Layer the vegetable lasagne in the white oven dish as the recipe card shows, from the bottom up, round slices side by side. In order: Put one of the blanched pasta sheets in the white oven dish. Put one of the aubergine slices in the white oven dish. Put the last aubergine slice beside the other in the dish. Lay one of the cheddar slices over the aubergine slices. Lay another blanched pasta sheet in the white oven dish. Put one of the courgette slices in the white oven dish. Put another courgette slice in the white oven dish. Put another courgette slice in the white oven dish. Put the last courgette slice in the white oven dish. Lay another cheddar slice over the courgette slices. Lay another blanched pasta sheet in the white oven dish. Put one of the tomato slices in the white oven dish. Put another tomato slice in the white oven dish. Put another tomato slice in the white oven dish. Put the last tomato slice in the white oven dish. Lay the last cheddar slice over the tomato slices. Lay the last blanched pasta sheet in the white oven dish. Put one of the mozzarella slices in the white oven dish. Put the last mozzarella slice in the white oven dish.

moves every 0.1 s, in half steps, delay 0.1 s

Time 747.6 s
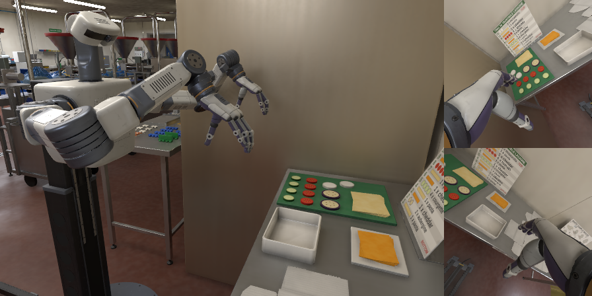C517 R503556441500600500594500465096t515488623i521606624m504606625r487607622l472604602e431537389 L528554549500600500406500535096t515512623i521394624m504394625r487393622l472396602e473554616

hold
R500496500 L500496500
R500484500e500484500 L500484500e500484500
R500466500e500466500 L500468500e500466500
R500450500e500452500 L500450500e501454498
R498442501e501448502 L498442501e504450495
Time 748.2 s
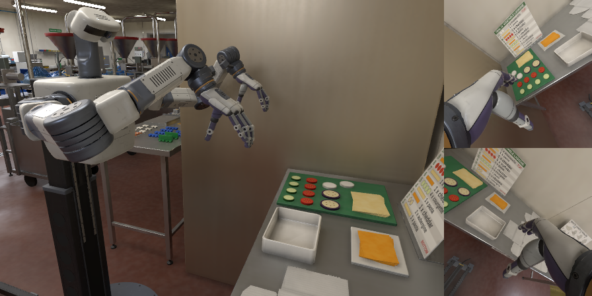C517 R504552441500600500594500465096t515488623i521606624m504606625r487607622l472604602e431534389 L529549548500600500406500535096t515512623i521394624m504394625r487393622l472396602e473551616

R500444500e502448501 L500444500e503450497
R500450500e500450500 L500450500e500450500
R500452500e500450500 L501452498e500450500
R500454500e500452500 L500452500e500452500
R500452500e500452500 L500452500e500452500
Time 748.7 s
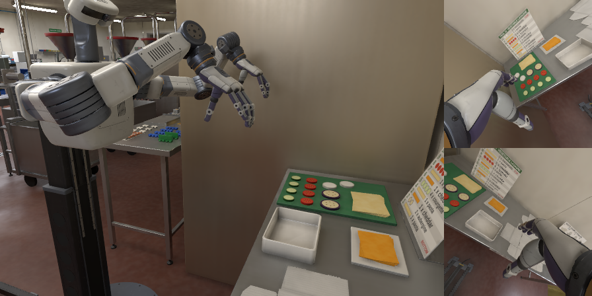C517 R503537441500600500594500465096t515488623i521606624m504606625r487607622l472604602e431519389 L528535548500600500406500535096t515512623i521394624m504394625r487393622l472396602e474536616

R500460500e498456499 L500458500e497454503
R500470500e499466498 L500472500e494460506
Re499486498 L500488500
hold
hold
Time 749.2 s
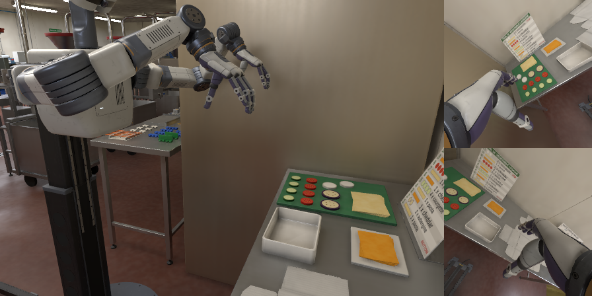C517 R503531441500600500594500465096t515488623i521606624m504606625r487607622l472604602e431512389 L528529548500600500406500535096t515512623i521394624m504394625r487393622l472396602e473528616

hold
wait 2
L500500500
L499506496499502502500
L497514489499504504500
L493522481496506505500e505520491
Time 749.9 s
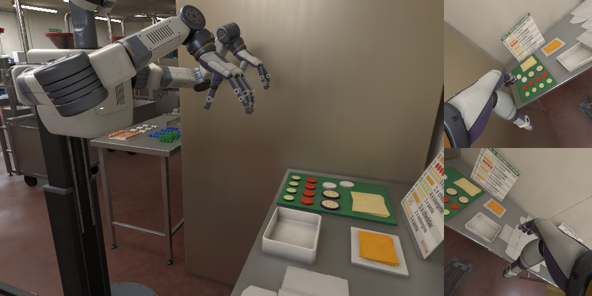C517 R503531441500600500594500465096t515488623i521606624m504606625r487607622l472604602e431513389 L528529548500600500406500535096t515512623i521394624m504394625r487393622l472396602e473528616

L491530474496506505500e505528489
L487540467495508509500e506534487
L482548461493510510500e505540485
L479554458490512514500e504550480
L473560456489512515500e499556481
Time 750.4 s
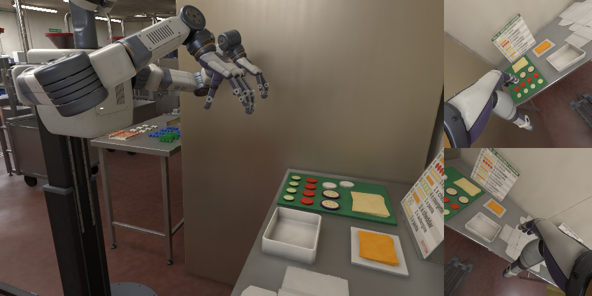C517 R503531441500600500594500465096t515488623i521606624m504606625r487607622l472604602e431512389 L525537541493600496409495541096t515512623i521394624m504394625r487393622l472396602e474535613

L468568455488512517500e496564478
L461572455486510519500e490570478
L456574458483510520500e482576478
R500500500 L451574460483508522500e473580479
L448576463480506523500e463584478
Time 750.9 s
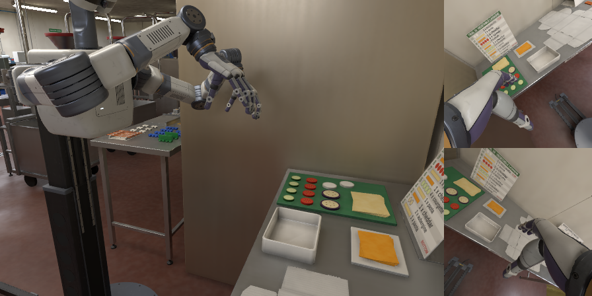C517 R503531441500600500594500465096t515488623i521606624m504606625r487607622l472604602e431513389 L516554530478597486415488550096t515512623i521394624m504394625r487393622l472396602e473551608

L445574469480504525500e453584482
L442572476479502527500e442582485
L439572481479498527500e433580486
L438568490479494527500e422578489
L439564496480492525500e416570489
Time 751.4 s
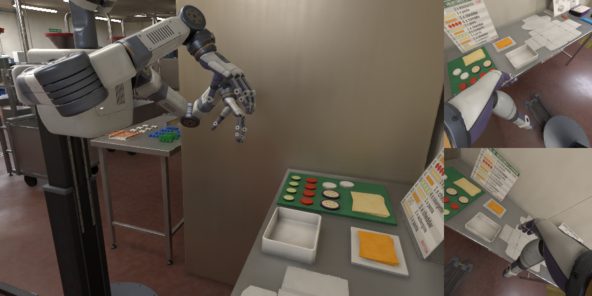C517 R503531441500600500594500465096t515488623i521606624m504606625r487607622l472604602e431512389 L501572522457585471420479556096t515512623i521394624m504394625r487393622l472396602e460572604

L439560500482490526500e409562491
L439558507484488526500e406552492
L442554512486486525500e404544494
L447548517487486523500e405534496
L449542518489486522500e409526497
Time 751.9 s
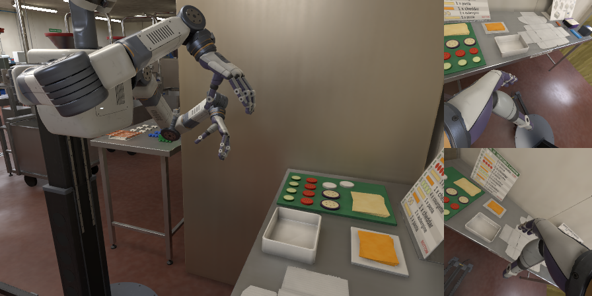C517 R503531441500600500594500465096t515488623i521606624m504606625r487607622l472604602e431512389 L484588522443567452420469551096t515512623i521394624m504394625r487393622l472396602e432589602

L452540521492484520500e413518499
L456536522494484519500e419512498
L460530523495486515500e427506499
L466524521496488513500e437502500
L472520517497490511500e448500499
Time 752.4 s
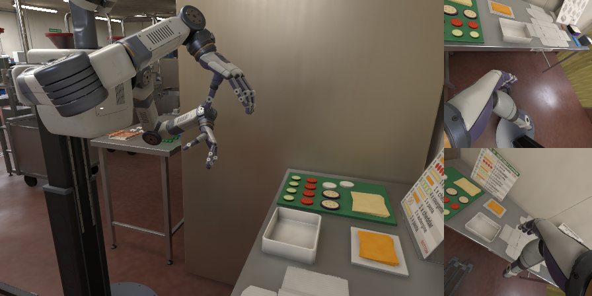C517 R503531441500600500594500465096t515488623i521606624m504606625r487607622l472604602e431513389 L473596527440554440420459543096t515512623i521394624m504394625r487393622l472396602e412592601

L477516514499492510500e459498498
L484512510500494506500e469498499
L492506506e483498501
L497502503499498502500e493500502
hold
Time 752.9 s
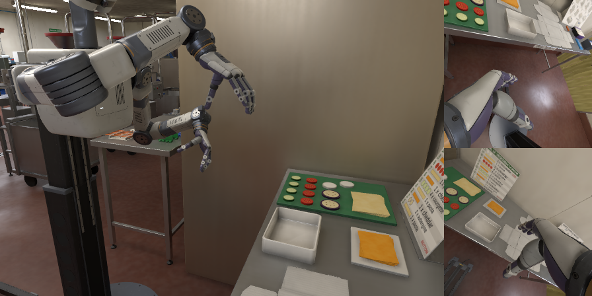C517 R503531441500600500594500465096t515488623i521606624m504606625r487607622l472604602e431512389 L469599530441549436420455539096t515512623i521394624m504394625r487393622l472396602e405591601

L500500500500500500500
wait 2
Rm500499500
Ri498500500m500488501r500494501l500499500
Ri496500500m500457488r500467498l501482507
Ri495500500m502442464r502438474l505451500
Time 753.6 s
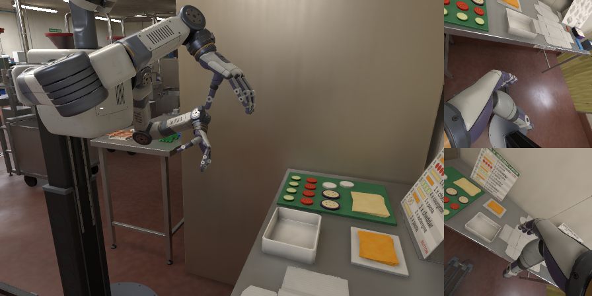C517 R503531441500600500594500465096t515488623i521606624m504604626r487606622l472604602e431512389 L469599530441549436420455539096t515512623i521394624m504394625r487393622l472396602e405591601

Rm502455454r502444453l507437475
Ri498500500m502479465r503468452l505455455
Rl503483458
Rm500498493l500500480
Rm500500495l500501493
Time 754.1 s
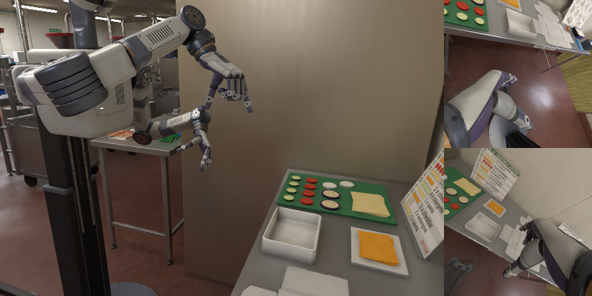C517 R503531441500600500594500465072t515488623i516605624m506544579r490540571l478539564e431512389 L469599530441549436420455539096t515512623i521394624m504394625r487393622l472396602e405591601

Rr501500498l501500498
R501502504502500501500r500501496l501500498
R500506513508498500500r500500498
R500512521515496500500r500500498
R499516531521494500500r500500498
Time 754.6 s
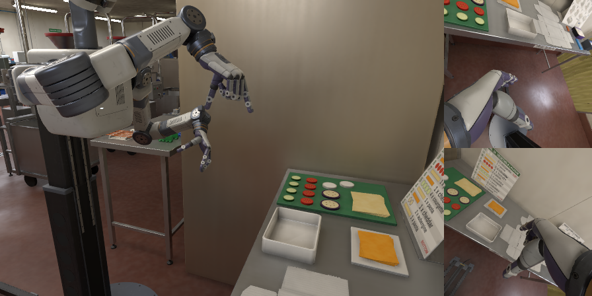C517 R503532443500600503594501466072t515488623i516605624m506544574r490540568l479539560e431514389 L469599530441549436420455539096t515512623i521394624m504394625r487393622l472396602e405591601

R500518540527492500500
R498520549535492502500e497528497
R495518557543492503500e494534494
R492514567551492503500e492542493
R489510572557494505500e494552498
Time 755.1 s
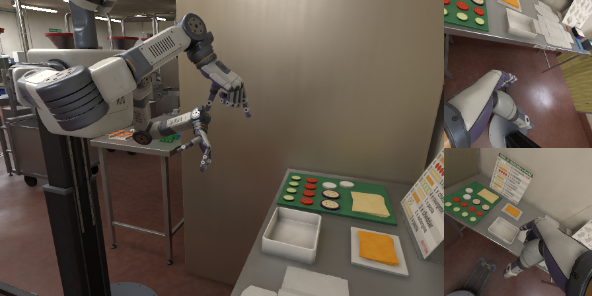C517 R503536456498595532596511474072t515488623i516605624m506544574r490540566l479539560e430522388 L469599530441549436420454539096t515512623i521394624m504394625r487393622l472396602e405592601

R486502575563494506500e490554497
R484492574570496509500e485560495
R482478572578498511500e484568499
R481462563583502515500e479570500
R482450551591504517500e473574500
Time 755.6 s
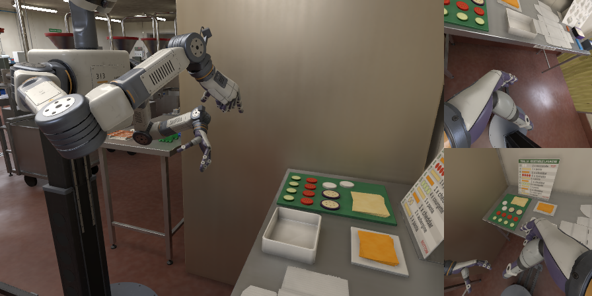C517 R499533476490561579595529490072t515488623i516605624m506544574r490540566l479539560e427537388 L469599530441549436420455539096t515512623i521394624m504394625r487393622l472396602e405591601

R484436531596506521500e466576500
R489426507601510524500e461580503
R497418482605514527500e457580506
R504418451609516533500e450582508
R513426416612518536500e445580510
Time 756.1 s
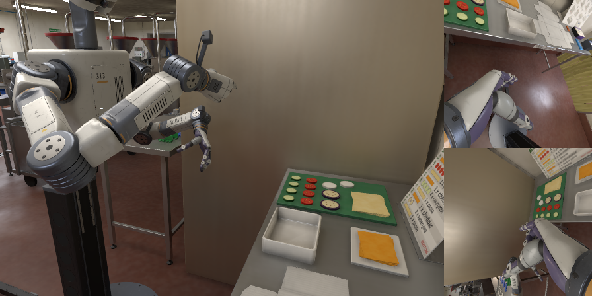C517 R496512480494480598588546515072t515488623i516605624m506544574r490540566l479539560e418556388 L469599530441549436420455539096t515512623i521394624m504394625r487393622l472396602e405591601

R521440383618520540500e436580512
R526462351619524540500e431576515
R528492325619526542500e425572519
R524528304621530543500e418570521
R516566288622532545500
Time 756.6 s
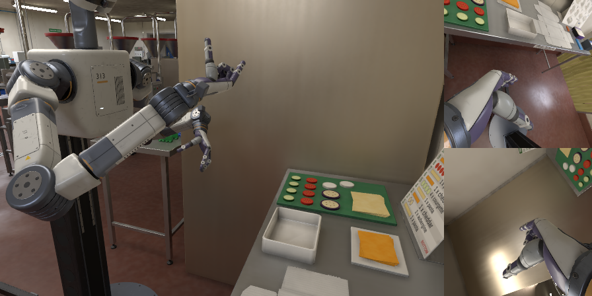C517 R503499444529411535577543546072t515488623i516605624m506544574r490540566l479539560e400573391 L469599530441549436420455539096t515512623i521394624m504394625r487393622l472396602e405591601

R501606283622536545500
R481642287620538545500
R458674301618542544500e405544530
R430698318614548543500e404538534
R399714336610554544500e404532536
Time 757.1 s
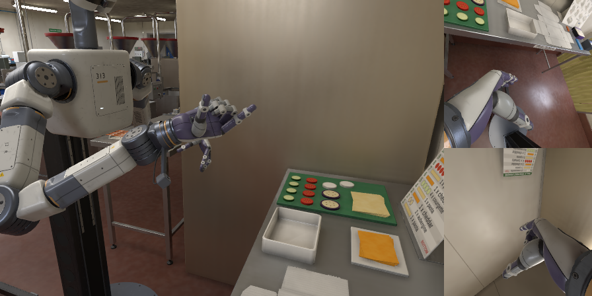C517 R502528392555438444581521555072t515488623i516605624m506544574r490540566l479539560e381583395 L469599530441549436420455539096t515512623i521394624m504394625r487393622l472396602e405591601

R369710347600560543500e405524536
R351682363585558543500e418520538
R350644380570550538500e436516539
R354614402559542533500e449514537
R355600421556536528500e454512536
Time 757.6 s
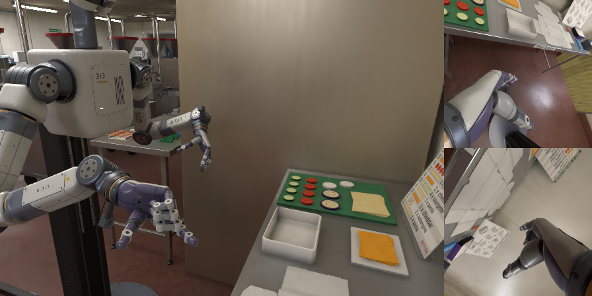C517 R469577354525518405594518528072t515488623i516605624m506544574r490540566l479539560e359588404 L469599530441549436420455539096t515512623i521394624m504394625r487393622l472396602e405592601

R355590439553530524500e456508535
R353582455554526521500e454506534
R359568474550520515500e457502531
R362558485549518511500e455500530
R371544492548520506500e458496527
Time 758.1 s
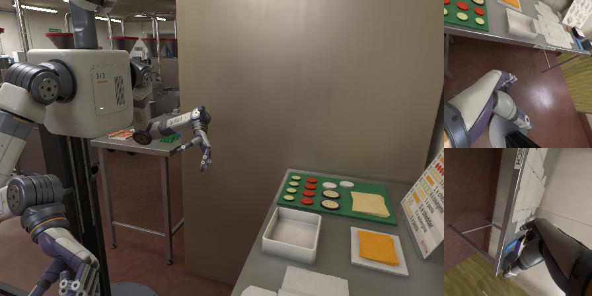C517 R429602341494564424595527516072t515488623i516605624m506544574r490540566l479539560e344590414 L469599530441549436420455539096t515512623i521394624m504394625r487393622l472396602e405592601

R378532495547524497500e463494520
R387520493547530491500e466492517
R395512493544536486500e467490513
R404502494543538484500e470488510
R413498497539538482500e472488508
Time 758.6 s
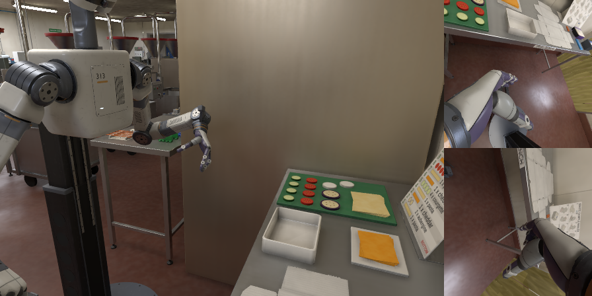C517 R402609341486587454598518504072t515488623i516605624m506544574r490540566l479539560e337588418 L469599530441549436420455539096t515512623i521394624m504394625r487393622l472396602e405591601

R423490498535536481500e475488507
R431488500531532482500e477490506
R439484500526528483500e480490504
R449484501523522486500e484490506
R458484502519520487500e486490504
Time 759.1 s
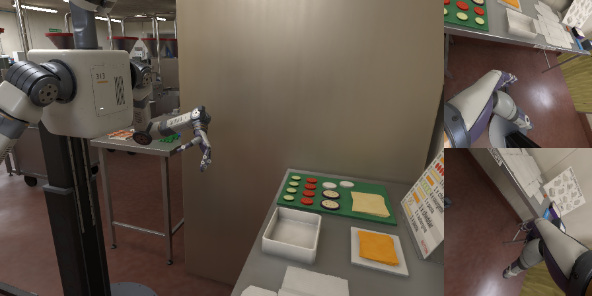C517 R382607342493599487597504477072t515488623i516605624m506544574r490540566l479539560e330585420 L469599530441549436420455539096t515512623i521394624m504394625r487393622l472396602e405591601

R464484502516516490500e486494504
R470488501513512491500e489496503
R479488500509508492500e493496502
R487492500506506495500
R492498500502504499500
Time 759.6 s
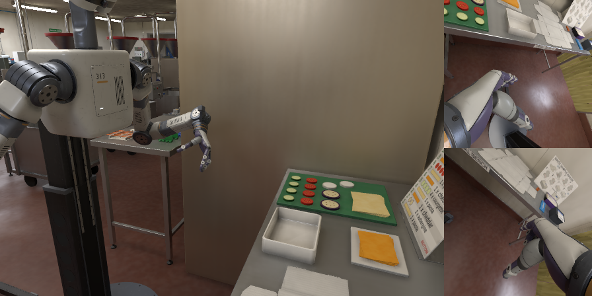C517 R375604343501600499594498466072t515488623i516605624m506544574r490540566l479539560e328584421 L469599530441549436420455539096t515512623i521394624m504394625r487393622l472396602e405591601

R498500501
hold
hold
hold
B500500501
B501500505
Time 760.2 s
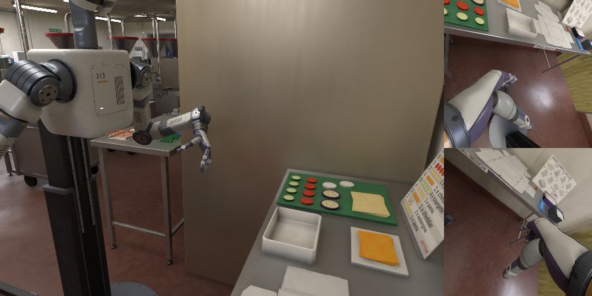C517 R374603343501600499594499465072t515488623i516605624m506544574r490540566l479539560e327584421 L469599530441549436420455539096t515512623i521394624m504394625r487393622l472396602e405591601

B502500512
B504500519
B506500526
B507500532
B508499539
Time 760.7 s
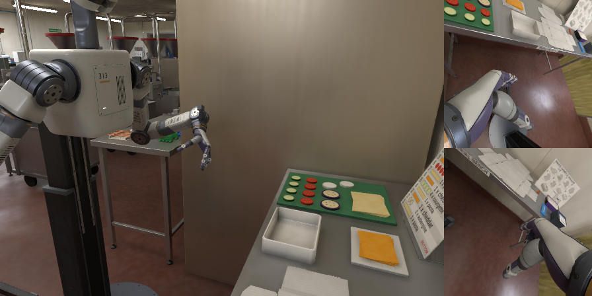C517 R384603342501600499595499470072t515488623i516605624m506544574r490540566l479539560e333584418 L469599534444549433418455535096t515512623i521394624m504394625r487393622l472396602e402591602

B510499545
B512499550
B513498556
B514497561
B516496566
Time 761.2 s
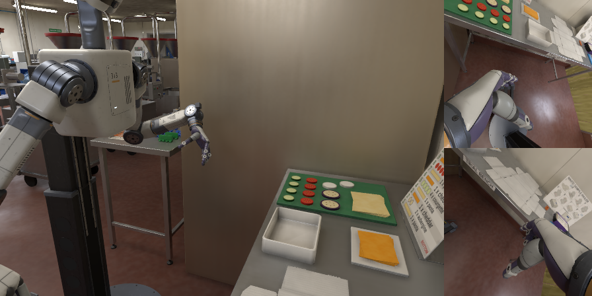C517 R417603344501600500599499486072t515488623i516605624m506544574r490540566l479539560e354584410 L469599547456549425413455521096t515512623i521394624m504394625r487393622l472396602e391591603

B518495571
B519494575
B520493579
B520491580
B521489583
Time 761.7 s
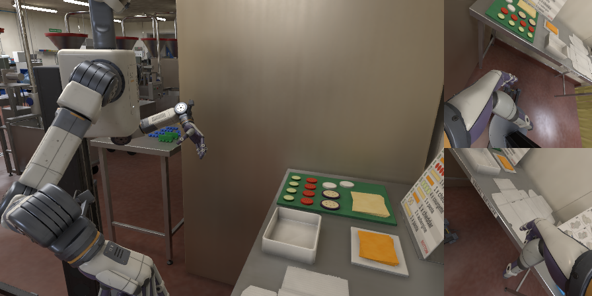C517 R467604355501600500599499512072t515488623i516605624m506544574r490540566l479539560e390584403 L465599564477549416411455497096t515512623i521394624m504394625r487393622l472396602e376591598

B521487586
B521485588
B520484587
B519483588
B518482588
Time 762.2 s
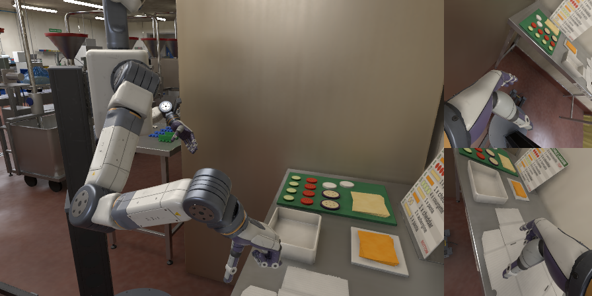C517 R527604383501600500589499545072t515488623i516605624m506544574r490540566l479539560e442584403 L454599580507549413417455467096t515512623i521394624m504394625r487393622l472396602e357591580

B517481588
B515480588
B513480585
B511480582
B509480579
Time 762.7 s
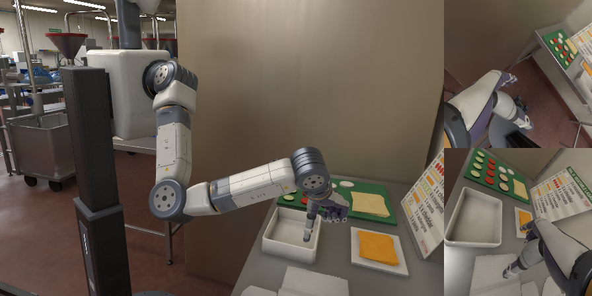C517 R569604422501600501571499571072t515488623i516605624m506544574r490540566l479539560e482584414 L438599586534549420431455443096t515512623i521394624m504394625r487393622l472396602e346591556

B508481577
B507482573
B505483569
B503484564
B502486560
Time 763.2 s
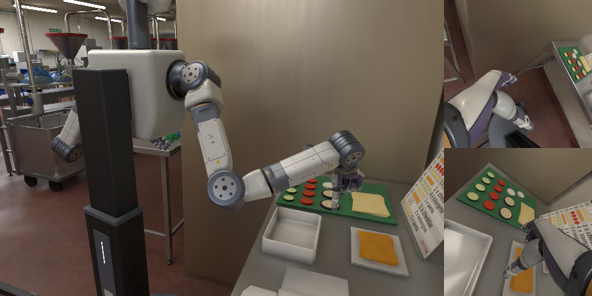C517 R591604458501600501552499586072t515488623i516605624m506544574r490540566l479539560e505584427 L424599585552549430447455428096t515512623i521394624m504394625r487393622l472396602e343591536

B502488555
B501489549
B500491543
B500492536
B500494530
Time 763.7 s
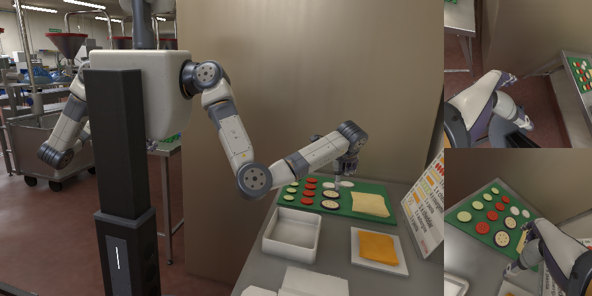C517 R600604488501600501534499594072t515488623i516605624m506544574r490540566l479539560e522584440 L412599581565549442462455419096t515512623i521394624m504394625r487393622l472396602e341591517

B500495523
B500497517
B500498510
hold
hold
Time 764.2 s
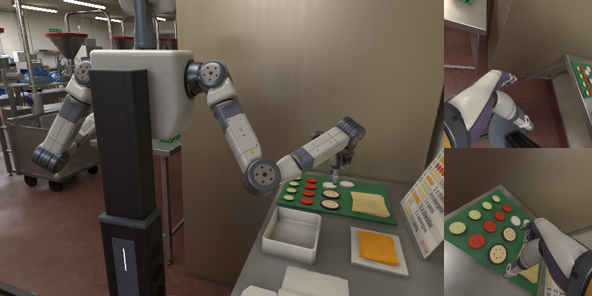C517 R602603500501600501527499596072t515488623i516605624m506544574r490540566l479539560e528584447 L407599578569549447468455417096t515512623i521394624m504394625r487393622l472396602e342591509

R512510493t500502501i500498501
R526520489t500512501i500489501
R543532482
R557540478t500513501i499487498
R569550471i499487489
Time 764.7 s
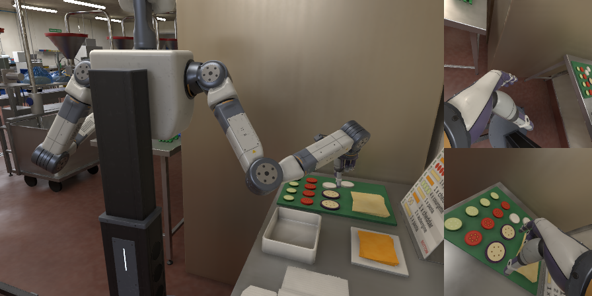C517 R608608498500600501527499596056t515499626i516595625m506544574r490540566l479539560e532582448 L407599578569549447468455417096t515512623i521394624m504394625r487393622l472396602e342591509

R577558465t500503498i501485483
R582562462t500506493i501489485
R582560464t500510486i501490492
R572552470498502499500t500511483i501490498
R558542476t501510487i501495500
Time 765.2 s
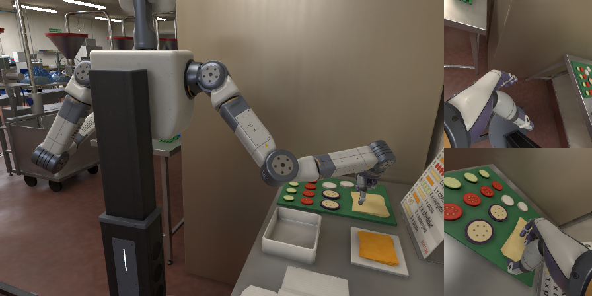C517 R627622489500600502527498596033t516511616i516574608m506544574r490540566l479539560e545576455 L407599578569549447468455417096t515512623i521394624m504394625r487393622l472396602e342591509

R543530482t501510494i500496500
R529522486t501508499i500499500
R517510493t500504499i501493498m500500499r500500499l500500499
Rt500499500i500499500m501500500r500501500l500499500
Rt500502499l500499500
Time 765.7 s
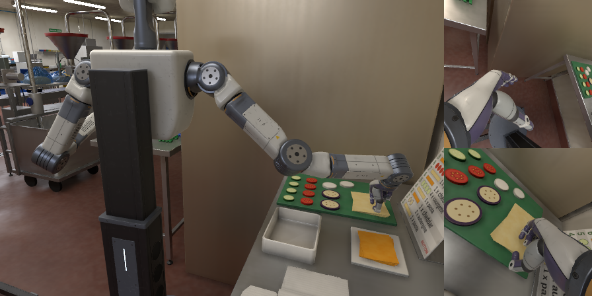C517 R635628486500600501528499596017t517523606i517567607m506544574r490540566l479539559e552572459 L407599578569549447468455417096t515512623i521394624m504394625r487393622l472396602e342591509

Rt501506499i501496499m500500499r500500499l500500499
Rt501513496i502488495m500500497r500500497l501501498
Rt500502500i500498500m499500500r500499500l500501500
Rt500497501i499506502r500500501
R499502502m500500502r500500502
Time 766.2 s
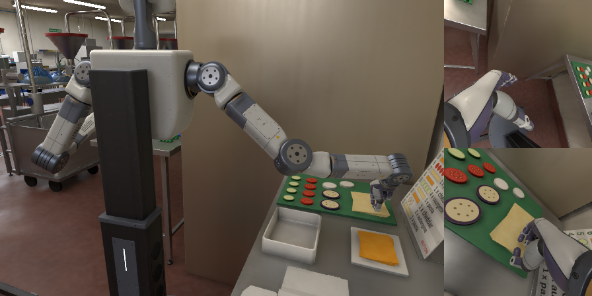C517 R635628486500600501528499596005t517531604i519559604m506544572r490540564l479539558e552572458 L407599578569549447468455417096t515512623i521394624m504394625r487393622l472396602e342591509

hold
hold
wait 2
R497504497498500499500
R495506494496500501500
R495510494
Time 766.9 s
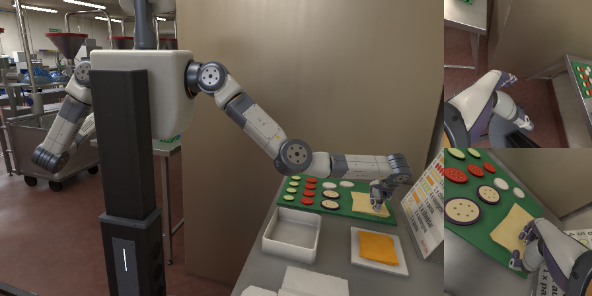C517 R635629485500600500528500596016t517526606i517568608m506544574r490540566l478539559e551573458 L407599578569549447468455417096t515512623i521394624m504394625r487393622l472396602e342591509

R499510498
R500512500
R500510500
R500508500
R500506500
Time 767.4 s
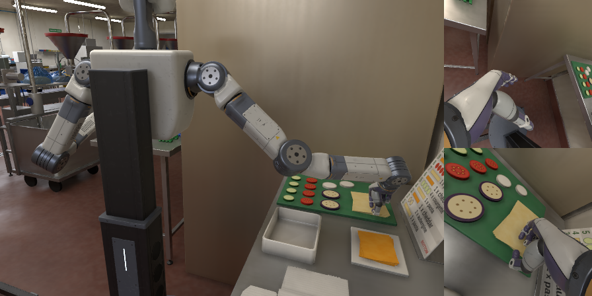C517 R635631485500600499527501596016t517526606i517568608m506544574r490540566l478539559e551573459 L407599578569549447468455417096t515512623i521394624m504394625r487393622l472396602e342591509

R500506500
R500506500
R500506500
R500506500
R500506500
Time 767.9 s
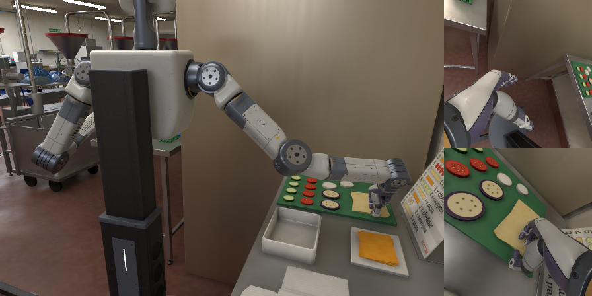C517 R635633485500600499528501596016t517526606i517568608m506544574r490540566l478539559e552573459 L407599578569549447468455417096t515512623i521394624m504394625r487393622l472396602e342591509

R500506500
R500500500
hold
hold
hold
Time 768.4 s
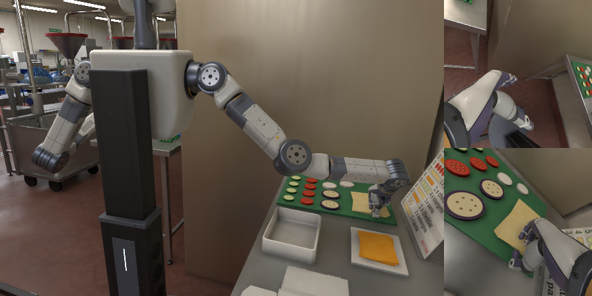C517 R635633485500600499528501596016t517526606i517568607m506544574r490540566l478539559e552573459 L407599578569549447468455417096t515512623i521394624m504394625r487393622l472396602e342591509

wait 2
R500502500502498499500
R502504501504498499500t500502500
R501504502504500499500i500498500r500500499
R501502504t500504500i500496500r500500501
R502502507t500504500i500496500r500500501
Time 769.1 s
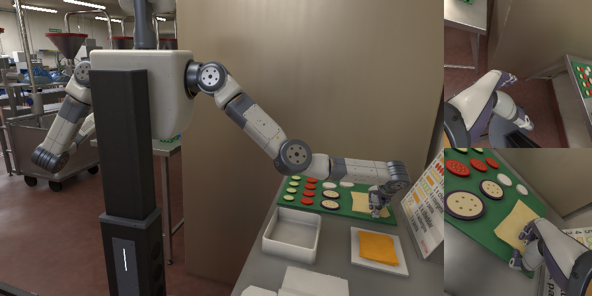C517 R635634485501600502527498596013t517527606i517566607m506544574r490540566l478539559e552573460 L407599578569549447468455417096t515512623i521394624m504394625r487393622l472396602e342591509

R502502507t500500499i500499500r500500501
R502502507t500502499i500498499m500500499r500500498l501500499
R502502507t500502500i500496501m500500501r500500499l501500500
R502500507
R502500507498500501500t500503501m500500501r500500501
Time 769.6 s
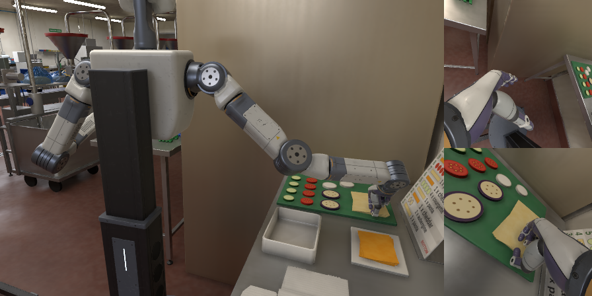C517 R635634487501600502527498596007t517531606i518561607m506544574r490540565l479539559e552573461 L407599578569549447468455417096t515512623i521394624m504394625r487393622l472396602e342591509

R500502506t500504501i500496501
R502502507498500501500i500496501
Rt500503500i500496501
Rt500503499i500496500
Rt500503499i500495500
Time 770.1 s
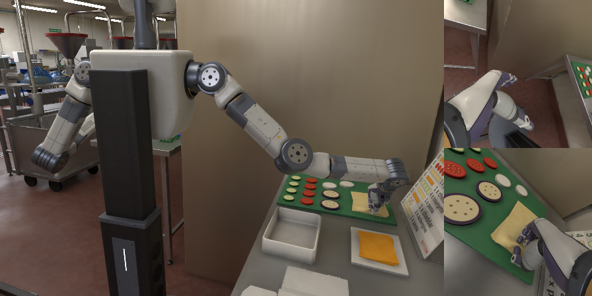C517 R636633488500600500527500596000t517535607i519555608m506543574r490540566l479539559e553573462 L407599578569549447468455417096t515512623i521394624m504394625r487393622l472396602e342591509

Rt500499500
Rt500497500i501495499
Rt500501499i500498499
Rt501505498i501497498m500500498r500500498l500500499
Rt501508497i501495497m500500497r500500497l500500497
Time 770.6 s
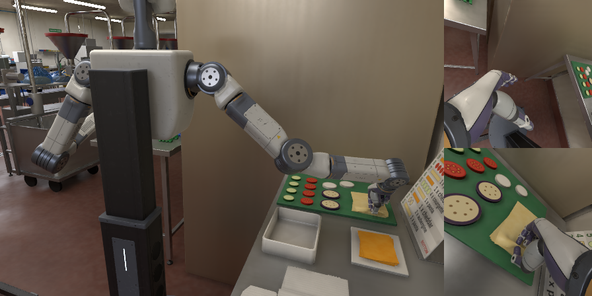C517 R636633488500600500527500596000t517535606i519552608m506544574r490540566l479539559e553573462 L407599578569549447468455417096t515512623i521394624m504394625r487393622l472396602e342591509

Rm500500497
Rm500500497r500500497
Rm500500497r500500497l501501498
Rm500500497l501501498
Rt501506498m500500497r500500497l501501498
Rm500500497r500500497l500500498
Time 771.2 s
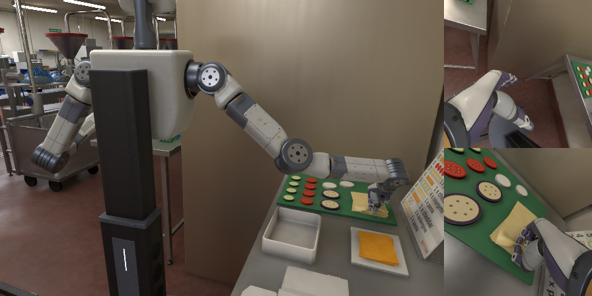C517 R636634488500600500527500596000t518537606i519552607m507544569r490540561l479540555e553573462 L407599578569549447468455417096t515512623i521394624m504394625r487393622l472396602e342591509

R501500498i501494497m500500497l500500498
R500490500m500500497r500501497l500500498
R502476501m500500497l500501498
R505458506m500501498
R507442512m500501498r499501499
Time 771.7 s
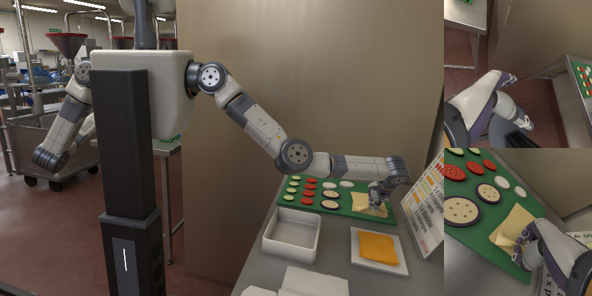C517 R636631488500600500527500596000t518537606i519552608m507544564r490541557l479541552e553573461 L407599578569549447468455417096t515512623i521394624m504394625r487393622l472396602e342591509

R507428525
R510418536r499502499
R513406541
R513400541
R508398536
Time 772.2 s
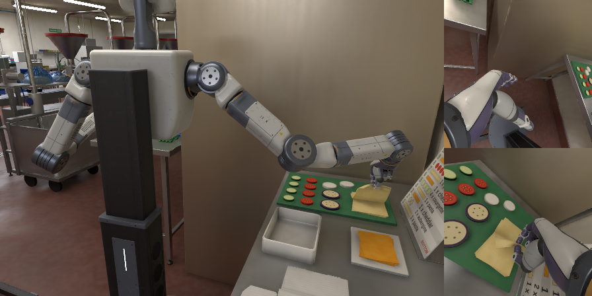C517 R638608497500600500527500596000t518537606i519552608m507545563r490543556l478542551e556568459 L407599578569549447468455417096t515512623i521394624m504394625r487393622l472396602e342591509

R500396527
R472414510500502500500
R438438492500504500500
R411470477499506502500
R399490469499508502500
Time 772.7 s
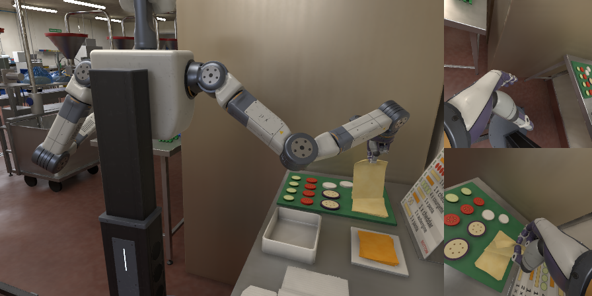C517 R629590498500600499530501596000t518537606i519552608m507545563r490543556l478542551e552570454 L407599578569549447468455417096t515512623i521394624m504394625r487393622l472396602e342591509

R395504466498508501500
R395504466498508501500
R395504466499508504500
R395504466499508504500
R393506466499508504500t501506497
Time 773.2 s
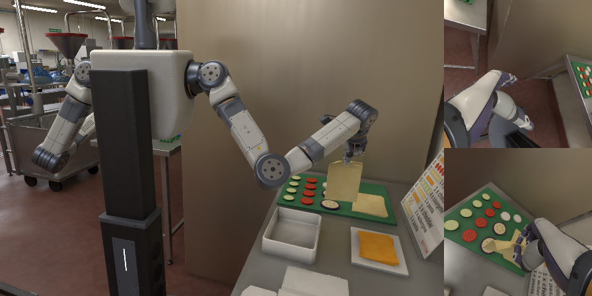C517 R603590490500600498537502593000t517537606i519552608m507545563r490543556l478542551e530581445 L407599578569549447468455417096t515512623i521394624m504394625r487393622l472396602e342591509

R393506466497508503500
R399506467498508501500e401504453
R405504469499506502500e404494452
R418502473499504502500
R432502477499504502500
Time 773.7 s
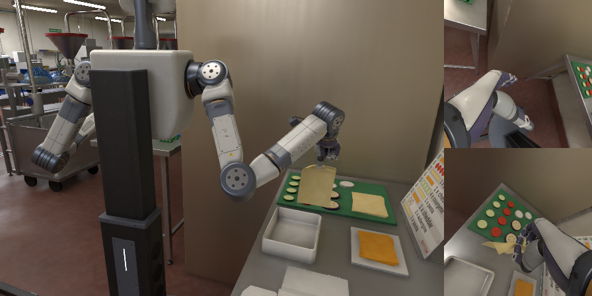C517 R578591482499600496542504591000t517537606i519552608m507545563r490543556l478542551e507583436 L407599578569549447468455417096t515512623i521394624m504394625r487393622l472396602e342591509

R450504485499504502500
R464504489
R481500494499502502500
hold
R501500498499500502500
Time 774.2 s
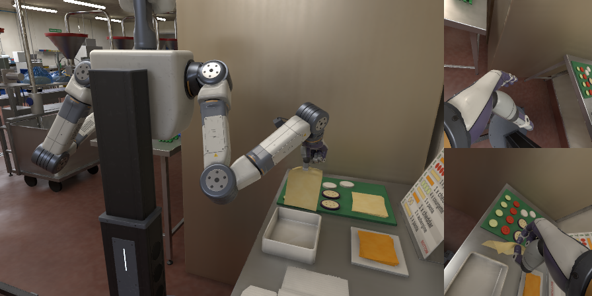C517 R570591479498600495544505590000t517537606i519552608m507545563r490543556l478542551e498584435 L407599578569549447468455417096t515512623i521394624m504394625r487393622l472396602e342591509

hold
hold
hold
hold
hold
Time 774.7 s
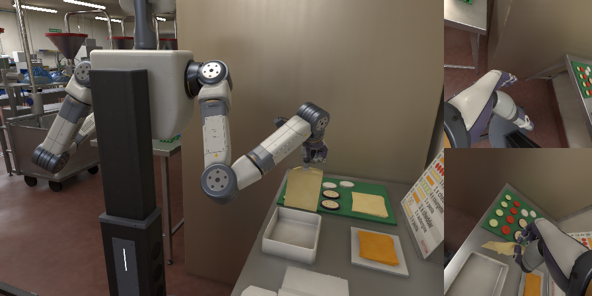C517 R570591479498600495544505590000t517537606i519552608m507545563r490543556l478542551e498584435 L407599578569549447468455417096t515512623i521394624m504394625r487393622l472396602e342591509

hold
hold
hold
R499500498
R494504486
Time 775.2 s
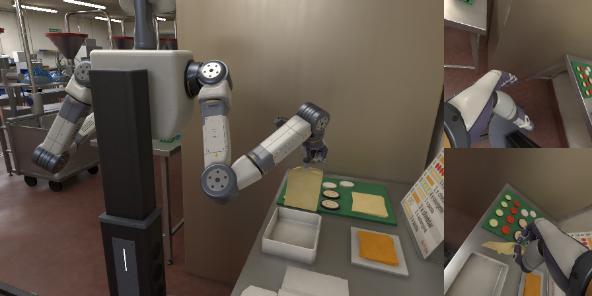C517 R570591479498600495544505590000t517537606i519552608m507545563r490543556l478542551e499584435 L407599578569549447468455417096t515512623i521394624m504394625r487393622l472396602e342591509

R485508473
R477512458498500501500
R473516446
R467524436495498503500
R466530431495498503500e442492497
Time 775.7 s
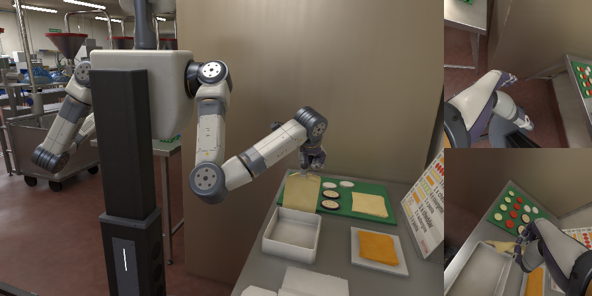C517 R565595468497600494544507590000t517537606i519552608m507545563r490543556l478542551e488582433 L407599578569549447468455417096t515512623i521394624m504394625r487393622l472396602e342591509

R468540432493500504500
R472550435488500507500
R472558439485500508500
R474560442485500508500
R474566446483500507500
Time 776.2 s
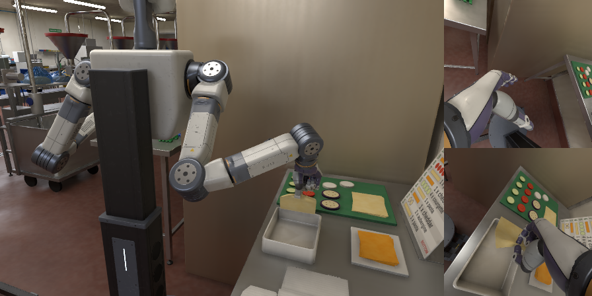C517 R558606453492599486543516589000t517537606i519552608m507545563r490543556l478542551e479580433 L407599578569549447468455417096t515512623i521394624m504394625r487393622l472396602e342591509

R477570451481500509500
R482572457479500508500
R484570462479500508500e486482485
R485562466483500507500e489468474
R486552471486500506500e493464469
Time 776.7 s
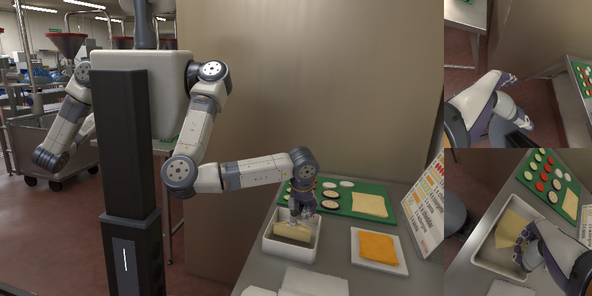C517 R552624441484594468541535584000t517537606i519552608m507545563r490543556l478542551e472575430 L407599578569549447468454417096t515512623i521394624m504394625r487393622l472396602e342591509

R490536478490500505500e498474479
R494526486493500502500e500482485
R498512493t501503498i501498498m500500502r500499502l500500501
R497506497t500498500i499506500m500499507r500499504l501498503
R498500499500500500500t500494501i499511500r500498508l501498505
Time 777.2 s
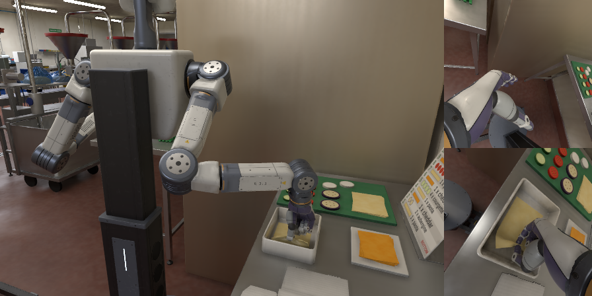C517 R550630437482591464540540582000t518537605i519553607m507544565r490542558l478541552e472571427 L407599578569549447468455417096t515512623i521394624m504394625r487393622l472396602e342591509

R500500500t500492502i498511500m500498508l500499504
Rt500495501i499507500m499500505l500499502
Rt500498500m499500504r500500502l500500502
Rr500500502
Rt500496499i500503500
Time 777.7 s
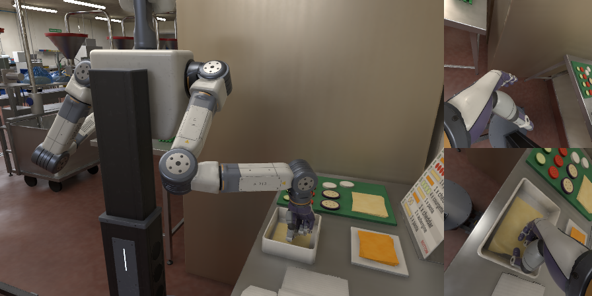C517 R550630437482591463540541582008t517531607i518564608m506543573r490540565l478539557e472571427 L407599578569549447468455417096t515512623i521394624m504394625r487393622l472396602e342591509

R501494498t500496500l500500502e500490492
R501488498e501480484
R500474500505498497500e497466474
R499462502512498495500l501500501e493454469
R499444502519496491500e488436463
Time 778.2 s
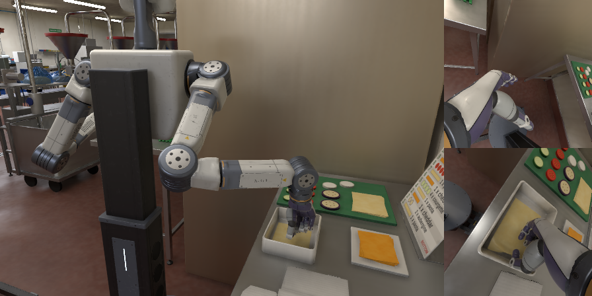C517 R551626437484593466540537584013t517527607i518567608m506543574r490540566l478539559e471565423 L407599578569549447468454417096t515512623i521394624m504394625r487393622l472396602e342591509

R501432504524496490500e486430462
R501436504522496490500e485446474
R501452502517498493500
R501474502509498497500
R500490500504500499500
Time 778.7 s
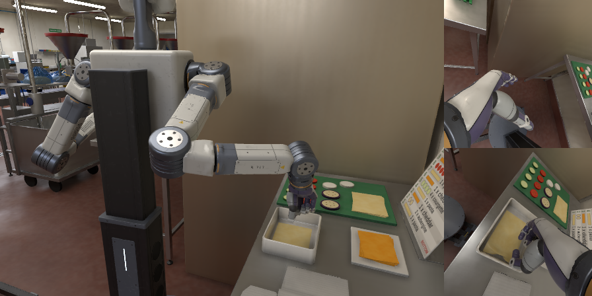C517 R551613438491598481539521589013t517527607i518567608m506543574r490540566l479539560e468555417 L407599578569549447468455417096t515512623i521394624m504394625r487393622l472396602e342592509

hold
hold
hold
Rt500499501i499501502m500500501
Rt500494509i499509511m500501512
Rt500480517i499522517m499512533
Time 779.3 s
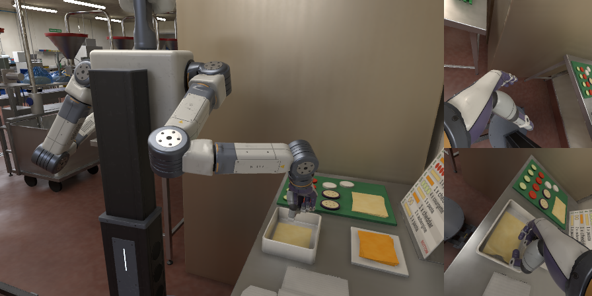C517 R551613438491598481539521590016t517525609i517570611m506543577r490540566l479539560e468555417 L407599578569549447468455417096t515512623i521394624m504394625r487393622l472396602e342592509

Rt499469516i503532514m499542548
Rt501468507i505528505m500555539
Rt498481500i506515499m500546518
Rt498491498i505506499m502528502
Rm501513499
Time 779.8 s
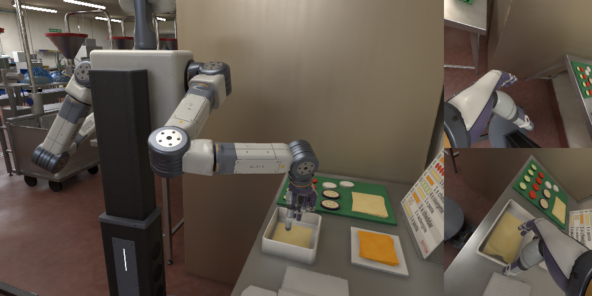C517 R551613438491598481539521590096t516490623i522605624m505600626r490540566l479539560e468555417 L407599578569549447468455417096t515512623i521394624m504394625r487393622l472396602e342592509

hold
hold
R512502514502496501500t500509501i500491501m500493500
R524502530502492501500m500488500e533500489
R541504550504486499500t500508501i500492501m500488500e552514493
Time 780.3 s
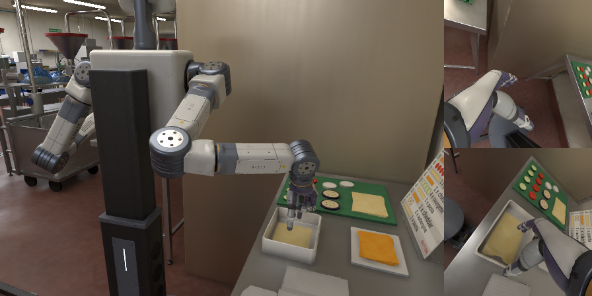C517 R552613440492598482538520590094t515493624i524601625m506603625r490540566l479539560e469555417 L407599578569549447468455417096t515512623i521394624m504394625r487393622l472396602e342592509

R552504564506482500500t500506500i500494500m500495500e562546508
R563506575509480498500t500503500i500497500e578582532
R567504581507478498500t500508501i500496501m500498500r500500499l500500499e586584539
R571504584507476498500t500501500i500499500m500499500r501500500l500499500e595556531
R570504586506476500500e600532522
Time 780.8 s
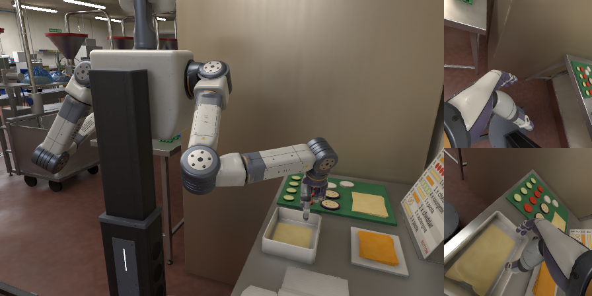C517 R568614460496599487521514597075t515503625i524593626m506593625r490540566l479539559e491570422 L407599578569549447468454417096t515512623i521394624m504394625r487393622l472396602e342591509

R571506584508478500500
R569504584509478498500
R570504586509476498500r499500500l500501500
R570506586507476498500
R570508586509476498500
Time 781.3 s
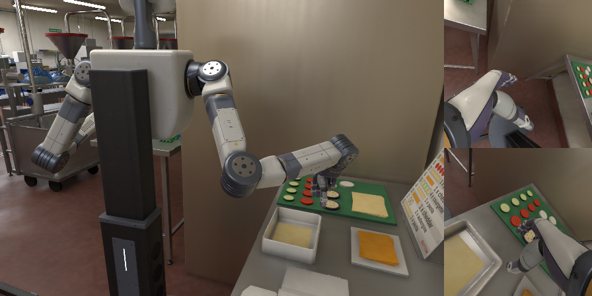C517 R584615479498600492502508600077t515501624i524593625m506593625r490540566l479539560e511573427 L407599578569549447468455417096t515512623i521394624m504394625r487393622l472396602e342591509

R567512583509476498500
R560524572509478498500
R549536559507482498500
R534540540505486497500
R520532525503490497500
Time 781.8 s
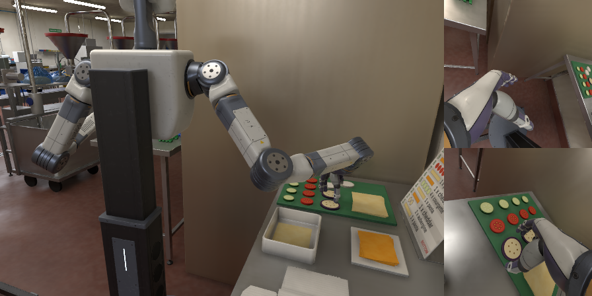C517 R600622498499600498483501599077t515501624i524593625m506593625r490540566l478539560e535575441 L407599578569549447468454417096t515512623i521394624m504394625r487393622l472396602e342591509

R509518511502494499500
hold
hold
hold
R500512500498500499500
R502524501
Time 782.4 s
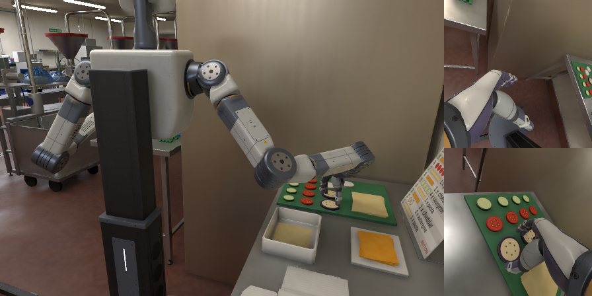C517 R601624499500600499480500598077t515501624i524593625m506593625r490540566l478539560e536575443 L407599578569549447468455417096t515512623i521394624m504394625r487393622l472396602e342591509

R502528501498500499500
R501522498
R499514496
R500508494
R503504490
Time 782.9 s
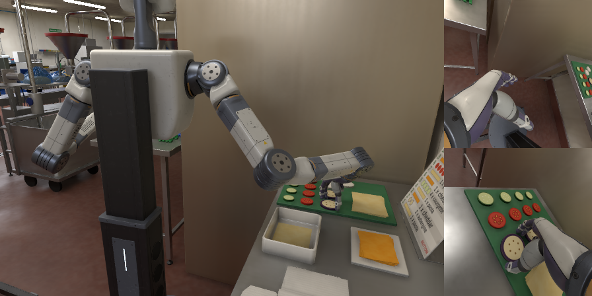C517 R601630499500600498480502598077t515501624i524593625m506593625r490540566l478539560e536576444 L407599578569549447468455417096t515512623i521394624m504394625r487393622l472396602e342591509

R505502485
R504500480
R504500478502500501500
R504504472512500502500
R506510466524500505500
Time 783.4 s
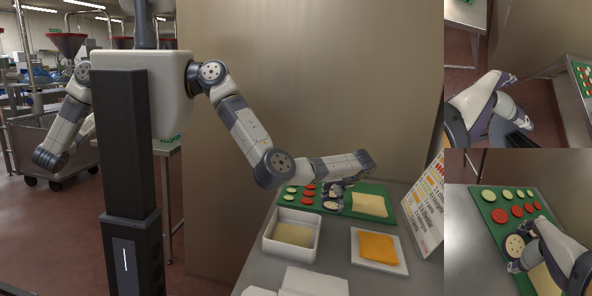C517 R602630495500600499480501598077t515501624i524593625m506593625r490540566l478539560e536576443 L407599578569549447468455417096t515512623i521394624m504394625r487393622l472396602e342591509

R506512466524500505500
R507508471518500503500t500503500i500496500m500496500
R505504485512500502500t500505500i500497500m500498500l500500499
R501502498i500495500m500496500l501500500
R498502508502500501500t500502500i500499500m500499500
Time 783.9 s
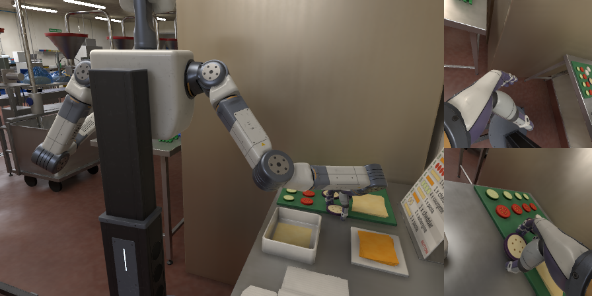C517 R603632489497599515481485597073t516503624i524590625m506591625r490540566l478539560e535577444 L407599578569549447468455417096t515512623i521394624m504394625r487393622l472396602e342591509

R498500508t500507500i500496500m500496499r500500499l500500499
R498498508490500499500t500510500i500495500m500495499r500500497l500500497
R500494506480500496500t500510500m500495500
R500490506475500494500t500509500i500494500m500495500r500500497l501501497
R498488506473500494500t500509500m500495500r500500497
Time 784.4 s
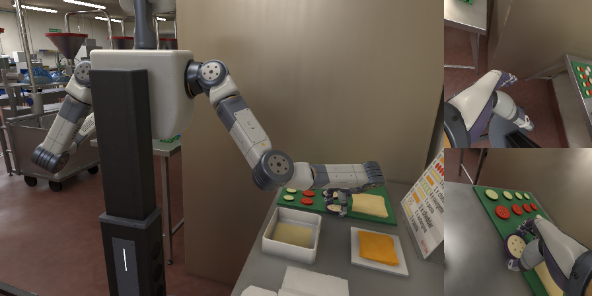C517 R603631490499600507481492598063t515509624i524586625m506587625r490540563l479539557e535576443 L407599578569549447468455417096t515512623i521394624m504394625r487393622l472396602e342591509

R498488508469500493500i499494500m500494500l501501498
R499488510466500494500r500500497l500500498
R498490512464500493500t500506500m500496500l500500498
R498490512464500493500t500507500m500496500r500501498l500500498
R497494510476500495500t500508499i500495500m500495499r500501498l500501498
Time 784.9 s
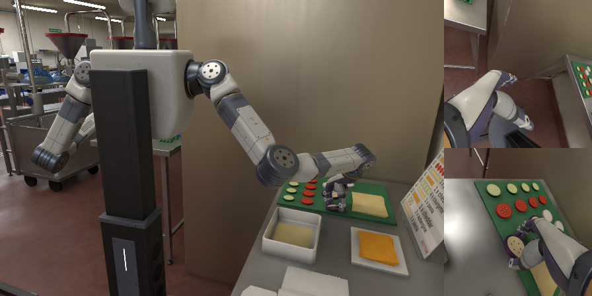C517 R603628491504598479481521596057t515512625i523583625m506585625r490540559l479540554e539571440 L407599578569549447468455417096t515512623i521394624m504394625r487393622l472396602e342591509

R498498508488500498500r500501498
R498502506t500508499i500494500m500495499r500501498
R500500506498500499500t500506500i500495500m500495500l500501499
R500502506496500499500t500505500i500495500r500501499
R500502508496500499500t500505500i500495500m500495500r500501499
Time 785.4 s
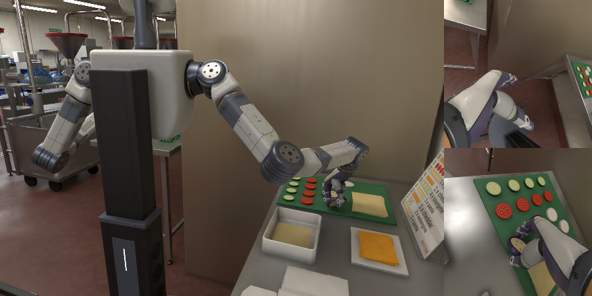C517 R603628493506595471482530594041t515521624i523576625m506578625r490542557l478542552e540570441 L407599578569549447468455417096t515512623i521394624m504394625r487393622l472396602e342591509

R498502508496500499500t500505499i500495499m500495499
R498500508496500499500t500505499i500495499
R498500508494500498500t500505500m500496500
R500502508494500498500t500503500i500497500
R498502506t500503500i500497500m500497500
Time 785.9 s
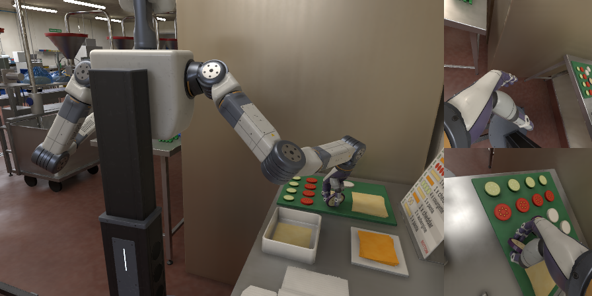C517 R602628494507594467482534592028t515528623i523570625m506572624r490542556l478542551e541570442 L407599578569549447468455417096t515512623i521394624m504394625r487393622l472396602e342591509

R498500506t500503499i500497500m500497500
R499498502506500502500i500497500m500497500
R500496500514500502500t500503500i500497500m500497500
R501496496520500504500
R501496496522500504500t500502500i500498500m500498500
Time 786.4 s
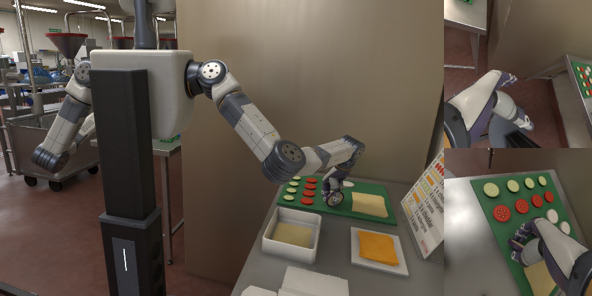C517 R602628496506596471482530594019t515532623i523565625m506567624r490542556l478542551e540571441 L407599578569549447468455417096t515512623i521394624m504394625r487393622l472396602e342591509

R501496496525500506500t500503500i500498500m500497500
R501498496529500507500i500498500
R502498494529500507500t500503500i500498500
R502498494525500506500i500497500m500498500
R501498496522500504500t500502500m500498500
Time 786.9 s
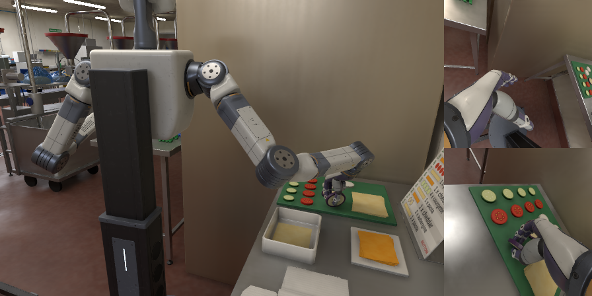C517 R602627495501600494481506598013t516536623i523563625m506564624r490542556l478542551e536574442 L407599578569549447468455417096t515512623i521394624m504394625r487393622l472396602e342591509

R501500498520500504500t500502500i500497500m500497500
R501500498514500502500t500503499
Rt500503499i500497499m500498499
Rt500503499m500498499
Rm500498500
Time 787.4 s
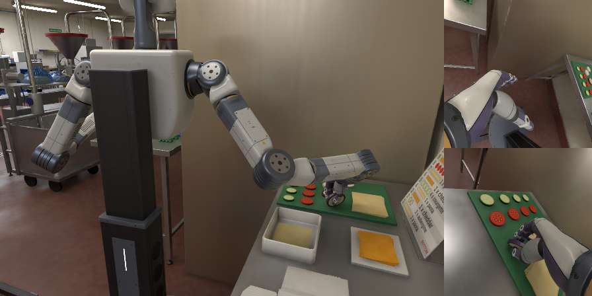C517 R602627495499600506480494598008t516538623i524560625m506561624r490542556l478542551e535576443 L407599578569549447468455417096t515512623i521394624m504394625r487393622l472396602e342591509

hold
R499492504
R497480510
R487466502498498499500t500503499
R472454483496492499500
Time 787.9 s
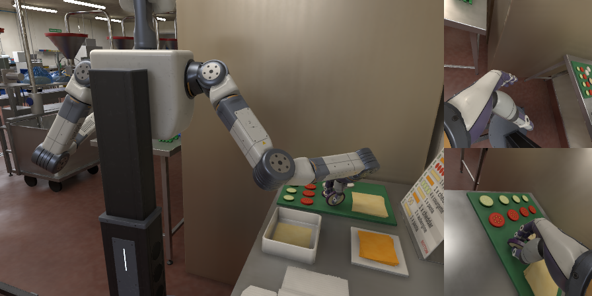C517 R602624496499600505480495598007t516537623i524559624m506560624r490542556l478542551e535575442 L407599578569549447468455417096t515512623i521394624m504394625r487393622l472396602e342591509

R456450458493488496500
R444452435489484495500
R436464420487482494500
R432478413487480496500
R433490411489480497500
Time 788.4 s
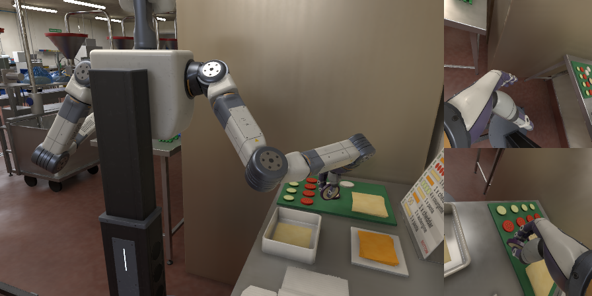C517 R589613482504600497468504595007t516538623i524559624m506560624r490542556l478542551e524570429 L407599578569549447468455417096t515512623i521394624m504394625r487393622l472396602e342591509

R434498409489480497500
R432502408487480496500
R430504408487480496500
R432502408487480494500e425482473
R432502408487480494500e421494484
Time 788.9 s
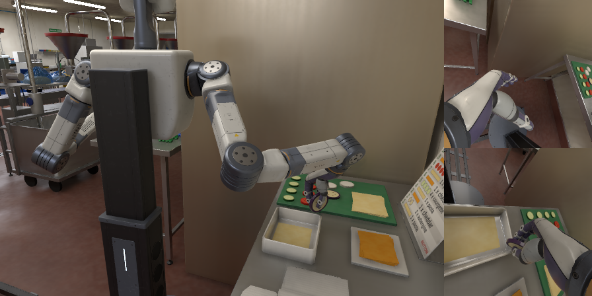C517 R573613459509599488453515587007t516538622i524559624m506560624r490542556l478542551e505564419 L407599578569549447468455417096t515512623i521394624m504394625r487393622l472396602e342591509

R436502414489480497500e425490486
R441502419489482497500
R451502433490486497500
R461502449492490498500
R476502468496492499500
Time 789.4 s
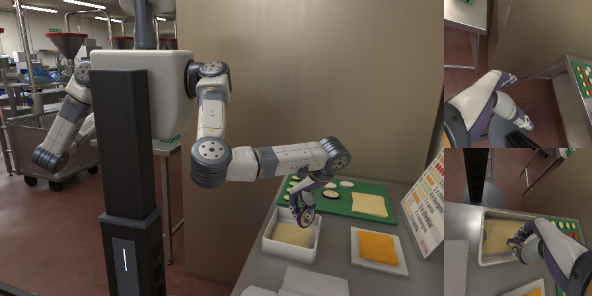C517 R558614439516597481442525577007t516538622i524559624m506560624r490542556l478542551e489559415 L407599578569549447468455417096t515512623i521394624m504394625r487393622l472396602e342591509

hold
R499500498498500501500
hold
hold
R499516498504500501500t500502500
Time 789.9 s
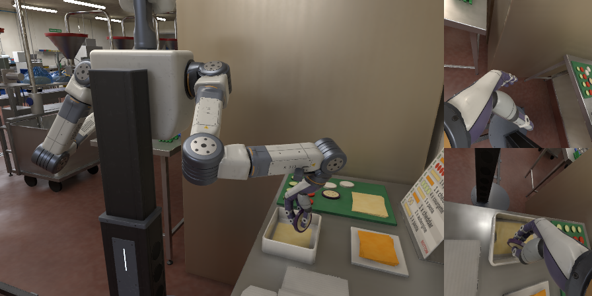C517 R556614436516596479440526576007t516538622i524559624m506560624r490542556l478542551e488558415 L407599578569549447468455417096t515512623i521394624m504394625r487393622l472396602e342591509

R498534493507500504500t500501500i500499500
R498552491508500507500r500500501l501499501
R498558491508500507500t500501500
R498550493508500507500r500500502l501499502
R495536494508500507500
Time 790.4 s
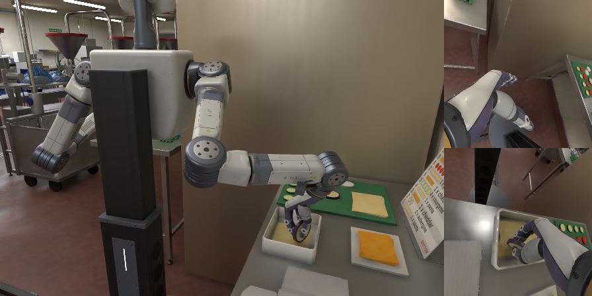C517 R556624435512598485439519577008t516537623i524559625m506560624r490542557l479541552e490562417 L407599578569549447468455417096t515512623i521394624m504394625r487393622l472396602e342591509

R493520502515500511500t500501500r500499502
R491510508524500518500
R495504509529500521500t500499500i500500501m500501500r500500502l500500502
R498504506527500523500t500494501i500504501m501505501r500500502l500500503
R497504503523500520500t499492501i500506501m501506501r500497504l500500504
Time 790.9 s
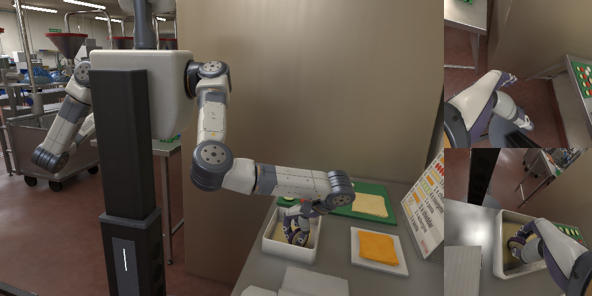C517 R554628436499600503438497578009t516536624i524560625m506560624r490542559l479541554e496564418 L407599578569549447468455417096t515512623i521394624m504394625r487393622l472396602e342591509

R494504505518500516500t499492501i500507500m500506501r500497505l500500503
R494504506512500510500t499491500i500506500m500505500r500498505
R493504508506500506500i500504500m500504500r500500504l500499501
R491504508499500502500t500495500i500505500m500505500r500500505
R490500512496500499500r499501505l500499501
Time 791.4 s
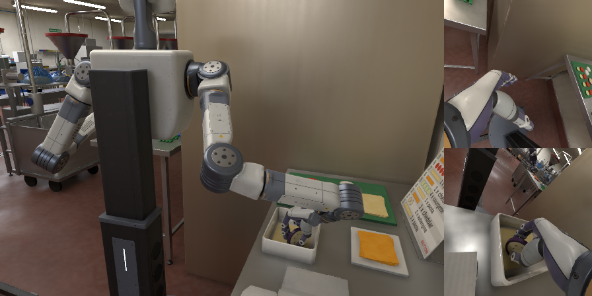C517 R552628438489598514439482577029t514524624i524568626m506568625r490539564l478540558e498566419 L407599578569549447468455417096t515512623i521394624m504394625r487393622l472396602e342591509

R487494515493500496500
R484490518492500493500
R481486521490500493500r500501501l501499501
R481484521492502493500r500500499
R488490513r501500498
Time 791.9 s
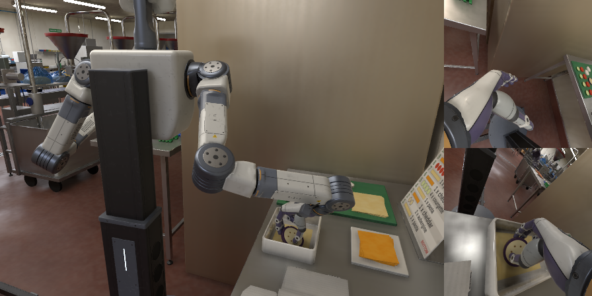C517 R549626443494600508438490578034t515522625i524571625m506571625r490540569l479539559e491565419 L407599578569549447468455417096t515512623i521394624m504394625r487393622l472396602e342591509

R496496505499500498500
Rr500500498
hold
hold
R501482502500504500500
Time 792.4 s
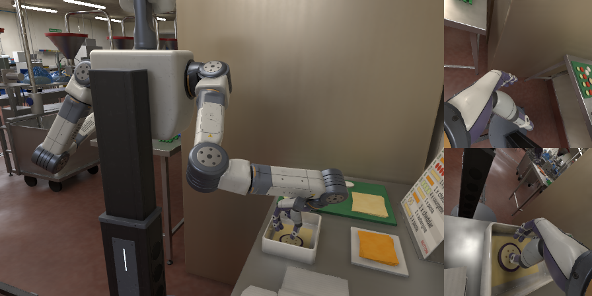C517 R548625444496600506438492578034t515522625i524571625m506571625r490540566l479539560e490565419 L407599578569549447468455417096t515512623i521394624m504394625r487393622l472396602e342591509

R506464508500508500500t500495500i500505500m500506500
R522456525498514499500t500483500i500517500m500517500
R538460547498520499500t500479500i500521500m500521500
R556474569498524499500
R564490580498524501500e547534523
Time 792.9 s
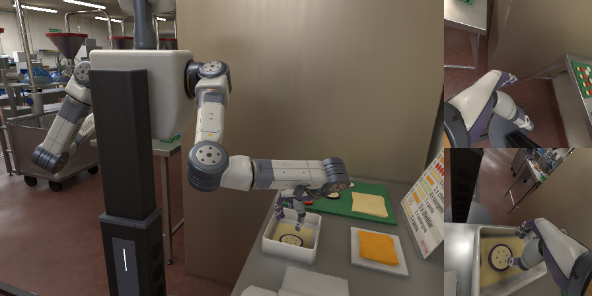C517 R552617448497600506445493584062t515509625i524586626m506586626r490540566l479539560e491564419 L407599578569549447468455417096t515512623i521394624m504394625r487393622l472396602e342591509

R570500588498524499500
R569500590498524499500
R569500590498524499500
R570500588496524499500
R570500588499524498500
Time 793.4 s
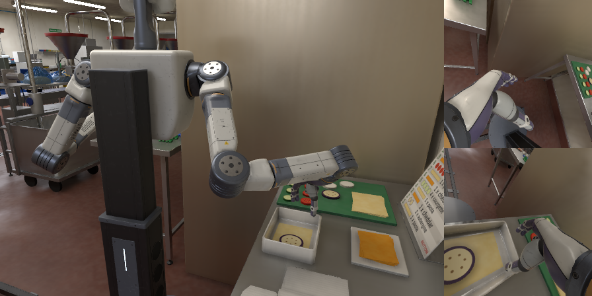C517 R570616472497600504466495594078t514500625i524593626m506593625r490540566l479539560e508574427 L407599578569549447468455417096t515512623i521394624m504394625r487393622l472396602e342592509

R571498590499524498500
R569500590499524498500
R568502587497522497500
R568508587499522498500
R569514590499524498500
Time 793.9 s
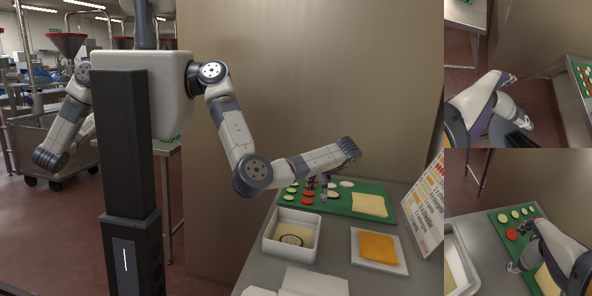C517 R588616494499600502485498599078t515500625i524593626m506593625r490540566l479539560e524578437 L407599578569549447468455417096t515512623i521394624m504394625r487393622l472396602e342592509

R570522588498526499500
R566526585496524499500
R562526577499522498500
R553524568499518498500
R539520551499514498500
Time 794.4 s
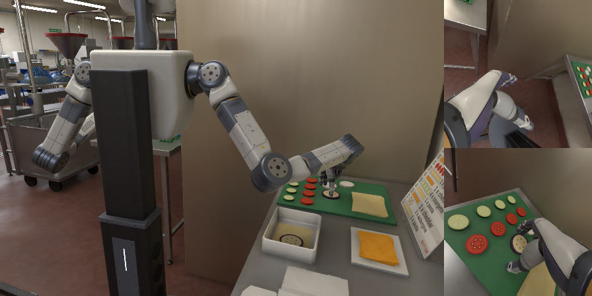C517 R603621513499600500504500600078t515500625i524593626m506593625r490540566l479539560e536581449 L407599578569549447468454417096t515512623i521394624m504394625r487393622l472396602e342592509

R527514535499510498500
R514508517
hold
R502500501
R500500500
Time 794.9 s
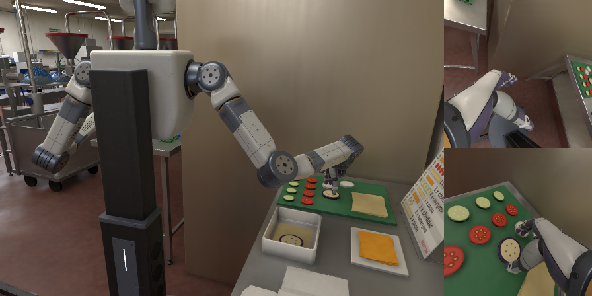C517 R609624521500600499511501599078t515500625i524593626m506593625r490540566l479539560e540581455 L407599578569549447468455417096t515512623i521394624m504394625r487393622l472396602e342592509

hold
R500508500
R503520497498502501500
R503526497
R501524498
R499518498
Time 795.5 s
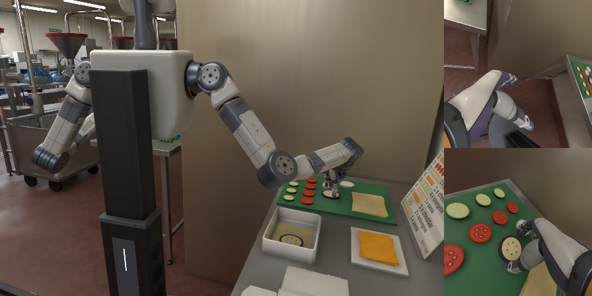C517 R610628521500600498512502599078t515500625i524593626m506593625r490540566l479539560e540582456 L407599578569549447468455417096t515512623i521394624m504394625r487393622l472396602e342592509

R499512496
R499506489
R498502480
R497500470
R496500459
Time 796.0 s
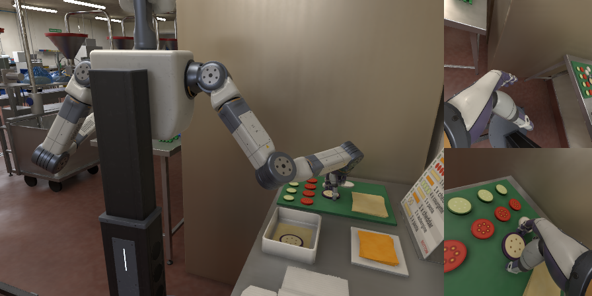C517 R609630519500600498512502599078t515500625i524593626m506593625r490540566l479539560e539582456 L407599578569549447468455417096t515512623i521394624m504394625r487393622l472396602e342592509

R493500446
R491500433
R490500428
R492500431
R493500439
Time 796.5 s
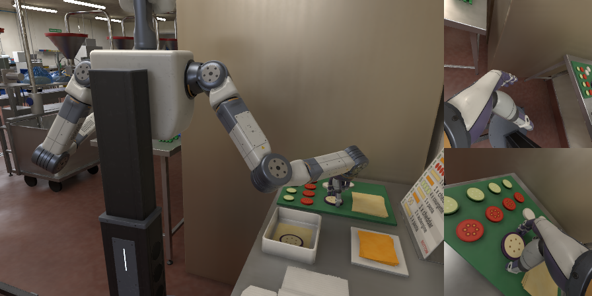C517 R608630505500600499512501599078t515500625i524593626m506593625r490540566l479539560e534581448 L407599578569549447468455417096t515512623i521394624m504394625r487393622l472396602e342592509

R494500450
R495504461506500500500
R497508461518500497500
R495512461524500497500
R495510463521500498500
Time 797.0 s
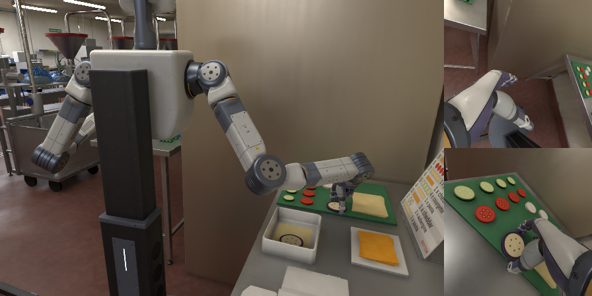C517 R606631492501600506512494599078t515500625i524593625m506593625r490540566l479539560e528581443 L407599578569549447468455417096t515512623i521394624m504394625r487393622l472396602e342592509

R497506474515500498500t501502500i500499500m500499500
R499504489509500498500t501506500i500497500m500497500r500500498l500501499
R501502502504500499500t500504500i500495500m500495500r501500500l500501500
R500502508t500505500m500495500r501500500
R502500509496500501500t500505500i500495500m500495500r500500501l500500501
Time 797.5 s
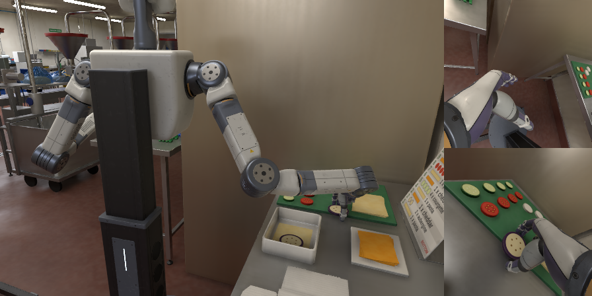C517 R606631488502599516512483598072t515503624i524590625m506590625r490540566l479540559e526582444 L407599578569549447468455417096t515512623i521394624m504394625r487393622l472396602e342592509

R502496509485500502500t500503500i500499500m500499500
R502492509476500503500t500508500i500497500m500497500r499500498l500500498
R500490506474500505500t500510500i500496500m500496499r500500497
R502488507470500503500l501500497
R502488509467500505500t500508500i499495500m500495500r500500497l501501497
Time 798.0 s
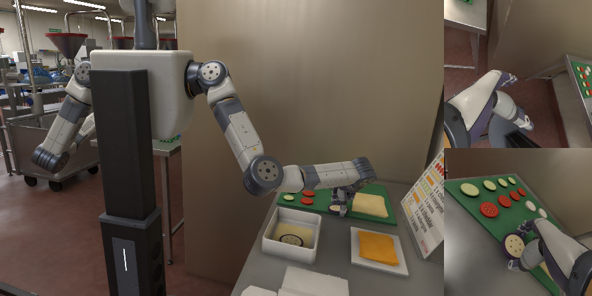C517 R606630489500600503512497599064t515508624i524587625m506587625r490540564l478540558e528580442 L407599578569549447468455417096t515512623i521394624m504394625r487393622l472396602e342592509

R501488511463500504500t500508500i499494500m500495500r500500497
R501490511463500504500m500495500l500500498e536478505
R501492511470500503500t501507500i500494500m500495500r500500497l500500498
R502496509482500503500t501506499i500494499m500494499l500500498
R502500509t500506499m500494499r500501497l500501498
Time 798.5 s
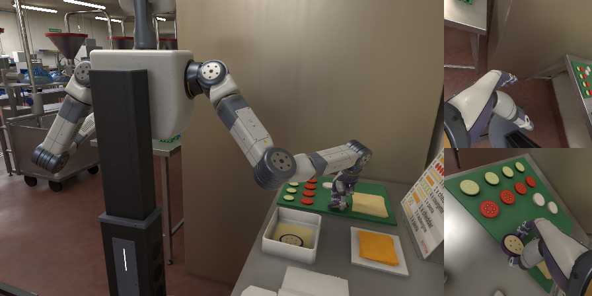C517 R606628491497596472512528595050t515516625i523581625m506581625r490540560l479540554e537574442 L407599578569549447468455417096t515512623i521394624m504394625r487393622l472396602e342591509

R502502507498500501500t500506499i500495500m500494499l500501498
R500502506498500501500t500506499i500496500m500495500r500501498l500501498
R500502508496500501500t500505499i500495500m500496500r500501498
R500502508t500505500i500496500m500496500
R502502509496500501500t500504500i500496500m500496500r499501499
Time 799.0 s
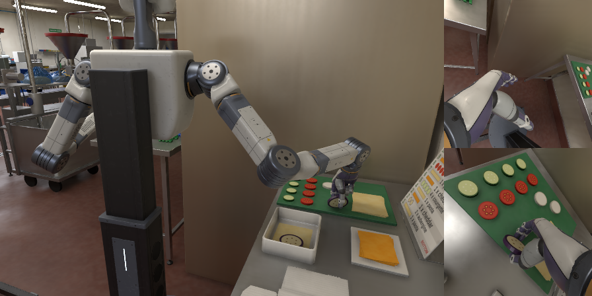C517 R606628492496595469512531594035t516524623i523574625m506574624r490541557l478542551e539573443 L407599578569549447468455417096t515512623i521394624m504394625r487393622l472396602e342591509

R502500507494500500500t500503500i500497500r499502499
R502500507494500500500t500503500i500496500m500497500
R500502506496500501500t500504500m500497500
R500502506i500497500m500497500
R501500504502500501500t500504500i500497500m500496500
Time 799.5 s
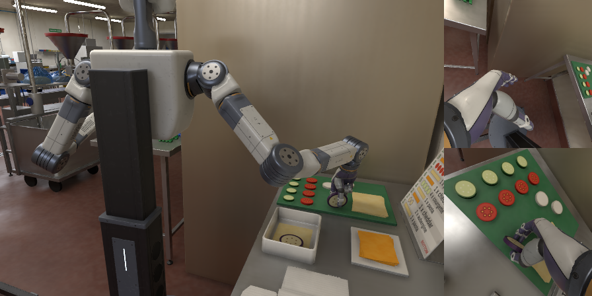C517 R606628494496594465512535593025t516529623i523569625m506569624r490543556l478542551e541573444 L407599578569549447468455417096t515512623i521394624m504394625r487393622l472396602e342591509

R499498502509500498500i500497500
R501496498518500497500t500503499i500497499m500497499
R499496496522500496500t500503499i500496499m500497499
R500494494526500497500m500497500
R500496494528500496500t500502500i500498500
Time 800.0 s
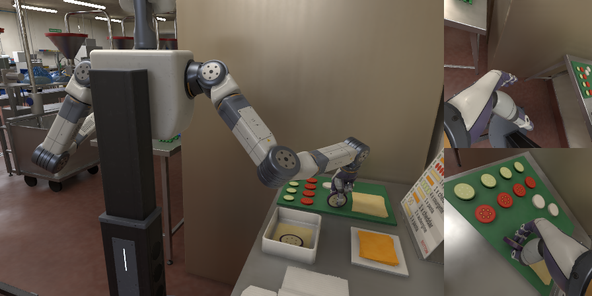C517 R607627495497597476512524596015t516534622i523564624m506564624r490543556l478542551e537575443 L407599578569549447468455417096t515512623i521394624m504394625r487393622l472396602e342591509

R499496496528500496500
R499498496526500497500t500502500i500499500m500499500
R499498496524500497500t500502500i500498500m500498500
R501500496524500497500
R499500498520500498500t500502500
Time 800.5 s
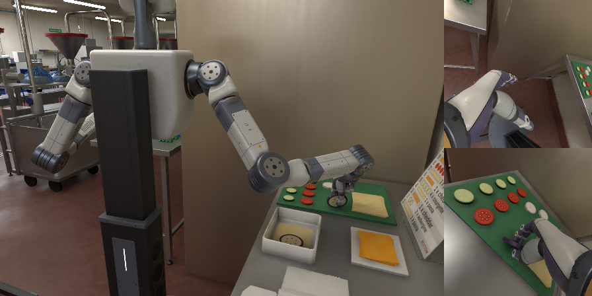C517 R607627494500600497512503599011t516536622i523562624m506562624r490543556l478542551e531579443 L407599578569549447468455417096t515512623i521394624m504394625r487393622l472396602e342591509

Ri500498500m500498499
R500500500t500502499
Rt500502500i500498500m500498500
hold
Rm500498500
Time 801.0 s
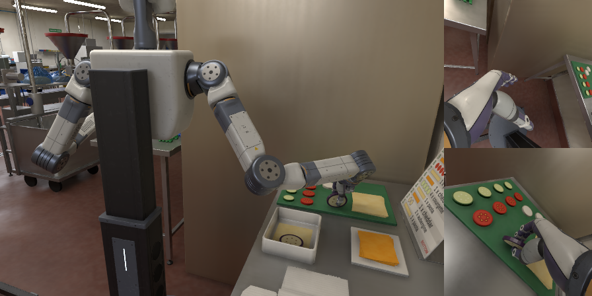C517 R607627494501600506512494599008t516537623i523560624m506560624r490543556l478542551e529581444 L407599578569549447468455417096t515512623i521394624m504394625r487393622l472396602e342591509

R500498500t500503499i500497499m500498499
R500488506t500504499i500497500
R497474510498498499500m500498500
R482460499496488499500m500498500
R461452478492478498500i499497499m500497499
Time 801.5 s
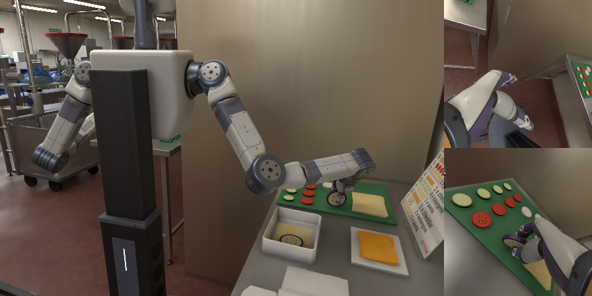C517 R606624495501600505512494599007t516538623i524559625m506559624r490543556l478542551e530580443 L407599578569549447468455417096t515512623i521394624m504394625r487393622l472396602e342591509

R444452458489470497500t500504499m500496499
R435460445487466496500
R431472437484464497500
R428480434484462497500i500497499
R429492432484464497500t500505499
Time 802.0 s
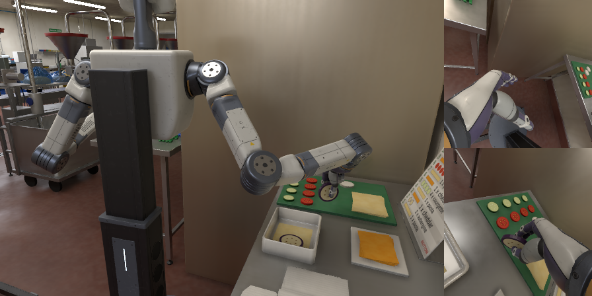C517 R592614483505600495484506599006t516538623i523559625m506558625r490543556l478542551e522572430 L407599578569549447468455417096t515512623i521394624m504394625r487393622l472396602e342591509

R427498432486462498500
R429502430486464498500
R427504430484462497500i499496499
R430504433484464497500
R435504439486468498500e442484478
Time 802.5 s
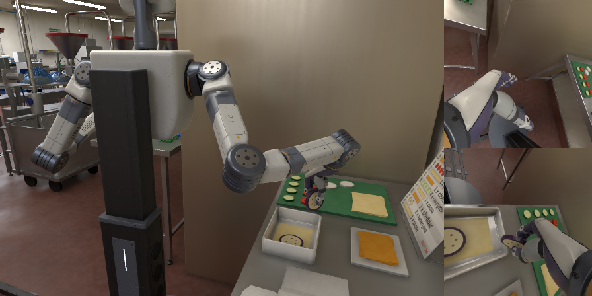C517 R575613467511598485457518588006t516538623i524559625m506558625r490543556l478542551e511566422 L407599578569549447468455417096t515512623i521394624m504394625r487393622l472396602e342591509

R448502451490474499500m500496498e449504495
R462502466492482498500t500506498e461506499
R481500482496490499500e480498496
Re494498498
R501500498499500502500
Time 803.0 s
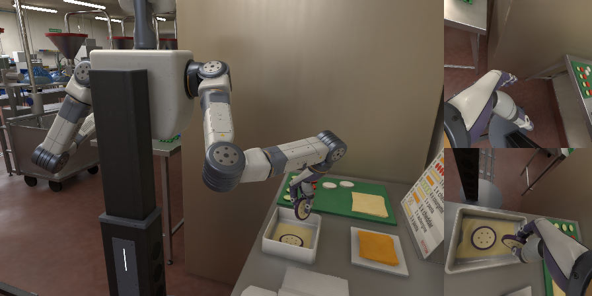C517 R564614456517597480441526576005t516538623i523558625m507558625r490543556l478542551e500564419 L407599578569549447468454417096t515512623i521394624m504394625r487393622l472396602e342591509

hold
hold
hold
R502516501501500502500t500504499i500497499m500497499
R504534501505500504500t500503499r500500501
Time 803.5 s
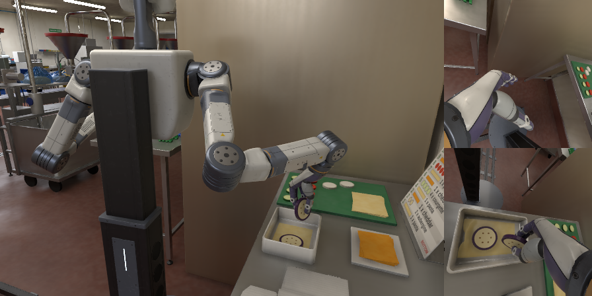C517 R564614456516597480440526576005t516538623i523558625m507558625r490543556l478542551e500564419 L407599578569549447468455417096t515512623i521394624m504394625r487393622l472396602e342591509

R508550502508500507500m500498499l501500501
R508556502510500507500t499502499r500499502l501499501
R508548502508500507500i499498499r500499502l501499502
R503536503508500507500
R501518504515500511500t500501500i500499500m499499500r500500502
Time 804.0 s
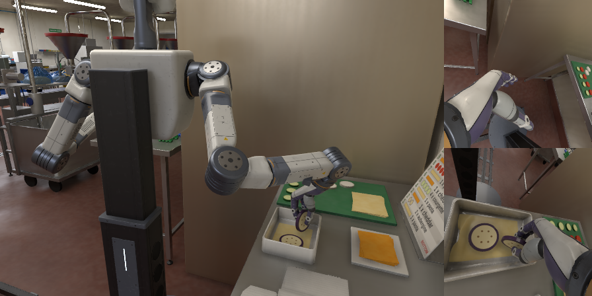C517 R565625456511598486439518577006t516537624i524558625m507558625r490542558l479541552e502568422 L407599578569549447468455417096t515512623i521394624m504394625r487393622l472396602e342591509

R496510505524500518500t500497500i500503500m500503500r500500504l500500503
R496504505529500521500t499494501i500505501m500505501r500499503l500499503
R497504503527500521500t499491501i500507501m500507501
R496502505524500518500m500505500r500500502l500500502
R496502507519500514500t500494500i500505500m500505500r500500502l500500502
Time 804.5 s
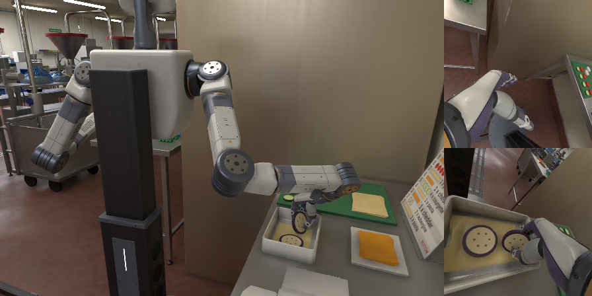C517 R564628458496600505439494579016t515532624i523563625m506563625r490541562l478540556e506571424 L407599578569549447468455417096t515512623i521394624m504394625r487393622l472396602e342591509

R494502506512500510500i500504500m500504500
R494502506t501496500i500504500m500504500r500500502l500500502
R493500510t500496500i500504500m500504500r500500502
R490496512496500499500l501500501
R487492517493500496500t500498500r500499501
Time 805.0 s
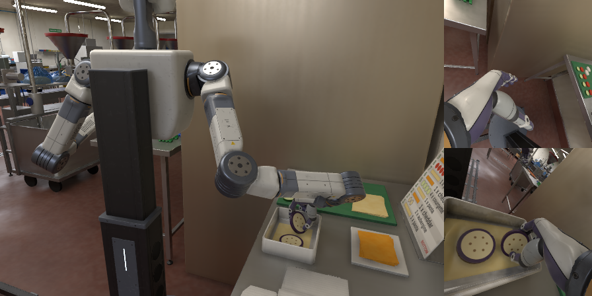C517 R562628461489598514439483577031t515524624i523570626m506570625r490541565l478540559e507573426 L407599578569549447468455417096t515512623i521394624m504394625r487393622l472396602e342591509

R484488518492500493500r500499501l501499500
R483486520492500493500
R483484520492502493500
R490480512493514496500
R496474501494528498500
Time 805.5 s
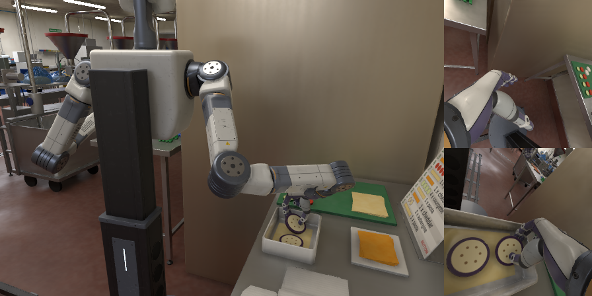C517 R559625465495600507439492579034t515522624i523571626m506571625r490540566l479539559e502572424 L407599578569549447468455417096t515512623i521394624m504394625r487393622l472396602e342591509

R498470493498536499500
R498468493498538499500
R498468493498540499500
R499470496498540499500
R499472496498538499500
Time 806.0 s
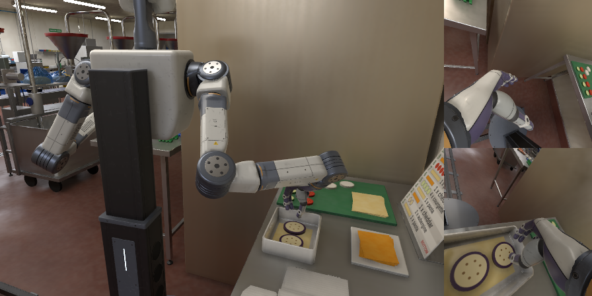C517 R558618464497600505464494593034t515522624i523571626m506571625r490540566l479539559e494572424 L407599578569549447468455417096t515512623i521394624m504394625r487393622l472396602e342591509

R497472495498534499500
R499482496498522499500
hold
hold
hold
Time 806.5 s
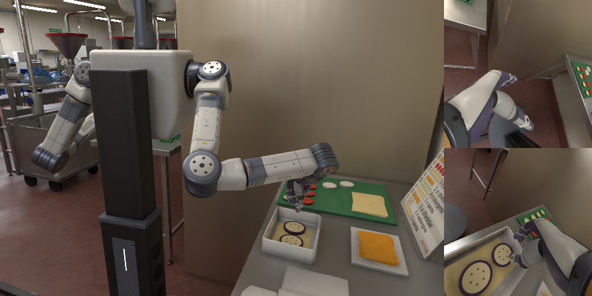C517 R558613463499600504486496599034t515522624i523571626m506571625r490540566l479539559e487572424 L407599578569549447468455417096t515512623i521394624m504394625r487393622l472396602e342591509

hold
Ri500501500
Rt500496501i500505501m499496498
Rt500486502i498517502m499483486
Rt500474501i496527500m499473467
Rt500471498i495528497m500478458
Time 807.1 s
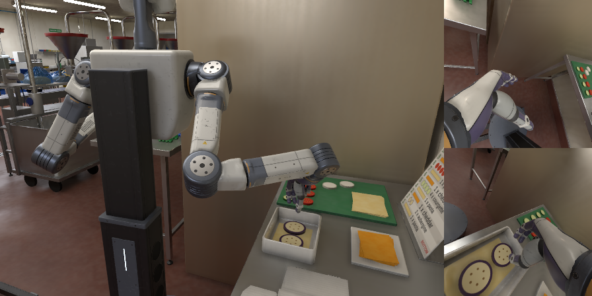C517 R558613463499600504486496599038t515518625i523577627m506565622r490540566l479539559e487572424 L407599578569549447468455417096t515512623i521394624m504394625r487393622l472396602e342591509

Rt501478496i494518496m501489468
Rt500489497m501498483
Ri497503499m501499494
Rm500501495
hold
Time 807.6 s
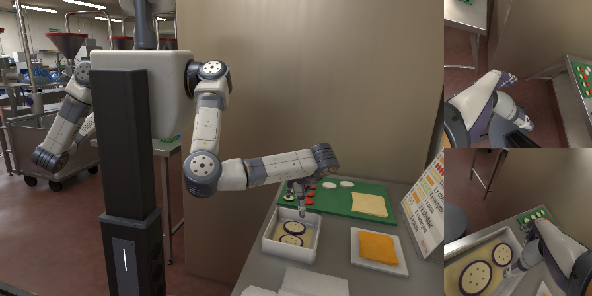C517 R558613463499600504486496599072t515488623i516606624m506543577r490540566l479539559e487572424 L407599578569549447468455417096t515512623i521394624m504394625r487393622l472396602e342591509

Rt501502501i500498501
R508500494500502500500t501516501i500488502
R522502484500506500500
R541504467500510500500t500513501i500487500
R558506455500512500500i500489491
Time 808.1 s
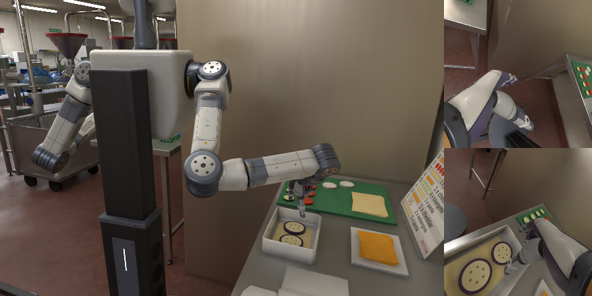C517 R560613462499600504488496599057t515498624i515596626m506544574r490540566l479539559e488572424 L407599578569549447468455417096t515512623i521394624m504394625r487393622l472396602e342591509

R572506442498516499500i500488487e551498497
R580508436498518499500t500499497i501489483
R585508432498520499500t500503494i501490490
R587508432498520499500t500508487i501490495
R587510432498520499500t500511483i501491499
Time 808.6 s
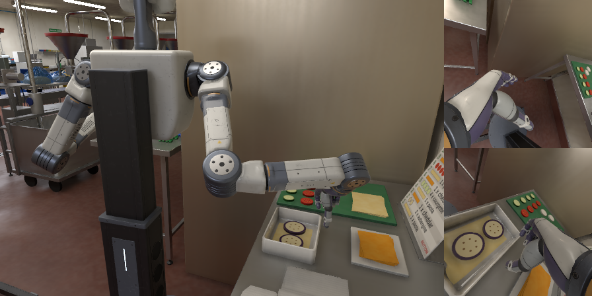C517 R580615446499600504503496600038t516506622i516576608m506544574r490540566l479539559e505569423 L407599578569549447468455417096t515512623i521394624m504394625r487393622l472396602e342592509

R585516432499520498500t501511487i501495500
R583530433499520498500t501510493i500497500
R577546440499520498500t501510498i500499500
R571556446498520499500t500500499i500497499m500500499r500500499
R561556451496518499500t500498499m500500497r500500497l500500498
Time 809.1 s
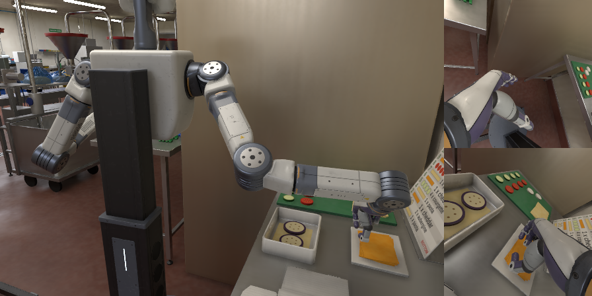C517 R600622430500600504520496598018t517523607i517568608m506544574r490540566l479539559e525566426 L407599578569549447468455417096t515512623i521394624m504394625r487393622l472396602e342592509

R549546463496514499500t500501500i500501500m500500501r500500501l500500501
R533534472496510499500i500501500m500500501r500500501l500500501
R520520483t501504500
Rt500501499i500498499
R502502499t500501499m500500497r500500498l500500498
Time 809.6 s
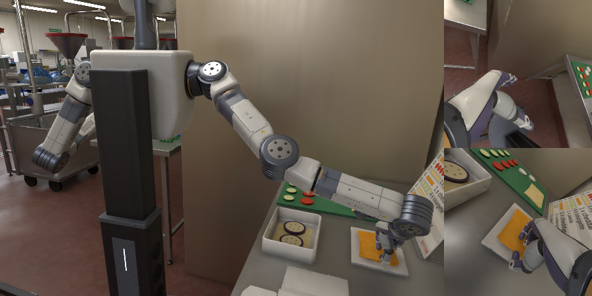C517 R610631423500600503529497596017t517524607i517568607m506544574r490540566l479539560e537563431 L407599578569549447468455417096t515512623i521394624m504394625r487393622l472396602e342592509

Rt500501500i500501500m500500501r500501500l501500500
Rm500500501r500500501
Rr500500501l500500501
Ri500500501
R500504500
R502512501
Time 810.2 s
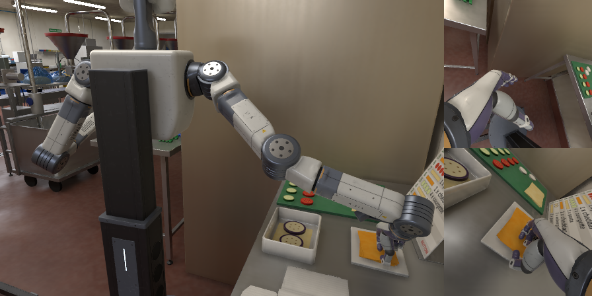C517 R610631422500600502529498596016t517525606i517569607m506544574r490540566l479539560e537562431 L407599578569549447468455417096t515512623i521394624m504394625r487393622l472396602e342592509

R504516501
R502516501
R502512501
R499508502t500501500i500498500
R499504502i500498499
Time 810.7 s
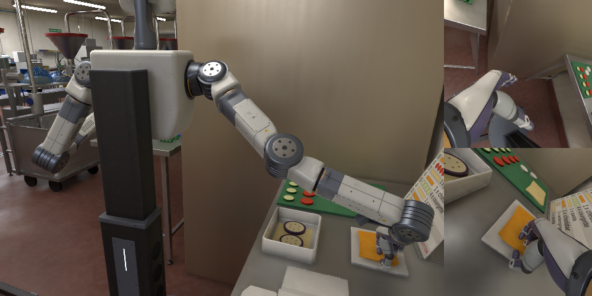C517 R610634423501600502529497596015t517525606i517568608m506544574r490540566l478539560e540562433 L407599578569549447468455417096t515512623i521394624m504394625r487393622l472396602e342592509

R499504502502500501500t500504499i500496499m500500498r500500498l500500498
R501504504t500505500i500496500m500499500r499500500l501500500
R502502507t500501500i500500501m500500501r499500500
R500502506t500502500i500498500m500500499r500500499l500500499
R500502506t500503500i500496501m500501500r500500501l500500501
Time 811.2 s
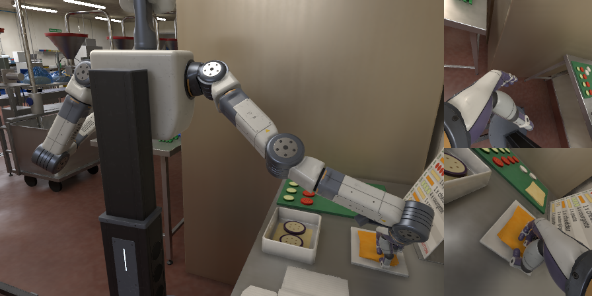C517 R611634424500600503529497596010t517529606i518564607m506543574r490540566l479539559e540563434 L407599578569549447468455417096t515512623i521394624m504394625r487393622l472396602e342592509

R502502507496500499500
R502502507494498500500t500504500i500496501r500500501
R500502506t500504500i500496501m500500501
R500502506497500503500i500496501
R501502504t500503500i500496501
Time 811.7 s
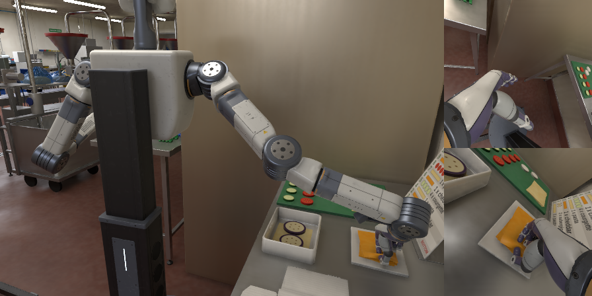C517 R611634425501600501528499596004t517533607i518558607m506544574r490540566l479539560e538564433 L407599578569549447468455417096t515512623i521394624m504394625r487393622l472396602e342592509

Rt500503500i500496501
R500504500498500499500t501503500i501496501
Rt501503500i501495500
Rt501504499i501495499
Rt500500499i500498499
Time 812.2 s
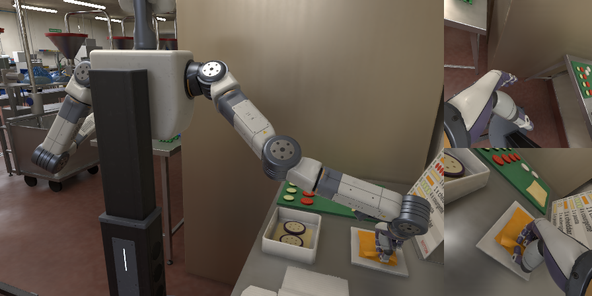C517 R612634426500600500529500596000t517535607i519554609m506544574r490540566l479539560e538564433 L407599578569549447468455417096t515512623i521394624m504394625r487393622l472396602e342592509

Rt500503498i500496498m500500499r500500499l500500499
Rt501506496i501494496m500500497r500500497l501500497
Rt501508496i501493496
Rt501507497m500500497r500500497l501501497
Rm500500497r500500497l501500497
Rm500500497
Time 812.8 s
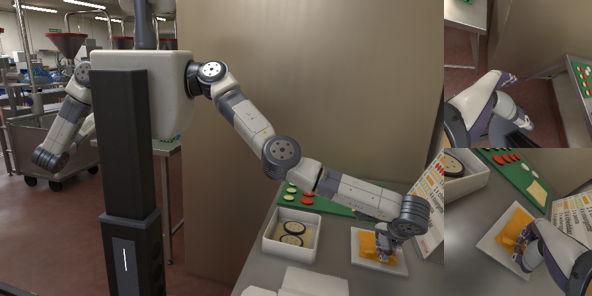C517 R611634426500600500529500596000t517537606i519553608m506544571r490540563l479539557e538564433 L407599578569549447468454417096t515512623i521394624m504394625r487393622l472396602e342592509

Rm500500497r500500497l500500498
Rm500500497r500500497l500500498
Rm500500497l500500498
R499498498m500500497r500501497l500501498
R499486498m500500497
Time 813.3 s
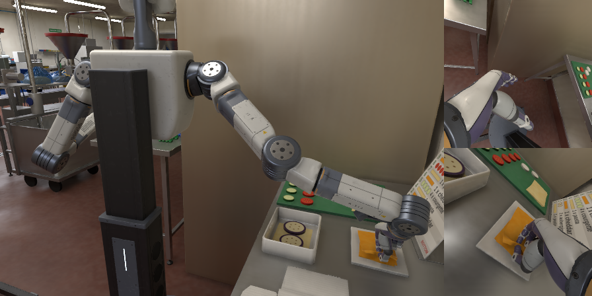C517 R611634426500600500529500596000t517537606i519553608m507544566r490540559l479539553e538564433 L407599578569549447468455417096t515512623i521394624m504394625r487393622l472396602e342592509

R502470501l500501499
R505452506m500501498r500501499l500501499
R507438519502500499500
R508428530r500501499l500501499
R512420537r499501499
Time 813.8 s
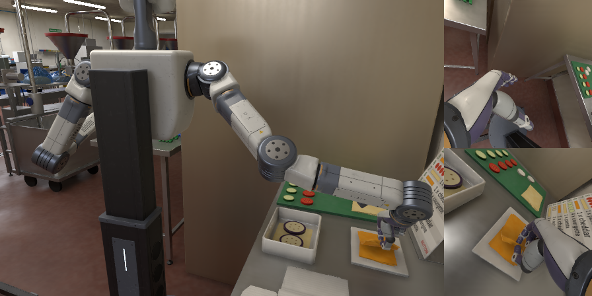C517 R612624428500600500529500596000t517537606i519553608m507545563r490541557l478541551e534563430 L407599578569549447468455417096t515512623i521394624m504394625r487393622l472396602e342592509

R512408537r499502499
R509404532
R507402525e501480490
R493408529499502502500e495496494
R477418543499504502500
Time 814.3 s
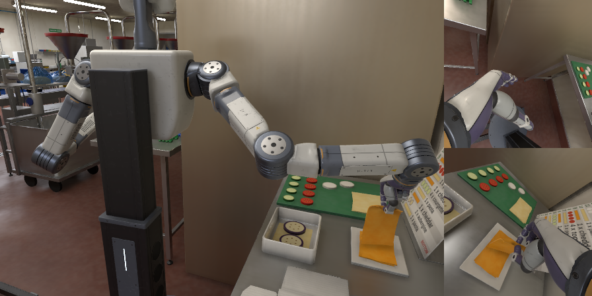C517 R614601436500600500529500596000t517537606i519553608m507545563r490543556l478542551e532559426 L407599578569549447468455417096t515512623i521394624m504394625r487393622l472396602e342591509

R455446558499506502500
R442472568499508502500
R431492575499510502500
R430498579499510502500
R430500579499510502500
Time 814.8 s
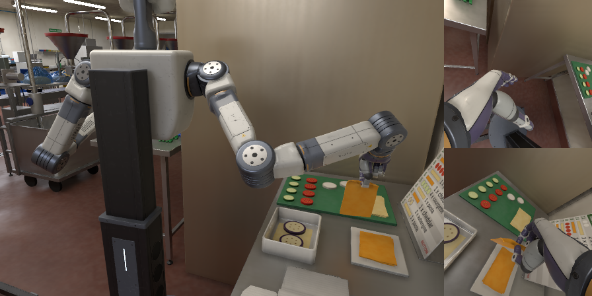C517 R601591451499600498535502594000t517537606i519553608m507545563r490543556l478542551e521565424 L407599578569549447468455417096t515512623i521394624m504394625r487393622l472396602e342592509

R431502577499510502500
R431502577498510501500
R431500577499510502500
R432502573499510502500
R435504568499508502500
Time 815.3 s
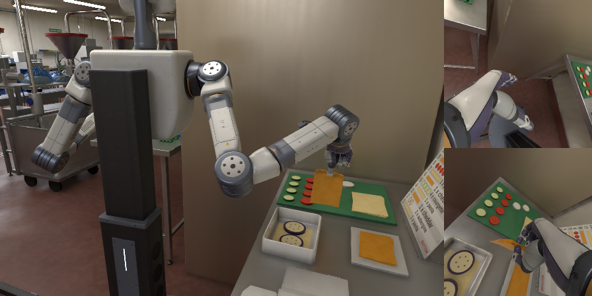C517 R582591473498600496544504590000t517537606i519553608m507545563r490543556l478542551e505573426 L407599578569549447468455417096t515512623i521394624m504394625r487393622l472396602e342592509

R443514552500506500500
R453526532500504500500
R463532512
R474528503
R485520500
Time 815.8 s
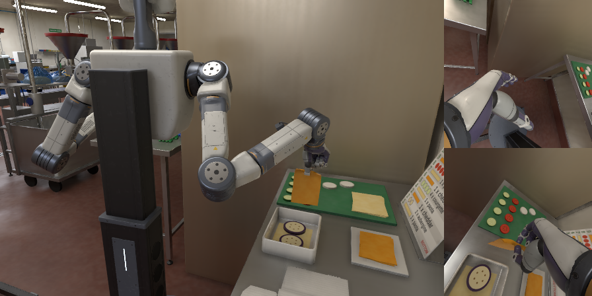C517 R571597480498600496547505588000t517537606i519553608m507545563r490543556l478542551e495577428 L407599578569549447468455417096t515512623i521394624m504394625r487393622l472396602e342592509

R494510500
hold
hold
hold
hold
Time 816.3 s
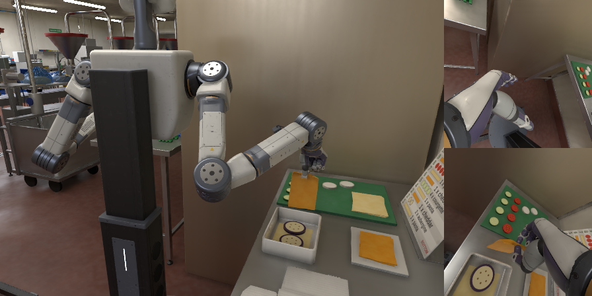C517 R570598480498600496547505588000t517537606i519553608m507545563r490543556l478542551e493578429 L407599578569549447468455417096t515512623i521394624m504394625r487393622l472396602e342592509

hold
R494504486499500502500
R486506469
R477510451498500501500e459492496
R472514439496500501500
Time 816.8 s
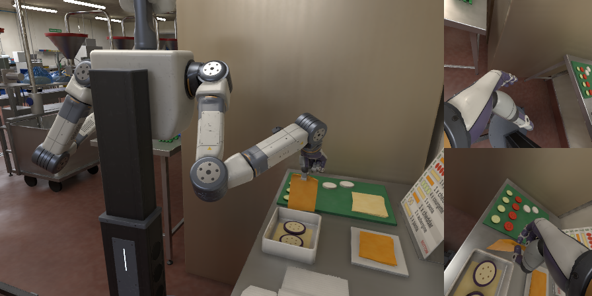C517 R568599475497600495547506588000t517537606i519553608m507545563r490543556l478542551e489577428 L407599578569549447468455417096t515512623i521394624m504394625r487393622l472396602e342591509

R468524434493500504500
R468534428490500505500
R467546429488500507500e453470484
R470554434485500508500e460444465
R470562439483500509500e473422450
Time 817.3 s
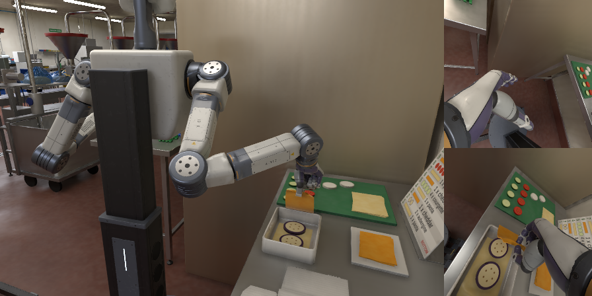C517 R561607459493599488547514587000t517537606i519553608m507545563r490543556l478542551e479573426 L407599578569549447468454417096t515512623i521394624m504394625r487393622l472396602e342591509

R472564439480500511500e489412447
R473564444478500512500e500432460
R476562449478500512500e502464480
R478558456481500509500e502490494
R483548466485500508500e500502500
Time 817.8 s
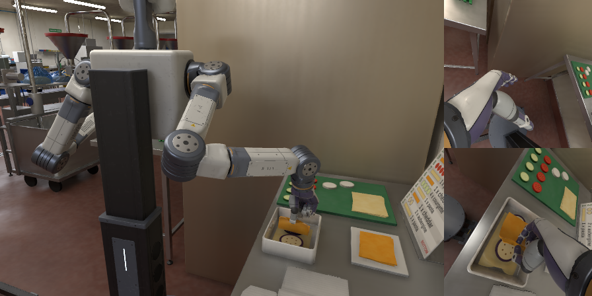C517 R554623444484594471544534583000t517536606i519553608m507545563r490543556l478542551e476556416 L407599578569549447468455417096t515512623i521394624m504394625r487393622l472396602e342591509

R487536475490500505500
R491528483493500504500
R495516490t501503498i501498498m500500502r500499502l500499501
Rt500498500i499505500m500499507r500499503l500499503
Rt501494501i499510500m500500507r500498508l501497506
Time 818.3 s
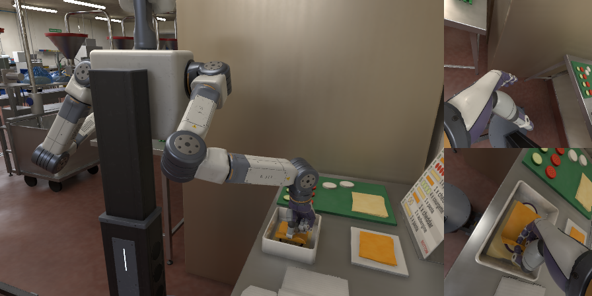C517 R551630439480591464543541580000t517536606i519554608m507544565r490542557l478541552e476557416 L407599578569549447468455417096t515512623i521394624m504394625r487393622l472396602e342591509

Rt500493501i498510500m500499508r500499505l501498507
Rt500495500i499507500m500498504l501499505
Rt500499500i500502500m500499504r500500502
Rl501500502
Rt500497500i500503500r500500502
R500496500r500500502
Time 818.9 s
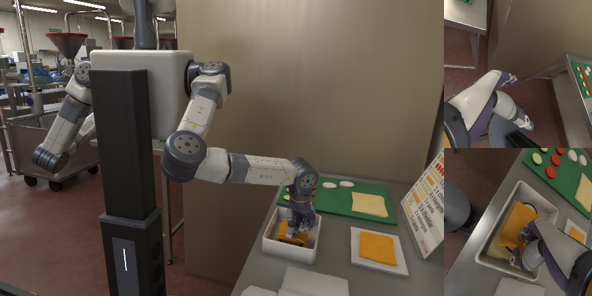C517 R551630439480591464543541580009t518530607i518564608m507543574r490541564l479539560e476557416 L407599578569549447468455417096t515512623i521394624m504394625r487393622l472396602e342591509

R501492498
R501492498r500499501
R500496500
hold
hold
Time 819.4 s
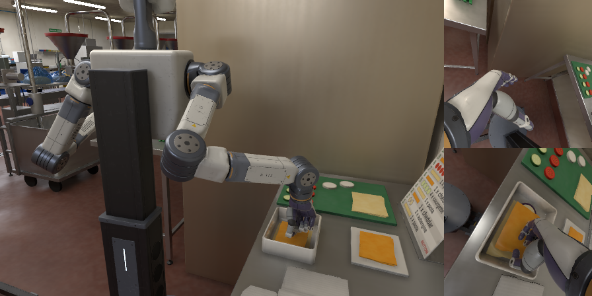C517 R551628439480591464543541580013t518527606i518567608m507543574r490540566l479539560e476556416 L407599578569549447468455417096t515512623i521394624m504394625r487393622l472396602e342591509

hold
R501482502502498499500
R503462505505498497500t499498500i499502500
R513440512507496496500e496496499
R529434521509496497500e512524510
R558454536512496495500e542566527
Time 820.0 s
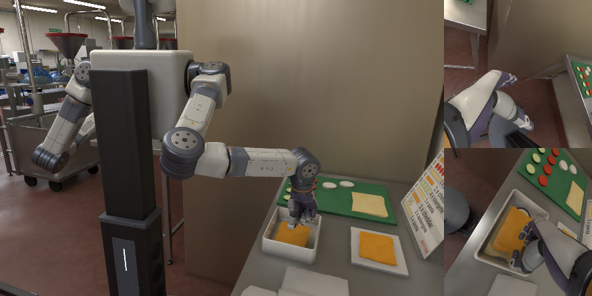C517 R553620441483593467542537583015t517526606i517568608m507543574r490540566l479539560e476555415 L407599578569549447468455417096t515512623i521394624m504394625r487393622l472396602e342591509

R584480546512496495500e574588539
R601498554512496495500e593576537
R605500553512496495500e601544524
R601500554512494495500e599524517
R597500552512494495500e596518521
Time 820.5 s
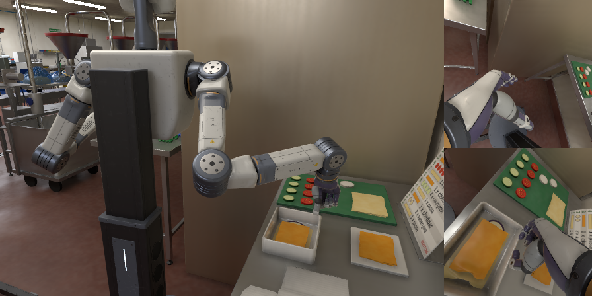C517 R575616453488596477540526588016t517525606i517569608m507543574r490540566l479539560e493570422 L407599578569549447468454417096t515512623i521394624m504394625r487393622l472396602e342591509

R599500553511496493500
R601500554511496493500
R599502553512496495500
R599504551512494493500
R598514550512496493500
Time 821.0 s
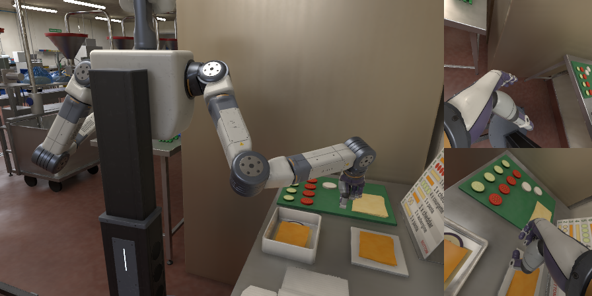C517 R602616468493599487537514592016t517525606i517569608m507543574r490540566l479539560e522573431 L407599578569549447468455417096t515512623i521394624m504394625r487393622l472396602e342592509

R593526551512496493500
R591538551512496493500
R589546550511494493500
R581548543511496493500
R570544538508496494500
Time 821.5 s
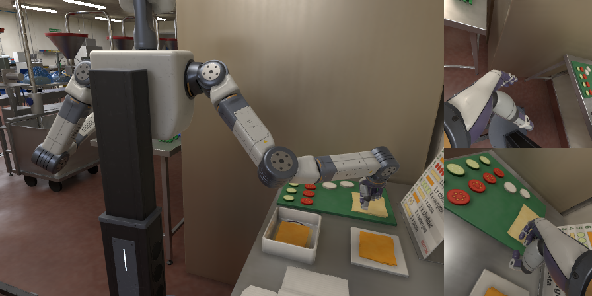C517 R623624479497600496534504594016t517525606i517569608m507543574r490540566l479539560e538574443 L407599578569549447468454417096t515512623i521394624m504394625r487393622l472396602e342592509

R552534528507498496500
R537524522506498495500
R517512512
R507504504
hold
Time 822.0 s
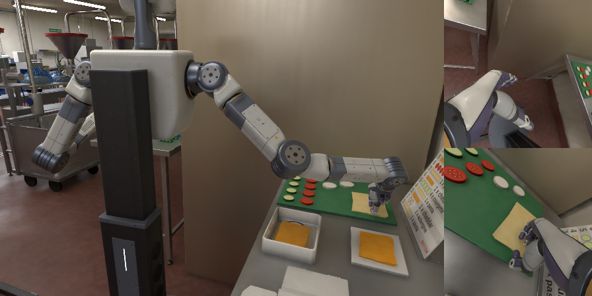C517 R634631485500600501532499595016t517525606i517569608m507543574r490540566l479539560e549573454 L407599578569549447468455417096t515512623i521394624m504394625r487393622l472396602e342591509

hold
hold
R499508498
R499516498
R498518499
R500514500
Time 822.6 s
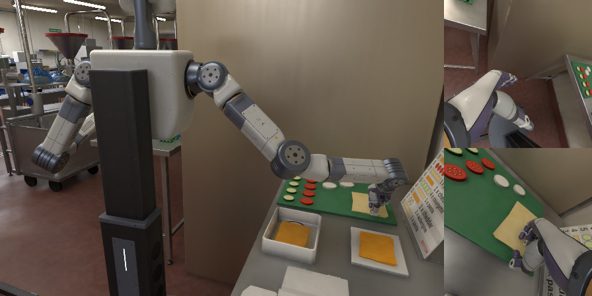C517 R633633485500600501532498595016t517525606i517569608m507543574r490540566l479539560e549573455 L407599578569549447468455417096t515512623i521394624m504394625r487393622l472396602e342592509

R500510500
R502506501t500502500i500499500
R501504502i500498499l500501499
R501504504t501504500i501496501
R503504505t501504500i501496501
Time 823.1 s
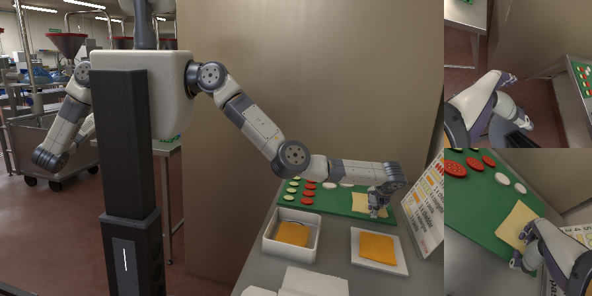C517 R634634485501600502532498595013t517527606i517567607m507543574r490540566l479539560e549573456 L407599578569549447468455417096t515512623i521394624m504394625r487393622l472396602e342591509

R503502505i500496501
R501502504t500502500i500496501
R500504506t500502500i500496501
R500504506498500501500t500502500i501496501
R501504504t500503500i500495501
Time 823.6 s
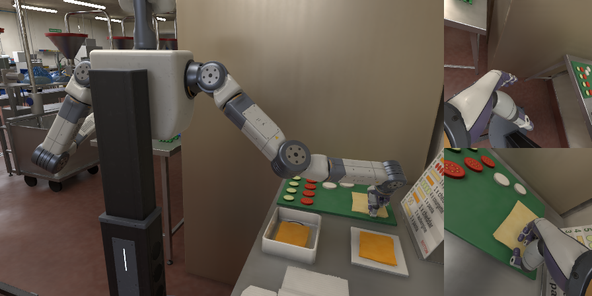C517 R634634487501600502532498595006t517531607i518560607m507543574r490540566l479540559e550573457 L407599578569549447468455417096t515512623i521394624m504394625r487393622l472396602e342591509

R501504504498500501500t500504500i500496501
R501504504498500501500i500495500
R501504504t500503500i501495500
Rt500503500i501495500
Rt500504499i501495500
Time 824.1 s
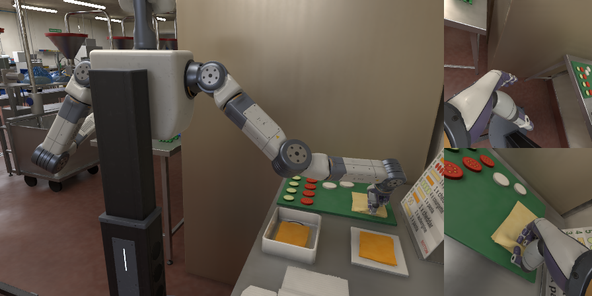C517 R635634488500600500532500595000t517535607i519554608m507543574r490540566l479540559e551573457 L407599578569549447468455417096t515512623i521394624m504394625r487393622l472396602e342592509

Rt500504499i500501500
Rt500505499
Rt500506499
hold
Rt501502498
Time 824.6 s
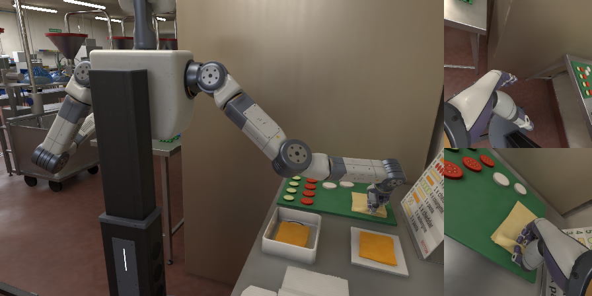C517 R635634488500600500532500595000t517537607i519555607m507543574r490540566l479540559e551573457 L407599578569549447468455417096t515512623i521394624m504394625r487393622l472396602e342592509

Rt501504497i500497499m500500499r500500499
Rt501506496i501495498m500500497r500500497l500500497
Rt501507496i501494498
Rm500500497r500500497l501500497
Rm500500497r500500497l501501498
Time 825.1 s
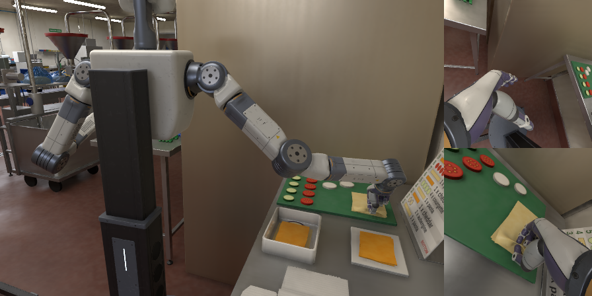C517 R635634488500600500532500595000t518538607i520554607m507543572r490540563l478540557e551573457 L407599578569549447468455417096t515512623i521394624m504394625r487393622l472396602e342592509

Rm500500497l501501498
Rm500500497r500500497l500500498
Rm500500497r500501497l500500498
Rm500500497l500500498
R500496500m500500497r500501498l500501498
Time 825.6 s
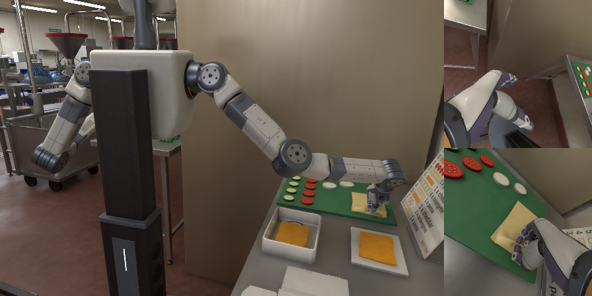C517 R635634488500600500532500595000t518538607i519554607m507543567r490540559l479540554e551573457 L407599578569549447468455417096t515512623i521394624m504394625r487393622l472396602e342592509

R500484500r500501498l500501498
R503468503m500501498
R506450508r500501499l500501499
R509434517r500501499
R512420531m500501499
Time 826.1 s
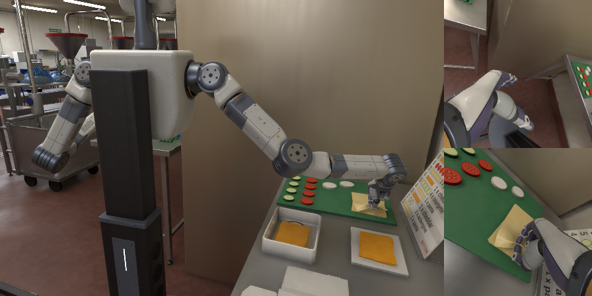C517 R635629489500600500532500595000t518538607i519554607m507544564r490542557l478541551e551572455 L407599578569549447468455417096t515512623i521394624m504394625r487393622l472396602e342592509

R513412539r500501499
R514406542
R514398538
R509394532502500501500
R487406517
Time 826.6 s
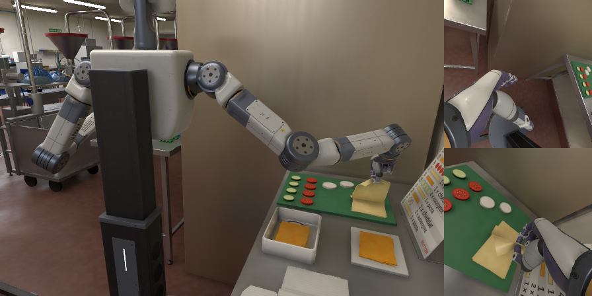C517 R638604498500600499532501595000t518538607i519554607m507545563r490543556l478542551e556564455 L407599578569549447468454417096t515512623i521394624m504394625r487393622l472396602e342592509

R454426501500502500500
R423454485498504501500
R403478475498506501500
R397496469499506502500
R393504466499506502500
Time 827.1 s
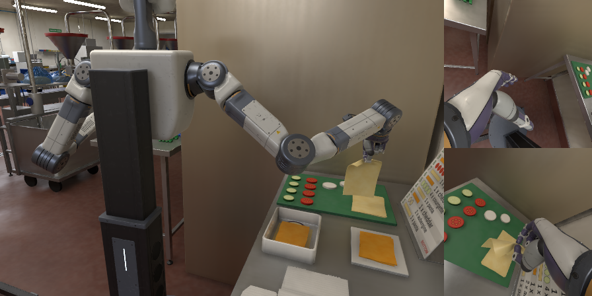C517 R623590497500600499535501594000t518538607i519554607m507545563r490543556l478542551e544570445 L407599578569549447468455417096t515512623i521394624m504394625r487393622l472396602e342592509

R395504466499506504500
R395504468497504503500
R395504468497504503500
R393504468499504504500
R397504469499506502500
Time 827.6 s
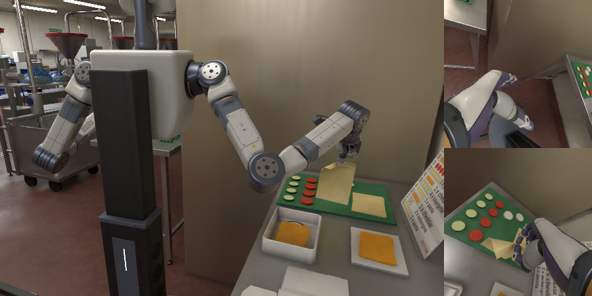C517 R599590489499600497539503592000t518538607i519554607m507545563r490543556l478542551e527577437 L407599578569549447468455417096t515512623i521394624m504394625r487393622l472396602e342591509

R400504470499506502500
R410502473499504502500
R423502477499502504500
R441502482499502504500
R456502487
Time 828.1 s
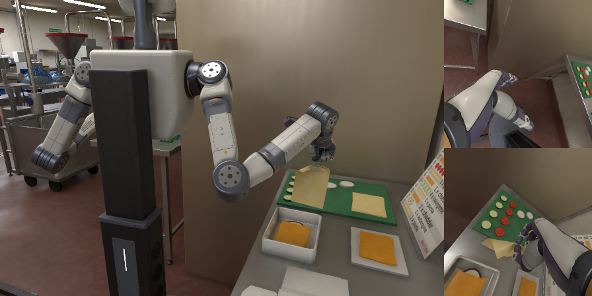C517 R575591482498600496543504590000t518538607i519554607m507545563r490543556l478542551e501580432 L407599578569549447468455417096t515512623i521394624m504394625r487393622l472396602e342591509

R473502492499502502500
hold
R498502499
hold
R500500500
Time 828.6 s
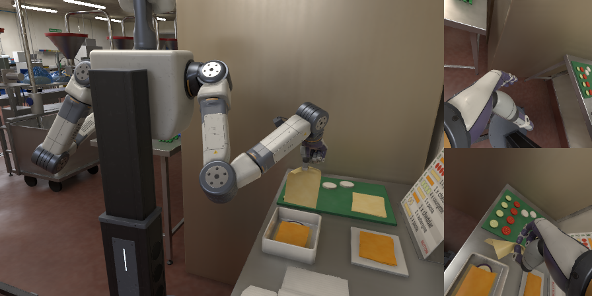C517 R570591480497600496544505590000t517538607i519554607m507545563r490543556l478542551e498581432 L407599578569549447468455417096t515512623i521394624m504394625r487393622l472396602e342592509

hold
hold
hold
R493504488
R488508471498500499500
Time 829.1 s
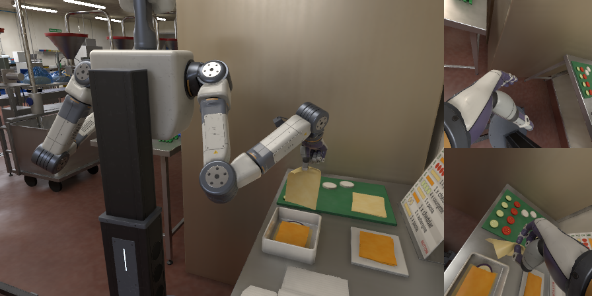C517 R570591480497600496544505590000t517538607i519554607m507545563r490543556l478542551e498580432 L407599578569549447468455417096t515512623i521394624m504394625r487393622l472396602e342592509

R480512454
R475516444498500501500
R470522434497500503500
R467530429495500503500
R469540430491500503500
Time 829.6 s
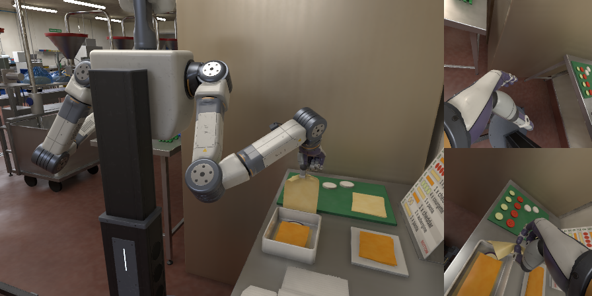C517 R564595467496600493544507589000t517538607i519554607m507545563r490543556l478542551e485578429 L407599578569549447468455417096t515512623i521394624m504394625r487393622l472396602e342591509

R470550432488500507500
R471556437485500508500
R474560442485500508500
R476564447483500507500e470498508
R478566449481500509500e478496504
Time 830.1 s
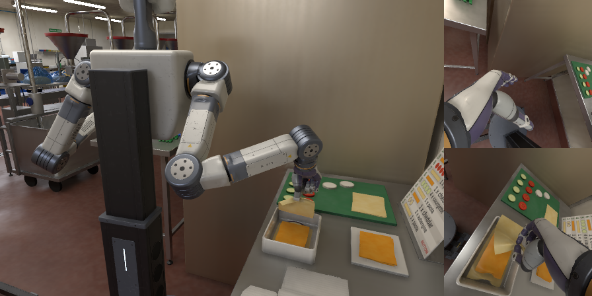C517 R557607452492598484543518588000t517538607i520554607m507545563r490543556l478542551e476575429 L407599578569549447468455417096t515512623i521394624m504394625r487393622l472396602e342592509

R478568454478498510500e483480488
R480566456478498510500e486462471
R482558461483500507500e491458468
R485550468486500506500e496462472
R490536476491500503500e500472479
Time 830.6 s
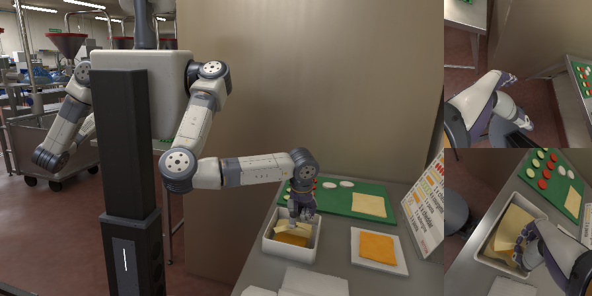C517 R551624439483593467541537584000t518538607i520554607m507545563r490543556l478542551e472568424 L407599578569549447468454417096t515512623i521394624m504394625r487393622l472396602e342591509

R492526485493500502500e500480485
R496514493t501504497i500499499m500499503r500499502l500499501
R499506498t500497499i499505500m500498507r500498507l501499503
Rt500493501i498509501m500499507r500498506l501498507
Rt500491501i498510501m500500506l501498506
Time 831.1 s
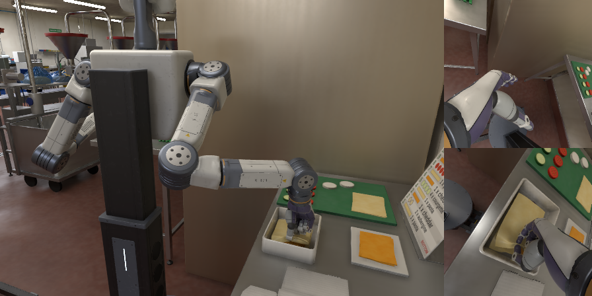C517 R550629436482591463540541582000t518538606i519555607m507544566r490541558l478541552e472565422 L407599578569549447468455417096t515512623i521394624m504394625r487393622l472396602e342591509

Rt500494501i499506501m499500506r500500502
Rt500498499m500499503r500500502l500499502
Rm500500502l500500502
Rt500497499i500503500m500501501r500500502
R501494498m500501501r500500502e502490492
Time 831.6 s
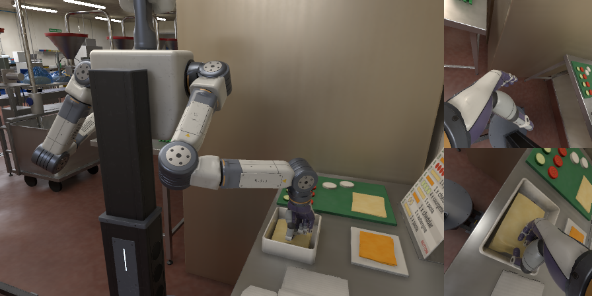C517 R550629436482591463540541582009t517530606i518564608m506543574r490540564l479539559e472565422 L407599578569549447468455417096t515512623i521394624m504394625r487393622l472396602e342591509

R499488498e502478486
R500476500507498498500e498464479
R501464502512498493500e495450474
R501446504519496491500e487446475
R501436504522496490500e481464488
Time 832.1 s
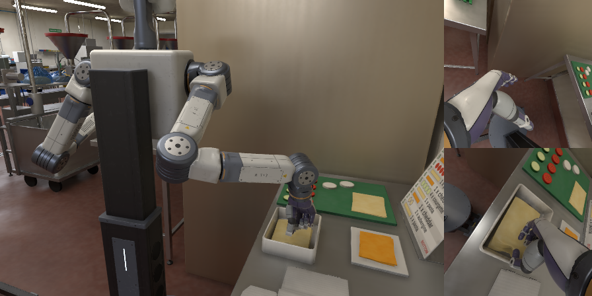C517 R550622437486594470540533585013t518527606i518567608m506544574r490540566l479539560e471556417 L407599578569549447468455417096t515512623i521394624m504394625r487393622l472396602e342591509

R501442504521496492500e480484498
R501456504517498493500e484496504
R501476502e493500502
R502490501504500499500
hold
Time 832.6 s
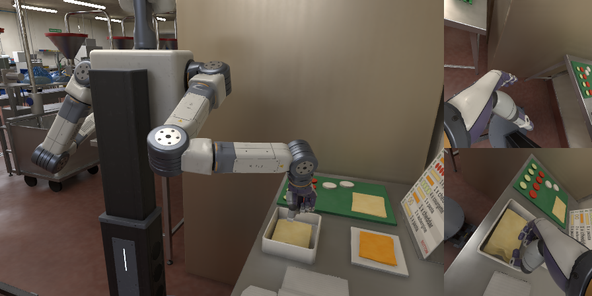C517 R550613438491598481540521589013t518527606i518567608m506544574r490540566l479539560e468554417 L407599578569549447468455417096t515512623i521394624m504394625r487393622l472396602e342591509

hold
hold
Rt500499502i499501502m500500501
Rt500493509i499509511m499501512
Rt500480517i501524517m498509532
Rt499469516i503533514m499537547
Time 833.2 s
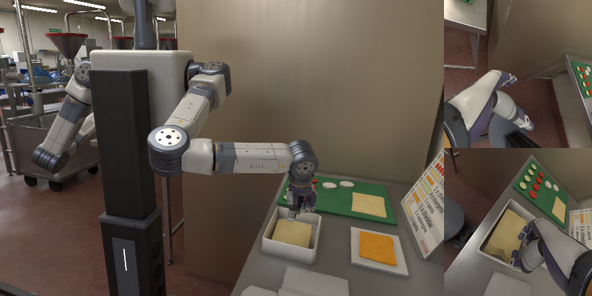C517 R551613438491598481540521589020t518523612i516573616m506544581r490540566l479539560e468554417 L407599578569549447468455417096t515512623i521394624m504394625r487393622l472396602e342592509

Rt501470508i505526505m501559537
Rt498479500i506512500m502546519
Rt498490498i504505499m502528502
Rm500512500
hold
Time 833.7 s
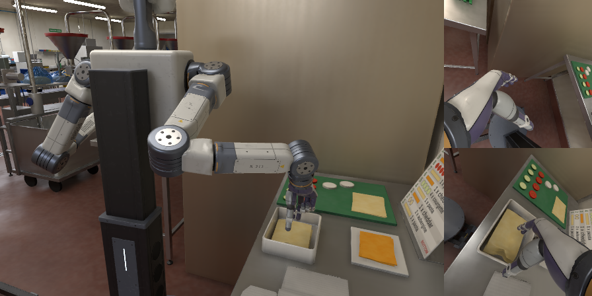C517 R551613438491598481540521589096t516488623i523603625m507601625r490540566l479539560e468554417 L407599578569549447468455417096t515512623i521394624m504394625r487393622l472396602e342592509

hold
R502502520502496499500t500511501i501489500m500489499
R508502542502494499500e513504498
R514504571504490499500t500515501i500489500m500489500e527502494
R516504591506486500500t500512500i500490499m500487500e539500489
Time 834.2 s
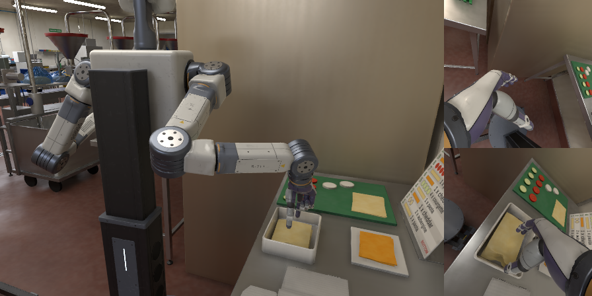C517 R552613445492598482536519591079t515499624i524592625m506595625r490540566l479539560e471554417 L407599578569549447468455417096t515512623i521394624m504394625r487393622l472396602e342591509

R519506608509484498500t500513500i500488500m500487500e544534505
R522506615509482498500t500511500i500489500m500488500e545578530
R522506620509482497500t500505500m500495500e548596548
R523504618509482497500t500503500i500497500m500496500e557574540
R521506617509484498500m500499500e564552530
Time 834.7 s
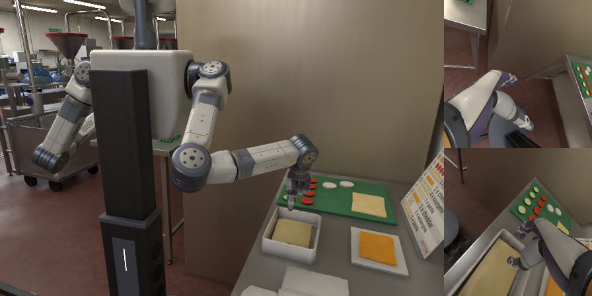C517 R557614473496599489523512597052t515513624i524579625m506581625r490540566l479539560e483569423 L407599578569549447468454417096t515512623i521394624m504394625r487393622l472396602e342591509

R522506620509482498500t500506500i500497500m500497500r500500499l500500498e573544528
R523506618509482498500t500501500i500499500m500499500r500500501l501500500e576544533
R522510613509482497500t500506500i500497500m500496500r500500499l500500499
R519524604509484497500t500499500i500501500m501500500r500500501l500500501
R515536588509486498500m500501500
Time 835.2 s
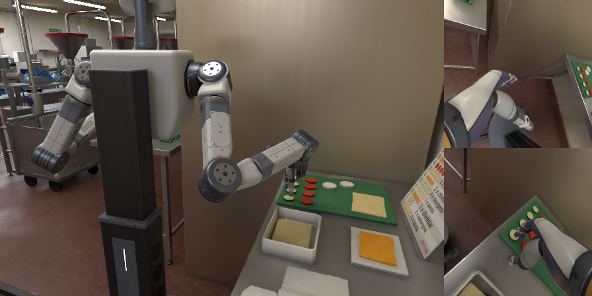C517 R563617502499600495508505600044t516518624i524577625m506577625r490540565l479539559e501580431 L407599578569549447468454417096t515512623i521394624m504394625r487393622l472396602e342591509

R512540562507488498500
R507536538504492499500m500501500
R503522518502496499500
hold
hold
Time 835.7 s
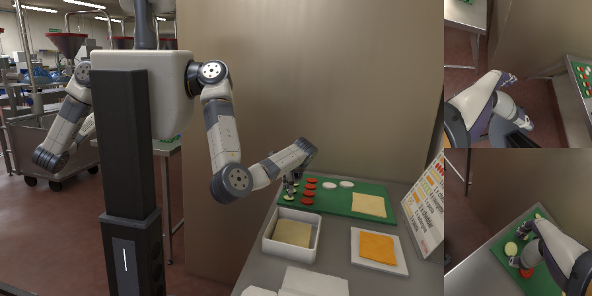C517 R565624512500600499502501600048t515515624i524578625m506579625r490540566l478539560e506584437 L407599578569549447468455417096t515512623i521394624m504394625r487393622l472396602e342591509

hold
R502512499
R504524499498500499500
R504528499
R502522501
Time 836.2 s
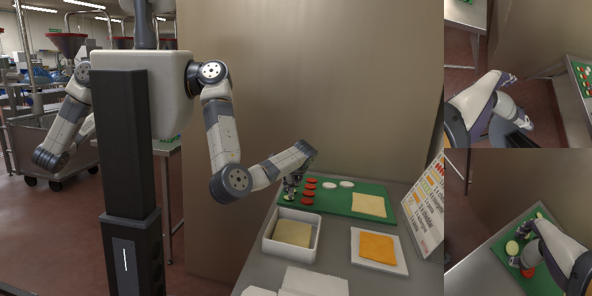C517 R565628512500600498501502600048t515515624i524578625m506579625r490540566l478539560e505584437 L407599578569549447468455417096t515512623i521394624m504394625r487393622l472396602e342591509

R499514496
R498508493
R500502487
R501500484
R500500479
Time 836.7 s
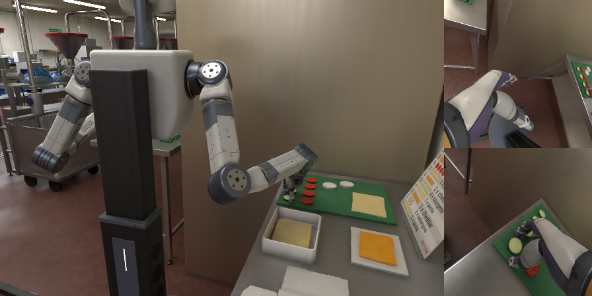C517 R565630510500600498502502600048t515515624i524578625m506579625r490540566l478539560e504584437 L407599578569549447468455417096t515512623i521394624m504394625r487393622l472396602e342591509

R499500477502500501500
R501502477510500501500
R501504482516500501500
R501508484521500500500
R499508483523500499500
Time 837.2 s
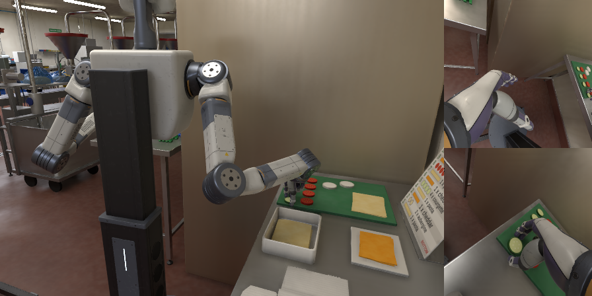C517 R565630505500600508501492600048t515515624i524578625m506579625r490540566l478539560e499583435 L407599578569549447468455417096t515512623i521394624m504394625r487393622l472396602e342591509

R500508479523500499500
R498506479521500500500t500503500i500497500m500496500
R500504487516500501500t500505500i500498500m500498500r500500499l500500499
R500502500513500500500i500496500m500496500r499500500l501500500
R500502506t500502500i500499500m500499500
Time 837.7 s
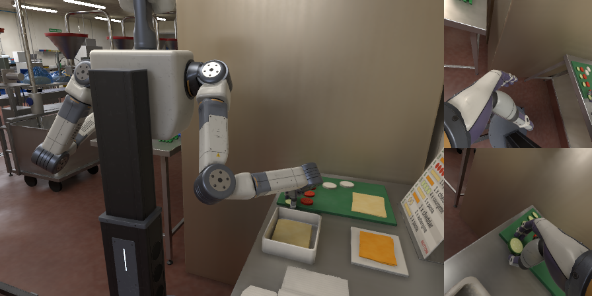C517 R565632502500597523501477597043t515518624i524576625m506577625r490540566l478539559e494584435 L407599578569549447468455417096t515512623i521394624m504394625r487393622l472396602e342591509

R500502506t500505499i500496500m500497500r500500499l500500499
R500500506492500500500t500508498i500495499m500496499r500500497l500500497
R500496508483500501500e513498498
R500494508475500501500t500507499m500496499r500500497l501501497
R500492508473500500500i499497500r500500497
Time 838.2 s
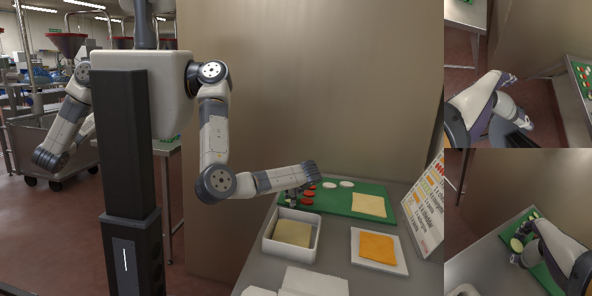C517 R565631503500598517502483598035t515523623i524573625m506574625r490540563l479539557e495584435 L407599578569549447468455417096t515512623i521394624m504394625r487393622l472396602e342591509

R500492508468500501500l501501498
R502492509464500502500t500505500i499497500m500497500r500500497l500500498
R501492511462500501500i500497500m500497500l500500498
R501492511465500500500t500503500i500497500m500497500r500501497l500500498
Rt500503500i500497500m500497500l500501498
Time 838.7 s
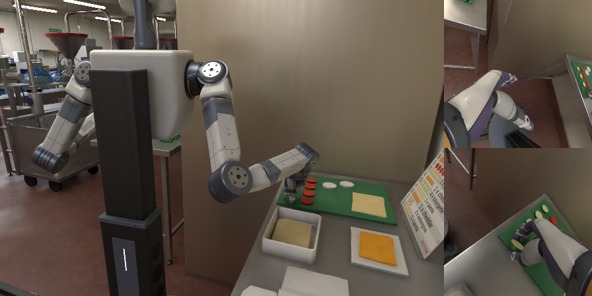C517 R565629504500599488502512599024t515530623i523569625m506569624r490540559l479540554e505581434 L407599578569549447468455417096t515512623i521394624m504394625r487393622l472396602e342591509

R501498502498500499500t500504500i500497500m500497500r500501498l500501498
R500500500508500500500i500497500m500497500r500501498
R499500498513500500500t500503499i500496499m500497499l500501499
R498500499516500501500t500503499m500497500r500501499
R501500498521500500500t500503499i500497500m500497500r499502499
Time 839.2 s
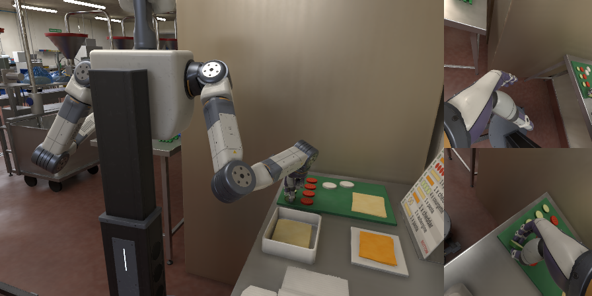C517 R565629505500599488502512599015t516534623i523564624m506564624r490542556l478542551e507581434 L407599578569549447468455417096t515512623i521394624m504394625r487393622l472396602e342591509

R501500498523500499500
R501500496523500499500
R501500498517500499500t500502500i500498500m500498500
R501500498
Rt500502500
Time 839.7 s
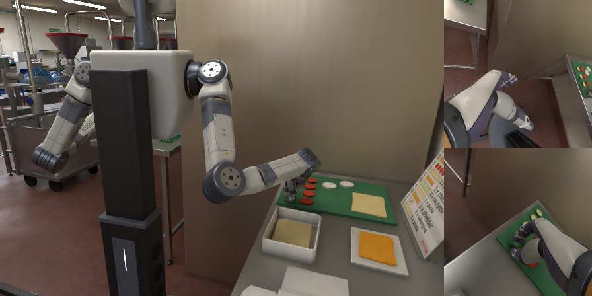C517 R565629505500600505501495600009t516537622i523561625m506561624r489543556l478542551e501582434 L407599578569549447468455417096t515512623i521394624m504394625r487393622l472396602e342591509

Rt500502500i500498500m500498500
Rt500502500
R499492504t500502500
R499480510t500503499i500497499m500498499
R497464503498496499500m500497499
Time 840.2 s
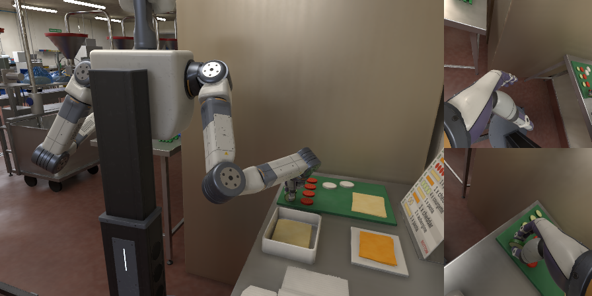C517 R565628505500600506502494600007t516538623i523560625m506560624r489543556l478542551e500582434 L407599578569549447468455417096t515512623i521394624m504394625r487393622l472396602e342591509

R491448481492488498500t500503499
R484444449487478496500
R480450423483470495500e499452456
R475468405481468494500e478468470
R471486395481468494500e464470473
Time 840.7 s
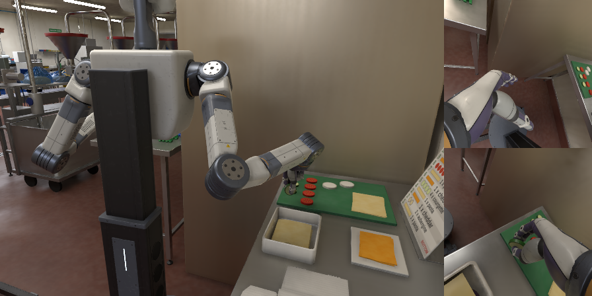C517 R562616495504600496485504599006t516538623i524559625m507559624r489543556l478542551e502574427 L407599578569549447468455417096t515512623i521394624m504394625r487393622l472396602e342591509

R471498389479468494500e462458466
R472502387478466496500e463452464
R472504387478466496500e456468478
R471504389479468494500e452478487
R472504393481468494500e447488495
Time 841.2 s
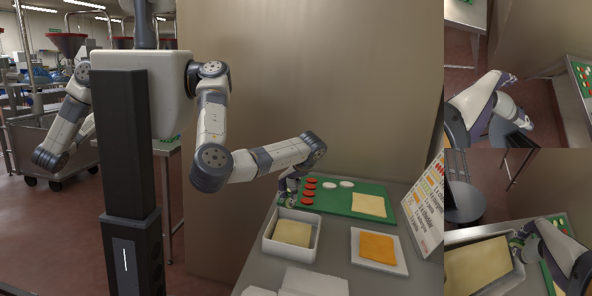C517 R555615467512598482459522589006t516538623i524559625m507559624r489543556l478542551e492566419 L407599578569549447468455417096t515512623i521394624m504394625r487393622l472396602e342591509

R473502402481470494500e454482492
R479502418485476495500e465476491
R484502437487482496500
R491502462492488498500
R496502484
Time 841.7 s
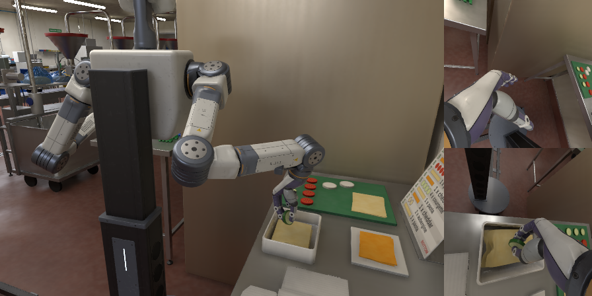C517 R550616446522594473443535574006t516538623i524559625m507559624r489543556l478542551e481560417 L407599578569549447468455417096t515512623i521394624m504394625r487393622l472396602e342591509

R499500496498500501500
R500500500
hold
R500502500
R499514502t500501500m500499500r500500501
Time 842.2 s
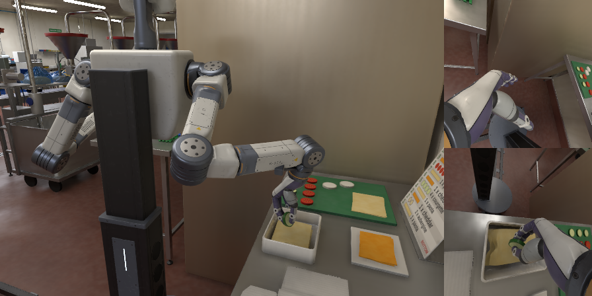C517 R550616444522593472442536573006t516538623i524559625m507559624r489543556l478542551e481559416 L407599578569549447468455417096t515512623i521394624m504394625r487393622l472396602e342591509

R498528501i500499500r500499501l501499501
R497540503r500499502
R497546503t500501500l501499502
R497540503r500500502
R496530501502500501500
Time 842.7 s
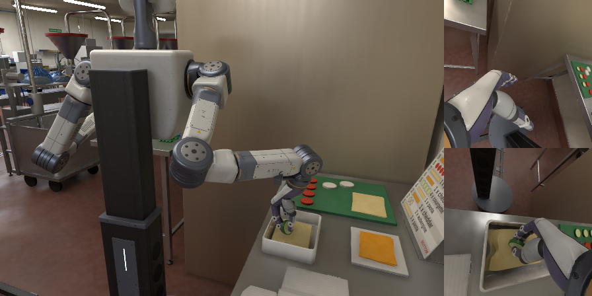C517 R549625445522593472442536574007t516537623i524559625m507559625r490542558l479541553e480562418 L407599578569549447468455417096t515512623i521394624m504394625r487393622l472396602e342591509

R498512499507500504500t500500501m499500500r500500502l501500502
R500500500510500507500t500495501i500503500m500503500r500498503l500500503
R502492501514500510500t500493501i500504501m500504501r500499503l500500504
R499492504514500510500t500492501i500506501m500506501
R496492505514500510500t500493500i500505500m500505500r500500502
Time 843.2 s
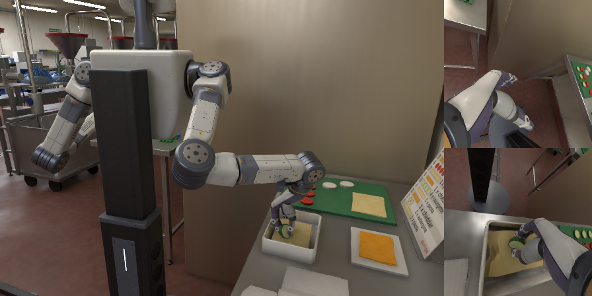C517 R549626446516597480440525576017t515531624i524563626m506563625r490541562l478541557e482563418 L407599578569549447468455417096t515512623i521394624m504394625r487393622l472396602e342591509

R493492508514500510500t500495500i500505500m500505500r500500502l500499501
R491490510515500511500i500503500r500500502
R490492512514500510500r500500502l500499501
R493496508508500507500r500500502
Rl501500501
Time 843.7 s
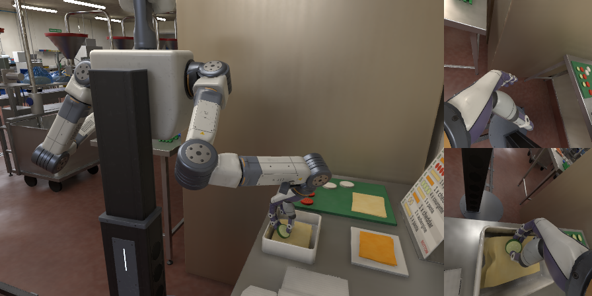C517 R547624448508599490439513578026t515526624i524567626m506568625r490541564l478540558e483563418 L407599578569549447468455417096t515512623i521394624m504394625r487393622l472396602e342591509

R499500502r500499501l501500501
hold
Rl500499501
R502490501502502501500
R506470502502508501500e500500500
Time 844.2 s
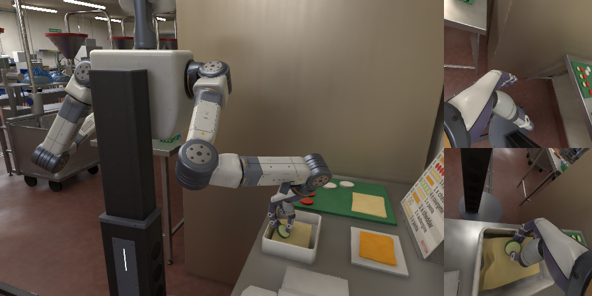C517 R546624449507599491439512578026t515526624i524567626m506568625r490540566l479539560e484563418 L407599578569549447468455417096t515512623i521394624m504394625r487393622l472396602e342591509

R513460521502516501500t500489500i500511500m500511500
R520462552502524501500
R528474581504528501500t500490500
R534488602504530501500
R535498613504532501500i500501500
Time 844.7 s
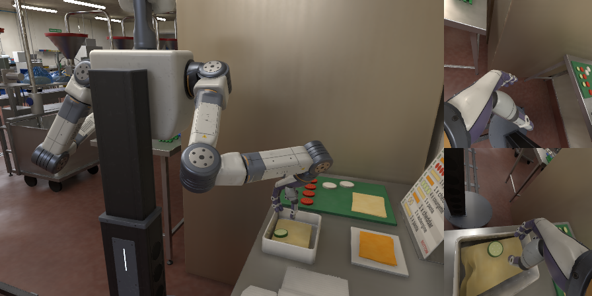C517 R552616463505600492456509589048t515515624i524578626m506579625r490540566l478539560e488568421 L407599578569549447468455417096t515512623i521394624m504394625r487393622l472396602e342591509

R534500617504532501500
R534498617506532502500e539554545
R534500615506532502500e539554550
R534502617504532499500e540554554
R534504617504532499500e541550556
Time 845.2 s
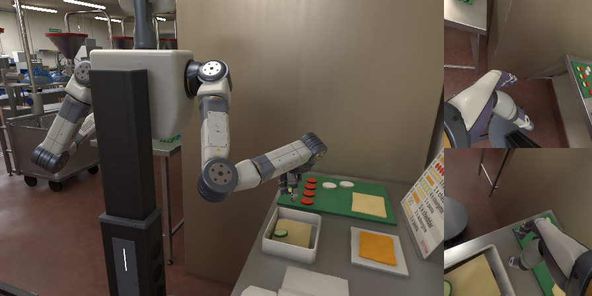C517 R559616489502600494479506598049t515515624i524578626m506579625r490540566l478539560e496578429 L407599578569549447468455417096t515512623i521394624m504394625r487393622l472396602e342591509

R534510615504532499500e539550564
R535520613506532502500
R531528605504530501500
R529530597504528499500
R524528578504524499500
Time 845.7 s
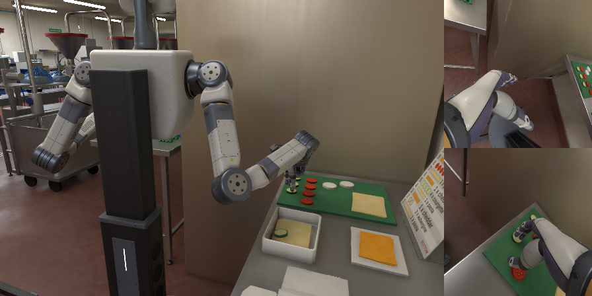C517 R568621519500600498508503600049t515515624i524578626m506579625r490540566l478539560e507592448 L407599578569549447468454417096t515512623i521394624m504394625r487393622l472396602e342591509

R517522560504518499500
R510514536502510499500
R506506516
hold
R501500498500500500500
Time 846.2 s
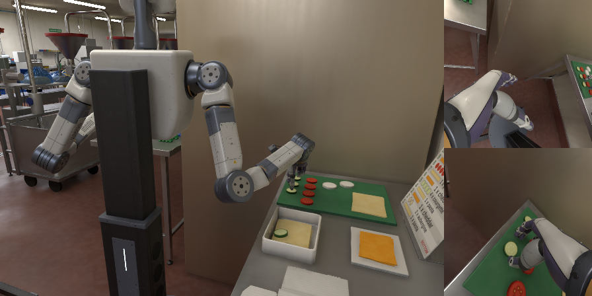C517 R571624528500600499517501599049t515515624i524578626m506579625r490540566l478539560e508595455 L407599578569549447468455417096t515512623i521394624m504394625r487393622l472396602e342591509

hold
R500502500
R502512501498500499500e498504508
R504522501496500501500e497504510
R502526501
R500522500
R499516498
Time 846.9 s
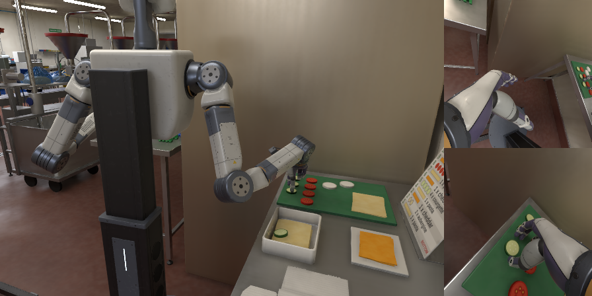C517 R572628528499600497517503599049t515515624i524578626m506579625r490540566l478539560e508595456 L407599578569549447468455417096t515512623i521394624m504394625r487393622l472396602e342591509

R498508491
R497502482
R496500472e493486467
R492500456e493474446
R490500443e482472442
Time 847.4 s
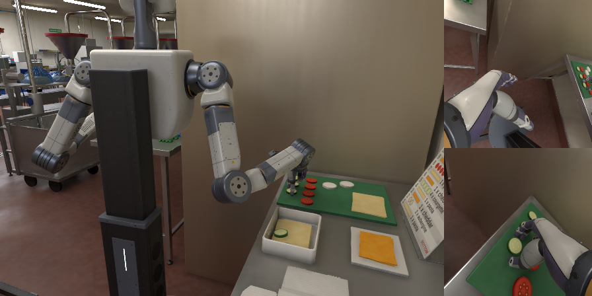C517 R571630524500600497517503599049t515515624i524578626m506579625r490540566l478539560e506593450 L407599578569549447468454417096t515512623i521394624m504394625r487393622l472396602e342591509

R489500432e474468442
R488500428502500501500e477458432
R490500436e481458438
R490500449502500499500e487460448
R495502467509500498500e485468460
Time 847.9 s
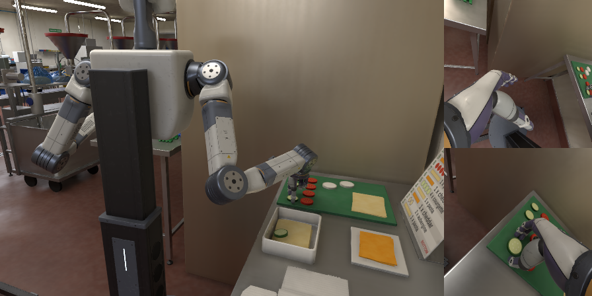C517 R568630509499600498517502599049t515515624i524578626m506579625r490540566l478539560e502585438 L407599578569549447468455417096t515512623i521394624m504394625r487393622l472396602e342591509

R496506478516500496500e478480475
R499508483520500496500
R497508482522500496500
R496506480522500496500
R496506478522500496500t500501500i500499500
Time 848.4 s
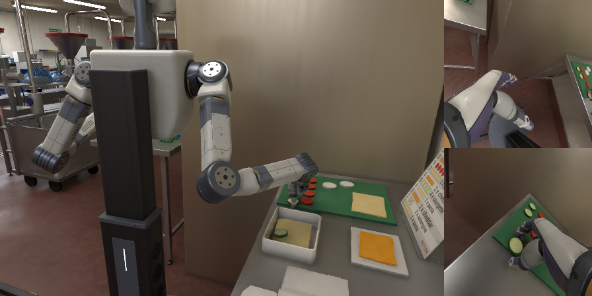C517 R567631503502599513517487598049t515515624i524578626m506579625r490540566l478539560e494581432 L407599578569549447468455417096t515512623i521394624m504394625r487393622l472396602e342591509

R497506489518500497500t500506500i500497500m500497500l500500499
R500504500511500499500t500505500i500495500m500495500
R502502507506500500500t500505500i500495500m500495500
R502502507i500498500m500498500
R500498506493500502500t500508499i500496499m500497499r500501498l501501499
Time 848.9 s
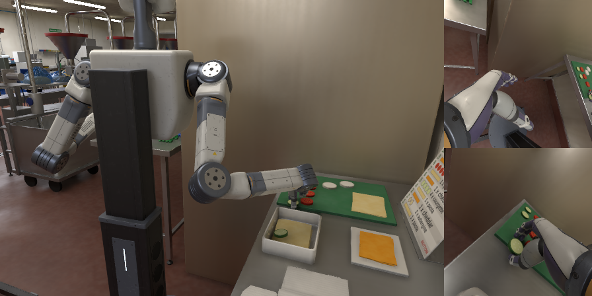C517 R567631502504597524516475596040t515519624i524574626m506575625r490540566l478539559e491582433 L407599578569549447468455417096t515512623i521394624m504394625r487393622l472396602e342591509

R500496506482500503500t500510499i500496499m500496499r500500497l501501497
R502494507476500503500i500495499
R502494507474500505500m500496499r500500497
R502492509469500505500t500507498i499495499m500495499r500500497l500500498
R501492511465500506500t500505499i499496500m500496500l500500498
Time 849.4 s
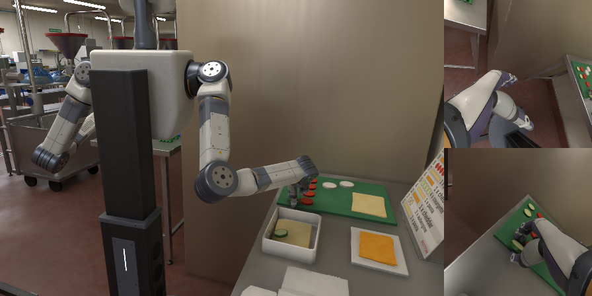C517 R567631503502599510517490598029t515527624i524570625m506571625r490540563l479540556e496580431 L407599578569549447468455417096t515512623i521394624m504394625r487393622l472396602e342591509

R500492513460500507500m500497500r500500497l500501498
R502494509467500507500t500496501i500502501m500501501r500500505l500499505
R503496505t500501500i501500500m500499500r500501504l500499504
Rr500501501l500500501
Rt500496501i500501500m500501500r500500502l500500502
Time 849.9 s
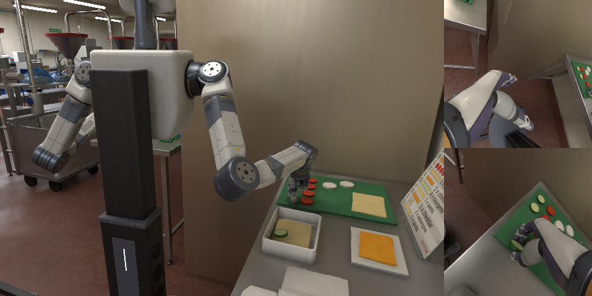C517 R567629504497599484517517597023t515529623i524568625m506568625r490540564l478539558e509578431 L407599578569549447468454417096t515512623i521394624m504394625r487393622l472396602e342591509

Rr500500502
R500500500498500499500m500502501r500500502l500500502
R500500500496500501500r500500501l501500501
R499498502496500501500t500505500i500496500m500496500
R500498500500500500500m500495500
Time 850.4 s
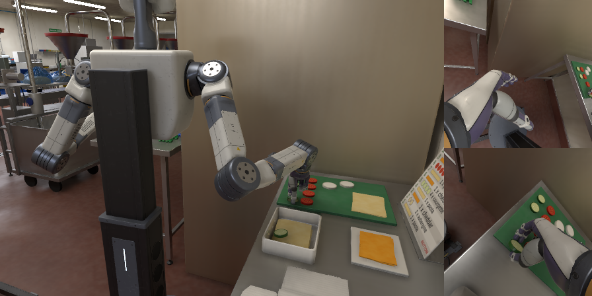C517 R567629504497598482517518597029t515525624i523569625m506570625r490540565l478539560e510578431 L407599578569549447468455417096t515512623i521394624m504394625r487393622l472396602e342591509

R500498500507500498500m500495500
R501500498511500497500t500504500i500496500m500495500
R501500498513500498500t500503500i500496500m500495500
R501502498518500497500t500503500m500495500
R499500498520500496500t500504500i500496500m500495500
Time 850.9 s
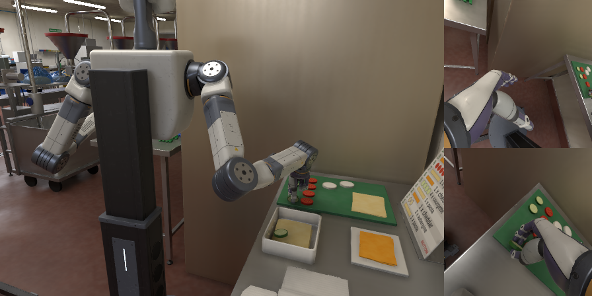C517 R567629504498599488517512598016t515532624i523563625m506562625r490540566l479539560e507578431 L407599578569549447468455417096t515512623i521394624m504394625r487393622l472396602e342591509

R499500498524500497500t500504500i500496500m500496500
R499500498522500496500t500504500i500496500
R501502498515502498500t500502499i500499500m500498499
Rt500507498i500497499m500496498r500500498l500500498
Rt500509497i500496499m500494498r500500497l500500497
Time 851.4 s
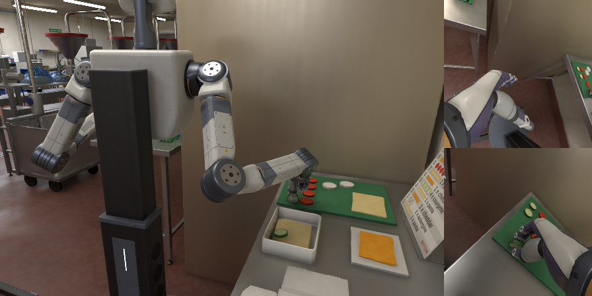C517 R567629504501600505517495598007t515536624i523558625m506557626r490540566l479539560e500579430 L407599578569549447468455417096t515512623i521394624m504394625r487393622l472396602e342591509

R500500500l501500497
Rr500500497l501500497
Rr500500497
R501490504l500500498
R501480511500498500500r500500497l500500498
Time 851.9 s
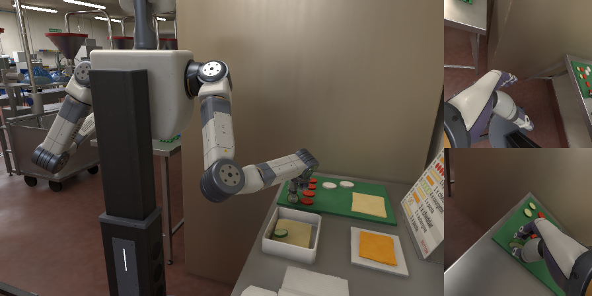C517 R567629504501600506518494598005t516537624i524558625m507556626r490540561l479539556e500579430 L407599578569549447468455417096t515512623i521394624m504394625r487393622l472396602e342591509

R498464506496492499500l500500498
R495454490492484498500r500501497l500501498
R490452470489478497500l500501498
R487458452487472496500e513466472
R484468443484468497500r499501499l500501498e498484485
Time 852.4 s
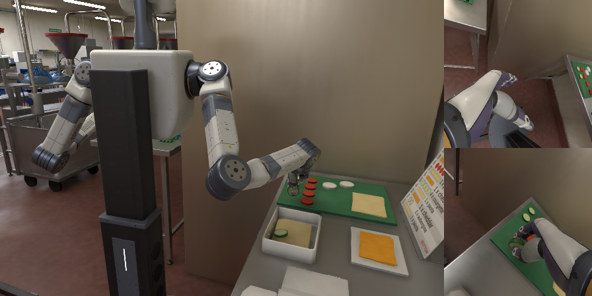C517 R567620502502600501508499600004t516537624i524558625m507556626r491540558l479540553e504574426 L407599578569549447468454417096t515512623i521394624m504394625r487393622l472396602e342591509

R483476438482466497500r499501499e488500498
R482488436482466497500l500501499e484500497
R481496432482466497500r500501499e480500498
R480502429482468497500r500502499e480490492
R480502429482468497500e483476480
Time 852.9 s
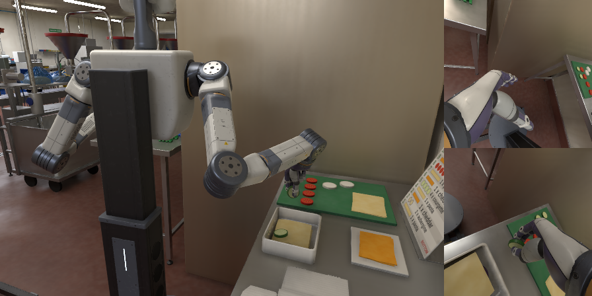C517 R562615486507599488480513597004t516537624i524558625m507556626r490542557l478541551e501572424 L407599578569549447468455417096t515512623i521394624m504394625r487393622l472396602e342592509

R480504429482468497500
R480504429482466497500
R481502432482466497500e483462474
R481502432482468497500e474482488
R483502440487472496500e472492496
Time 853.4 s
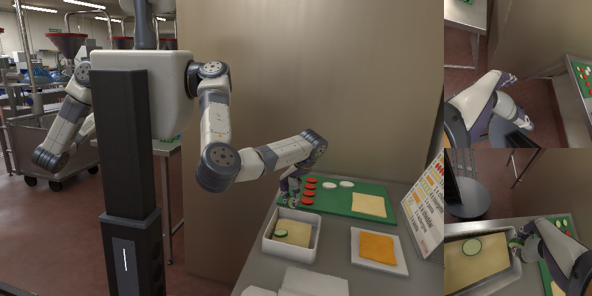C517 R557616467517596476452529583004t516537624i524558625m507556626r490543556l478541551e495563418 L407599578569549447468455417096t515512623i521394624m504394625r487393622l472396602e342591509

R485502452489478497500e476490495
R490502470492486500500
hold
hold
R502500501
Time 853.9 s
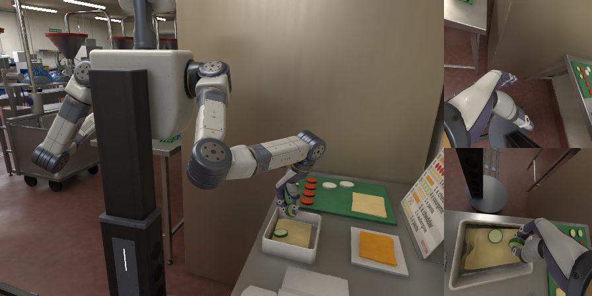C517 R555616458522594472442535574004t515537624i524558625m507556626r490543556l478541551e492562417 L407599578569549447468455417096t515512623i521394624m504394625r487393622l472396602e342591509

hold
R500502500t500506498
R498516501t500505499i499498499m499496498
R497532503r500499501l500500501
R496544505t500504499m499497499r500499502
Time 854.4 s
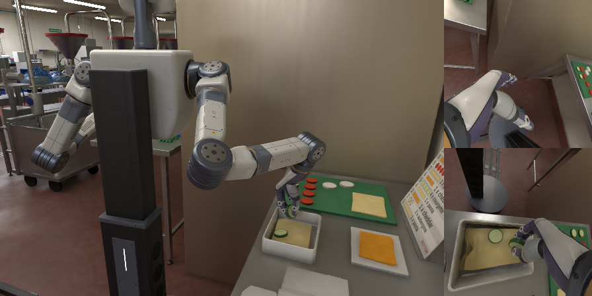C517 R555618458521594472442535574005t515537624i524558625m506556625r490543556l478541551e492562417 L407599578569549447468455417096t515512623i521394624m504394625r487393622l472396602e342591509

R496546505m500497499l501499502
R497538503r500500502
R498528501
R500510500507500504500t500502499i500499500m500499499r500499502l500500502
R501498498512500508500t500496500i500504500m500505499r500499505l501498503
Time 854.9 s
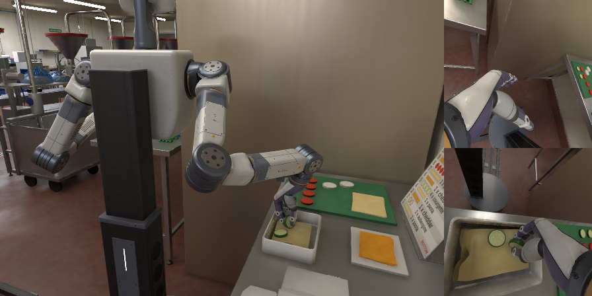C517 R554627459521594472442535574005t515537624i524558625m506556626r490542559l479540553e491565419 L407599578569549447468455417096t515512623i521394624m504394625r487393622l472396602e342591509

R500490500514500510500t500494500i500505500m500507499r500500504l500499505
R497490503514500510500t500491500i500508500m500510500r500500504
R496490505514500510500l500500503
R495490509514500510500t500495500i500505500m500505500r500500502
R493492510515500511500m500502500r500499501
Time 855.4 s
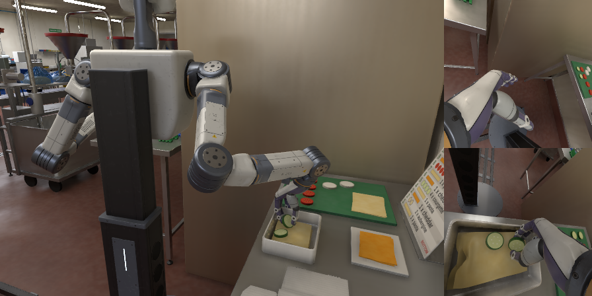C517 R553625460513598484440521577023t515528624i524566625m507566625r490541564l479539559e492565419 L407599578569549447468455417096t515512623i521394624m504394625r487393622l472396602e342591509

R490492512514500510500r500499501l500500501
R494496506508500507500r500499501
hold
hold
R501482496500506500500
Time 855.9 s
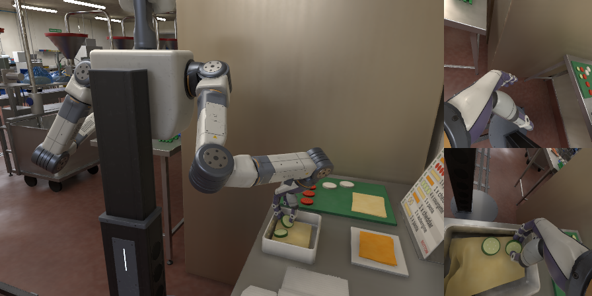C517 R552624462507599491439511578026t515526624i524568625m507567625r490540566l478539560e493566419 L407599578569549447468455417096t515512623i521394624m504394625r487393622l472396602e342591509

R502464499502512501500t500493500i500506500m500507500
R511458520502520501500t500488500i500511500m500511500
R520466552504526501500e514522515
R529480584504530501500t500494500e527540527
R532492602504532501500
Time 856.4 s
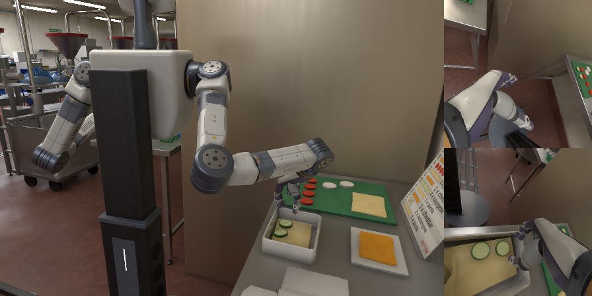C517 R555616470505600492453509588048t515515624i524578625m507578625r490540566l478539560e495569421 L407599578569549447468455417096t515512623i521394624m504394625r487393622l472396602e342591509

R533498610504532501500
R532500608504532501500
R532500608504532499500
R532500608504532499500
R532500610504532499500e541546558
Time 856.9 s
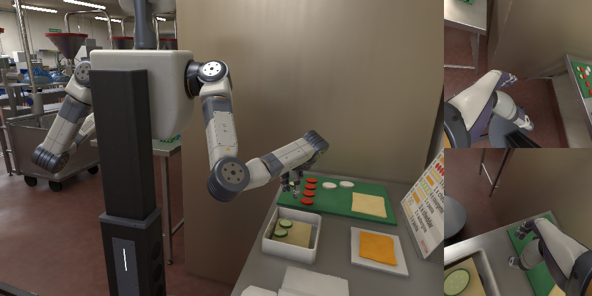C517 R563616498502600494480506598049t515515624i524579625m507578625r490540566l478539560e505580432 L407599578569549447468455417096t515512623i521394624m504394625r487393622l472396602e342591509

R532500610504532499500e541546565
R532504608504532499500e538544568
R532510608504532499500e537540572
R533520606504532501500e529538576
R531526604504530499500e522536578
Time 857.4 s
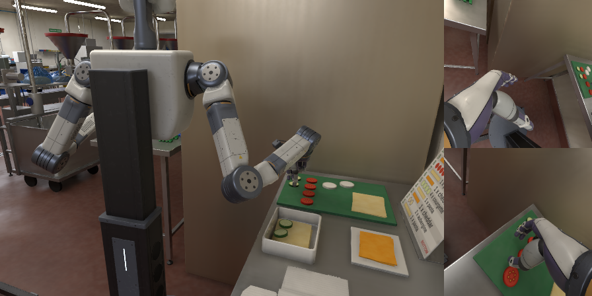C517 R570617522501600496504504600049t515515624i524579625m507578625r490540566l478539560e514588445 L407599578569549447468455417096t515512623i521394624m504394625r487393622l472396602e342592509

R530528595504528499500e515532574
R523528582504524499500e509528567
R519522562502520501500
R512516543502514501500
R508508521501508498500
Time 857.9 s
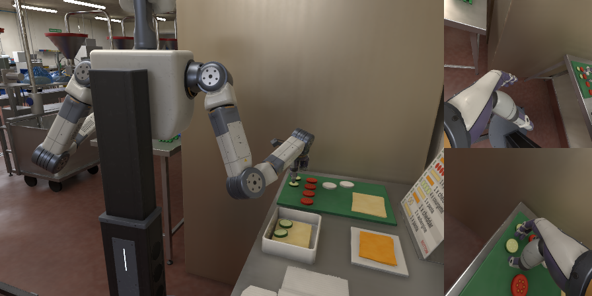C517 R577624544499600499526502596049t515515624i524579625m507578625r490540566l478539560e518596464 L407599578569549447468454417096t515512623i521394624m504394625r487393622l472396602e342591509

R502504507
hold
hold
hold
R502512499
R504524499498500501500
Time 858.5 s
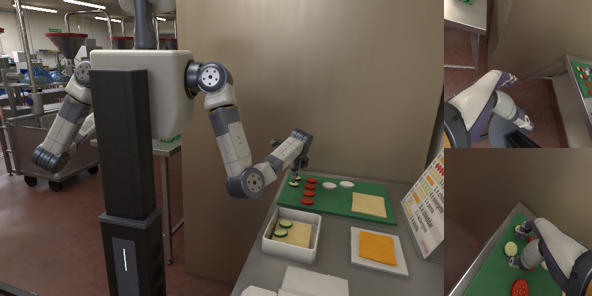C517 R577624544500600499527501596049t515515624i524579625m507578625r490540566l478539560e518597465 L407599578569549447468455417096t515512623i521394624m504394625r487393622l472396602e342591509

R502528499
R502522499
R499514496
R498508493
R494502484
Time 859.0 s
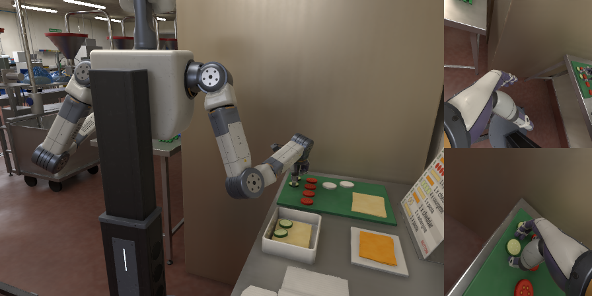C517 R578630544499600498527502596049t515515624i524579625m507578625r490540566l478539560e517597465 L407599578569549447468455417096t515512623i521394624m504394625r487393622l472396602e342591509

R493500475
R489500459
R485500447502500501500
R479500431e458490452
R476500420e452486446
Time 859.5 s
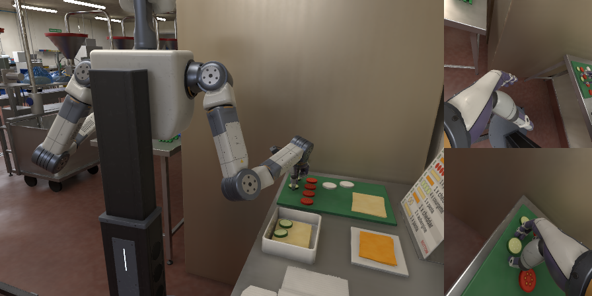C517 R575630535499600498528502596049t515515624i524579625m507578625r490540566l478539560e511595456 L407599578569549447468455417096t515512623i521394624m504394625r487393622l472396602e342591509

R476500413e452478437
R477502411e464458418
R477500416e474448413
R478500427e481442417
R484500443e483454440
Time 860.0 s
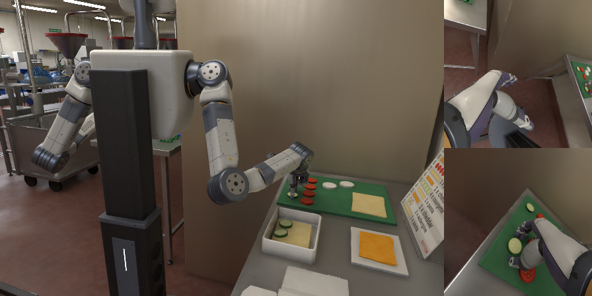C517 R569630514500600499528501596049t515515624i524579625m507578625r490540566l478539560e502585438 L407599578569549447468455417096t515512623i521394624m504394625r487393622l472396602e342592509

R487502454
R493504469507500498500
R494506479516500494500
R496506484521500494500
R494506484523500494500
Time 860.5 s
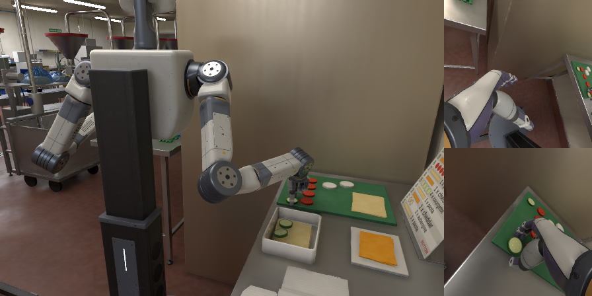C517 R567630505501600503527496596049t515515624i524579625m507578625r490540566l478539560e497581432 L407599578569549447468454417096t515512623i521394624m504394625r487393622l472396602e342591509

R496508480523500494500
R494508477521500494500t500501500
R496506486516500494500t500505500i500498500m500498500r500500499l501500499
R500502500511500497500i500495500m500495500r500500501l501500500
R502502507507500498500t500505500r500500501
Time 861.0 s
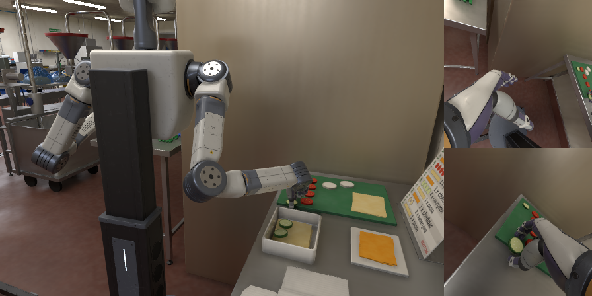C517 R566632501507597522527477594046t515517624i524578625m507578625r490540566l479539559e487580432 L407599578569549447468455417096t515512623i521394624m504394625r487393622l472396602e342591509

R502502507t500504500i500495500m500495500r500500501
R502498507493500502500t500501500i500499500m500499500
R502496507482500505500t500506499i500497499m500497499r500500498l500500498
R502494507475500507500t500509499i500496500m500496499r500500497l500500497
R502494507474500509500
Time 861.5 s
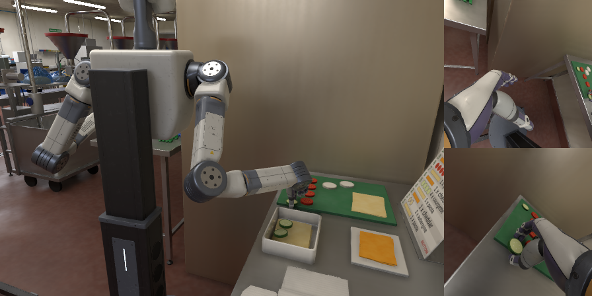C517 R566631503505598517527483595038t515521624i524573625m507573625r490540565l479539559e491580431 L407599578569549447468455417096t515512623i521394624m504394625r487393622l472396602e342591509

R502492509470500510500t500507499r500500497l501500497
R501492511465500510500t500505499i500496499m500496499r500500497
R503492511464500510500t500504499l501501498
R503492511466500509500m500497500r500500497l500500498
Rt500502500i500498500m500498500l500500498
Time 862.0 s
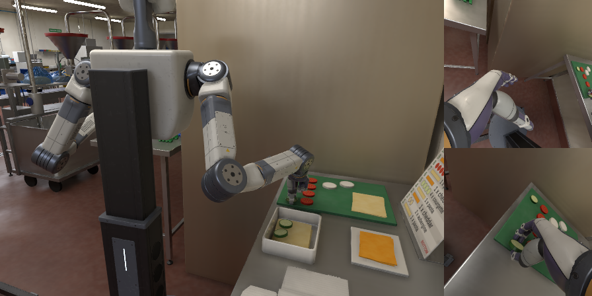C517 R566630504497600492527509596022t515530623i524568625m507567624r490540561l479539555e502579430 L407599578569549447468455417096t515512623i521394624m504394625r487393622l472396602e342591509

R502498501498500501500t500502500r500500497l500500498
R501500498509500498500i500498500m500498500r500501497l500501498
R499500498514500496500t500502500i499498500m500498500
R498500499516500494500t500502500m500498500l500501499
R499500498518500495500t500502500i500498500m500498500r499501499l500501499e465506500
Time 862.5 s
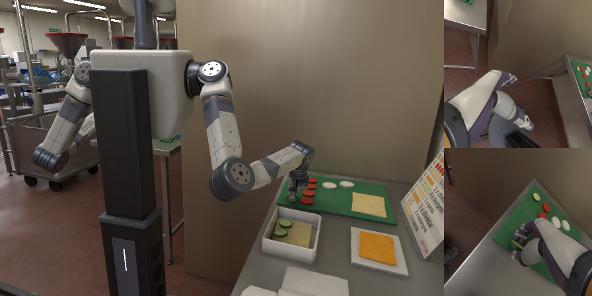C517 R566629504497599490527511596016t515533623i523565624m506564624r491541557l479540552e503578430 L407599578569549447468455417096t515512623i521394624m504394625r487393622l472396602e342591509

R501500498523500494500t500502500i500498500
R501500498523500492500t500502500i500498500m500498500r499501499l500501499
R499500498516500494500t500502500i500498500m500498500r500502499
Rt500502500i500498500m500498500
Rt500502500i500498500m500498500
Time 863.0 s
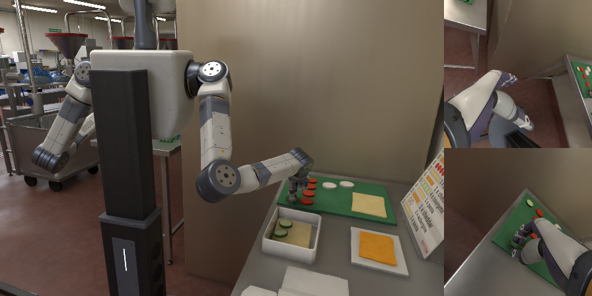C517 R566629504502600505527494596011t516536623i523562624m506562624r490542556l478542551e496579430 L407599578569549447468455417096t515512623i521394624m504394625r487393622l472396602e342591509

R502500501t500502500i500498500m500498500
Rt500502500i500498500m500498500
Rt500503500i500498500m500498500
Rt500503499i500497499m500498499
Rt500503499m500497499
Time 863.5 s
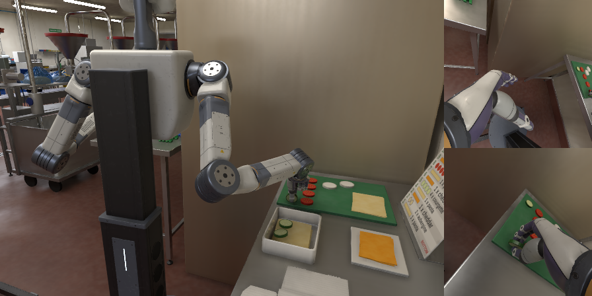C517 R567629504502600505527494596007t516538623i523560625m507560624r490543556l478542551e496579430 L407599578569549447468455417096t515512623i521394624m504394625r487393622l472396602e342591509

Rt500503499i500497499
hold
hold
R502486507
R503470509500502500500
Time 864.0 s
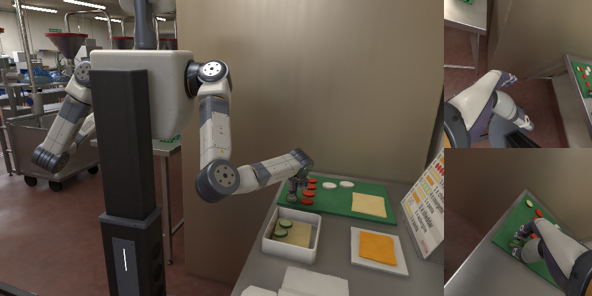C517 R567629504502600505527494596006t516538623i524559624m507559624r490543556l478542551e496579430 L407599578569549447468455417096t515512623i521394624m504394625r487393622l472396602e342591509

R502454494497512503500
R496450472493524508500
R492452450491534510500
R488460438490538512500
R486474429490538512500
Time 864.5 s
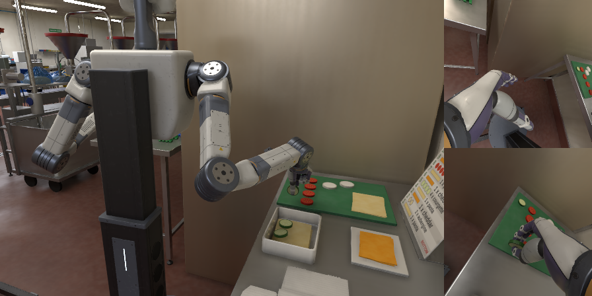C517 R566618499497600501544500590006t516538623i524559624m507559624r490543556l478542551e493575427 L407599578569549447468455417096t515512623i521394624m504394625r487393622l472396602e342592509

R487486425490540512500
R488496423490540512500e450486493
R486500423490540512500e452488498
R486502421490538512500
R486502421490538512500
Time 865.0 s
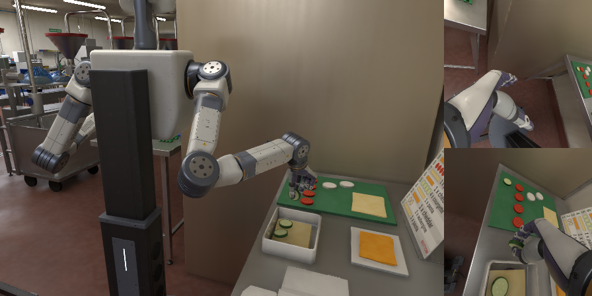C517 R562615480487599496571512569006t516538623i524559624m507559624r490543556l478542551e481571424 L407599578569549447468455417096t515512623i521394624m504394625r487393622l472396602e342592509

R487502419488538513500e472460477
R486502421488538513500e482436461
R485502418488538511500e487420454
R485502418490540512500e486430464
R485502418490540512500
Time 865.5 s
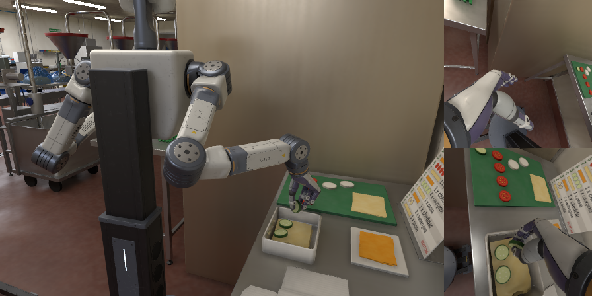C517 R558616459475596493587526541006t516538623i524559624m507559624r490543556l478542551e475557417 L407599578569549447468455417096t515512623i521394624m504394625r487393622l472396602e342591509

R488502423490538512500
R489502434491532510500e482496503
R491502447491524508500e486502504
R495502469497514503500
hold
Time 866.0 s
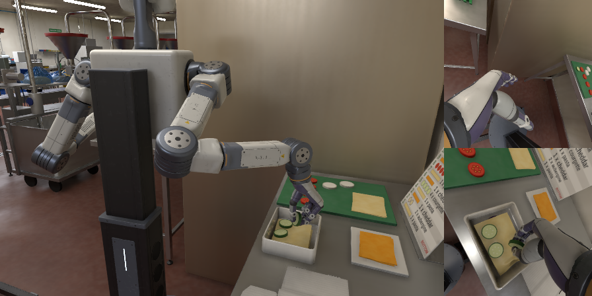C517 R555616444465594495592535515006t516538623i524559624m507559624r490543556l478542551e472554416 L407599578569549447468455417096t515512623i521394624m504394625r487393622l472396602e342591509

hold
hold
R499512502498500501500t500502500
R498526501t500501500i500499500m499499500r500500501l500500501e502500499
R496540501e501500498
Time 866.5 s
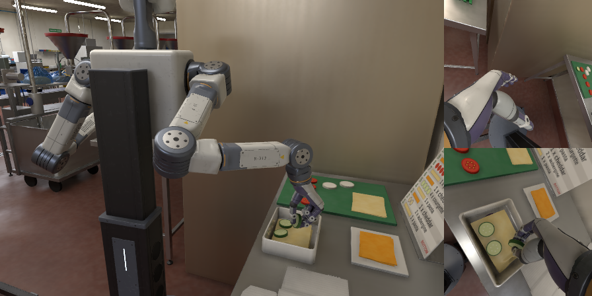C517 R555617443465593495593536512006t516538623i524559624m507559624r490543556l478542551e471555417 L407599578569549447468455417096t515512623i521394624m504394625r487393622l472396602e342591509

R494544498r500499502l501499502e501498498
R494538498t500501500r500499502e500502500
R496526499501500498500e498500501
R498512499502500492500t500499500r500500502l500500502
R498502499502500486500t500496501i500503501m501503501r500500503l500499502
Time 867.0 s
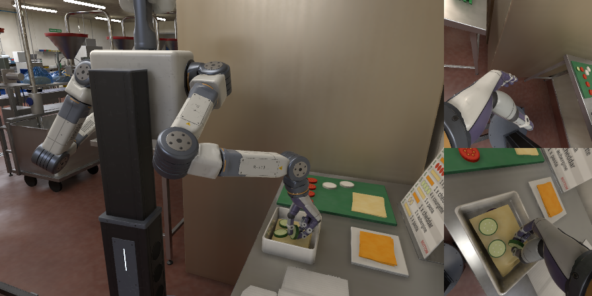C517 R554626442465593495593536512007t515537624i524559625m506559624r490542558l479541553e471555417 L407599578569549447468455417096t515512623i521394624m504394625r487393622l472396602e342592509

R500494500501500482500t500493501i500504501m501504501r500500504l500499505
R502492501501500482500t500491501i500507501m500507501r500500504
R508492502503500482500r500500502l500499504e477496508
R512494502503500484500t500495500i500504500m500504500r500500502l500500502e482494503
R515494500503500482500m500503500e484494504
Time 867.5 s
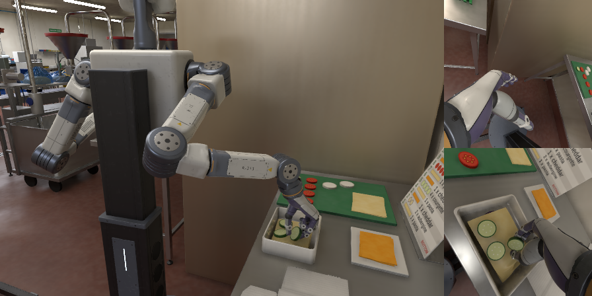C517 R555625443478597497597522513022t515528625i524565626m506565626r490542563l478539558e464555419 L407599578569549447468455417096t515512623i521394624m504394625r487393622l472396602e342591509

R516494503503500482500r500499501e486500506
R510496501502500488500i500501500m500501500r500499501
R504498501
Rr500499501
hold
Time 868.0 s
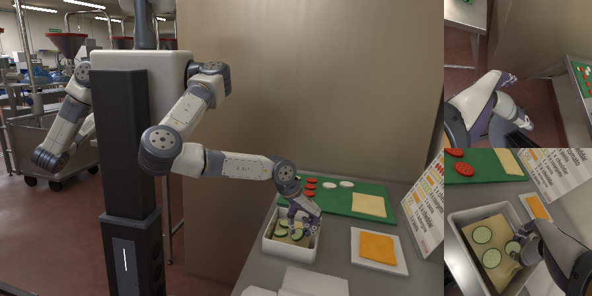C517 R558624443489599498598511513026t515526624i524567626m506568626r490541565l478539559e462555420 L407599578569549447468455417096t515512623i521394624m504394625r487393622l472396602e342592509

hold
R499480504500494500500e496498501
R500462513501488498500t500495500i500505500m500505500e496496501
R506458542501480498500t500489500i500511500m500511500e507498496
R513468573502474499500e531502488
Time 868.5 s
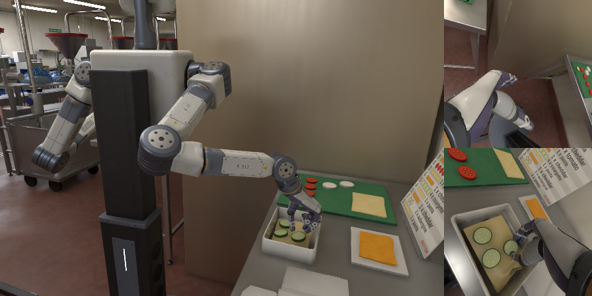C517 R558619445490599498598511518031t515524625i524570626m506570626r490540566l478540559e462554420 L407599578569549447468455417096t515512623i521394624m504394625r487393622l472396602e342591509

R522482599502472499500t500493500e556504479
R527494613502470499500e574508476
R525500616501470498500e575538495
R525500616502470499500e571566520
R527498617503470497500
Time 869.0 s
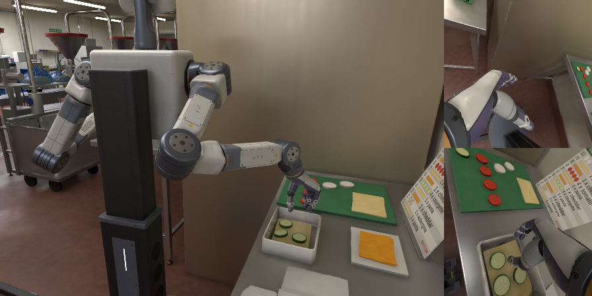C517 R563616467491600497591509540049t515515625i524578626m506579626r490540566l478540559e475558417 L407599578569549447468455417096t515512623i521394624m504394625r487393622l472396602e342592509

R526498621503470497500
R527500617502470499500
R527500617502470499500
R527500617502470499500
R527500619503472497500
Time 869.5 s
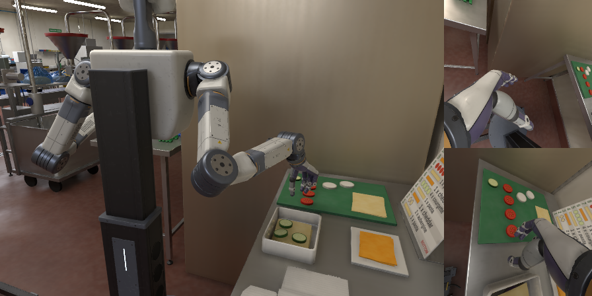C517 R570616497494600497578507563049t515515625i524578626m506579626r490540566l478540559e497571423 L407599578569549447468454417096t515512623i521394624m504394625r487393622l472396602e342591509

R525502616503472497500
R525504616503470497500
R527510617502468499500
R525516616502470499500
R524522614503472497500
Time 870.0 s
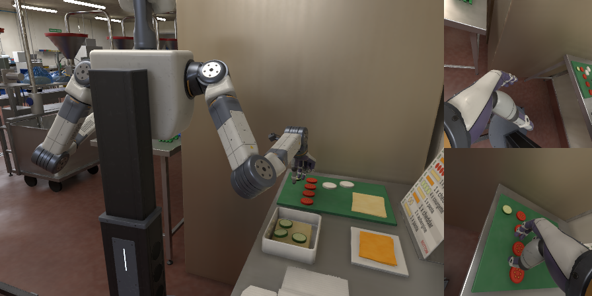C517 R576617526496600497559504581049t515515625i524579626m506579626r490540566l478540559e523578437 L407599578569549447468455417096t515512623i521394624m504394625r487393622l472396602e342591509

R524524614503472497500
R523524605503472497500
R522522594503474497500
R515518574502480499500
R512512552502488499500
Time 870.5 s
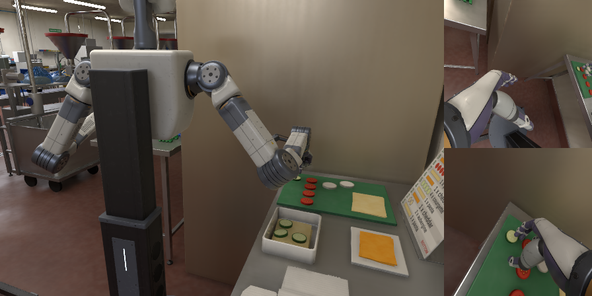C517 R583623553499600498538502593049t515515625i524579626m506579626r490540566l478540559e542580456 L407599578569549447468454417096t515512623i521394624m504394625r487393622l472396602e342591509

R505506526502494499500
hold
hold
hold
hold
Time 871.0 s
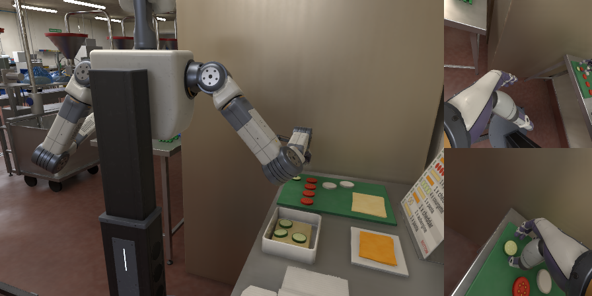C517 R584624560500600499532501595049t515515625i524579626m506579626r490540566l478540559e545580462 L407599578569549447468455417096t515512623i521394624m504394625r487393622l472396602e342591509

R501514502498500501500
R501524504
R501528504498500501500
R499522502
R499514496
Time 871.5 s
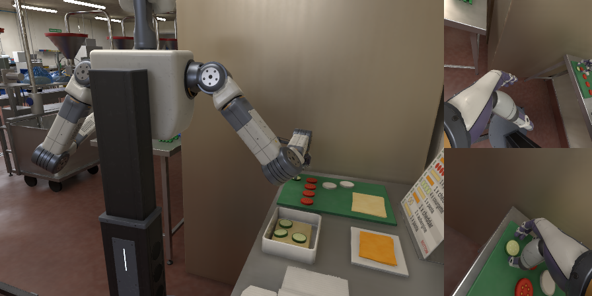C517 R584628561499600498532502595049t515515625i524579626m506579626r490540566l478540559e545581463 L407599578569549447468455417096t515512623i521394624m504394625r487393622l472396602e342591509

R498506493
R496502484
R493500475
R487500461
R482500449e472498454
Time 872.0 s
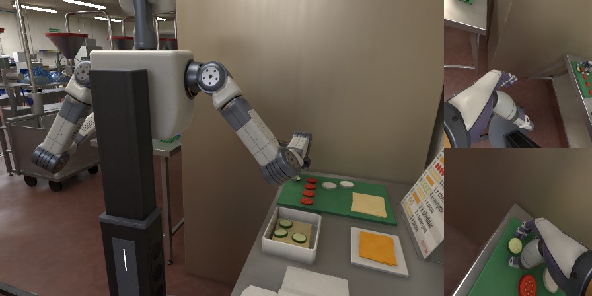C517 R583630557499600498532502595049t515515625i524579626m506579626r490540566l478540559e543581459 L407599578569549447468455417096t515512623i521394624m504394625r487393622l472396602e342591509

R476500434
R473500423
R473500417
R472500414
R470500414500500500500
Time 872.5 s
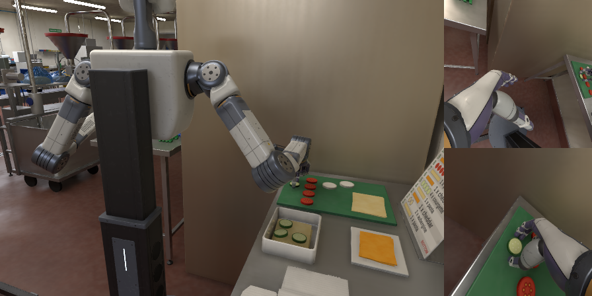C517 R577630539499600498532502595049t515515625i524579626m506579626r490540566l478540559e533577442 L407599578569549447468455417096t515512623i521394624m504394625r487393622l472396602e342591509

R470500414
R470500414
R472500414
R474502421e440470450
R477502430e430492468
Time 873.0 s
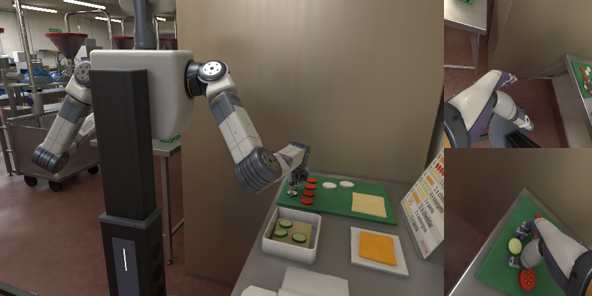C517 R569630517500600498532502595049t515515625i524579626m506579626r490540566l478540559e518569426 L407599578569549447468455417096t515512623i521394624m504394625r487393622l472396602e342591509

R481500444e427510484
R484500456500500500500e435514493
R490502472507500498500e445510496
R494506479516500496500e444510500
R494508484521500494500e446506498
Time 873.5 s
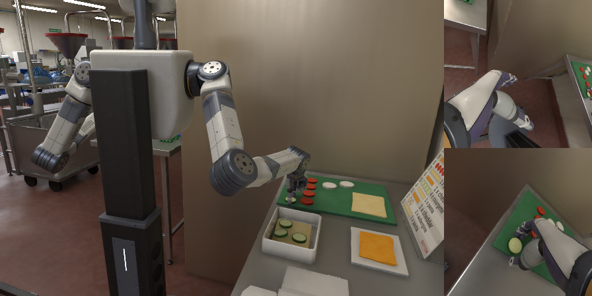C517 R566630506500600500532500595049t515515625i524579626m506579626r490540566l478540559e505570424 L407599578569549447468455417096t515512623i521394624m504394625r487393622l472396602e342591509

R494508484521500492500e451502496
R493508481521500492500e456496493
R492508479521500494500t500501500i500499500m500499500
R496506486516500494500t500506499i500497499m500497499
R501502498511500497500t500506500i500495500m500495500
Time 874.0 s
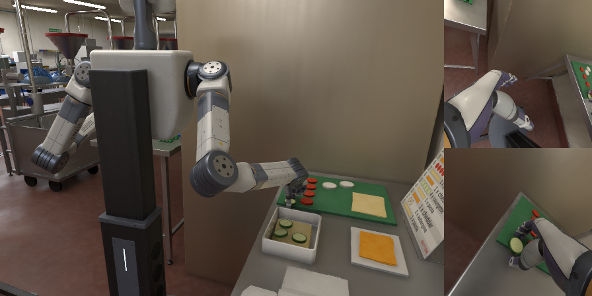C517 R564632502506598519532479593048t515516624i524578626m506578626r490540566l478540559e492571423 L407599578569549447468455417096t515512623i521394624m504394625r487393622l472396602e342592509

R503502505507500498500t500502500i500499500m500499500
R504500507t500505500i500497500m500498500r500500499l501500499
R502498507493500502500t500508499i499495499m500496499r500500497l501500497
R502496509484500506500
R502494507477500508500t500507499m500495499r500500497
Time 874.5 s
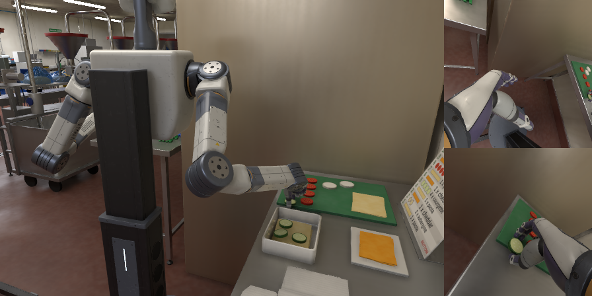C517 R565631503507598520531478592037t515522624i524574625m506574625r490540564l479540557e494571423 L407599578569549447468455417096t515512623i521394624m504394625r487393622l472396602e342592509

R502494507474500509500t501507499i500496500r500500497l500500498
R502494507469500512500m500496499l500500498e543508511
R503492511465500512500i500496500m500496499r500500497l500501498e545524524
R505492512463500512500t500507499i500495499m500495499r500500497l500501498e557522526
R505492510465500510500l500501498e565510520
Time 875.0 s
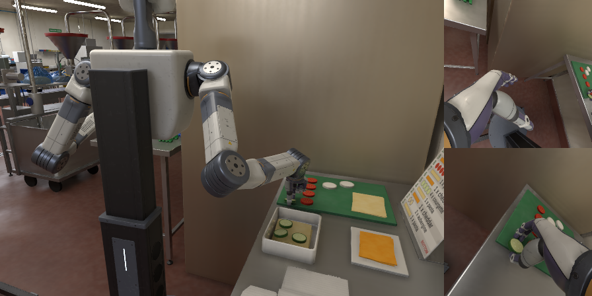C517 R565630504498600495532506594034t516524624i524572625m506573625r490540560l479540554e506573426 L407599578569549447468455417096t515512623i521394624m504394625r487393622l472396602e342591509

Rr500501498l500501498
R501496502498500501500t500507499l500501498
R498498499509500497500t500504499i500497500m500497500r499501499
R498498499514500496500t500499501i500498501m500498501r499499509l501498508
Rt500499501i500498501m500498501
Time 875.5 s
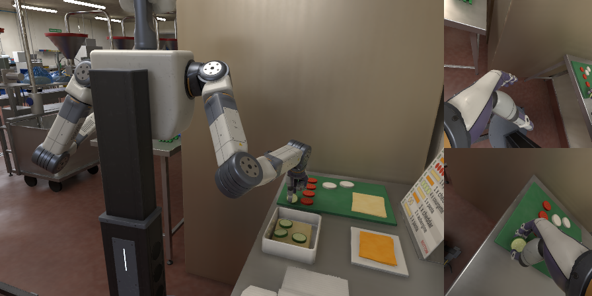C517 R565629505495599485532515593022t515531623i524567624m506568624r490541557l478542552e509573427 L407599578569549447468455417096t515512623i521394624m504394625r487393622l472396602e342592509

Rt500499502i500497501m500497501l500498507
Rt500502501i500495500m500496500
Rt500503500i500495500m500495500
R501500498505500497500t500505500i500494500m500495500
R501500498512500495500t500505500i500494500m500495500
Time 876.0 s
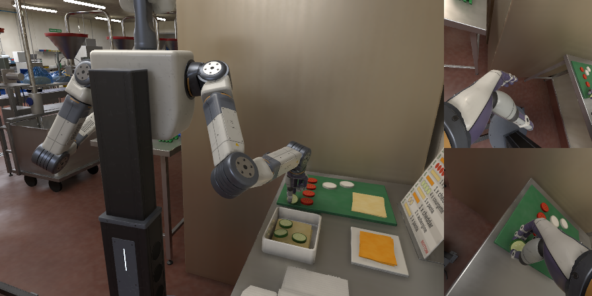C517 R565629505496599490532511594015t515531625i524562626m506562625r490540566l478539560e507573426 L407599578569549447468455417096t515512623i521394624m504394625r487393622l472396602e342592509

R499502498521500494500t500505500m500495500
R499502498523500492500t500503499m500498500r500500499
R499502496519500493500t500508498i499495499m500496499r500501498l501501498
R501500498t501510497i499494498m500496498r501500497
Rr500500497l501501497
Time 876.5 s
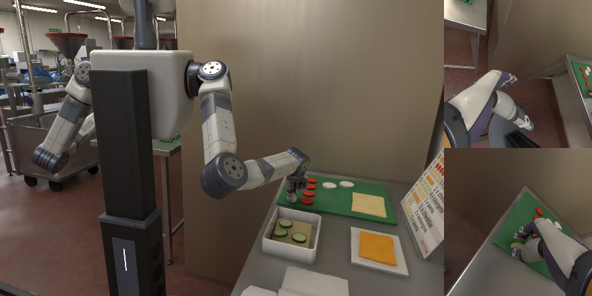C517 R565629505502600505532495595006t515536624i524556626m506557625r490540565l479539559e499573425 L407599578569549447468455417096t515512623i521394624m504394625r487393622l472396602e342592509

Rr500500497
Rt501508498r500500497l500500498
R501496502r500500497l500500498
R502484507t501509497r500500497l500500498
R504470507500504500500m500496499r500500497l500501498
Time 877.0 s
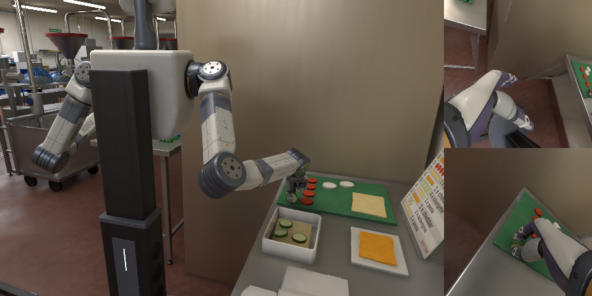C517 R565629505502600505532495595004t515536625i524555625m506556625r490540561l479540556e500573425 L407599578569549447468455417096t515512623i521394624m504394625r487393622l472396602e342592509

R503458497497514503500r500501497l500501498
R502454480493524508500l500501498
R499458462493530510500r500501498l500501498
R498466451492534512500r500501499l500501498
R495474446490536512500r500501499
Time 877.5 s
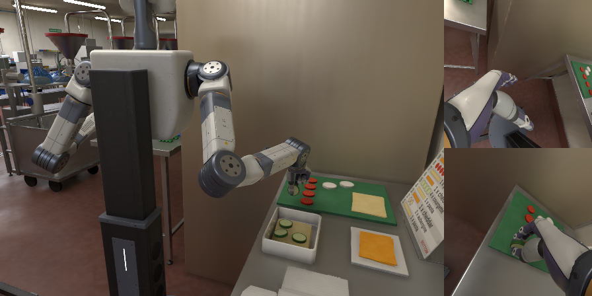C517 R566619502498600502545499589004t515537624i524555625m507556625r490541557l478541552e498571423 L407599578569549447468455417096t515512623i521394624m504394625r487393622l472396602e342592509

R497480443488538511500r500501499
R495490440490538512500r499501499
R494496438490538512500r499501499
R494500436490536512500
R494502436490536512500r500501500
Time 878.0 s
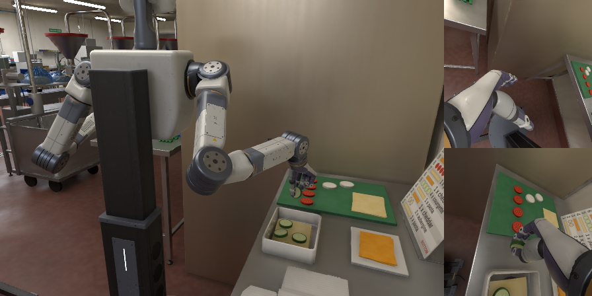C517 R564615488487599496571512570004t515537624i524555625m507556625r490542556l478542551e490568421 L407599578569549447468455417096t515512623i521394624m504394625r487393622l472396602e342592509

R494504436490536512500e473496500
R494502438490536512500e475498501
R496502438490536512500e476508510
R494502436490538512500e475520520
R494502436490538512500e480518517
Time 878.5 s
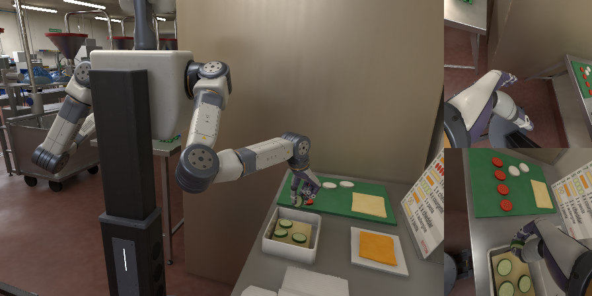C517 R562616470475597494588525540004t515537624i524555625m507556625r490543556l478542551e482568422 L407599578569549447468455417096t515512623i521394624m504394625r487393622l472396602e342591509

R494502438490536512500e488506507
R496502444491530510500
R497502455491524508500
hold
R500500494498504501500
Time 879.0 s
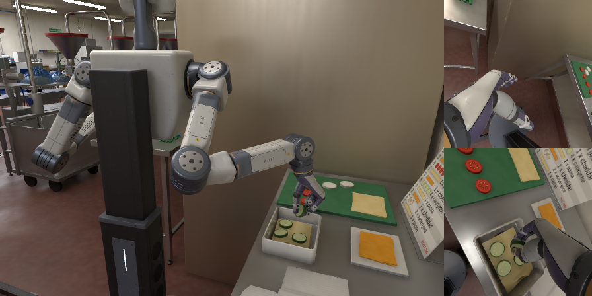C517 R561616457466594495593534515004t515537624i524555625m507556625r490543556l478542551e479568423 L407599578569549447468455417096t515512623i521394624m504394625r487393622l472396602e342592509

hold
hold
R499514502
R499530504t500507498m499497499
R496544507t500506498i499497499m499498499r500500501l501499501
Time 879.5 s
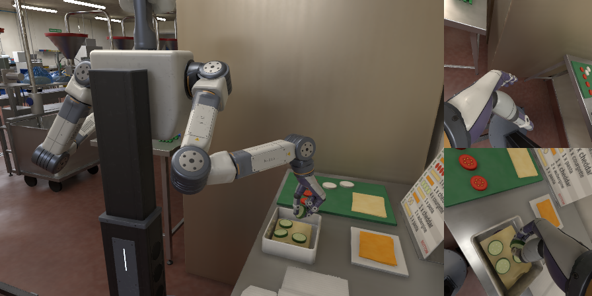C517 R561617456465594495593535513004t515537624i524555625m507556625r490543556l478542551e479569423 L407599578569549447468455417096t515512623i521394624m504394625r487393622l472396602e342592509

R496546507
R498542508m500498499r500499502l501499502e498508508
R499530504t500505498e501498498
R498514501502500494500t500503499i500499499m500500499r500500502e490488493
R498498499502500486500t500498500i500504500m500504500r500500504l500500502e476484495
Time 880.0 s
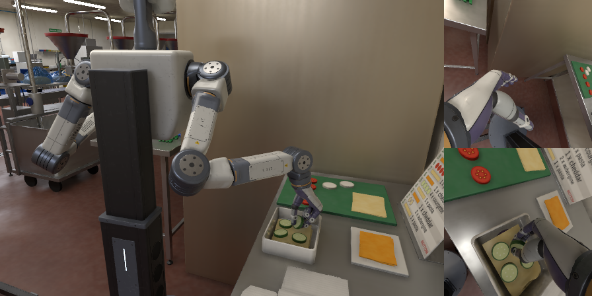C517 R560627458465594495593535513005t515536624i523555625m506556625r490542558l479541553e478570424 L407599578569549447468455417096t515512623i521394624m504394625r487393622l472396602e342592509

R498490499501500482500t500495500i500508500m500507500r500499504l501498506e471480493
R502488501501500482500t500494500i500508500m500506500e475482494
R504490501503500484500t500492500i500508500m500507500r500500502l500499504e478484496
R508490500503500482500r500500502e480484496
R512492502503500482500t500496500i500504500m500504500r500500502l500500501e482486497
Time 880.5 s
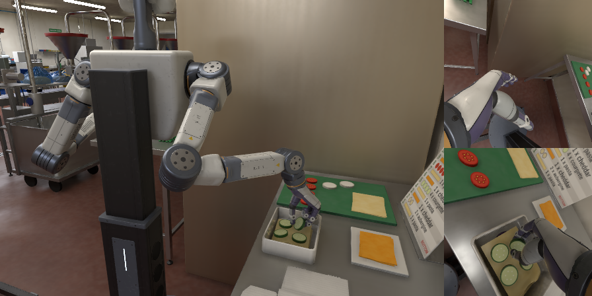C517 R561625458478597497596523513019t515530624i524564625m506564625r490541563l479539559e473567423 L407599578569549447468455417096t515512623i521394624m504394625r487393622l472396602e342592509

R514492502503498482500e487484494
R508484500504486487500r500499501e499458475
R501476498502472492500r500499501e510434459
R499470498504462495500e508444467
R497472497503462497500r500500501e497474489
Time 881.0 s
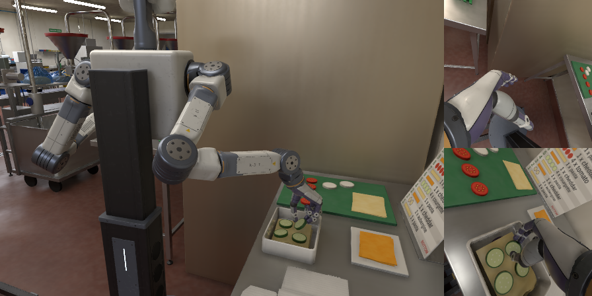C517 R563621458490599497596510526026t515526624i524568625m506568625r490540565l479539560e471556417 L407599578569549447468455417096t515512623i521394624m504394625r487393622l472396602e342591509

R497472497503462497500e490494499
R497470497503462497500e493500502
R497472497503462497500e496498499
R497474497503466497500e500498500
R497484495502478499500e501498498
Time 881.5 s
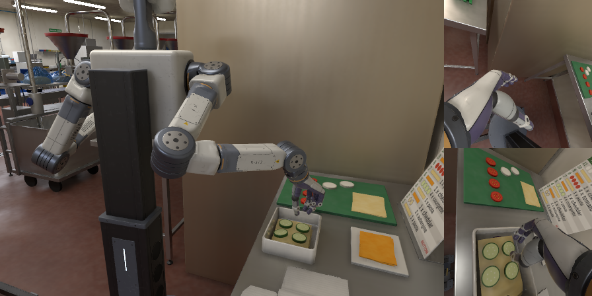C517 R563614457494600498583506556027t515526624i524568625m506568625r490540566l479539560e470555417 L407599578569549447468454417096t515512623i521394624m504394625r487393622l472396602e342592509

hold
R500500500500498500500
hold
hold
Rt500499501i500502501m500499500
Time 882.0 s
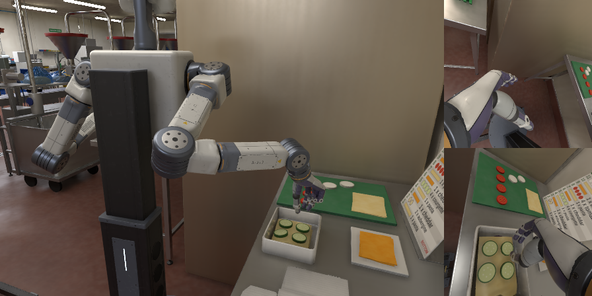C517 R562613457495600498579505562027t515526624i524568625m506568625r490540566l479539560e470555417 L407599578569549447468455417096t515512623i521394624m504394625r487393622l472396602e342592509

Rt500491502i499511503m500492496
Rt500477502i497524502m499479478
Rt500468499i493531498m500477461
Rt500470497i493526496m500487459
Rm501496472
hold
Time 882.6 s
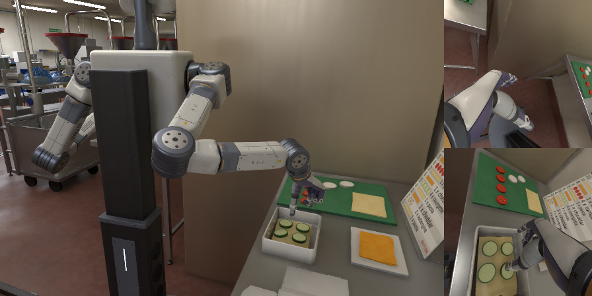C517 R562613457495600498579505562061t515496625i518600626m505544588r490540566l479539560e470555417 L407599578569549447468455417096t515512623i521394624m504394625r487393622l472396602e342592509

Rm500499495
Rm500500498
R508502494500498500500t500515501i499489501
R522502484500494500500t500516501
R543504467501488498500t500514499i499487500e540504491
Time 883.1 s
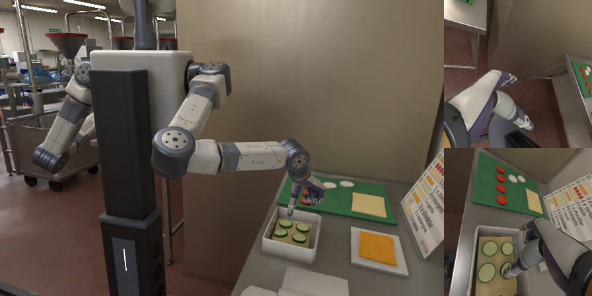C517 R563613457495600498578505562068t515491624i515603625m506544574r490540566l479539560e471555417 L407599578569549447468455417096t515512623i521394624m504394625r487393622l472396602e342592509

R564508453502482499500t500509494i500487490e556532502
R580510443503476497500t501511486i501486485e569560519
R588510437503474497500t501510484i501489484e586572528
R591510434503472497500t501510488i501491491e600562530
R592514432501472496500t501512494i501490497e612546530
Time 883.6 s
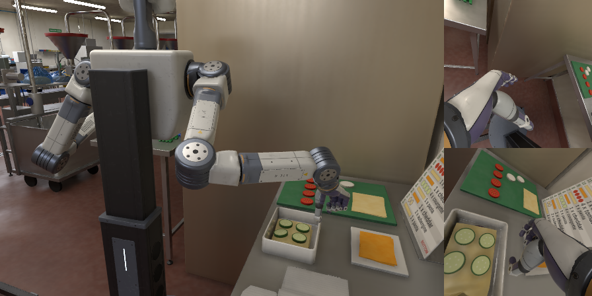C517 R581615443497600500566502575031t516515610i516578609m506544574r490540566l479539560e491567420 L407599578569549447468454417096t515512623i521394624m504394625r487393622l472396602e342592509

R591524434501472496500i501494499e619526528
R584544438501472496500t501504499i501495499e619504521
R576558443501472496500e618488519
R566562449501476498500i500498500
R551554461499480498500
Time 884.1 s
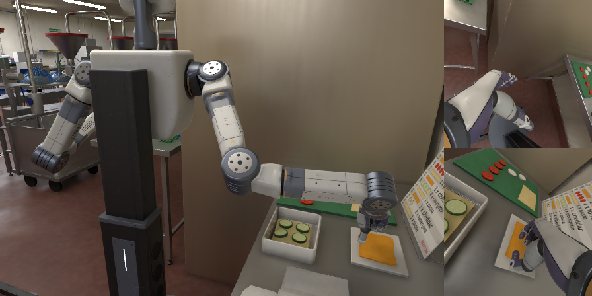C517 R602624428500600503545498589018t517523606i517569607m506544574r490540566l479539560e520568426 L407599578569549447468455417096t515512623i521394624m504394625r487393622l472396602e342591509

R536542471499486498500
R520528481499490498500t499501500i500497500m500500498r500500499l500500499
Rt500502500i500499500m501500500r500500501l501500500
R501502496i500498499m500500499r500500499l500500499
Ri500501500m500500501r500500501l500500501
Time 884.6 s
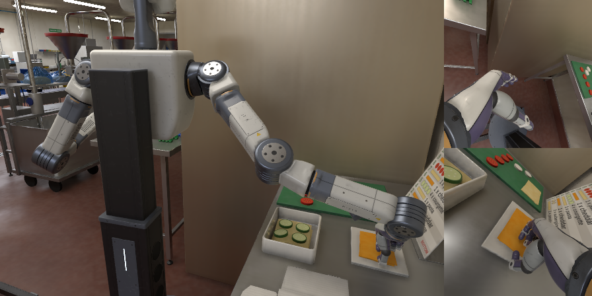C517 R609632423501600503536497593016t517524606i517567608m506544573r490540566l479539559e532565430 L407599578569549447468454417096t515512623i521394624m504394625r487393622l472396602e342591509

Rt500501500
R500502500
R500508500
R500514500500502500500
R500516500
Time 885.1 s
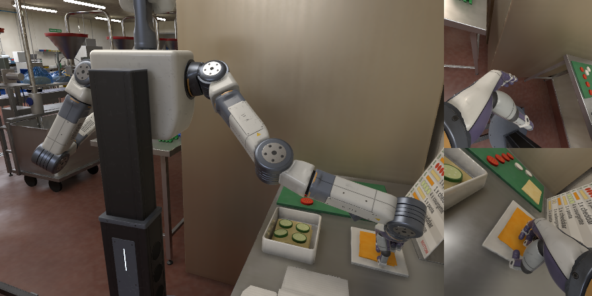C517 R609633423501600503537497593015t517526606i517568608m506544574r490540566l479539560e533565431 L407599578569549447468455417096t515512623i521394624m504394625r487393622l472396602e342591509

R500514500
R502510501
R502506501t500501500
R501504502t500502500i500498500m500500499r500500499l500500499
R501504504t500504500i500496501m500500501
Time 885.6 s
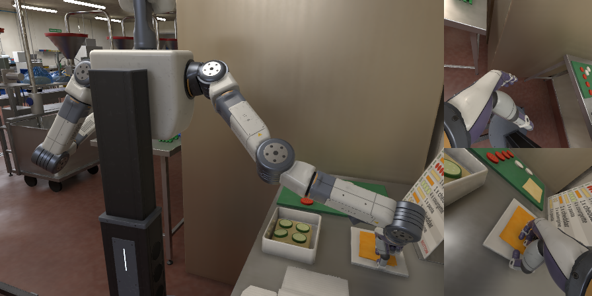C517 R609635423501600503537497593014t517526606i518567607m506544574r490540566l478539560e534566432 L407599578569549447468455417096t515512623i521394624m504394625r487393622l472396602e342591509

R503504505t500502500i499501501m500500501
R503504505t500502499i500499500m500500499
R502504507t501505498i501497499m500500497r500500497l501501498
R502502507t501506498i501496499
R502502507495500503500i501496500m500500497r500500497l501501497
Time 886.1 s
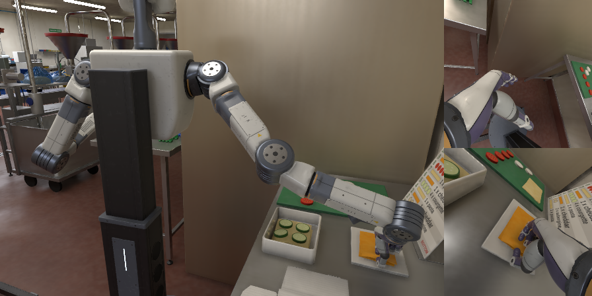C517 R610635425501600503537497593006t518532605i518562606m506543572r490540563l479540558e534566432 L407599578569549447468455417096t515512623i521394624m504394625r487393622l472396602e342591509

R502502507493500502500t500504499i500497500m500500497r500500497
R502500507495500503500i500497500m500500497l500500498
R501502504498500501500t500503499i500498500m500500497r500500497l500500498
Rt500503499i500498500m500500497r500500497l500500498
R501502502t500504500i500497500m500500497l500501498
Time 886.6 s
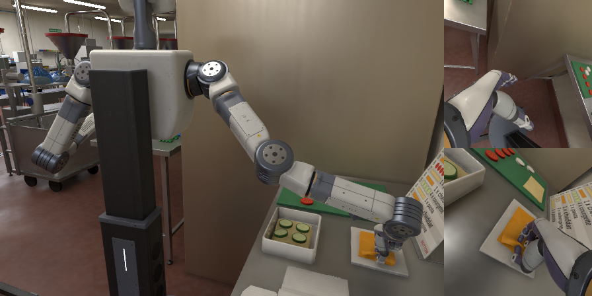C517 R610635426500600499537501593000t518536604i519557605m506543567r490540559l479540554e533566432 L407599578569549447468455417096t515512623i521394624m504394625r487393622l472396602e342591509

Rm500500497r500501497l500501498
Rt500503500i500498500m500500497l500501498
Rt500503500i500497500m500501498l500501498
Rr499501499
Rt501503499m500501499
Rt501504499i501496499r499502499
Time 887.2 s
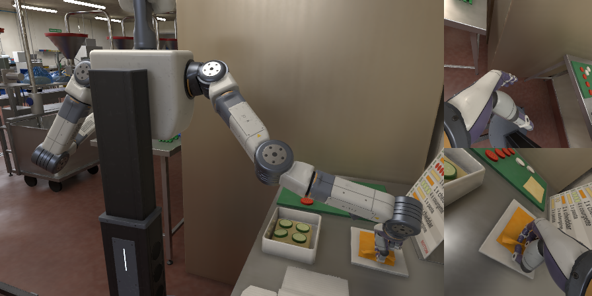C517 R610635426500600500537500593000t518538605i519556606m506544563r490542556l478542551e533566432 L407599578569549447468455417096t515512623i521394624m504394625r487393622l472396602e342591509

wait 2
R500492500
R500478500
R503460503t500505498
R507448511i500495498
R510434522
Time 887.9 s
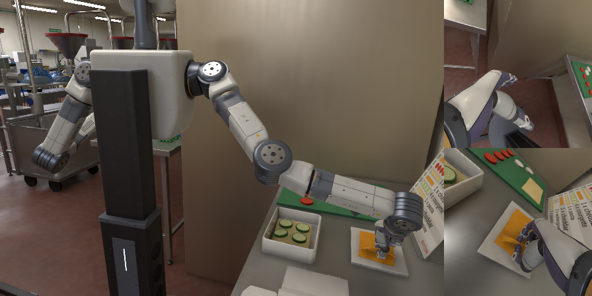C517 R611630427500600499537501593000t518539605i519556607m506545563r490543556l478542551e531565429 L407599578569549447468455417096t515512623i521394624m504394625r487393622l472396602e342591509

R514426531
R516414536
R514406536502500501500
R510400528t501505498e504488493
R505400525e504490495
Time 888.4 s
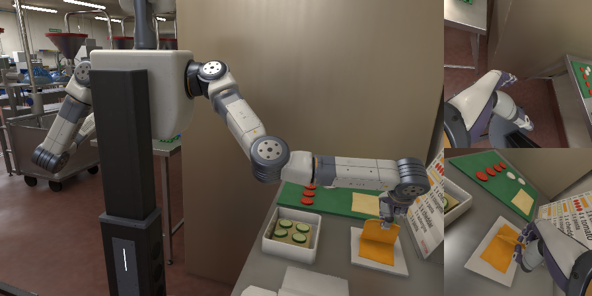C517 R614609434500600499537501593000t518539605i519556607m506545563r490543556l478542551e529561426 L407599578569549447468455417096t515512623i521394624m504394625r487393622l472396602e342592509

R490408533e490494491
R472426546500502500500
R450456562499504502500
R436480573498506501500
R431496577498506501500
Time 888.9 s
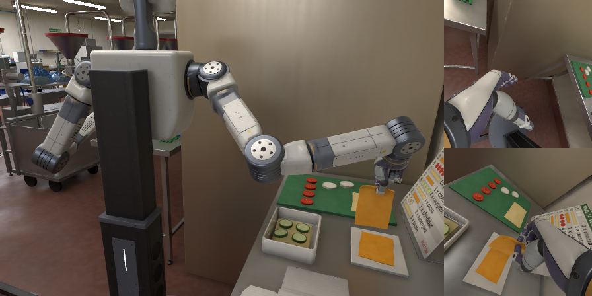C517 R609592443500600499539501592000t518539605i519556607m506545563r490543556l478542551e525562423 L407599578569549447468455417096t515512623i521394624m504394625r487393622l472396602e342592509

R431500577499506502500
R431502577499504502500
R430502579499504502500
R430500579499504502500
R431500577499506502500
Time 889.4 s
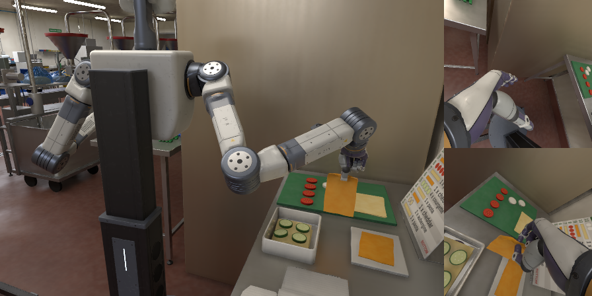C517 R590591465499600496543504590000t517539605i519556607m506545563r490543556l478542551e508570424 L407599578569549447468455417096t515512623i521394624m504394625r487393622l472396602e342592509

R435502570499506502500
R437508562499504502500
R445520544499502502500
R455530524
R468532509
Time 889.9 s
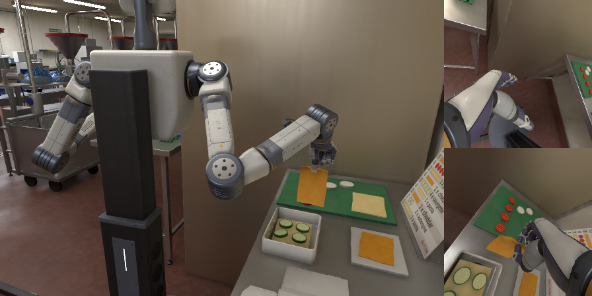C517 R574594480498600495547505588000t517539605i519556607m506545563r490543556l478542551e498575426 L407599578569549447468455417096t515512623i521394624m504394625r487393622l472396602e342592509

R479526502
R490516499
R496506499
hold
hold
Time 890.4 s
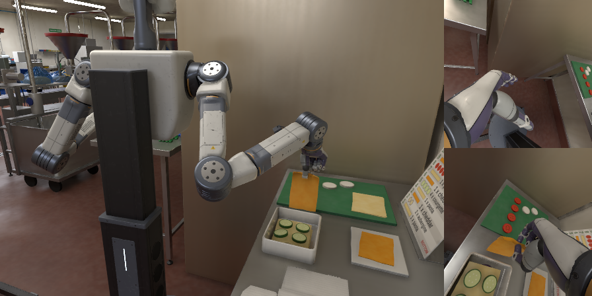C517 R571598480498600495547505588000t517539605i519556607m506545563r490543556l478542551e494576427 L407599578569549447468455417096t515512623i521394624m504394625r487393622l472396602e342592509

hold
hold
R499500498
R494504486
R488506471498500501500
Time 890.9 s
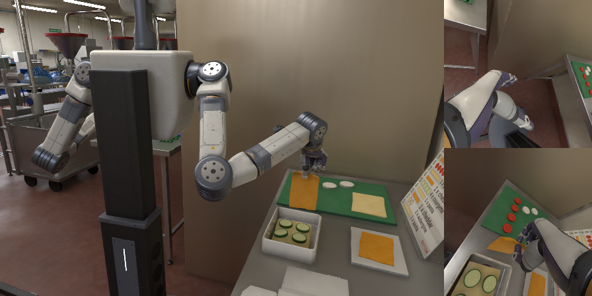C517 R570598480498600495546505588000t517539605i519556607m506545563r490543556l478542551e493576427 L407599578569549447468455417096t515512623i521394624m504394625r487393622l472396602e342592509

R480510456e463494497
R473512444498502501500
R468520434495502503500
R467530429492500506500
R466544431488500507500
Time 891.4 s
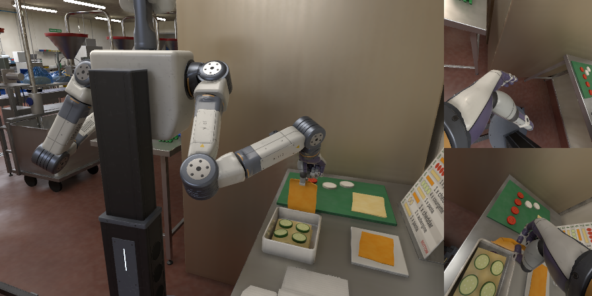C517 R564602467496600492547509588000t517539606i519556607m506545563r490543556l478542551e482573425 L407599578569549447468455417096t515512623i521394624m504394625r487393622l472396602e342592509

R469552436485500508500e461458476
R470558439483500509500e472436462
R472558439480500511500e484426456
R472556439478500512500e494438465
R473554444478500512500e498462479
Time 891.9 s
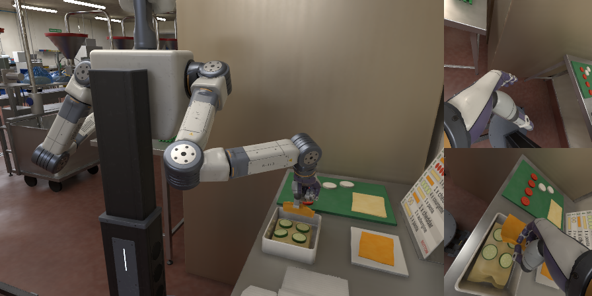C517 R557614452489597480546523586000t517539606i519556607m506545563r490543556l478542551e476562419 L407599578569549447468455417096t515512623i521394624m504394625r487393622l472396602e342591509

R477550451480500511500
R482544463483500507500
R487532473488500505500t501506497
R491524483493500504500i501495498
R496514493t501502499i501498499m500500503r500499502l500499501
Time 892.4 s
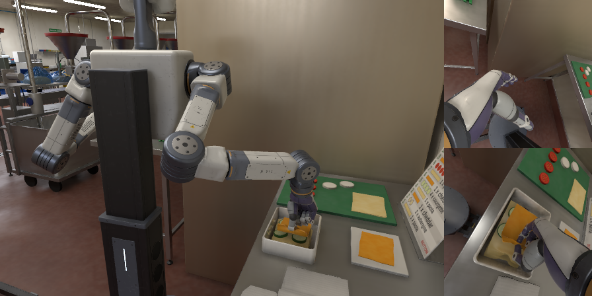C517 R552626440481592465543540581000t517539606i519556607m506545563r490543556l478542551e475558417 L407599578569549447468455417096t515512623i521394624m504394625r487393622l472396602e342591509

Rt500496500i499504500m500499506r500499503l501499502
Rt500493501i499507501m500499511r500498508l501498507
R500500500t500492501i499508501m500499508r500499505
Ri499505501
Rt500498500m500500502r500500502l500499502
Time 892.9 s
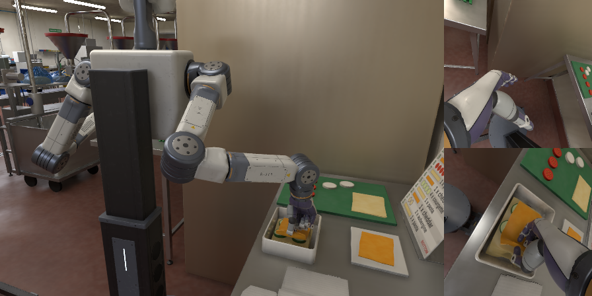C517 R551627439480591464543541580007t517531607i518563608m506543573r490541563l479540557e476558417 L407599578569549447468455417096t515512623i521394624m504394625r487393622l472396602e342591509

Rl500500502
Rt500497500i500503500r500500502
R500494500r500500502
R499490498l501500500
Rr500499501
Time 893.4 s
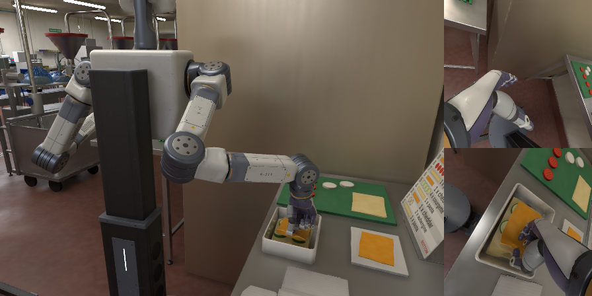C517 R551627439480591464543541580011t517528607i518566608m506543574r490541565l478540560e476558417 L407599578569549447468455417096t515512623i521394624m504394625r487393622l472396602e342592509

hold
hold
hold
hold
hold
R501482504502498499500e502484492
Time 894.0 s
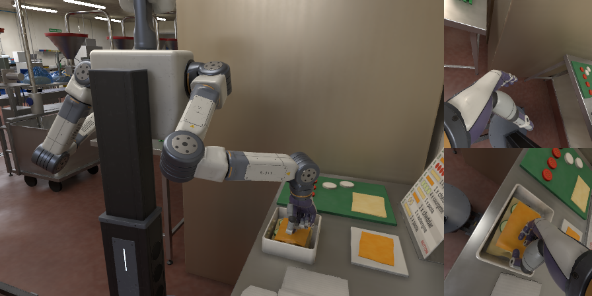C517 R551626439480591464543541580013t518527607i518567608m506543574r490540566l479539559e475557417 L407599578569549447468455417096t515512623i521394624m504394625r487393622l472396602e342591509

R506464508t500498500i500502500e505484491
R522452517507498496500e510510503
R543454530510498495500e525548520
R569470542512498495500e552580535
R588488548512496495500e578582538
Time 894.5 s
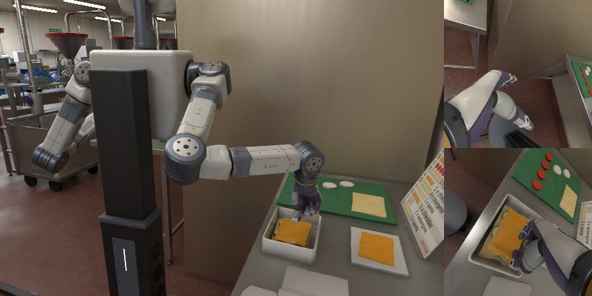C517 R557617443484594469543535583015t518526607i518569608m506543574r490540566l479539559e477559417 L407599578569549447468455417096t515512623i521394624m504394625r487393622l472396602e342591509

R598500550512496495500e591558530
R598500550510496495500e592530520
R595500552510498495500e593520518
R595500552512498493500
R597498552512498493500
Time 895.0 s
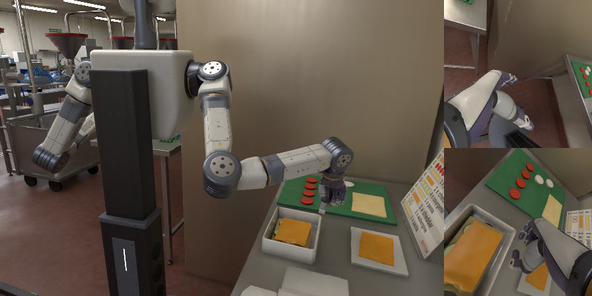C517 R583616458489597479542523588015t518526607i518569608m506543574r490540566l479539559e504573425 L407599578569549447468455417096t515512623i521394624m504394625r487393622l472396602e342592509

R595500552512496493500
R597502552511496493500
R595506552511496493500
R594516549512498493500
R591528551512498493500
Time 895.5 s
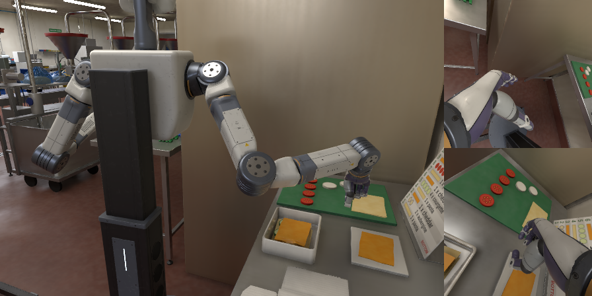C517 R605617470494599488540514591015t518526607i518569608m506543574r490540566l479539559e521574432 L407599578569549447468455417096t515512623i521394624m504394625r487393622l472396602e342592509

R588542548512498493500
R584550546511496493500
R577550542511496493500
R566542539508498494500
R550532530507498496500
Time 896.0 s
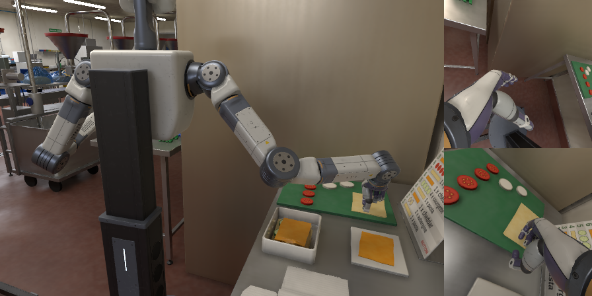C517 R628628483498600499538502593015t518526607i518569608m506543574r490540566l479539559e542575449 L407599578569549447468454417096t515512623i521394624m504394625r487393622l472396602e342592509

R534524519506500495500
R518512510503500497500
hold
hold
hold
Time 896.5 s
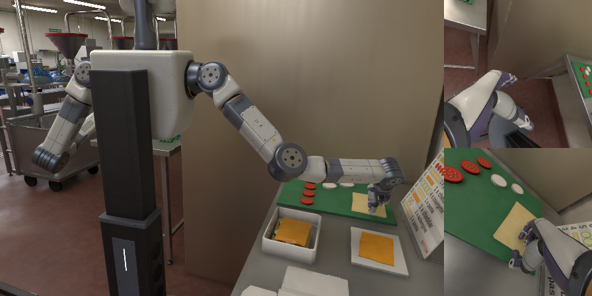C517 R633631485500600501537499593015t518526607i518569608m506543574r490540566l479539559e547575453 L407599578569549447468455417096t515512623i521394624m504394625r487393622l472396602e342592509

R498508499
R498516499
R498518499
R500512500
R500508500
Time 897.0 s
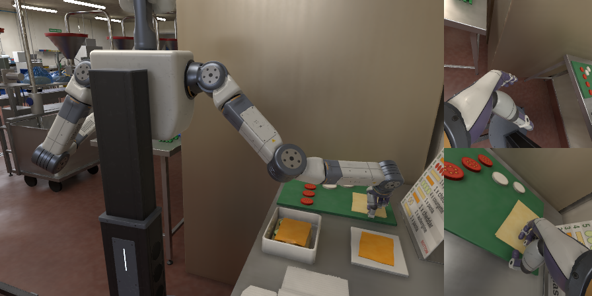C517 R632634485500600501538499593015t518526607i518569608m506543574r490540566l479539559e546575454 L407599578569549447468455417096t515512623i521394624m504394625r487393622l472396602e342592509

R500508500t500501500i500499500
Rt500503499i500497499m500500499r500500499
R501506502500500500500t500505500i500496501m500501500r500500501
R503506505i500496501
R503504505t500501499i500499500r500501500
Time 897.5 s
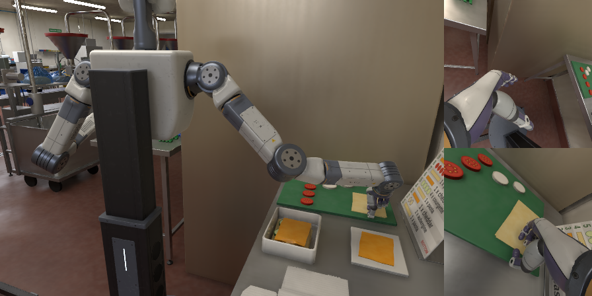C517 R633635486501600502537498593010t518529607i518565607m506544574r490540566l479539559e547575455 L407599578569549447468455417096t515512623i521394624m504394625r487393622l472396602e342592509

R501506504t500503498i500497499m500500497r500500497l500500498
R503506505t500505497i500496498
R502504507498500501500m500500497r500500497l501500497
R502502507t500504499i500497500m500500497r500500497
R500502506498500501500t500503500i500497500m500500497r500500497l501500498
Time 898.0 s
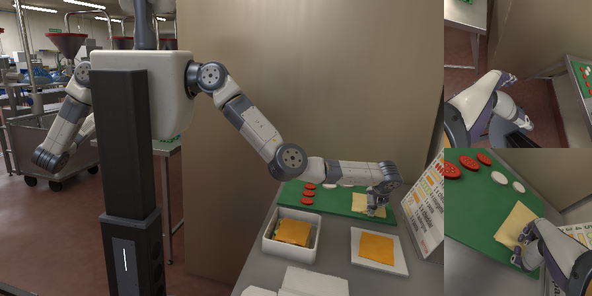C517 R633635488500600501537499593002t518534604i519560605m507544570r490540563l479539556e548575456 L407599578569549447468455417096t515512623i521394624m504394625r487393622l472396602e342592509

R503502505498500501500t500503500m500500497r500500497l500500498
Rt500503500i500498501m500500497r500500497l500500498
Rt500503500i500498501m500500497l500500498
Ri500498501m500500497r500501497l500501498
Rt500503499i500497500m500500497l500501498
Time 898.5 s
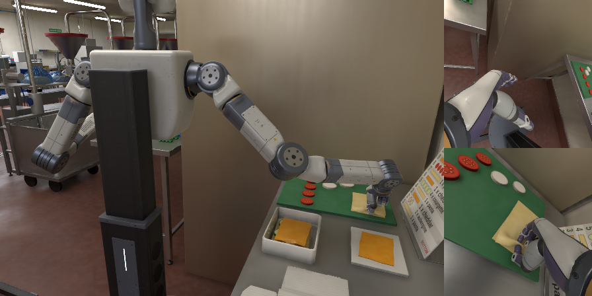C517 R634635488500600500537500593000t518538604i519557605m507544565r490540559l479540553e548575456 L407599578569549447468455417096t515512623i521394624m504394625r487393622l472396602e342592509

Rt500503499m500501498l500501498
Ri500497500m500501498r500501499
Rt501503499r500501499l500501499
hold
Rt501504499i501496499r499501499
Rr499501499
R499502498r500502499
R500492500
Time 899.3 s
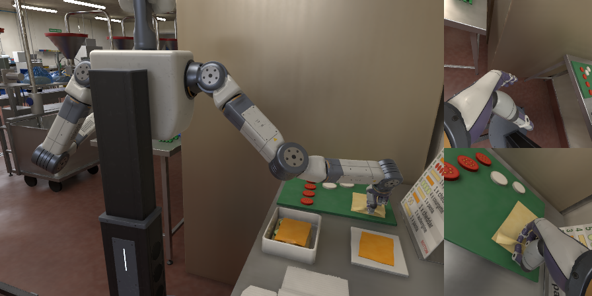C517 R634635488500600500537500593000t518539605i519556606m507545563r490542556l478542551e548575456 L407599578569549447468455417096t515512623i521394624m504394625r487393622l472396602e342592509

R502478501
R505458506t500504498
R507440511i500496498
R511426524
R514416536
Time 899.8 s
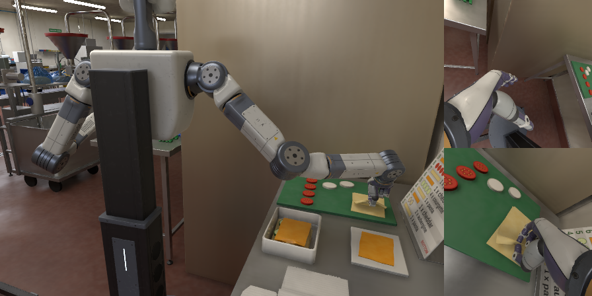C517 R635624490500600499537501593000t518539605i519555606m507545563r490543556l478542551e549572454 L407599578569549447468455417096t515512623i521394624m504394625r487393622l472396602e342592509

R517408541
R517402541
R514396536
R503398526
R472414508500502500500
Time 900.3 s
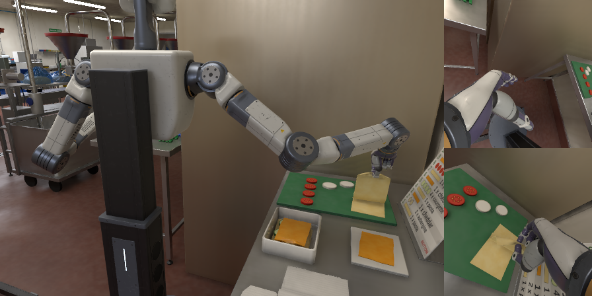C517 R638599499500600499537501593000t518539605i519555606m507545563r490543556l478542551e555565454 L407599578569549447468454417096t515512623i521394624m504394625r487393622l472396602e342592509

R440436492
R413468478499502502500
R400488472499502502500
R395500468499504502500
R393504468498504501500
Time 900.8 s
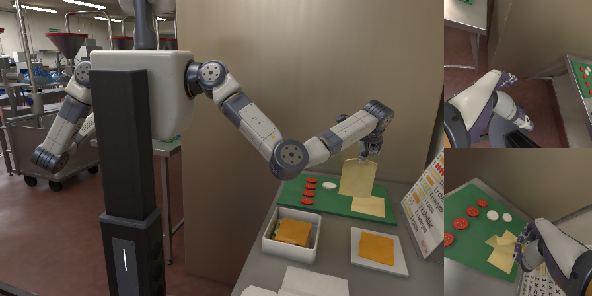C517 R618591495500600499540501592000t518539605i519555606m507545563r490543556l478542551e542572444 L407599578569549447468455417096t515512623i521394624m504394625r487393622l472396602e342592509

R393504468497502503500
R393504468499502504500
R395502466499502504500
R395504466499502504500
R399502469498502501500
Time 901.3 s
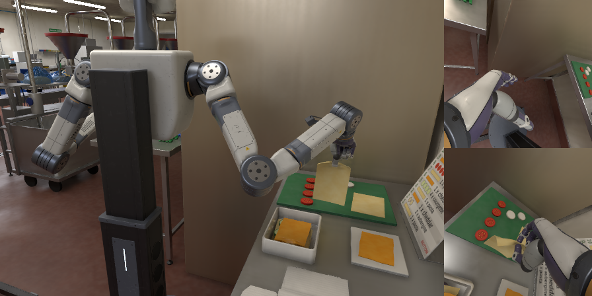C517 R594591488499600497542503591000t518539605i519555606m507545563r490543556l478542551e524578437 L407599578569549447468455417096t515512623i521394624m504394625r487393622l472396602e342592509

R404502471
R418502475499502504500
R431502479499502504500
R450502485
R466502490
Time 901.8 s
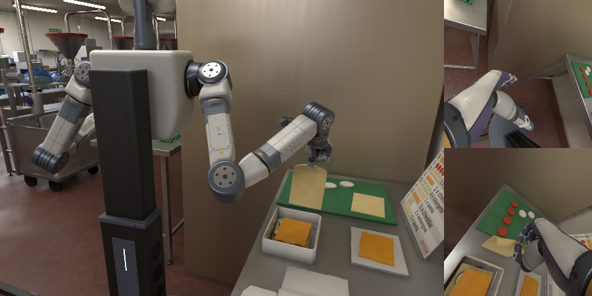C517 R573591481498600495544505590000t518539605i519555606m507545563r490543556l478542551e503581432 L407599578569549447468455417096t515512623i521394624m504394625r487393622l472396602e342592509

R481502494
hold
hold
hold
hold
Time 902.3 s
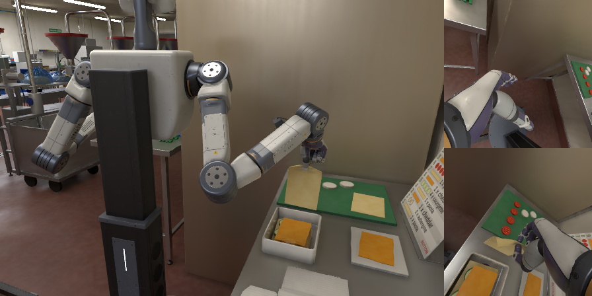C517 R570591480498600495543505590000t518539605i519555606m507545563r490543556l478542551e498581432 L407599578569549447468455417096t515512623i521394624m504394625r487393622l472396602e342592509

hold
R492504485
R485508468498502501500
R476514449
R471518437498500501500
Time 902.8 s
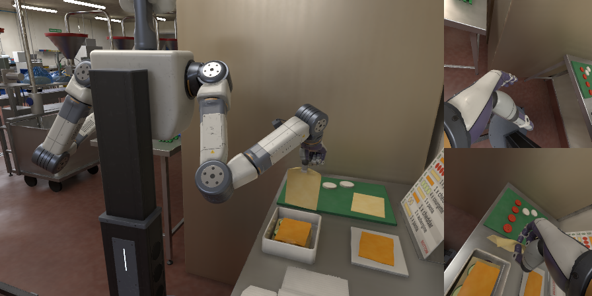C517 R567593475497600494544506590000t518539605i519555606m507545563r490543556l478542551e493580430 L407599578569549447468455417096t515512623i521394624m504394625r487393622l472396602e342592509

R468528428495500503500
R465536423493500504500e440488497
R466550425488500505500e443490502
R469558430486500506500e451490502
R470566432483500509500e460490500
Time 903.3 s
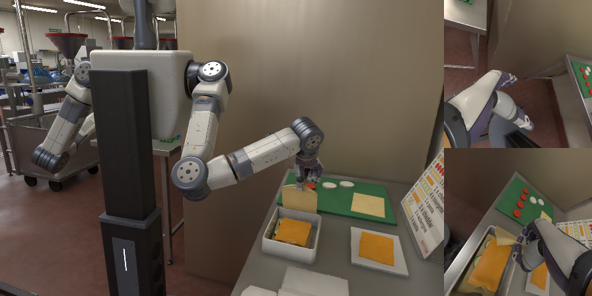C517 R559603456494599487544514589000t518539605i519555606m507545563r490543556l478542551e478577430 L407599578569549447468455417096t515512623i521394624m504394625r487393622l472396602e342591509

R471566437480500511500t501505498
R472568441478500510500
R475568444476500511500e479480487
R479562452478500510500e485462473
R483554459481500509500e493450462
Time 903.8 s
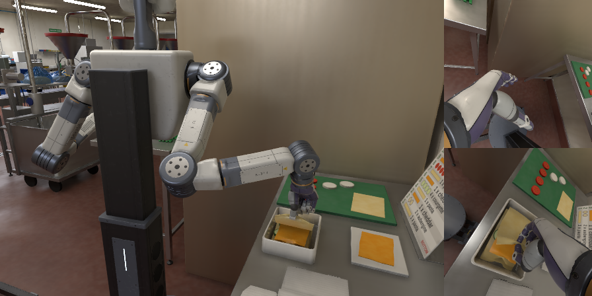C517 R552618442485595471542532585000t518539605i519555606m507545563r490543556l478542551e473574429 L407599578569549447468454417096t515512623i521394624m504394625r487393622l472396602e342592509

R486542471488500507500e498454466
R489530480493500504500e500462473
R495516490t500501499i500499499m500499503r500499502l500499501e501478484
Rt500496501i499504501m500499506r500497506l500499503
Rt500492501i499507501m500499510r500497509l501497506
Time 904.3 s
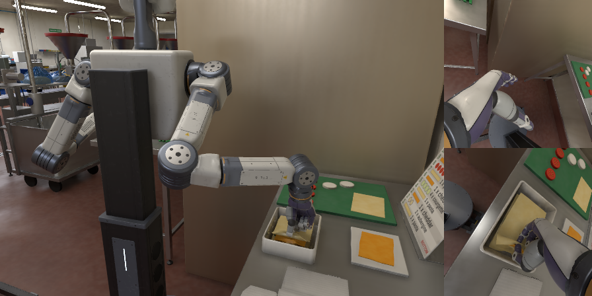C517 R550626436482591464540541582000t518539605i519556607m507544564r490543557l478541552e472564422 L407599578569549447468454417096t515512623i521394624m504394625r487393622l472396602e342592509

Rt500491501i499508501l501498507
Rt500494501i499505501
Ri500502500m499500502r500500502
Rm500500502
Rt500496500i500503500l500500501
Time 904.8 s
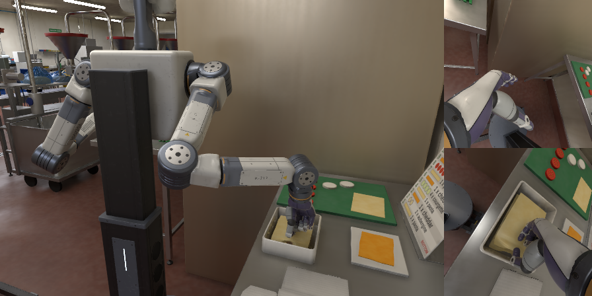C517 R550626436482591464540541582008t518530607i518564608m506543573r490540565l479539559e472564422 L407599578569549447468455417096t515512623i521394624m504394625r487393622l472396602e342592509

R500494500m500500501e502490494
R501488498e502480488
R500478500505498497500e498464479
R501470502512498493500e494456477
R501456502519496491500e487454479
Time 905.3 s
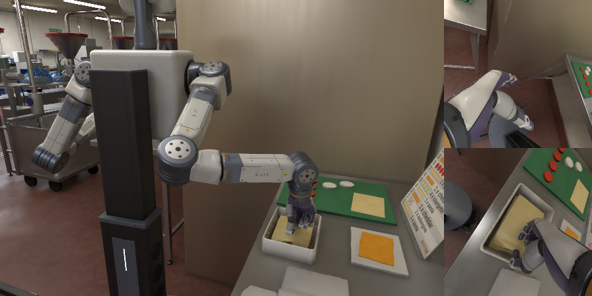C517 R550623436483592466540538583013t518527607i518567608m506543574r490540566l479539560e472561420 L407599578569549447468454417096t515512623i521394624m504394625r487393622l472396602e342592509

R501450504522496490500e482468490
R501454504521496492500e482486499
R501464504517498493500
R501480502
hold
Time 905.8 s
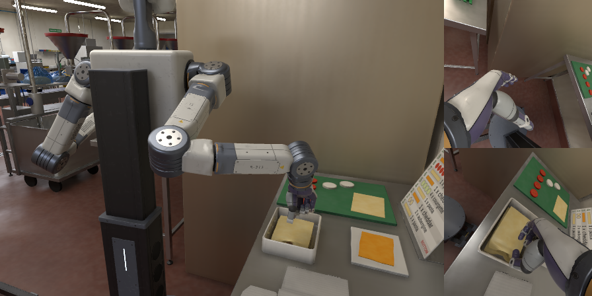C517 R550613438491598481540521589014t518527607i518567608m506543574r490540566l479539560e468554417 L407599578569549447468455417096t515512623i521394624m504394625r487393622l472396602e342592509

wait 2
Rt500500501i499502502
Rt500494508i499509510m499501511
Rt500480517i501524517m498514535
Rt499469516i503532514m499537547
Rt498470508i505526506m501558538
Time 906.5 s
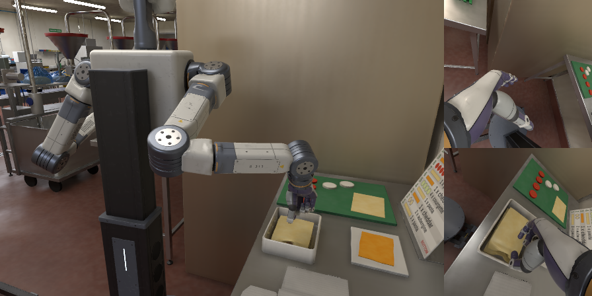C517 R550613438491598481540521589036t518515620i517584623m505548598r490540566l479539560e468554417 L407599578569549447468455417096t515512623i521394624m504394625r487393622l472396602e342591509

Rt498479500i506512500m502545517
Rt498490498i504505498m502528502
Rm501512499
Ri501503499m500507500
hold
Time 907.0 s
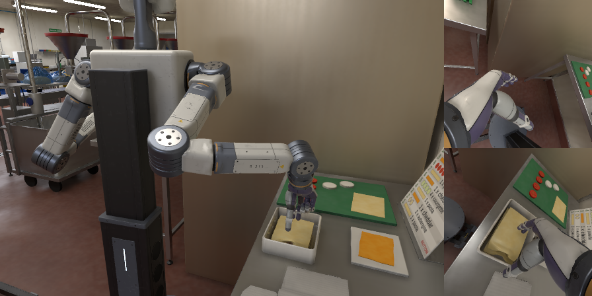C517 R550613438491598481540521589096t515488623i523604624m507603625r490540566l479539560e468554417 L407599578569549447468455417096t515512623i521394624m504394625r487393622l472396602e342591509

R503500505502498501500t500514502i500488502m500490500
R511500520502494499500t500518502i500484502m500488500
R519502541504490499500i500486501m500489500
R530504568504484499500t500511500i500491499m500488500
R538506587506478500500t500504500i500491500m500488500e561542506
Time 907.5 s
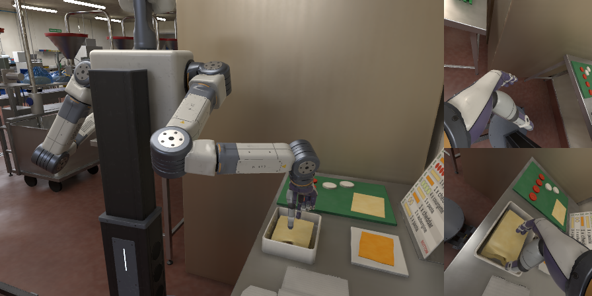C517 R552613442492598482537520591075t515504625i524591626m506595625r490540566l479539560e470555417 L407599578569549447468455417096t515512623i521394624m504394625r487393622l472396602e342591509

R546506602509474498500t500506500i500497500m500488500e570578530
R549506607511474499500t500505500i500495500m500495500e576594546
R549504607509474498500t500503500m500497500e582574541
R549504607509474498500t500499500i500500499
R549504607509472498500t500504500i500498500m500496500r500500499l500501499
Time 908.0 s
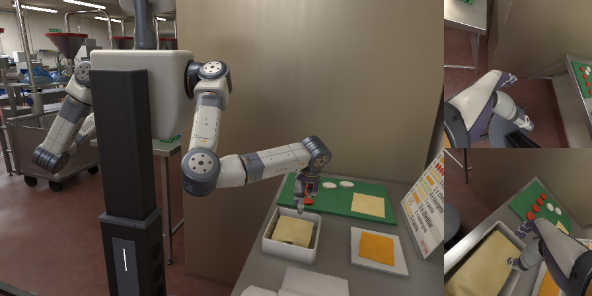C517 R563614466496599488517513598056t515512625i523582626m506582626r490540566l479539560e488571423 L407599578569549447468454417096t515512623i521394624m504394625r487393622l472396602e342592509

R549506607509474498500t500500499i500499500m500499500r499500500l501500500
R549508607509474498500t500505499i500496500m500498499r500500499l500500499
R546514602511474499500t500499500i500499500m500502500r500500501l500500501
R541526592511474499500
R534536575509478498500i500501500e562512538
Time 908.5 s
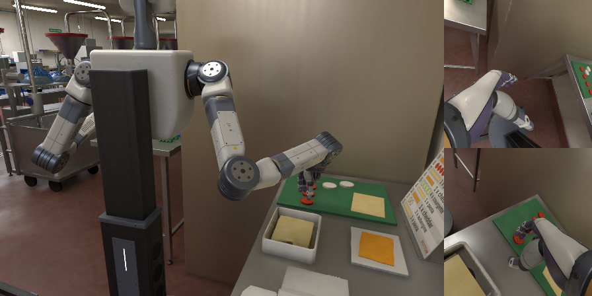C517 R577617495499600495492504600052t515514624i523580625m506580625r490540566l478539559e516578434 L407599578569549447468454417096t515512623i521394624m504394625r487393622l472396602e342591509

R522540551505484497500e541506525
R512532529505488497500
R505518512
hold
hold
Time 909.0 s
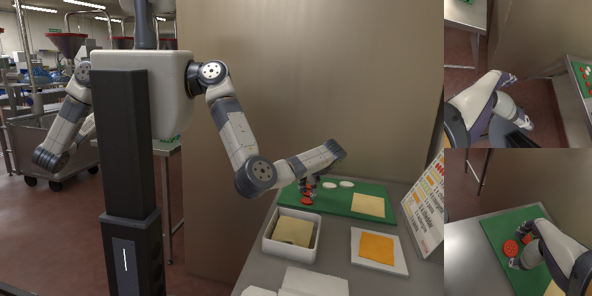C517 R581624505500600499481501598054t515512624i524581625m506581626r490540566l478539560e522580438 L407599578569549447468455417096t515512623i521394624m504394625r487393622l472396602e342591509

R500512500498500499500
R499524502496500499500
R499528502
R499522502
R501514498
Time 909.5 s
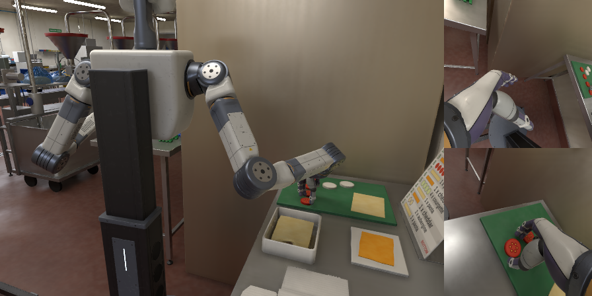C517 R581629505501600498481502598054t515512624i524581625m506581626r490540566l478539560e522581439 L407599578569549447468455417096t515512623i521394624m504394625r487393622l472396602e342591509

R502508494
R502504486502500501500
R504500480
R504500474
R504500472502500501500
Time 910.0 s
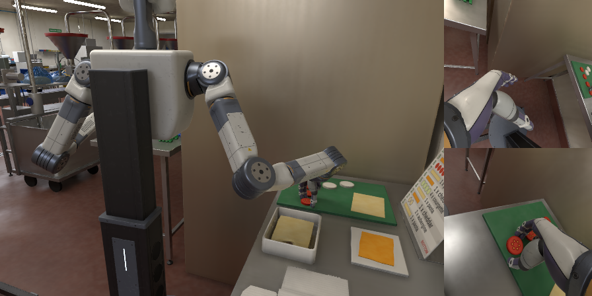C517 R582630503500600499481501598054t515512624i524581625m506581626r490540566l478539560e521580438 L407599578569549447468455417096t515512623i521394624m504394625r487393622l472396602e342591509

R505506470516500503500
R507510471529500507500
R507512471531502507500
R505508476525500506500t500501500m500499500
R502506488516500503500t500505500i500498500m500497500r500500499l501500499
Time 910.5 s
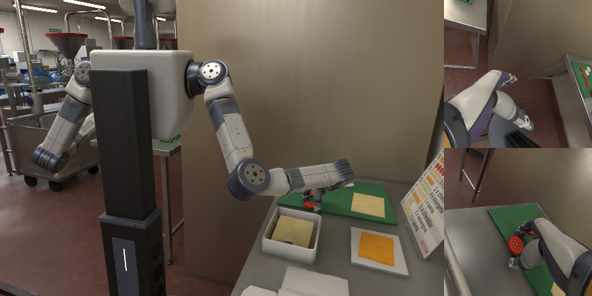C517 R583632496496598518481482597054t515512624i524581625m506581626r490540566l478539560e517582438 L407599578569549447468455417096t515512623i521394624m504394625r487393622l472396602e342591509

R500502500510500501500i500495500m500495500r500500499
R500504508506500502500t500505500m500495500r499500500
R500502508502500501500t500504500i500495500m500495500r500500501
R500500508492500500500t500501500i500499500m500499500
R498498508480500496500t500505499i500498500m500497499r500500499
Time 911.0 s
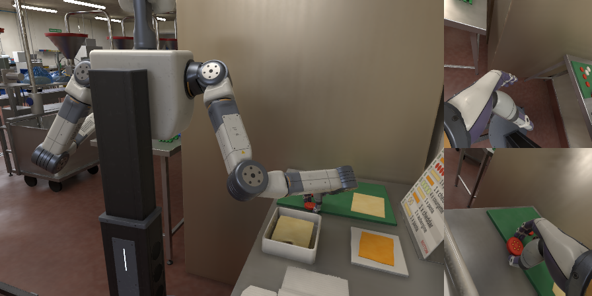C517 R583631496496597522481477596044t515517625i524576625m506576626r490540566l479539559e517583439 L407599578569549447468455417096t515512623i521394624m504394625r487393622l472396602e342591509

R498494508475500494500t501509499i500496500m500495499r500500497l500500497
R498492506473500494500
R500492508470500495500t501508499i500496499r500500497
R499492510466500494500t500507499i500495499m500495499r500500497l501501498
R498490512462500493500t500505499i500496499m500496499r500500497l501501498
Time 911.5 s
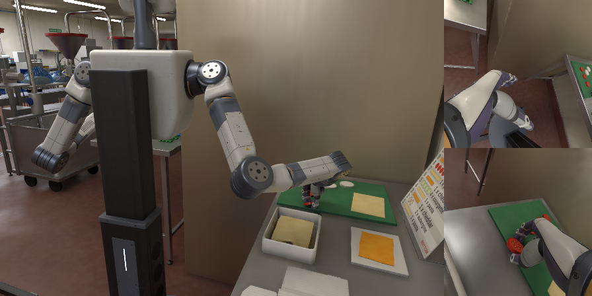C517 R583630497501600496481504598030t516526623i524571625m506571625r490540562l479539556e521578436 L407599578569549447468455417096t515512623i521394624m504394625r487393622l472396602e342591509

R499492510465500491500r500500497l501501498
R499496510476500495500t500503500i500497500m500497500r500500497l500500498
R498500506t500503500l500500498
R499500504504500501500i500498500m500498500r500501497l500500498
R500498500510500503500t500503500i500497500m500497500l500501498
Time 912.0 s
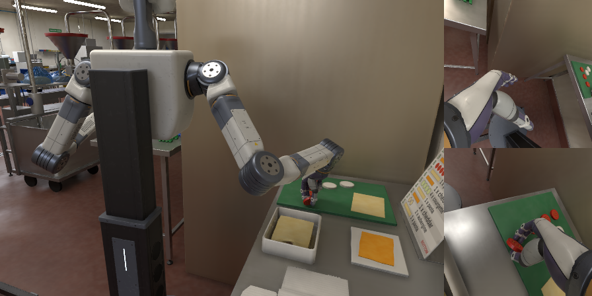C517 R582629499504598480481521596021t516531623i524567624m506566624r490540558l479540553e525576435 L407599578569549447468455417096t515512623i521394624m504394625r487393622l472396602e342591509

R500498500514500502500
R501500498514500502500t500503500m500497500r500501499
R501500498518500503500t500503500i500497500m500497500l500501499
R501500498520500504500r499501499
R501500498524500505500t500503500i500497500m500498500r499501499
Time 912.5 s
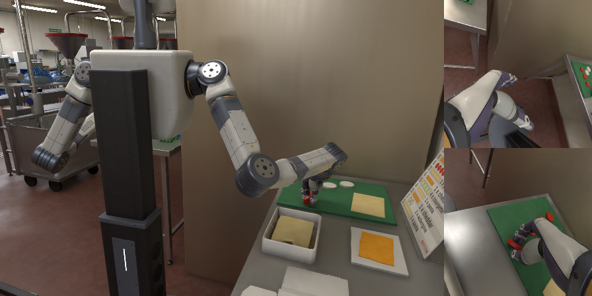C517 R583629499501600493481507598013t516535623i524563624m506562624r490541556l478542551e522578436 L407599578569549447468455417096t515512623i521394624m504394625r487393622l472396602e342591509

R499500496525500506500i499497500m500498500r499502499
R501500496518500503500t500503500m500497500
R501500498508500500500t500503499i500497499
Rt500503499m500497499
Rt500503499i500497500
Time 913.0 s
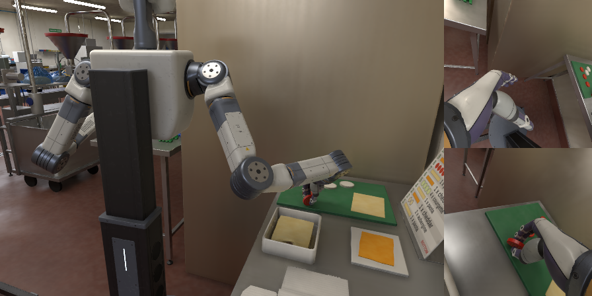C517 R582629499499600506481494598007t516537623i523559624m506559624r490543556l478542551e519580436 L407599578569549447468455417096t515512623i521394624m504394625r487393622l472396602e342591509

hold
hold
R498486508m500497499
R495472511t500503499i500498499m500497500
R483454495494494498500
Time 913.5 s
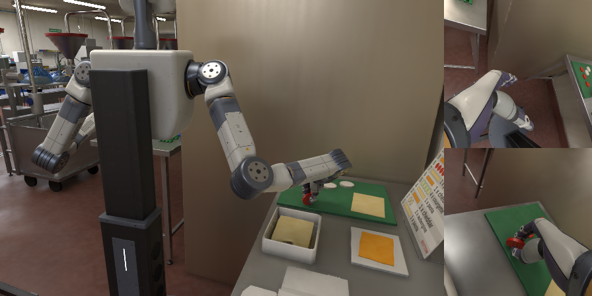C517 R582627500499600506481494598006t516537623i523559625m506558624r490543556l478542551e519579436 L407599578569549447468455417096t515512623i521394624m504394625r487393622l472396602e342591509

R471446470490488497500
R457446441485482493500t500504499
R449458420483478493500
R444476408481476492500i499498500e443474460
R442492401481476492500e431488473
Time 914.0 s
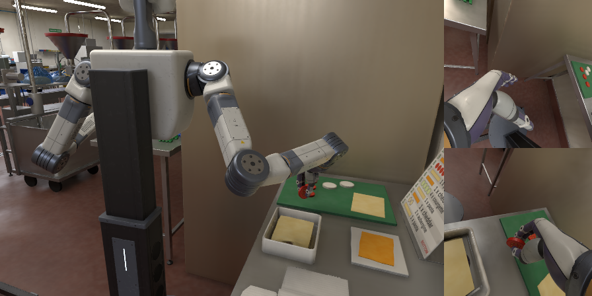C517 R573615487504600495468506595006t516538623i524559625m507558625r490543556l478542551e515572427 L407599578569549447468455417096t515512623i521394624m504394625r487393622l472396602e342591509

R442500401480478492500i500497499e427484472
R442502401480478492500m499497499
R443504399480478492500
R442504401481478494500e425458471
R447504407483480495500e424480489
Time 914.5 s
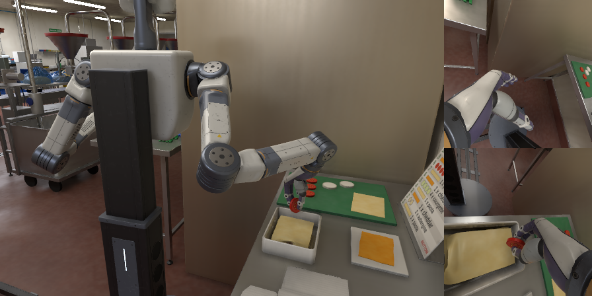C517 R559615462514597480452524584005t516538623i524558625m506557625r490543556l478542551e497565419 L407599578569549447468455417096t515512623i521394624m504394625r487393622l472396602e342592509

R452502418485480495500e428488497
R463502437487484494500
R474502455489490497500
R487502475494496498500
hold
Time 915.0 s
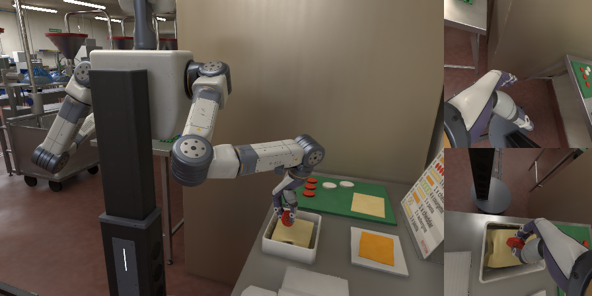C517 R549616444522593472443536574005t516538623i524558625m506557625r490543556l478542551e480559417 L407599578569549447468455417096t515512623i521394624m504394625r487393622l472396602e342592509

hold
hold
hold
R499510502t499503500i499498500
R501522504t499502500m500499499r500500501l500499501
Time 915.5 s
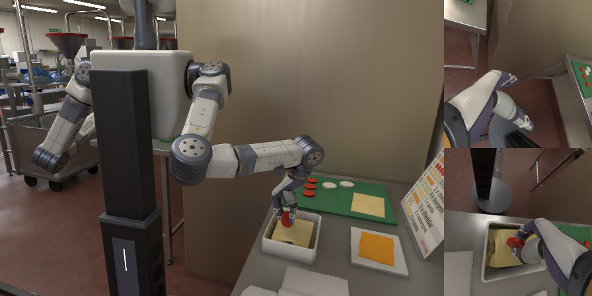C517 R549616444522593472443536574005t516537623i524558625m506557625r490543556l478542551e480559417 L407599578569549447468455417096t515512623i521394624m504394625r487393622l472396602e342592509

R503532505r500499502
R503536505m500498499l501499502
R501532504r500499502
R499524504
R499508502505500504500t500501500i500499500m501499500r500500502l501500502
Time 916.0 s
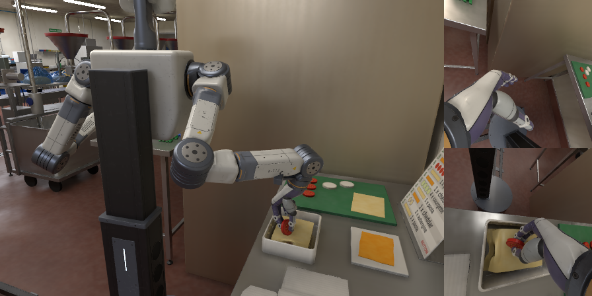C517 R550623445522594472443535574006t516537624i523558625m506558625r490542558l478541553e481562418 L407599578569549447468455417096t515512623i521394624m504394625r487393622l472396602e342592509

R499496502510500507500t500496500i500503500m501503500r500500502l501499504
R499490502514500510500t499493500i500505500m500506500r500498507l500499503
R497490503513500512500t499492500i500506500m500507500
R496488507515498511500t500493501i501506501m500507501l500500502
R493488510514498510500t500495500i500505500r500500502
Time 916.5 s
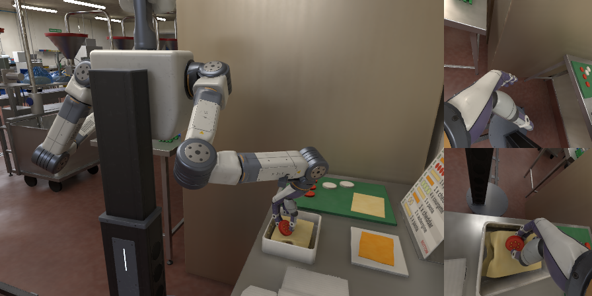C517 R549622447515597481440524576018t515530624i523563625m506564625r490540565l478540556e483562418 L407599578569549447468455417096t515512623i521394624m504394625r487393622l472396602e342592509

R490490514515500511500t500497500m500503500
R489492515513502512500t500498500l500500502
R493494510i500501500
R497498503503500503500
Rl501499501
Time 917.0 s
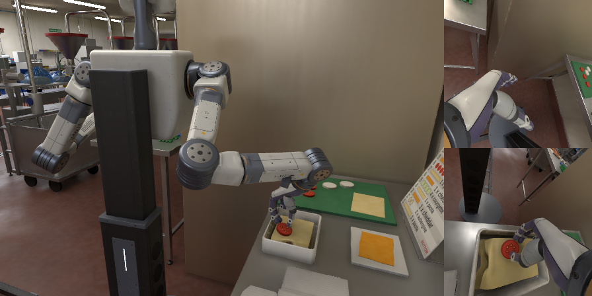C517 R547620450507599490439512578027t515526624i523567625m506568625r490540566l478540559e484563418 L407599578569549447468455417096t515512623i521394624m504394625r487393622l472396602e342592509

hold
hold
hold
hold
R501498502t500499500i500502500m500502500
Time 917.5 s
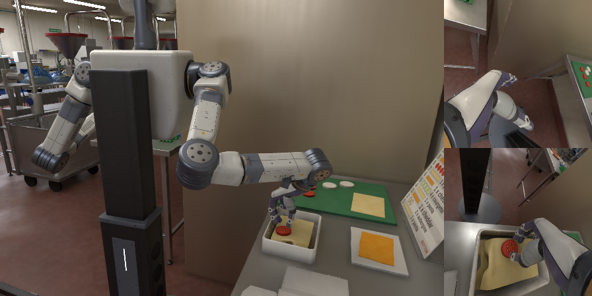C517 R547620450507599491439511578027t515526624i523567625m506568625r490540566l479539560e484563418 L407599578569549447468455417096t515512623i521394624m504394625r487393622l472396602e342592509

R508484507500504500500t500487500i500514500m500513500
R518472518502510501500m500513500
R531474543502516501500e526520510
R542486569504522501500
R551496588504524501500
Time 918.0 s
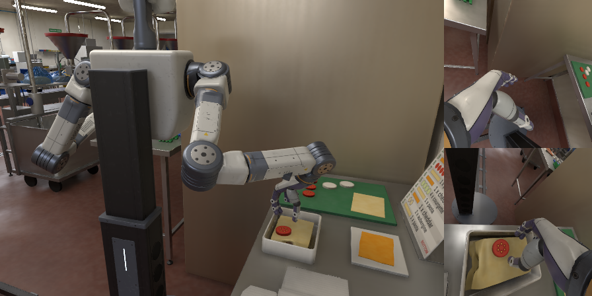C517 R551616455506599492445510583052t515513624i523581625m506581625r490540566l479539560e487564418 L407599578569549447468455417096t515512623i521394624m504394625r487393622l472396602e342592509

R554500598504524501500
R557500603504526501500
R555500602504526501500
R557500603504526499500
R555502602504526499500
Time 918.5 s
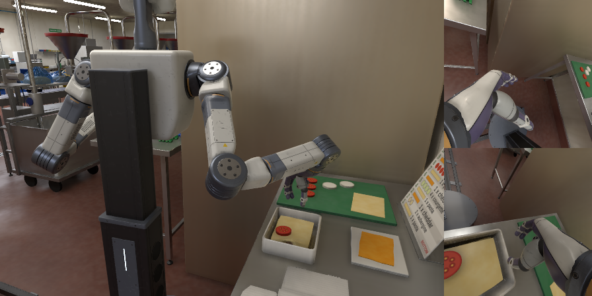C517 R566616483503600494466507594053t515513624i523581625m506581625r490540566l479539560e505576428 L407599578569549447468455417096t515512623i521394624m504394625r487393622l472396602e342592509

R557504603504526501500
R555508600506526502500e555538559
R557516601506526500500e552538564
R554526598504526499500e545536566
R549530588502524499500
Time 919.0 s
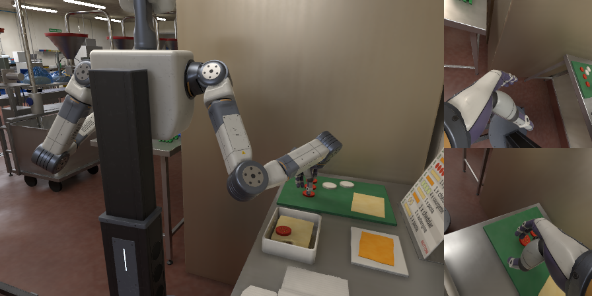C517 R578618506500600497486503599054t515513624i523581625m506581625r490540566l479539560e517583439 L407599578569549447468454417096t515512623i521394624m504394625r487393622l472396602e342591509

R543530578504522499500
R534524560504516499500
R523516540502510499500
R511508520500506500500
hold
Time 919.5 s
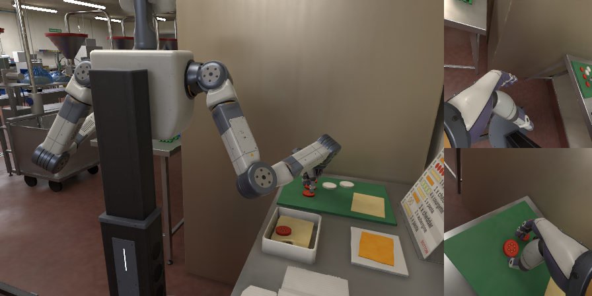C517 R587624521500600499501501600054t515513624i523581625m506581625r490540566l479539560e525588451 L407599578569549447468454417096t515512623i521394624m504394625r487393622l472396602e342592509

R500500500
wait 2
R500512500
R501524502498500499500
R501528502
R500522500
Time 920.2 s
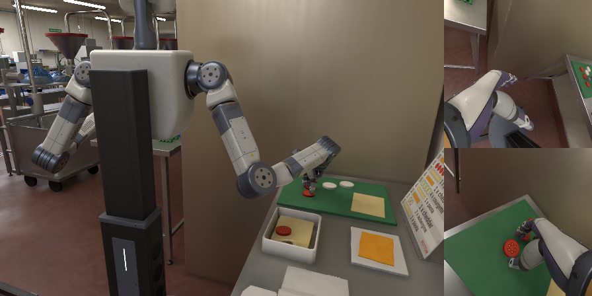C517 R587627522500600498502502600054t515513624i523581625m506581625r490540566l479539560e525589453 L407599578569549447468455417096t515512623i521394624m504394625r487393622l472396602e342592509

R499514496
R500508494
R500504485
R500502479
R500500466
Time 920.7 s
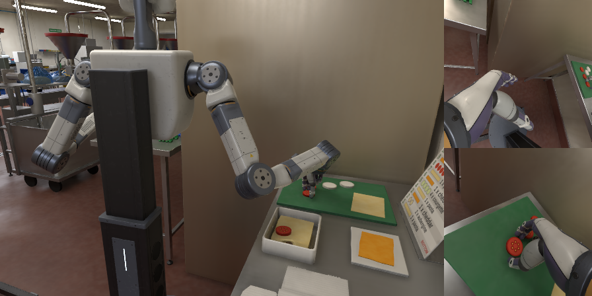C517 R587630520500600498502502600054t515513624i523581625m506581625r490540566l479539560e523589452 L407599578569549447468455417096t515512623i521394624m504394625r487393622l472396602e342592509

R500500458
R500500446
R500500439
R498500437
R499500441
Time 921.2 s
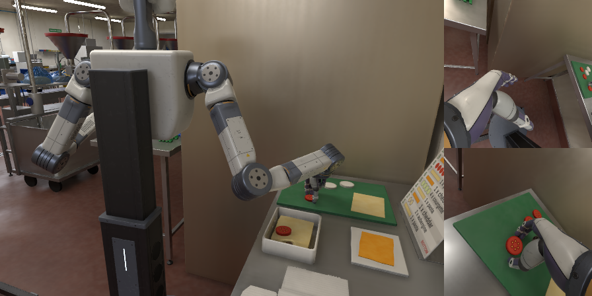C517 R587630508500600498502502600054t515513624i523581625m506581625r490540566l479539560e519586445 L407599578569549447468455417096t515512623i521394624m504394625r487393622l472396602e342592509

R498500451
R499502462504500499500
R500506466517500499500e475508499
R500510466530500499500
R499510470532500499500
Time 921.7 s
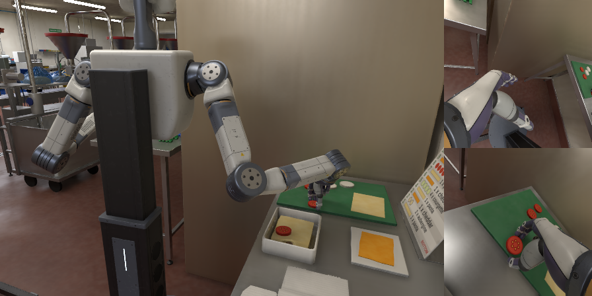C517 R587631497500600505502495600054t515513624i523581625m506581625r490540566l479539560e514587442 L407599578569549447468455417096t515512623i521394624m504394625r487393622l472396602e342592509

R500508473525500499500t500503500i500496500m500497500
R502504488516500501500t501506500i500498500m500498500r500500499l500500499
R500504500510500501500t500505500i500496500m500496500l500501500
R500502508506500500500t500502500i500499500m500499500l500501500
R500502506502500501500t500505500i500497500m500497500r500501499l500500499
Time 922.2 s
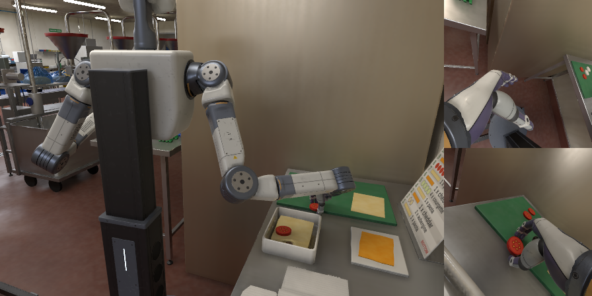C517 R587632494501597523502477597046t515517624i523578625m506578625r490540566l479539559e511588443 L407599578569549447468455417096t515512623i521394624m504394625r487393622l472396602e342592509

R500500506491500502500t501508499i500496499m500496499r500500497l500500497
R500498506481500501500
R502494507475500501500t500507499i500495499m500496499r500500497l501501497
R500492508473500500500t500506499i500496500m500496500r500500497l501501498
R502492509468500501500l501501498
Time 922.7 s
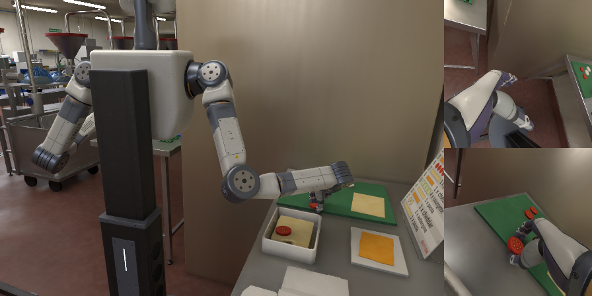C517 R587631495500599510502490599039t515522624i524575625m506575624r490540562l479540556e514586442 L407599578569549447468455417096t515512623i521394624m504394625r487393622l472396602e342592509

R501492511465500500500t500505500i500497500m500497500r500500497l500500498
R501492511462500501500t500504500i500497500m500497500l500500498
R501492511463500499500i500497500m500497500r500501497l500500498
R500494508475500499500t500504500i500496500m500496500l500501498
R500498508492500500500r500501498l500501498
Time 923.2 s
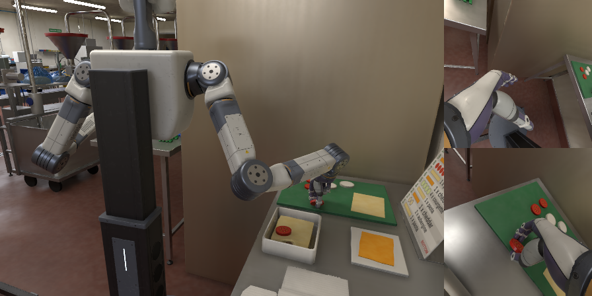C517 R587629496500598480502520598026t516529623i523570625m506570625r490540558l479541553e522582440 L407599578569549447468455417096t515512623i521394624m504394625r487393622l472396602e342592509

R499500504504500501500t500504500i500497500m500497500r500501498
R500500500510500501500i500497500m500497500
R501498498513500500500t500503499i500496499m500497499r499501499
R500500500515500500500t500503499m500497499r499502499
R501500498517500499500i500497500m500497500
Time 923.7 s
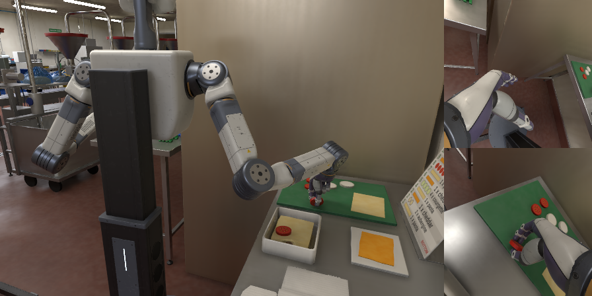C517 R587629497500599484502516599017t516533623i523565625m506565624r490542556l478542551e521582440 L407599578569549447468455417096t515512623i521394624m504394625r487393622l472396602e342592509

R501500498521500500500t500502500
R499500496525500499500m500499500
R499498496527500500500t500502500i500498500m500498500
R499500498519500499500t500502500
Rt500502500i500498500m500498500
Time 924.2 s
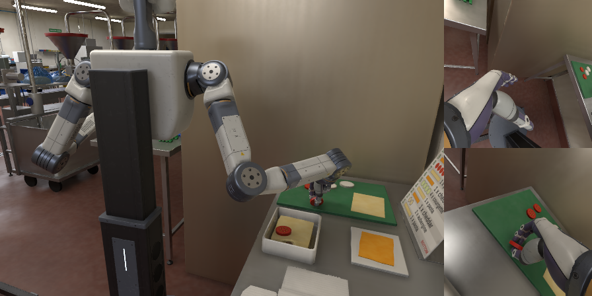C517 R587629497500600502502498600011t516536623i523562625m506562624r490543556l478542551e516585441 L407599578569549447468455417096t515512623i521394624m504394625r487393622l472396602e342592509

Rt500502500i500498500m500498500
Rt500503500i500498500
Ri500498499m500498499
Rt500503499i499497499m500497499
R500498500t500503499
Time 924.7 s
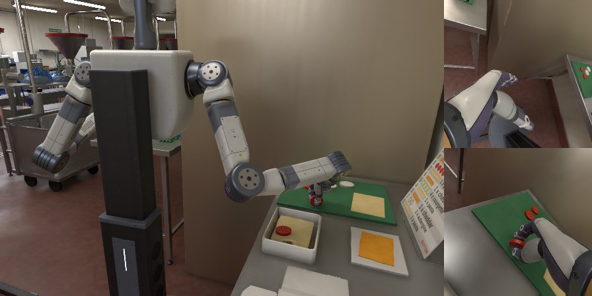C517 R587629497500600506502494600007t516538623i524560625m506560624r490543556l478542551e515585441 L407599578569549447468455417096t515512623i521394624m504394625r487393622l472396602e342592509

R500486506
R497472510498498499500
R487456500494490498500
R474448482489482497500
R460450461485474495500
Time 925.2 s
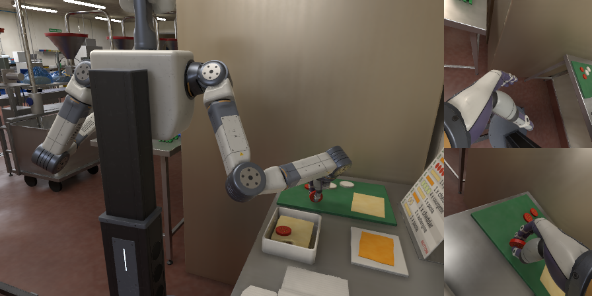C517 R586624498501600504499496600006t516538623i523559624m506559624r490543556l478542551e516584440 L407599578569549447468454417096t515512623i521394624m504394625r487393622l472396602e342592509

R452460446483470495500
R446474436481468494500e473466456
R445486433481468494500
R444496431481468494500
R444502429480468496500
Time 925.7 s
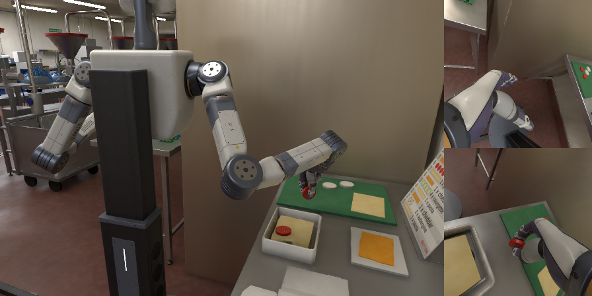C517 R575615485507599490475511596006t516538623i523559624m506559624r490543556l478542551e511575429 L407599578569549447468455417096t515512623i521394624m504394625r487393622l472396602e342592509

R444504429480468496500
R444504429481468494500e445478475
R446502431481470494500e439490488
R450502437483472495500e443486487
R459502448485478495500
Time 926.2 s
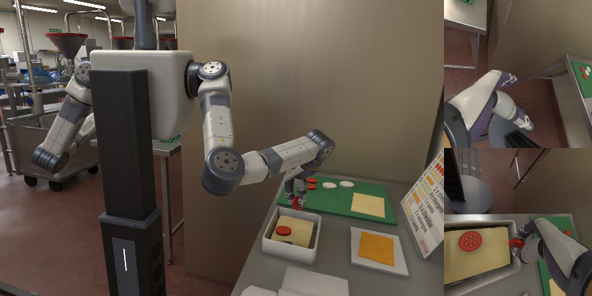C517 R560616465518595476449530581006t516538623i523559624m506559624r490543556l478542551e495567420 L407599578569549447468455417096t515512623i521394624m504394625r487393622l472396602e342591509

R471502464490484497500
R485502481494492500500
hold
hold
hold
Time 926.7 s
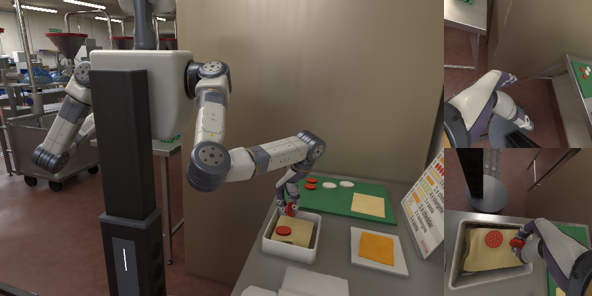C517 R555616458522593472442536573006t516538623i523559624m506559624r490543556l478542551e491564418 L407599578569549447468455417096t515512623i521394624m504394625r487393622l472396602e342592509

hold
R498510501t500502500i500498500m500499500
R498522501t500501500i500499500r500500501
R498532501r500499502l501500501
R498534499l501499502
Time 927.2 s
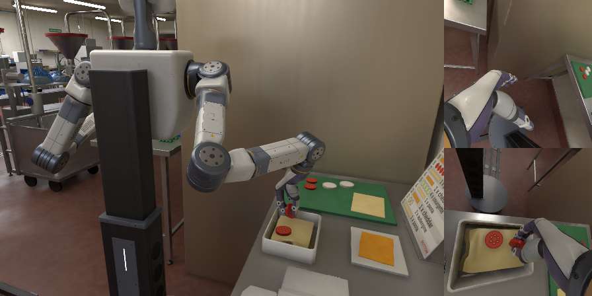C517 R555618458522593472442536573006t516538623i523559625m506559624r490543556l478542551e491565419 L407599578569549447468455417096t515512623i521394624m504394625r487393622l472396602e342592509

R496530499t500501500r500499502
R496522499
R498510499505500504500t500499500i500499500m500499500r500500502l501500502
R498498499512500508500t500495501i500502501m500503501r500500502l501498503
R499490502514500510500t499493501i501504501m500504501r500499506l500499505
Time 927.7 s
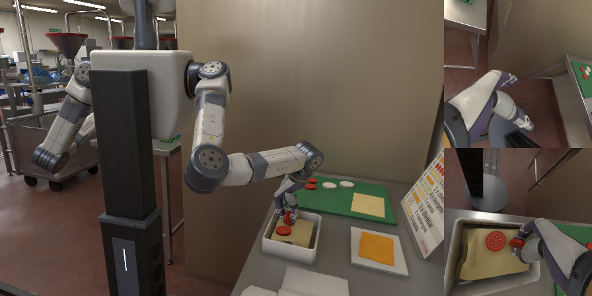C517 R554624458520594474442533574007t515537624i523559625m506559624r490542559l479541554e490567420 L407599578569549447468455417096t515512623i521394624m504394625r487393622l472396602e342592509

R496488505514500510500t500491501i501507501m500507501l500499504
R495488509514500510500t500493500r500499505l500500503
R493490510515500511500t500495500i500504500m500504500r500500502l500500502
R490490514515500511500
R487492515514500510500r500500501
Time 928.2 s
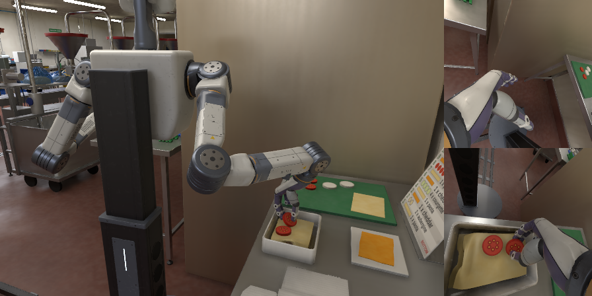C517 R553622460512598485440519577024t515527624i524566626m506566626r490540565l479539559e491567420 L407599578569549447468455417096t515512623i521394624m504394625r487393622l472396602e342592509

R490494512508500507500m500501500
hold
hold
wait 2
R506486500502506501500t500489500i500512500m500511500
R513472504502516501500t500486500i500514500m500513500
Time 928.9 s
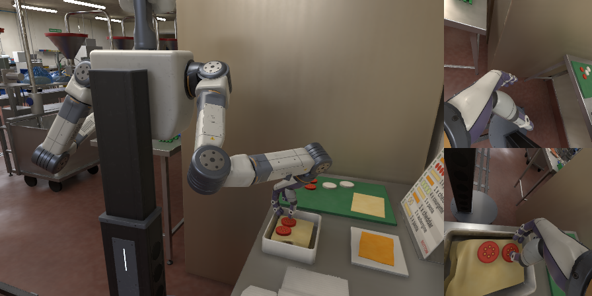C517 R551620463507599491439512578027t515526624i524567626m507568626r490540566l478539560e491567420 L407599578569549447468455417096t515512623i521394624m504394625r487393622l472396602e342592509

R527474529502524501500e517516512
R536486559502528501500e532534524
R547496585504532501500m500502500
R551500593504534501500
R554500598504534501500
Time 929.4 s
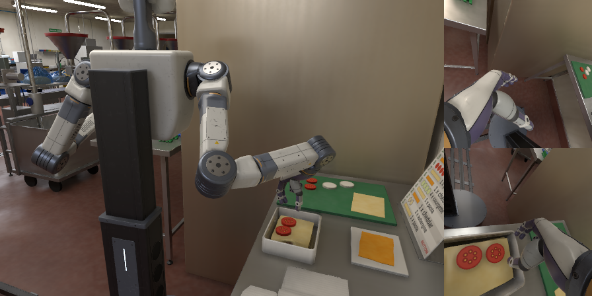C517 R558616472505600492455509589053t515513624i524581626m507581626r490540566l478539560e496572424 L407599578569549447468455417096t515512623i521394624m504394625r487393622l472396602e342592509

R552500597504536499500
R552500597504536499500
R551500599504536499500e546540556
R552498597504534499500e547538560
R550500597504534499500e544536561
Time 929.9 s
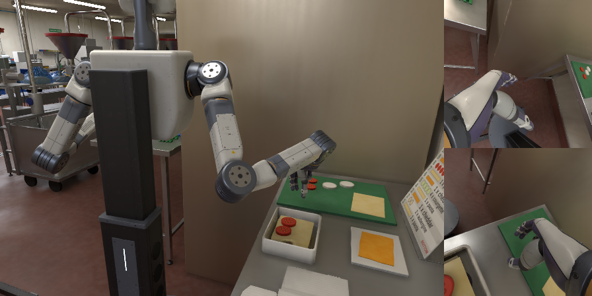C517 R571616497502600494485506599054t515512624i524581626m507581626r490540566l478539560e510582435 L407599578569549447468455417096t515512623i521394624m504394625r487393622l472396602e342592509

R552506597504536499500e544532563
R553512595504536499500e540530568
R553520593504536499500e535528571
R550526590504534499500e528528573
R545528585504532499500
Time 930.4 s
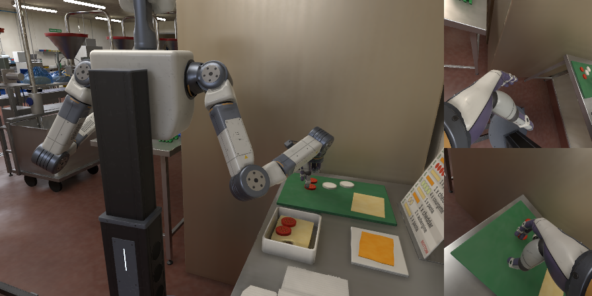C517 R585619523500600497518503598054t515512624i524581626m507581626r490540566l478539560e522592456 L407599578569549447468455417096t515512623i521394624m504394625r487393622l472396602e342592509

R539526572502526499500
R531522555502520499500
R522516538502514499500
R511508518501510498500
R502502507500504500500
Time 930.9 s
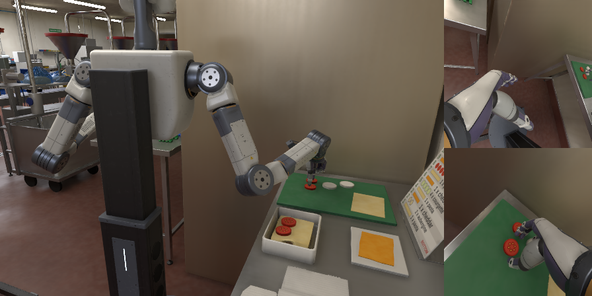C517 R594624538500600499536501593054t515512624i524581626m507581626r490540566l478539560e525595467 L407599578569549447468454417096t515512623i521394624m504394625r487393622l472396602e342592509

R498500499
hold
hold
hold
R502514499498500499500
R502524499
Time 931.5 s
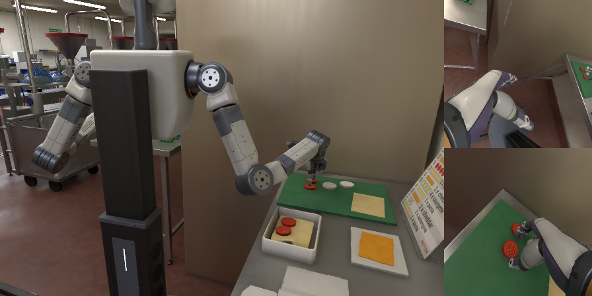C517 R594624538500600499537501593054t515512624i524581626m507581626r490540566l478539560e525595467 L407599578569549447468455417096t515512623i521394624m504394625r487393622l472396602e342592509

R501528498498500501500
R500522500
R499514498500500500500
R498506493
R494502484
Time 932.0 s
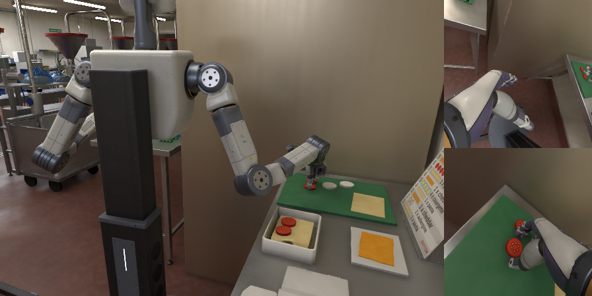C517 R594630538499600498537502593054t515512624i524581626m507581626r490540566l478539560e524595467 L407599578569549447468455417096t515512623i521394624m504394625r487393622l472396602e342592509

R491502474
R486500462
R480500450
R474500436e456496458
R469500424e449494453
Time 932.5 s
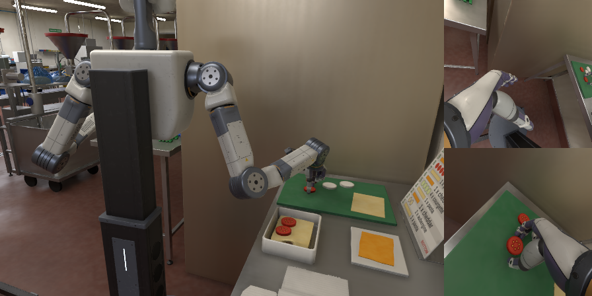C517 R590630529499600498537502593054t515512624i524581626m507581626r490540566l478539560e520595461 L407599578569549447468455417096t515512623i521394624m504394625r487393622l472396602e342592509

R467500417
R467500417
R469500422
R473502431e462476447
R479502444500500500500e475468444
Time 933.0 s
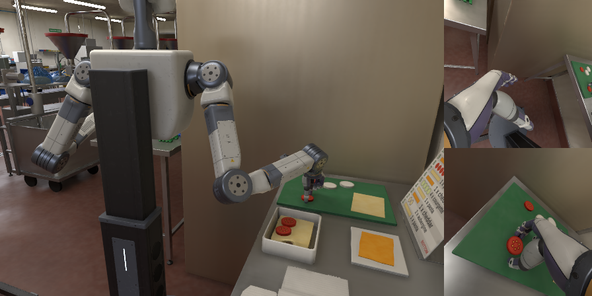C517 R582630508500600498537502593054t515512624i524581626m507581626r490540566l478539560e505591446 L407599578569549447468455417096t515512623i521394624m504394625r487393622l472396602e342591509

R482502455502500499500e477472453
R486506464516500494500e458488475
R486510469528500490500e440500492
R488510469529500488500
R489508474522500490500t500501500m500499500
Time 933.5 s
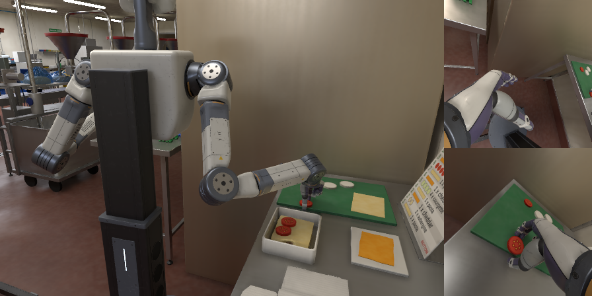C517 R578631500504599511537488592054t515512624i524581626m507581626r490540566l478539560e497587440 L407599578569549447468455417096t515512623i521394624m504394625r487393622l472396602e342592509

R496506486514500494500t500506500i500498500m500497500r500500499l501500499
R500504500509500497500t500505500i500495500m500495500r500499500l501500500
R504504507507500498500t500505500m500495500r500499500
R504502507i500498500m500498500r500500499
R502500507493500504500t501508499i500497499m500496499r500501498l500500498
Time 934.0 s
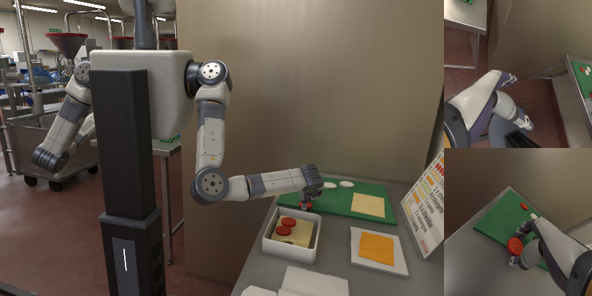C517 R578631498509597522536477590045t515517624i524577626m507576626r490540566l479539559e491588440 L407599578569549447468455417096t515512623i521394624m504394625r487393622l472396602e342592509

R502498507481500507500t501510499i499496499m500496499r500500497
R504494507476500510500i499495499m500495499r500500497l501500497
R504492507474500511500t500507499i500496500m500496499r500500497
R503492509471500512500t500505499i500496500m500496499r500500497l501500498
R503492511467500513500r500500497l500500498
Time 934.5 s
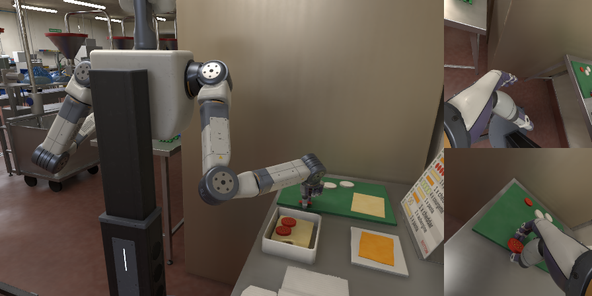C517 R578631499502600505537495593030t516527623i523572625m506571624r490540562l479539556e497586438 L407599578569549447468455417096t515512623i521394624m504394625r487393622l472396602e342592509

R503492509464500514500t500503500i500497500m500497500l500500498
R505492510467500513500i500497500m500497500r500500497l500500498
R503494509478500510500t500502500i500497500l500501498
R502498507t500503500i500497500m500497500r500501498l500501498
R501500502502500499500t500504500i500497500m500497500r500501498
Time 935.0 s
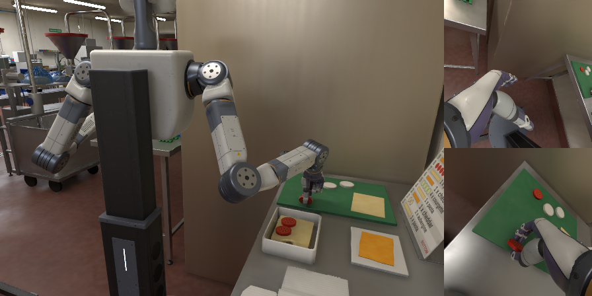C517 R579629500492598480536522591021t516531623i523567625m506567624r490540558l479540553e512584438 L407599578569549447468454417096t515512623i521394624m504394625r487393622l472396602e342592509

R500498500507500496500l500501499
R499498498512500495500t500503500i500497500m500497500r500501499l500501499
R501500498514500494500t500503499i500497499m500497500
R499500498517500493500t500503499i500497499m500497500r499501499l500501499
R499500498519500491500i500497500m500497500r499501499
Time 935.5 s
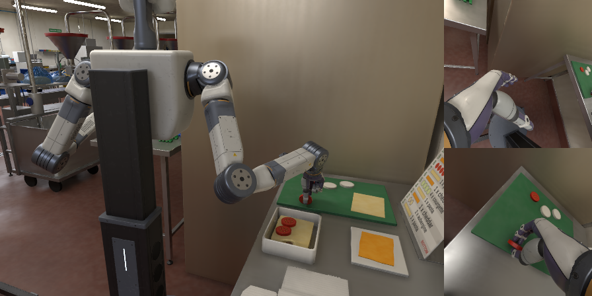C517 R579629501496599488537512592012t516535623i523563624m506563624r490541557l478541551e508584438 L407599578569549447468455417096t515512623i521394624m504394625r487393622l472396602e342592509

R499500498524500490500
R499500498524500490500t500502500r500502499
R501500498517500493500i500498500m500498500
Rt500502500
Rt500502500
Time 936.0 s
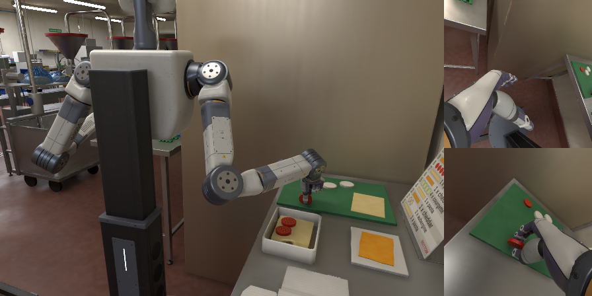C517 R579629501503600505537494593008t516537622i523561625m506560624r490543555l478542551e500586438 L407599578569549447468455417096t515512623i521394624m504394625r487393622l472396602e342592509

R500500500t500503499i500498499m500498499
Ri500497499
hold
R499498502
R502486507e505504506
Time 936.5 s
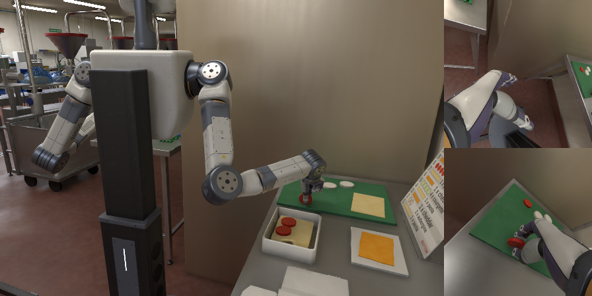C517 R579629501503600505537494593006t516538622i524559625m507559624r490543555l478542551e499586438 L407599578569549447468455417096t515512623i521394624m504394625r487393622l472396602e342592509

R503472509499502502500
R499458496497510503500
R491452474494520506500
R480452454493530510500
R476458441492534512500
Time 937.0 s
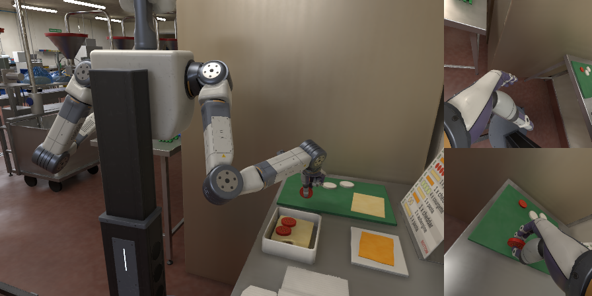C517 R578620499500600502546498589006t516538622i524559625m507559624r490543555l478542551e500585437 L407599578569549447468454417096t515512623i521394624m504394625r487393622l472396602e342592509

R474472434492536512500
R473484429490536512500
R472494427490536514500
R471498424490536514500e450488491
R469502424490536512500
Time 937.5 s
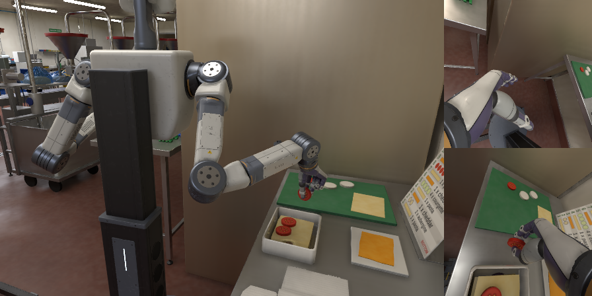C517 R570615479488599496573512568006t516538622i524559625m507559624r490543555l478542551e487580431 L407599578569549447468455417096t515512623i521394624m504394625r487393622l472396602e342592509

R471502424490536512500
R471504422490536514500e461462471
R471502422490536514500e466440452
R471502422490534512500e471426445
R469502422490534512500e471422450
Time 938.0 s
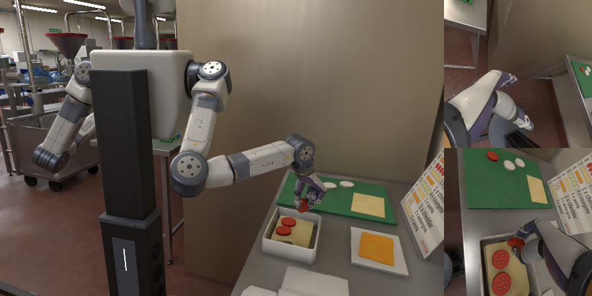C517 R562615460476597494588525541006t516538622i524559625m507559624r490543555l478542551e477569424 L407599578569549447468454417096t515512623i521394624m504394625r487393622l472396602e342592509

R469502422490536512500e476418455
R472502427490534512500e481422461
R479502439493528510500e484450476
R484502456496522507500e486478492
R491500474497512503500e490494499
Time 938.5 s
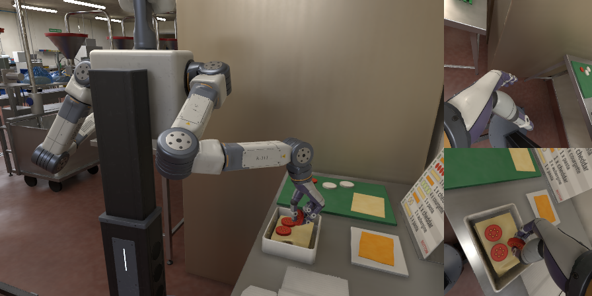C517 R556616443466594495593535515006t516538622i524559625m507559624r490543555l478542551e472555416 L407599578569549447468455417096t515512623i521394624m504394625r487393622l472396602e342592509

R497500491498504501500
hold
R499500502
hold
R500506500t499501500i499499500r500500501
R501516498m500499500l501499501
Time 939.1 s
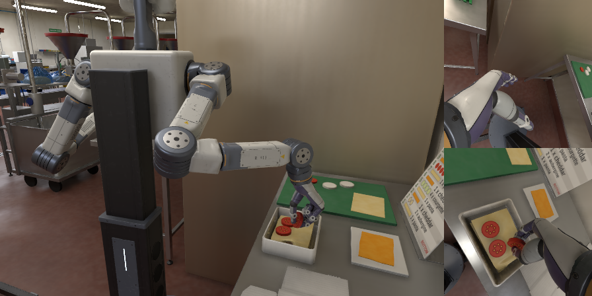C517 R555616442465594495593535513006t516538622i524559625m507559624r490543555l478542551e471555416 L407599578569549447468455417096t515512623i521394624m504394625r487393622l472396602e342592509

R501526496t499500501r500499502e504502501
R502532494l501499502e502498499
R502532494r500499502e507498498
R501526496l500500502e504500499
R501514498501500496500t500501500r500499502e495502503
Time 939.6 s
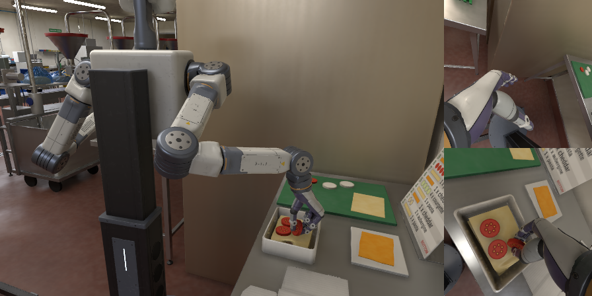C517 R555622441465593495593536513007t515537623i523559625m507559624r490542558l479541553e472555416 L407599578569549447468455417096t515512623i521394624m504394625r487393622l472396602e342592509

R501502498501502490500t500499500i501500500m500500501r500498503l501499503e479502506
R500494500503502484500t500494501i501504501m500504501r500499505l500499503
R502490501503500482500t500493501l500500503
R506490500503500482500t500491500i500507500m500507500r500501504l500500503e475494507
R512490502501500482500t500494500i500505500r500500502
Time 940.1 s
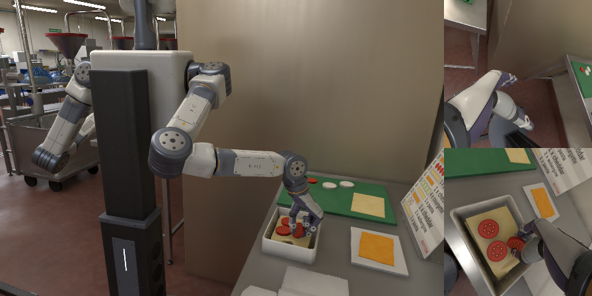C517 R556623441475597497596525513016t515532624i524562626m507562625r490541563l478540557e466555418 L407599578569549447468455417096t515512623i521394624m504394625r487393622l472396602e342592509

R516490503501500482500t500496500i500504500m500504500r500500502
R520492504503500482500r500499501l500499501e488500505
R516494503502500486500i500501500e493498502
R508496500500500492500
hold
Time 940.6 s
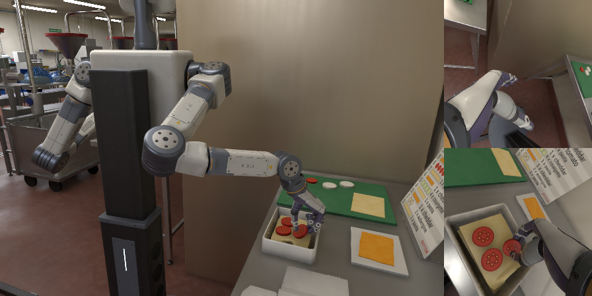C517 R560621442488599498598512513026t515526624i524567625m507567625r490540566l478539559e464555419 L407599578569549447468455417096t515512623i521394624m504394625r487393622l472396602e342592509

hold
hold
R501486511t500488500i500512500m500512500
R503472526501502498500t500486500i500514500m500514500
R513472554e521500492
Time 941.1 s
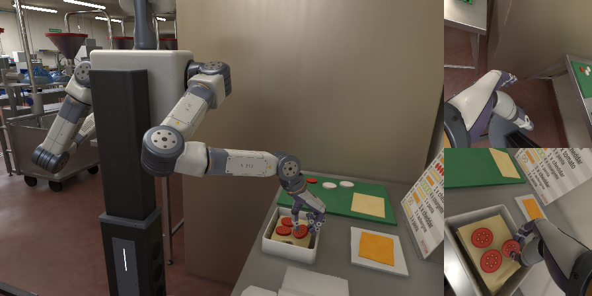C517 R561619443489599498598511513037t515521624i524573626m507573625r490540566l478539559e464555419 L407599578569549447468455417096t515512623i521394624m504394625r487393622l472396602e342592509

R524486580501504498500e548506485
R534496600501504498500i500501500e574516483
R539500606501504498500e573554507
R542500611501504498500e575582529
R541500613501504498500
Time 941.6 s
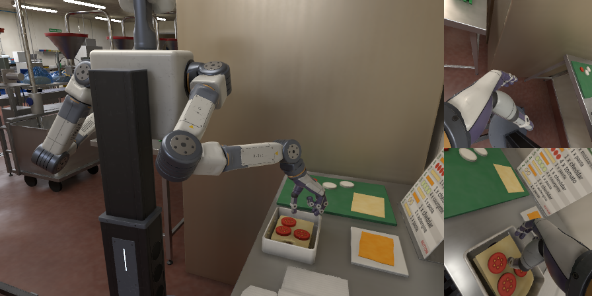C517 R568616464491600499599509510054t515512624i524581625m507581625r490540566l478539559e479564420 L407599578569549447468455417096t515512623i521394624m504394625r487393622l472396602e342591509

R539500612499504496500
R539500612
R539500612501504498500
R540500610501504498500
R541500613501504496500
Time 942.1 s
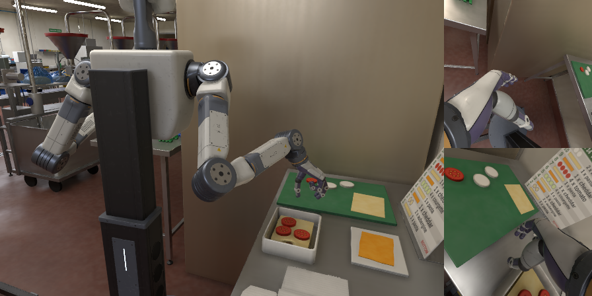C517 R577616489493600499600507507054t515512624i524581625m507581625r490540566l478539559e496579430 L407599578569549447468455417096t515512623i521394624m504394625r487393622l472396602e342591509

R541500613499504496500e591544578
R539502612e588536581
R539504612501504498500e582530588
R538510610501504498500e568526592
R538516610501504496500e560520593
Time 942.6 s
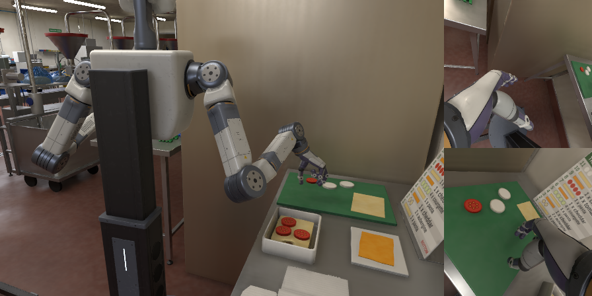C517 R587617517495600500600505504054t515512624i524581625m507581625r490540566l478539559e518590451 L407599578569549447468455417096t515512623i521394624m504394625r487393622l472396602e342592509

R536522609501504496500
R537524607501504496500
R534524602
R530522588501502498500
R523518570501502498500
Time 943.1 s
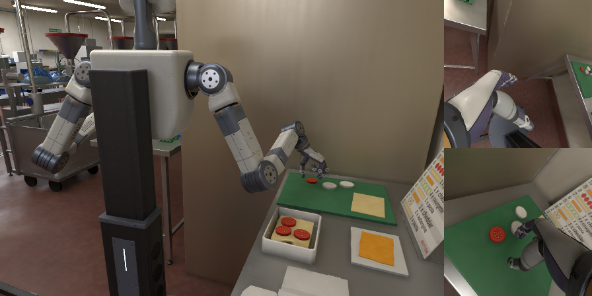C517 R596622544498600500600502500054t515512624i524581625m507581625r490540566l478539559e531594475 L407599578569549447468454417096t515512623i521394624m504394625r487393622l472396602e342592509

R515512546501502496500
R507506525
R502502509
hold
hold
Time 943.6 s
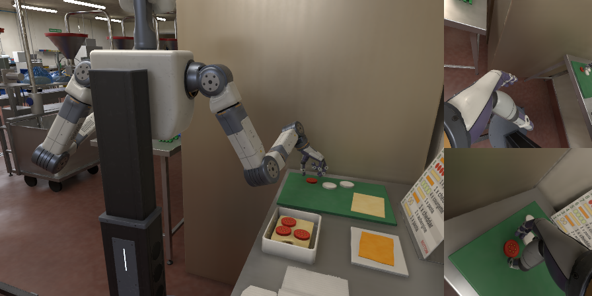C517 R600624555499600500600501499054t515512624i524581625m507581625r490540566l478539559e533594485 L407599578569549447468455417096t515512623i521394624m504394625r487393622l472396602e342592509

R502512494499500502500
R504524493499500504500
R504528493
R501522496e500500494
R496514499
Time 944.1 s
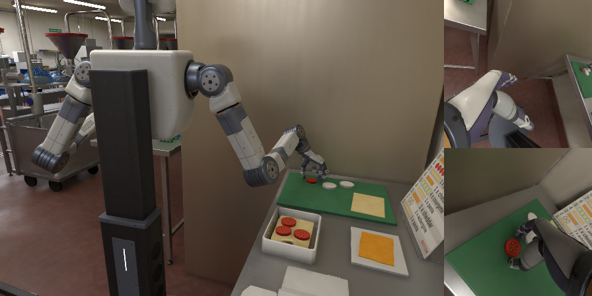C517 R600628554498600500600502499054t515512624i524581625m507581625r490540566l478539559e533594485 L407599578569549447468455417096t515512623i521394624m504394625r487393622l472396602e342592509

R492508500
R483502501
R470500501
R456500501
R441500501
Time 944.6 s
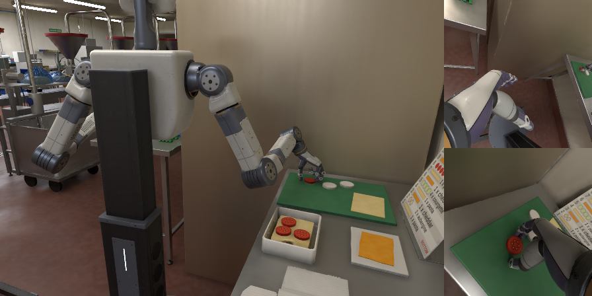C517 R595630554498600500600502499054t515512624i524581625m507581625r490540566l478539559e530596483 L407599578569549447468455417096t515512623i521394624m504394625r487393622l472396602e342592509

R429500499
R427500501
R435502501
R449502501501500498500e476506489
R460506500501500484500e477504480
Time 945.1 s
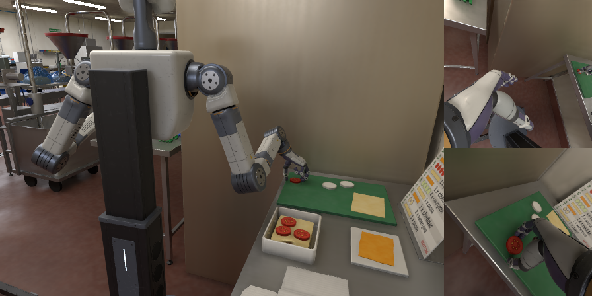C517 R579630554499600500600501499054t515512624i524581625m507581625r490540566l478539559e521599479 L407599578569549447468455417096t515512623i521394624m504394625r487393622l472396602e342592509

R466510500499502470500
R468510501499500468500
R472506502499500475500t500501500
R485506502501500484500t500506500i500498500m500498500r500500499
R500504500501500490500i500495500m500495500r500500501
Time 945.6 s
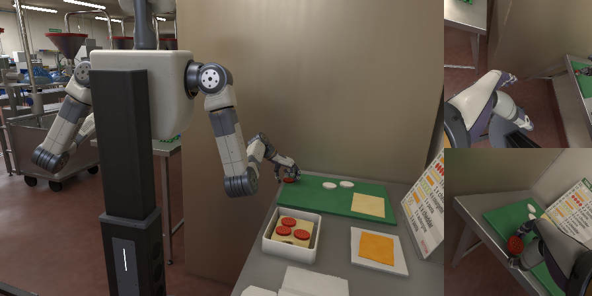C517 R572632554519598499598481498054t515513624i524581625m507581625r490540566l478539559e516600475 L407599578569549447468455417096t515512623i521394624m504394625r487393622l472396602e342592509

R509502498500500494500i500495500
R509500498t500499500i500495500m500495500r500500501
R508496500500500508500t500503500i500499500m500499500
R508494500501500519500t500509499i500498499m500498499r500500498l501500499
R508492500501500525500t500512499i499497499m500498499r500500497l501500497
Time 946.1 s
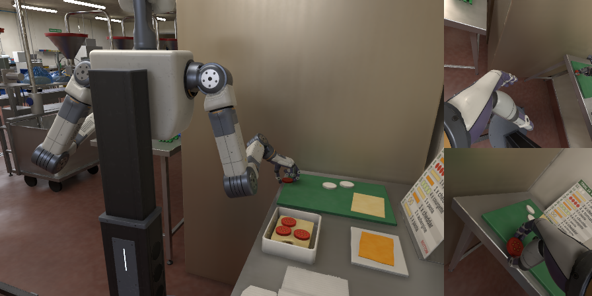C517 R574631554519598500598481498046t515515625i524575626m507576625r490540566l478539559e515600475 L407599578569549447468455417096t515512623i521394624m504394625r487393622l472396602e342592509

R506492500500500527500i499496499m500496499
R509492498501500532500t500507499i500496500r500500497
R511492499500500535500t500505499i500496500m500496500r500500497l501500498
R513492500500500540500t500504499m500496500r500500497l501501498e531494528
R510494501501500538500t500503500i500497500r500500497l500501498e532492526
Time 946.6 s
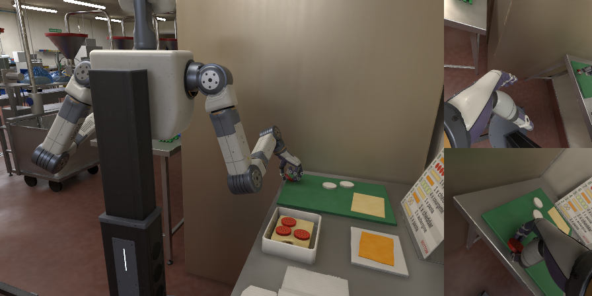C517 R575630554493600500600507498029t515527623i523570625m507571624r490540562l479539555e519600480 L407599578569549447468455417096t515512623i521394624m504394625r487393622l472396602e342592509

R508496500501500523500t500503500i500497500m500497500r500500497l500500498e522494517
R506498500t500503500i500497500l500500498e508498509
R502500499499500498500t500503500i500497500m500497500r500501497l500501498
R500498500498500491500t500503500i500497500m500497500
R498498501500498487500t500503500l500501499
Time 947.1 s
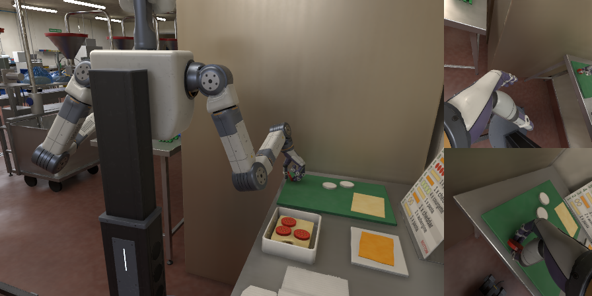C517 R576629554481598500598519498019t516532623i523566625m507566624r491541557l479541552e523599483 L407599578569549447468455417096t515512623i521394624m504394625r487393622l472396602e342592509

R498500501501500484500t500503500i500497500m500497500r499501499l500501499
R498500499499500481500t500503500i500497500m500497500
R498500499500500479500t500503499r499501499
R498498499499500475500t500503499i500497499m500497499r500502499
R496500501499500475500t500503499
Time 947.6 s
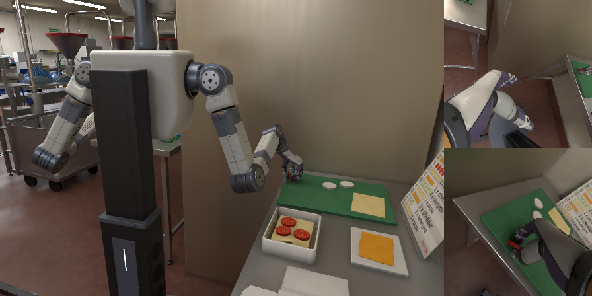C517 R576629554498600500600502499011t516536622i523562625m507562624r490542556l478542551e521599480 L407599578569549447468455417096t515512623i521394624m504394625r487393622l472396602e342592509

R498500501501500482500i500498500
hold
hold
R500500500i500499500m500498500
Rt500501500
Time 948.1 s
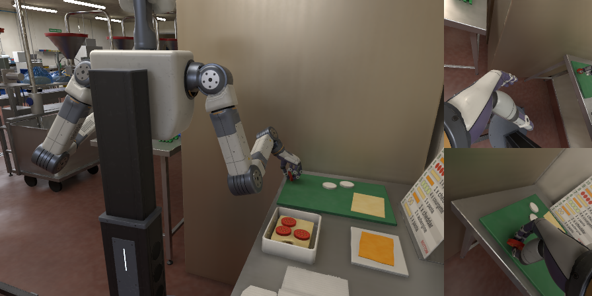C517 R576629554506600501600494499008t516537622i523560625m507561624r490543556l478542551e519599478 L407599578569549447468455417096t515512623i521394624m504394625r487393622l472396602e342592509

R504494499i500498499
R511482499t500502500
R513468483499500502500
R509464457498498506500m499499500
R501466427497496510500e505486441
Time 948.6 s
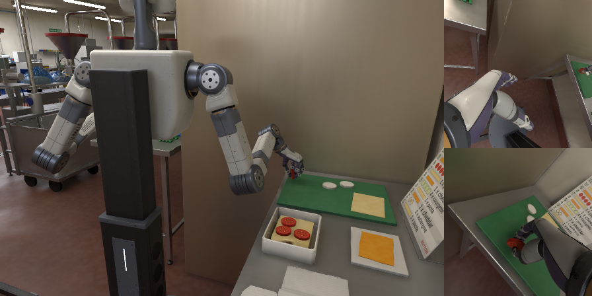C517 R578624552505600500600495499007t516538623i524559624m507560624r490543556l478542551e520599478 L407599578569549447468454417096t515512623i521394624m504394625r487393622l472396602e342592509

R493470406498496512500t500502500m500498500e493482419
R486474393500496513500e482478409
R484476388500496515500t500503499i499498500e472474406
R483478390498496514500m500498499
R485478391498496514500
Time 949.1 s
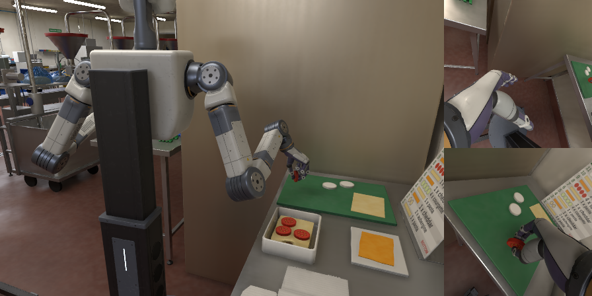C517 R575618528494600500600506502006t516538623i523559624m506559624r490543556l478542551e518594459 L407599578569549447468455417096t515512623i521394624m504394625r487393622l472396602e342592509

R483486390498494514500
R482492388498494514500i500497500
R480498387500496515500e441454417
R478500387500496515500
R479502389498496512500
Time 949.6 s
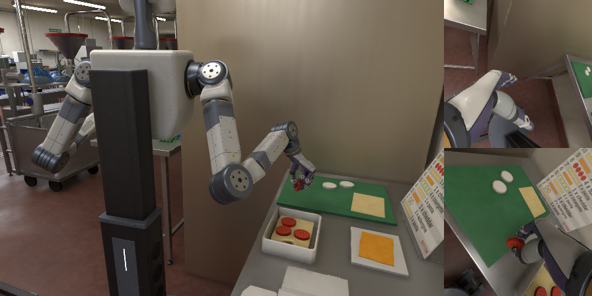C517 R569615497481598498598519507006t516538623i523558625m506559624r490543556l478542551e502582434 L407599578569549447468455417096t515512623i521394624m504394625r487393622l472396602e342592509

R479502389498496512500t500504500m500498500
R478502387498496514500
R477502389498496514500t500504499
R480502394498496514500t500505498i500496499m500497499
R482502401498496512500m500496499e449464481
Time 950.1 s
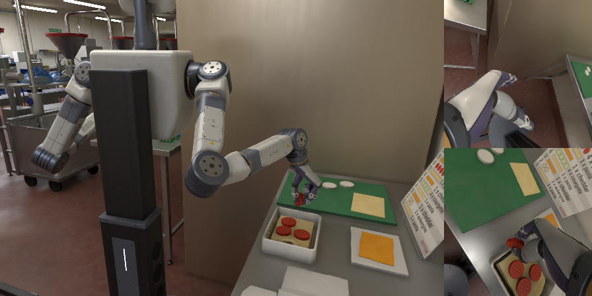C517 R563615470470595496595530510006t516538623i523558625m507559625r490543556l478542551e487568421 L407599578569549447468455417096t515512623i521394624m504394625r487393622l472396602e342592509

R484502420499496510500t500505499e455494503
R488504438500496508500e464514516
R493502462e479518515
Rt500506498i499496499m499497499
Rt500507498
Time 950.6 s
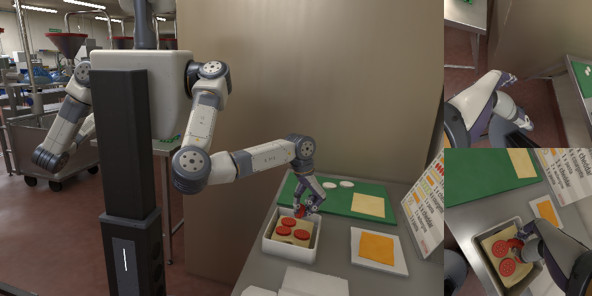C517 R561616456465594495593535513005t516538624i524557625m507558625r490543556l478542551e479569423 L407599578569549447468454417096t515512623i521394624m504394625r487393622l472396602e342592509

R500500500
hold
R500502500t500506499
R502510499t500505499
R505520497t500504499i499497499r500500501l500500501
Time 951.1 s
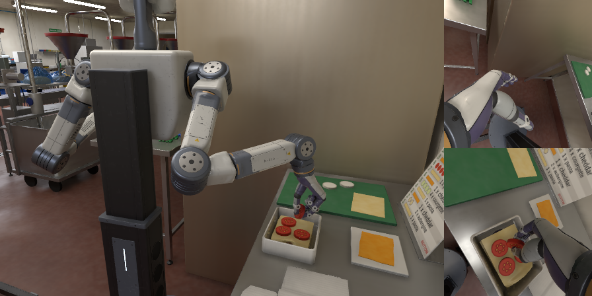C517 R561616456465594495593535513005t515538624i524558625m506558625r490543556l478542551e480569423 L407599578569549447468455417096t515512623i521394624m504394625r487393622l472396602e342592509

R508530494r500499502
R510534495l500499502
R510528495t500504499i500497499r500499502
R506520495
R503508497502500492500t500502499i500498499m500499499r500500502l501500502e487498502
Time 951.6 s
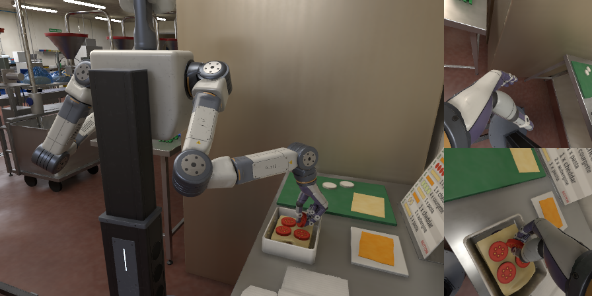C517 R563623455465593495593536513005t515537624i523557625m506557625r490542558l478541553e480571424 L407599578569549447468455417096t515512623i521394624m504394625r487393622l472396602e342592509

R501498498502500486500t500497500i500503500m500503500r500498503l501499504e475490499
R500492500503500482500t500494500i500506500m500506500r500499507l500499504e472484496
R504490501503500484500t500493500i500507500m500506500l500500503e475482492
R508490500503500482500t500492500i500507500m500507500l500500502e479484494
R512490502501500482500t500494500i500505500e481486494
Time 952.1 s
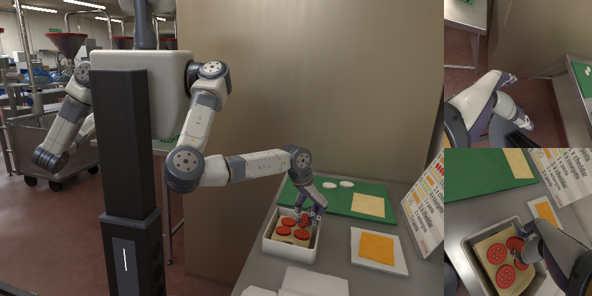C517 R564622455476597497596525514017t515531624i524563625m506563625r490540565l478540557e476569424 L407599578569549447468455417096t515512623i521394624m504394625r487393622l472396602e342592509

R514494502501500482500e484490497
R518492503503498482500l500499501e489486495
R510488501504486487500m500501500e497462476
R501484498502472492500e506434458
R497480497503464497500e508434459
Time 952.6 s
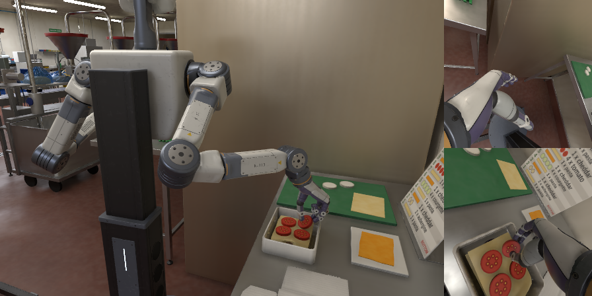C517 R568620455489599498597511520026t515526624i524567625m506567625r490541566l478539559e473564421 L407599578569549447468454417096t515512623i521394624m504394625r487393622l472396602e342592509

R495480496503462497500e503458478
R496480499503462497500e496484493
R494480498503462497500e494496500
R494482498503462497500e496500501
R494482498503464497500e498500499
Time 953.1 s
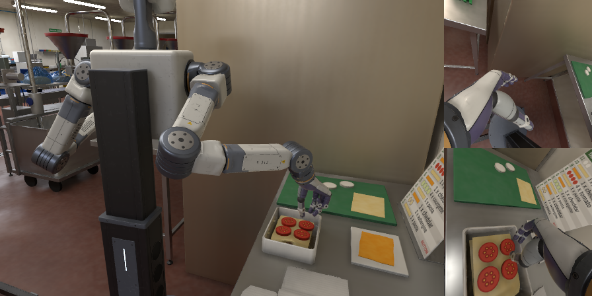C517 R566615454493600497586507550026t515526624i524567625m506568625r490541566l478539559e473555416 L407599578569549447468455417096t515512623i521394624m504394625r487393622l472396602e342591509

R496490499502478499500
hold
hold
R500498500500500500500
hold
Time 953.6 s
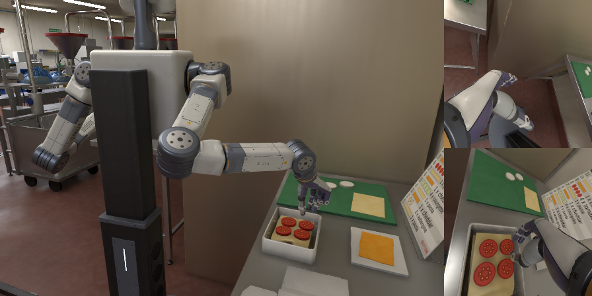C517 R566613454494600498579506561026t515526624i524567625m506568625r490541566l478539559e473555416 L407599578569549447468455417096t515512623i521394624m504394625r487393622l472396602e342592509

R500500500t500499501i500502501m500499500
Rt500491502i499512503m500492496
Rt500477502i497525502m499479478
Rt500468499i493532498m500478461
Rt500470497i493526496m500487459
Ri494515496m501496472
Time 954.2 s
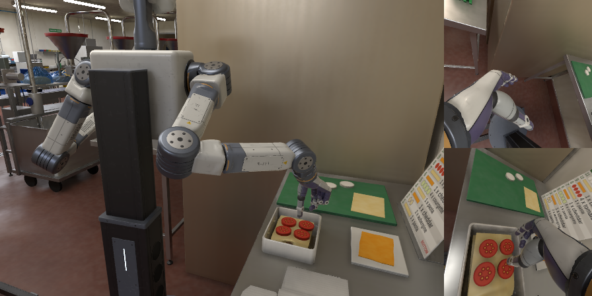C517 R566613454494600498579506561048t515506627i521591628m505547603r490541566l478539559e473555416 L407599578569549447468455417096t515512623i521394624m504394625r487393622l472396602e342592509

hold
Rm500499495
Rm500500498
R508500494500498500500t500515501i500488502
R522502484501494498500t500516501e517508499
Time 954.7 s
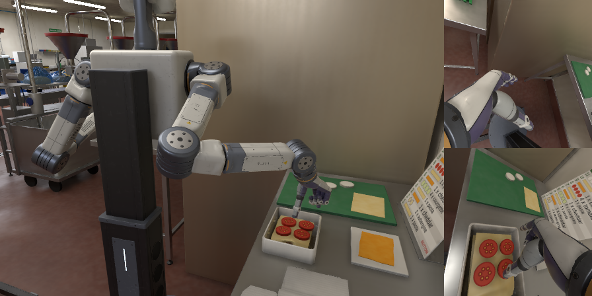C517 R566613454494600498579506561072t515488623i515606624m506544574r490541566l478539559e474555416 L407599578569549447468455417096t515512623i521394624m504394625r487393622l472396602e342592509

R540504470501490498500t500514498i500487501e531528507
R556508459502486499500t500509493i500489492e547548516
R572508449503482497500t501512485i500489488e564560524
R581510439503478497500t501510485i501489483e581566529
R586512436504476495500t501511489i501490489e595550525
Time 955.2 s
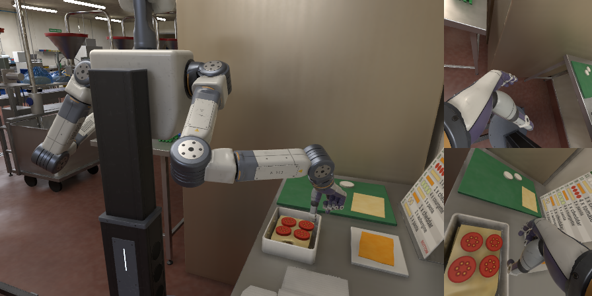C517 R577614446496600499573504569039t515510618i515584619m506544574r490541566l478539559e482562418 L407599578569549447468455417096t515512623i521394624m504394625r487393622l472396602e342591509

R586518436504476495500t501511495i502490494e604534521
R581530439501476496500t501510498i501491498e606520522
R576548443501476496500t500502499i501498499m500500499r500500499l501500500e606510522
R565558451501478496500t500499500i500497500m501500500r500499500
R555564458501480496500t500499500
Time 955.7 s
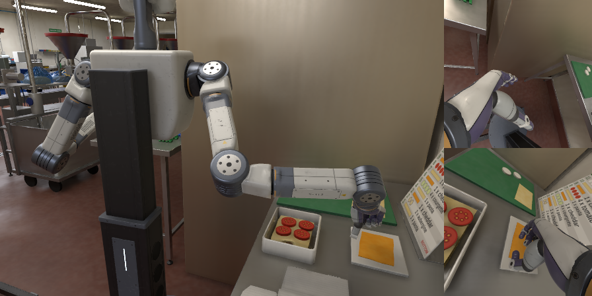C517 R599622430500600503555498584019t517524606i517571607m506544574r490541566l479539559e513570425 L407599578569549447468455417096t515512623i521394624m504394625r487393622l472396602e342592509

R541554467501484496500r500500501
R530542476501488498500i500498499r500501500
R517524484499494498500t500502499i500497499m499500497r500501498l500500498
Rt500501500i500499500m499500500r499500500l500500501
R501504496t500502500i500498500m500500498r500500498l500500499
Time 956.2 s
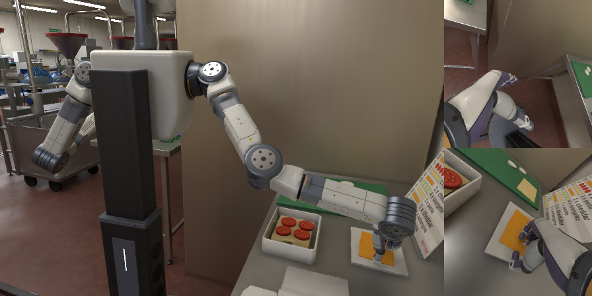C517 R608632424501600505546495589017t517524606i517568607m507544574r490541566l479539559e527568429 L407599578569549447468455417096t515512623i521394624m504394625r487393622l472396602e342592509

R500500500i500501501m500500502r500500501l500500501
Rr500500501
R500502500l500500501
R498508499
R498514499
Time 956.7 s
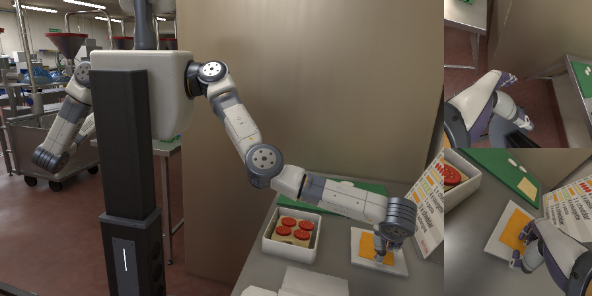C517 R608633424502600504546496589015t517526606i517568608m506544574r490540566l479539559e527568429 L407599578569549447468455417096t515512623i521394624m504394625r487393622l472396602e342592509

R500516500
R502514501
R502510501
R500506500500502500500t501501500
R499506502t500502499i500498499m500500499r500500499
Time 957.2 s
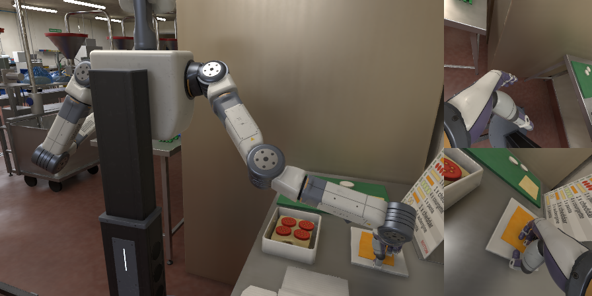C517 R608635424502600504546496589015t517526606i518567607m506544574r490540566l478539559e528569430 L407599578569549447468455417096t515512623i521394624m504394625r487393622l472396602e342592509

R501506504t500504499i500496499m500500497r500500497l501500497
R503506505502500501500t501505499i501495499
R503504505t500503500i500497500m500500497r500500497
R503504505500500500500t501504499i501496499m500500497r500500497l501501497
R502502507498500501500t500504499i500496499m500500497
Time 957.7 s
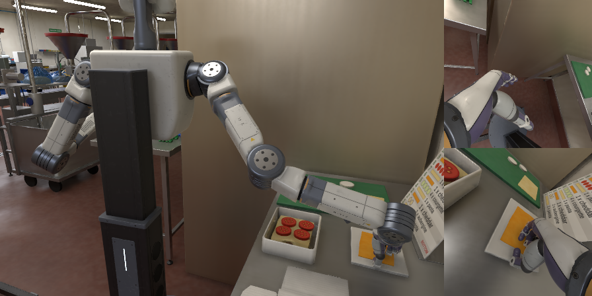C517 R608636425502600505546495588009t517530605i518563606m506544571r490540563l479539557e528569431 L407599578569549447468455417096t515512623i521394624m504394625r487393622l472396602e342592509

R502502507493500502500t501504499m500500497r500500497
R502502507493500504500t500504499i500497500m500500497r500500497l500500498
R503502505493500504500t500504499i500497500m500500497l500500498
R503502505m500500497r500501497l500500498
Rt500503500i500497501m500500497l500501498
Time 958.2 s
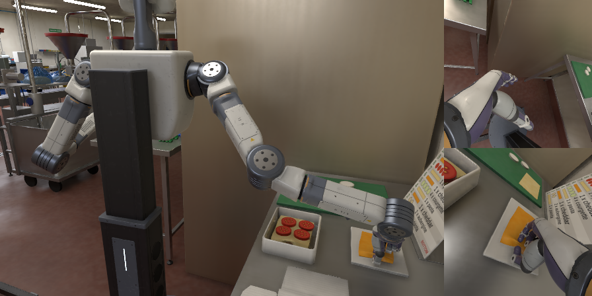C517 R609636426500600500547500589001t518535604i519558604m506544566r490540559l479540553e528569431 L407599578569549447468455417096t515512623i521394624m504394625r487393622l472396602e342592509

R501502502t500503500m500501498
Rt500504500i500498501r500501499
R500502500i500497500m500501499l500501499
Rt500505498r499501499
Ri500497500r499501499
hold
Rr500501499
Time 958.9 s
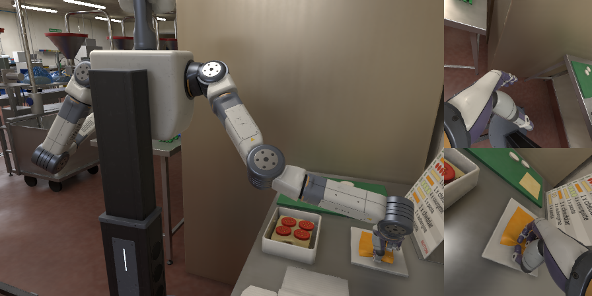C517 R609635426500600500546501589000t517538605i519556606m506545563r490542556l478542551e528569431 L407599578569549447468455417096t515512623i521394624m504394625r487393622l472396602e342592509

Rt501504499
Ri501496499
R500498500
R502488501t501504499
R503472503
R505454506t500505498i500496498
R509438513
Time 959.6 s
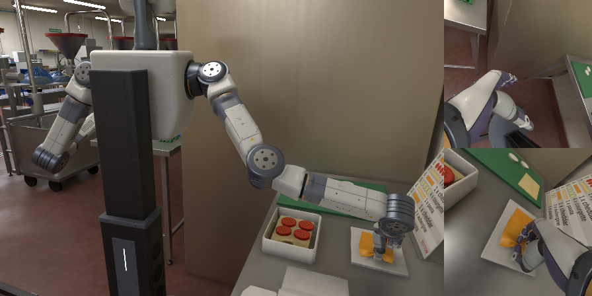C517 R610632427500600499546501589000t518538605i519555607m506545563r490543556l478542550e526568429 L407599578569549447468455417096t515512623i521394624m504394625r487393622l472396602e342592509

R515428526
R519418533t501505498i501495498
R519410535502500501500
R516402530
R511398524e510482495
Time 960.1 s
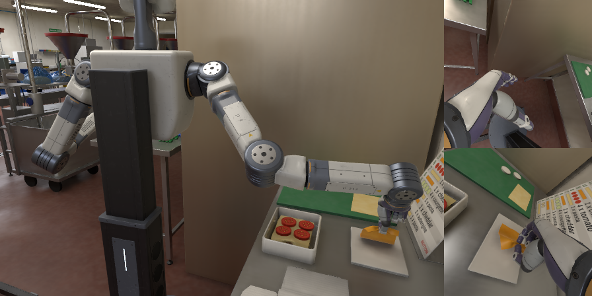C517 R613612433500600500547500589000t517539606i519555607m506545563r490543556l478542550e526563425 L407599578569549447468455417096t515512623i521394624m504394625r487393622l472396602e342592509

R499404525e504494499
R483412537e496514507
R463436554e477526506
R446466567498500501500e461534505
R433490576
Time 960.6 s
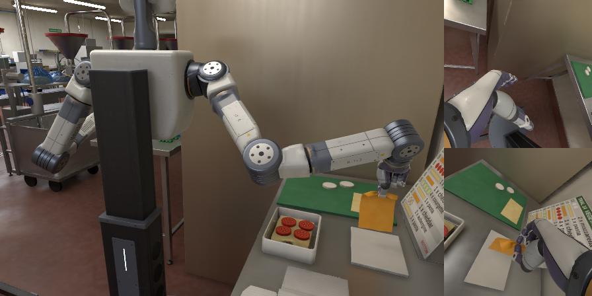C517 R609591443500600500547500588000t517539606i519555607m506545563r490543556l478542550e523566426 L407599578569549447468454417096t515512623i521394624m504394625r487393622l472396602e342592509

R428500579
R428500579499500502500
R431500577
R430500579499500504500
R430500579
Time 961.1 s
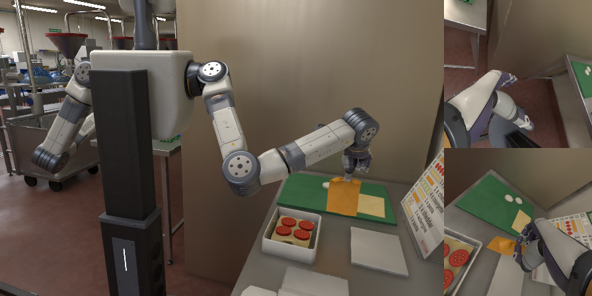C517 R594591460499600497547503588000t517539606i519555607m506545563r490543556l478542550e512573427 L407599578569549447468455417096t515512623i521394624m504394625r487393622l472396602e342592509

R431502575499500502500
R433506570499500502500
R442514553
R450526535
R462532516
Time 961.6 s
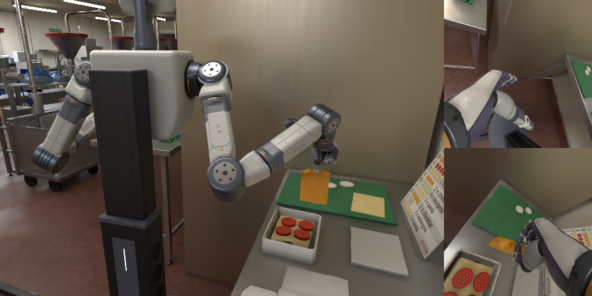C517 R576593479498600496547505588000t517539606i519555607m506545563r490543556l478542550e499579430 L407599578569549447468455417096t515512623i521394624m504394625r487393622l472396602e342592509

R474530505
R484520499
hold
hold
hold
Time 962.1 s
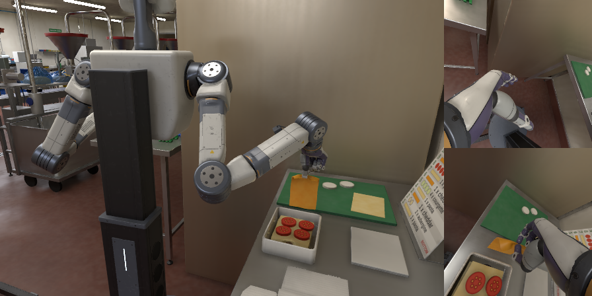C517 R570598480498600496547504588000t517539606i519555607m506545563r490543556l478542550e494580431 L407599578569549447468455417096t515512623i521394624m504394625r487393622l472396602e342592509

hold
R500500500
hold
R495502490498500501500
R489506476
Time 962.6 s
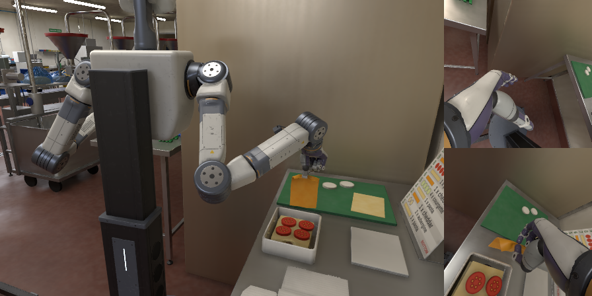C517 R570598480498600496547504588000t517539606i519555607m506545563r490543556l478542550e494580431 L407599578569549447468455417096t515512623i521394624m504394625r487393622l472396602e342592509

R481510459498500501500e468494496
R476512449498500501500e457492497
R470518439495500503500e452488494
R468526432493500504500
R469538430490500505500
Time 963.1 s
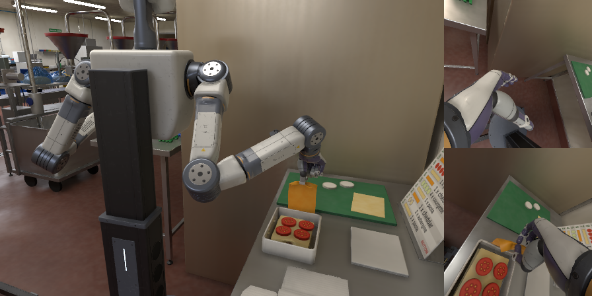C517 R565601468496600493547508588000t517539606i519555607m506545563r490543556l478542550e483578429 L407599578569549447468455417096t515512623i521394624m504394625r487393622l472396602e342592509

R472548435486500506500
R470554439483500509500
R470552439480500511500e472462475
R472548439478498512500t501506497e480440456
R472544439476500511500e490428451
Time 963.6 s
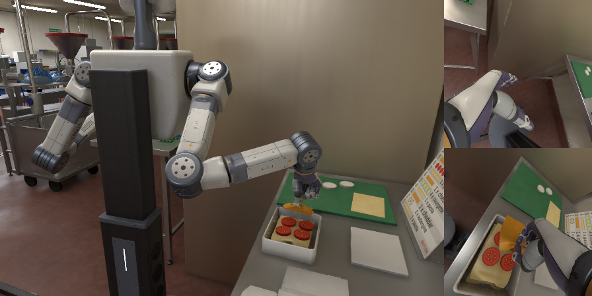C517 R558612453490598481546521586000t517538606i519555607m506545563r490543556l478542550e476573427 L407599578569549447468455417096t515512623i521394624m504394625r487393622l472396602e342592509

R476540449478500510500e496434457
R479538458483500509500e502448467
R486532471488500507500i501495498e504464478
R491526481493500504500e504476487
R497516491t500504498i500497499m500500502r500500502l500499501e502486492
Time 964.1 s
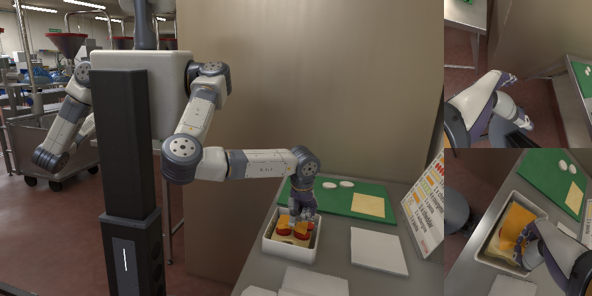C517 R552623440481592465543540581000t518538606i519555607m506545563r490543556l478542550e475558417 L407599578569549447468455417096t515512623i521394624m504394625r487393622l472396602e342591509

Rt500498500i499503500m500499506r500498506l501499503
Rt500493501i499508500m500497508r500497507l501498507
Rt500491502i499509501m500499505r500498507l501499505
Rt500493501i499506501l500499503
Rm500501504r500501503l500500502
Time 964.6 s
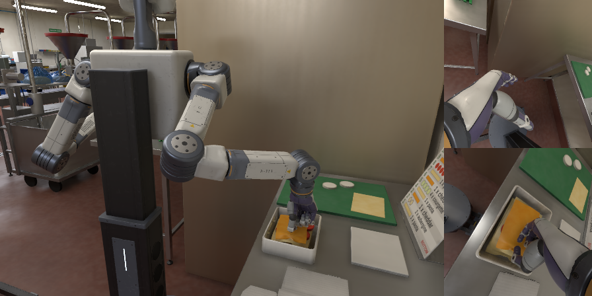C517 R551624439481591464543541581004t517533607i518561607m506542570r490540563l479540556e475557416 L407599578569549447468455417096t515512623i521394624m504394625r487393622l472396602e342591509

Rt500500499r500500502
Rt500497499i500503499m500500502l500500502
R498496499m500500502
R498492499i500503500e502486492
R499490498l501500501
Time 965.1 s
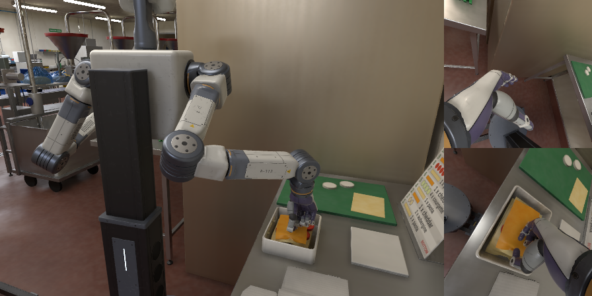C517 R551624439481591464543541581012t517528606i518566607m506543574r490540566l478539559e475556416 L407599578569549447468455417096t515512623i521394624m504394625r487393622l472396602e342592509

hold
hold
hold
R505482506502500499500
R512466514505500497500t500498500i500501500e506504502
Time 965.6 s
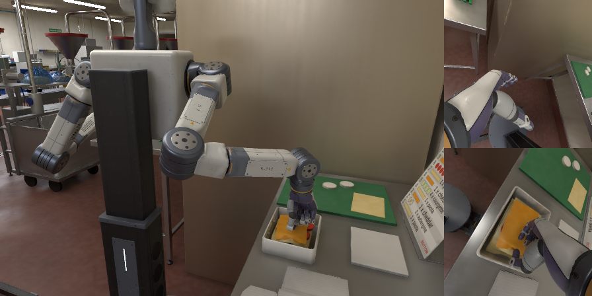C517 R551622439481592465543540581013t517527606i518567608m506543575r490540566l479539559e475555415 L407599578569549447468455417096t515512623i521394624m504394625r487393622l472396602e342592509

R537464528507498496500e524542516
R564476542512498495500e550582536
R589488552512498495500e575598548
R600496555512498493500e590576542
R606500557512498493500e598548530
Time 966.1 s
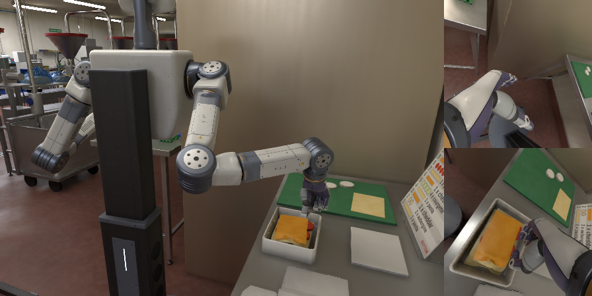C517 R565616448485595472543532584015t518525606i518568608m506543575r490540566l479539559e484567421 L407599578569549447468455417096t515512623i521394624m504394625r487393622l472396602e342591509

R604500557512498493500
R602498556512498493500
R600500555512500493500
R602500558513500491500
R602504558515498492500
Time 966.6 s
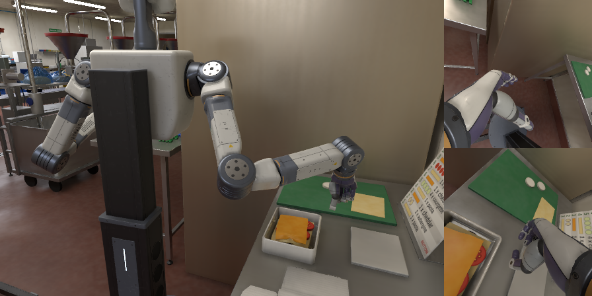C517 R591616462490598483544520588015t518525606i518568608m506543575r490540566l479539559e508575428 L407599578569549447468455417096t515512623i521394624m504394625r487393622l472396602e342592509

R602512556515498492500
R600524555513498491500
R595540554513498491500
R589550552513498491500
R580554545512498493500
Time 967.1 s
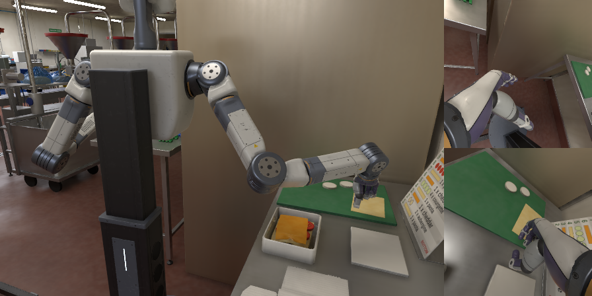C517 R618623478497600496543505590015t518525606i518568608m506543575r490540566l479539559e533577442 L407599578569549447468455417096t515512623i521394624m504394625r487393622l472396602e342592509

R571550540511500493500
R555540531508500494500
R539528522506500495500
R519514512
hold
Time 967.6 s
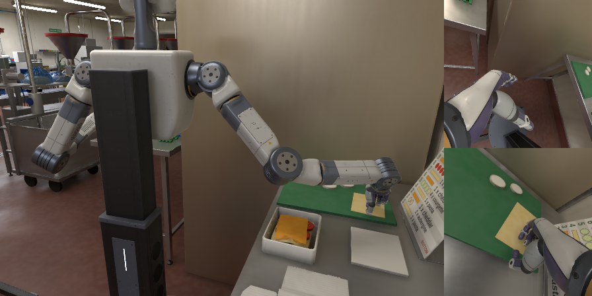C517 R631632485500600502542498591015t518525606i518568608m506543575r490540566l479539559e543577452 L407599578569549447468454417096t515512623i521394624m504394625r487393622l472396602e342592509

hold
R499500498501500498500
hold
hold
R496508499500502500500
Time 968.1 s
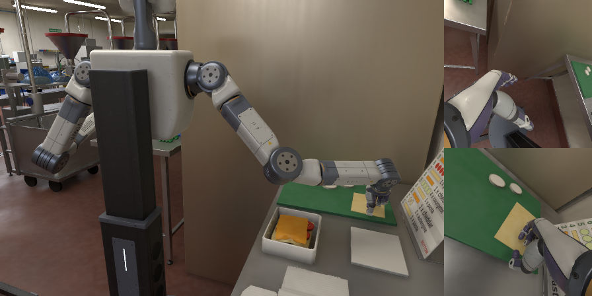C517 R631632486501600503542497591015t518525606i518568608m506543575r490540566l479539559e544577453 L407599578569549447468455417096t515512623i521394624m504394625r487393622l472396602e342592509

R494516498500504500500
R494518498
R498514499
R500510500
R500508500t500502500
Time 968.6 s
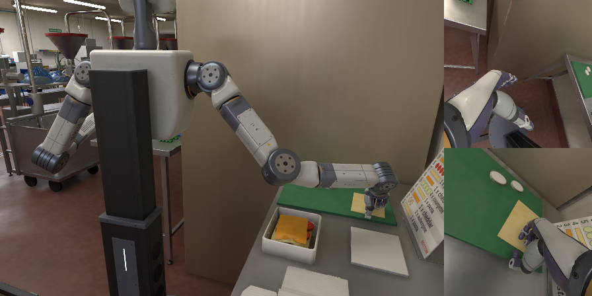C517 R631635485501600503544497590015t518525606i518567607m506543575r490540566l479539559e542578454 L407599578569549447468455417096t515512623i521394624m504394625r487393622l472396602e342592509

R500506500i500498500m500500499r500500499l500500499
R501506502t500504499i500496499m500500497r500500497l500500497
R503506505500500500500t500505498i500494498
R503506505t500503499i500496499m500500497r500500497
R503504505t500504499i500496499m500500497r500500497l501500498
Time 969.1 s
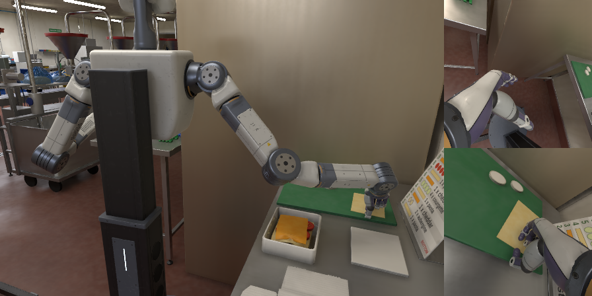C517 R631635486501600503544497590009t518530605i518563606m506543572r490540563l479540557e543578454 L407599578569549447468455417096t515512623i521394624m504394625r487393622l472396602e342592509

R503502505498500501500t500504500i500497500m500500497l501501498
R502502507495500503500i500497500m500500497r500500497l501501498
R502502507495500503500t500503500i500497500m500500497r500500497l500500498
R502502507495500503500t500503499i500497500m500500497l500500498
R503502505t500503499i500497500m500500497r500501497l500500498
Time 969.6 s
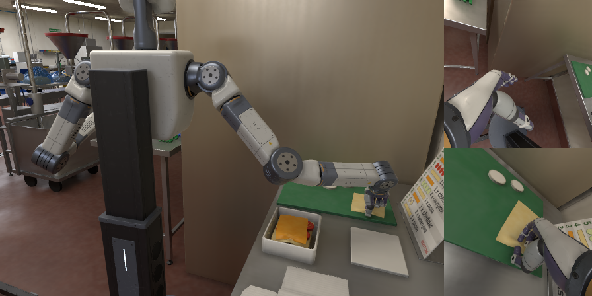C517 R632635487500600501544499590001t517534605i519559605m507543567r490540559l479540554e544578455 L407599578569549447468455417096t515512623i521394624m504394625r487393622l472396602e342592509

R503502505t501503500m500500497l500501498
R501502502t501503500i500498501m500501498
Rt501504499i500498501r500501499l500501499
Ri500498501m500501499
Rt500503499i500497500m500501499r499501499
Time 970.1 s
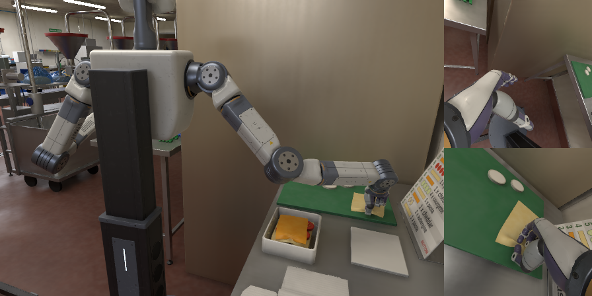C517 R632635488500600500544500590000t518538604i519555605m507544564r490541557l478541551e545578455 L407599578569549447468455417096t515512623i521394624m504394625r487393622l472396602e342592509

Rt500503499r499501499
Rr499502499
Rt500504499i500497500
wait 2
Ri500496499
R501498498t500504498
R501486498
R504468501t500505498
R506450508i501496499
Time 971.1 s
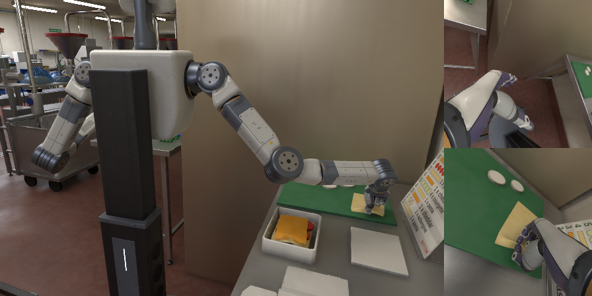C517 R632633488499600499544501590000t518539605i519554606m507545563r490543556l478542551e545577454 L407599578569549447468454417096t515512623i521394624m504394625r487393622l472396602e342592509

R511434518
R515424527
R518412537t500506497i500495498
R519406539
R518400537i501495498
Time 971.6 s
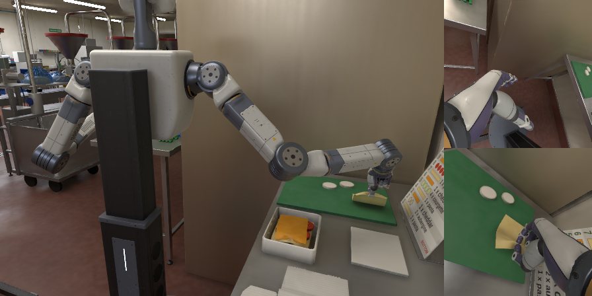C517 R635615494500600499544501590000t518539606i519554607m507545563r490543556l478542551e550572453 L407599578569549447468455417096t515512623i521394624m504394625r487393622l472396602e342592509

R514396531502500501500
R492406519
R460422502500500500500
R427450484
R408476474498500501500
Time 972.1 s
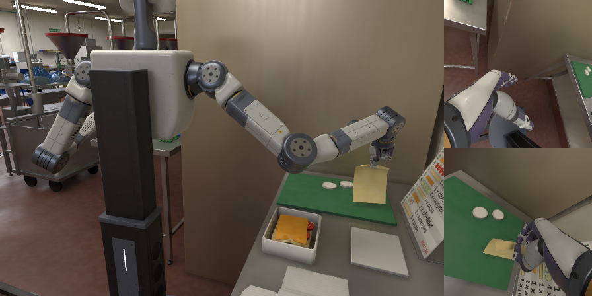C517 R634594499500600500544500590000t518539606i520554607m507545563r490543556l478542551e552567452 L407599578569549447468454417096t515512623i521394624m504394625r487393622l472396602e342592509

R397494469
R397502469
R395502468499500504500
R397502469
R395502468499498504500
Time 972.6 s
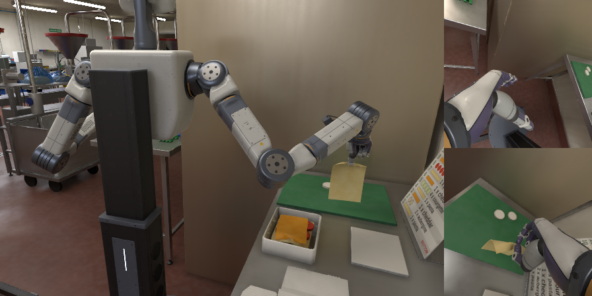C517 R607591491499600498544502590000t518539606i520554607m507545563r490543556l478542551e530577440 L407599578569549447468455417096t515512623i521394624m504394625r487393622l472396602e342592509

R393502468
R397502469498500501500
R400502470497500503500
R412502473
R425502477
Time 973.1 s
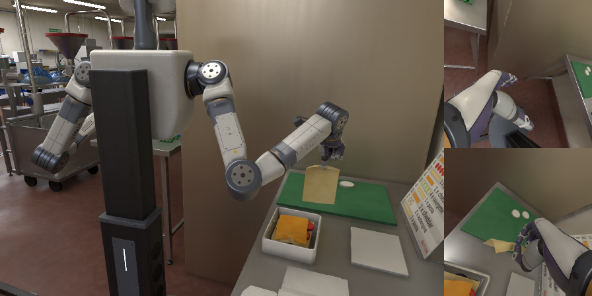C517 R582591484499600496544504590000t518539606i520554607m507545563r490543556l478542551e508581433 L407599578569549447468455417096t515512623i521394624m504394625r487393622l472396602e342592509

R442502485
R458500487
R473500492
hold
R498502499
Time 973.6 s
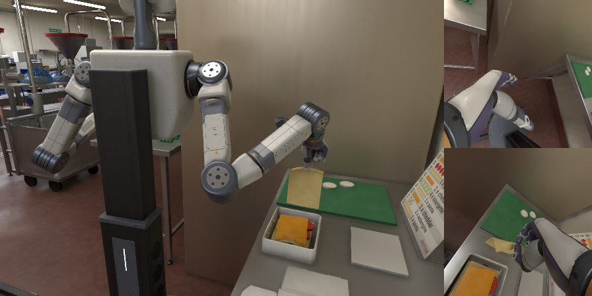C517 R570591480498600496544505590000t518539606i520554607m507545563r490543556l478542551e498581432 L407599578569549447468455417096t515512623i521394624m504394625r487393622l472396602e342592509

hold
R500500500
hold
R500500500498500499500
R500500500
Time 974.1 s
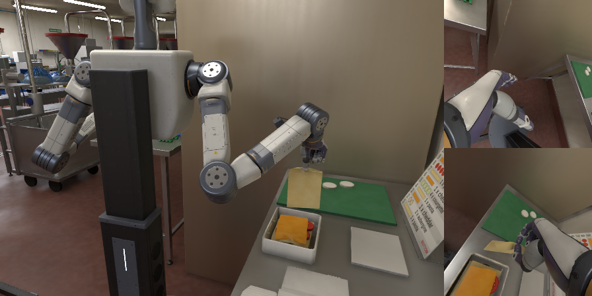C517 R570591480498600496544505590000t518539606i520554607m507545563r490543556l478542551e498581432 L407599578569549447468455417096t515512623i521394624m504394625r487393622l472396602e342592509

R499500498
R492504485e487502502
R485510468499500502500e473500500
R478514449498500501500
R471518437496500501500
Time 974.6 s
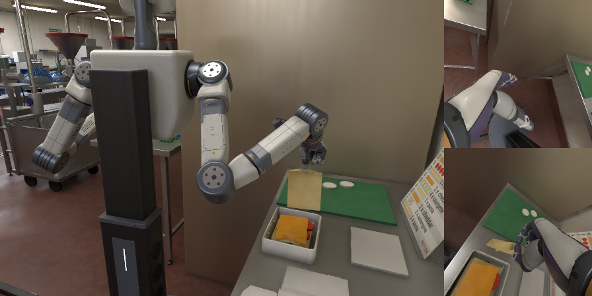C517 R568592476497600495544506590000t518539606i520554607m507545563r490543556l478542551e493581432 L407599578569549447468455417096t515512623i521394624m504394625r487393622l472396602e342591509

R468526428495500503500
R466536425493500504500
R468548426490500505500
R469556430486500506500
R470560434483500507500e461492503
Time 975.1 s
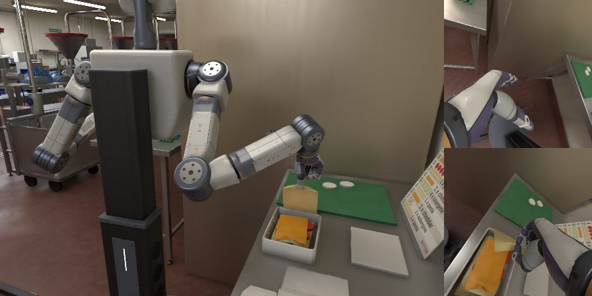C517 R560601458495599489543512589000t518539606i520554607m507545563r490543556l478542551e479577430 L407599578569549447468455417096t515512623i521394624m504394625r487393622l472396602e342591509

R471562437481500509500e468494503
R471562437478500512500e475492499
R474560440475500513500
R478554449476500511500e487480488
R481548459481500509500e488468478
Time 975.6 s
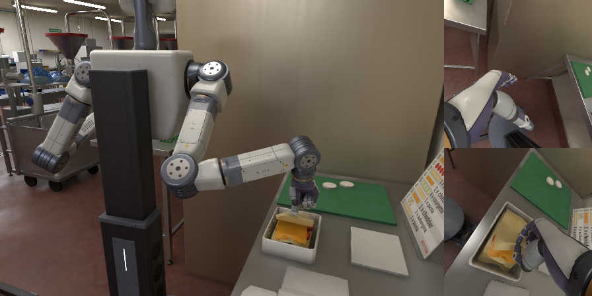C517 R553616442486595471541532585000t518539606i520554607m507545563r490543556l478542551e473574429 L407599578569549447468455417096t515512623i521394624m504394625r487393622l472396602e342592509

R486536471486500506500e491468474
R491526481e495476482
R496514493t500502498i499499499m500499503r500499502l500500501
Rt500496500i499506500m500498507r500498507l500499503
R500500500500498500500t500492502i498509501m500500508r500499506l501498505
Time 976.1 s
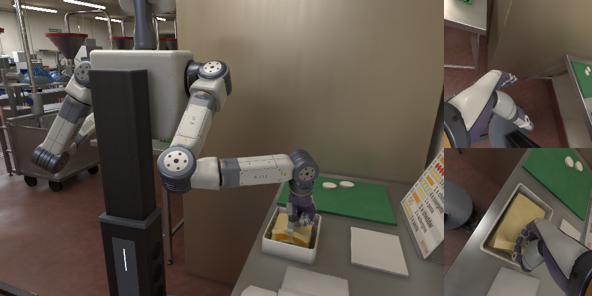C517 R550623436482591463540541582000t518539606i519554607m507545563r490543556l478542551e471569425 L407599578569549447468455417096t515512623i521394624m504394625r487393622l472396602e342592509

Rt500491502i499509501m500500508r500499504l500499504
Rt500494501r500500502
Rt500498499r500500502l500500502
Rm500500502
Rt499497499i499503500r500500502
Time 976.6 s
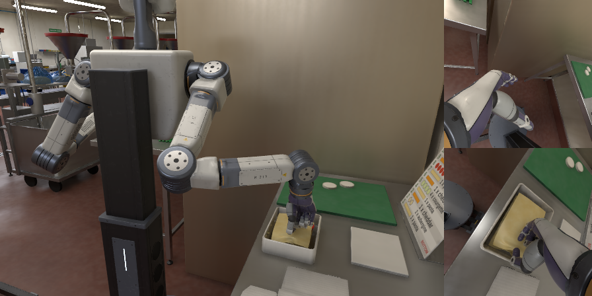C517 R550623436482591463539541582008t518530607i518564608m507543573r490541563l478540557e471569425 L407599578569549447468455417096t515512623i521394624m504394625r487393622l472396602e342592509

R500494500l501500502e500492494
R500488500t500497500e500482485
R500480500505500497500i500501500r500499501e497474482
R501474502512498493500l500499501e490472484
R501466502519498491500e484466483
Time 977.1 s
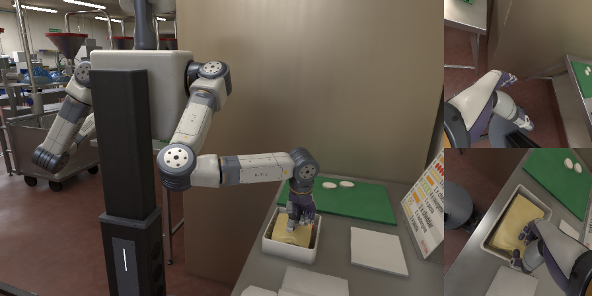C517 R550621436483592464539540583013t517527606i517567608m507543575r490541565l479540559e471566423 L407599578569549447468454417096t515512623i521394624m504394625r487393622l472396602e342592509

R501464504522496490500e485462481
R501466504521496492500e487472488
R501472502517498493500
hold
R500496500
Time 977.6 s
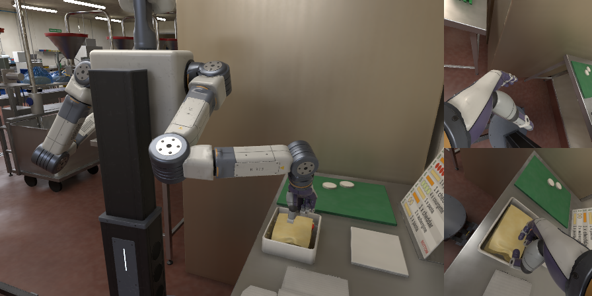C517 R551613437491597479540523589013t517527606i517567608m507543575r490540566l478539560e468560420 L407599578569549447468455417096t515512623i521394624m504394625r487393622l472396602e342591509

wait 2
Ri500501500
Rt500497505i499505507m499500505
Rt500486515i500518516m499503523
Rt501472517i504530516m498526543
Rt499469512i506531508m500550543
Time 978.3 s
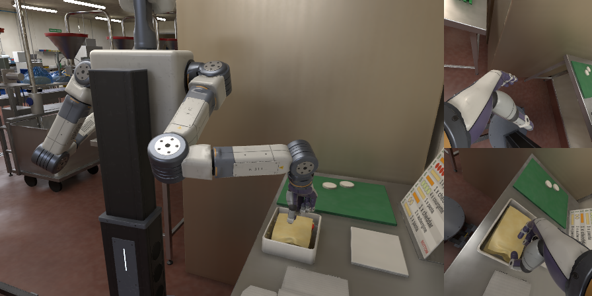C517 R551613438491598480540522589037t518514620i517585623m505547599r490540566l478539560e468560420 L407599578569549447468455417096t515512623i521394624m504394625r487393622l472396602e342591509

Rt498474503i505518502m498559527
Rt497486499i504506500m502536508
Ri502503499m502519500
Rm502506499
R503500505502498501500t500506501i500493500m501493500
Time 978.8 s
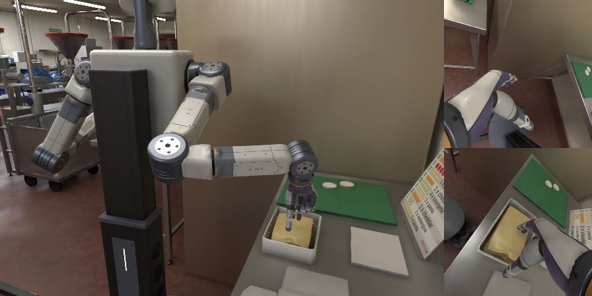C517 R551613438491598480540522589096t515488623i524604625m506604625r490540566l478539560e468560420 L407599578569549447468455417096t515512623i521394624m504394625r487393622l472396602e342591509

R511502518t500511501i500485501m500488500
R524502537502498499500t500515501i500485501m500488500e526500491
R538504560502496499500t500513500i500489500m500489500e543506490
R548504577504494499500t500505500m500495500e556536507
R556504592505494497500t500505500m500495500e568572531
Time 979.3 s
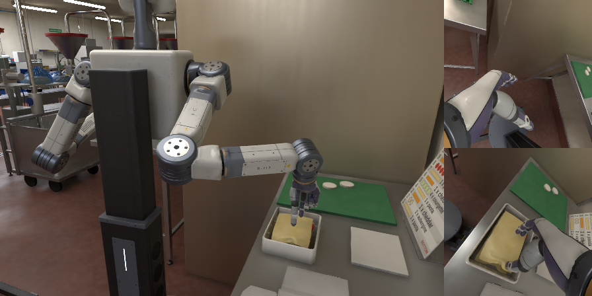C517 R556613446492598482538520591069t515504624i523588625m506590625r490540566l478539560e473560419 L407599578569549447468455417096t515512623i521394624m504394625r487393622l472396602e342591509

R560504598505494497500t500505500i500498500m500499500e575572535
R564504601505494497500t500510500i500496500m500497500r500500498l501501498e584552527
R564504601506492500500t500502500i500499500r501500500l501500500e589538523
R562504598507494498500t500498500i500501500m500499500r500500501
R562504598507494498500
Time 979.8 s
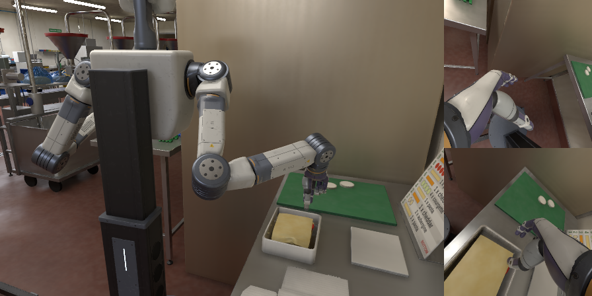C517 R573614473494599487532514594060t515510624i523584625m506586625r490540565l479539559e496576427 L407599578569549447468455417096t515512623i521394624m504394625r487393622l472396602e342592509

R562504600505494497500
R562504600505492497500
R562504600505492497500
R564504599507494498500
R564506601507494498500
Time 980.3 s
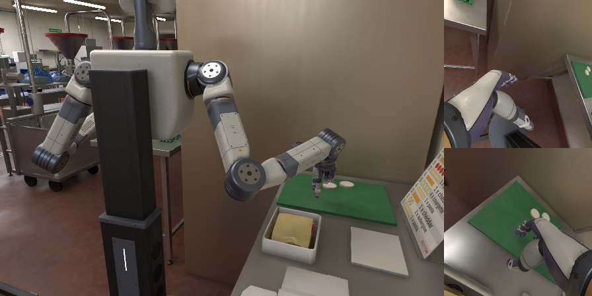C517 R587615496496599490527511596063t515508624i523586625m506586625r490540566l479539560e515580434 L407599578569549447468455417096t515512623i521394624m504394625r487393622l472396602e342592509

R562510600507494498500e576514565
R560514598505494497500
R560518598506494495500
R560522598506492495500
R561526596507494498500
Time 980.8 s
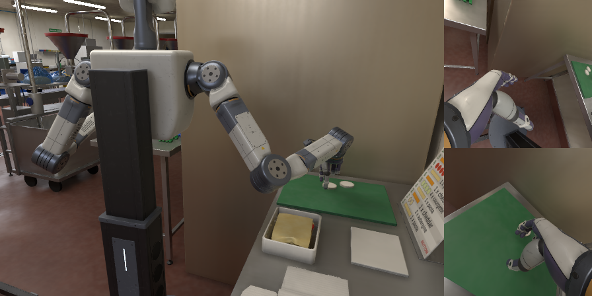C517 R604619523498600495521505598063t515508624i523586625m506586625r490540566l479539560e538582454 L407599578569549447468455417096t515512623i521394624m504394625r487393622l472396602e342592509

R555524588505494497500
R549522580505494497500
R536516559
R525510541505498497500
R511506520
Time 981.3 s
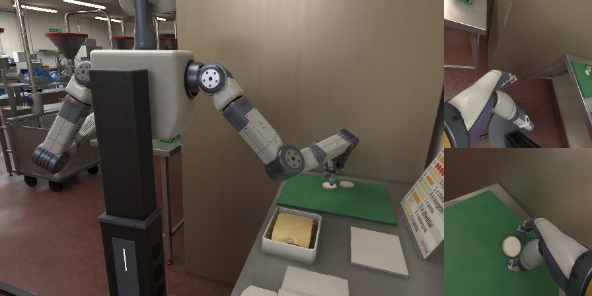C517 R615624540499600498517502598063t515508624i523586625m506586625r490540566l479539560e548580468 L407599578569549447468454417096t515512623i521394624m504394625r487393622l472396602e342592509

hold
R500500500500500500500
hold
R500500500
R498508499
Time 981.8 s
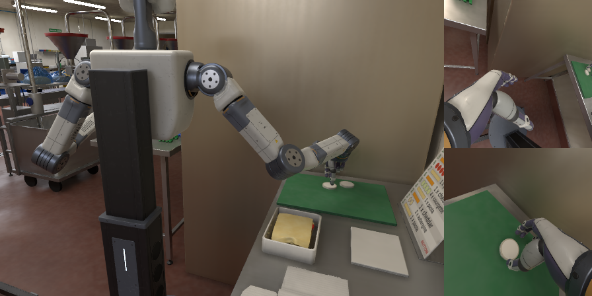C517 R616624542500600499517501599063t515508624i523586625m506586625r490540566l479539560e549580470 L407599578569549447468455417096t515512623i521394624m504394625r487393622l472396602e342592509

R498520499498500499500
R498526499
R498524499
R498518499
R499510496
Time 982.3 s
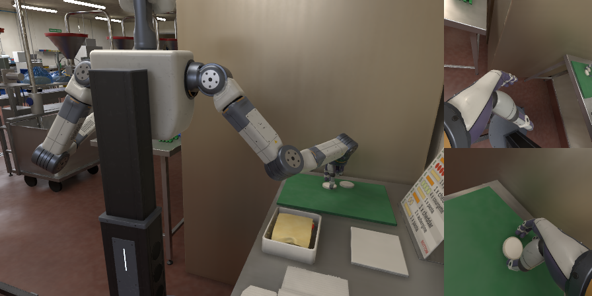C517 R615629541500600498517502599063t515508624i523586625m506586625r490540566l479539560e548581471 L407599578569549447468455417096t515512623i521394624m504394625r487393622l472396602e342592509

R500504487
R496502478
R492500464
R490500449
R489500434
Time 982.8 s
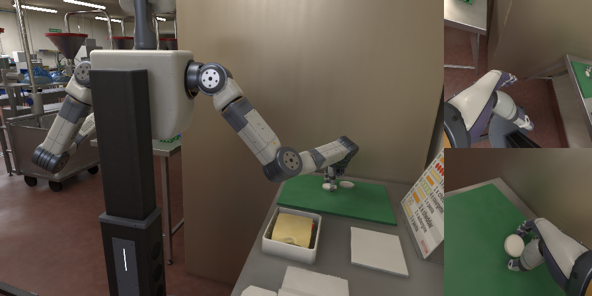C517 R614630536500600498517502599063t515508624i523586625m506586625r490540566l479539560e547582468 L407599578569549447468455417096t515512623i521394624m504394625r487393622l472396602e342592509

R486500421
R485500410
R485500406
R485500406
R485500406
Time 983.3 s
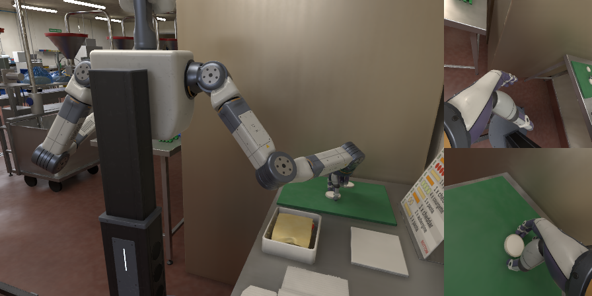C517 R611630515500600499517501599063t515508624i523586625m506586625r490540566l479539560e539582455 L407599578569549447468455417096t515512623i521394624m504394625r487393622l472396602e342592509

R485502412
R486502421e470498468
R489500434
R491500447
R492504456508500500500
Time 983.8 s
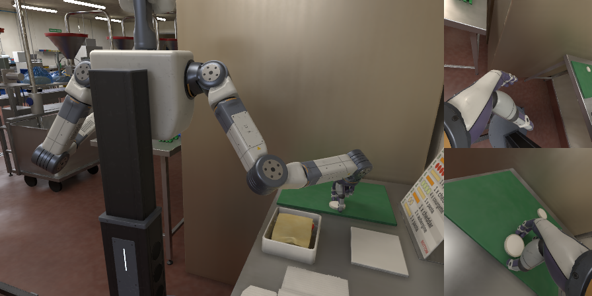C517 R607630494500600499517501599063t515508624i523586625m506586625r490540566l479539560e530580444 L407599578569549447468455417096t515512623i521394624m504394625r487393622l472396602e342592509

R493510462522500496500
R494512465526500495500
R495510467525500495500t500501500i500498500m500499500
R498506479518500497500t500503500
R498504493511500499500t500507500i500496500m500496500r500500498l500501498
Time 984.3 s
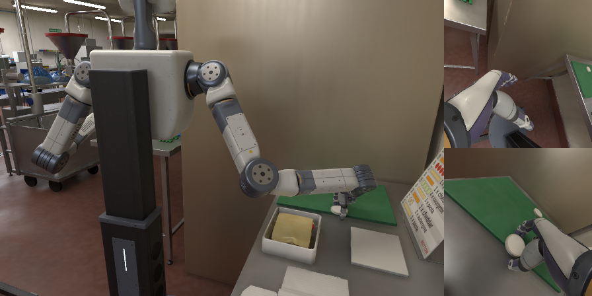C517 R606632487503599516517484597062t515508624i523585625m506586625r490540566l479539560e525583443 L407599578569549447468455417096t515512623i521394624m504394625r487393622l472396602e342592509

R501502504504500499500t500508500i500496500m500496499r500500497l500500497
R502504509502500501500t501509499i500495500m500495499l501500497
R502500509496500501500t500507499i500496500m500496499r500500497l501500497
R502496509485500502500t500508499i500495500m500495500r500500497
R502492507476500503500i500495500m500495500l500500498
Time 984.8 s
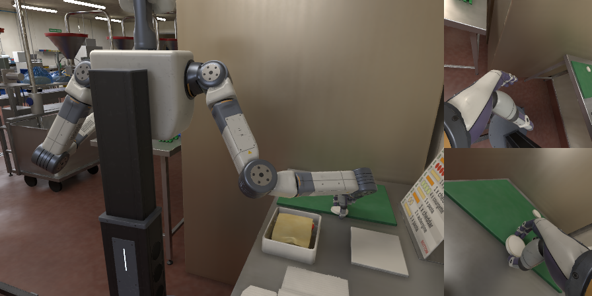C517 R606632488503598517517483597050t515516624i524580625m506581625r490540562l479539556e524583444 L407599578569549447468455417096t515512623i521394624m504394625r487393622l472396602e342592509

R502492507474500505500t500507500i500495500m500495500r500500497l500500498
R502492507471500506500t500506500i500495500m500495500l500500498
R502490509467500507500i500496500m500496500r500501497l500501498
R501490511462500507500t500502500
R503490511463500505500i500497500r500502499l500501499
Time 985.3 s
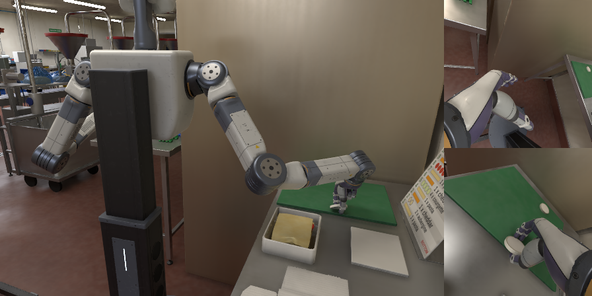C517 R606629489498599488517512598035t515524624i524573625m506574625r490540558l479540553e531577441 L407599578569549447468455417096t515512623i521394624m504394625r487393622l472396602e342592509

R503494511472500504500t500504500i500496500m500496500
R502498509484500504500t500505499i500496499r500502499l500501499
R500500506493500502500t500506499i500496499m500496499
R500500506t500505499i500496499m500496499r499501498
R502500507
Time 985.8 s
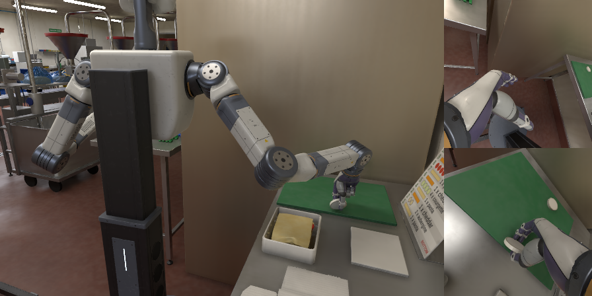C517 R607629490495596474516527595025t515529623i524568624m506570624r490543557l478541552e536574441 L407599578569549447468455417096t515512623i521394624m504394625r487393622l472396602e342592509

R502502507
R501500504502500499500t500502500i500498500m500498500l500501499
R499498502507500498500t500502500
R501498498513500498500t500502500m500498500
R501498496518500497500t500502500i500498500m500498500
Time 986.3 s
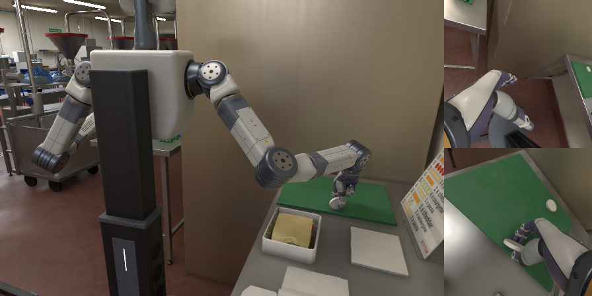C517 R607628492496597477516524596018t516532623i524565624m506566624r489543556l478542551e536575442 L407599578569549447468455417096t515512623i521394624m504394625r487393622l472396602e342592509

R499500496520500498500t500502500m500498500
R499498498522500496500t500502500i500498500m500498500
R499498498526500495500t499499501i500499501m500498501r501497510l501497509
R499498496533500493500i500499501m500498501
R499500496526500495500t499500501i500498501m500497501
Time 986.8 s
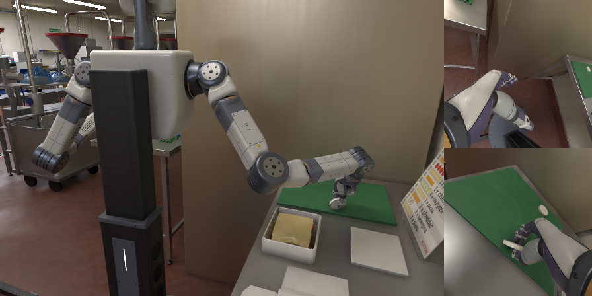C517 R607628492499600496517504599015t515534623i524563625m506563624r490541561l478540555e531578442 L407599578569549447468455417096t515512623i521394624m504394625r487393622l472396602e342592509

Ri500496500m500496500
Rt500503501i500495500m500496500
R500500500500500500500i500495500m500496500
R500500500i500499500m500499500
Rt501505498i500497499m500497499l500500499
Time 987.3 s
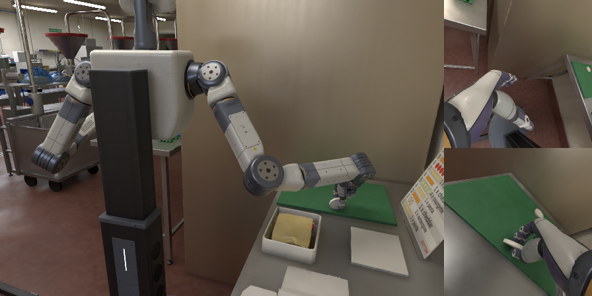C517 R607628491501600505517495598009t515535625i524558626m506558625r490540566l479539560e528580442 L407599578569549447468454417096t515512623i521394624m504394625r487393622l472396602e342592509

Rt501510497i499495498m500495498r500500497l500500497
R500500500l501500497
Rr500500497
Rr500500497l501501498
Rl501500498
Rr500500497l500500498
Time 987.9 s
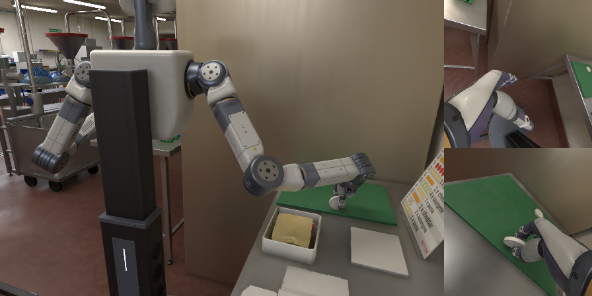C517 R607628491501600505517495598005t515538624i524557625m506557625r491540561l479540555e528580442 L407599578569549447468455417096t515512623i521394624m504394625r487393622l472396602e342592509

Rr500500497l500500498
Rl500500498
R501494502r500501497l500501498
R502482509l500501498
R496468507500498500500
R480458492496490499500r499501499l500501499
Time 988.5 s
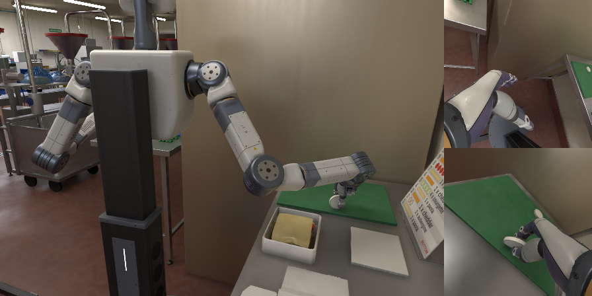C517 R607626492501600505517495598005t515538624i524557625m506557625r491540557l479541552e528580442 L407599578569549447468455417096t515512623i521394624m504394625r487393622l472396602e342592509

R461452469492480498500l500501499
R441452447489470497500r499502499
R430460433488466498500
R425474425488464498500
R424486421486464498500
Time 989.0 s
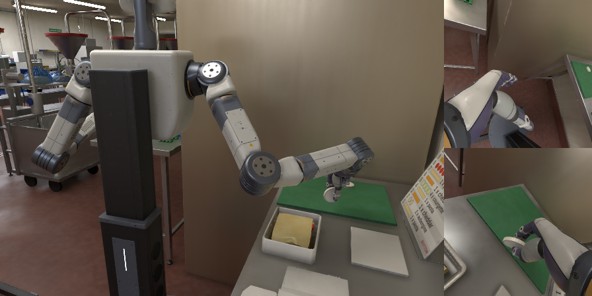C517 R595615481503600498496502600005t515538624i524557625m506557625r490542556l478542551e521573430 L407599578569549447468455417096t515512623i521394624m504394625r487393622l472396602e342592509

R424496419486464498500r500501500
R422502418486466498500
R422504418486466498500e436480468
R421504416486464498500e431492479
R424502419486464498500e432488482
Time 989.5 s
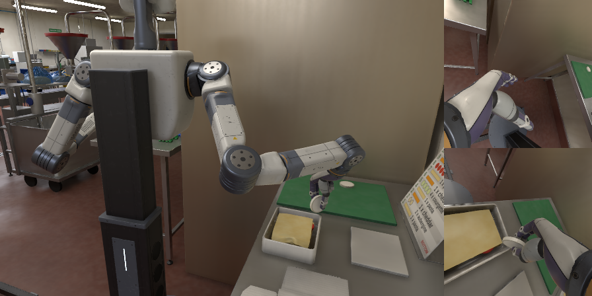C517 R578614463508599488469514594005t515538624i524557625m506557625r490543556l478542551e509567422 L407599578569549447468455417096t515512623i521394624m504394625r487393622l472396602e342592509

R426502421486466498500
R432502427488468498500
R439502438490474499500
R454502453492480500500
R470502468494486500500
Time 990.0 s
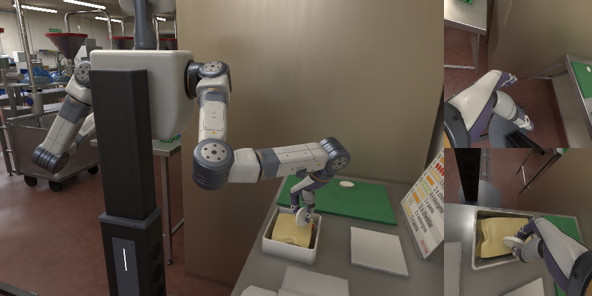C517 R559615443515597481444524579005t515538624i524557625m506557625r490543556l478542551e490560416 L407599578569549447468455417096t515512623i521394624m504394625r487393622l472396602e342592509

hold
hold
R500500500
hold
R500500500t501506498
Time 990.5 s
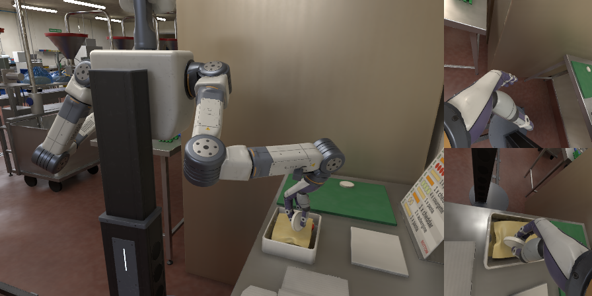C517 R556615440516597480440526576005t515538624i524557625m506557625r490543556l478542551e489559415 L407599578569549447468455417096t515512623i521394624m504394625r487393622l472396602e342592509

R506508502503500503500t501505498m500497499
R511520503508500507500t500504499i500496499r500500501l500500501
R515526505512500508500i500497499m500498499r500499501
R515524505512502508500t500504499r500499502
R507514504515502513500t500503499i499498499m500499499l501500501
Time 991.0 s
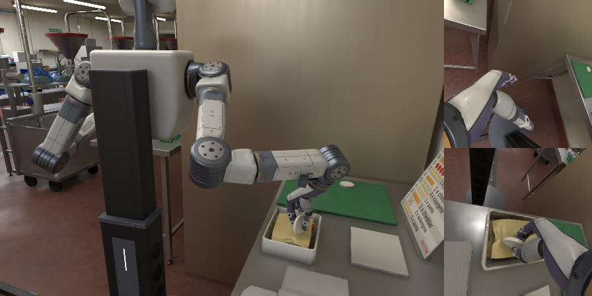C517 R559619441511598487439517578005t515537624i524557625m507557625r490542557l478542552e493561417 L407599578569549447468455417096t515512623i521394624m504394625r487393622l472396602e342592509

R501506502523500520500t500499500i499501500m500501500r500497503l501498505
R499502504529498521500t500494500i500505500m500505500r500498506l501497505
R499502502529500521500t500495500m500504500r500499504l501498505
R497502503523500520500t500492500i500508500m500507500r500500503l500499504
R497500503518500516500t500496500i500504500m500504500r500500502l500500502
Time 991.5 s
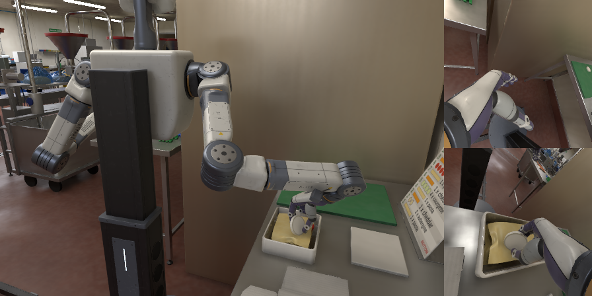C517 R558620442496600506439492579014t515532624i524561625m507562625r490540563l479539557e499563418 L407599578569549447468455417096t515512623i521394624m504394625r487393622l472396602e342592509

R494500506512500510500t500494500i500506500m500506500r500500502l500500502
R494498506506500506500r500500502
R493498508502500501500t500494500i500506500m500506500
R493498510497500497500r500500501
R487494517492500493500
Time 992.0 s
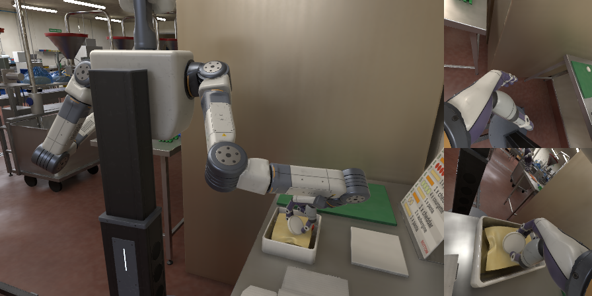C517 R556620444490599513439484578032t515524624i524570625m507571625r490540566l479539560e501565419 L407599578569549447468455417096t515512623i521394624m504394625r487393622l472396602e342592509

R480486523486500490500
R486486519488500490500
R493492508
hold
hold
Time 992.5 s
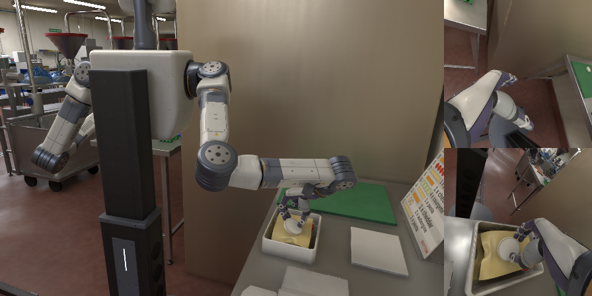C517 R554618447496600506438493578034t514523624i524571625m507572625r490540566l479539560e496564418 L407599578569549447468455417096t515512623i521394624m504394625r487393622l472396602e342592509

hold
hold
hold
hold
R500500500
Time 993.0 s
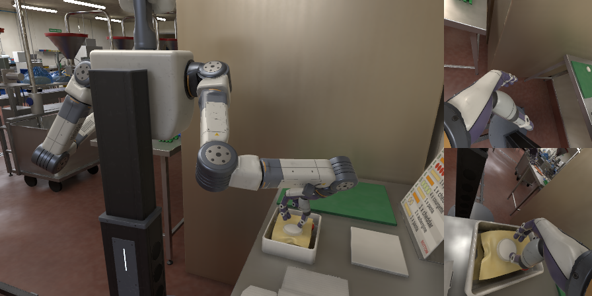C517 R554618447495600506438492578034t514523624i524571625m507572625r490540566l479539560e496564418 L407599578569549447468455417096t515512623i521394624m504394625r487393622l472396602e342592509

R501500502t501493500i500506500m500506500
R509494511500504500500t501485500i500515500m500514500
R520488525500510500500
R537488545498514499500t500491500
R552496562498518499500
R564500578498520499500
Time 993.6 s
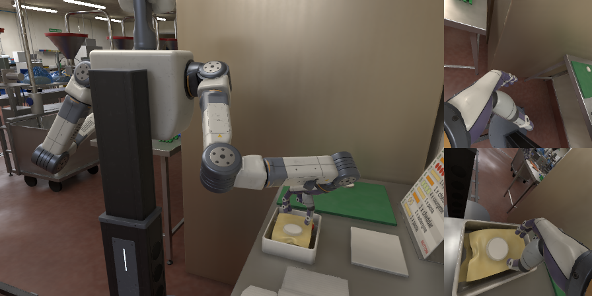C517 R561616455496600506445493584063t515508624i524586625m507585625r490540566l479539560e501566420 L407599578569549447468455417096t515512623i521394624m504394625r487393622l472396602e342592509

R571500584498522499500
R572500587498524499500
R572500587498524499500
R572500587498524499500
R574500587498524499500
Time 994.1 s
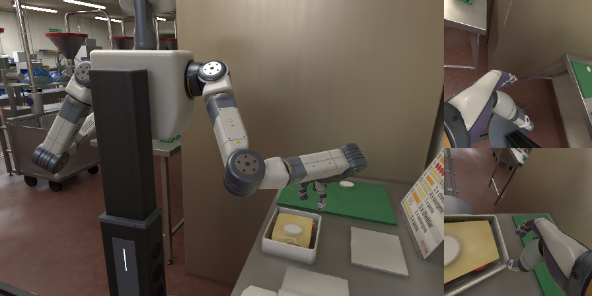C517 R577616475497600505461495592063t515508624i524586625m507585625r490540566l479539560e513572426 L407599578569549447468455417096t515512623i521394624m504394625r487393622l472396602e342592509

R574500587499524498500
R574500587499524498500
R573500589499524498500
R574498587499524498500
R572498587499524498500
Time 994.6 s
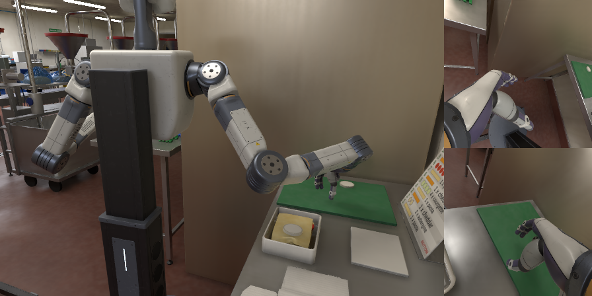C517 R595616496498600503481496598063t515508624i524586625m507585625r490540566l479539560e530575438 L407599578569549447468455417096t515512623i521394624m504394625r487393622l472396602e342592509

R574500587498524499500
R573504589498524499500
R572508587499524498500
R570514586497524497500
R572520587499524498500
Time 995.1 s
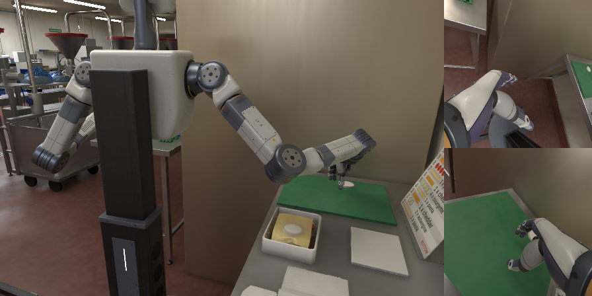C517 R613617518499600502502498600063t515508624i524586625m507585625r490540566l479539560e545575452 L407599578569549447468454417096t515512623i521394624m504394625r487393622l472396602e342592509

R570522586499524498500
R569524584499524498500
R564522578499520498500
R558520570499518498500
R545516553499514498500
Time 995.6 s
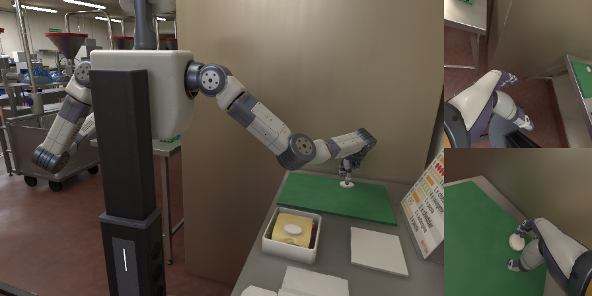C517 R632622540499600500522500597063t515508624i524586625m507585625r490540566l479539560e559571476 L407599578569549447468454417096t515512623i521394624m504394625r487393622l472396602e342592509

R528512538499510498500
R513508519500506500500
R504504507
R500502500
hold
hold
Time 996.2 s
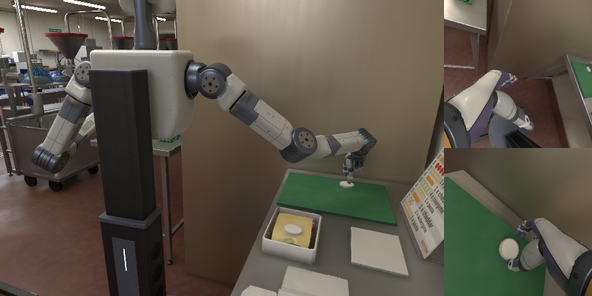C517 R636624545499600499528501596063t515508624i524586625m507585625r490540566l479539560e561570483 L407599578569549447468455417096t515512623i521394624m504394625r487393622l472396602e342592509

R498512501498500499500
R498524501
R498528499
R500524500
R499516498
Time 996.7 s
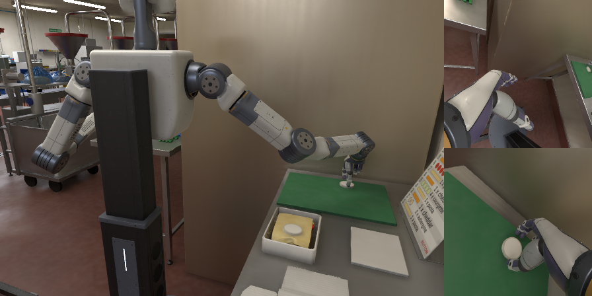C517 R636629545500600499528501596063t515508624i524586625m507585625r490540566l479539560e561571484 L407599578569549447468455417096t515512623i521394624m504394625r487393622l472396602e342592509

R498508493
R497502482
R494500473
R487500459
R483500445
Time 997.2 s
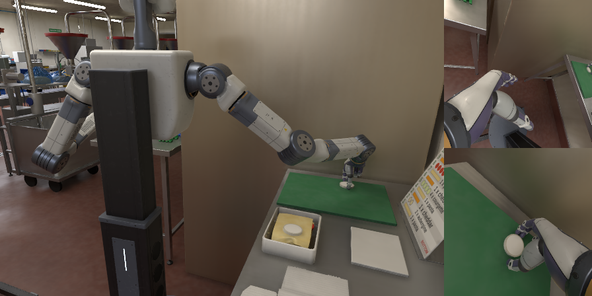C517 R634630540500600499528501596063t515508624i524586625m507586625r490540566l479539560e559572479 L407599578569549447468455417096t515512623i521394624m504394625r487393622l472396602e342592509

R480500429
R477500418
R475502411
R475502409
R473500408
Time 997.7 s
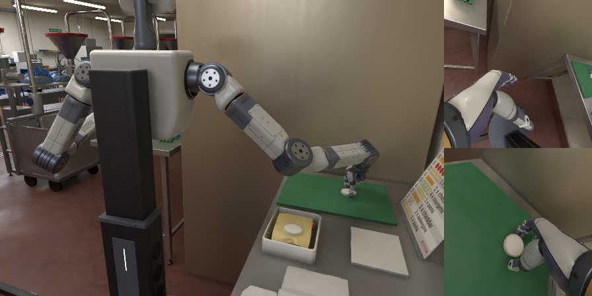C517 R629630520500600499528501596063t515508624i524586625m507586625r490540566l479539560e552575462 L407599578569549447468455417096t515512623i521394624m504394625r487393622l472396602e342592509

R473500408
R473500408
R475500409
R477500416
R479502425
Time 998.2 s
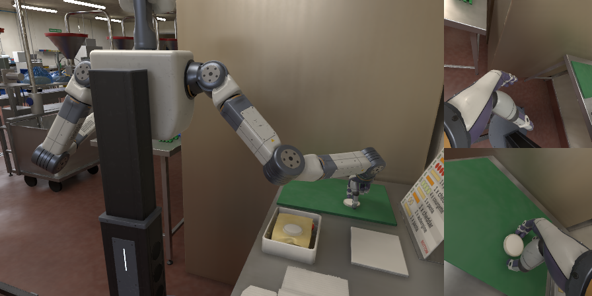C517 R623630499500600499528501596063t515508624i524586625m507586625r490540566l479539560e544575451 L407599578569549447468455417096t515512623i521394624m504394625r487393622l472396602e342592509

R484502441
R487502452502500501500
R489504461514500496500
R488510463523500492500
R490512465525500493500
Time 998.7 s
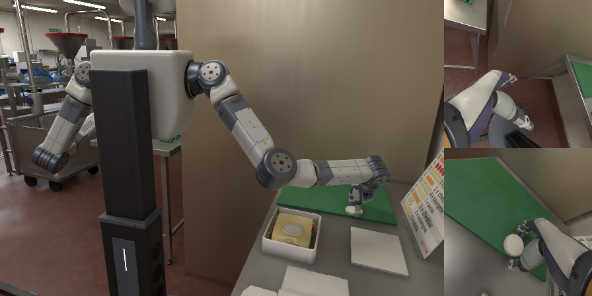C517 R619630486502600505527495596063t515508624i524586625m507586625r490540566l479539560e537576444 L407599578569549447468455417096t515512623i521394624m504394625r487393622l472396602e342592509

R492510470521500494500t500502500i500499500
R496506486514500496500t500507500i500497500m500498500r500500499l500500499
R500502500509500498500t500506500i500494500m500495500r500500501
R502502507i500494500
R502502507t500503500i500495500m500495500r500500501
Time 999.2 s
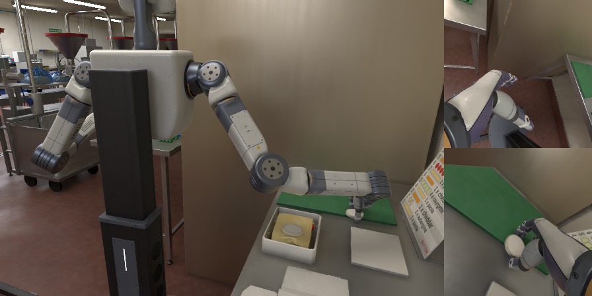C517 R618632483506598519527481594055t515513624i524582625m507583625r490540566l478539559e532579444 L407599578569549447468455417096t515512623i521394624m504394625r487393622l472396602e342592509

R502498507491500502500i500499500m500499500
R502494507482500505500t500508500i499497500m500498500r500501498l500500499
R502492507475500507500t500510500i499496500m500497500r500500497l501500497
R502492507472500508500r500500497
R502492507470500508500t500507499i500495500m500496499r500500497l501501497
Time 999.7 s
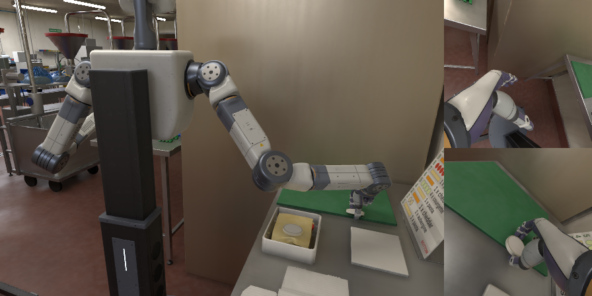C517 R618631484501600504527496596042t515521624i523578625m507578625r490540564l479539557e535576443 L407599578569549447468455417096t515512623i521394624m504394625r487393622l472396602e342592509

R503490509466500509500t500505499i500495500m500496499r500500497l501501498
R503490509464500510500t500503500r500500497l500501498
R503490511465500510500t500503500i500496500m500497500r500500497l500500498
R503494509477500508500t500504499i500496499m500496500l500500498
R502498509488500505500t500505499i500496499r500501498l500501498
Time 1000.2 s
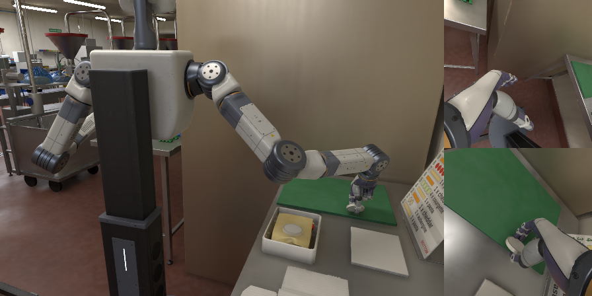C517 R619628485494597478527523594033t515525624i523573625m507574624r490540560l479540554e542570442 L407599578569549447468455417096t515512623i521394624m504394625r487393622l472396602e342592509

R502502507t500505499i500496499m500496500r500501498
R502502507498500499500i500497500l500501499
R502502507498500499500t500503500m500497500r500501498l500501499
Ri500498500l500501499
R501500502504500499500t500503500i500498500m500498500
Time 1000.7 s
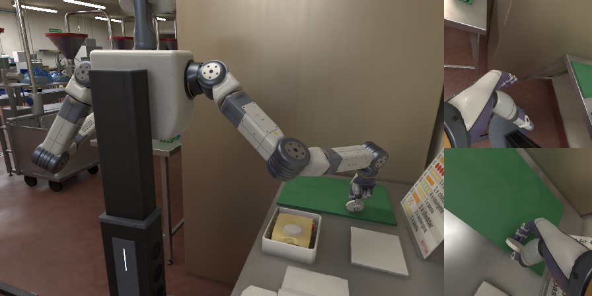C517 R619629486493596474526527593022t515531623i523568624m507568624r490542557l478542552e545568444 L407599578569549447468455417096t515512623i521394624m504394625r487393622l472396602e342592509

R500498500511500497500i500497500m500498500r499501499
R501498498516500496500t500502500m500497500
R499498498518500495500t500502500i500497500r499501499
R499498498521500494500t500499502i501498501m500497501r500498510l501497508
R499498498523500492500t500499502m500497501
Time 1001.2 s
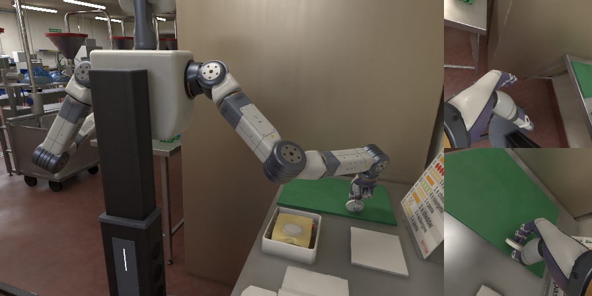C517 R619628487496599485527516595016t515534623i523564625m507565624r490542556l478542551e542571443 L407599578569549447468455417096t515512623i521394624m504394625r487393622l472396602e342592509

R499498496528500492500t500500501i500497501m500497501
R499498496530500492500t500504500i500495500m500495500
R499500496521500494500t500505500i500494500m500495500l500500501
Ri500495500m500495500
Rt500503499i499497499m500498499
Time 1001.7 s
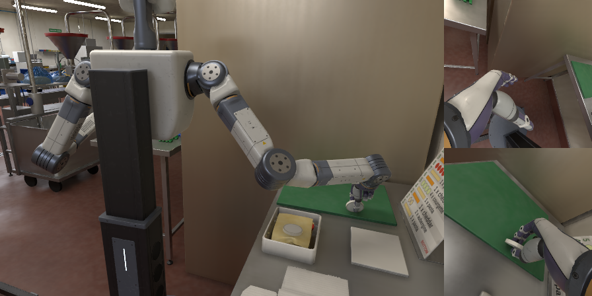C517 R619628487502600505527495596008t515536625i524559626m507559626r490540566l479539560e536576443 L407599578569549447468455417096t515512623i521394624m504394625r487393622l472396602e342592509

Rt500509497i499495498m499496498r500500497l500501498
R500500500t501510497i499494498m499495498l501500497
R500500500r500500497
R499500502502500501500r500500497l501501497
Rr500500497l501500498
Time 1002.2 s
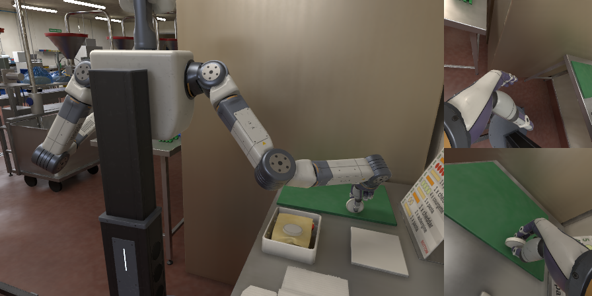C517 R619628487502600505527495596004t515538624i524557626m506558625r490540563l479539557e536576443 L407599578569549447468455417096t515512623i521394624m504394625r487393622l472396602e342592509

Rl500500498
Rr500500497l500500498
Rt501507498l500500498
R500500500r500501497l500501498
R501490504l500501498
R503478511r500501498
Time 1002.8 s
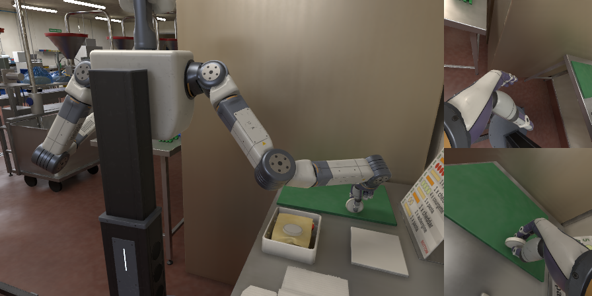C517 R619628487502600506527494596004t515538624i524557626m506558625r490540559l479540553e536576443 L407599578569549447468455417096t515512623i521394624m504394625r487393622l472396602e342592509

R488464505496492499500r500501498l500501499
R464458493492482500500l500501499
R440458476490472499500r500501499
R427464463490466499500r500502499
R421470457488462498500
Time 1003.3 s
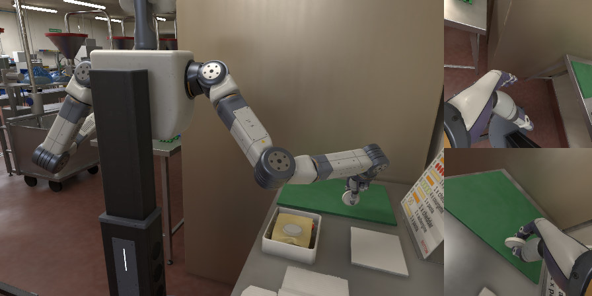C517 R611619485502600501514499599004t515538624i524557626m506558625r490542556l478542551e532572436 L407599578569549447468455417096t515512623i521394624m504394625r487393622l472396602e342592509

R421474457486462498500
R420482455486462498500
R418490452488462498500
R416496452487462500500e447496474
R418500452487462500500e445502481
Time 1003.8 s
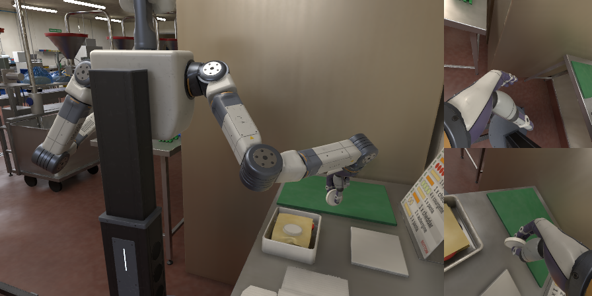C517 R594614475506599491485509598004t515538624i524557626m506558625r490543556l478542551e523568427 L407599578569549447468455417096t515512623i521394624m504394625r487393622l472396602e342592509

R420504453488462498500e444494477
R419504450486462498500e443480468
R419502450486464498500
R420502453487464500500e440480476
R434502461490470499500e446500492
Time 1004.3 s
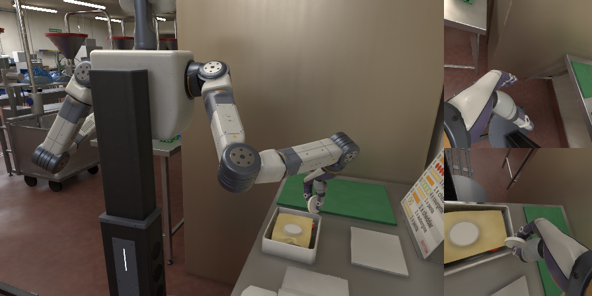C517 R573614462512598483455521587004t515538624i524557626m506558625r490543556l478542551e508565420 L407599578569549447468454417096t515512623i521394624m504394625r487393622l472396602e342592509

R450504470492476500500e456506499
R472502483496486501500e475502499
R488500492498494501500
hold
hold
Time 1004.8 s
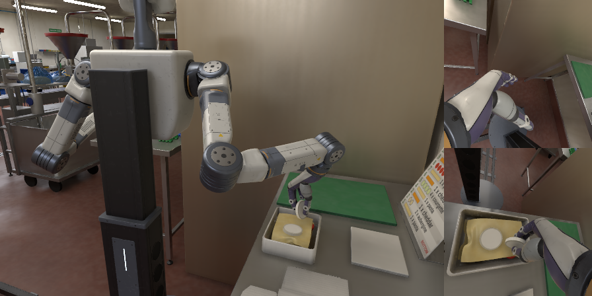C517 R563615455516597480440526576004t515538624i524557625m506558625r490543556l478542551e498565419 L407599578569549447468455417096t515512623i521394624m504394625r487393622l472396602e342591509

hold
R504512501505500506500
R508522500510500507500t501506498i499496499m500497499r499500501
R510526501512500510500l501500501
R508522500512500510500t501505499r500499502
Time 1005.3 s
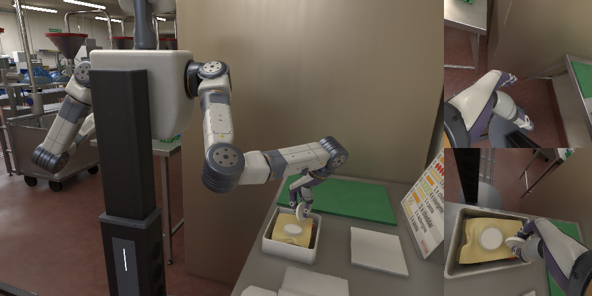C517 R564618456512598485440519577004t515538624i524557626m506558626r490543556l478542551e500566420 L407599578569549447468455417096t515512623i521394624m504394625r487393622l472396602e342592509

R504514501517500513500t500502499i499498499m500498499l500499501
R500506500524500518500t500497500i500502499m500502499r500498505l500499503
R500500500529500521500t500493500i500505500m500505500r500497506l500499504
R499502502529500521500t500493500i500506500m500505500r500498507l501498507
R497502503523500520500t500492500i500507500m500507500
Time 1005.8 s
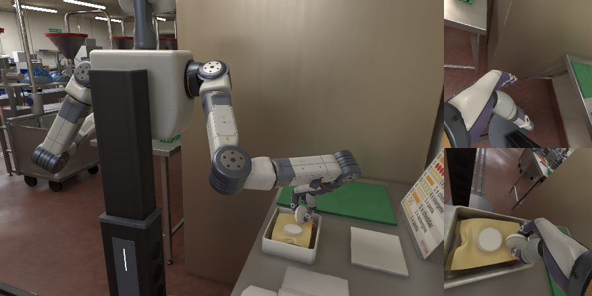C517 R563620457497600505438494579014t515532624i524561625m506562625r490540563l478540556e505568422 L407599578569549447468455417096t515512623i521394624m504394625r487393622l472396602e342592509

R496502505519500514500i500505500l501499503
R494498506512500510500t500495500i500505500m500505500r500501501l500500501
R493498508t500495500i500505500m500505500
R493498508t500495500i500505500m500505500
R491498510497500497500
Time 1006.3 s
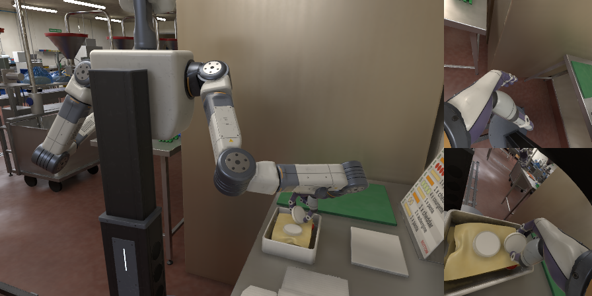C517 R562620459489598514439482577029t515525624i524569625m506569625r490540566l479539559e507570423 L407599578569549447468455417096t515512623i521394624m504394625r487393622l472396602e342592509

R487492517490500493500
R480486523485500489500
R486486519
hold
R502500501501500498500
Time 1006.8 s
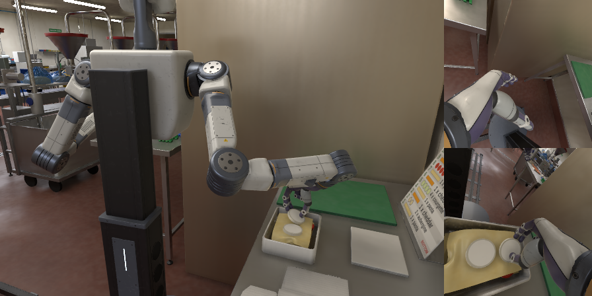C517 R559618462495600506439492579034t515523624i524571625m506571625r490540566l479539560e503569422 L407599578569549447468455417096t515512623i521394624m504394625r487393622l472396602e342591509

hold
R500500500
hold
hold
R500484500498512501500t500490500i500509500m500509500
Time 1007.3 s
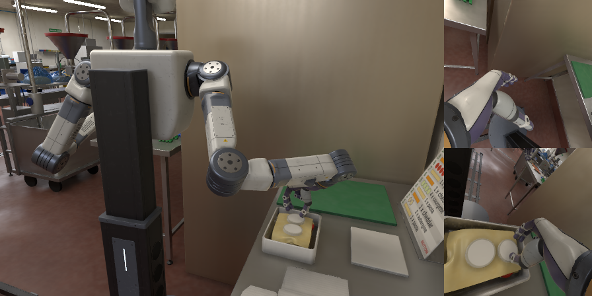C517 R559618462495600507438492578034t515523624i524571625m506571625r490540566l479539560e502569422 L407599578569549447468455417096t515512623i521394624m504394625r487393622l472396602e342591509

R501468498498524501500
R502456494498534499500
R503454489498538499500
R508452481496542499500
R512456474496542499500
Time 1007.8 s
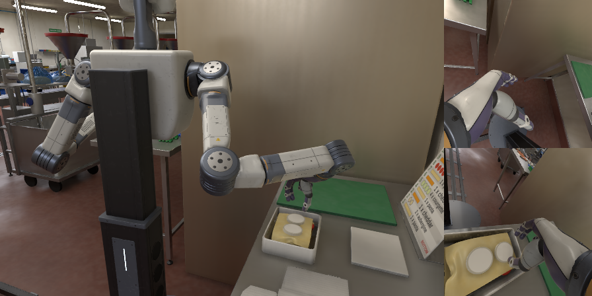C517 R560608460497600505462494593052t514513624i524580625m506580625r490540566l479539560e496568421 L407599578569549447468455417096t515512623i521394624m504394625r487393622l472396602e342592509

R514460467498542499500
R515464463498540499500
R517466459498540501500
R519466458496542501500
R519464458496542499500
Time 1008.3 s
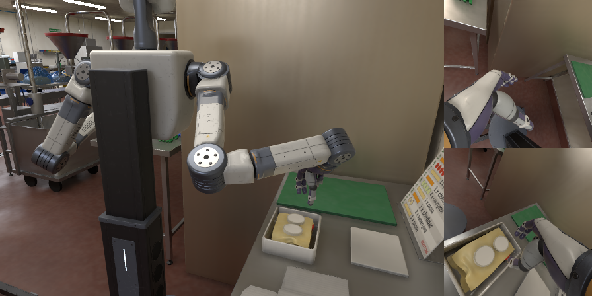C517 R564598451498600503498497600052t515513624i524580625m506580625r490540566l479539560e490565419 L407599578569549447468455417096t515512623i521394624m504394625r487393622l472396602e342592509

R518466460496540499500e488508507
R518466460496540499500e493522515
R518468462496540499500e495514509
R514470467496534499500e494500500
R511476472498526499500e499504502
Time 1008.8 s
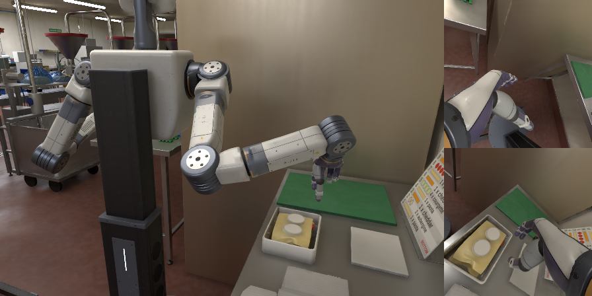C517 R568591442500600501529499596052t515513624i524580625m506580625r490540566l479539560e488567420 L407599578569549447468454417096t515512623i521394624m504394625r487393622l472396602e342592509

R507486483498516499500e503508505
hold
hold
hold
hold
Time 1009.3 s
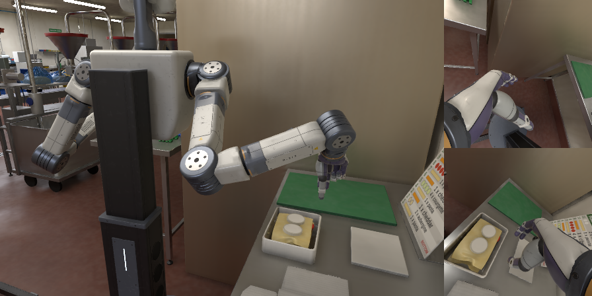C517 R570588439500600500538500593052t515513624i524580625m506580625r490540566l479539560e488568421 L407599578569549447468455417096t515512623i521394624m504394625r487393622l472396602e342592509

hold
hold
hold
hold
hold
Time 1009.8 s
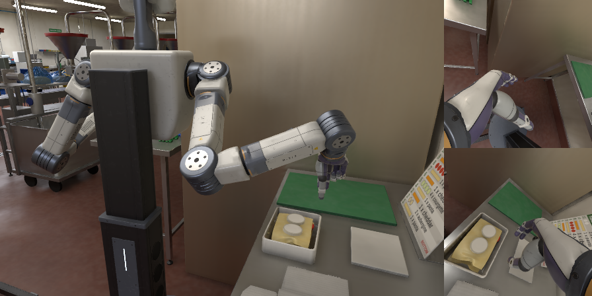C517 R570588439500600500538500593052t515513624i524580625m506580625r490540566l479539560e488568421 L407599578569549447468455417096t515512623i521394624m504394625r487393622l472396602e342592509

hold
hold
hold
hold
hold
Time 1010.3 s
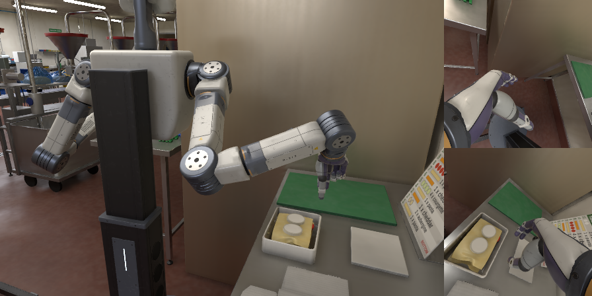C517 R570588439500600500538500593052t515513624i524580625m506580625r490540566l479539560e488568421 L407599578569549447468455417096t515512623i521394624m504394625r487393622l472396602e342592509

done
